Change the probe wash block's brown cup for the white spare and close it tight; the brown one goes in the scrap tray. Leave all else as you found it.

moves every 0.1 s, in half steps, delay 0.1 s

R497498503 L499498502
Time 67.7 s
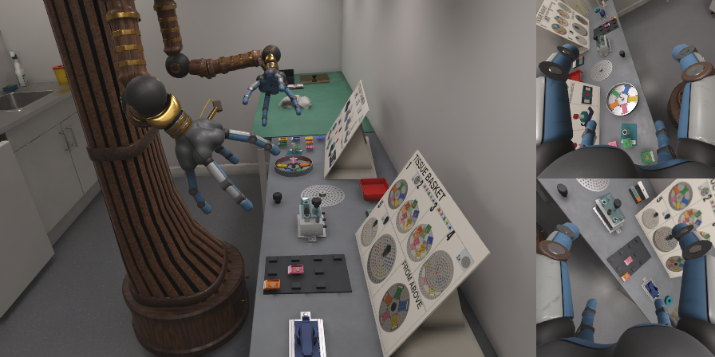C528 R472607456557580515519505402195t500390679i609500679m500609679r391500679e395577539 L495615626496555417407468483195t500610679i610500679m500390679r390500679e394581691

B500498500
B500492500
L497500501 B500484500
R499500497 B500477500
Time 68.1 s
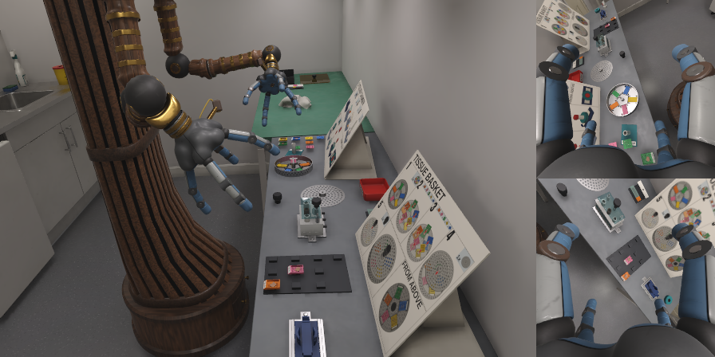C528 R472606454557581515518505402195t500390679i609500679m500609679r391500679e394577535 L495615623496555417407468483195t500610679i610500679m500390679r390500679e394581688

R498502493 B500469500
B500462500
B500457500
B500453500
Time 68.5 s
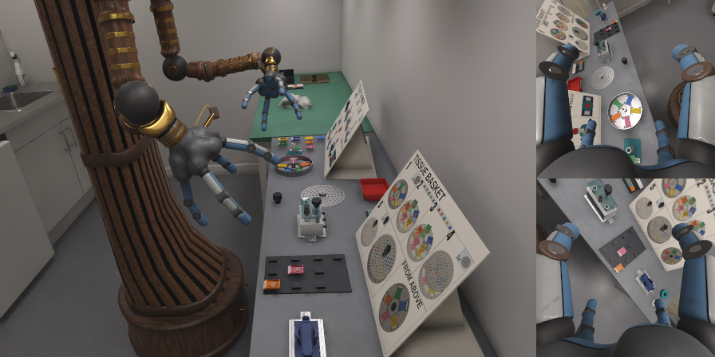C528 R471606437557581515518505402195t500390679i609500679m500609679r391500679e394577519 L494615607496555417407468483195t500610679i610500679m500390679r390500679e393581672

L497498501 B500448500
B500445500
B500443500
B500442500
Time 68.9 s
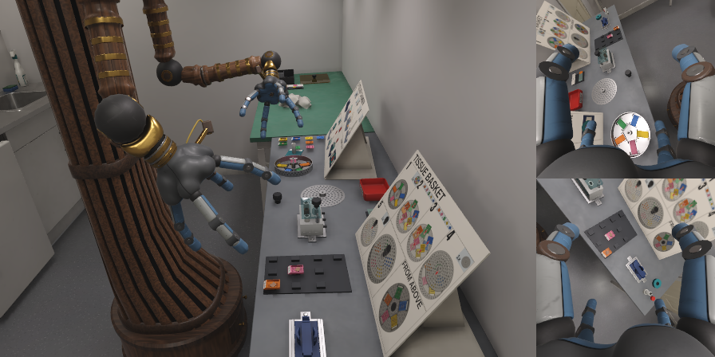C528 R471607413557581515518505402195t500390679i609500679m500609679r391500679e393577496 L494615583496555417407468483195t500610679i610500679m500390679r390500679e392581648

B500442500
B500444500
B500446500
B500449500
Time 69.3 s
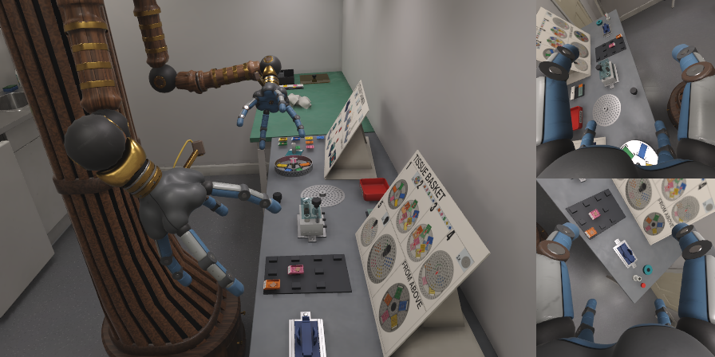C528 R470607388557581515519505402195t500390679i609500679m500609679r391500679e392577471 L493615558496556417407468483195t500610679i610500679m500390679r390500679e391581624

B500454500
B500459500
B500464500
B500471500
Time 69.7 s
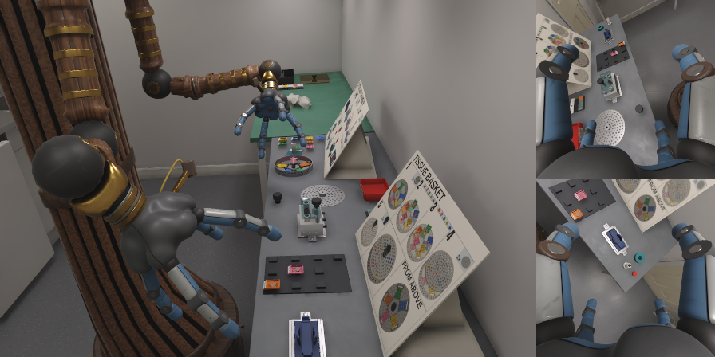C528 R469607370557581515519505402195t500390679i609500679m500609679r391500679e392577453 L492615540496556417407468483195t500610679i610500679m500390679r390500679e391581605

B500479500
B500486500
B500493500
hold
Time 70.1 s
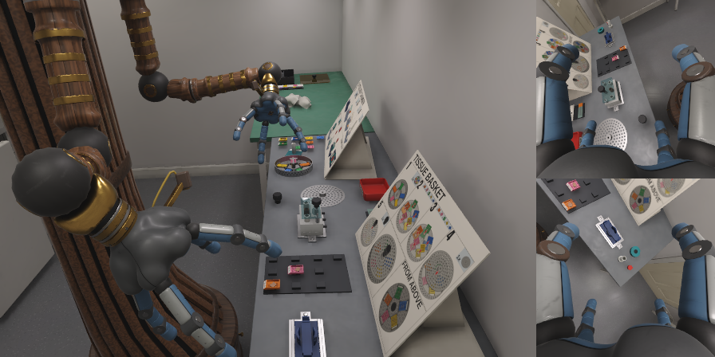C528 R469607363557581515519505402195t500390679i609500679m500609679r391500679e392577446 L492615533496556417407468483195t500610679i610500679m500390679r390500679e391581598

hold
L502502494504506495500t500495500i495500500m500505500r505500500
L508506484511514489500t500490500i490500500m500510500r510500500
L514510473517522483500t500489500i488500500m500512500r512500500
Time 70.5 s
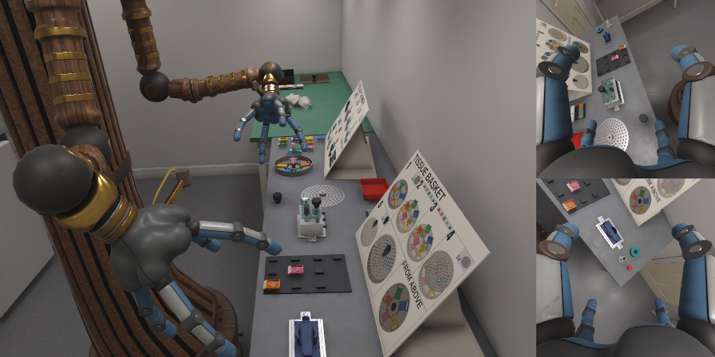C528 R469606364557581515519505402195t500390679i609500679m500609679r391500679e392577446 L493616532494558419405473487189t500604679i604500679m500396679r396500679e393581597

L518514470518526481500t500491500i489500500m500511500r511500500
L523514468520528480500t500493500i489500500m500511500r511500500
L525516469520528480500t500495500i489500500m500511500r511500500
L525514467520530480500t500494500i489500500m500511500r511500500
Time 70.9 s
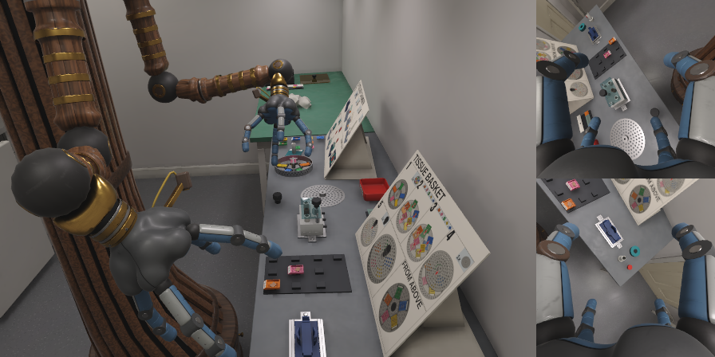C528 R469607363557581515519505402195t500390679i609500679m500609679r391500679e392577446 L498620525488570430401488505164t500594679i590500679m500410679r410500679e403580590

L525516467520530482500t500493500i489500500m500511500r511500500
L529516464520530482500t500492500i489500500m500511500r511500500
L529516464522530481500t500492500i488500500m500512500r512500500
L529514462522530481500t500492500i488500500m500512500r512500500
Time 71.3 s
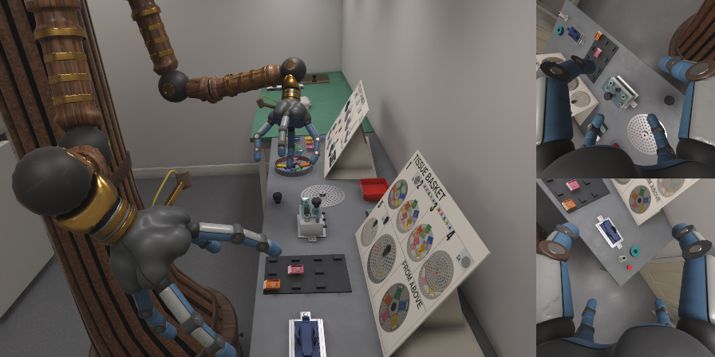C528 R469607363557581515519505402195t500390679i609500679m500609679r391500679e392577446 L503624518484580442403498524144t500586679i578500679m500422679r422500679e412578584

L529514462522530482500t500491500i488500500m500512500r512500500
L531516462520530482500t500491500i488500500m500512500r512500500
L530516464520530482500t500491500i488500500m500512500r512500500
L530514466522530482500t500490500i488500500m500512500r512500500
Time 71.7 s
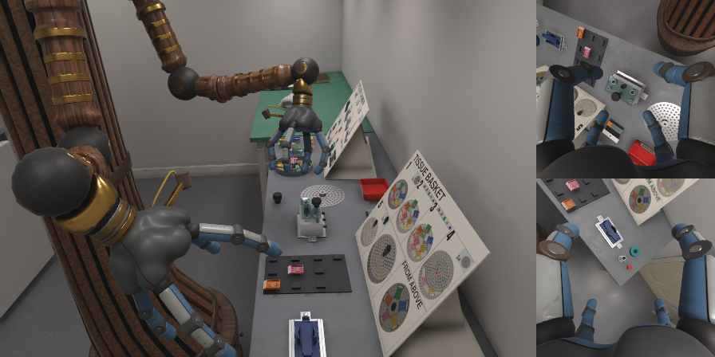C528 R469607363557581515519505402195t500390679i609500679m500609679r391500679e392577446 L511629509484591462413506549116t500573679i562500679m500438679r438500679e425574574

L528514466522530482500t500489500i488500500m500512500r512500500
L527514467520530482500t500488500i488500500m500512500r512500500
L525514469520530482500t500488500i488500500m500512500r512500500
L523512472522530482500t500487500i494500500m500506500r506500500
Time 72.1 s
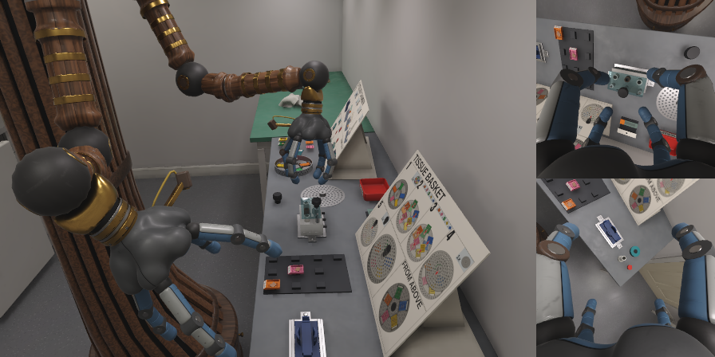C528 R469607363557581515519505402195t500390679i609500679m500609679r391500679e392577446 L518633502489597479428507569087t500559679i548500679m500452679r452500679e433569566

L520512475521530484500t500487500i495500500m500505500r505500500
L515512482521530484500i499500500m500501500r501500500
L509512486518528485500t500492497i485500495m500515495r515500495
L503516493512520490500t500497500i499500500m500501500r501500500
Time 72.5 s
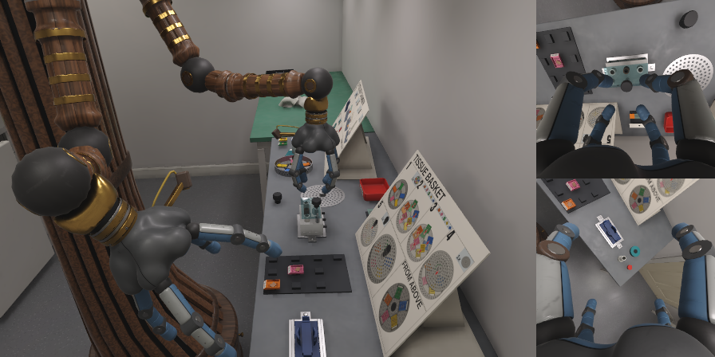C528 R469607363557581515519505402195t500390679i609500679m500609679r391500679e392577446 L522636498497600496447502584067t500545679i542500678m500458678r458500678e438565561

L498520499507510494500t500494499i493500498m500507498r507500498
L497514503503504497500t500487496i486500494m500514494r514500494
Lt500500501i504500501m500496501r496500501
Lt500504502
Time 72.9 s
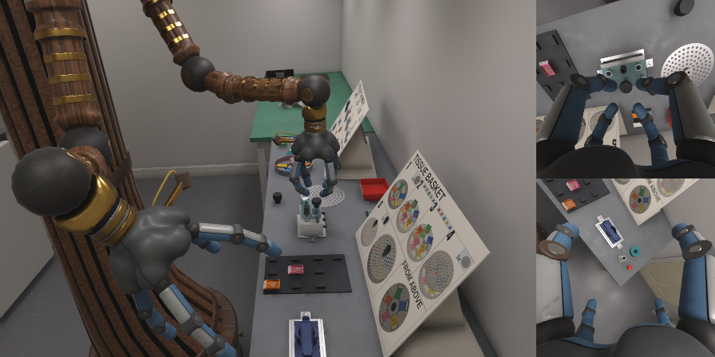C528 R469607363557581515519505402195t500390679i609500679m500609679r391500679e392577446 L522639498500600500451500587046t500536676i531500674m500469674r469500674e438565560

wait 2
Lt500501500
hold
L497496503
hold
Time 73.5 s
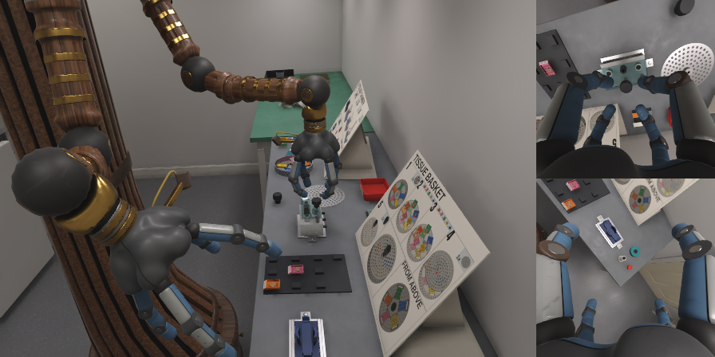C528 R469607363557581515519505402195t500390679i609500679m500609679r391500679e392577446 L522639498500600500451500587065t500543679i542500679m500458679r458500679e438565560

hold
hold
L497508501t500495500i496500500m500504500r504500500
L497518501
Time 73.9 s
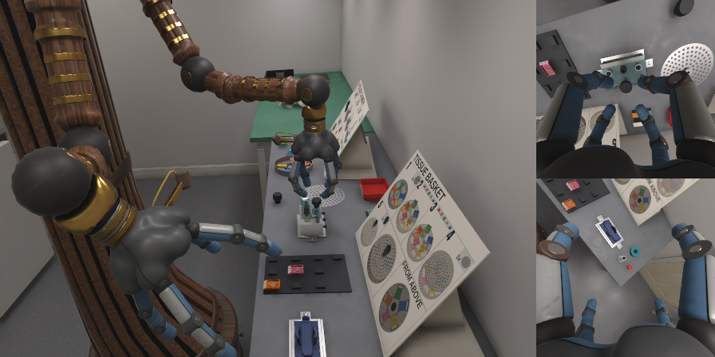C528 R469607363557581515519505402195t500390679i609500679m500609679r391500679e392577446 L522640498500600500451500587064t500542679i542500679m500458679r458500679e438565560

L497524503t500495500i496500500m500504500r504500500
L499522504t500495500i496500500m500504500r504500500
L499522504t500495500i496500500m500504500r504500500
L497522503t500495500i496500500m500504500r504500500
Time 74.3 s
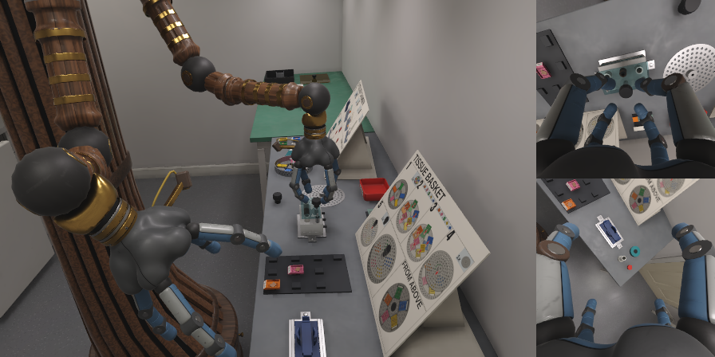C528 R469607363557581515519505402195t500390679i609500679m500609679r391500679e392577446 L522645498500600500451500587051t500535679i537500679m500463679r463500679e438565560

L497520501t500495500i495500500m500505500r505500500
L497518501t500495500i496500500m500505500r504500500
L499510502500498500500t500495500i495500500m500505500r505500500
Lt500495500i495500500m500505500r505500500
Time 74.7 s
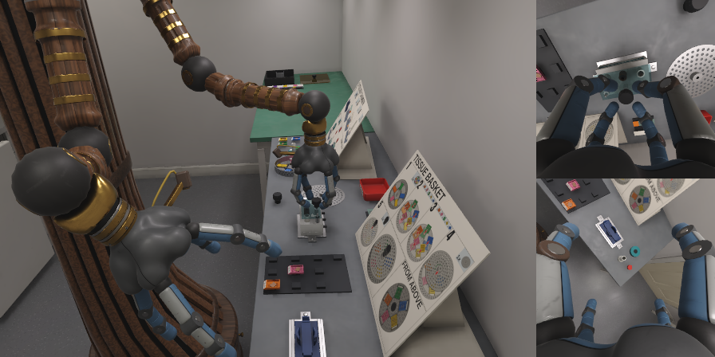C528 R469607363557581515519505402195t500390679i609500679m500609679r391500679e392577446 L522649498500600500450500587040t500528679i532500679m500469679r468500679e439564560

L499496502498498499500t500495500i495500500m500505500r505500500
L497496503498496499500t500495500i495500500m500505500r505500500
L497498503500496500500t500495500i495500500m500505500r505500500
L497498501500494500500t500495500i495500500m500505500r505500500
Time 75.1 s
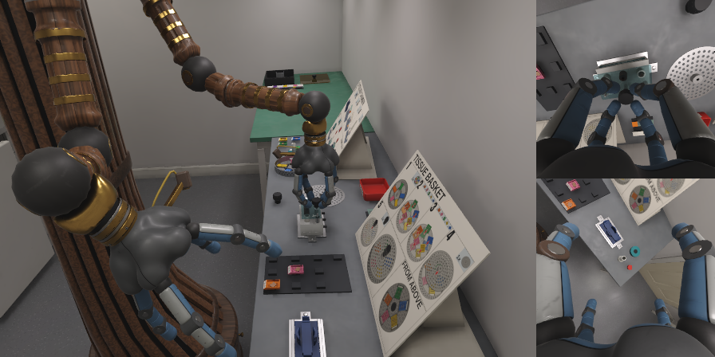C528 R469607363557581515519505402195t500390679i609500679m500609679r391500679e392577446 L522649498500600500448500586028t500522679i526500679m500474679r474500679e439564560

L497498501501490498500t500497500i495500500m500505500r505500500
L499498502501480498500t500500499i495500500m500505500r505500500
L497498501500456500500i495500500m500501500r501500500
L497500501500432500500t500494497i494500497m499507497r506500497
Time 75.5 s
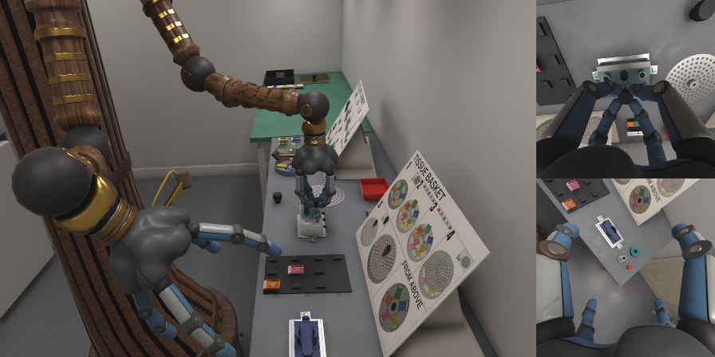C528 R469607363557581515519505402195t500390679i609500679m500609679r391500679e392577446 L522649498500600500433500574025t500522679i522501680m501478680r478499680e438564559

L497500501500416500500t500485493i483499490m499518490r518501490
L499498504500406500500t500478488i474499482m499529482r529502482
L499498502498402499500t500477487i470499480m499531479r532502479
L499496502498400499500m499531479r531503480
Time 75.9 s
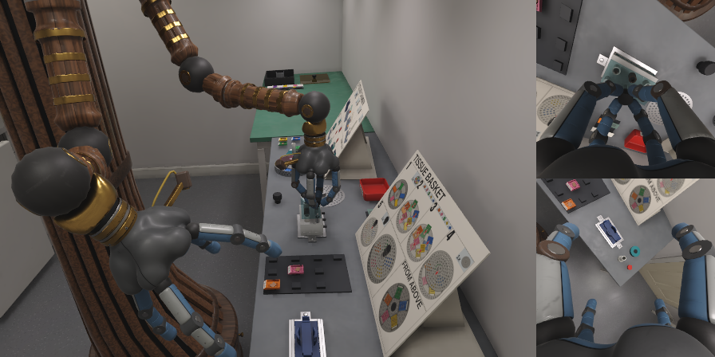C528 R469607363557581515519505402195t500390679i609500679m500609679r391500679e392577446 L522649498500600500401500515020t500519678i519501678m501479679r479499678e437564557

L499496502500402500500i471499481r530503480
L497496501500402500500m498531480
L497496503500402500500e491496479
L497496503500402500500
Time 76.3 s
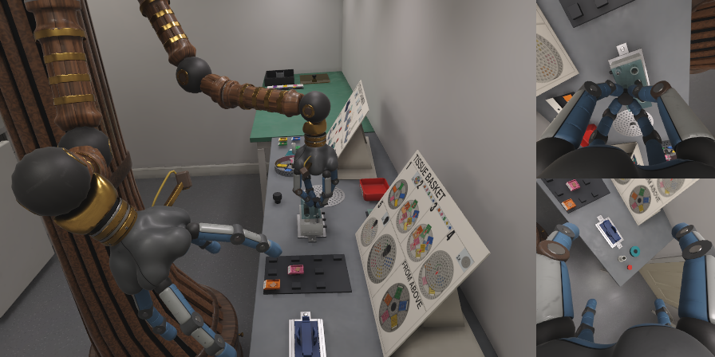C528 R469607363557581515519505402195t500390679i609500679m500609679r391500679e392577446 L522649498499600500417499444020t500519678i520501678m501479679r479499678e435564553

L497496503501402498500
L497496503501402498500
L497496503500400500500
L497496503500400500500
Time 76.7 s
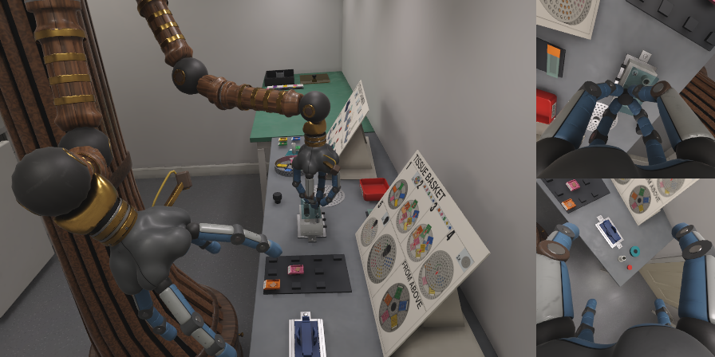C528 R469607363557581515519505402195t500390679i609500679m500609679r391500679e392578446 L522649498500600500478500403020t500519678i520500678m501479679r479499678e433563550

L497496503500402500500
L495496502500402500500i471498481m497531480r530504481
L495496502500402500500
L495496502502402501500
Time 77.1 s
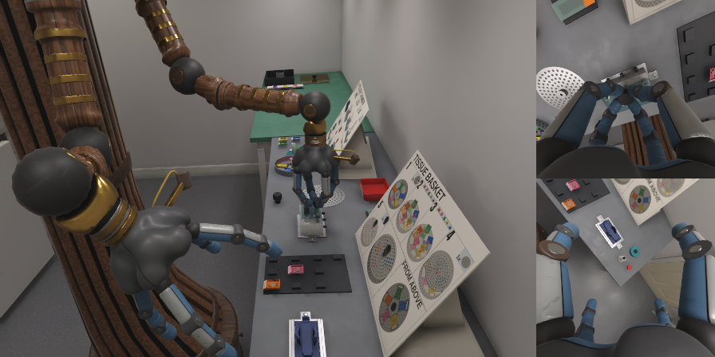C528 R469607363557581515519505402195t500390679i609500679m500609679r391500679e392578446 L523649498500600499550499413020t500519679i519500678m501479679r479499678e431563548

L495496502502414501500
L495496502500452500500
L495496502500486500500
Lt500479487r530505480
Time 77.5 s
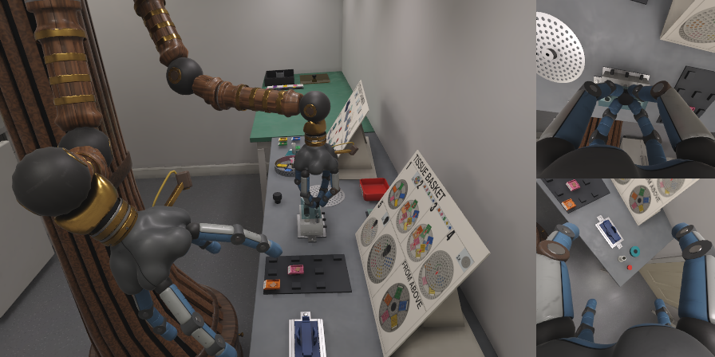C528 R469607363557581515519505402195t500390679i609500679m500609679r391500679e392578446 L523649498500600499580500440020t500519679i519500678m501479679r479499678e430562546

hold
Lt500486492i480498488m498521488r521503488
Lt500496499i495500498m500505498r505500498
L496496500500504500500t500501500i501500500m500499500r499500500
L496498500500506500500t500501500i501500500m500499500r499500500
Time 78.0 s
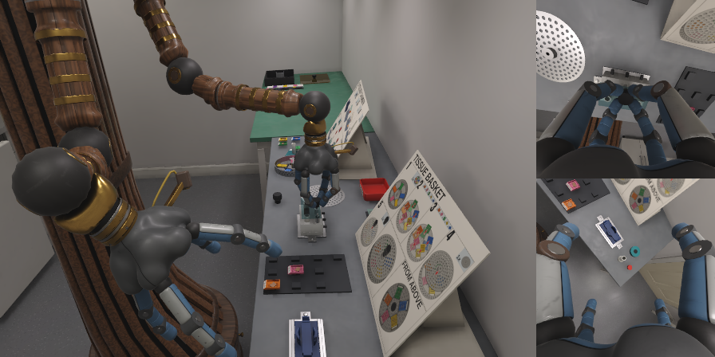C528 R469607363557581515519505402195t500390679i609500679m500609679r391500679e392578446 L523649498500600500580500440022t500520679i521501679m501478679r478499679e430562546

L496498500500508500500t500501499i501500499m500498499r498500499
L495498502500514500500t500502499i501500499m500498499r498500499
L497498503500526500500t500505499i504500499m500495500r495500500
L497498501500550500500t500506499i505499499m499496500r496500500
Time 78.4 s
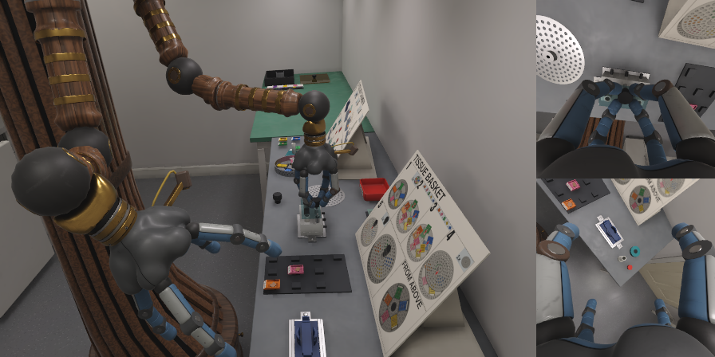C528 R469607363557581515519505402195t500390679i609500679m500609679r391500679e392578446 L522649498500600500575500433028t500523679i524501679m501476678r476499678e430563546

L497498501500572500500t500504500i504499500
L499500504500588500500t500501500
L499498504500596500500i500500501r500501501
L499498504500598500500
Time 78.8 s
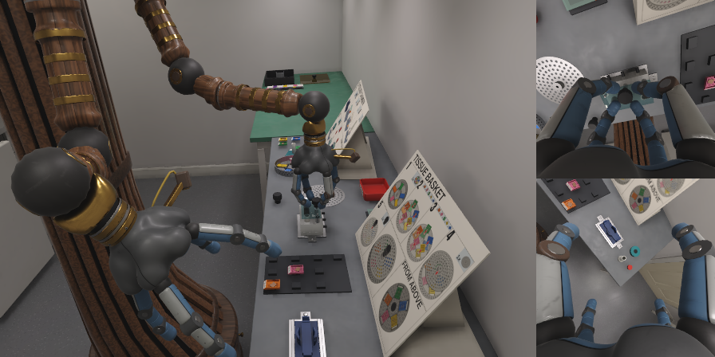C528 R469607363557581515519505402195t500390679i609500679m500609679r391500679e392578446 L522649498500600500527500404035t500528678i528500678m500473678r473499678e432563549

L497498501500598500500
L497498503500598500500
L497498501500598500500
L499498504500598500500
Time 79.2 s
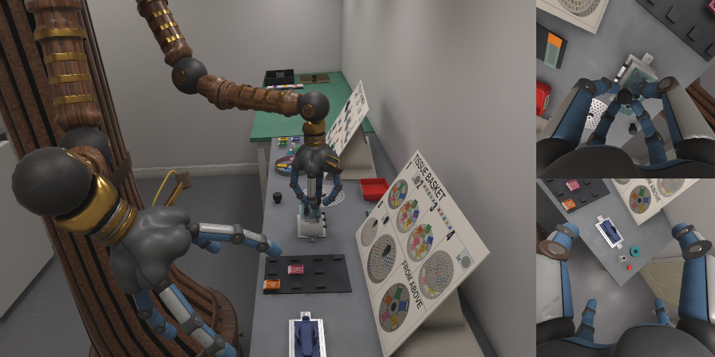C528 R469607363557581515519505402195t500390679i609500679m500609679r391500679e392578446 L522649498500600501454501411035t500528678i527500679m500473678r473500679e434564552

L499498504499598502500
L499498502499598502500
L499498502498598499500
L499498502498598499500e507496505
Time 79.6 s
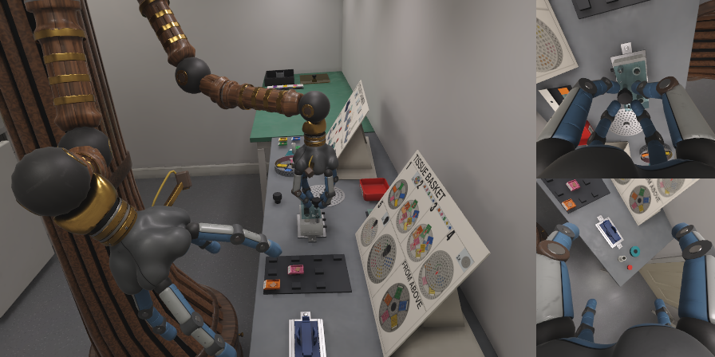C528 R469607363557581515519505402195t500390679i609500679m500609679r391500679e392578446 L522649498500600500406500466035t500528678i527500679m500473678r473500679e436564555

L497498501500598500500
L497498501500598500500
L497498503500598500500
L497498501500598500500
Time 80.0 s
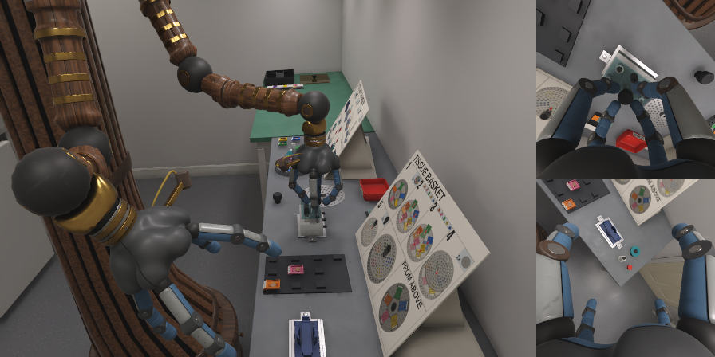C528 R469607363557581515519505402195t500390679i609500679m500609679r391500679e392577446 L522649498500600500408500539035t500528678i527500679m500473678r473500679e437564558

L499498502500598500500
L499498504500598500500
L497498503500598500500
L497498501500598500500
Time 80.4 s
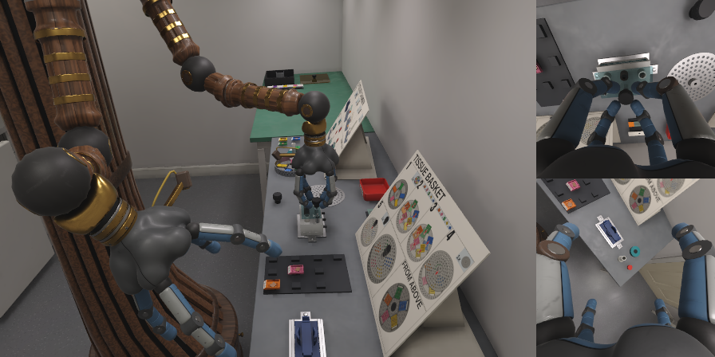C528 R469607363557581515519505402195t500390679i609500679m500609679r391500679e392577446 L522649498500600500459500591035t500528678i527500679m500473678r473500679e439564560

L499498502500598500500
L499498502500598500500
L497498503500598500500
L497496503500598500500
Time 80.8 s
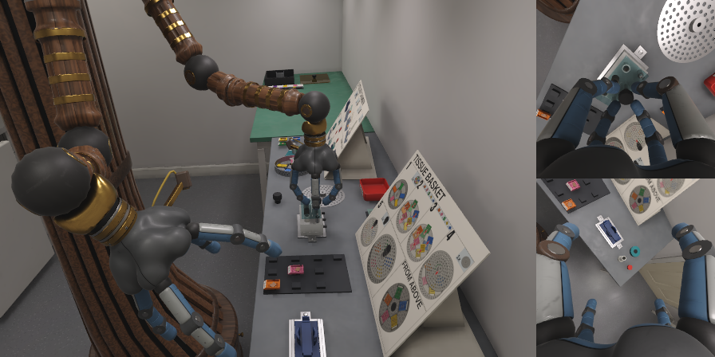C528 R469607363557581515519505402195t500390679i609500679m500609679r391500679e392577446 L522649498500600500532500595035t500528678i527500679m500473678r473500679e441564563

L499496502500598500500
L497498501500598500500
L497498503500598500500
L497498503498598499500
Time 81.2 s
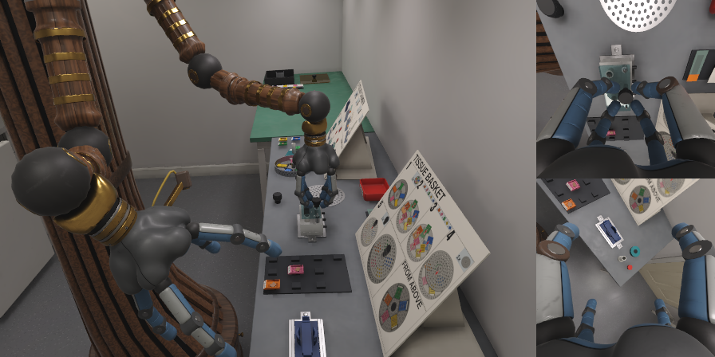C528 R469607363557581515519505402195t500390679i609500679m500609679r391500679e392577446 L522649498500600501588500548035t500528678i527500679m500473678r473500679e444564566

L499498502498598499500
L497500503500572500500
L499498504500532500500e505496493
hold
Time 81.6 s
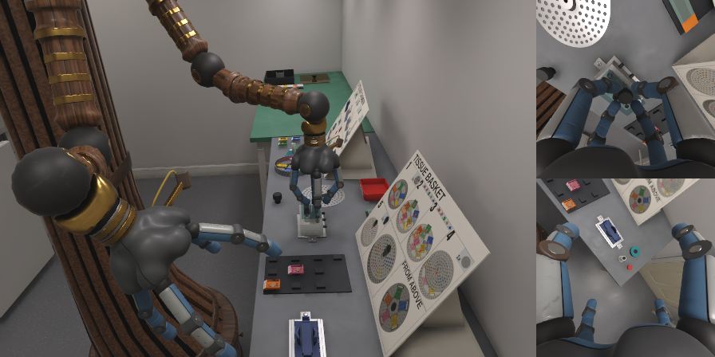C528 R469607363557581515519505402195t500390679i609500679m500609679r391500679e392577446 L522649498500600500599500490035t500528678i527500679m500473678r473500679e445563567

L496498500500500500500
Li499500500r501500500
Lt500496501i495500500m500504501r506500500
L499498504500498500500
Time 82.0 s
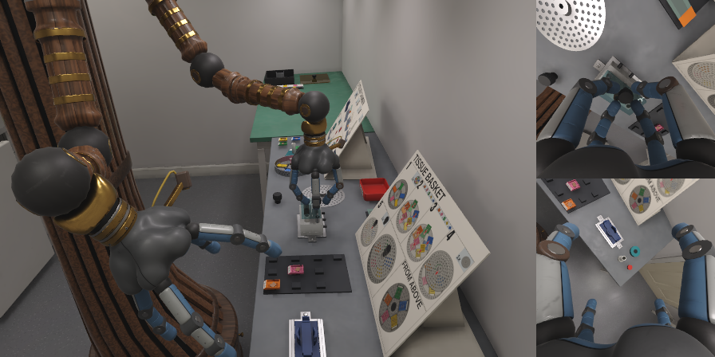C528 R469607363557581515519505402195t500390679i609500679m500609679r391500679e392577446 L522649498500600500599500489035t500527678i527500679m500473678r473500679e444563567

L499498504500496500500t500495500i495500500m500505500r506500499
L499498502500496500500t500494500i494500500m500506500r506500500
L497498501500492500500t500494500i494500500m500506500r501500500
L497498501500486500500t500500499i499500499m500506499r501500499
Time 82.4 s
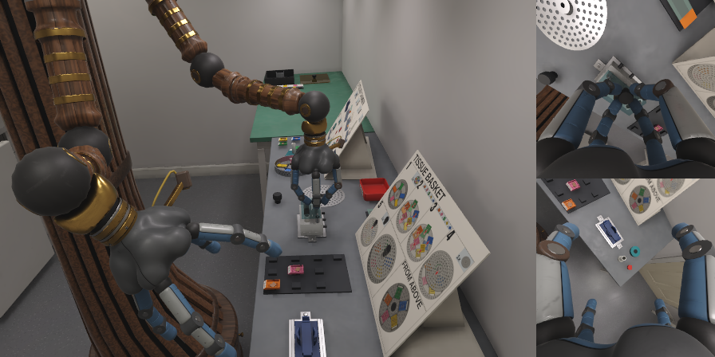C528 R469607363557581515519505402195t500390679i609500679m500609679r391500679e392577446 L522649498500600500600500492024t500522680i522500680m500478680r479500680e445563567

L497500503500466500500t500494496i490500494m500509495r511501494
L497500501498440499500t500485491i478500487m500520487r523501487
L497498501498420499500t500478487i470500481m500528481r531500480
L497498503500408500500t500477486i468500479m499530480r532500479
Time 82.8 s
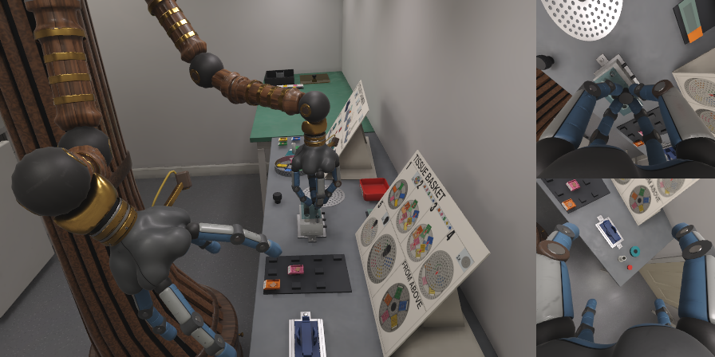C528 R469607363557581515519505402195t500390679i609500679m500609679r391500679e392577446 L522649498500600500597500525021t500521679i521500679m500480679r480500679e443564566

L497496501500404500500
L497496503500402500500t500478487r532501479
L497496503500402500500
L497496503500400500500i469500480
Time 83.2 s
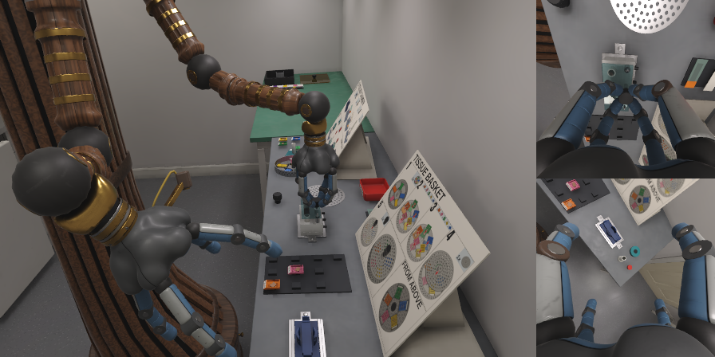C528 R469607363557581515519505402195t500390679i609500679m500609679r391500679e392577446 L522649498500600500555500583020t500521678i520500679m500480679r480500679e441564563

L497496503500400500500
L497496503500402500500
L497496503500402500500
L497496503500402500500
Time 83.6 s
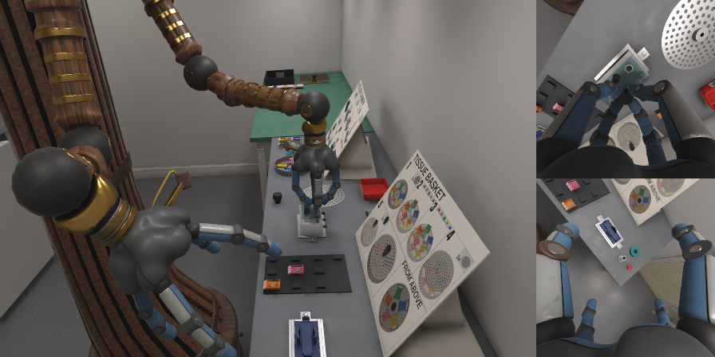C528 R469607363557581515519505402195t500390679i609500679m500609679r391500679e392577446 L522649498500600500484500599020t500520678i520500679m500480679r480500679e439564561

L497496503500402500500
L497496503500402500500
L497496501500402500500
L497496501500402500500
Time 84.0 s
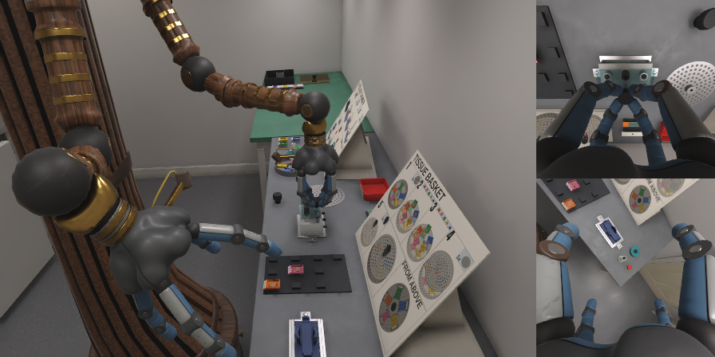C528 R469607363557581515519505402195t500390679i609500679m500609679r391500679e392577446 L522649498500600500421500561020t500520678i520500679m500480679r480500679e438564558

L496496500500400500500
L495496502498400499500
L496496500498402499500
L497496501500402500500e494494476
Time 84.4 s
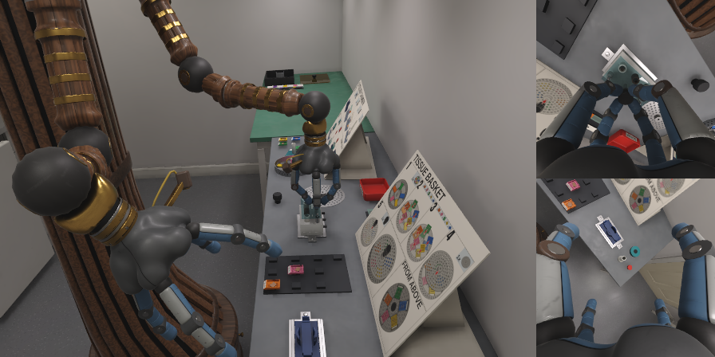C528 R469607363557581515519505402195t500390679i609500679m500609679r391500679e392577446 L522649498500600500400500491020t500520678i520499679m500480679r480499679e436564556

L497496501500402500500
L496496500500402500500
L496496500500402500500
L497496501500402500500
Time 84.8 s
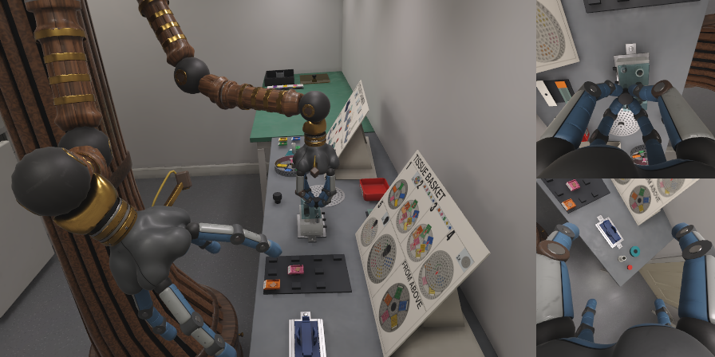C528 R469607363557581515519505402195t500390679i609500679m500609679r391500679e392577446 L522649498500600500426500432020t500520678i520499679m500480679r480499679e434564553

L497496501498402499500m500530480r532503480
L496496500498402499500
L497496501500402500500
L497496501500400500500
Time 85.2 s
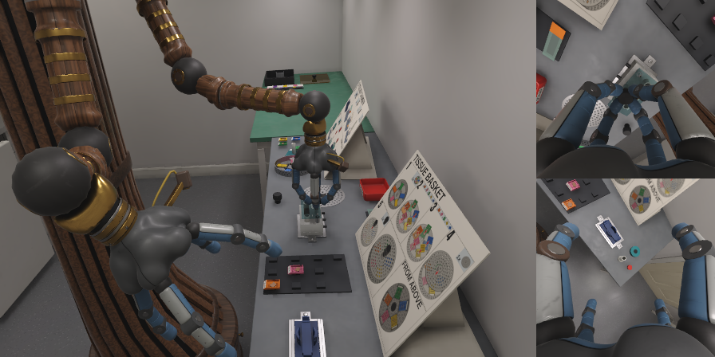C528 R469607363557581515519505402195t500390679i609500679m500609679r391500679e392577446 L522649498500600500501500400020t500520678i520500679m500480679r480500679e432563549

L497496501500400500500
L497496501500402500500
L497496501501410498500
L497496501501444498500
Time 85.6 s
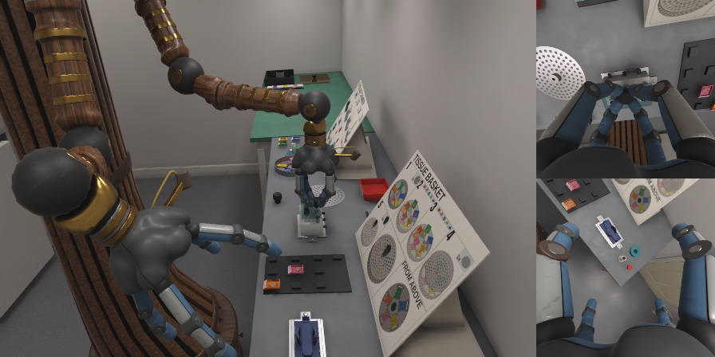C528 R469607363557581515519505402195t500390679i609500679m500609679r391500679e392577446 L522649498500600500569500427020t500520678i520500679m500480679r480500679e430562546

L497496501500480500500
hold
hold
Lt500489494i483500491m500516491r517501491
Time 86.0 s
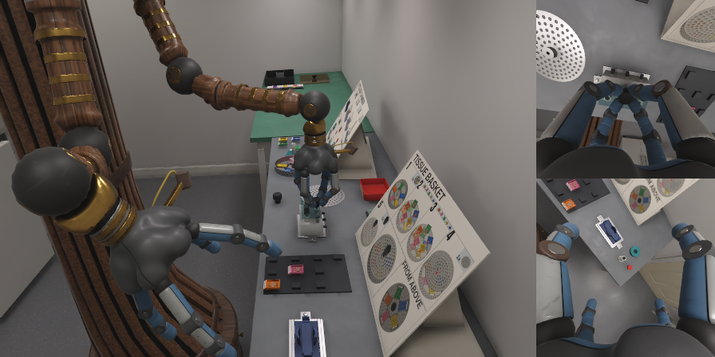C528 R469607363557581515519505402195t500390679i609500679m500609679r391500679e392577446 L522649498500600500580500440020t500520678i520500679m500480679r480500679e430562546

L497496501500502500500t500501500i499500500m500501500r501500500
L497496501500504500500i501500500m500499500r499500500
L497498501500506500500t500501500i501500500m500499500r499500500
L497500501500512500500t500501499i501500499m500499499r498500499
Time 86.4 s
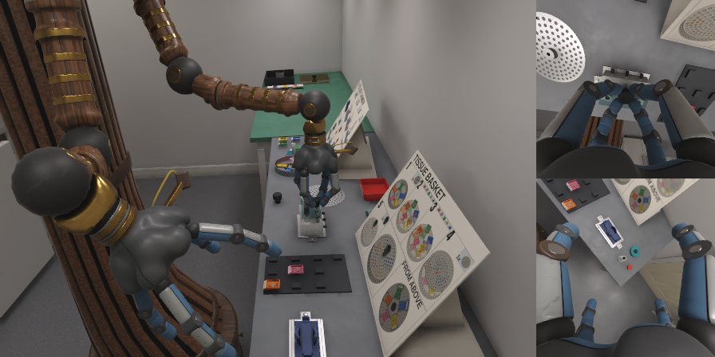C528 R469607363557581515519505402195t500390679i609500679m500609679r391500679e392577446 L522649498500600500578500438025t500523679i523500680m500478679r478500680e430562545

L497498501500520500500t500502499i502500499m500498499r498500499
L497498501500544500500t500505499i505501499m500494499r494500499
L499498502498568499500t500504500m500495500r495500500
L499498504498586499500t500502501
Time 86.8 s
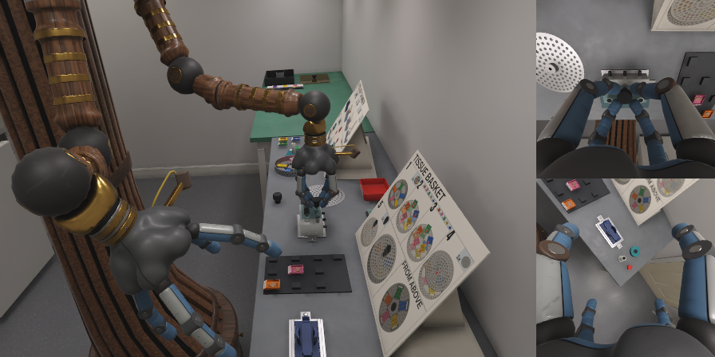C528 R469607363557581515519505402195t500390679i609500679m500609679r391500679e392577446 L522649498500600500554500416034t500527678i527500678m500474678r474500678e431562547

L499498504500594500500
L497498503500598500500i500500501
L497498503500598500500i499500500
L499498504498598499500
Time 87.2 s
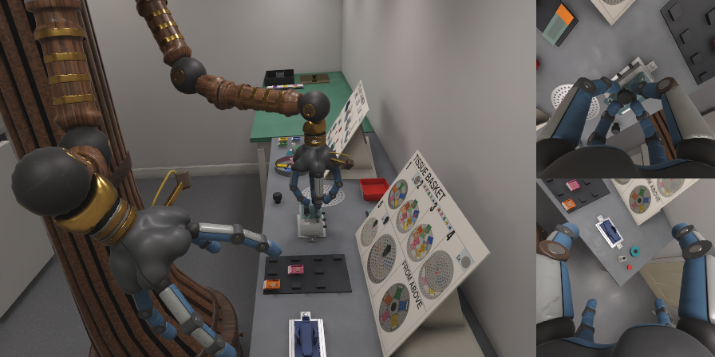C528 R469607363557581515519505402195t500390679i609500679m500609679r391500679e392577446 L522649498500600501484501401035t500527679i528500679m500473679r473500679e433563550

L499498502498598499500
L499498504500598500500
L497498503500598500500
L497498501500598500500
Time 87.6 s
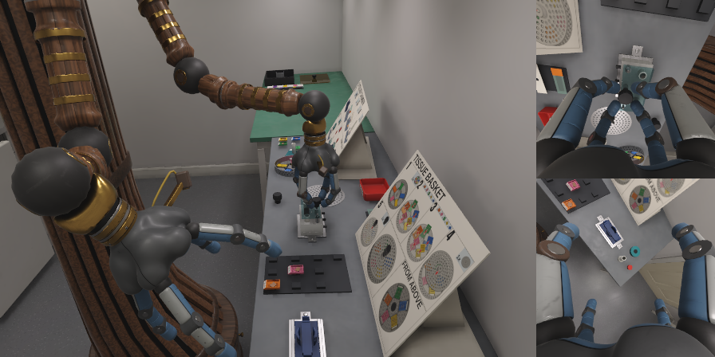C528 R469607363557581515519505402195t500390679i609500679m500609679r391500679e392577446 L522649498500600500421500438035t500527679i527500679m500473679r473500679e434564554

L499498502500598500500
L499498502500598500500
L497498501499598502500e510496502
L497498503500598500500
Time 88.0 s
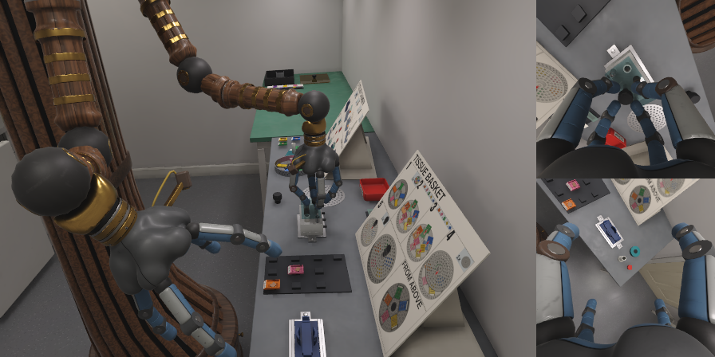C528 R469607363557581515519505402195t500390679i609500679m500609679r391500679e392578446 L522649498500600500400500508035t500527679i527500679m500473679r473500679e436564556

L497498501500598500500
L499498502500598500500
L499498502500598500500
L499498504500598500500
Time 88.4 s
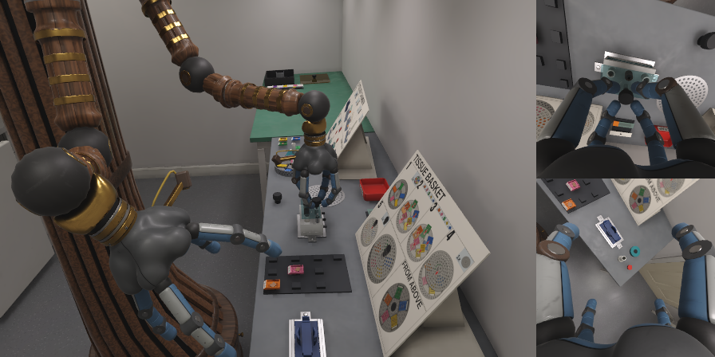C528 R469607363557581515519505402195t500390679i609500679m500609679r391500679e392578446 L522649498500600500432500574035t500527679i527500679m500473679r473500679e438564559

L497498503500598500500
L497498501500598500500
L499498502500598500500
L499498502500598500500
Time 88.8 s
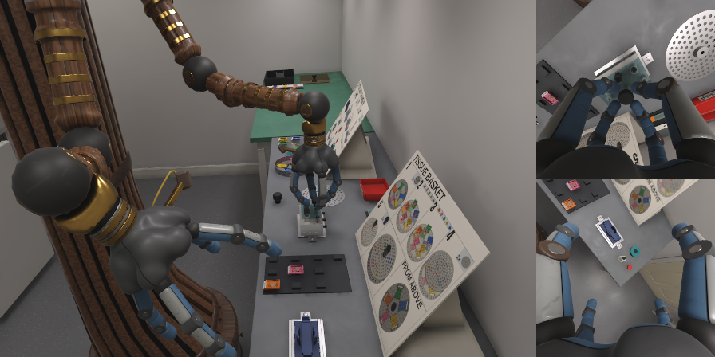C528 R469607363557581515519505402195t500390679i609500679m500609679r391500679e392578446 L522649498500600500501500600035t500527679i527500679m500473679r473500679e440564561

L497498503500598500500
L497498503500598500500
L497498501500598500500
L499498502499598502500
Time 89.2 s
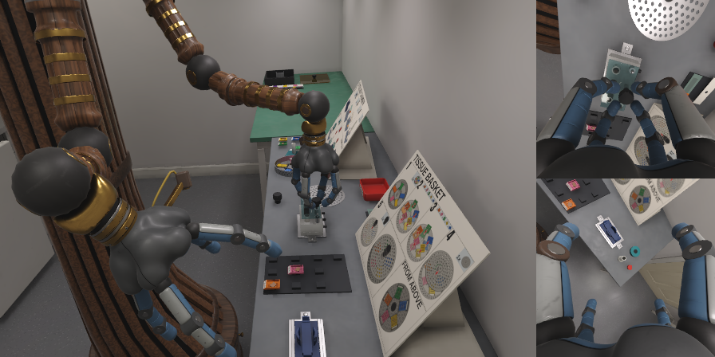C528 R469607363557581515519505402195t500390679i609500679m500609679r391500679e392578446 L522649498500600500568500573035t500527679i527500679m500473679r473500679e442564564

L499498504500598500500
L497498503498600499500
L497498503500600500500
L497498503500578500500
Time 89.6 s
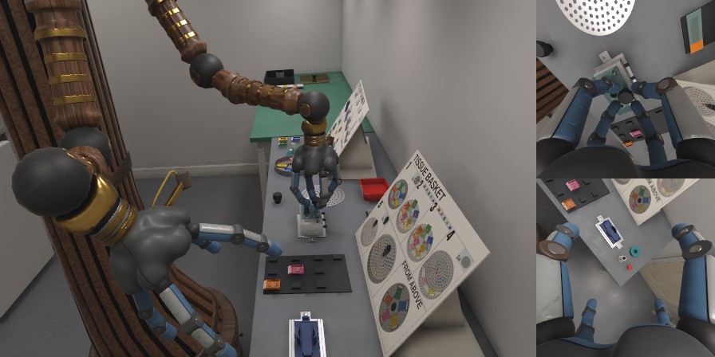C528 R469607363557581515519505402195t500390679i609500679m500609679r391500679e392578446 L522649498500600500600500506035t500527679i527500679m500473679r473500679e445564567

L497498503500540500500
hold
hold
hold
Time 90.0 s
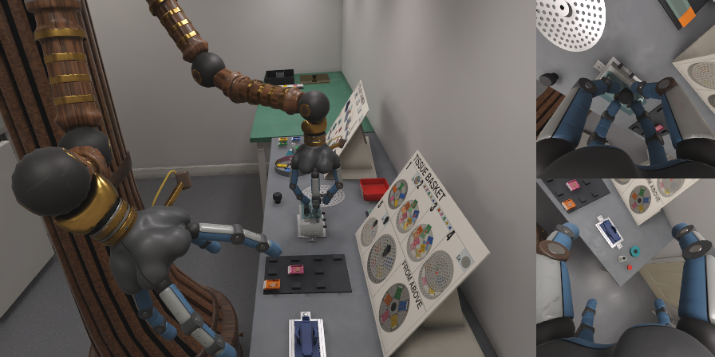C528 R469607363557581515519505402195t500390679i609500679m500609679r391500679e392578446 L522649498500600500599500489035t500527679i527500679m500473679r473500679e445563568

Lt500495500i495500500m500504500r505500500
L499498502500496500500
Lt500494500i495500500m500505500r505500500
L497498501500494500500t500494500i495500500m500505500r505500500
L497498501498488499500t500499500i495500500m500505500r505500500
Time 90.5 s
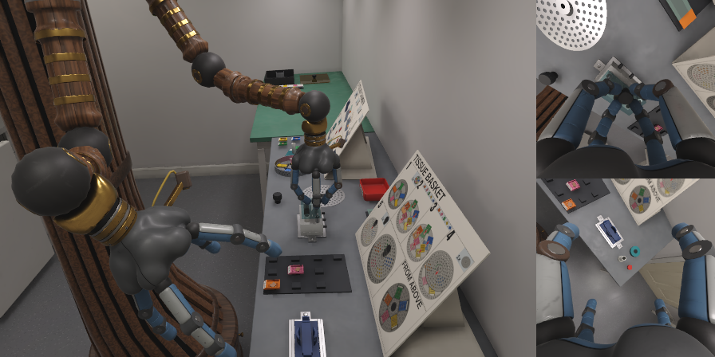C528 R469607363557581515519505402195t500390679i609500679m500609679r391500679e392578446 L522649498500600500600500491026t500522679i523500679m500477679r477500679e445563567

L497498503498480499500t500500499i500500499m500502500r501500500
L497500503500458500500t500490494i487500493m499512493r512501493e495498485
L497500501500432500500t500481490i476499486m499523486r523501486
L497498501500414500500t500476486i468499480m499530480r531501479
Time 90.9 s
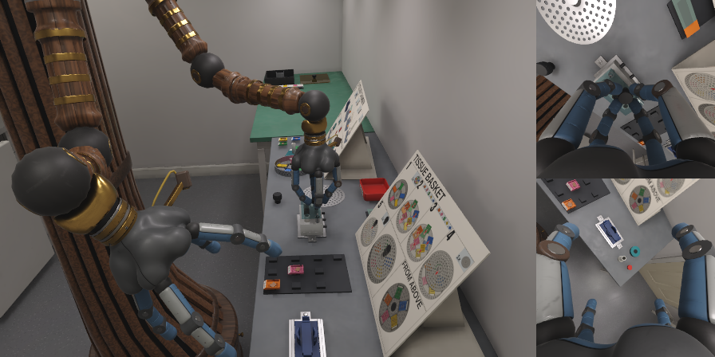C528 R469607363557581515519505402195t500390679i609500679m500609679r391500679e392577446 L522649498500600500599500516022t500521679i521501679m500479679r479500679e444564566

L497498501500406500500
L497498501500402500500i470500481
L497496501500400500500m500529481
L497496501500402500500
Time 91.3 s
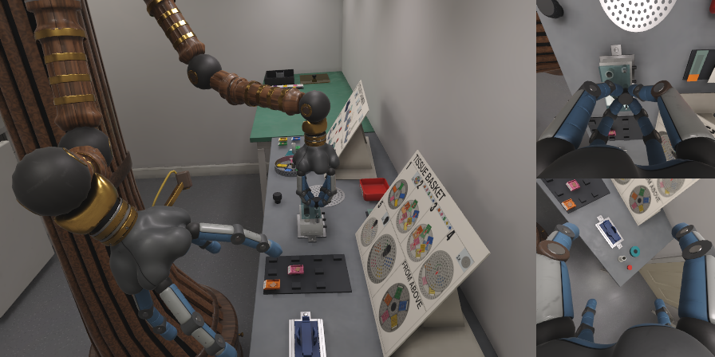C528 R469607363557581515519505402195t500390679i609500679m500609679r391500679e392577446 L522649498500600500564500577021t500520679i520500678m500480678r480500678e442564563

L497496501500402500500
L497496501500402500500
L497496501500402500500
L497496501498400499500
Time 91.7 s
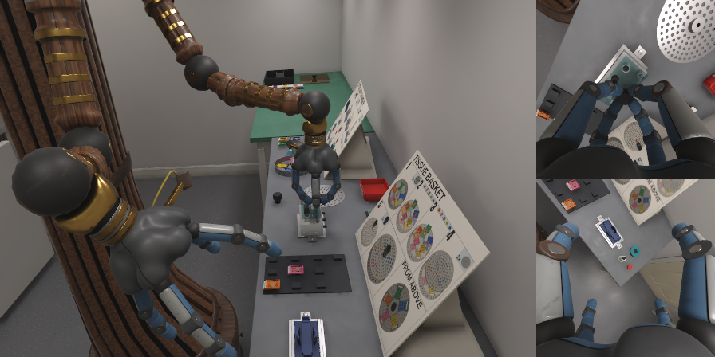C528 R469607363557581515519505402195t500390679i609500679m500609679r391500679e392577446 L522649498500600500495500600021t500520679i520500678m500480678r480500678e440564561

L497496501498400499500
L497496501500402500500
L497496501500402500500
L497496501500402500500
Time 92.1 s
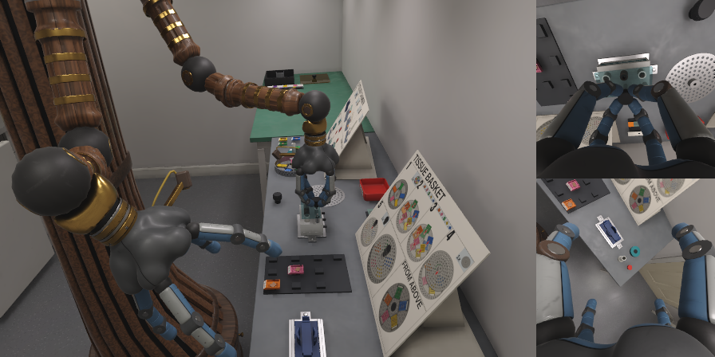C528 R469607363557581515519505402195t500390679i609500679m500609679r391500679e392577446 L522649498500600500428500570020t500520679i520500678m500480678r480500678e438564558

L497496501500402500500
L497496501500402500500
L497496501500402500500
L497496501501402498500
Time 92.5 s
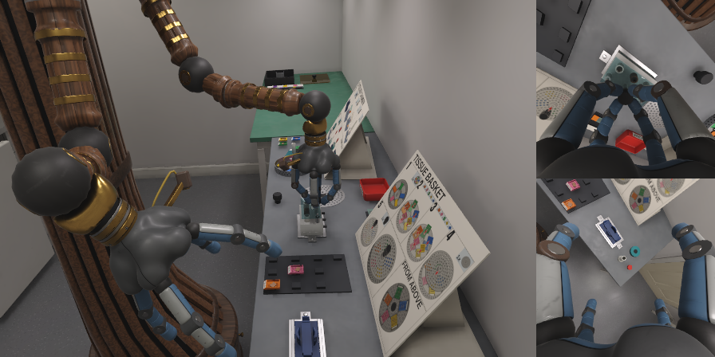C528 R469607363557581515519505402195t500390679i609500679m500609679r391500679e392577446 L522649498499600500400499503020t500520679i520500678m500480678r480500678e436564556

L497496501501400498500e491494479
L497496501498400499500
L497496501498402499500
L497496501500402500500
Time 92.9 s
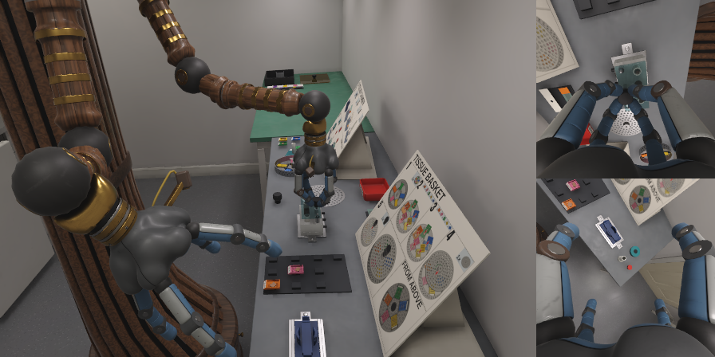C528 R469607363557581515519505402195t500390679i609500679m500609679r391500679e392577446 L522649498500600500425500434020t500520678i520500678m500479678r480499678e434564553

L497496501500402500500
L497496501500402500500
L497496501500402500500
L497496501500402500500
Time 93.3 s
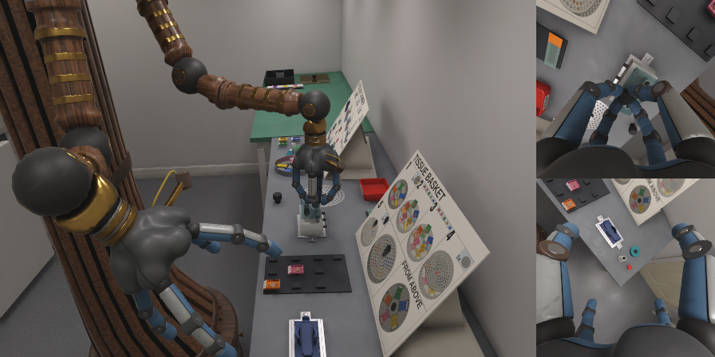C528 R469607363557581515519505402195t500390679i609500679m500609679r391500679e392577446 L522649498500600500490500400020t500520679i520500678m500480678r480499678e432563550

L497496501500402500500
L497496501500402500500
L497496501500400500500
L497496501500420500500
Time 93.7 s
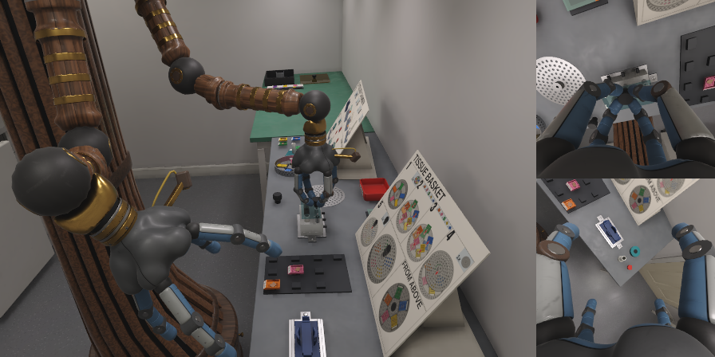C528 R469607363557581515519505402195t500390679i609500679m500609679r391500679e392577446 L522649498500600499560500420020t500520679i520500678m500480678r480500678e431562546

L497496501500460500500
hold
hold
Lt500483490i476501485m500525485r525502485
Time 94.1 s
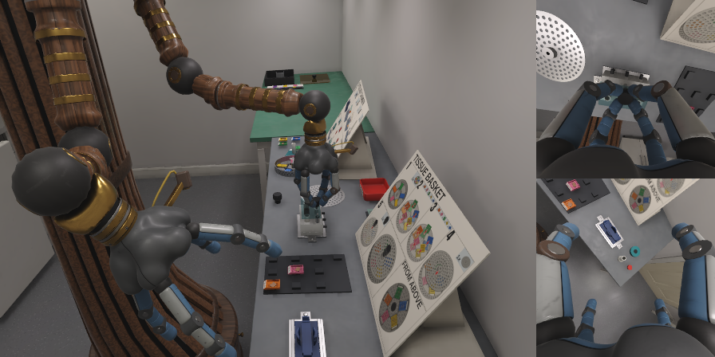C528 R469607363557581515519505402195t500390679i609500679m500609679r391500679e392577446 L522649498500600500580500440020t500520679i520500678m500480678r480500678e430562546

L497496501500504500500t500493497i490500495m500510495r510501495
L497496501500506500500t500501500i501500500m500499500r499500500
L497498501500506500500t500501500m500499500
L497498501500512500500t500502500i501500500m500499500r498500500
L497498501500520500500t500502499i501500499m500498499r498500499
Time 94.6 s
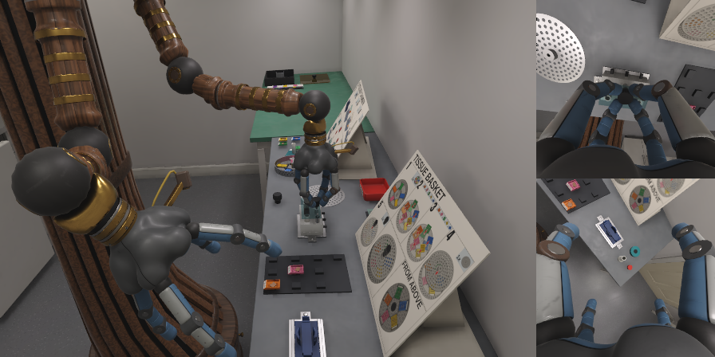C528 R469607363557581515519505402195t500390679i609500679m500609679r391500679e392577446 L522649498500600500578500437025t500522679i523500679m500477679r478500679e431562546

L497498503500544500500t500505499i504500499m500496499r496500499
L497498503500568500500i504501499m500495499r496500500
L499498504500586500500i504501500m500497501
L499498502498594499500i502501501r498500501
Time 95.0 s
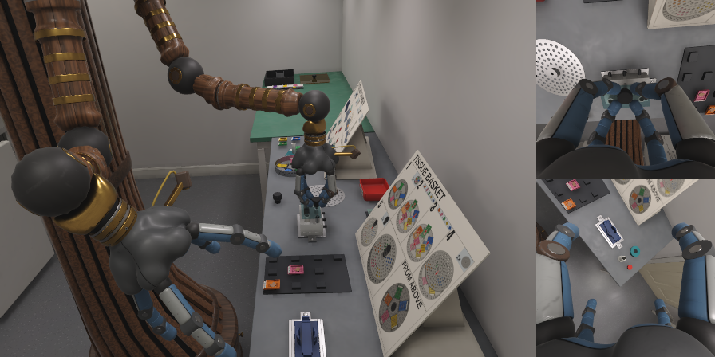C528 R469607363557581515519505402195t500390679i609500679m500609679r391500679e392577446 L522648498500600500547500412034t500527678i526500678m500473678r475500678e432563548

L499498504498598499500t500500501i500500501
L497498503500598500500
L499498504500598500500
L497500501500598500500
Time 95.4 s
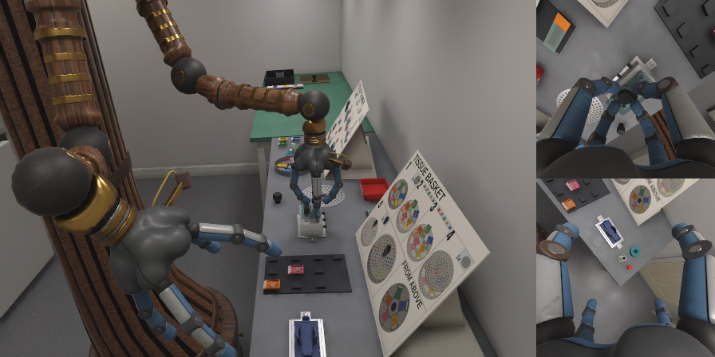C528 R469607363557581515519505402195t500390679i609500679m500609679r391500679e392577446 L522648498500600500475500403035t500527679i527500679m500473679r473500679e433564551

L499500502500598500500
L499498504500598500500e509498503
L499496504499598502500
L497498501499598502500
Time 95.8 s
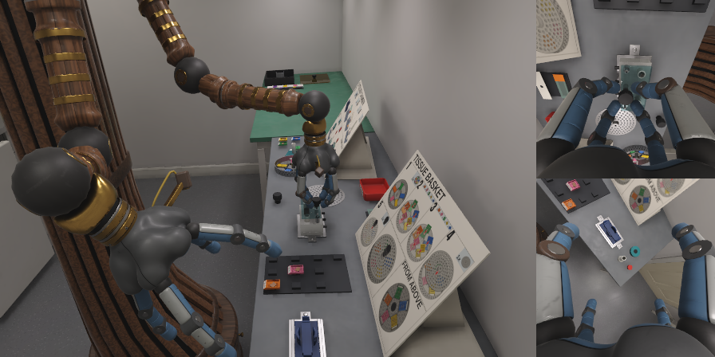C528 R469607363557581515519505402195t500390679i609500679m500609679r391500679e392577446 L522649498500600500416500446035t500527679i527500679m500473679r473500679e435564554

L499498502498598499500
L499498504498598499500
L497498501500598500500
L497498501500598500500
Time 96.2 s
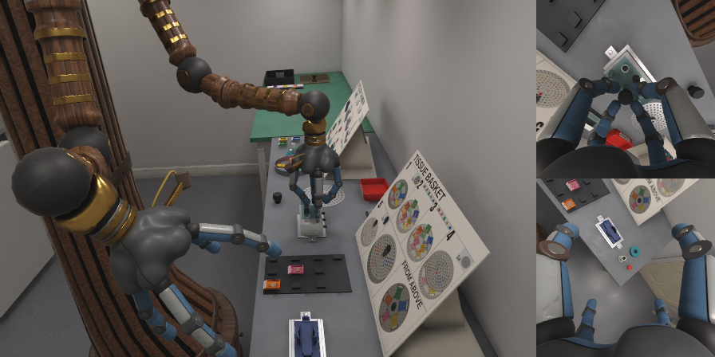C528 R469607363557581515519505402195t500390679i609500679m500609679r391500679e392577446 L522649498500600500400500508035t500527679i527500679m500473679r473500679e436564556

L497498501500600500500
L497498501500600500500
L499498502500598500500
L499498504500598500500
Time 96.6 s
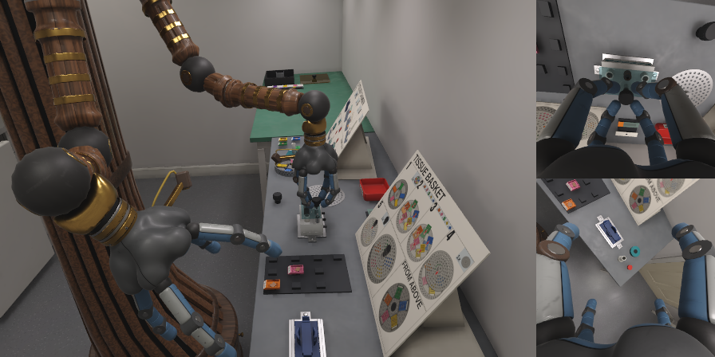C528 R469607363557581515519505402195t500390679i609500679m500609679r391500679e392577446 L522649498500600500440500580035t500527679i527500679m500473679r473500679e439564559

L497498503500598500500
L499498504500598500500
L499498502500598500500
L497498501500598500500
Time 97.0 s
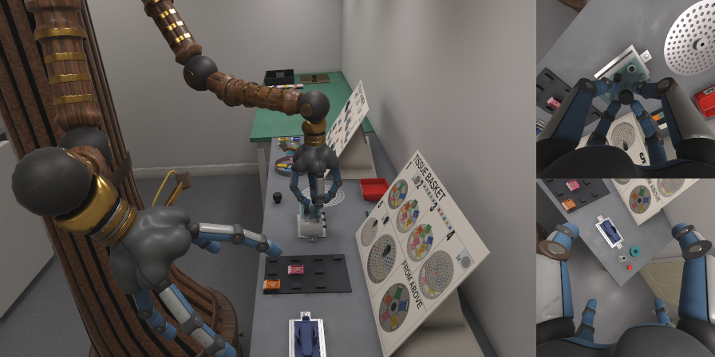C528 R469607363557581515519505402195t500390679i609500679m500609679r391500679e392577446 L522649498500600500501500600035t500527679i527500679m500473679r473500679e440564562

L497498501500598500500
L499496502498598499500
L497498501497598501500
L497498503500598500500e512494502
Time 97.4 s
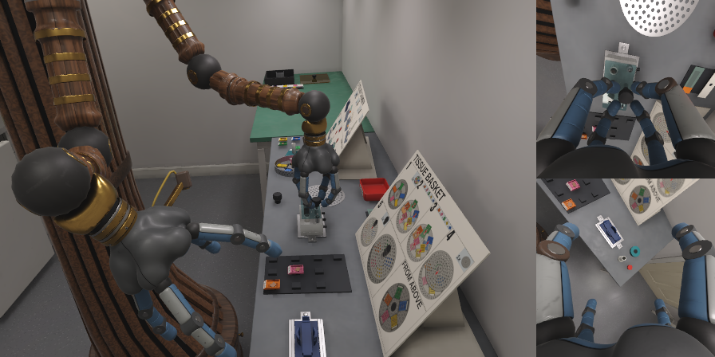C528 R469607363557581515519505402195t500390679i609500679m500609679r391500679e392577446 L522648498500600500575500566035t500527679i527500679m500473679r473500679e443564565

L499498504500598500500
L497498503500598500500
L497498503500580500500
L497498503500540500500
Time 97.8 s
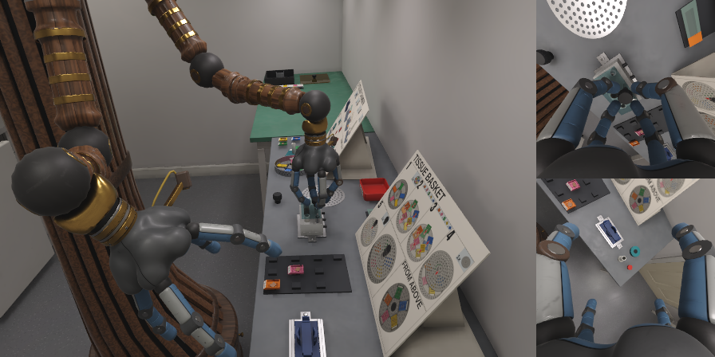C528 R469607363557581515519505402195t500390679i609500679m500609679r391500679e392577446 L522649498500600500600500499034t500527679i527500679m500473679r473500679e445563567

hold
L499498502498500499500
hold
hold
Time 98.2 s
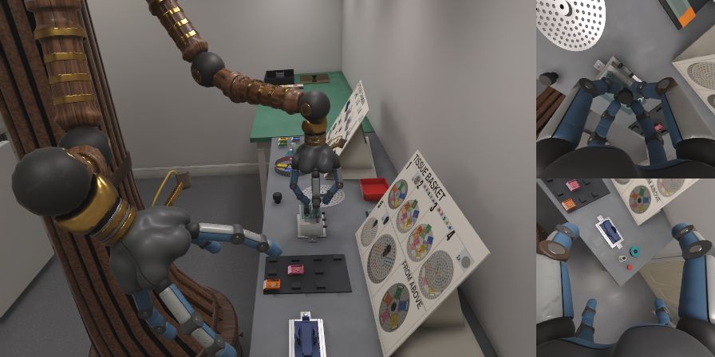C528 R469607363557581515519505402195t500390679i609500679m500609679r391500679e392577446 L522649498500600500599500489034t500527679i527500679m500473679r473500679e445563567

L497498503500498500500t500494500i495500500m500505500r505500500
hold
L497498501500496500500t500494500i494500500m500506500r505500500
L497498501500494500500t500499500i494500500m500506500r505500500
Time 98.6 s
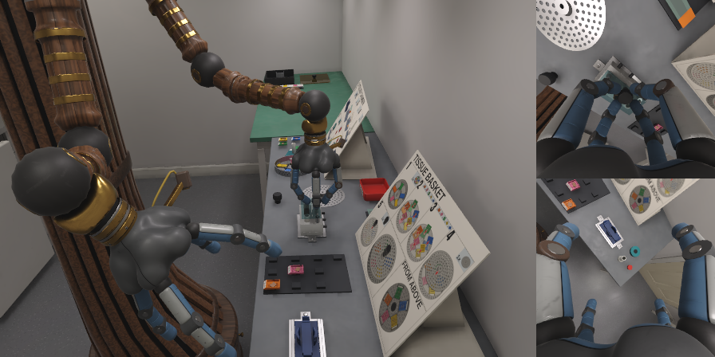C528 R469607363557581515519505402195t500390679i609500679m500609679r391500679e392577446 L522648498500600500599500490026t500522680i523500679m500477679r477500679e445563567

L497498503500490500500i499500499m500503500r505500500
L497500503500480500500t500497498i497500498m500503498r502500499
L497500501500456500500t500488494i485499492m500514492r513500492
L497500501500432500500t500482490i476499486m499523486r522500486
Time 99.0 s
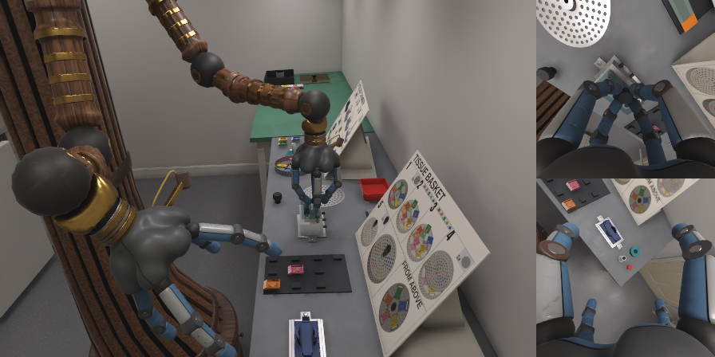C528 R469607363557581515519505402195t500390679i609500679m500609679r391500679e392577446 L522648498500600500600500503024t500522679i523501679m500478679r479500679e444563566

L497498503500414500500t500481490i474499485m499525486r523500486
L497498503500406500500t500479488i471499482m500528482r527501483
L497496501500402500500t500477487i469500480m500531480r530500481
L497496501500400500500r530500480
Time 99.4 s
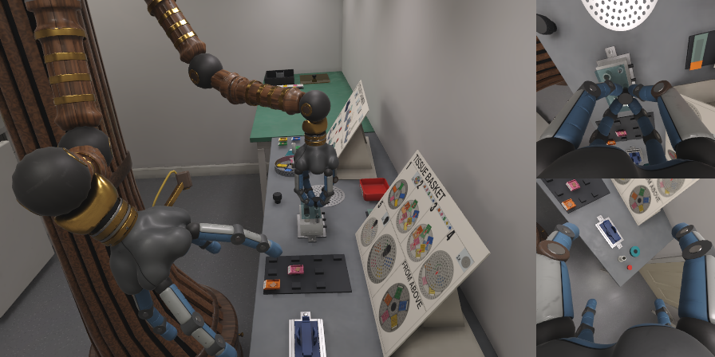C528 R469607363557581515519505402195t500390679i609500679m500609679r391500679e392577446 L522649498500600500578500563021t500520679i521500679m500480679r480500678e442564564

L496496500500402500500
L496496500500402500500
L496496500500402500500
L497496501500402500500
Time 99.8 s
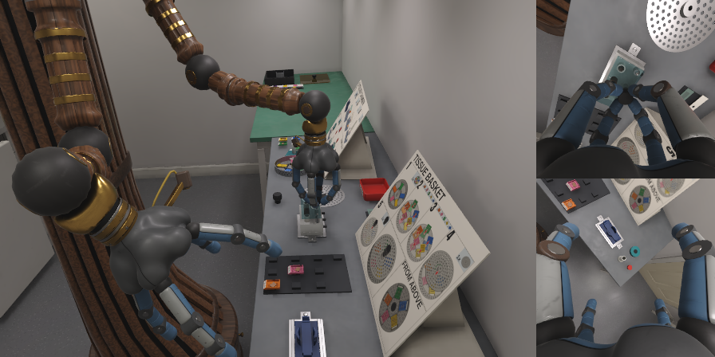C528 R469607363557581515519505402195t500390679i609500679m500609679r391500679e392577446 L522649498500600500513500599021t500520679i520500678m499480679r480500678e440564562

L497496501500402500500
L496496500500402500500
L497496501500400500500
L498496499500400500500e491496478
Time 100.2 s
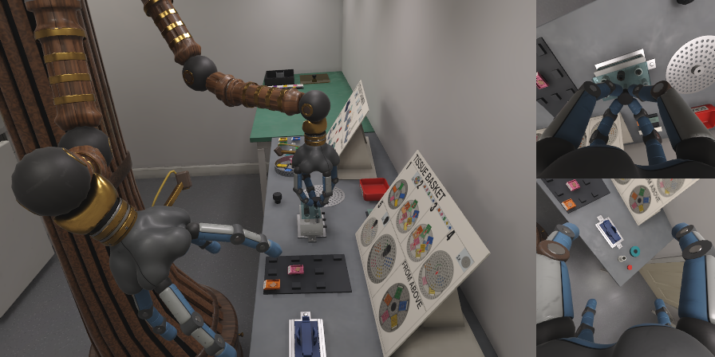C528 R469607363557581515519505402195t500390679i609500679m500609679r391500679e392577446 L522649498500600500443500582020t500520679i520499678m499479679r480500678e439564559

L498496499498402499500
L497496501498402499500
L497496501500402500500i470501481m502531480
L498496499500402500500
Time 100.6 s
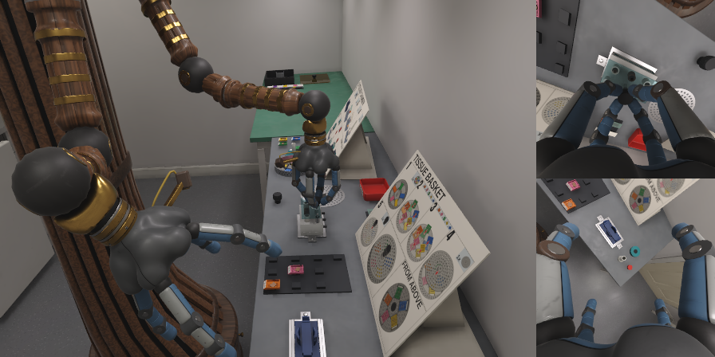C528 R469607363557581515519505402195t500390679i609500679m500609679r391500679e392577446 L522649498500600500402500521020t500520679i520499678m499479679r480500678e436564556

L498496499500402500500
L497496501500402500500
L497496501500402500500
L497496501501400498500
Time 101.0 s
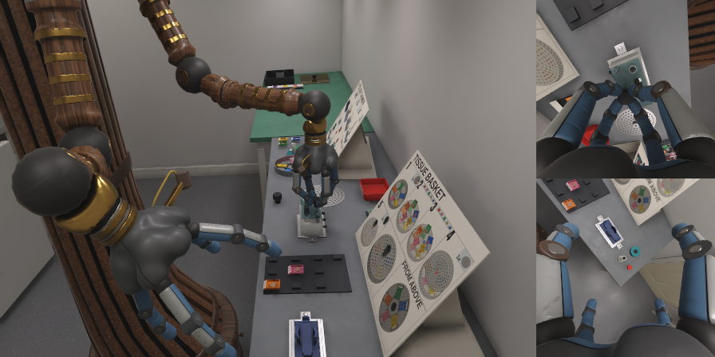C528 R469607363557581515519505402195t500390679i609500679m500609679r391500679e392577446 L522649498499600500414499449020t500520679i521500679m500479679r480499678e435564553

L497496501501400498500
L497496501498402499500
L497496501498402499500
L497496501500402500500
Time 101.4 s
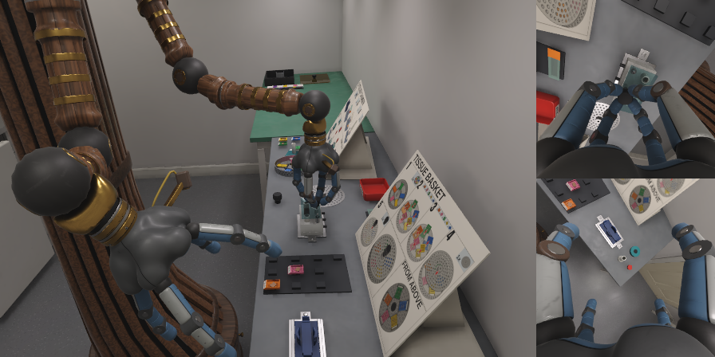C528 R469607363557581515519505402195t500390679i609500679m500609679r391500679e392577446 L522649498500600500463500407020t500520679i521500679m500479679r480499678e433564551

L497496501500402500500
L497496501500402500500
L497496501500402500500
L497496501500402500500
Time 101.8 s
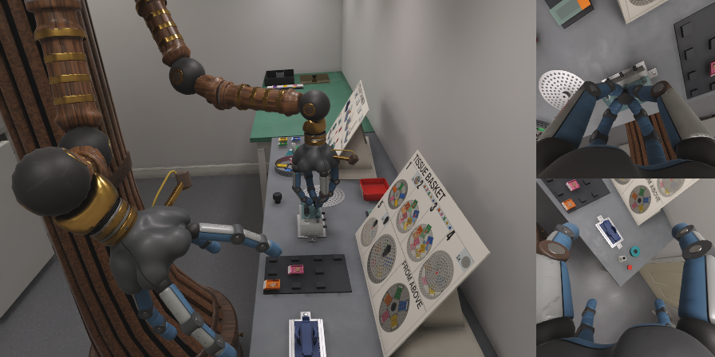C528 R469607363557581515519505402195t500390679i609500679m500609679r391500679e392577446 L522649498500600500544500410020t500520679i521500679m500479679r480499678e431563548

L497496501500420500500
L497496501500458500500
hold
hold
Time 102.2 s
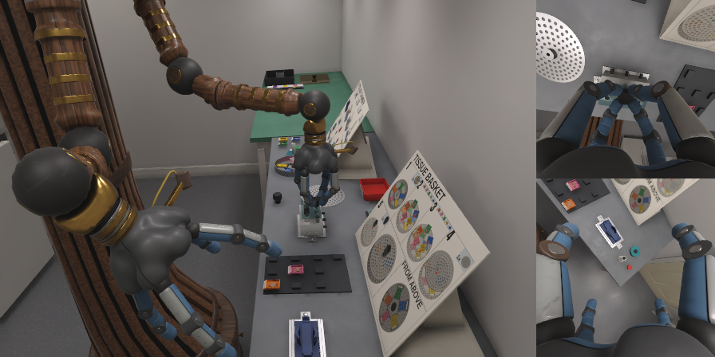C528 R469607363557581515519505402195t500390679i609500679m500609679r391500679e392578446 L522648498500600500580500440020t500520679i521500679m500480679r480499678e430562546

Lt500482490i475501485m501526484r525501485
L497496503500504500500t500493496i490500495m500510495r510500495
L497496503500506500500t500501500i501500500m500499500r499500500
L497498501500506500500t500501500i501500500
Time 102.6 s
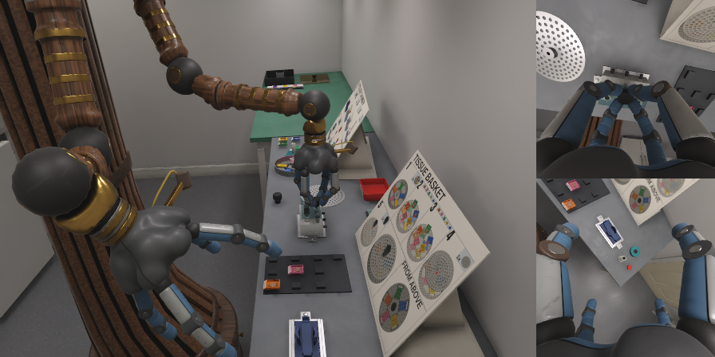C528 R469607363557581515519505402195t500390679i609500679m500609679r391500679e392577446 L522648498500600500579500439022t500521679i521500679m500479679r480500679e430562546

L497498501500510500500t500501500i501500500m500499500r499500500
L497498503500520500500t500502499i501500499m500498499r498500499
L497498503500544500500t500505499i504501499m500496499r495500499
L499498504500568500500t500506499i505501499m500495500r495500500
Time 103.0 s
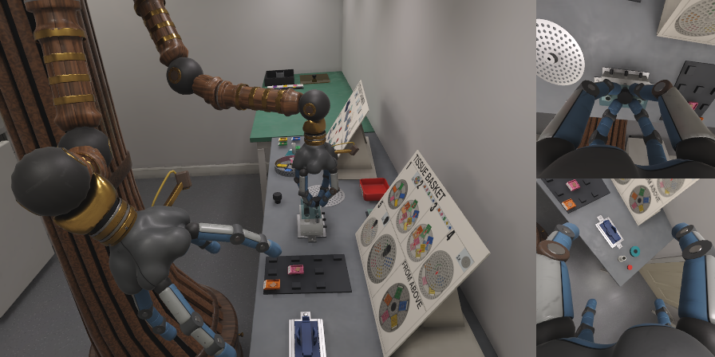C528 R469607363557581515519505402195t500390679i609500679m500609679r391500679e392577446 L522648498500600500570500429027t500523679i524499679m500477679r478500678e431563547

L499498502500586500500t500504500m500497500
L499498502500594500500t500501500i501500500
L499498504500598500500
L497498503498598499500e508500507
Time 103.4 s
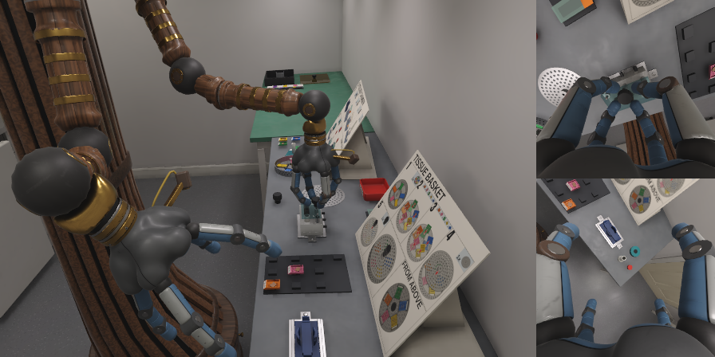C528 R469607363557581515519505402195t500390679i609500679m500609679r391500679e392577446 L522648498500600501512501401035t500528678i528500678m500473678r474500678e433563550

L497498503498598499500
L497498501500598500500
L499500504500598500500
L499498502499598502500
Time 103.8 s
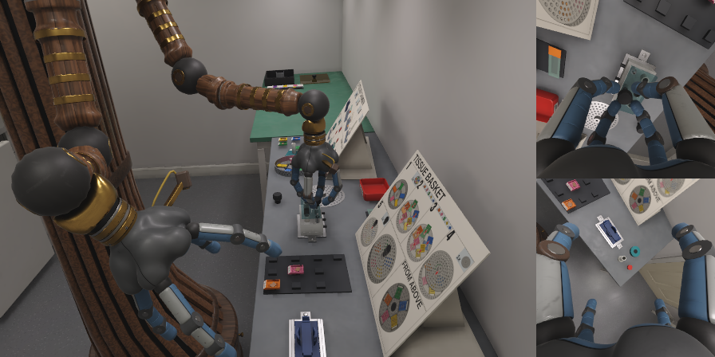C528 R469607363557581515519505402195t500390679i609500679m500609679r391500679e392577446 L522648498500600500442501419035t500527678i527500678m500473678r474500678e434564552

L499498502500598500500
L497498501500598500500
L497498503500598500500
L499498504500598500500
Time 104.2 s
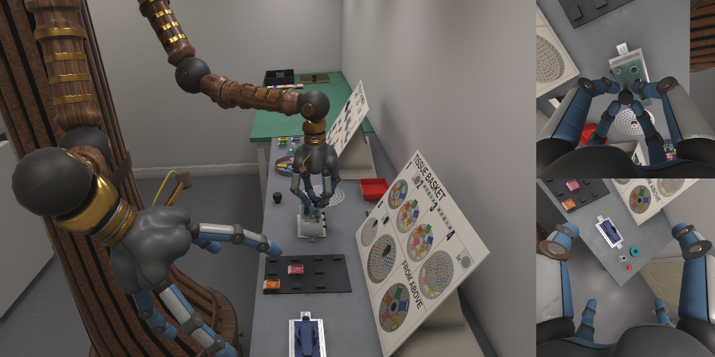C528 R469607363557581515519505402195t500390679i609500679m500609679r391500679e392577446 L522648498500600500402500480035t500527678i527500678m500473678r474500678e436564555

L499498502500598500500
L497498501499598502500
L497498501499598502500
L499498502500598500500
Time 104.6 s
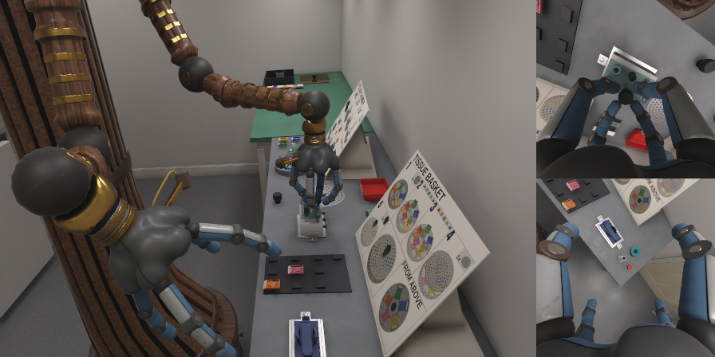C528 R469607363557581515519505402195t500390679i609500679m500609679r391500679e392577446 L522648498500600500415500552035t500527678i527500678m500473678r474500678e438564558

L499498502498598499500
L499498504498598499500
L497498503500598500500
L497498501500598500500
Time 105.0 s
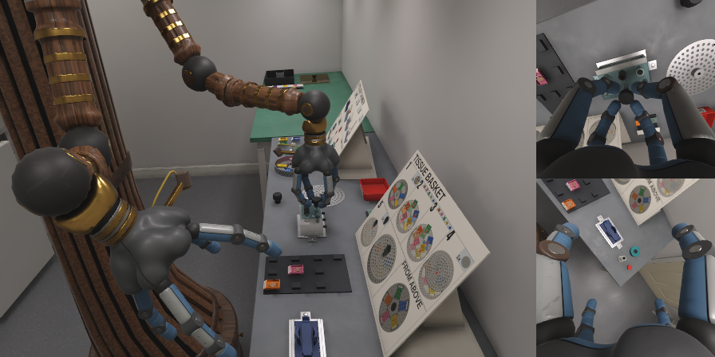C528 R469607363557581515519505402195t500390679i609500679m500609679r391500679e392577446 L522648498500600500473500596035t500527678i527500678m500473678r473500678e440564561

L499498502500600500500
L497498501500600500500
L497496501500598500500e509496503
L499498504500598500500
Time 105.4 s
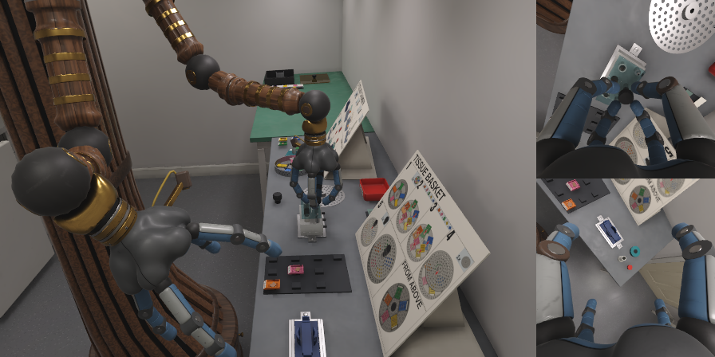C528 R469607363557581515519505402195t500390679i609500679m500609679r391500679e392577446 L522648498500600500546500589035t500527678i527500678m500473678r473500678e442564563

L497498503500598500500
L497498503500598500500
L497498501498598499500
L499498504498598499500
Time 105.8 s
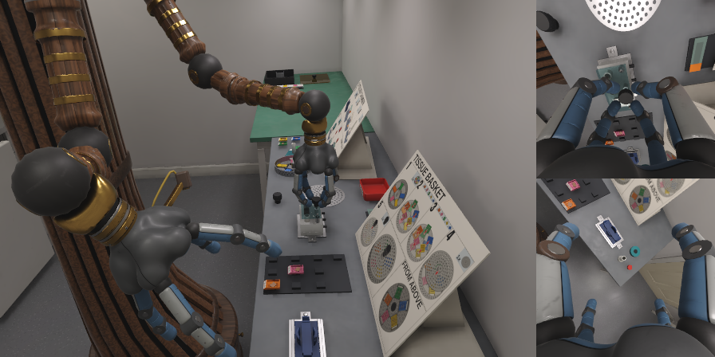C528 R469607363557581515519505402195t500390679i609500679m500609679r391500679e392577446 L522648498500600500594500534035t500527678i527500678m500473678r473500678e444564566

L499498504500580500500
L497498501500540500500
hold
hold
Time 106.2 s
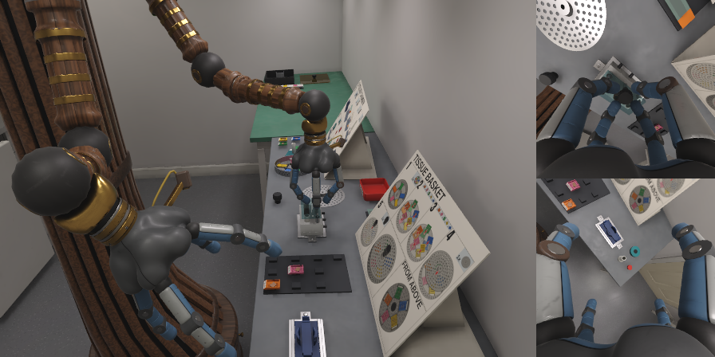C528 R469607363557581515519505402195t500390679i609500679m500609679r391500679e392577446 L522648498500600500599500488035t500527678i527500678m500473678r473500678e445563567

hold
Lt500496500i496500500m500504500r504500500
L499498504500498500500
L499498504500496500500t500496500i496500500m500504500r504500500
L497498503500494500500t500496500i496500500m500504500r504500500
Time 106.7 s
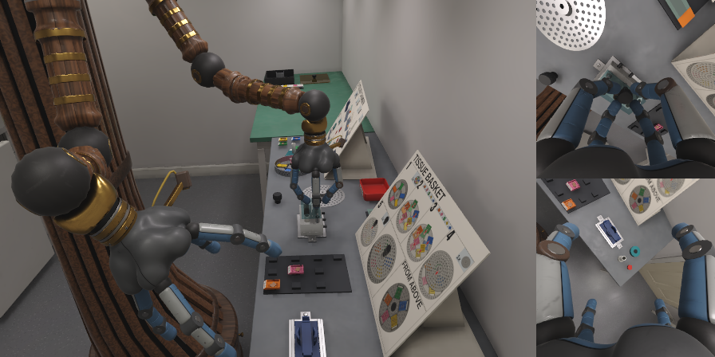C528 R469607363557581515519505402195t500390679i609500679m500609679r391500679e392577446 L522648498500600500599500490028t500524678i524500678m500476679r476500679e445563567

L497498501500488500500t500496500i496500500m500504500r504500500
L497498501500480500500t500501500i499500500m500505500r505500500
L497500503500456500500t500496498i494500497m500506497r506500497
L497500503500432500500t500488493i482499490m500518490r517501490
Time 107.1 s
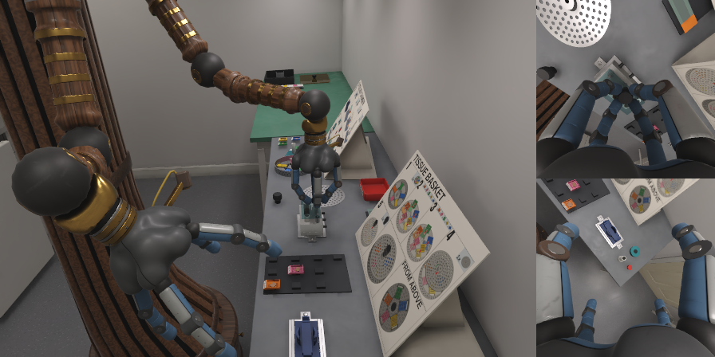C528 R469607363557581515519505402195t500390679i609500679m500609679r391500679e392577446 L522648498500600500600500503025t500523679i523501679m500478680r479500680e445563567

L499500502500416500500t500479488i471499482m499527482r527500482
L497498501500406500500t500479487i470499480m500529480r529500480
L497496503500402500500i471499481
L497496503500402500500t500480488m500528481
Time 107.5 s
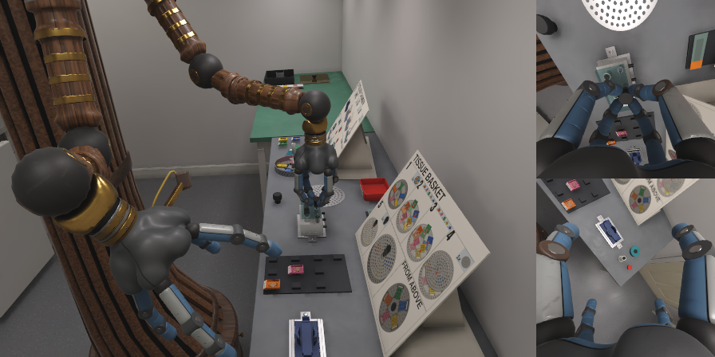C528 R469607363557581515519505402195t500390679i609500679m500609679r391500679e392577446 L522648498500600500577500563021t500521678i521500678m500480678r480500678e443564564

L497496501500402500500i472500482
L497496501500400500500
L497496501500400500500
L497496503500402500500
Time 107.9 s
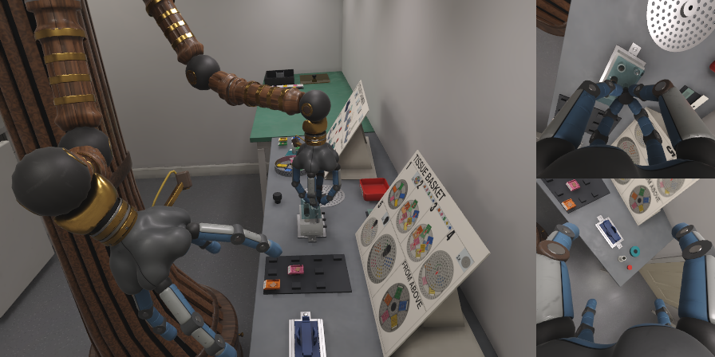C528 R469607363557581515519505402195t500390679i609500679m500609679r391500679e392577446 L522648498500600500513500599021t500521678i521500678m500480678r480500678e441564562

L497496503500402500500e491498479
L497496501500402500500
L496496500500402500500
L496496500500402500500
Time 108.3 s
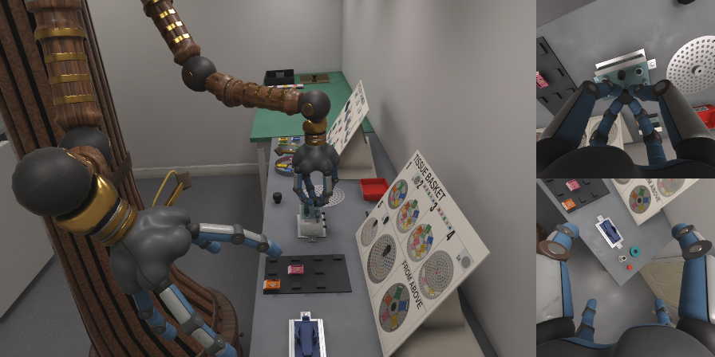C528 R469607363557581515519505402195t500390679i609500679m500609679r391500679e392577446 L522648498500600500443500582021t500521678i521500678m499480678r480500678e438564559

L497496501500402500500
L496496500500402500500
L496496500500402500500
L496496500500402500500
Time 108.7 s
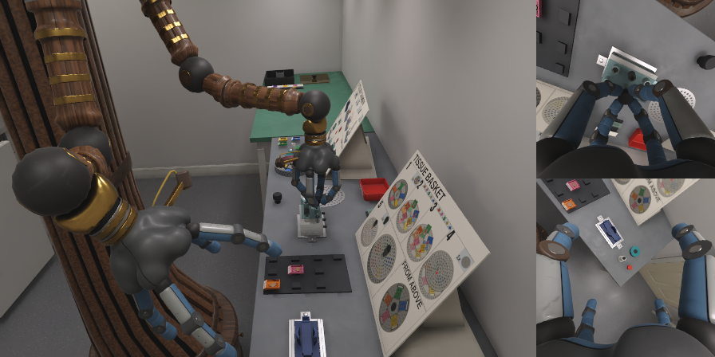C528 R469607363557581515519505402195t500390679i609500679m500609679r391500679e392577446 L522648498500600500402500521021t500520678i520500678m499480678r480500678e436564556

L497496501500400500500
L497496501500400500500
L496494500500402500500
L497494501500402500500
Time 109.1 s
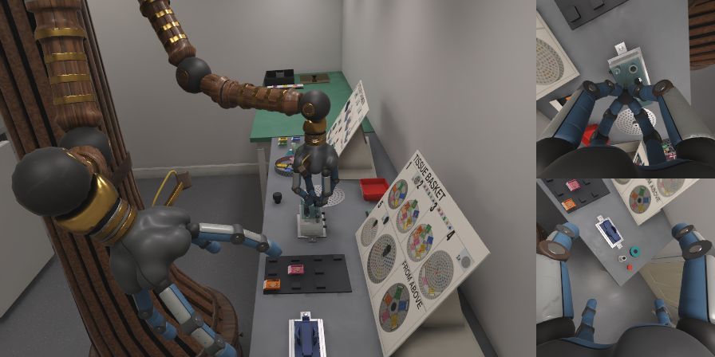C528 R469607363557581515519505402195t500390679i609500679m500609679r391500679e392577446 L522648498500600500414500449021t500520678i521500678m500480678r480500678e435564554

L497492501500402500500
L497492501501402498500
L497490501501402498500i472502482m501529481
L497490501498402499500
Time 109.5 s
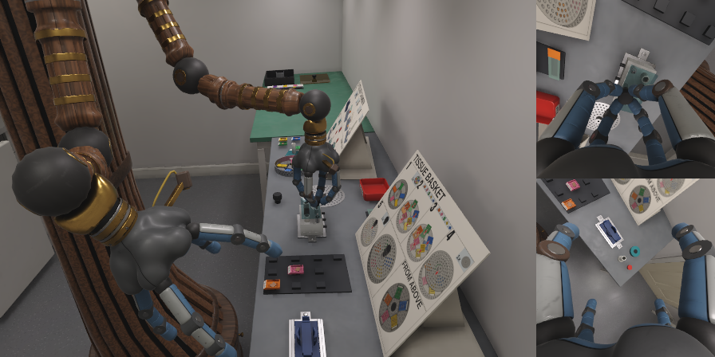C528 R469607363557581515519505402195t500390679i609500679m500609679r391500679e391578446 L522648498500600500472500404021t500520678i521500678m500480678r480500678e433564551

L497490501498402499500
L497494501500402500500e495490474
L499496502500402500500
L498496499500402500500
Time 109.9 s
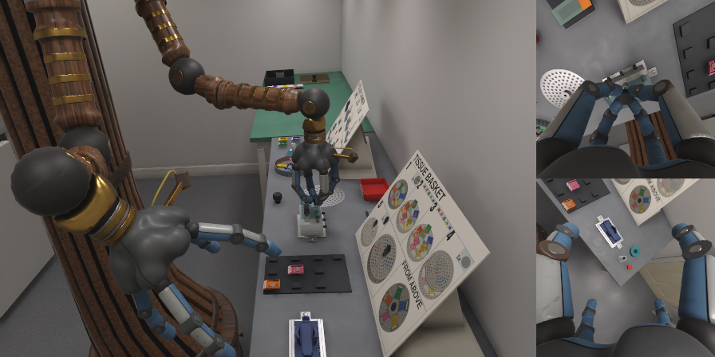C528 R469607363557581515519505402195t500390679i609500679m500609679r391500679e391577446 L522647498500600499544500410021t500520678i521500678m500480678r480500678e430563547

L497496501502420501500
L497496501502458501500
hold
hold
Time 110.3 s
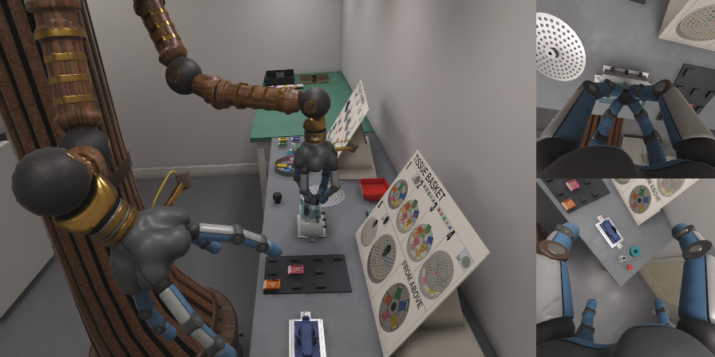C528 R469607363557581515519505402195t500390679i609500679m500609679r391500679e392577446 L522647498499600500580501440021t500520678i521500678m500480678r480500678e430562545

R502500518494496500500t500502500i498500500m500498500r502500500 L499484504
R508502535488490498500t500508500i493500500m500492500r507500500 L499472504
R516506555482484497500t500512500i488500500m500488500r512500500 L495470507
R520508567475480497500t500511500i489500500m500489500r511500500 L492476516500502500500
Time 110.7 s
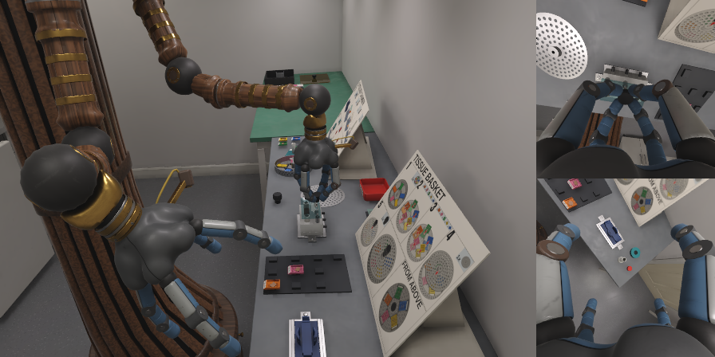C528 R470607368557581513523499403188t500396679i604500679m500604679r396500679e392579453 L522643498500600500580500440021t500520678i521500678m500480678r480500678e429562545

R523510577474478497500t500508500i489500500m500489500r511500500 L487482536501504498500
R524510579473476498500t500505500i489500500m500489500r511500500 L478486558503504499500
R523512581473474498500t500504500i489500500m500489500r511500500 L470492581502504501500
R523512581473474498500t500506500i489500500m500489500r511500500 L467496594501504503500
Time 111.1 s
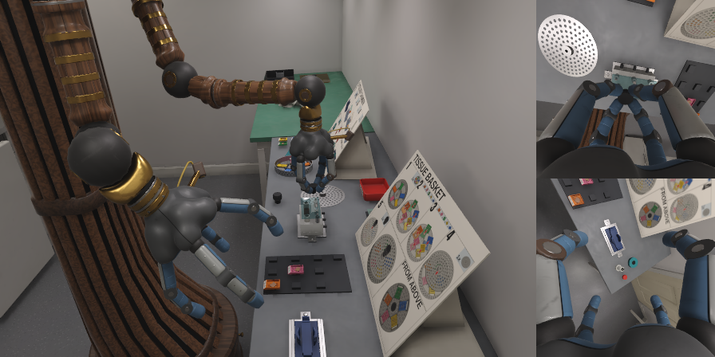C528 R476610384557582507540480411163t500407679i590500679m500589679r410500679e391581471 L519639507501600501578500438021t500520678i521500678m500480678r480500678e423568553

R525514582474474501500t500507500i489500500m500489500r511500500 L465504600503504503500
R527514583476474502500t500508500i489500500m500489500r511500500 L466510603
R527514583476474502500t500509500i496500500m500496500r504500500e489494569 L466516603502504501500
R526514584476472502500t500509500i496500500m500496500r504500500e488492566 L464522602
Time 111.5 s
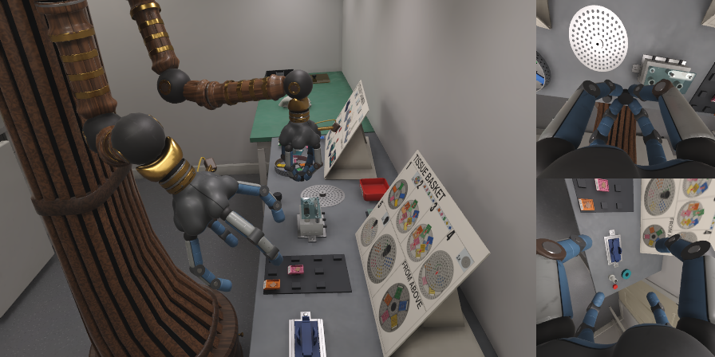C528 R482613401555583502557464426141t500416679i577500679m500576679r423500679e388580487 L512641529500600502577502436021t500520678i521500678m500480678r480500678e414575568

R525514586477472504500t500509500i497500500m500497500r503500500e483490558 L465530600501502503500
R527514587479472505500t500500499i494500500m500494500r506500500e480490548 L468538597501504503500
R529514588479470505500t500512499i476500497m500476497r524500497 L470548591
R529516588479470505500t500501500i499500500m500499500r501500500 L473556584498502499500
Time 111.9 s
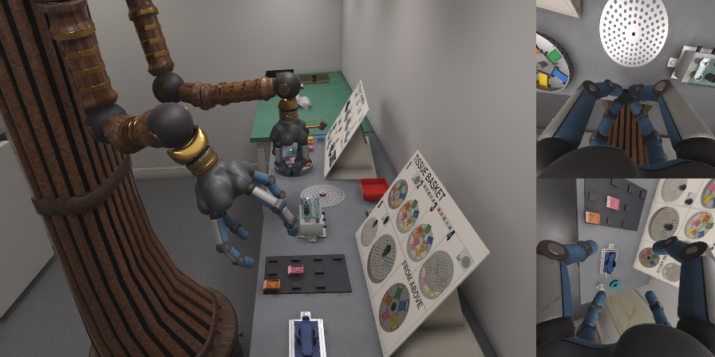C528 R488617419553585499572455448129t500423679i572500679m500572679r428500679e384578499 L505648550499600503575503434021t500520678i521500678m500480678r480500678e406579582

R529516588481470506500t500503500i505500500m500505500r495500500 L478560564496502499500
R527518587483470506500t500498500 L485560546496502499500
R528518585484468509500e486498508 L491550524
R530520586486468510500e494500500 L497534507498500499500
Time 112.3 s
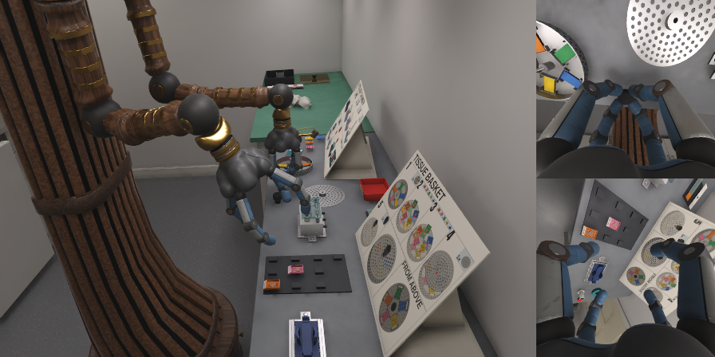C528 R494620436549587498583452470123t500428679i571500679m500571679r429500679e380577502 L502660562499600501574501433021t500520678i521500678m500480678r480500678e402580589

R531518584486468510500e495502490 L498524499
R531520584488468510500e499506480 L498518499
R531520584488466510500e507508470 L498510499
R529520583489466511500e514510463
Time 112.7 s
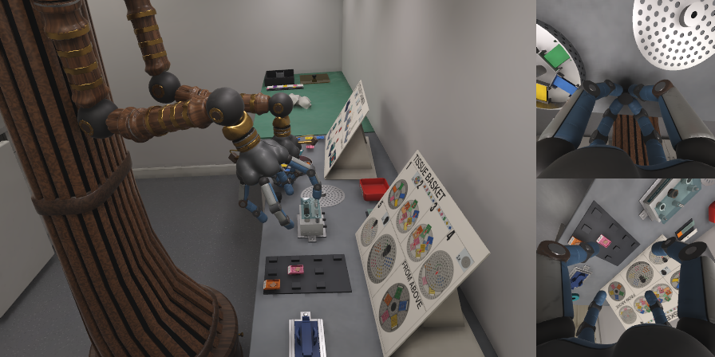C528 R502626457542591499591458500125t500428679i572500679m500572679r428500679e379577499 L501667563499600500574500433021t500520678i521500678m500480678r480500678e402580589

R529520583491468514500e523510455
R530520580491468514500e535512447
R529522577493466514500
R530524575494468515500
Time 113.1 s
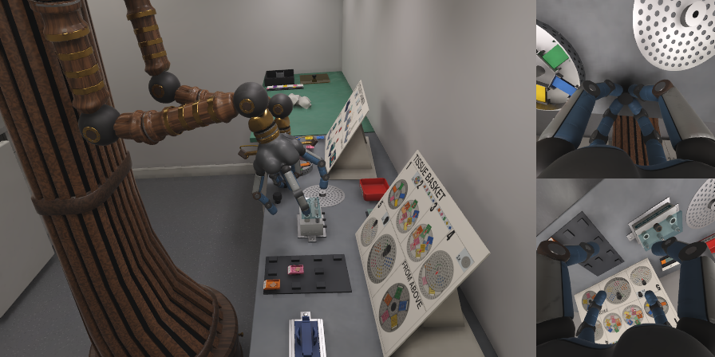C528 R509631475532595501591469526125t500427679i572500679m500572679r428500679e386580488 L501667563500600500574500433021t500520678i521500678m500480678r480500678e402580589

R527524570496468518500
R525524565495468519500
R523526558495470519500
R521528553497470520500
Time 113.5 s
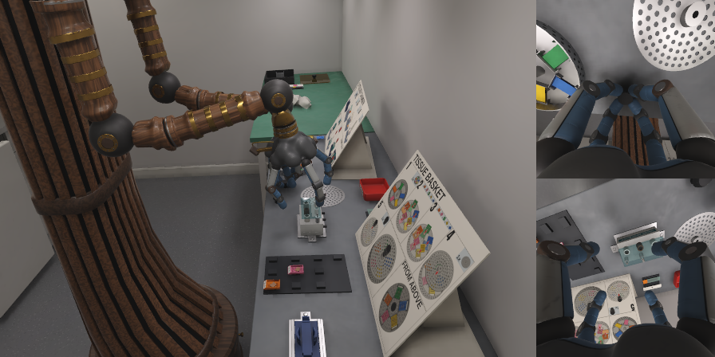C528 R514637490518598501586484549125t500427679i572500679m500572679r428500679e402580470 L501667563500600500574500433021t500520678i521500678m500480678r480500678e402580589

R517528540498472523500
R513526528497476520500
R507524515499484515500
R502524507501492509500
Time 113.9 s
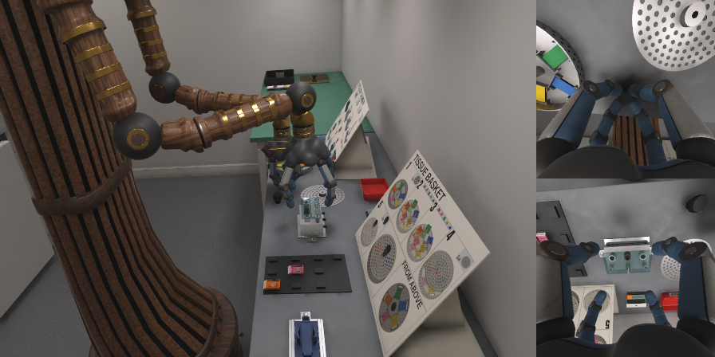C528 R518644498503600499576499565125t500427679i572500679m500572679r428500679e420575459 L502667563500600500574500433021t500520678i521500678m500480678r480500678e402580590

R497514501
hold
hold
hold
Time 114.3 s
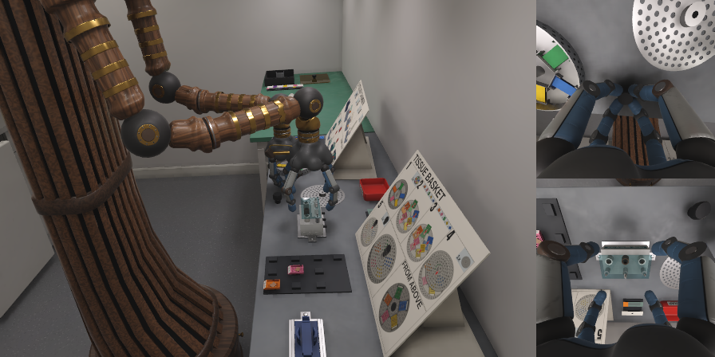C528 R518646498500600499575501566125t500427679i572500679m500572679r428500679e421574459 L501667563500600500574500433021t500520678i521500678m500480678r480500678e402580590

hold
hold
R498498499500498500500
L498498499
hold
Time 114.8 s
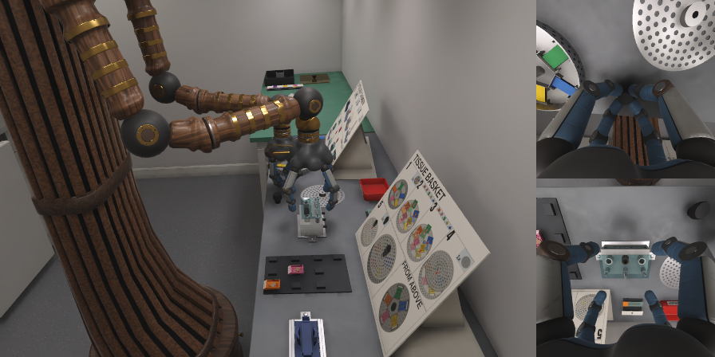C528 R518646498500600500574500567125t500427679i572500679m500572679r428500679e421574459 L501667563500600500574500433021t500520678i521500678m500480678r480500678e402580589

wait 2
R497498501 Lt500483490i474503484m502527482r526501483
Re499502508 Lt500484491i476503486m502525484r524501485
Re495504519 Lt500485492i478503487m502523486r523500486
Re494504521 Lt500485492m501522487r522500487
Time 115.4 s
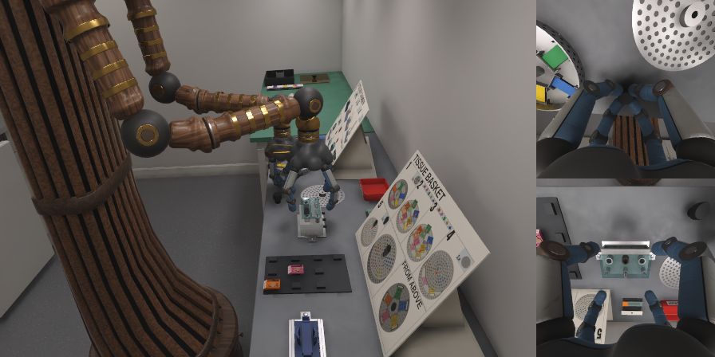C528 R518646498500600500574500567125t500427679i572500679m500572679r428500679e420575461 L501667563500600500574500433021t500521678i521501678m500480677r480500678e402580589

Re497502520 Li479502488m501521487r521500487
Lt500486492m501520488r521500488
Re498502516 Li480502488r520500488
Re497502520
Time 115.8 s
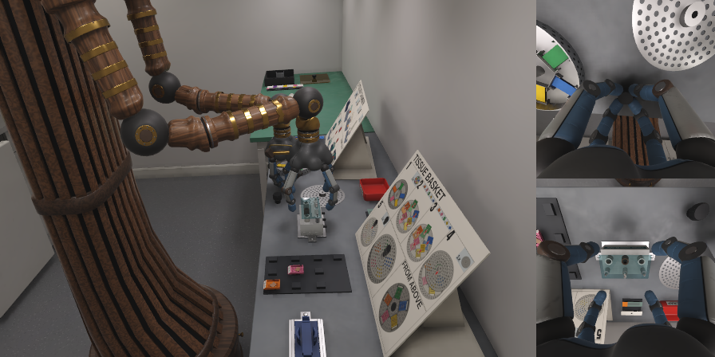C528 R518646498500600500574500567125t500427679i572500679m500572679r428500679e419576465 L501667563500600500574500433021t500521678i521501678m500480677r480500678e402580589

Li480502489
Re498502516 Lm501519489
Lr520500489
Re498500516
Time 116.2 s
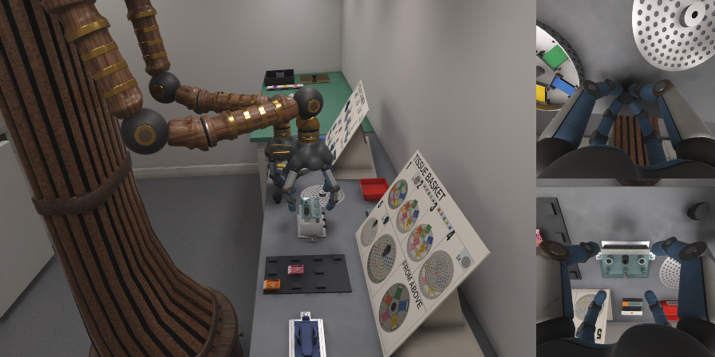C528 R518646498500600500574500567125t500427679i572500679m500572679r428500679e418577469 L501667563500600500574500433021t500521678i521501678m500480678r480500678e402580589

hold
Re499500515
hold
Rt500503500i497500500m500497500r503500500e499500515 Lt500489495i485501492m501515492r515500492
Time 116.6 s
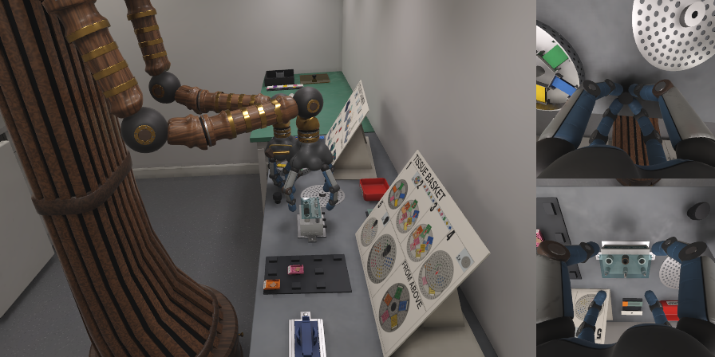C528 R518646498500600500574500567125t500427679i572500679m500572679r428500679e417577471 L501667563500600500574500433021t500521678i521501678m500480678r480500678e402580589

R498506499t500505500i495500500m500495500r505500500 L498500499500502500500t500496499i495500498m500505498r505500498
R495516502t500505500i495500500 L498500499500504500500t500501500i501500500m500499500r499500500
R497518501t500505500i495500500m500495500r505500500 Li501500500m500499500r499500500
R499518502t500505500i495500500m500495500r505500500 L497500501500502500500t500502499i502500499m500499499r499500499
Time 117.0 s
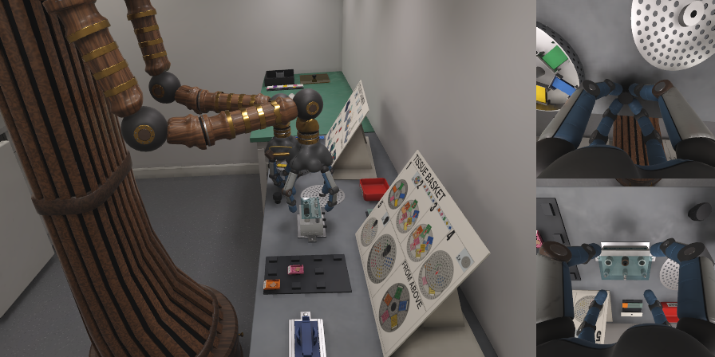C528 R517649499500600500574501567116t500432679i568500679m500568679r432500679e416577473 L501667563500600500573500431024t500523679i523501678m500479678r478500679e402580589

R497518501t500505500i495500500m500495500r505500500 L498500499500504500500t500502499m500498499r498500499
R497518501t500505500i495500500m500495500r505500500 Lt500506500i506500500m500494500r493500500
R497518501t500505500i495500500m500495500r505500500 Lt500510501i510500501m500489501r489500501
R498514499t500505500i495500500m500495500r505500500 L497498501t500508501
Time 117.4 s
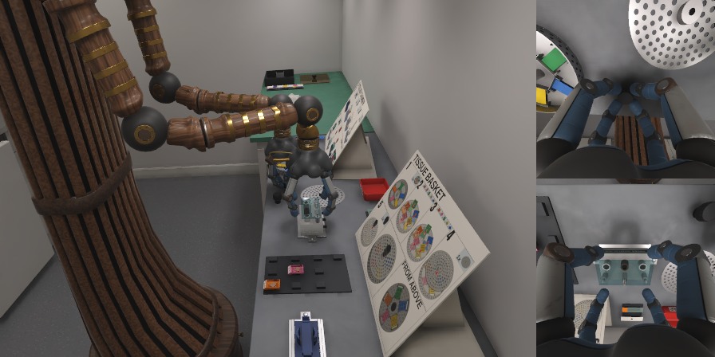C528 R517653499500600500574501567106t500438679i563500679m500563679r437500679e416577473 L501667563500600500572500430030t500526678i525501678m500476677r476500678e402580589

R498506499t500505500i495500500m500495500r505500500
Rt500505500i495500500m500495500r505500500
Rt500505500i495500500m500495500r505500500
Rt500505500i495500500m500495500r505500500
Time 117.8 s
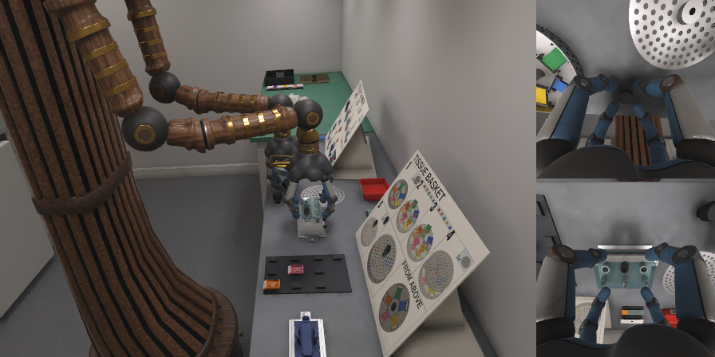C528 R517655499500600500574500567092t500445679i557500679m500557679r443500679e417577473 L501667563500600500572500430047t500533679i534501679m500467679r467500679e402580589

Rt500505500i495500500m500495500r505500500
Rt500505500i495500500m500495500r505500500
Rt500501500i495500500m500499500r505500500
Rt500499500i495500500r500500499
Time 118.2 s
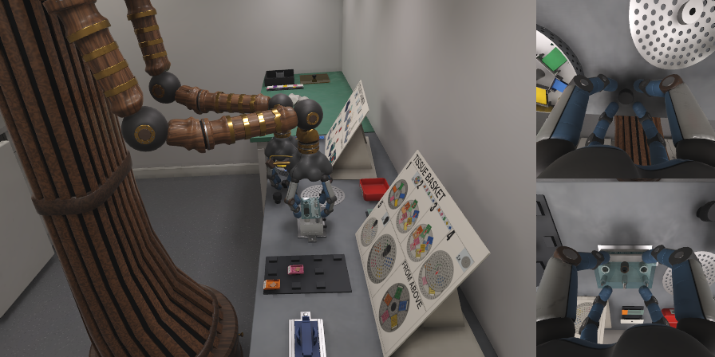C528 R518655499500600500574500567084t500449679i551500679m500553679r448500679e417577473 L501667563500600500572500430047t500533679i534501679m500467679r467500679e402580589

Rt500504499i496500499m500494499r505500499
Rt500511497i488500496m500485496r514499496
Rt500516495i479500493m501477493r523500493
Rt500516495i478501492m501477492r524499492
R497488501m502479493r522497493
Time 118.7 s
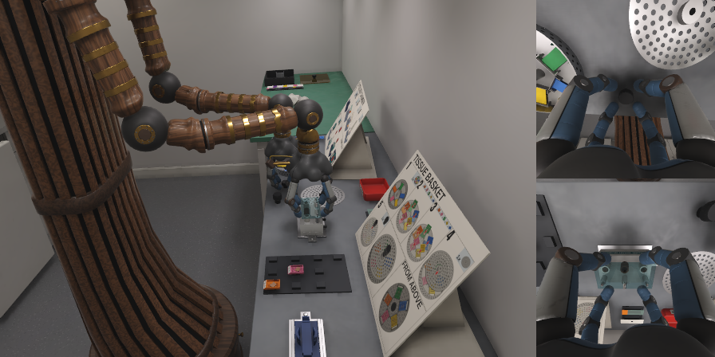C528 R518655499500600500575500567075t500453678i546497678m497548678r451503678e417577473 L501667563500600500572500430047t500533679i534501679m500467679r467500679e402580589

R497478501i482504494m505481494r521495493 L498496499
R497470501i482505494 L497486501
R498466499501500498500r521494493 L497474501
R497468497498500493500 L498464499
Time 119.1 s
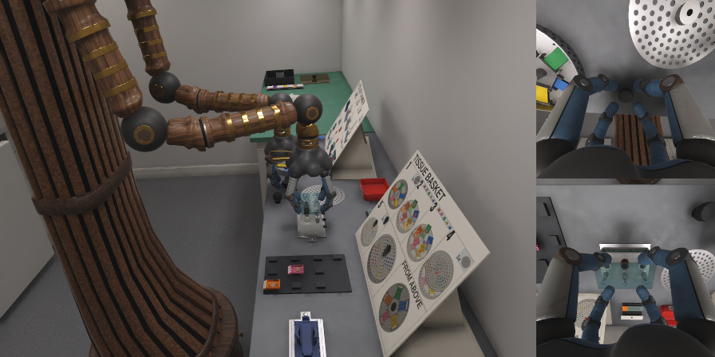C528 R518649499501600500575500567075t500453678i546497678m497548678r451503678e416577473 L501664563500600500572500430047t500533679i534501679m500467679r467500679e401580590

R493472489495500485500 L499456491
R486472469493500478500i482507494m506481494r521493493 L502444471
R479470447491502473500 L504438448
R472470426490502471500m507481494r521492493 L509442424502500501500
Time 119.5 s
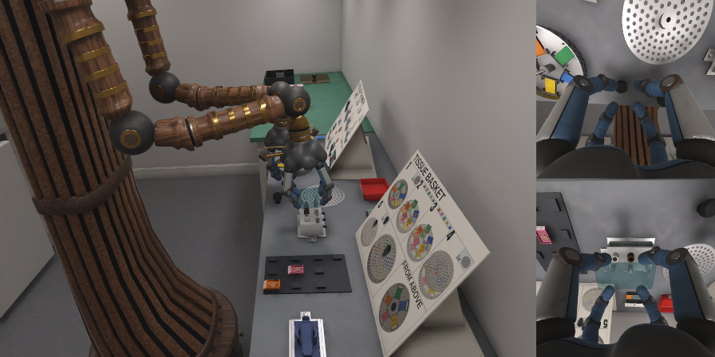C528 R516643492515599495574492567075t500453678i546498678m497548678r451503678e403580474 L502653557500600500572500430047t500533679i534501679m500467679r467500679e402580588

R468474413488500470500 L515450409
R467480406488500470500i482508494r521491493 L518460400
R467486406490500471500 L521470399e539482423
R467490406490500471500m508481493r521490492 L521478399499502502500e538478420
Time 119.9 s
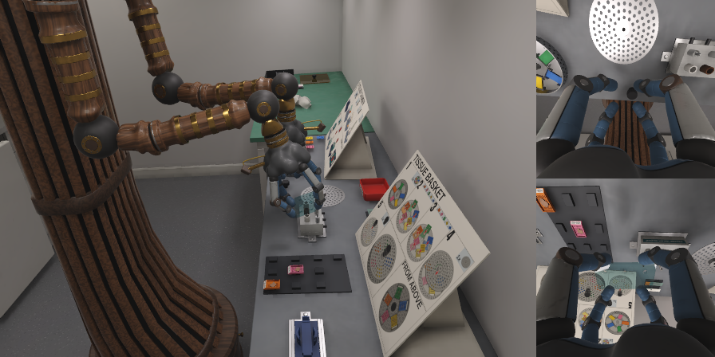C528 R510638472536592488571481568075t500453678i546498678m497548678r451502678e380580478 L506644536499600501572501430047t500533679i534501679m500467679r467500679e410577574

R467490405490500471500 L521482397
R465492406488500468500 L523488398498504499500
R466494408489500466500i482509493r521489492e415484511 L523492400499504497500
R468498420491500467500 L520496407499504497500
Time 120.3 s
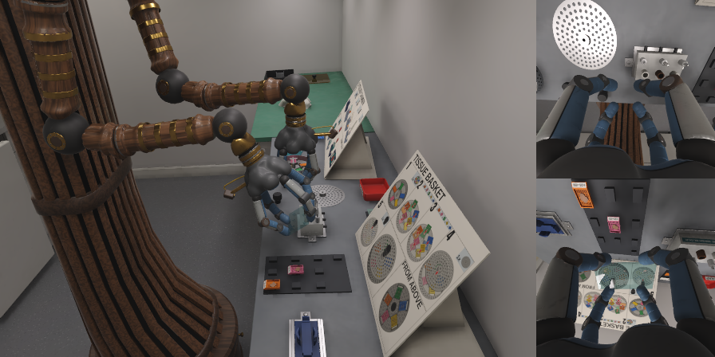C528 R504636452556581482565470570075t500453678i546498678m498548678r451502678e361577482 L511642513499600500570501429047t500533679i534501679m500467679r467500679e418572558

R472498432492500471500i482510494m509481494r521488493 L518500417499506497500
R478498449493500478500 L513506441499506497500
R487498467496500483500 L508510462499504497500
R492498486497502490500 L504520484
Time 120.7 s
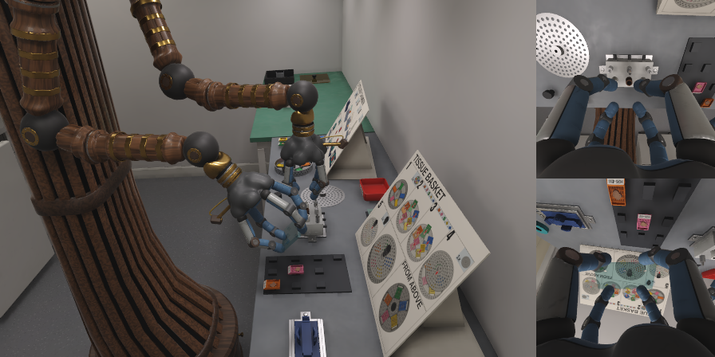C528 R500636439569569479559462572075t500453678i546498678m498548678r451502678e351575482 L515643499499600501567501426047t500533679i534501679m500467679r467500679e424566549

R497498497i482511493m510481493r521487492 L499526497
L497518503
hold
Rm511481493
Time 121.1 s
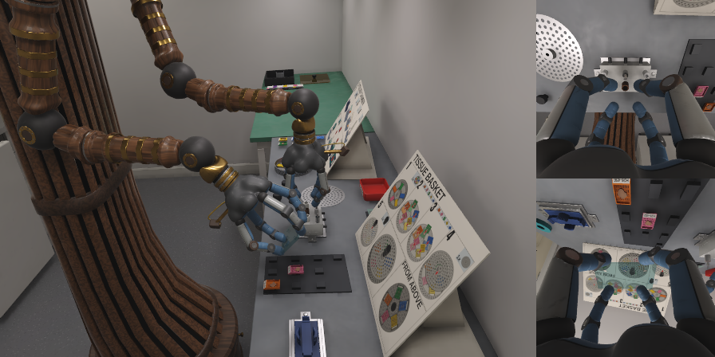C528 R500636439570568478559462571076t500453678i546498678m498548678r451502678e351574482 L515647498500600500567500426047t500533679i534501679m500467679r467500679e424566549

hold
hold
hold
R498498506i482512493m512481493r521487492 L499498504
L498498506
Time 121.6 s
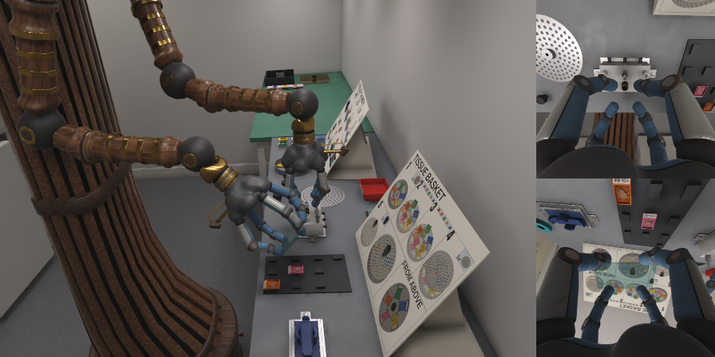C528 R499636439570568478559462571076t500453678i546498678m498548678r451502678e351574482 L515647498500600500567500426047t500533679i534501679m500467679r467500679e424566549

hold
hold
hold
L497508501t500495500i495499500m500505500r505500500
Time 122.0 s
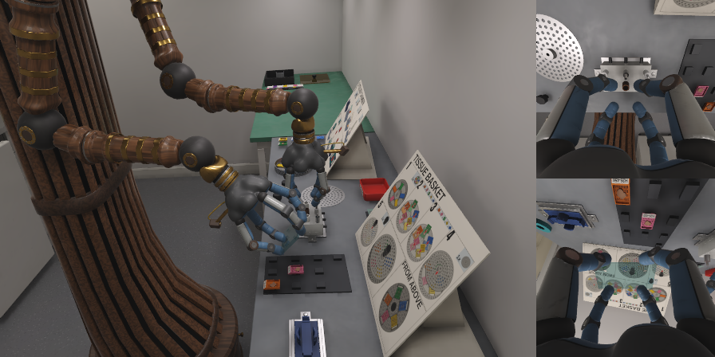C528 R499636439570568478559462571076t500453678i547498678m498548678r451502678e350574482 L515647498500600500567500426047t500533679i534501679m500467679r467500679e424566549

Ri482513493m513481493 L499518502
L499522504t500495500i495500500r505500500
L497522503498502499500t500495500i495500500m500505500r505500500
L499522504t500495500i495500500m500505500r505500500
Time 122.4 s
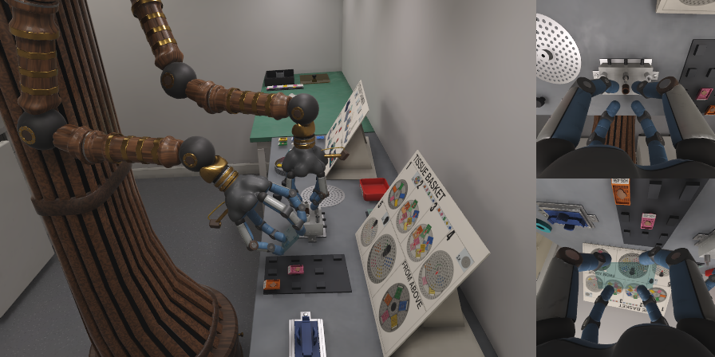C528 R499636439570568478559462571076t500453678i547498678m498548678r451502678e350574482 L515652498500600500567500425036t500527679i528500679m500472679r472500679e425566549

L499522504500500500500t500495500i495500500m500505500r505500500
L499520502t500495500i495500500m500505500r506500500
L497516503t500495500i495500500m500505500r506500500
L497508503t500495500i495500500m500505500r506500500
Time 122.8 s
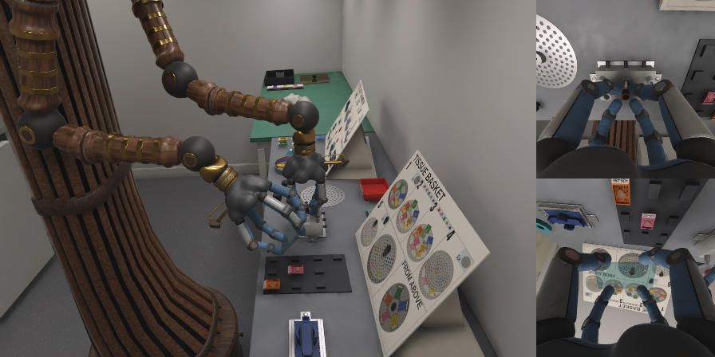C528 R499636439570568478559462571076t500453678i547498678m498548678r451502678e350574482 L515656499500600500567500425023t500521679i522500679m500478679r479500679e426566549

L497502501500498500500t500495500i494500500m500505500r506500500
L497498501500496500500t500495500i494500500m500505500r506500500
Lt500495500i494500500m500506500r506500500
L497498501498498499500t500499499i494500499m500506499r502500499
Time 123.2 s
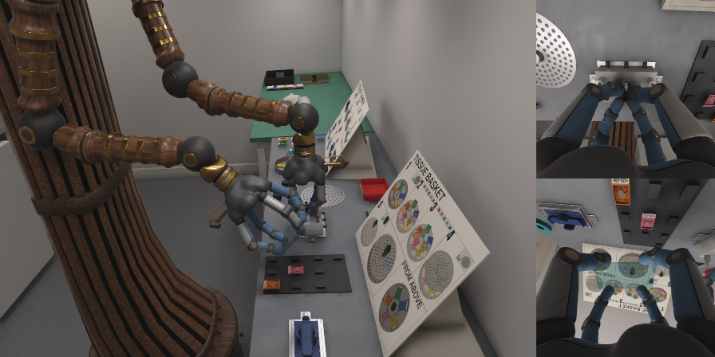C528 R499636439570568478559462571076t500453678i547498678m498548678r451502678e350574482 L515657499500600500568500427013t500516680i517500680m500483680r484500680e426566549

L499500504500496500500t500497498i496500498m500504498r505500497
L499500504t500494496i492500495m500508495r510500494
L497498501500498500500t500492496i491500494m500508495r511500494
L497488501
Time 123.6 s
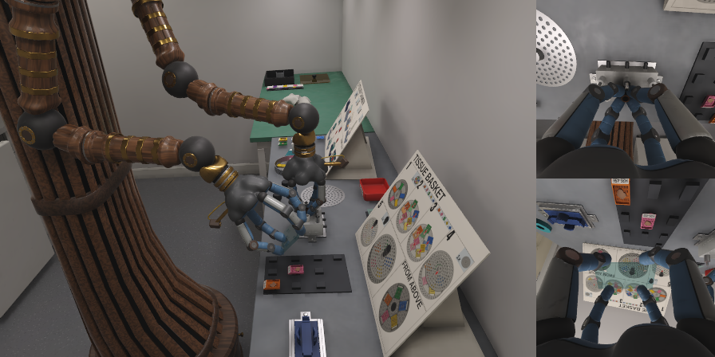C528 R499636439570568478559462571076t500453678i547498678m498548678r451502678e350574482 L515657499500600500569500428012t500515679i516500679m500484679r484500680e426566549

L497474501
L499466502t500494497
L499462504
L500462504498500495500
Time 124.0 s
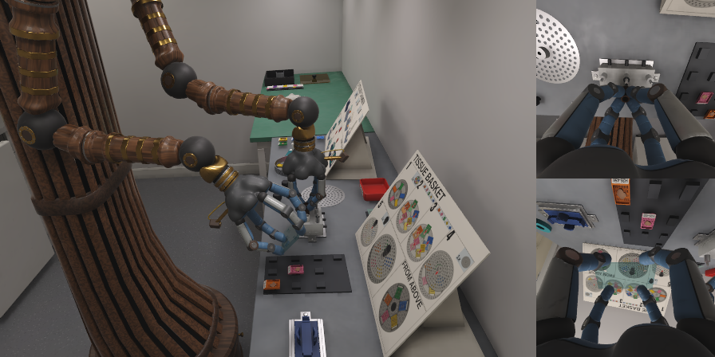C528 R499636439570568478559462571076t500453678i547498678m498548678r451502678e350574482 L515650499500600500570500428011t500515679i516500679m500484679r485500679e424566549

L505462508493500489500
L521460523490500481500t500493496i490500494m500510494r512500493
R499496504 L542458537486502474500t500493497i491500495m500509495r511500494
L560462550486502469500i490499495m500510495r512500494
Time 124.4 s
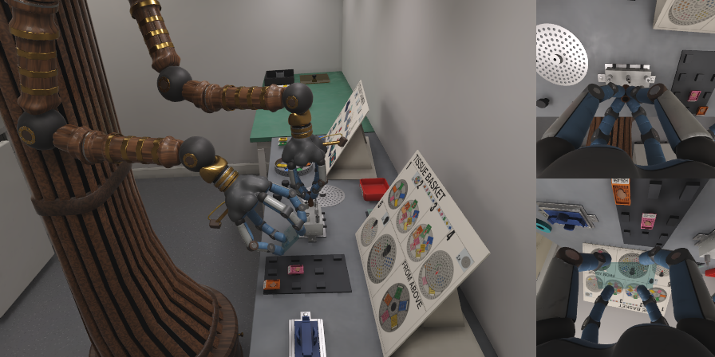C528 R499636439570568478559462571076t500453678i547498678m498548678r451502678e350574482 L521642502513599493568486428011t500515679i516500679m500484679r485500679e419571556

Rt499515494m513481493 L574468560487500467500t500492496i488499494m499511494r513501493
L581476562490500471500m499512493
L583484563492502471500t500492495
L583492563493500474500
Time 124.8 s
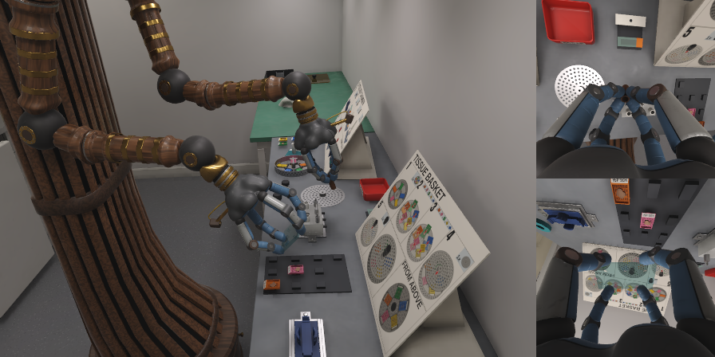C528 R500635439570568478559462571076t500453678i547498678m498548678r451502678e351574482 L539636515534593485562465430011t500515679i515500679m500484679r485500679e418574564

L583500565496500475500
L583506565498500476500
L583512565501498479500
L583520563506498485500
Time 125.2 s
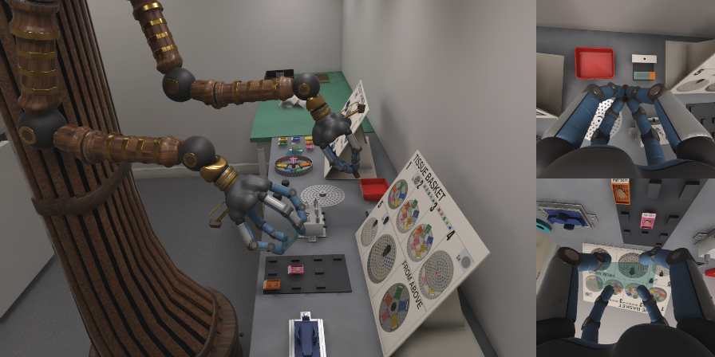C528 R500635439570568478559462571076t500453678i547498678m498548678r451502678e351574482 L558638528549586484556455430011t500515679i515500679m500484679r485500679e422573566

L583526559509498488500
L570534552513498494500
L557538541516496497500
L535538526515496501500
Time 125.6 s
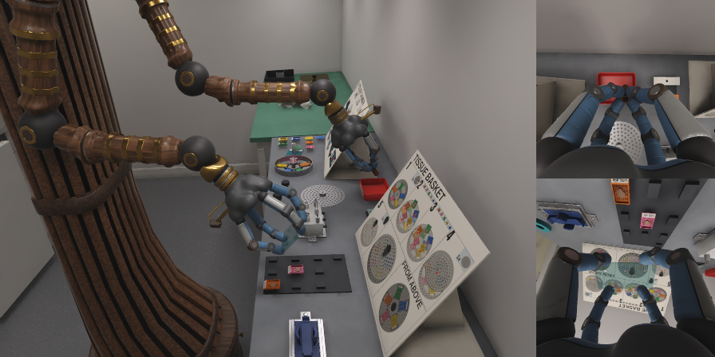C528 R500635439570568478559462571076t500453678i547498678m498548678r451502678e351574482 L574645539552585492555459427011t500515679i515500679m500484679r485500679e435567562

L515534512512498502500
L502520505
hold
Lt500493497i490500495m500510495r512501494
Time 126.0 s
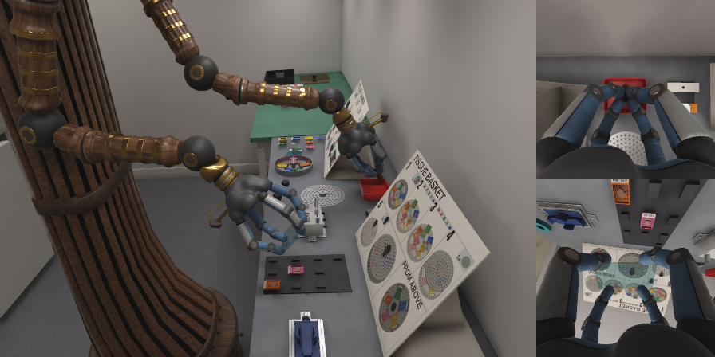C528 R500635439570568478559462571076t500453678i547498678m498548678r451502678e350574482 L576650541552586497556463426011t500515679i515500679m500484679r485500679e440564561

Lt500494497i492500496m499508496r510501495
hold
hold
L497514501
R497498501 L497528501
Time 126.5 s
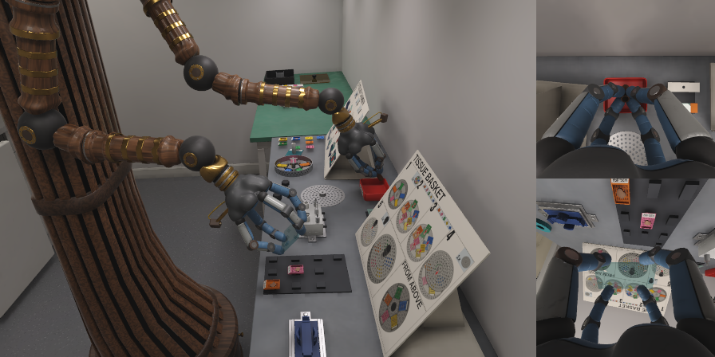C528 R500635439570568478559462571076t500453678i547498678m498548678r451502678e350574482 L576650541552586497556463426011t500515679i516500679m500484679r485500679e440564561

L497534503
L497532501500498500500
L497528501
L497522501
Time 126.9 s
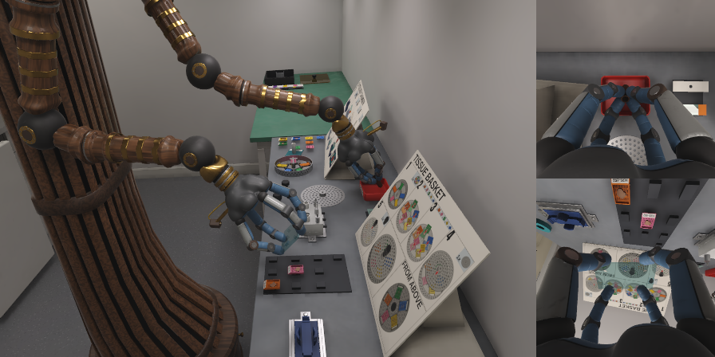C528 R500635439570568478559462571076t500453678i547498678m498548678r451502678e350574482 L576658541551586497557464426011t500515679i516500679m500484679r485500679e443562561

L495512502t500493496i490500495m500509495r511501494
hold
L497498501
Lt500494497i491500496m499508496r510501495
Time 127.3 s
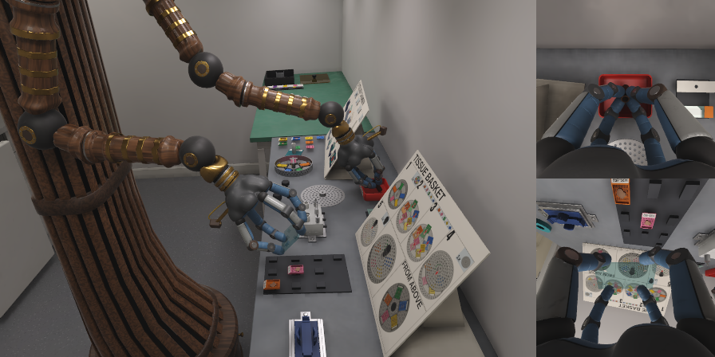C528 R500635439570568478559462571076t500453678i547498678m498548678r451502678e350574482 L576660541551586497557464426011t500515679i516500679m500484679r485500679e444562561

hold
Lt500495498i493500497m499506497r507501497
Lt500498499i498500499m500502499r503500499
L499498504498498499500t500500499i501500500m500499500r500500499
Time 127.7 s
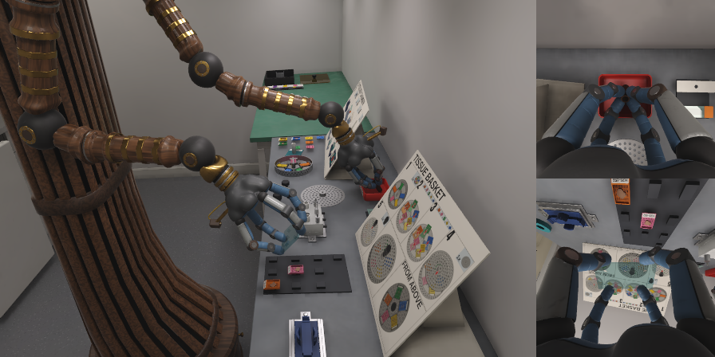C528 R500636439570568478559462571076t500453678i547498678m498548678r451502678e350574482 L576661541551586497557464426012t500515679i516500679m500483679r484500680e444562561

Lt500501500i501500500m500499500r499500500
L497498501497498501500t500502499i502500499m500498499r498500499
L497498501497498501500t500503500i502500500r498500500
L497496501498498499500t500505500i505500500m500495500r494500500
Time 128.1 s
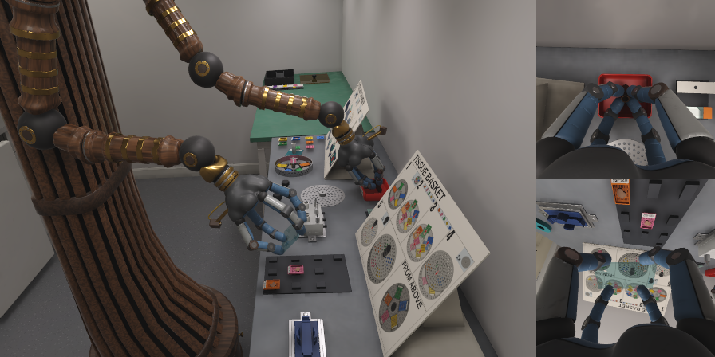C528 R500635439570568478559462571076t500453678i547498678m498548678r451502678e350574482 L576661541551586497558463428016t500518679i518500679m500482678r482500679e444562561

L492488504i504500500m500496500r495500500
L486478503m500498501
L478468502r499500500
L473460503501500496500
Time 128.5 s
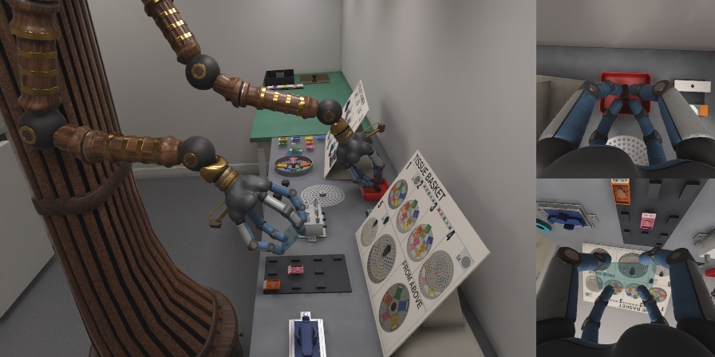C528 R500636439570568478559462571076t500453678i547498678m498548678r451502678e350574482 L574658541551586497558462428024t500521679i521500679m500478679r478500679e441564561

L462454505503502491500
L450446509506506483500
L435446520508508479500
L424452531508508479500
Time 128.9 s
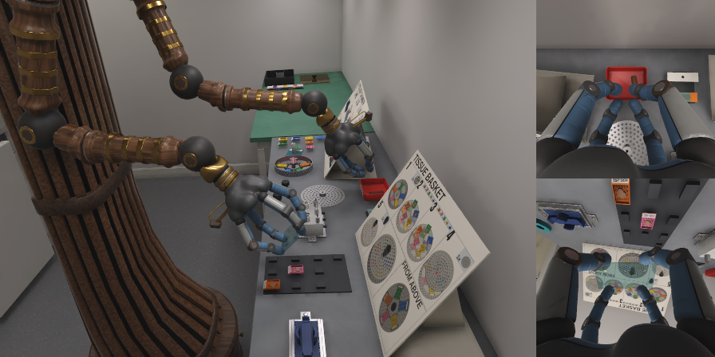C528 R500636439570568478559462571076t500453678i547498678m498548678r451502678e350574482 L564645543560580498552459425024t500522679i522500679m500478679r478500679e421574570

L421464545506506483500
L420474560506506489500
L425486575503504497500
L431496581500502504500
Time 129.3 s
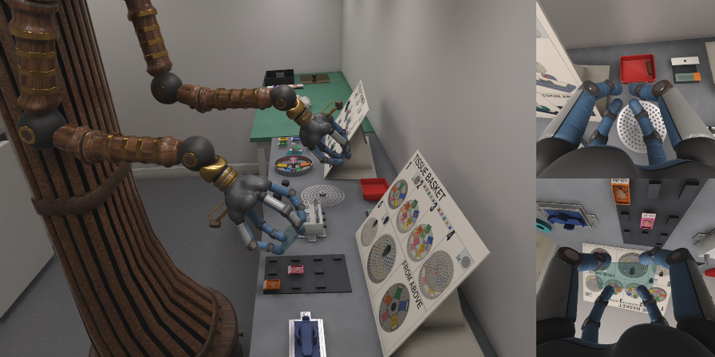C528 R499635439570568478559462571076t500453678i547498678m498548678r451502678e351574482 L547639555567575499545459421024t500522679i522500679m500478679r478500679e401580589

L439502588500500511500
L444504592501500513500
L448508594500500517500e470498546
L453510598499498521500e480496535
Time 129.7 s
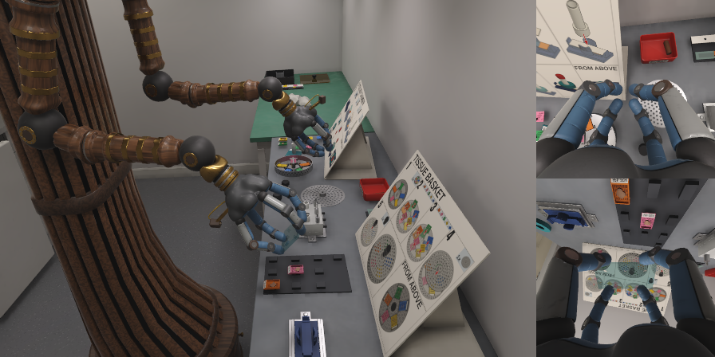C528 R500635439570568478559462571076t500453678i547498678m498548678r451502678e351574482 L535640575559581499549463421024t500522679i522500679m500478679r478500679e392581602

L459510598498498523500
L463510599498496523500
L463512599497496525500
L465512600498496527500
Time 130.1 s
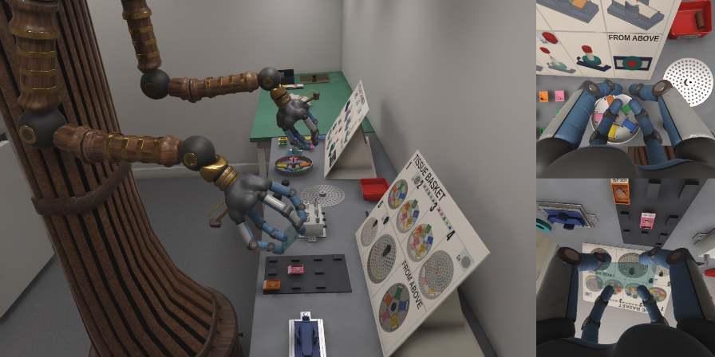C528 R500635439570568478559462571076t500453678i547498678m498548678r451502678e351574482 L526643596545589498556470423024t500522679i522500679m500478679r478500679e390580605

L469512600500496528500
L473512601500496528500
L475512602500496530500
L475514602501496532500
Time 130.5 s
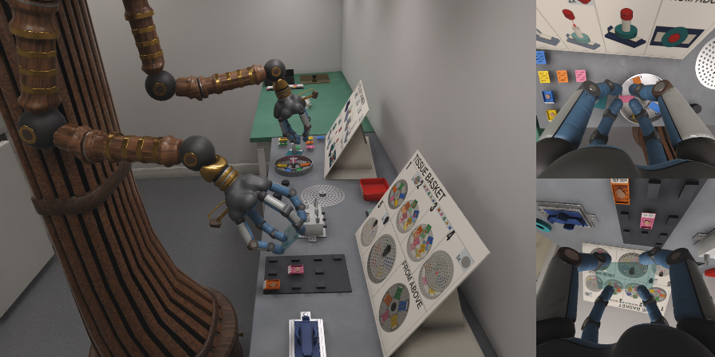C528 R499635439570568478559462571076t500453678i547498678m498548678r451502678e351574482 L519646618526597498563482424024t500522679i522500679m500478679r478500679e400580597

L477516590503496533500e606486433
L482516577503496533500
L489516547503498527500
L495514524504498517500
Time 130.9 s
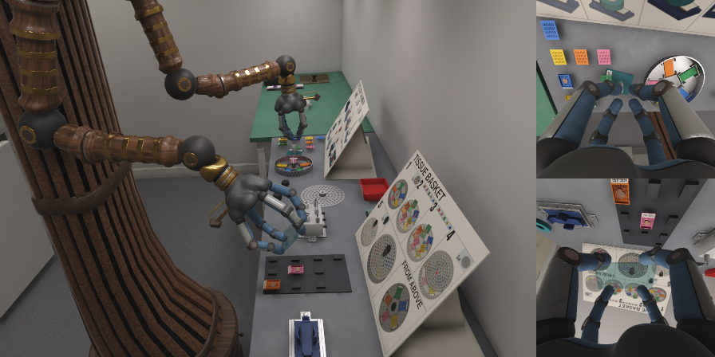C528 R500635439570568478559462571076t500453678i547498678m498548678r451502678e351574482 L515650635504600497566496425024t500522679i522500679m500478679r478500679e421576586

L497510507505500508500
hold
hold
hold
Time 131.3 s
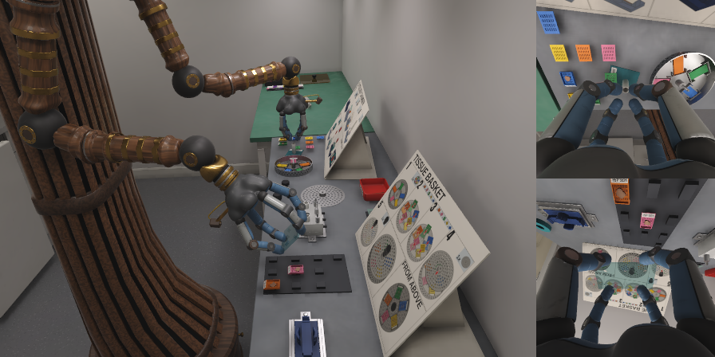C528 R499635439570568478559462571076t500453678i547498678m498548678r451502678e350574482 L515651636500600500566500425024t500522679i522500679m500478679r478500679e424576585

hold
hold
hold
L499500497
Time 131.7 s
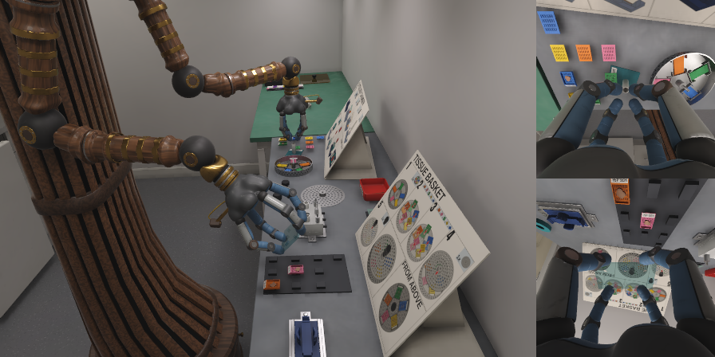C528 R500635439570568478559462571076t500453678i547498678m498548678r451502678e351574482 L515651636500600500566500425024t500522679i522500679m500478679r478500679e424576585

hold
hold
hold
L496506499t500503500i502500500m500497500r498500500
L496514500
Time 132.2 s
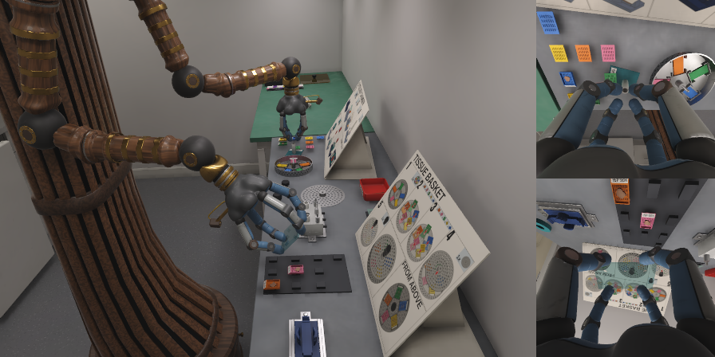C528 R500635439570568478559462571076t500453678i547498678m498548678r451502678e351574482 L515652635500600500567500425024t500522679i522500679m500478679r478500679e424576585

L496518500i502500500
L497518501
L498518499
L498518499
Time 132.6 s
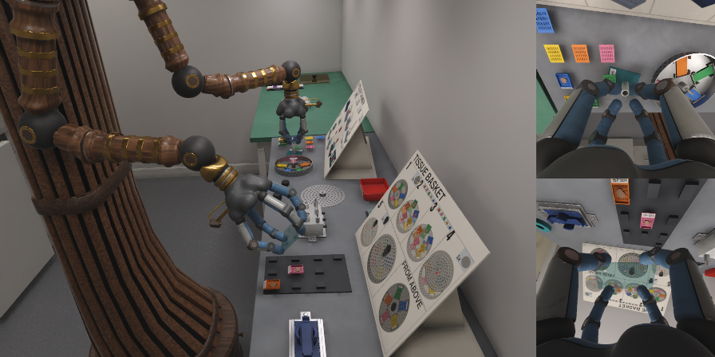C528 R500635439570568478559462571076t500453678i547498678m498548678r451502678e351574482 L515656635500600500567500425029t500525679i524500679m500476679r476500679e424576585

L498516499
L498514499
L498506499
hold
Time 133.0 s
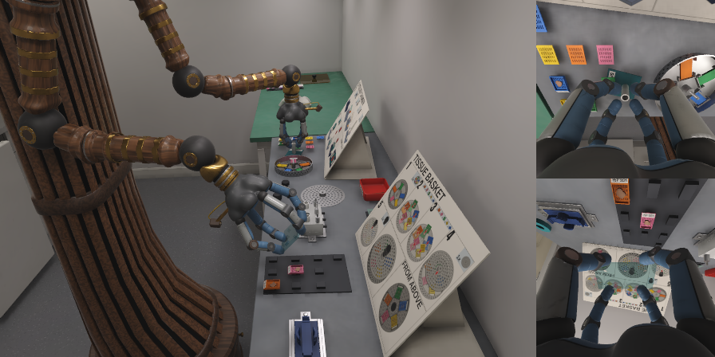C528 R500635439570568478559462571076t500453678i547498678m498548678r451502678e351574482 L515659635500600500567500425029t500525679i524500679m500476679r476500679e424576586

hold
hold
L498500499500498500500t500497500i497500500m500504500r504500500
Lt500494500i495500500m500506500r506500500
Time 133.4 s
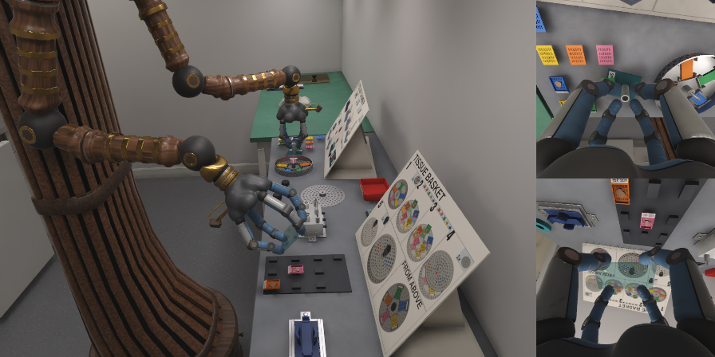C528 R500635439570568478559462571076t500453678i547498678m498548678r451502678e351574482 L515660635500600500567500426028t500524679i524500679m500476679r476500680e424576586

L498498499500498500500i494500500r506500500
L498498499500496500500t500494499i494500499m500507499r507500499
L498498499500496500500t500494499i494500499m500506499r507500499
Lt500495500i494500500m500506500r506500500
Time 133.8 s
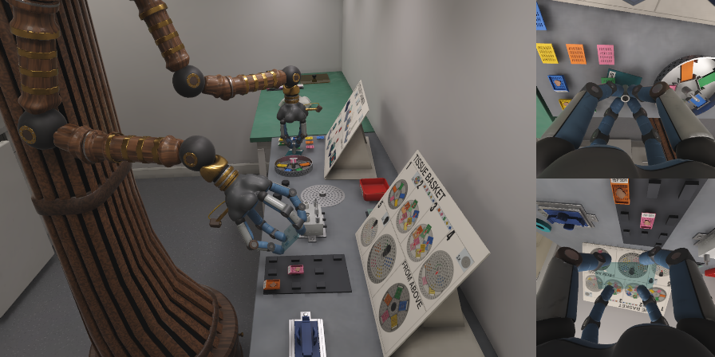C528 R500635439570568478559462571076t500453678i547498678m498548678r451502678e351574482 L515660635500600500569500427014t500517679i517500679m500483679r484500679e424575585

L498498499500498500500t500500499i499500499m500502499r502500499
L498498499500496500500t500498498i494500497m500507496r507500496
Lt500494496i490500494m500511493r511500493
L497496501500498500500t500492496i488500493m500512493r512499492
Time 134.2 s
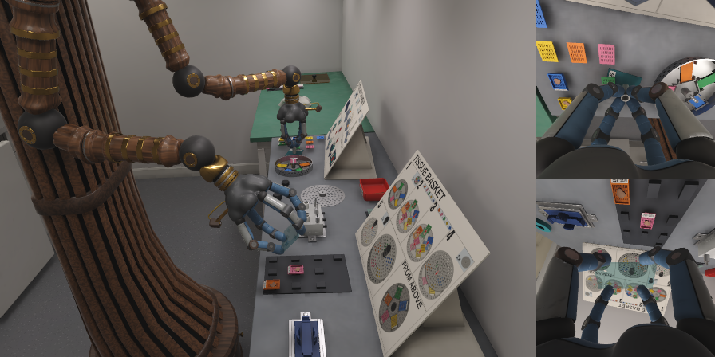C528 R500635439570568478559462571076t500453678i547498678m498548678r451502678e351574482 L515660635500600500570500429012t500516678i516500679m500485679r485501679e424575585

L497484501500498500500r512499493
L496470499501498498500
L496460492498500489500
L494454483497500480500
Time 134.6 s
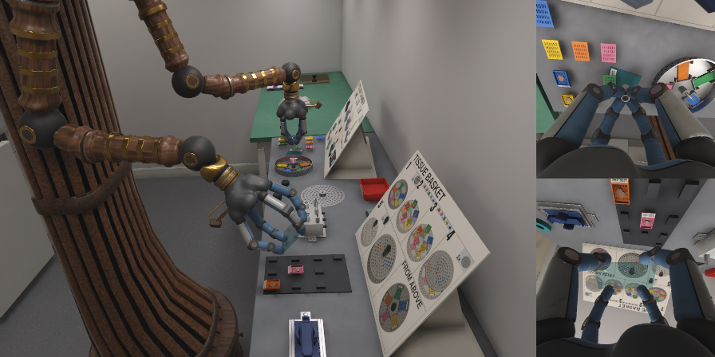C528 R500635439570568478559462571076t500453678i547498678m498548678r451502678e351574482 L515654635503600499571497429011t500515678i516500678m500485679r485500679e421577586

L494450466496500475500
L495448451495500473500
L496450437494500470500
L497454418493500472500e399502577
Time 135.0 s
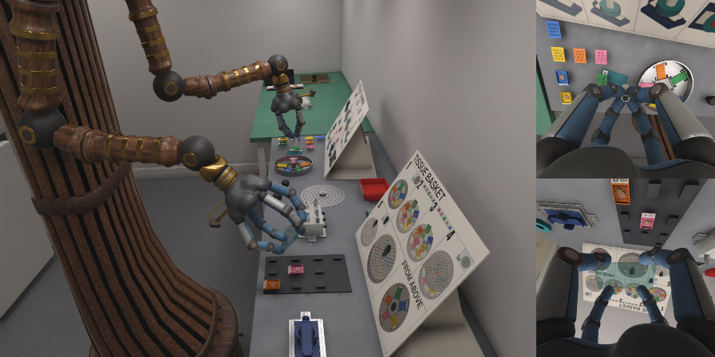C528 R499635439570568478559462571076t500453678i547498678m498548678r451502678e351574482 L515643625523597498569482430011t500515678i516500678m500485679r485500679e398580599

L495458400492502476500
L495464394491502478500
L496468390492502482500
L496474390494502487500
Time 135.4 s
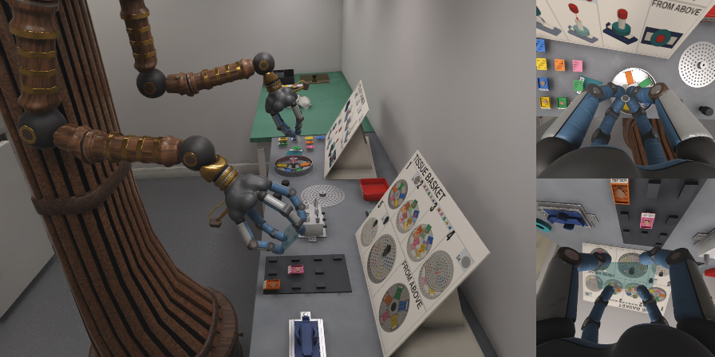C528 R500635439570568478559462571076t500453678i547498678m498548678r451502678e351574482 L515635603538592494564469430011t500515678i516500678m500485679r485500679e384579610

L496478390495502490500e489498511
L496482392495502492500e500500504
L498484390e512502492
L497488392
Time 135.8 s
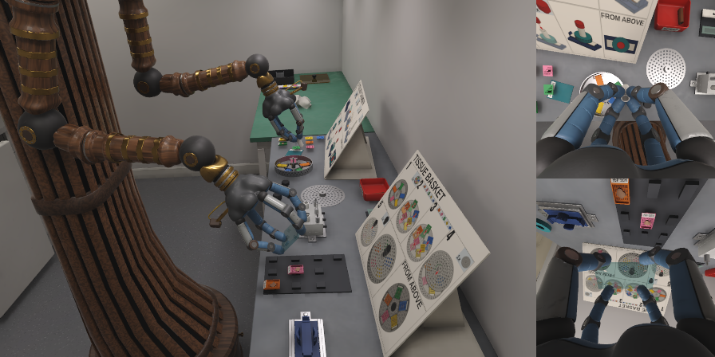C528 R500635439570568478559462571076t500453678i547498678m498548678r451502678e351574482 L514631579543590491562463431011t500515678i516500678m500485679r485500679e383579610

L498492390497502501500
L498496390499502504500
L498498390500502506500
L500500391499502508500
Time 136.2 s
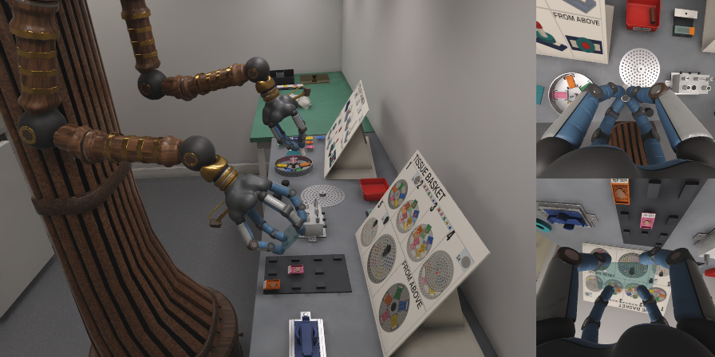C528 R500635439570568478559462571076t500453678i547498678m498548678r451502678e351574482 L514630555541591490562464430011t500515678i516500678m500485679r485500679e390580602

L500504391501502509500
L500508391502502511500
L501510394503502514500
L501512394503504516500
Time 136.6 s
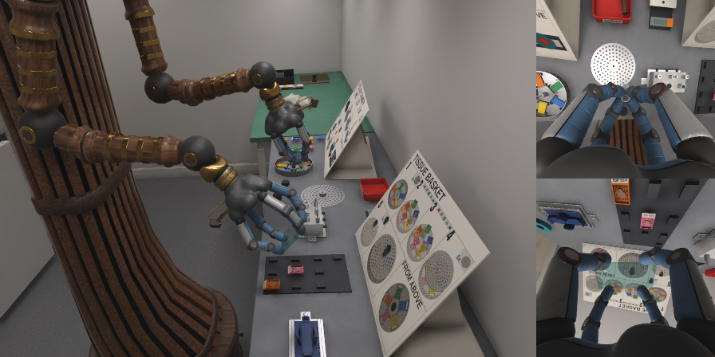C528 R500635439570568478559462571076t500453678i547498678m498548678r451502678e351574482 L515633531533594491564471429011t500515678i516500678m500485679r485500679e401580587

L502516392503504520500e556482406
L503520394504502523500
L502524398507502526500
L505526412508502529500
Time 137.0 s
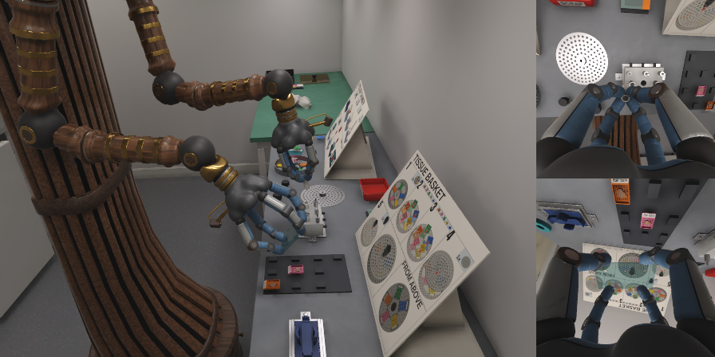C528 R500635439570568478559462571076t500453678i547498678m498548678r451502678e351574482 L515638508516599495566485427011t500515678i516500678m500485679r485500679e414575566

L504526433507502526500
L501524464506502519500
L500524489504502512500
L497526501
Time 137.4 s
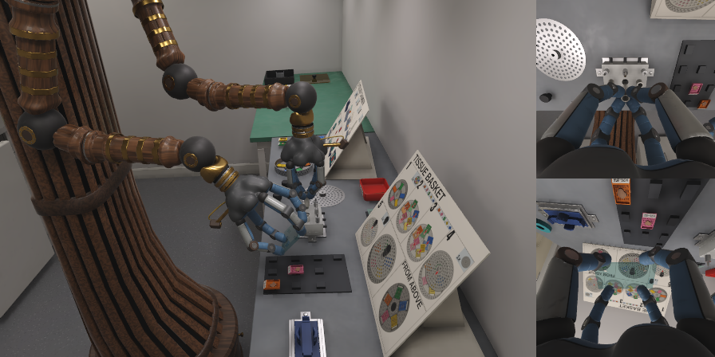C528 R500636439570568478559462571076t500453678i547498678m498548678r451502678e351574482 L515644498500600500566500425011t500515678i516500678m500485679r485500679e426567552

L496524505
L497512503
hold
hold
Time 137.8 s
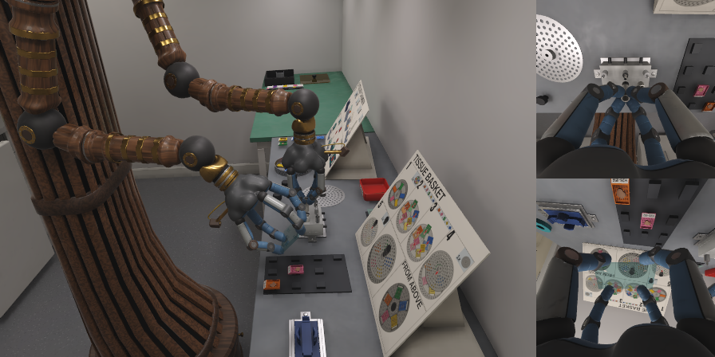C528 R499635439570568478559462571076t500453678i547498678m498548678r451502678e351574482 L515647498499600500566500425011t500515678i516500678m500485679r485500679e426567552

hold
hold
hold
L498498506
hold
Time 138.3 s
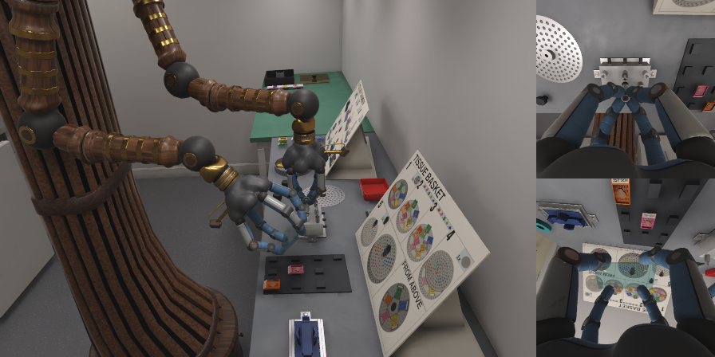C528 R500636439570568478559462571076t500453678i547498678m498548678r451502678e351574482 L515647498500600500566500425011t500515678i516500678m500485679r485500679e426567552

hold
hold
L497504501
L497512501
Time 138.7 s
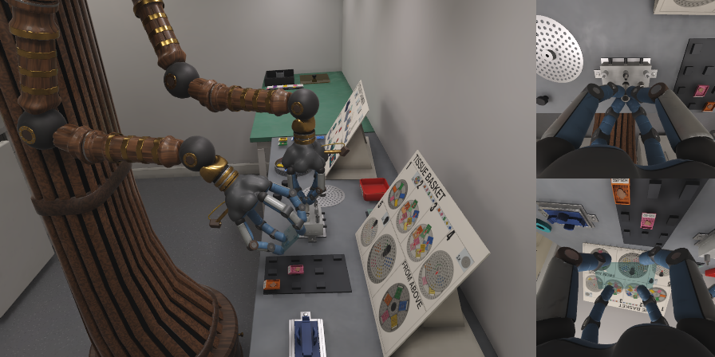C528 R500636439570568478559462571076t500453678i547498678m498548678r451502678e351574482 L515648498500600500566500425011t500515678i516500678m500485679r485500679e426567552

L497516501
L497518501
L497520501
L497524501
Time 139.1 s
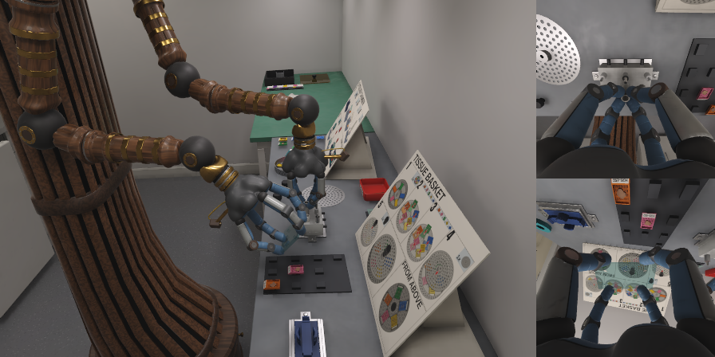C528 R500636439570568478559462571076t500453678i547498678m498548678r451502678e351574482 L515652498499600500566500425011t500515678i516500678m500485679r485500679e427566552

L497524503
L497520503i489501493m501510494r511499494
L499510502
L499502502
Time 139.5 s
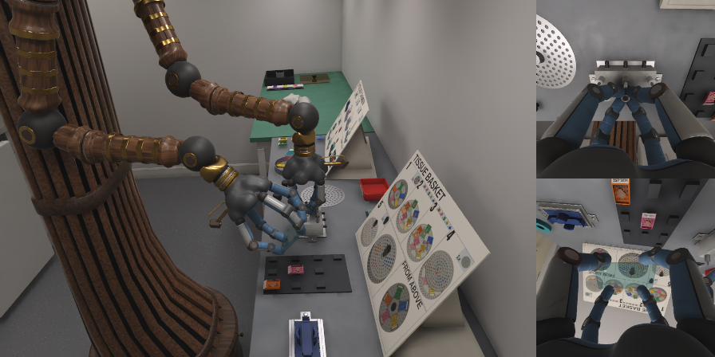C528 R500635439570568478559462571076t500453678i547498678m498548678r451502678e351574482 L515657498499600500566500425011t500515678i516500678m500485678r485500679e428566552

hold
hold
L497498501501498498500t500497498i494500497m500505497r505500497
Lt500501500i499500500m500501500r501500500
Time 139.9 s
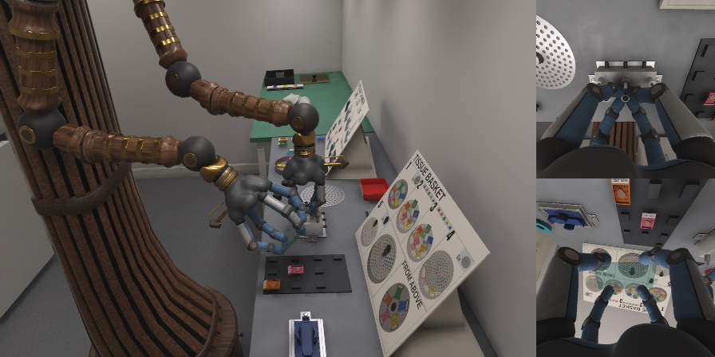C528 R500636439570568478559462571076t500453678i547498678m498548678r451502678e351574482 L515657498500600500567500426011t500515678i516500678m500485678r485500679e427566552

L497498501500498500500i501500500m500499500r499500500
L497498503500496500500t500501500i502500500m500498500r498500500
Lt500502499i502500499m500498499r498500499
L499500502500498500500t500503500i503500500m500497500r497500500
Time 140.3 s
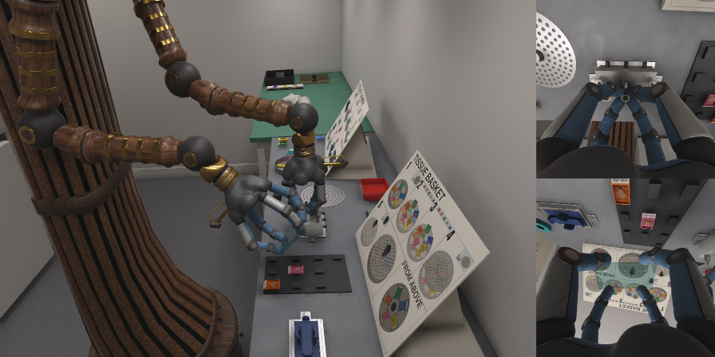C528 R500636439570568478559462571076t500453678i547498678m498548678r451502678e351574482 L515657498500600500568500427015t500517678i518500678m500483678r483500679e427566552

L499498502498496499500t500508500i507500500m500493500r492500500
Lt500506501
L497486501m500495500
L497476501i503500501
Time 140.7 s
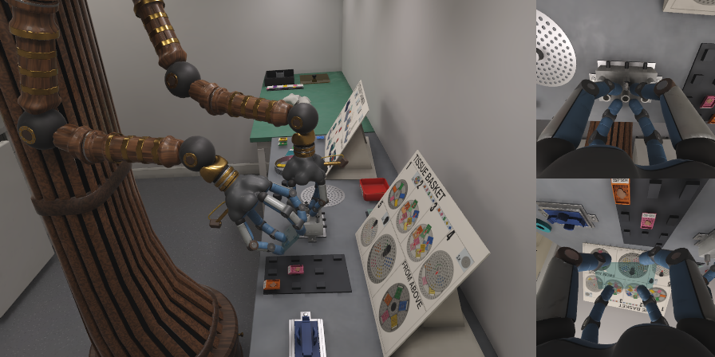C528 R500636439570568478559462571076t500453678i547498678m498548678r451502678e351574482 L515656498500600500570499428028t500524679i524500678m500476678r476500679e427566552

L497468501t500501500
R498498506 L496466505
R503498520502500507500 L496466511
R511498538504498517500 L493472525
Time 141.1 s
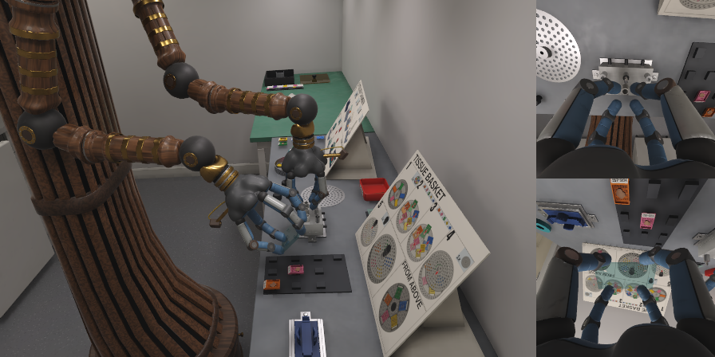C528 R500636441569570479560463571076t500453678i547498678m498548678r451502678e351574482 L515649499501600500570499428030t500525679i525501679m500475678r475500679e425568553

R520498561506498524500 L488474549500502500500
R524500579508500531500 L484474571500504500500
R530498592509500533500 L478478592500504500500
R531498599511500534500 L476482604498504499500
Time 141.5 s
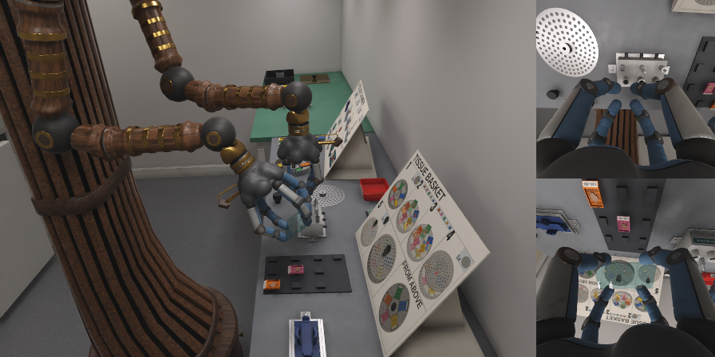C528 R505636456553583484566472569076t500453678i547498678m498548678r451502678e364578480 L512643513501600499568498427030t500525679i525501679m500475678r475500679e419573563

R532502604509500533500 L477490609498504499500
R532504604509498533500 L477498609499504502500
R532506602510498531500 L476506611501504503500
R533510600512500532500 L478514609502504501500
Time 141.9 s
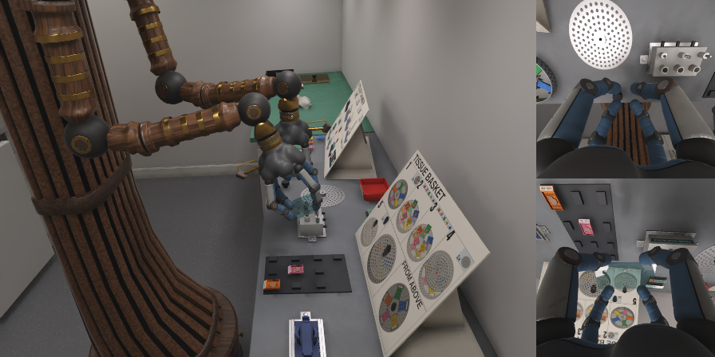C528 R511638478532594489571483568076t500453678i547498678m498548678r451502678e385581476 L507643536502600498566498425030t500525679i525501679m500475678r475500679e410578578

R533516595511500534500 L476522604501506503500
R530522586511500534500 L475530602
R521526563512500532500 L479536586502502501500
R512526541512500526500 L484538567502502501500
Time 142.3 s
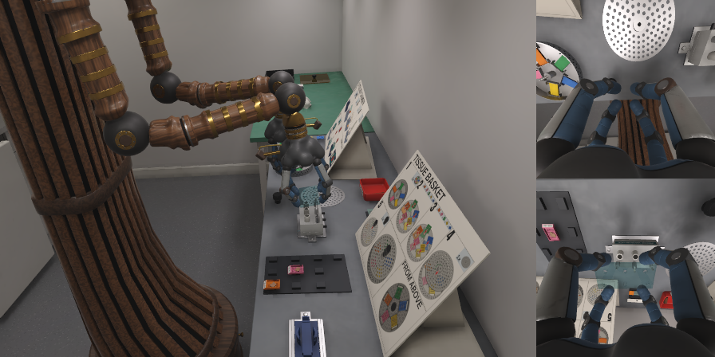C528 R517643497508600496574497567076t500453678i547498678m498548678r451502678e410578474 L503649558501600499563499423030t500525679i525501679m500475678r475500679e402580589

R504526518509500516500 L488534538502502501500
R499526504 L492530516
R496516499501500503500 L495518502
hold
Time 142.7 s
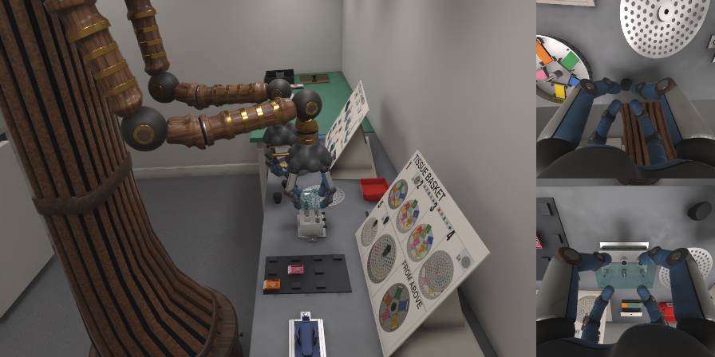C528 R517649499500600499575501567076t500453678i547498678m498548678r451502678e416577474 L501656563500600499563499422030t500525679i525501679m500475678r475500679e400580591

hold
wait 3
R498498499
R497498497 L497498497
hold
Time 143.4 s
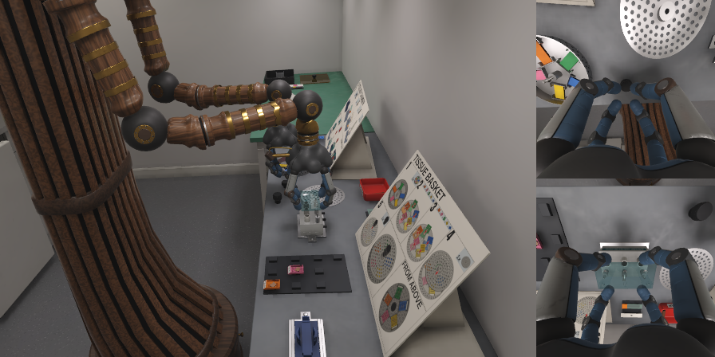C528 R517649499500600499575501567076t500453678i547498678m498548678r451502678e416577474 L501656563500600500563500422030t500525679i525501679m500475678r475500679e400580591

R498498499
hold
hold
R498504499 L500510500t500506500i506499500m500493500r494500500
R498510499500502500500 L500520500t500508500i507499500m500492500r492500500
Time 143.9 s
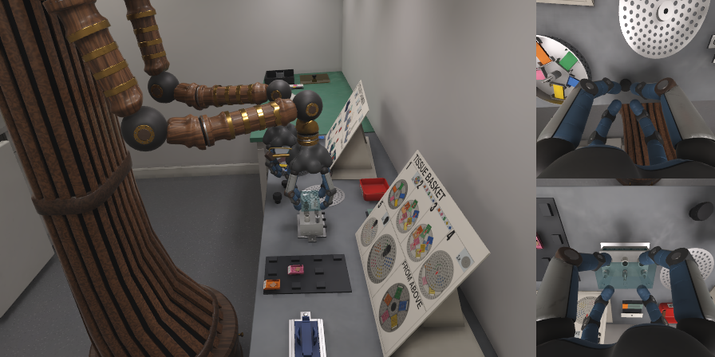C528 R517649499500600499575500567076t500453678i547498678m498548678r451502678e416577474 L501656563500600500563499422030t500525679i526500679m500475678r475500679e401580591

R498514499 L500526500
R498512499 L500526500
R498512499 L498526499
R497512501 L498524499
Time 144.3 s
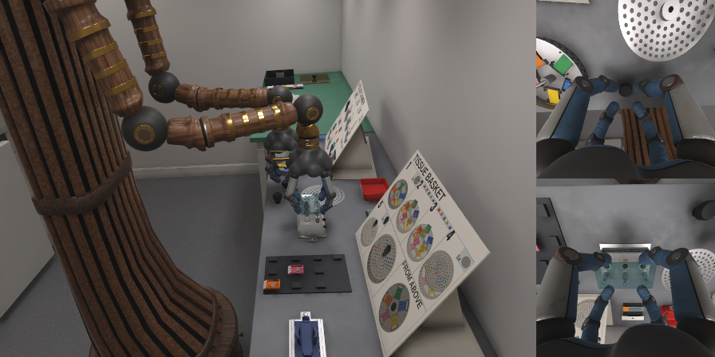C528 R518652498500600499575501566076t500453678i547498678m498548678r451502678e416577474 L502662563500600500563500422046t500533679i532500679m500468678r468500679e401580590

R497512501 L496524500
R498510499 L497520501
R498506499 L497512501
hold
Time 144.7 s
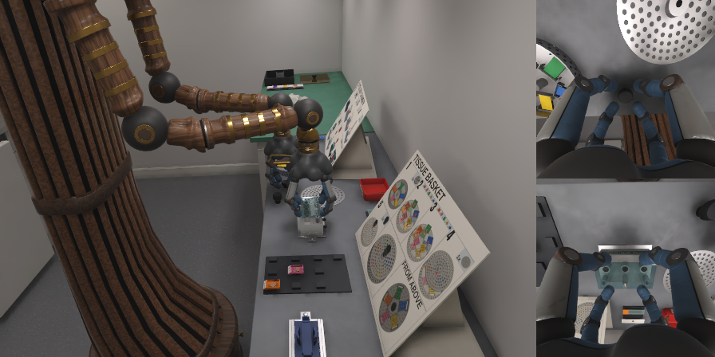C528 R518655498500600499575501566076t500453678i547498678m498548678r451502678e417577474 L501667563500600500563500422046t500533679i532500679m500468678r467500679e402580590

L498498499
hold
Rt499511496i485504495m504485495r516495495 Lt500498500i497500500m500502500r503500500
Rt500504499i495503499m503495499r506496499 L498498499500502500500t500496500i495500500m500504500r505500500
Rt500499500i501500500m500501500r499500500 Lt500496500
Rt500499500i502501500m501501500r499499500 L500500500500502500500t500496500i495500500m500504500r505500500
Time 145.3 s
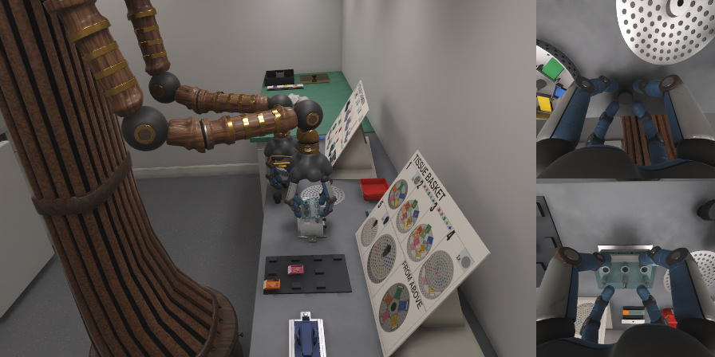C528 R518655498500600499575501566077t500452678i547497678m498549678r451503678e416577474 L501667562500600500562500422041t500530679i529500679m500470679r470500679e402580590

R497500501t500498500i502501500m501502500r499499500 L499500502500504500500t500496500i495500500m500504500r505500500
Rt500498500i502501500m501502500r498499500 L497498501t500496500i495500500m500504500r505500500
R497498501t500494500i507502500m501506500r494498500 L498498499500502500500t500496500i495500500m500504500r505500500
R498486499t500489500i512502500m502510500r490497500 L498498499500502500500t500496500i495500500m500504500r505500500
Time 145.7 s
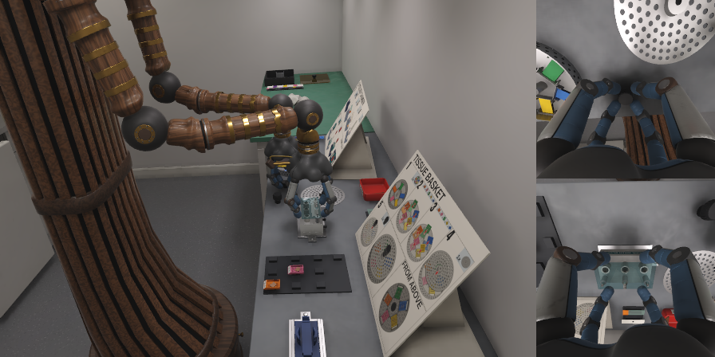C528 R518655499500600499575501566082t500449678i550498678m498551678r448503678e416577474 L502667563500600500561500420032t500525679i524500679m500474679r476500679e402580590

R498474499t500492500i510502500r492498500 L498498499500504500500t500496500i494500500m500504500r505500500
R498468499501500498500i505501500m501505500r496499500 Lt500496500i499500499m500505500r501500499
R496468499500500496500 L497496501500502500500t500498500m500505500
R490470492497500486500 L497486501t500497499i492500497m500504498r508500497
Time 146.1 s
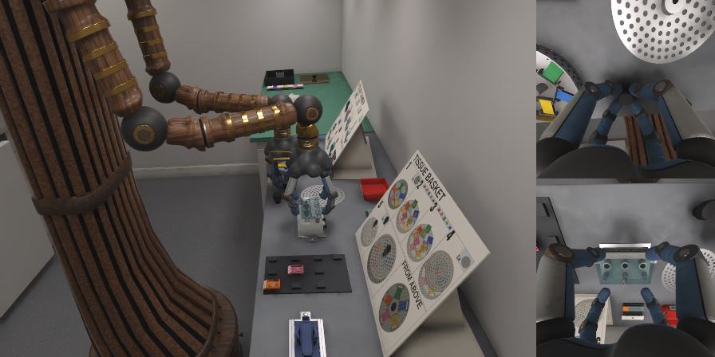C528 R517651499500600500575500566100t500440678i560500678m500560678r440500679e416577474 L502667562500600500559500419025t500522679i521500680m500478679r478500680e402580590

R477472481495500479500 L498472499t500491495i483500492m500512492r517500492
R458470463495500473500 L499454491t500486491i475500487m500520487r524500487
R446468446495500468500 L503442480499498497500t500484491i474501485m500522487r525500485
R435474433494502466500 L511434459499494497500
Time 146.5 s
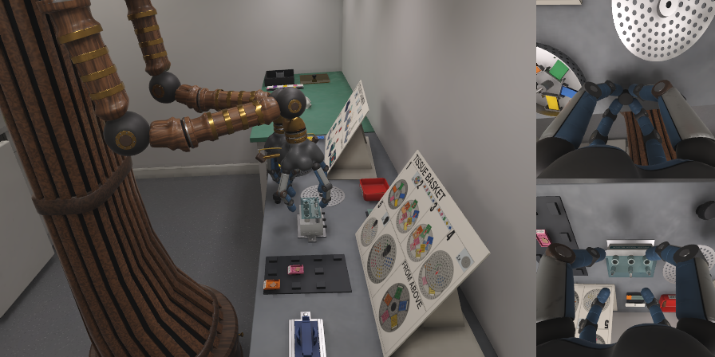C528 R512643493518598497574489566100t500440678i560500678m500560678r440500679e393580475 L502660561500600499559499419021t500520678i520499679m500479678r479500679e401580590

R432480425493502467500 L516436440498494499500t500486492
R431486423493500467500 L525442422498496499500
R429488420491500467500 L528452412501496498500
R428490420492502465500 L531460407501496498500e543486435
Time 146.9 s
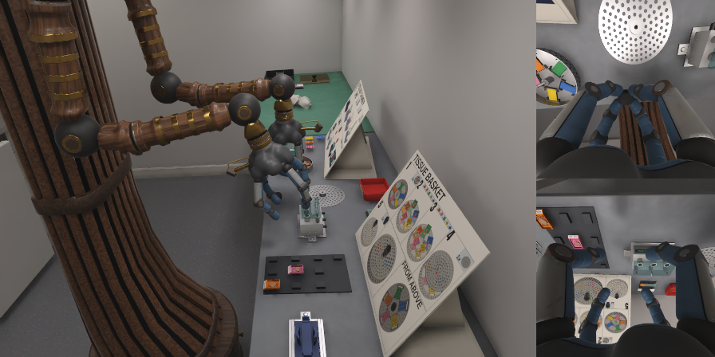C528 R499639477541591493570474567100t500440678i560500678m500560678r440500679e362578480 L506646547502600498562497421021t500520678i520500679m500480678r479500679e408579582

R429492422492502465500e369458526 L529468404500496500500
R434494431494500466500e386456519 L528476402500496500500
R445496441493500467500 L531482405502496501500
R458498457495502474500 L532488403
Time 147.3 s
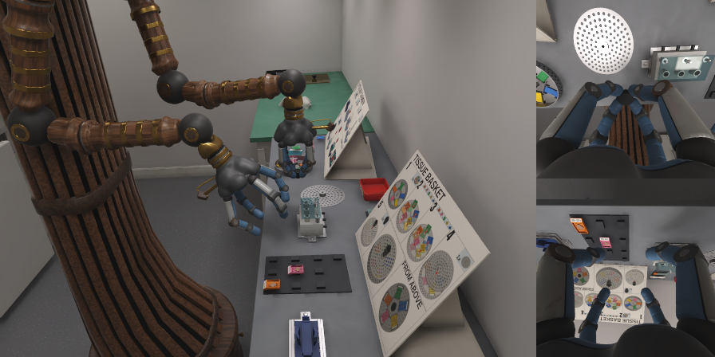C528 R485636461562578489562461568100t500440678i560500678m500560678r440500679e337569484 L513641526502600499564498423021t500520678i520500679m500480678r479500679e418574566

R471498470496502482500 L532494403500498500500
R484498486497500490500 L529500411500498500500
L526504420500498500500
L518510441500498500500
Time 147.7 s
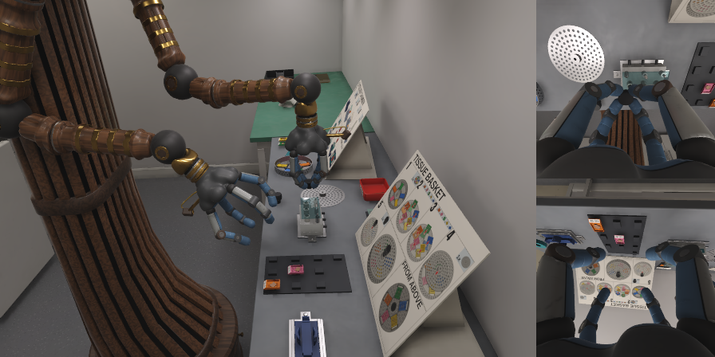C528 R481636455570570487557456569100t500440678i560500678m500560678r440500679e331565483 L520640505500600500566500424021t500520678i520500679m500480678r479500679e429566552

L511512464
L504516484
L499520497498500499500
L497514503
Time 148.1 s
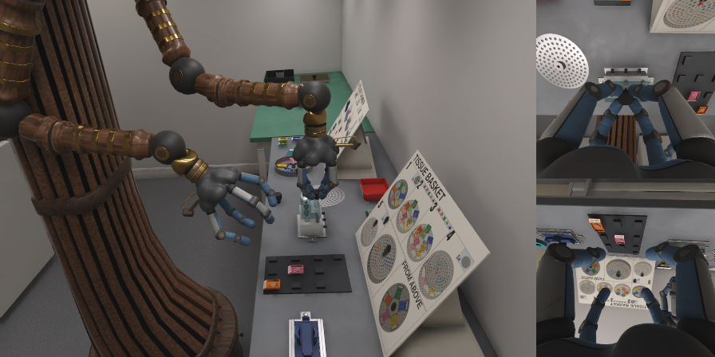C528 R481636455570570486557456569100t500440678i560500678m500560678r440500679e331565483 L522644498500600501566501425021t500520678i520500679m500480678r479500679e432563548

hold
L497500501
hold
hold
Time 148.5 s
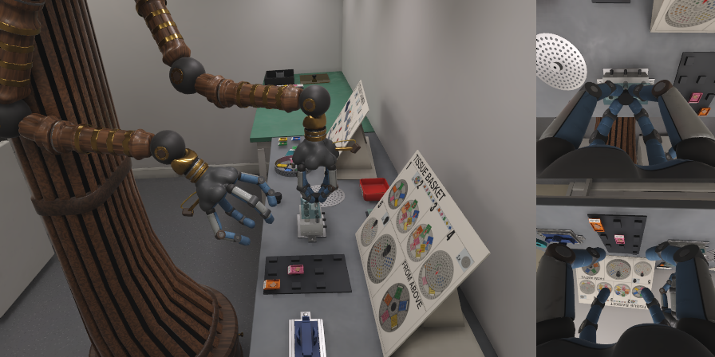C528 R481636455570570486557456569100t500440678i560500678m500560678r440500679e331565483 L522645498500600500566500425021t500520678i520500679m500480678r479500679e432563549

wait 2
R499498504 L499496504
hold
L499498504
hold
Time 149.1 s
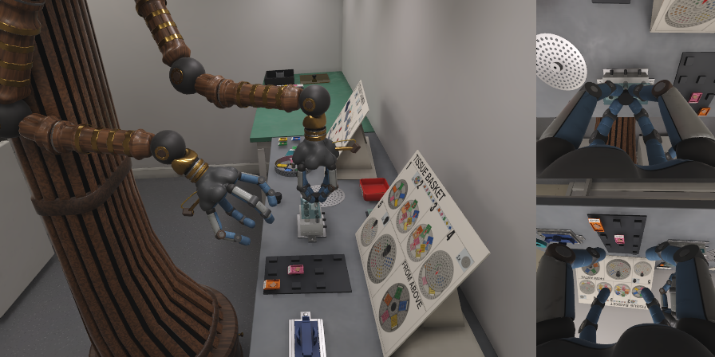C528 R481636455570570486557456569100t500440678i560500678m500560678r440500679e331565483 L522645498500600500566500425021t500520678i520500679m500480678r479500679e432563549

hold
L497502501
L499508502
L499510502
L499508502
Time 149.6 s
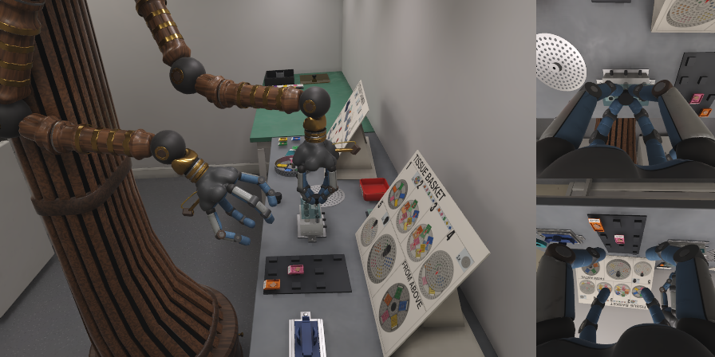C528 R481636455570570486557456569100t500440678i560500678m500560678r440500679e331565483 L523647498500600500566500425021t500520678i520500679m500480678r479500679e432563549

L497508501
L497508503
hold
Lt500485492r524501487
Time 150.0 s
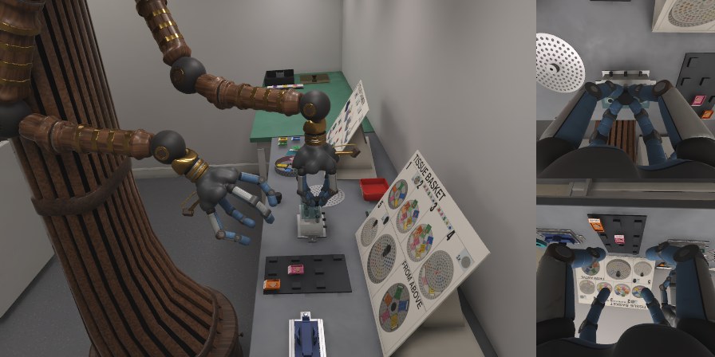C528 R481636455570570486557456569100t500440678i560500678m500560678r440500679e331565483 L522649498500600500566500425021t500520678i520500679m500480678r479500679e432563549

hold
hold
L499500502500522500500
L499500502500546500500
L499500504500572500500
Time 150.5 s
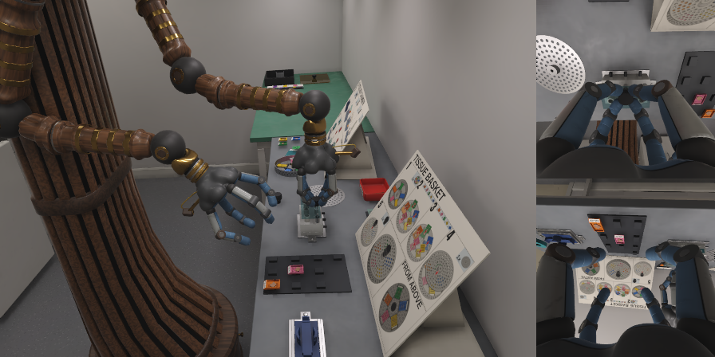C528 R481636455570570486557456569100t500440678i560500678m500560678r440500679e331565483 L523648498500600500557500418021t500520678i520499679m500479678r479500679e433563549

L499500504500592500500
L499500504500600500500
L499500504500600500500
L499500504500600500500
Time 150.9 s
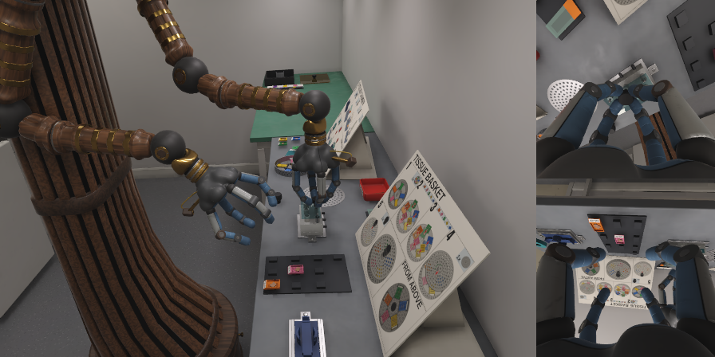C528 R481636455570570486557456569100t500440678i560500678m500560678r440500679e331565483 L523649498500600500493500400021t500520678i519499679m499480678r479501679e435564552

L499500504500600500500
L499500504500600500500
L499500504500602500500
L499500504500600500500t500485491i476502486m502520488r524499486
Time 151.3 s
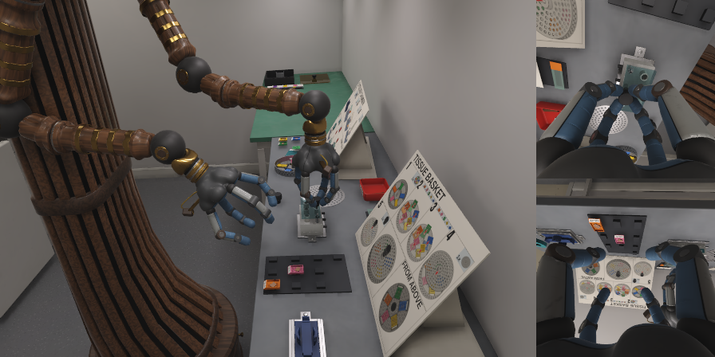C528 R481636455570570486557456569100t500440678i560500678m500560678r440500679e331565483 L523649498500600500427500432021t500520678i519499679m499480678r479501679e437564555

L499500504500600500500
L499500504500600500500
L499500504500600500500
L499500504500600500500
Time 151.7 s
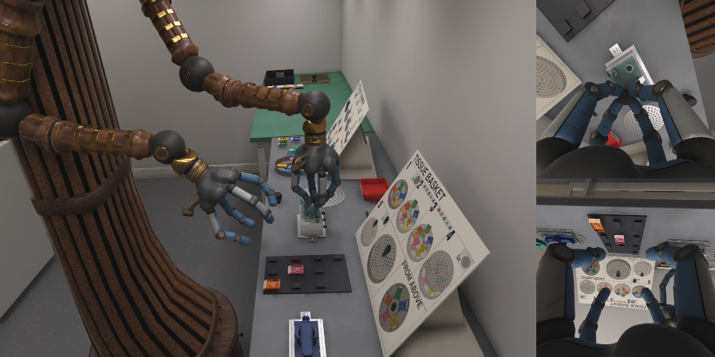C528 R481636455570570486557456569100t500440678i560500678m500560678r440500679e331565483 L522649498500600500400500502021t500520678i520500679m500480678r479500679e438564558

L499500504500600500500
L499500504500600500500
L499500504500600500500
L499500504500600500500
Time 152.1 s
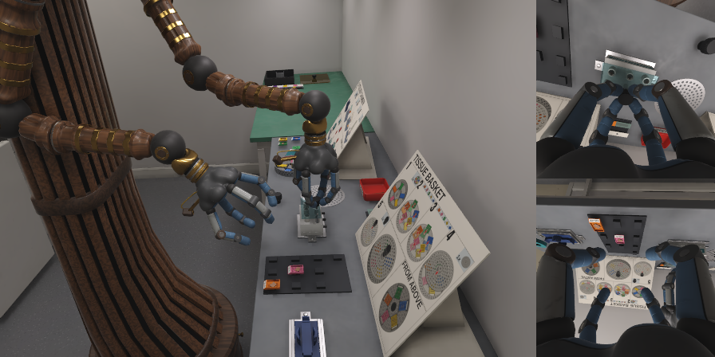C528 R481636455570570486557456569100t500440678i560500678m500560678r440500679e331565483 L522649498500600500429500570021t500520678i520500679m500480678r479500679e441564561

L499500504500600500500
L499500504498600499500
L499500504498600499500
L499500504500600500500
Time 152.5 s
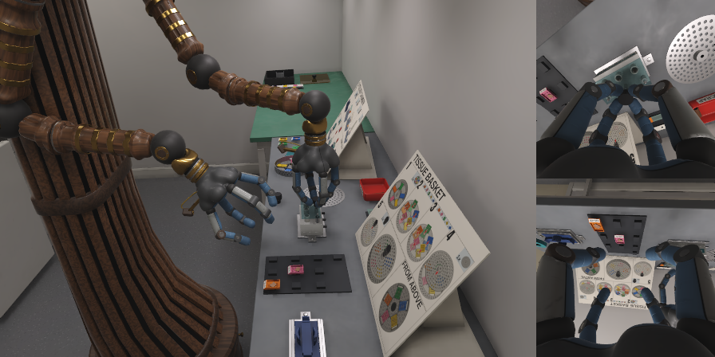C528 R481636455570570486557456569100t500440678i560500678m500560678r440500679e331565483 L522649498500600500487500599021t500520678i520500679m500479678r479500679e442564563

L499500504501600498500
L499500504501600498500
L499500504500600500500
L499500504500598500500e509496505
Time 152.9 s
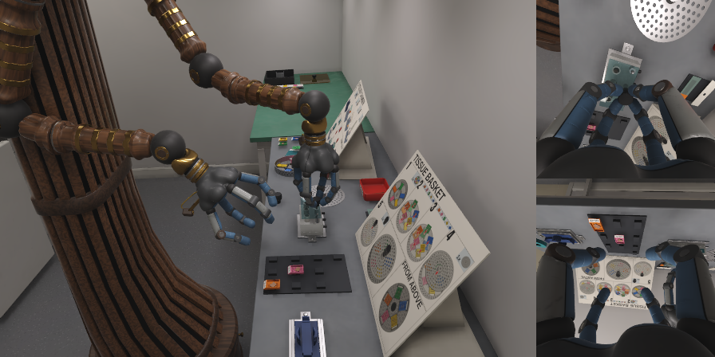C528 R481636455570570486557456569100t500440678i560500678m500560678r440500679e331565483 L522649498500600500566500575021t500520678i520499679m500479678r479500679e445563567

L499500504500598500500
L499500504500600500500
L499500504500600500500
L499500504500600500500
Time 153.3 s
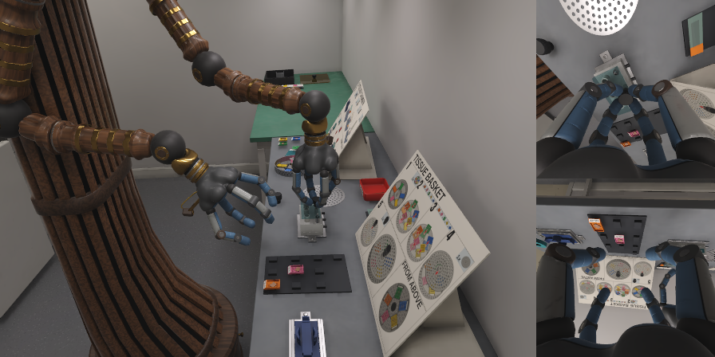C528 R481636455570570486557456569100t500440678i560500678m500560678r440500679e331565483 L522649498500600500600500509021t500520678i520499679m500479678r479500679e447562569

L497500503500600500500
L497500503498588499500
L497500503498550499500
hold
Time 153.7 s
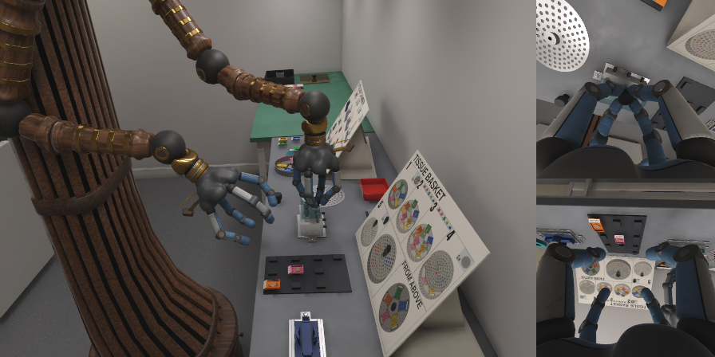C528 R481636455570570486557456569100t500440678i560500678m500560678r440500679e331565483 L522649498500600500584499445021t500520678i520500679m500480678r479500679e449562571

hold
Lt500486492i478502488m501519489r522500488
L499500504500496500500t500494497i490501495m500509496r510500495
Lt500501500i500499500m500499500r500500501
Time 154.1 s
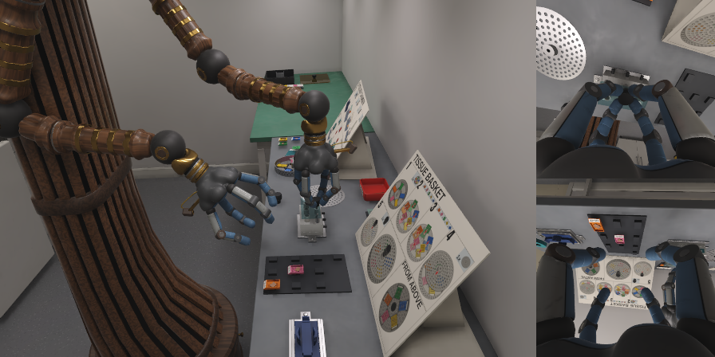C528 R481636455570570486557456569100t500440678i560500678m500560678r440500679e331565483 L522649498501600500582499443021t500520678i520500679m500480678r479500679e449562571

L497500503500494500500t500501500i501500500r499500500
L497500503500488500500t500501500i502500500m500498500r499500500
L499502502500478500500t500501499i502500499m500498499r498500499
L499500502499456502500t500503499i504500499m500496499r497500499
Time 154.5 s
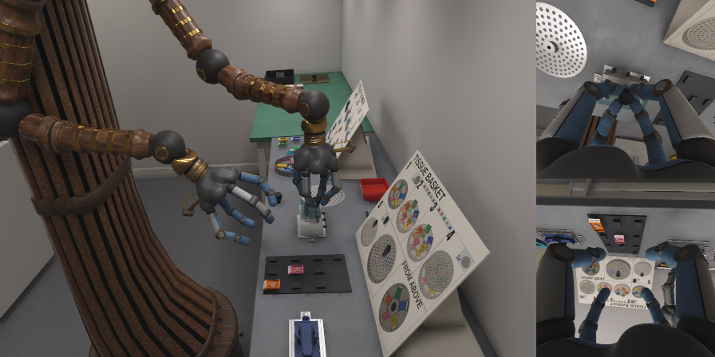C528 R481636455570570486557456569100t500440678i560500678m500560678r440500679e331565483 L522649498500600500586500449026t500523679i522500679m500478678r477500680e449562571

L497498501500432500500t500504499m500496500r496500499
L497498501500414500500t500503500m500498500
L497498501500404500500t500501501i503500501m500499501
L497496501500400500500
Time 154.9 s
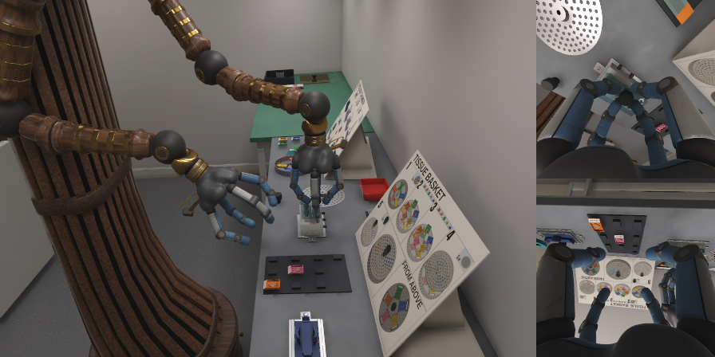C528 R481636455570570486557456569100t500440678i560500678m500560678r440500679e331565483 L522649498500600500600500501033t500527678i525500679m500474678r473500679e447563569

L499496502500400500500t500500501i502500500m500499501
L499498502500400500500
L497498501500400500500
L497498503500400500500
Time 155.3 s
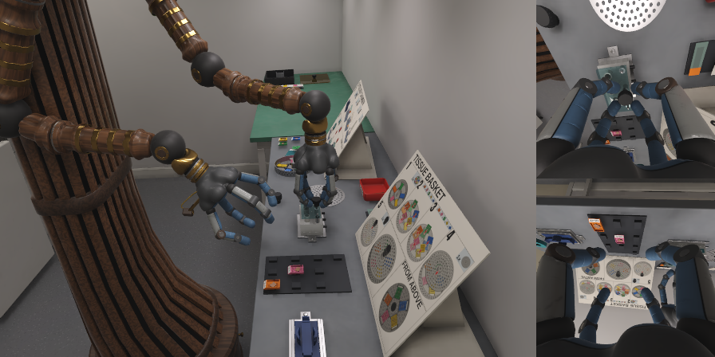C528 R481636455570570486557456569100t500440678i560500678m500560678r440500679e331565483 L522649498500600499571501570034t500527679i527500679m500473679r473500679e444563566

L497498503502400501500
L497500501502400501500
L499498502500402500500
L497498501500402500500
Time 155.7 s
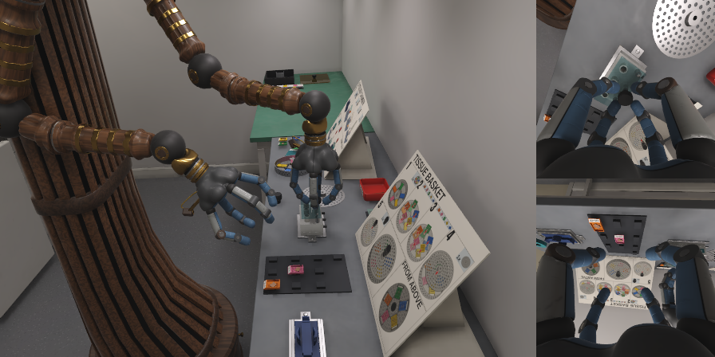C528 R481636455570570486557456569100t500440678i560500678m500560678r440500679e331565483 L522649498500600500504500600034t500527679i527500679m500473679r473500679e442564563

L497498501500400500500
L497498501500400500500
L499498502501400498500
L499498502501400498500
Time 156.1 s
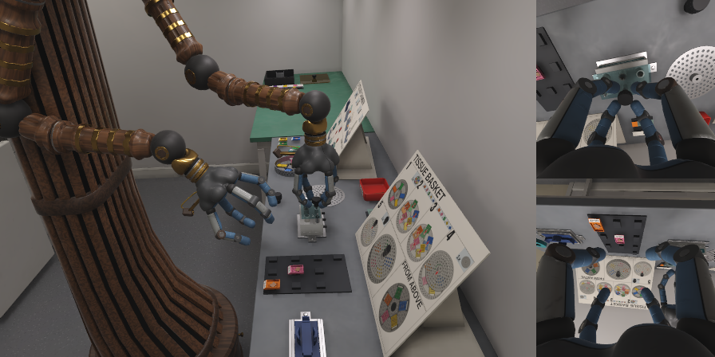C528 R481636455570570486557456569100t500440678i560500678m500560678r440500679e331565483 L522649498500600500442500581034t500527679i527500679m500473679r473500679e441564562

L499496502500400500500
L499496504500400500500
L497498501500400500500
L497498501498400499500
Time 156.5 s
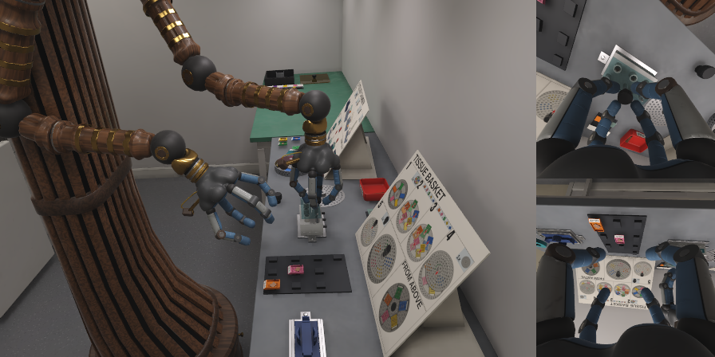C528 R481636455570570486557456569100t500440678i560500678m500560678r440500679e331565483 L522649498500600500400500509034t500527679i527500679m500473679r473500679e438564558

L499498502500400500500
L497498503500400500500
L497498501500400500500
L497498501500402500500e488498481
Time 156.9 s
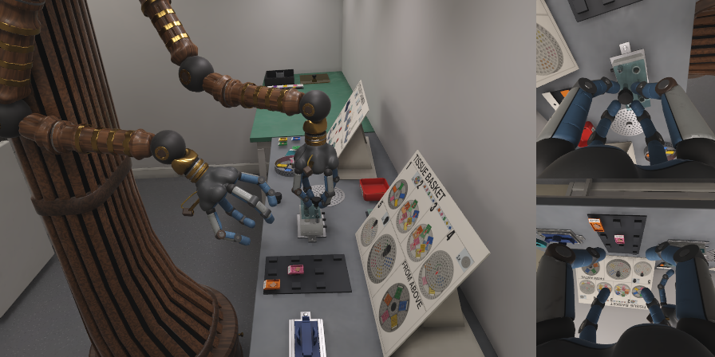C528 R481636455570570486557456569100t500440678i560500678m500560678r440500679e331565483 L522649498500600500422500438034t500527679i527500679m500473679r473500679e436564556

L499498502501402498500
L497498503501400498500
L497498503500400500500
L497498501500400500500
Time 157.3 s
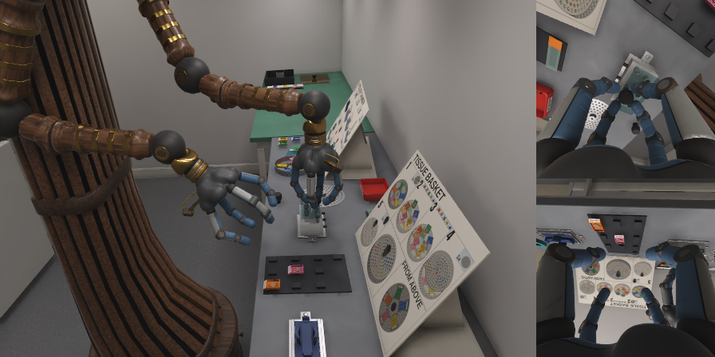C528 R481636455570570486557456569100t500440678i560500678m500560678r440500679e331565483 L522649498500600500486500401034t500527679i527500679m500473679r473500679e434564552

L499498502500400500500
L497498501500420500500
L497498503500460500500
hold
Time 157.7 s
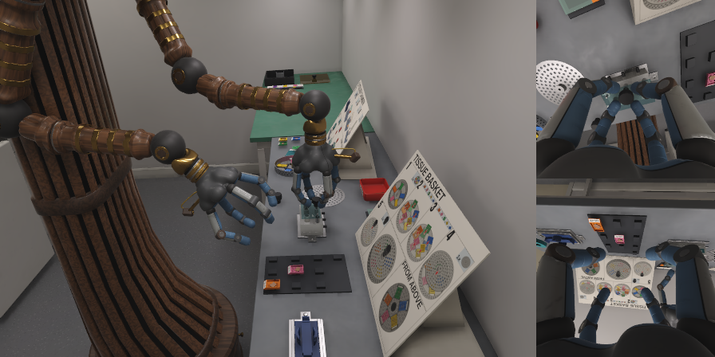C528 R481636455570570486557456569100t500440678i560500678m500560678r440500679e331565483 L522649498500600500545500411034t500527679i527500679m500473679r473500679e433563550

hold
L497498501501500498500
hold
L497498501500500500500
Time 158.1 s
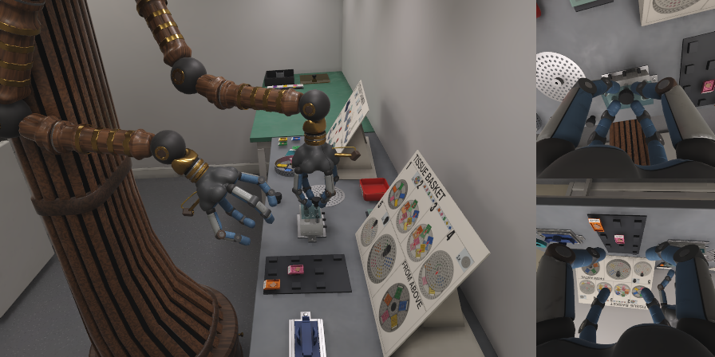C528 R481636455570570486557456569100t500440678i560500678m500560678r440500679e331565483 L522649498500600500549500413034t500527679i527500679m500473679r473500679e433563550

Lt500495500i495500500m500504500r505500500
L499500502500502500500
L499500502500504500500t500495500i495500500m500505500r505500500
L499498504500504500500t500499500i495500500m500505500r505500500
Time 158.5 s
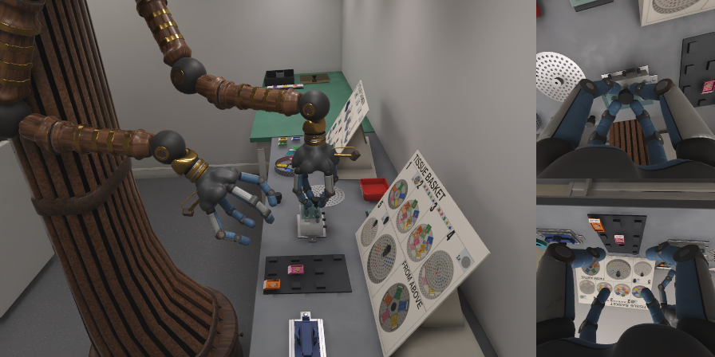C528 R481636455570570486557456569100t500440678i560500678m500560678r440500679e331565483 L522649498500600500549500413027t500523679i524500679m500476679r476500679e433563550

L497498503500508500500i495500500m500505500r505500500
L497498503500514500500i495500500m500501500r501500500
L499498504500528500500t500493497i493500496m500507496r508499496
L499500502500554500500t500488494i486500491m500514492r515499491
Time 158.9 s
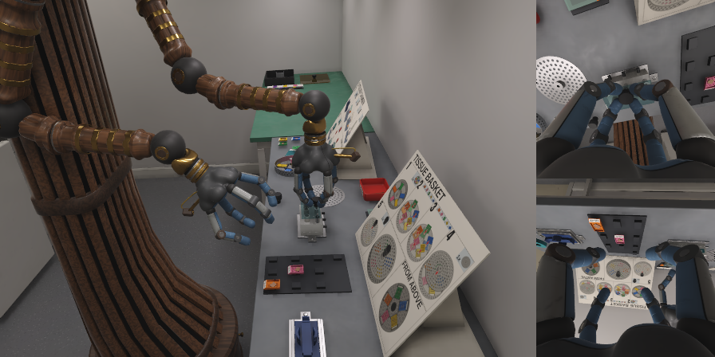C528 R481636455570570486557456569100t500440678i560500678m500560678r440500679e331565483 L522648498500600500541500409025t500523680i521500680m500479680r478501680e433563550

L497500501500576500500t500486493i482500489m501517490r519499489
L497498503500590500500t500486492i481501488m501519489r521499488
L497496503498598499500t500484491i478501487m501522487r523499487
R497498503 L497496503498600499500
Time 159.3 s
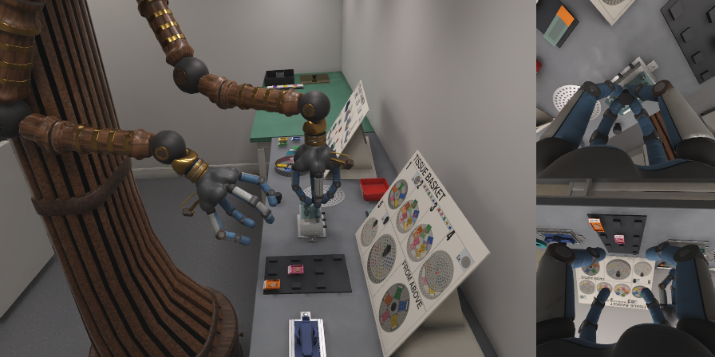C528 R481636455570570486557456569100t500440678i560500678m500560678r440500679e331565483 L522649498500600500483500402021t500521679i520500678m500480678r479501679e434564553

L499496504500600500500m500522487
L499496504500600500500
L497496503500600500500
L497496503500600500500
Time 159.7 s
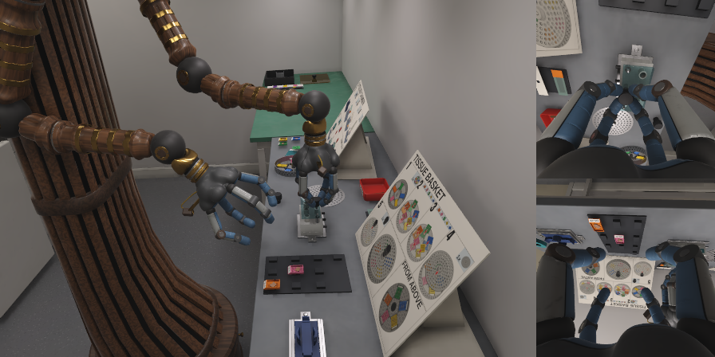C528 R481636455570570486557456569100t500440678i560500678m500560678r440500679e331565483 L522649498500600500419500441021t500521678i520500678m500480678r480500679e436564556

L497496503500600500500
L499496504500600500500
L499496504500600500500
L499496504500600500500
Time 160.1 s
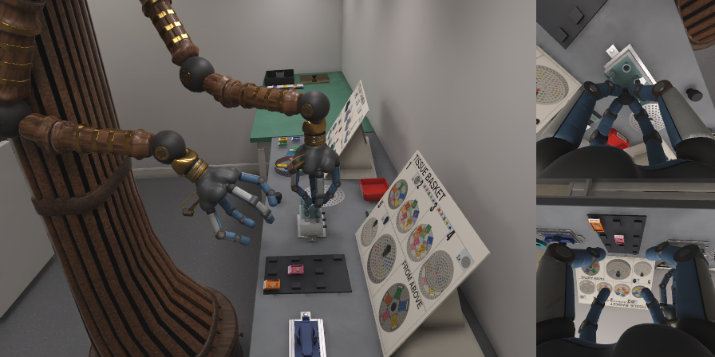C528 R481636455570570486557456569100t500440678i560500678m500560678r440500679e331565483 L522649498500600500401500513021t500521678i520500678m500480678r480500679e438564559

L499496504500600500500i477502487
L499496504500600500500
L499496504500600500500
L499496504500600500500
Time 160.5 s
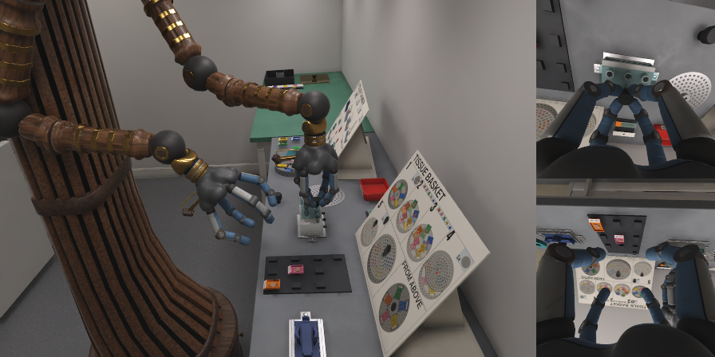C528 R481636455570570486557456569100t500440678i560500678m500560678r440500679e331565483 L522649498500600500430500571021t500521678i520500678m500480678r480500679e440564561

L499496504500600500500
L499496504500600500500
L499496504500600500500
L499496504500600500500
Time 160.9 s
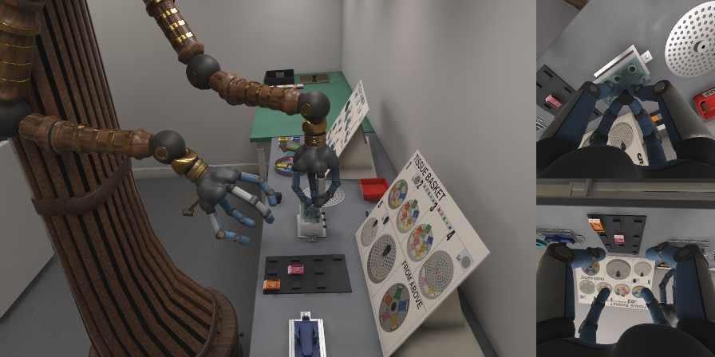C528 R481636455570570486557456569100t500440678i560500678m500560678r440500679e331565483 L522649498500600500508500600021t500521678i520500678m500480678r479500679e443564564

L499496504500600500500
L499496504500600500500
L499496504500600500500
L499496504500600500500
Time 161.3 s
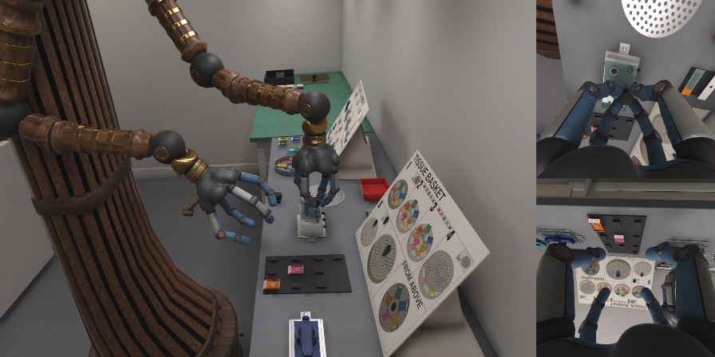C528 R481636455570570486557456569100t500440678i560500678m500560678r440500679e331565483 L522649498500600500574500567021t500521678i520500678m500480678r479500679e445563567

L499496504498600499500e508496507
L499496504498600499500
L499496504500600500500
L499496502501600498500
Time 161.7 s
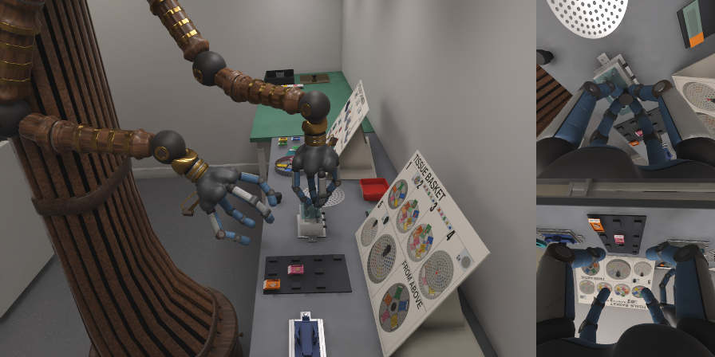C528 R481636455570570486557456569100t500440678i560500678m500560678r440500679e331565483 L522649498500600500600500498021t500521678i520500678m499480678r479501679e447562569

L499496502500596500500
L499496502500564500500
L499496504498526499500
hold
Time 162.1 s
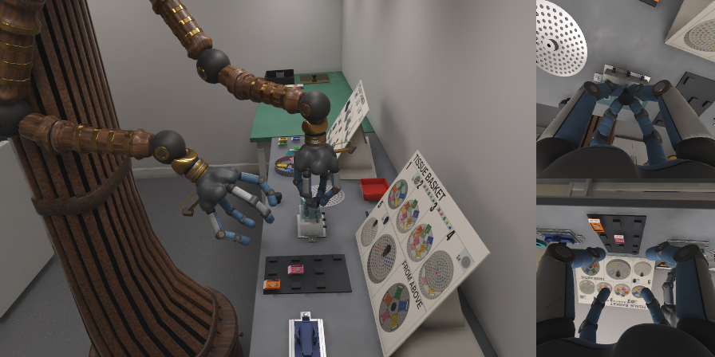C528 R481636455570570486557456569100t500440678i560500678m500560678r440500679e331565483 L522649498500600500583500444021t500521678i520500678m500480678r479501679e449562571

Li478503486r523498486
Lt500487493i481502489m501519490r520498489
L499496502500498500500t500494497i492501496m500508496r509499496
Lt500501500i501500500m500499500r500501500
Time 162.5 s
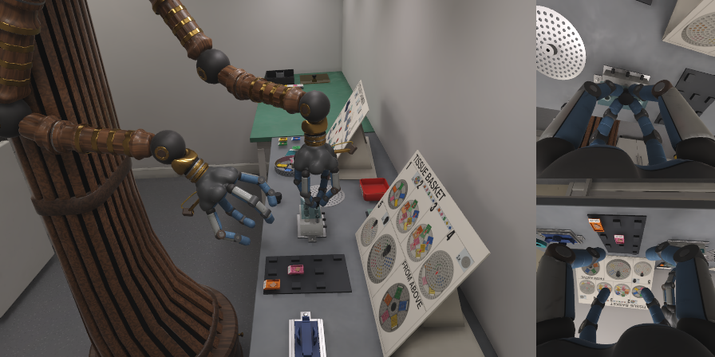C528 R481636455570570486557456569100t500440678i560500678m500560678r440500679e331565483 L522649498500600500582500443022t500521679i520500679m500480678r479500679e449562571

L499496502500496500500t500501500i501500500r499500500
L499498502500494500500t500502500i501500500m500499500r498500500
L499498502500490500500t500502499i502500499m500498499r498500499
L497498501500484500500t500504499i505500499m500496499r496500499
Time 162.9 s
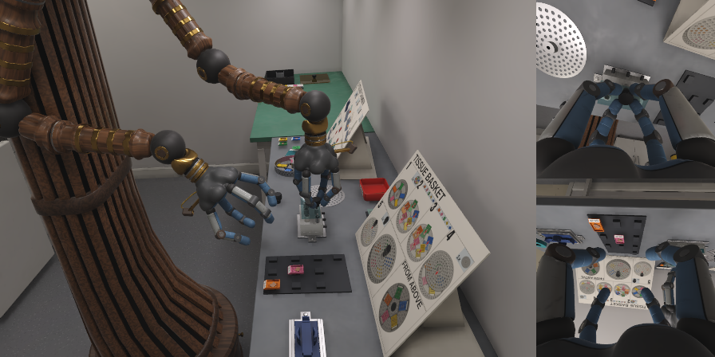C528 R481636455570570486557456569100t500440678i560500678m500560678r440500679e331565483 L522649498500600500585500447027t500524679i522500679m500477679r476500679e449561571

L497498501500462500500t500503500i505500500m500495500r496500499
L497498503501436498500r497500500
L497498503501416498500
L497498501500406500500
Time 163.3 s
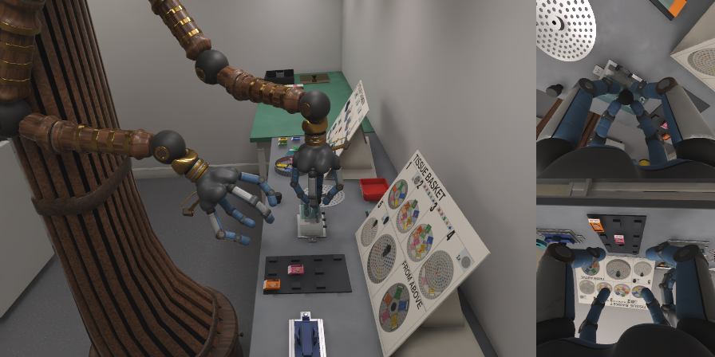C528 R481636455570570486557456569100t500440678i560500678m500560678r440500679e331565483 L522649498500600500599500489034t500527679i527500679m500473679r473500679e447562569

L497498501500402500500
L499500502500400500500t500501500
L499500502500400500500
L497498501500400500500
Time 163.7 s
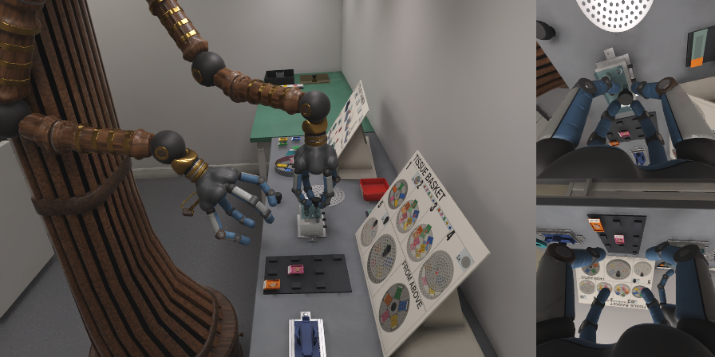C528 R481636455570570486557456569100t500440678i560500678m500560678r440500679e331565483 L523649498500600500580500560035t500527679i527500679m500473679r473500679e445563566

L497498503500400500500
L497498503500400500500
L497498501500400500500
L497498501500400500500
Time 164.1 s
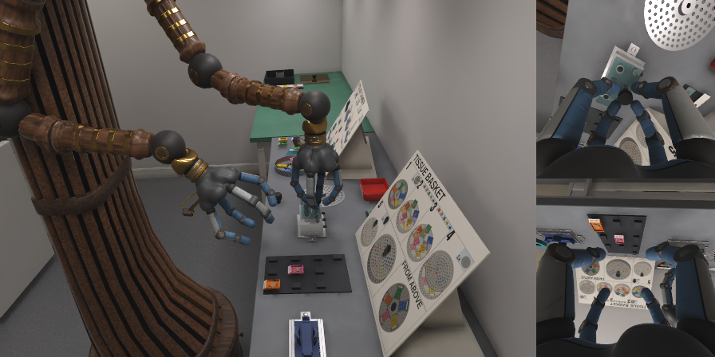C528 R481636455570570486557456569100t500440678i560500678m500560678r440500679e331565483 L522649498500600500517500599035t500528679i527500679m500473679r473500679e443564564

L497498501500402500500
L499498504500402500500
L499498502500400500500
L499498502500400500500
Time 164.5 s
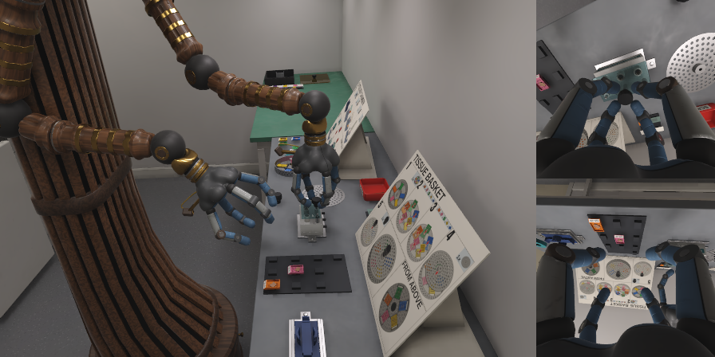C528 R481636455570570486557456569100t500440678i560500678m500560678r440500679e331565483 L522649498500600500445500583035t500528679i527500679m500473679r473500679e441564562

L497498501500400500500
L497498501500400500500
L497498501500400500500
L499498502500400500500
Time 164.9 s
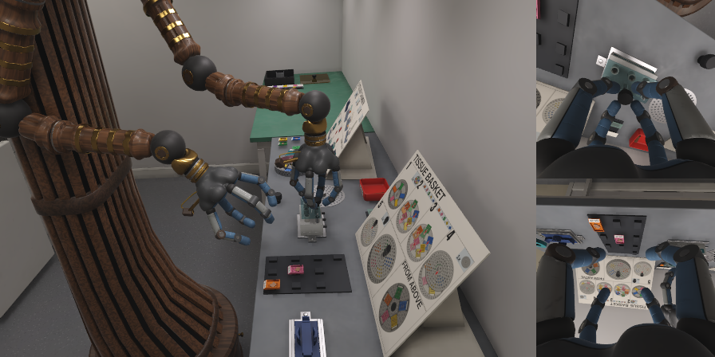C528 R481636455570570486557456569100t500440678i560500678m500560678r440500679e331565483 L522649498500600500402500522035t500528679i527500679m500473679r473500679e439564559

L499498502500400500500
L499498504500400500500
L497498503500400500500
L497498503500400500500
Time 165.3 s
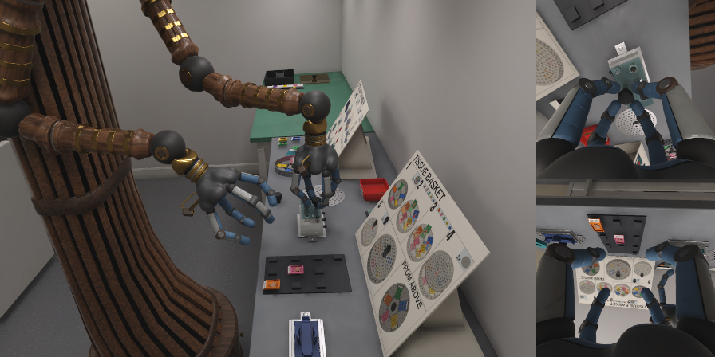C528 R481636455570570486557456569100t500440678i560500678m500560678r440500679e331565483 L522649498499600500414499449035t500528679i527500679m500473679r473500679e437564556

L497498501501402498500
L497498501501402498500
L499498502500400500500e491496479
L497498501500400500500
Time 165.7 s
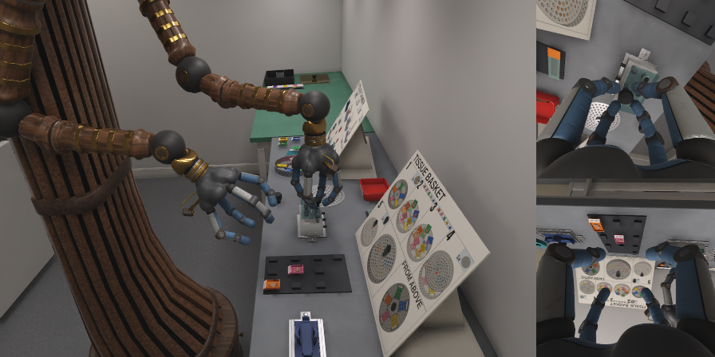C528 R481636455570570486557456569100t500440678i560500678m500560678r440500679e331565483 L523649498500600500473500404035t500528679i527500679m500473679r473500679e435564553

L497498501500400500500
L497498503500400500500
L497498503500412500500
L497498501501450498500
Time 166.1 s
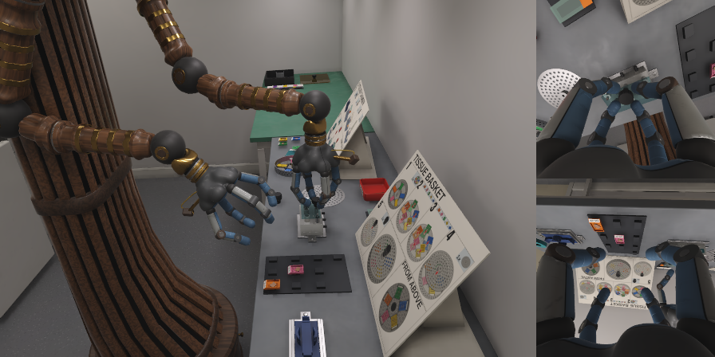C528 R481636455570570486557456569100t500440678i560500678m500560678r440500679e331565483 L522649498499600500544500410035t500528679i527500679m500473679r473500679e433563550

hold
L499498502500500500500
hold
hold
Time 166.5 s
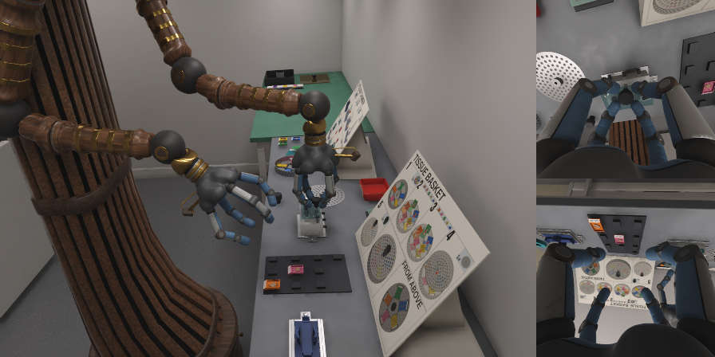C528 R481636455570570486557456569100t500440678i560500678m500560678r440500679e331565483 L522649498500600500550500413035t500528679i527500679m500473679r473500679e433563550

L497498501500502500500t500496500i497500500m500503500r503500500
L497498501500504500500t500495500i496500500m500504500r505500500
L497498503500504500500i495500500m500505500
L497498503500506500500t500495500i495500500m500505500r505500500
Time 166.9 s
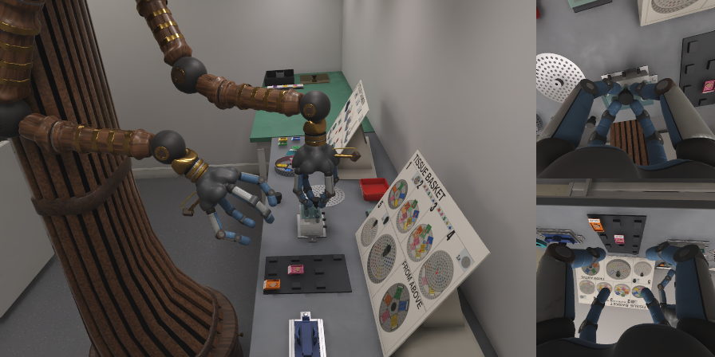C528 R481636455570570486557456569100t500440678i560500678m500560678r440500679e331565483 L522649498500600500548500412028t500523679i524500679m500476679r476500679e433563550

L497498501500510500500t500495500i495500500m500505500r505500500
L499498502500520500500t500501500i498500500m500505500r501500500
L499498504500544500500t500497498i495500497m500505497r505500497
L497500503500568500500t500490494i486501492m501513492r514500492
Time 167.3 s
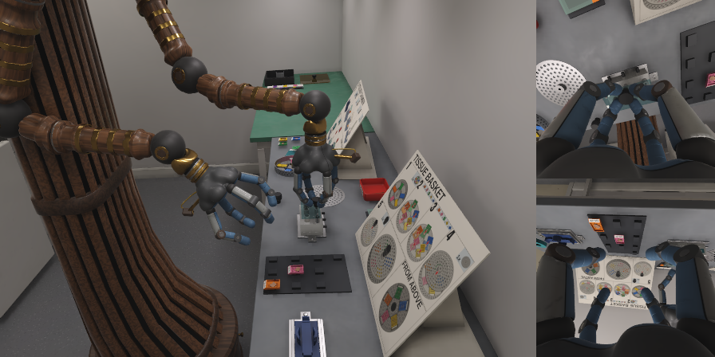C528 R481636455570570486557456569100t500440678i560500678m500560678r440500679e331565483 L522649498500600500530500405024t500523679i521499679m499479680r478501679e434563550

L497500501498586499500t500484491i479501487m501520487r522499487
L497498501498596499500t500483491i477501487m501522487r523499487
L499496504500598500500
L499496504500600500500
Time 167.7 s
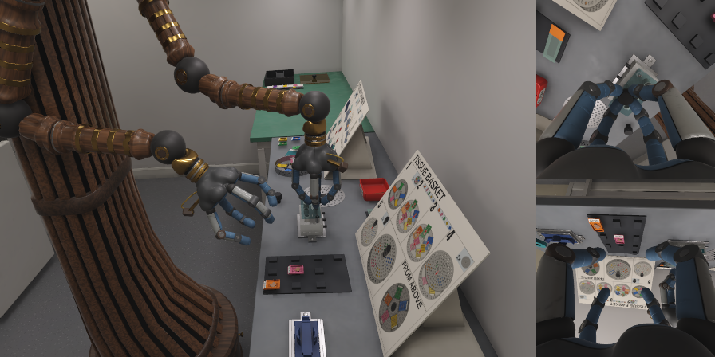C528 R481636455570570486557456569100t500440678i560500678m500560678r440500679e331565483 L522649498500600500463500407021t500521678i520499678m500480678r480501678e435564553

L497496503500600500500
L497496503500600500500i478502487
L499496504500600500500
L499496504500600500500
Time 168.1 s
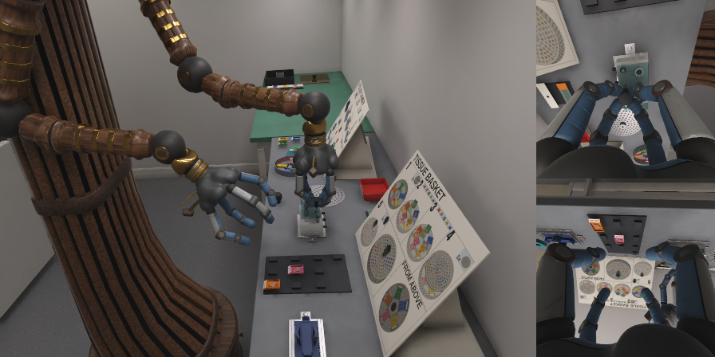C528 R481636455570570486557456569100t500440678i560500678m500560678r440500679e331565483 L522649498500600500409500459021t500521678i520499678m500480678r480500678e437564556

L499496504500600500500
L499496504500600500500
L499496504500600500500
L499496504500600500500
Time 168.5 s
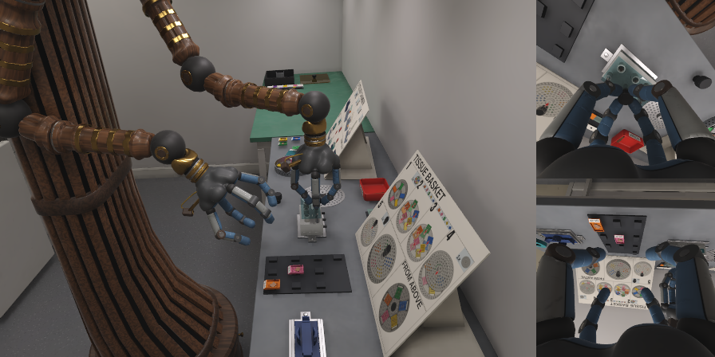C528 R481636455570570486557456569100t500440678i560500678m500560678r440500679e331565483 L522649498500600500406500533021t500520678i520499678m500480678r480500678e439564559

L499496504500600500500
L499496504500600500500
L499496504500600500500
L499496504500600500500
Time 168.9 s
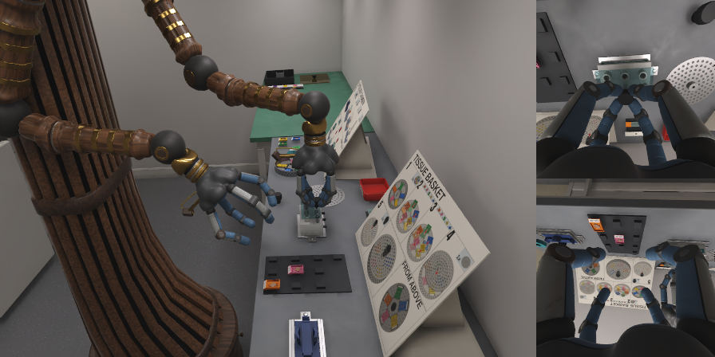C528 R481636455570570486557456569100t500440678i560500678m500560678r440500679e331565483 L522649498500600500446500584021t500520678i520499678m500480678r480500678e440564561

L499496504500600500500
L499496504500600500500
L499496504500600500500
L499496504500600500500
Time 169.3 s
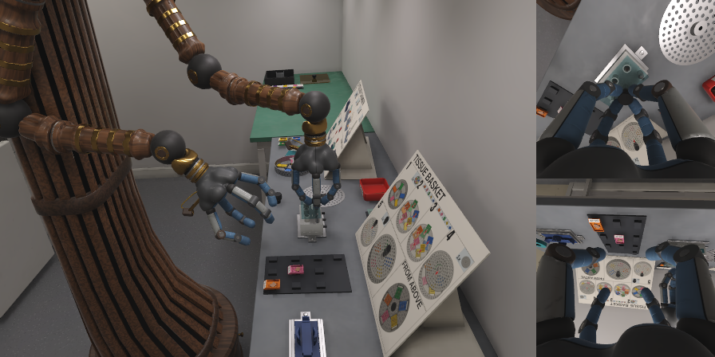C528 R481636455570570486557456569100t500440678i560500678m500560678r440500679e331565483 L522649498500600500528500596021t500520678i520499678m500480678r480500678e443564565

L499496504500600500500
L499496504500600500500
L499496504500598500500
L499496504500598500500e509496505
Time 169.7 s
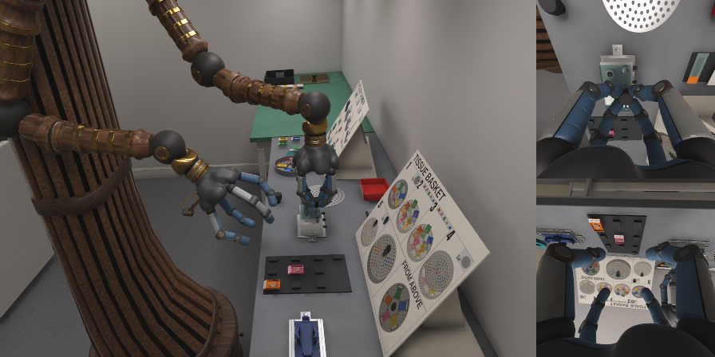C528 R481636455570570486557456569100t500440678i560500678m500560678r440500679e331565483 L522649498500600500586500551021t500520678i520499678m500480678r479500678e446563567

L499496504500600500500
L499496504500600500500i478503487r522499487
L499496504498600499500
L499496504498600499500
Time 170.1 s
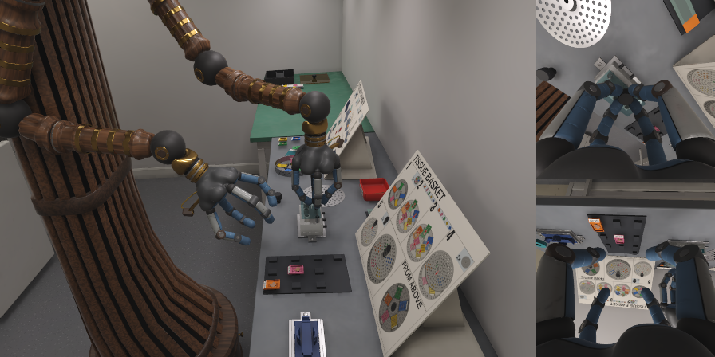C528 R481636455570570487557456569100t500440678i560500678m500560678r440500679e331565483 L522649498500600500597500477021t500520678i520500678m500480678r479500678e448562569

L499496504500582500500
L499496504500542500500
hold
hold
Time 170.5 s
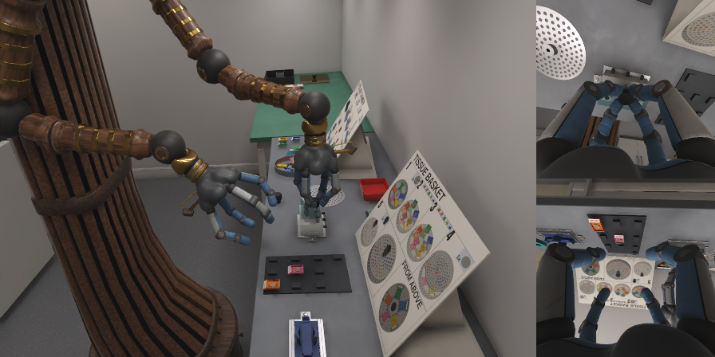C528 R481636455570570486557456569100t500440678i560500678m500560678r440500679e331565483 L522649498500600500582500443021t500521678i520500678m500480678r479500678e449562571

Lt500488493i482503490m501518490r518499490
L499496502500496500500t500495498i493501497m500507497r507500497
L499496502500494500500t500501500i501500500m500499500r499500500
L499496502500492500500t500501500i501500500m500499500r499500500
L499498502500488500500t500501499i502500499m500498499r499500499
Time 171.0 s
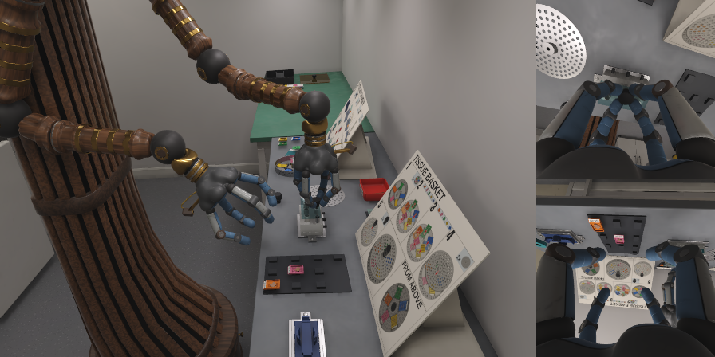C528 R481636455570570486557456569100t500440678i560500678m500560678r440500679e331565483 L522649498500600500584500446025t500523679i522500679m500478679r477500679e449562571

L499498502500480500500t500502499i502500499m500498499r498500499
L499498502500456500500t500504500i504500500m500496500r496500500
L497498503500432500500m500497500r496500500
L497498503501414498500t500502500r498500500
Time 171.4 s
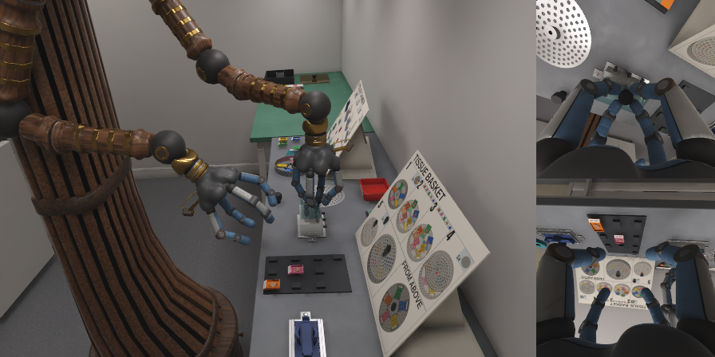C528 R481636455570570486557456569100t500440678i560500678m500560678r440500679e331565483 L522649498499600500597501475032t500526679i525500678m500475678r474500679e448562569

L497498501501404498500m500499500
L497498501500400500500i501500500m500499500
L497498501500400500500
L499498502500400500500i501500500r499500500
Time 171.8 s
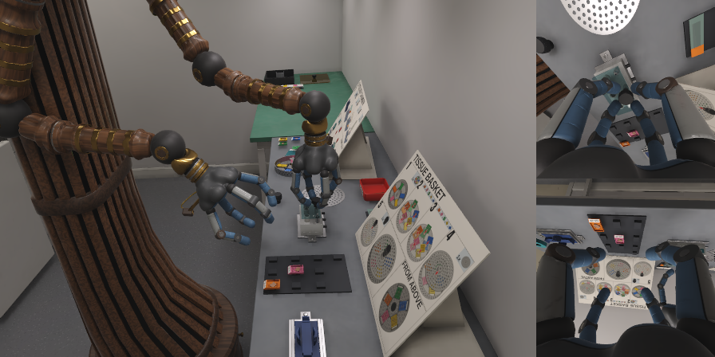C528 R481636455570570486557456569100t500440678i560500678m500560678r440500679e331565483 L522649498500600500592500539033t500527678i526500679m500474678r473500678e446563568

L497498501500400500500m500499500
L497498503500400500500
L497498503500402500500
L497498501500402500500
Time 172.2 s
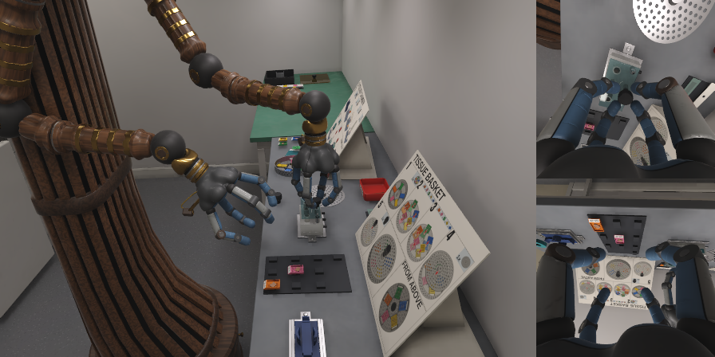C528 R481636455570570486557456569100t500440678i560500678m500560678r440500679e331565483 L522649498500600500532500595034t500527678i527500679m500473678r473500678e443564565

L499500502500400500500
L499500502500400500500
L499498502500400500500
L497498501500400500500
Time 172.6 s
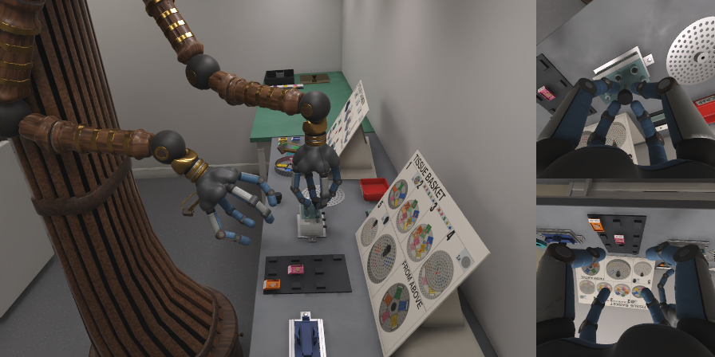C528 R481636455570570486557456569100t500440678i560500678m500560678r440500679e331565483 L522649498500600500467500594034t500527678i527500679m500473678r473500678e442564563

L497498503500400500500
L497498503500400500500
L499496502500400500500
L499498502500400500500
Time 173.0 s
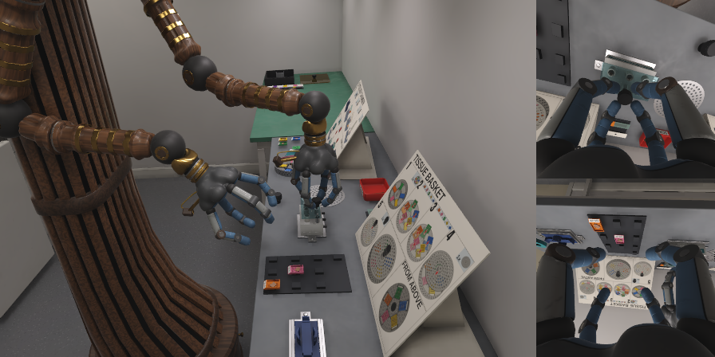C528 R481636455570570486557456569100t500440678i560500678m500560678r440500679e331565483 L522649498500600500407500536034t500527678i527500679m500473678r473500678e439564560

L499498502500400500500
L497498501500400500500
L497498501500400500500
L497498501500402500500
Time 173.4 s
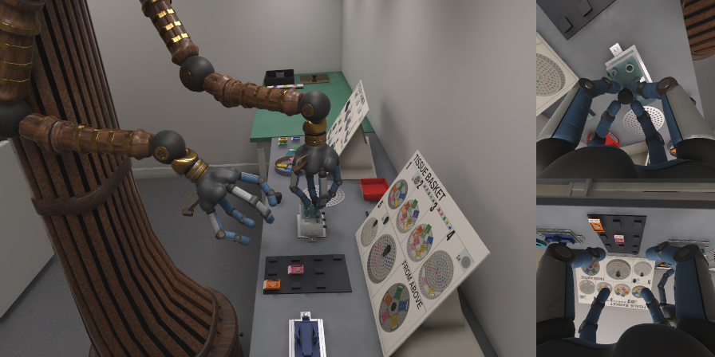C528 R481636455570570486557456569100t500440678i560500678m500560678r440500679e331565483 L522649498500600500407500462034t500527678i527500679m500473678r473500678e437564557

L499498502500402500500
L499498502500400500500
L497498501500400500500e489496479
L497498503501400498500
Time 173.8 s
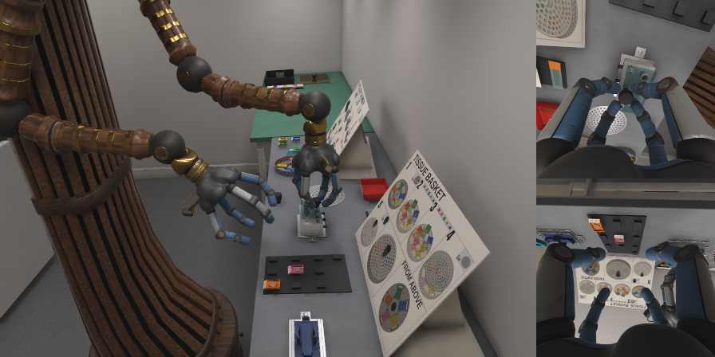C528 R481636455570570486557456569100t500440678i560500678m500560678r440500679e331565483 L523649498499600499459499409034t500527678i527500679m500473678r473500678e435564553

L497498503503400499500
L497498503502400501500
L497498501500400500500
L497498501500420500500
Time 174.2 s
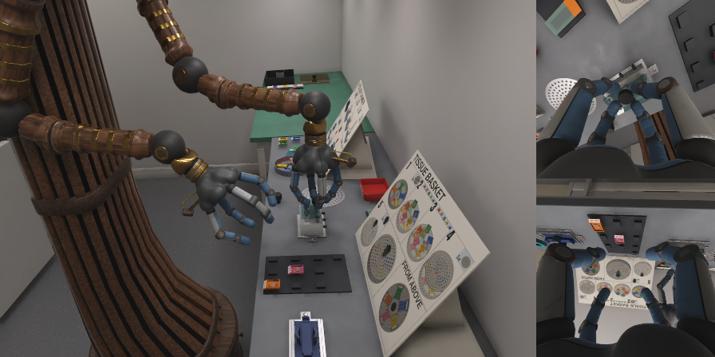C528 R481636455570570486557456569100t500440678i560500678m500560678r440500679e331565483 L522649498500600500533500406034t500527678i527500679m500473678r473500678e433563550

L499498502500460500500
L499498502501490498500
hold
hold
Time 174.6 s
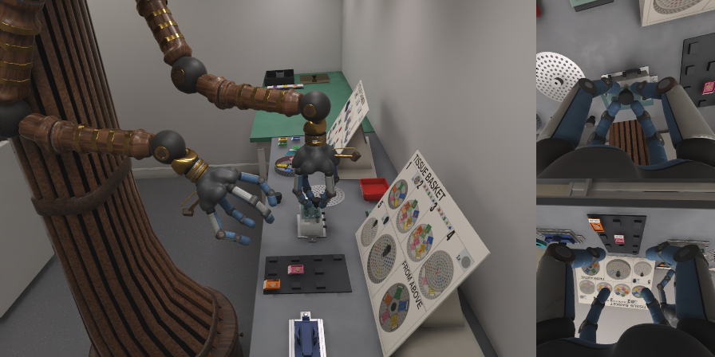C528 R481636455570570486557456569100t500440678i560500678m500560678r440500679e331565483 L522649498500600500549500413034t500527678i527500679m500473678r473500678e433563549

Lt500496500i495500500m500503500r504500500
L497498503500502500500
L497498503500504500500t500496500i495500500m500504500r504500500
L497498501500506500500t500496500i495500500m500504500r504500500
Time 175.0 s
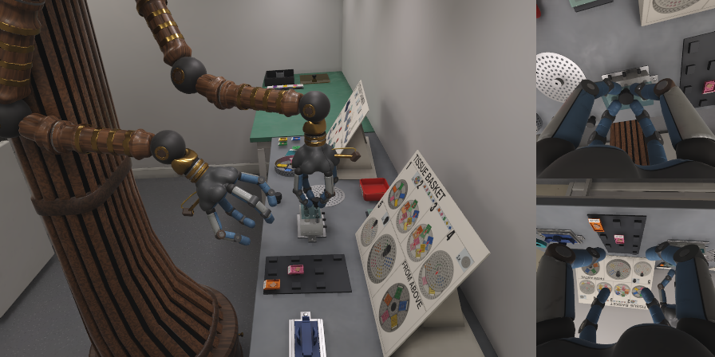C528 R481636455570570486557456569100t500440678i560500678m500560678r440500679e331565483 L522649498500600500548500412028t500523679i523500679m500476678r476500679e433563550

L499498502498512499500t500501500i495500500r504500500
L499498504498520499500i499500500m500504501r505500500
L497500503500544500500t500497499i496501498m500503499r504500498
L497500501500568500500t500490496i487501493m500510494r512499493
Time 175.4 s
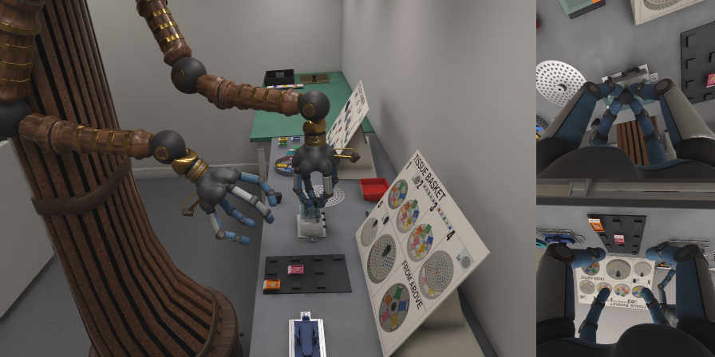C528 R481636455570570486557456569100t500440678i560500678m500560678r440500679e331565483 L522649498500600500536500407026t500524679i521499680m500478679r478501680e433563550

L499500502500586500500t500485493i479501488m500518489r519499489
L499498502500596500500t500484491i475501485m500522486r522499486
L497498503500600500500m501521488r522499487
L497498503500600500500i477501486
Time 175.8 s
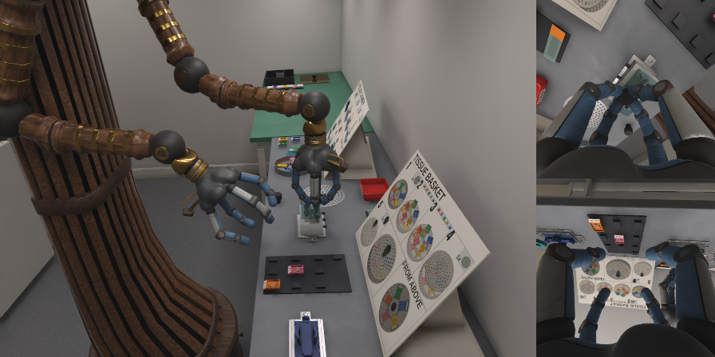C528 R481636455570570486557456569100t500440678i560500678m500560678r440500679e331565483 L522649498500600500462500407021t500520678i520499679m499480678r479501678e435564553

L497498503500600500500
L499496504500600500500
L499496504500600500500
L499498504500600500500
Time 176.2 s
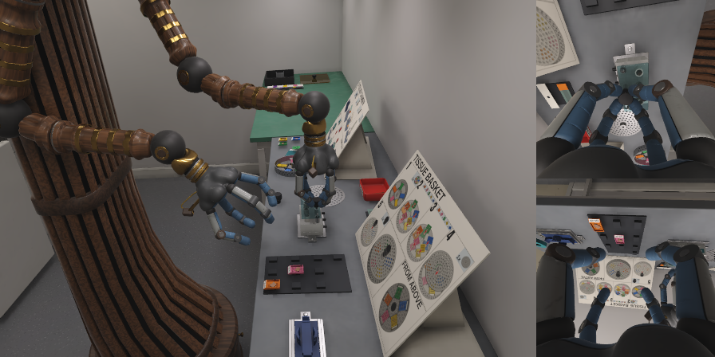C528 R481636455570570486557456569100t500440678i560500678m500560678r440500679e331565483 L522649498500600500409500459021t500520678i520499679m500480678r479501678e437564556

L499498504500600500500
L499496504500600500500
L499496504500598500500
L499498504500600500500
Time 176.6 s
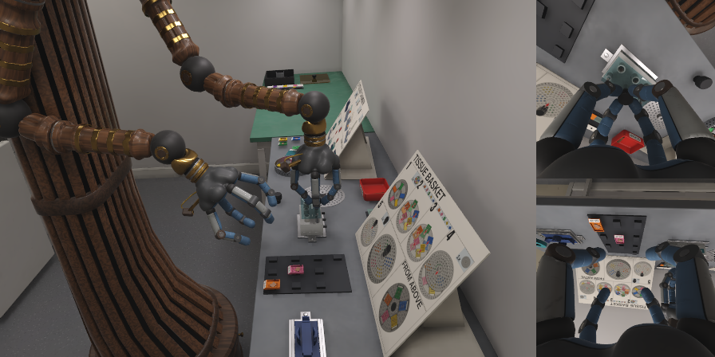C528 R481636455570570486557456569100t500440678i560500678m500560678r440500679e331565483 L522649498500600500405500533021t500520678i520499679m500479678r479501678e438564559

L499496504500600500500
L499496504500600500500
L499496504500600500500
L499496504500600500500
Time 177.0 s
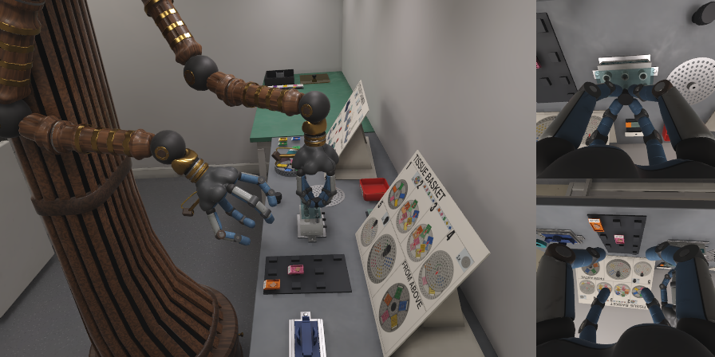C528 R481636455570570486557456569100t500440678i560500678m500560678r440500679e331565483 L522649498500600500454500589021t500520678i520498679m500479678r479500678e441564562

L499496504500600500500
L499496502501600498500
L499498502501600498500
L499496504500600500500
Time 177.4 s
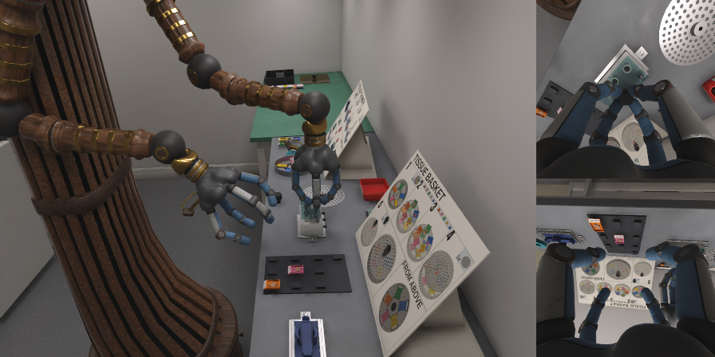C528 R481636455570570486557456569100t500440678i560500678m500560678r440500679e331565483 L522649498500600500528500596021t500520678i520498679m500479678r479500678e443564565

L499496504500600500500i476501486r521498488
L499498502500600500500
L499496502500600500500
L497496503500600500500
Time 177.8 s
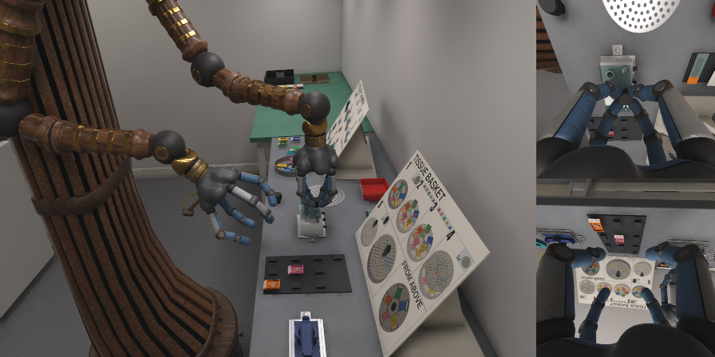C528 R481636455570570486557456569100t500440678i560500678m500560678r440500679e331565483 L522649498500600500581500558021t500520678i520498679m499479678r479500678e445563566

L497498503498600499500
L497498501498600499500
L497496501500600500500e511496506
L497496503500600500500
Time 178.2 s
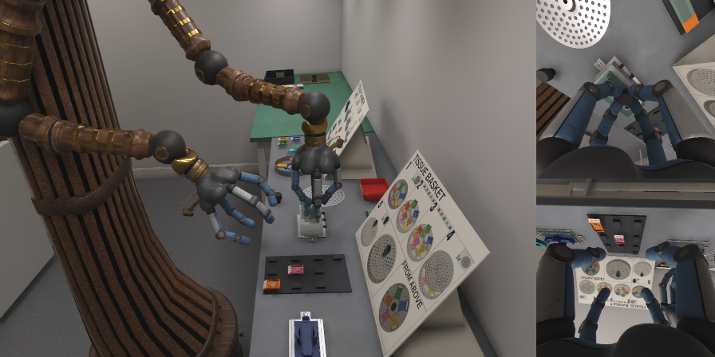C528 R481636455570570486557456569100t500440678i560500678m500560678r440500679e331565483 L522649498500600500597500477021t500520678i520498679m499479678r479500678e448562569

L497498503500580500500
L497498503500540500500
hold
hold
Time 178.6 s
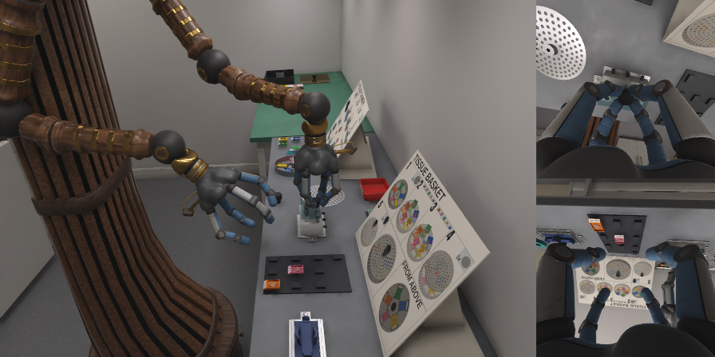C528 R481636455570570486557456569100t500440678i560500678m500560678r440500679e331565483 L522649498500600500582500443021t500520678i520499679m499480678r479500678e449562571

Lt500488494i481501489m501516491r517498491
Lt500495498i492500496m500506497r507499497
L497496503500494500500t500501500i501500500m500499500r499500500
L497498503500492500500i501500500m500499500
L497498501500488500500t500501500i502500500m500498500r499500500
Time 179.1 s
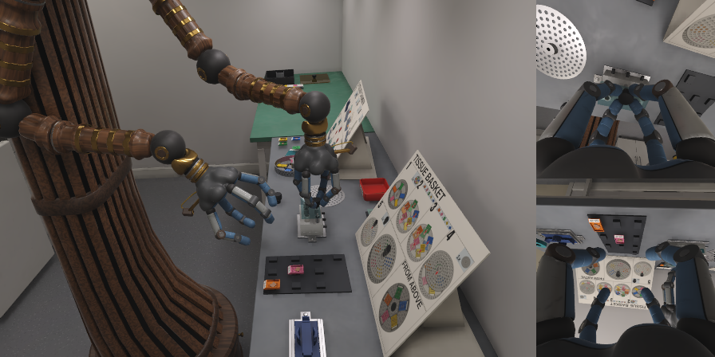C528 R481636455570570486557456569100t500440678i560500678m500560678r440500679e331565483 L522649498500600500584500445025t500522679i522499679m499478678r477501679e449562571

L497498501500480500500t500502499i502500499r498500499
L497498501498456499500t500503499i503499499m500497499r497500499
L499498504498430499500m500498500
L499498504500414500500t500501500
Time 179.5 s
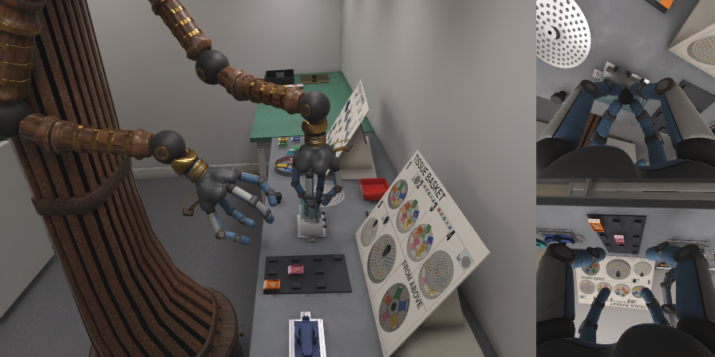C528 R481636455570570486557456569100t500440678i560500678m500560678r440500679e331565483 L522649498500600500597500475030t500525678i524498678m499476678r475501678e448563570

L497498501500406500500t500501501i503501501m500498501r499500501
L497498501500402500500t500501501r499500501
L497498501500400500500t500501501
L497498501500400500500t500501500i501501500m501499500
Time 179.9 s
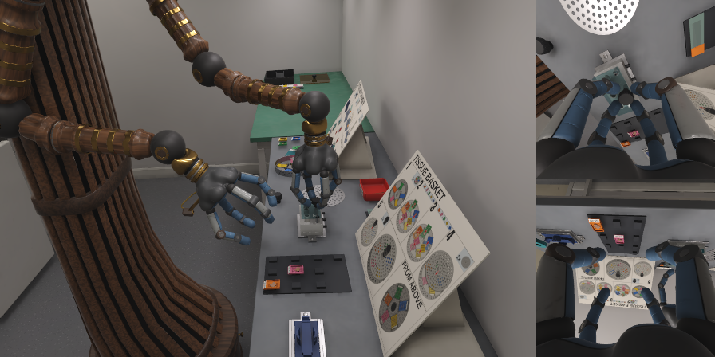C528 R481636455570570486557456569100t500440678i560500678m500560678r440500679e331565483 L522649498500600500589500547033t500526679i527499679m499474678r473501679e445563567

L497498501500402500500t500501500
L499498502500402500500m500499500
L497500501500400500500
L497500503502400501500
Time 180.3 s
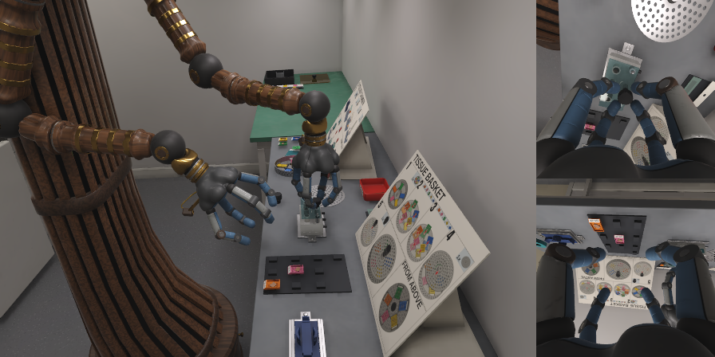C528 R481636455570570486557456569100t500440678i560500678m500560678r440500679e331565483 L522649498500600499533501595034t500527679i527500679m500473678r473500679e443564565

L497498503502402501500
L499496502500402500500
L499498502500400500500
L497498501500400500500
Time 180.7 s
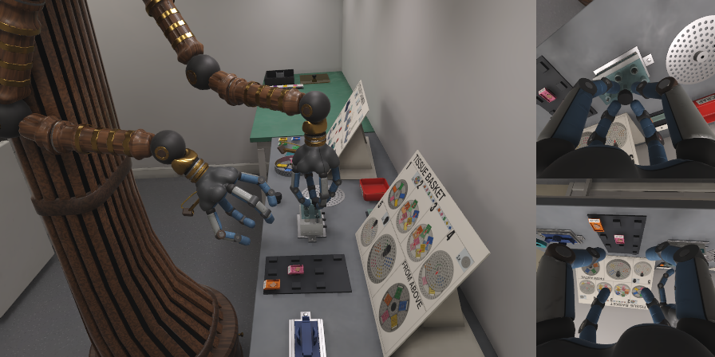C528 R481636455570570486557456569100t500440678i560500678m500560678r440500679e331565483 L522649498500600500459500591035t500527679i527500679m500473678r473500679e441564562

L497498501500402500500
L499498502500402500500
L499498502501402498500
L499498502501400498500
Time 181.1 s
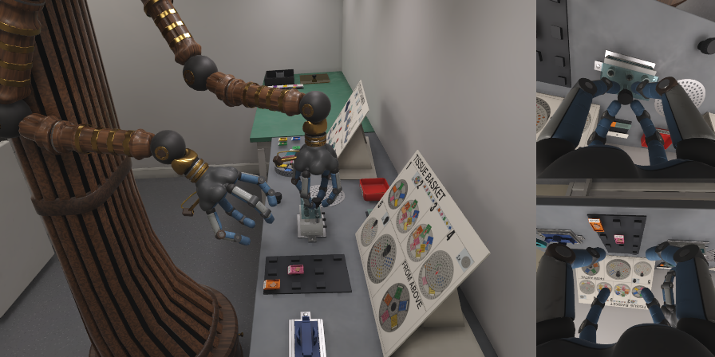C528 R481636455570570486557456569100t500440678i560500678m500560678r440500679e331565483 L522649498500600500408500539035t500527679i527500679m500473678r473500679e439564559

L497498503500400500500
L497498501498402499500
L499498502500402500500
L497498501500400500500
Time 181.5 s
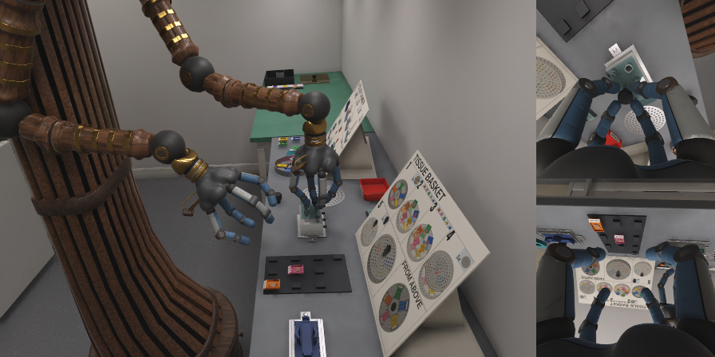C528 R481636455570570486557456569100t500440678i560500678m500560678r440500679e331565483 L522649498500600500406500465035t500527679i527500679m500473678r473501679e438564557

L497498501500400500500
L497500503500402500500e488496481
L499498502501402498500
L497498503501402498500
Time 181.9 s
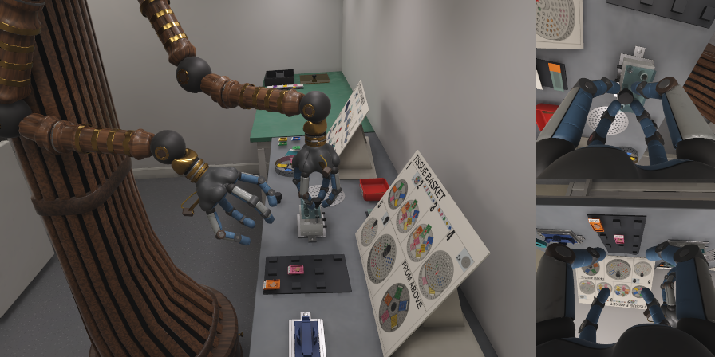C528 R481636455570570486557456569100t500440678i560500678m500560678r440500679e331565483 L522649498500600500455500410035t500527679i527500679m500473678r473500679e435563553

L497498503500402500500
L497498503500426500500
L497498501500468500500
L499498502500494500500
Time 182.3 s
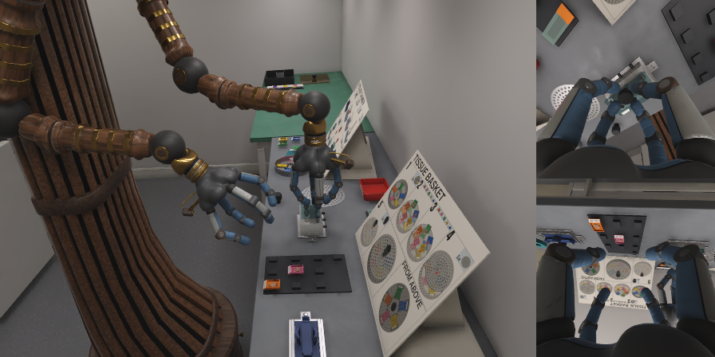C528 R481636455570570486557456569100t500440678i560500678m500560678r440500679e331565483 L522649498500600500506500400035t500527679i527500679m500473678r473500679e434563551

L499498502
hold
Lt500495500i495500500m500504500r504500500
L497498501500502500500
L497498501500504500500i495500500m500504500r505500500
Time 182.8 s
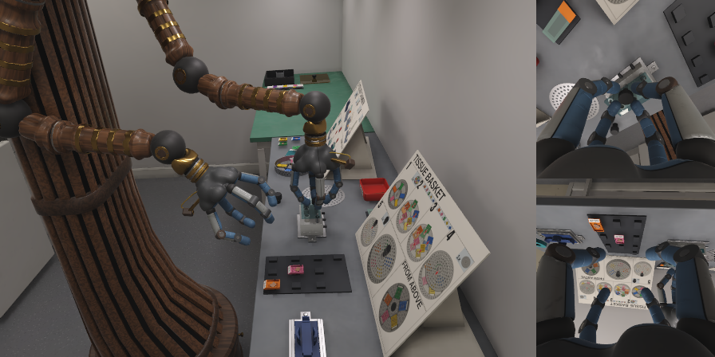C528 R481636455570570486557456569100t500440678i560500678m500560678r440500679e331565483 L522649498500600500506500400033t500526679i526500679m500474679r474500679e434563551

L499498504500504500500t500495500i495500500m500505500r505500500
L499498504500508500500i495500500r505500500
L497498503501514498500t500501500i500500499m500505500r500499500
L497500503501534498500t500496497i493500496m501505497r507499496
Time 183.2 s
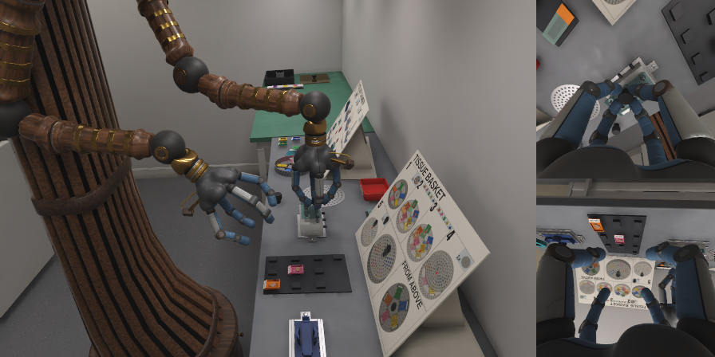C528 R481636455570570486557456569100t500440678i560500678m500560678r440500679e331565483 L522649498500600500500500400024t500522680i522500680m499478679r478501680e434563552

L497500503500560500500t500489494i484501491m501514492r515499491
L499498502499580502500t500483491i476501487m501521487r523499487
L499498502500592500500t500483491i476501486m501522487r523499487
L497496501498598499500
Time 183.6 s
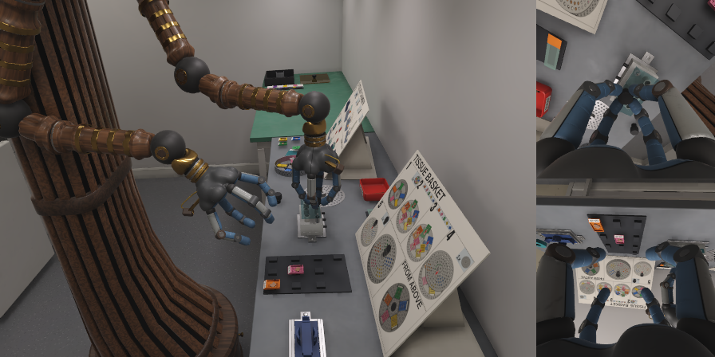C528 R481636455570570486557456569100t500440678i560500678m500560678r440500679e331565483 L522649498500600500454500411021t500521678i520499678m499480678r480500678e435564554

L497496503498600499500r522500487
L499496502500600500500
L499496502500598500500
L497496501500598500500
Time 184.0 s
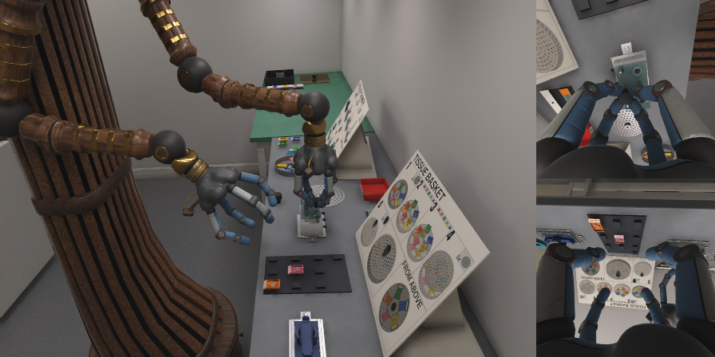C528 R481636455570570486557456569100t500440678i560500678m500560678r440500679e331565483 L522649498500600500409500459021t500520678i521499678m499480678r480500678e437564556

L497496503500600500500
L499496504500600500500
L499496504500600500500
L497496503500600500500
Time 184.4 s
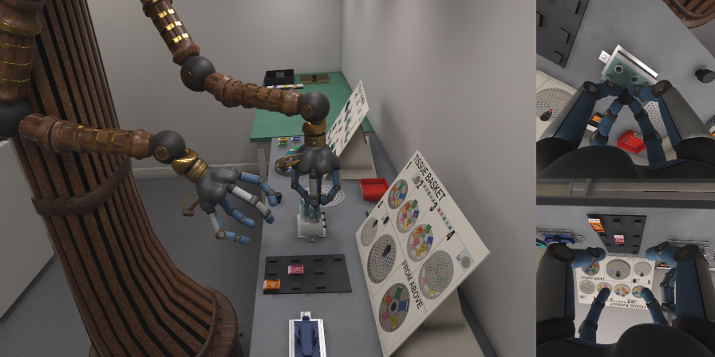C528 R481636455570570486557456569100t500440678i560500678m500560678r440500679e331565483 L522649498500600500409500541021t500520678i521499678m499480678r480500678e439564560

L497496503500598500500
L497496503500598500500i477503486
L499496504500600500500
L499496504500600500500
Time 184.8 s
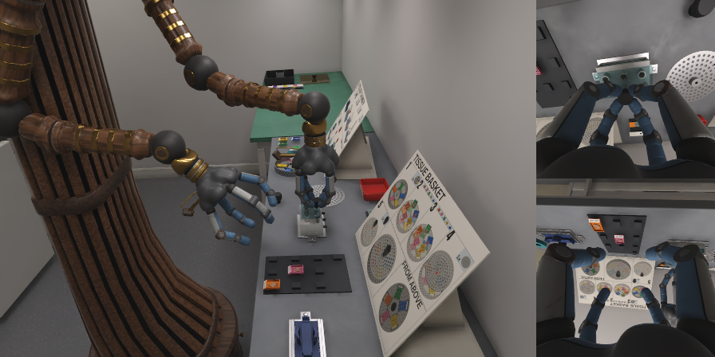C528 R481636455570570486557456569100t500440678i560500678m500560678r440500679e331565483 L522650498500600500461500592021t500520678i520499678m499480678r480501678e441564562

L499496504500592500500
L499496504500582500500i477505487m504522487
L499496502500570500500
L499496502500558500500i479507488m507522487r523497487
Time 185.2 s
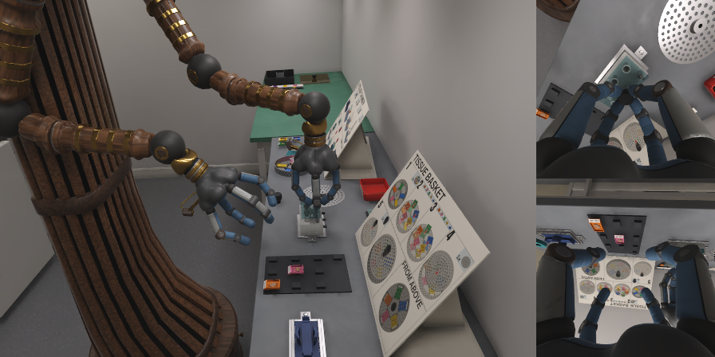C528 R481636455570570486557456569100t500440678i560500678m500560678r440500679e331565483 L522650498500600500526500597021t500520678i519497678m496480678r479503678e443564564

L499496502500544500500
L499496502500532500500i479509488m509522487r523494487
L499496502500520500500
Li479511488m510522487
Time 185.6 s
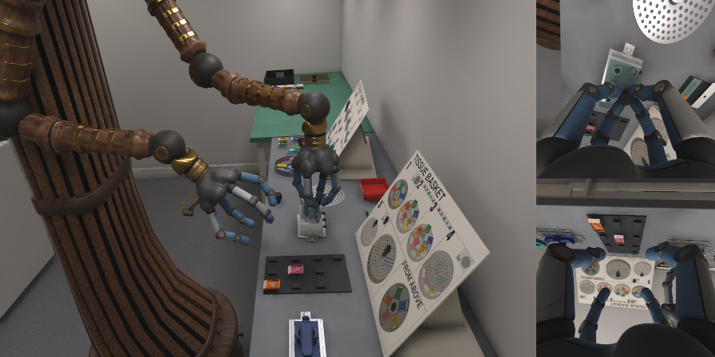C528 R481636455570570486557456569100t500440678i560500678m500560678r440500679e331565483 L522650498500600500552500585021t500520678i519496678m495480678r479503679e444563565

hold
Li479512487m511522486r523492486
Lt500487494i482507490m506518490r519496490
Lt500495498i493504497m504507497r508498497
L499498502500504500500t500501500i501500500m500499500r499500500
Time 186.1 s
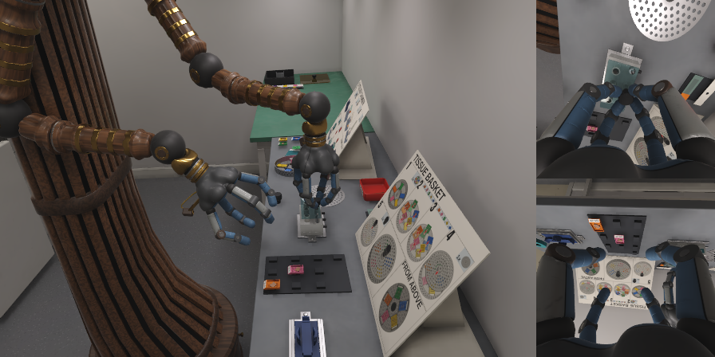C528 R481636455570570486557456569100t500440678i560500678m500560678r440500679e331565483 L522649498500600500553500585021t500521679i519496678m495480678r479503679e444563565

L499498502500506500500i501500500m500499500
Lt500502499i501501499m500498499r498500499
L497498503498504499500t500502499i501501499m500498499r498500499
L497496503498504499500t500505500i506502500m501495500r495499500
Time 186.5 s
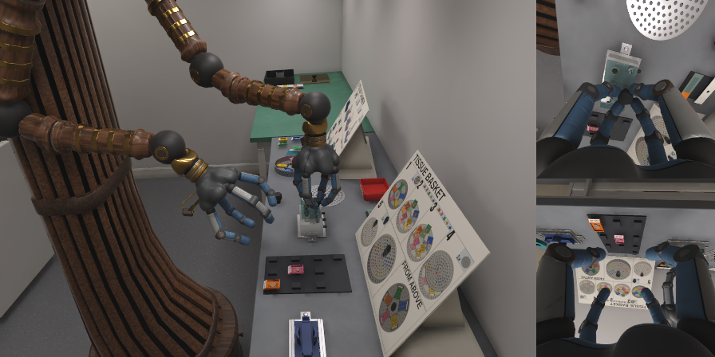C528 R481636455570570486557456569100t500440678i560500678m500560678r440500679e331565483 L522649498500600500556500583026t500523679i522495679m495477678r477504678e444563565

L497488503t500510501i513504500m503490501r490498501
L497476501t500514500i517503500m504485501r485497501
L497470501501500498500t500517500i518502500m503482500r482498500
L499470504500500496500t500517500i517501500m502482500r482498500
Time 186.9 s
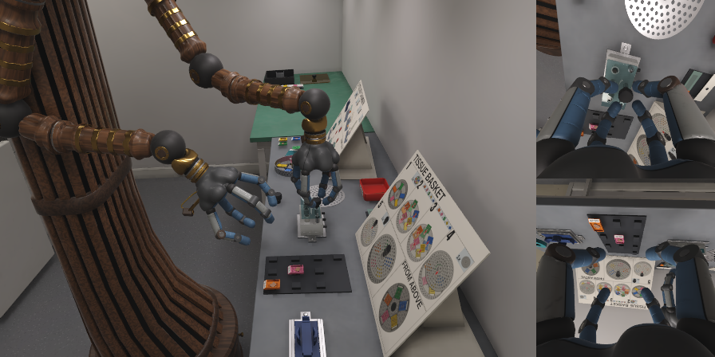C528 R481636455570570486557456569100t500440678i560500678m500560678r440500679e331565483 L522646498500600500557500582050t500536679i535499678m498466679r466501679e443564566

L494474511495500490500
L490478520492500482500
L481480540490500475500
L475480557488498470500
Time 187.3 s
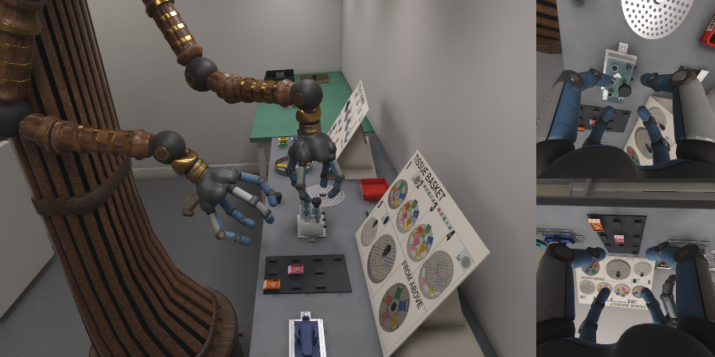C528 R481636455570570487557456569100t500440678i560500678m500560678r440500679e331565483 L522641501510599496557498582079t500550679i549500678m500451679r451500679e432571574

L468482569486498469500
L467486577486498469500
L467490584488498470500
L465494587488498470500
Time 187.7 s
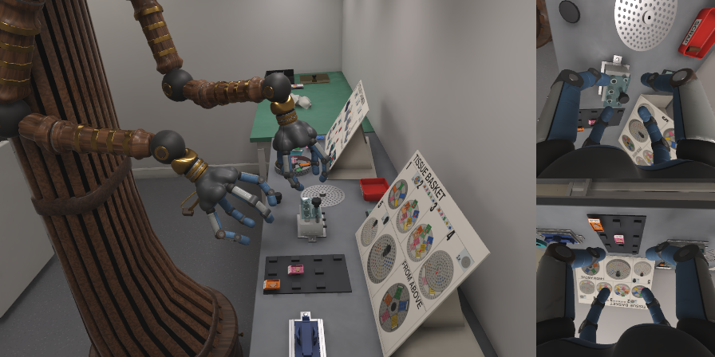C528 R481636455570570487557456569100t500440678i560500678m500560678r440500679e331565483 L516637515532594486555494583079t500550679i549500678m500451679r450500679e405580586

L465496587488498468500
L463500589487498467500
L464502585487498467500
L469502572487498467500e386482532
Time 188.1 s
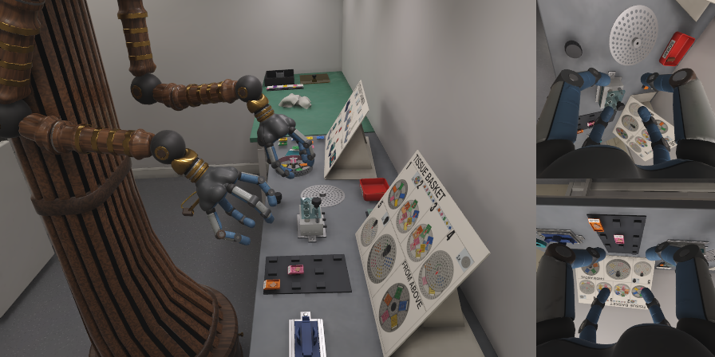C528 R481636455570570487557456569100t500440678i560500678m500560678r440500679e331565483 L509636534552582477552491585079t500550679i549500678m500451679r450500679e375580594

L476500553488498470500
L484502537492498476500
R500500500 L492502522495498485500
hold
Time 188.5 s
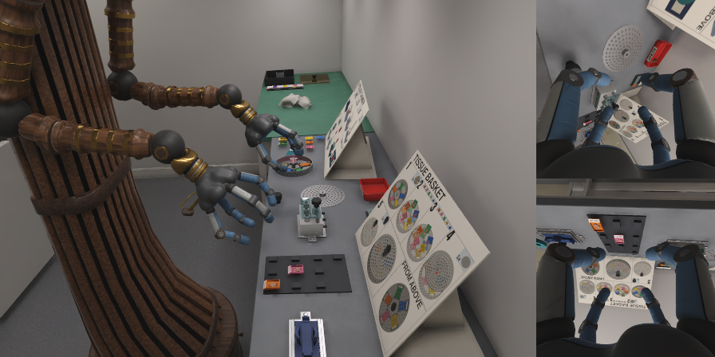C528 R481636456570570486557456569100t500440678i560500678m500560678r440500679e331565483 L506636544567569472549487586079t500550679i549500678m500451679r450500679e361576598

L499500502499500497500
hold
hold
hold
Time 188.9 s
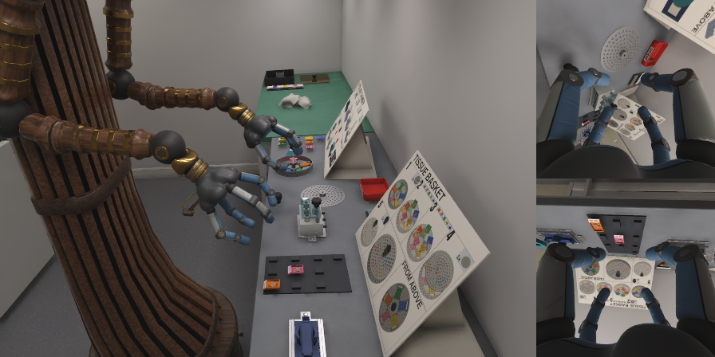C528 R481636455570570486557456569100t500440678i560500678m500560678r440500679e331565483 L506636544568568471549487586079t500550679i549500678m500451679r450500679e360576599

hold
hold
L498500499
hold
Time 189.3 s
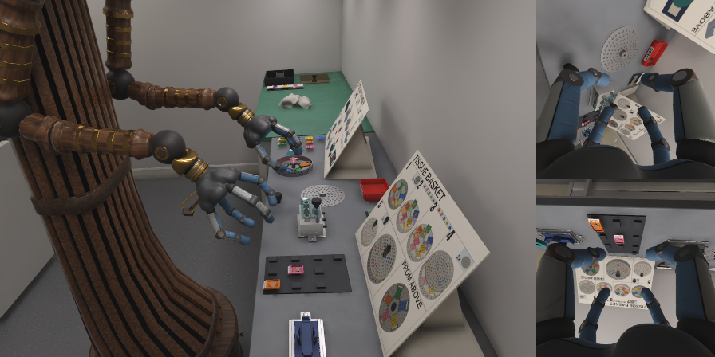C528 R481636455570570486557456569100t500440678i560500678m500560678r440500679e331565483 L506636544568568471549487586079t500550679i549500678m500451679r450500679e360576599

hold
L498498499
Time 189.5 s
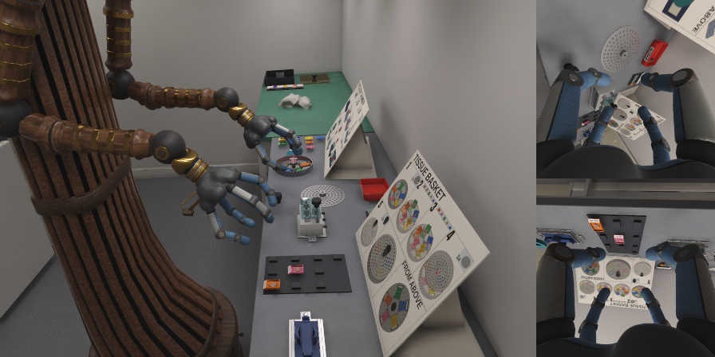C528 R481636455570570486557456569100t500440678i560500678m500560678r440500679e331565483 L506636544568568471549487586079t500550679i549500678m500451679r450500679e360576599

done
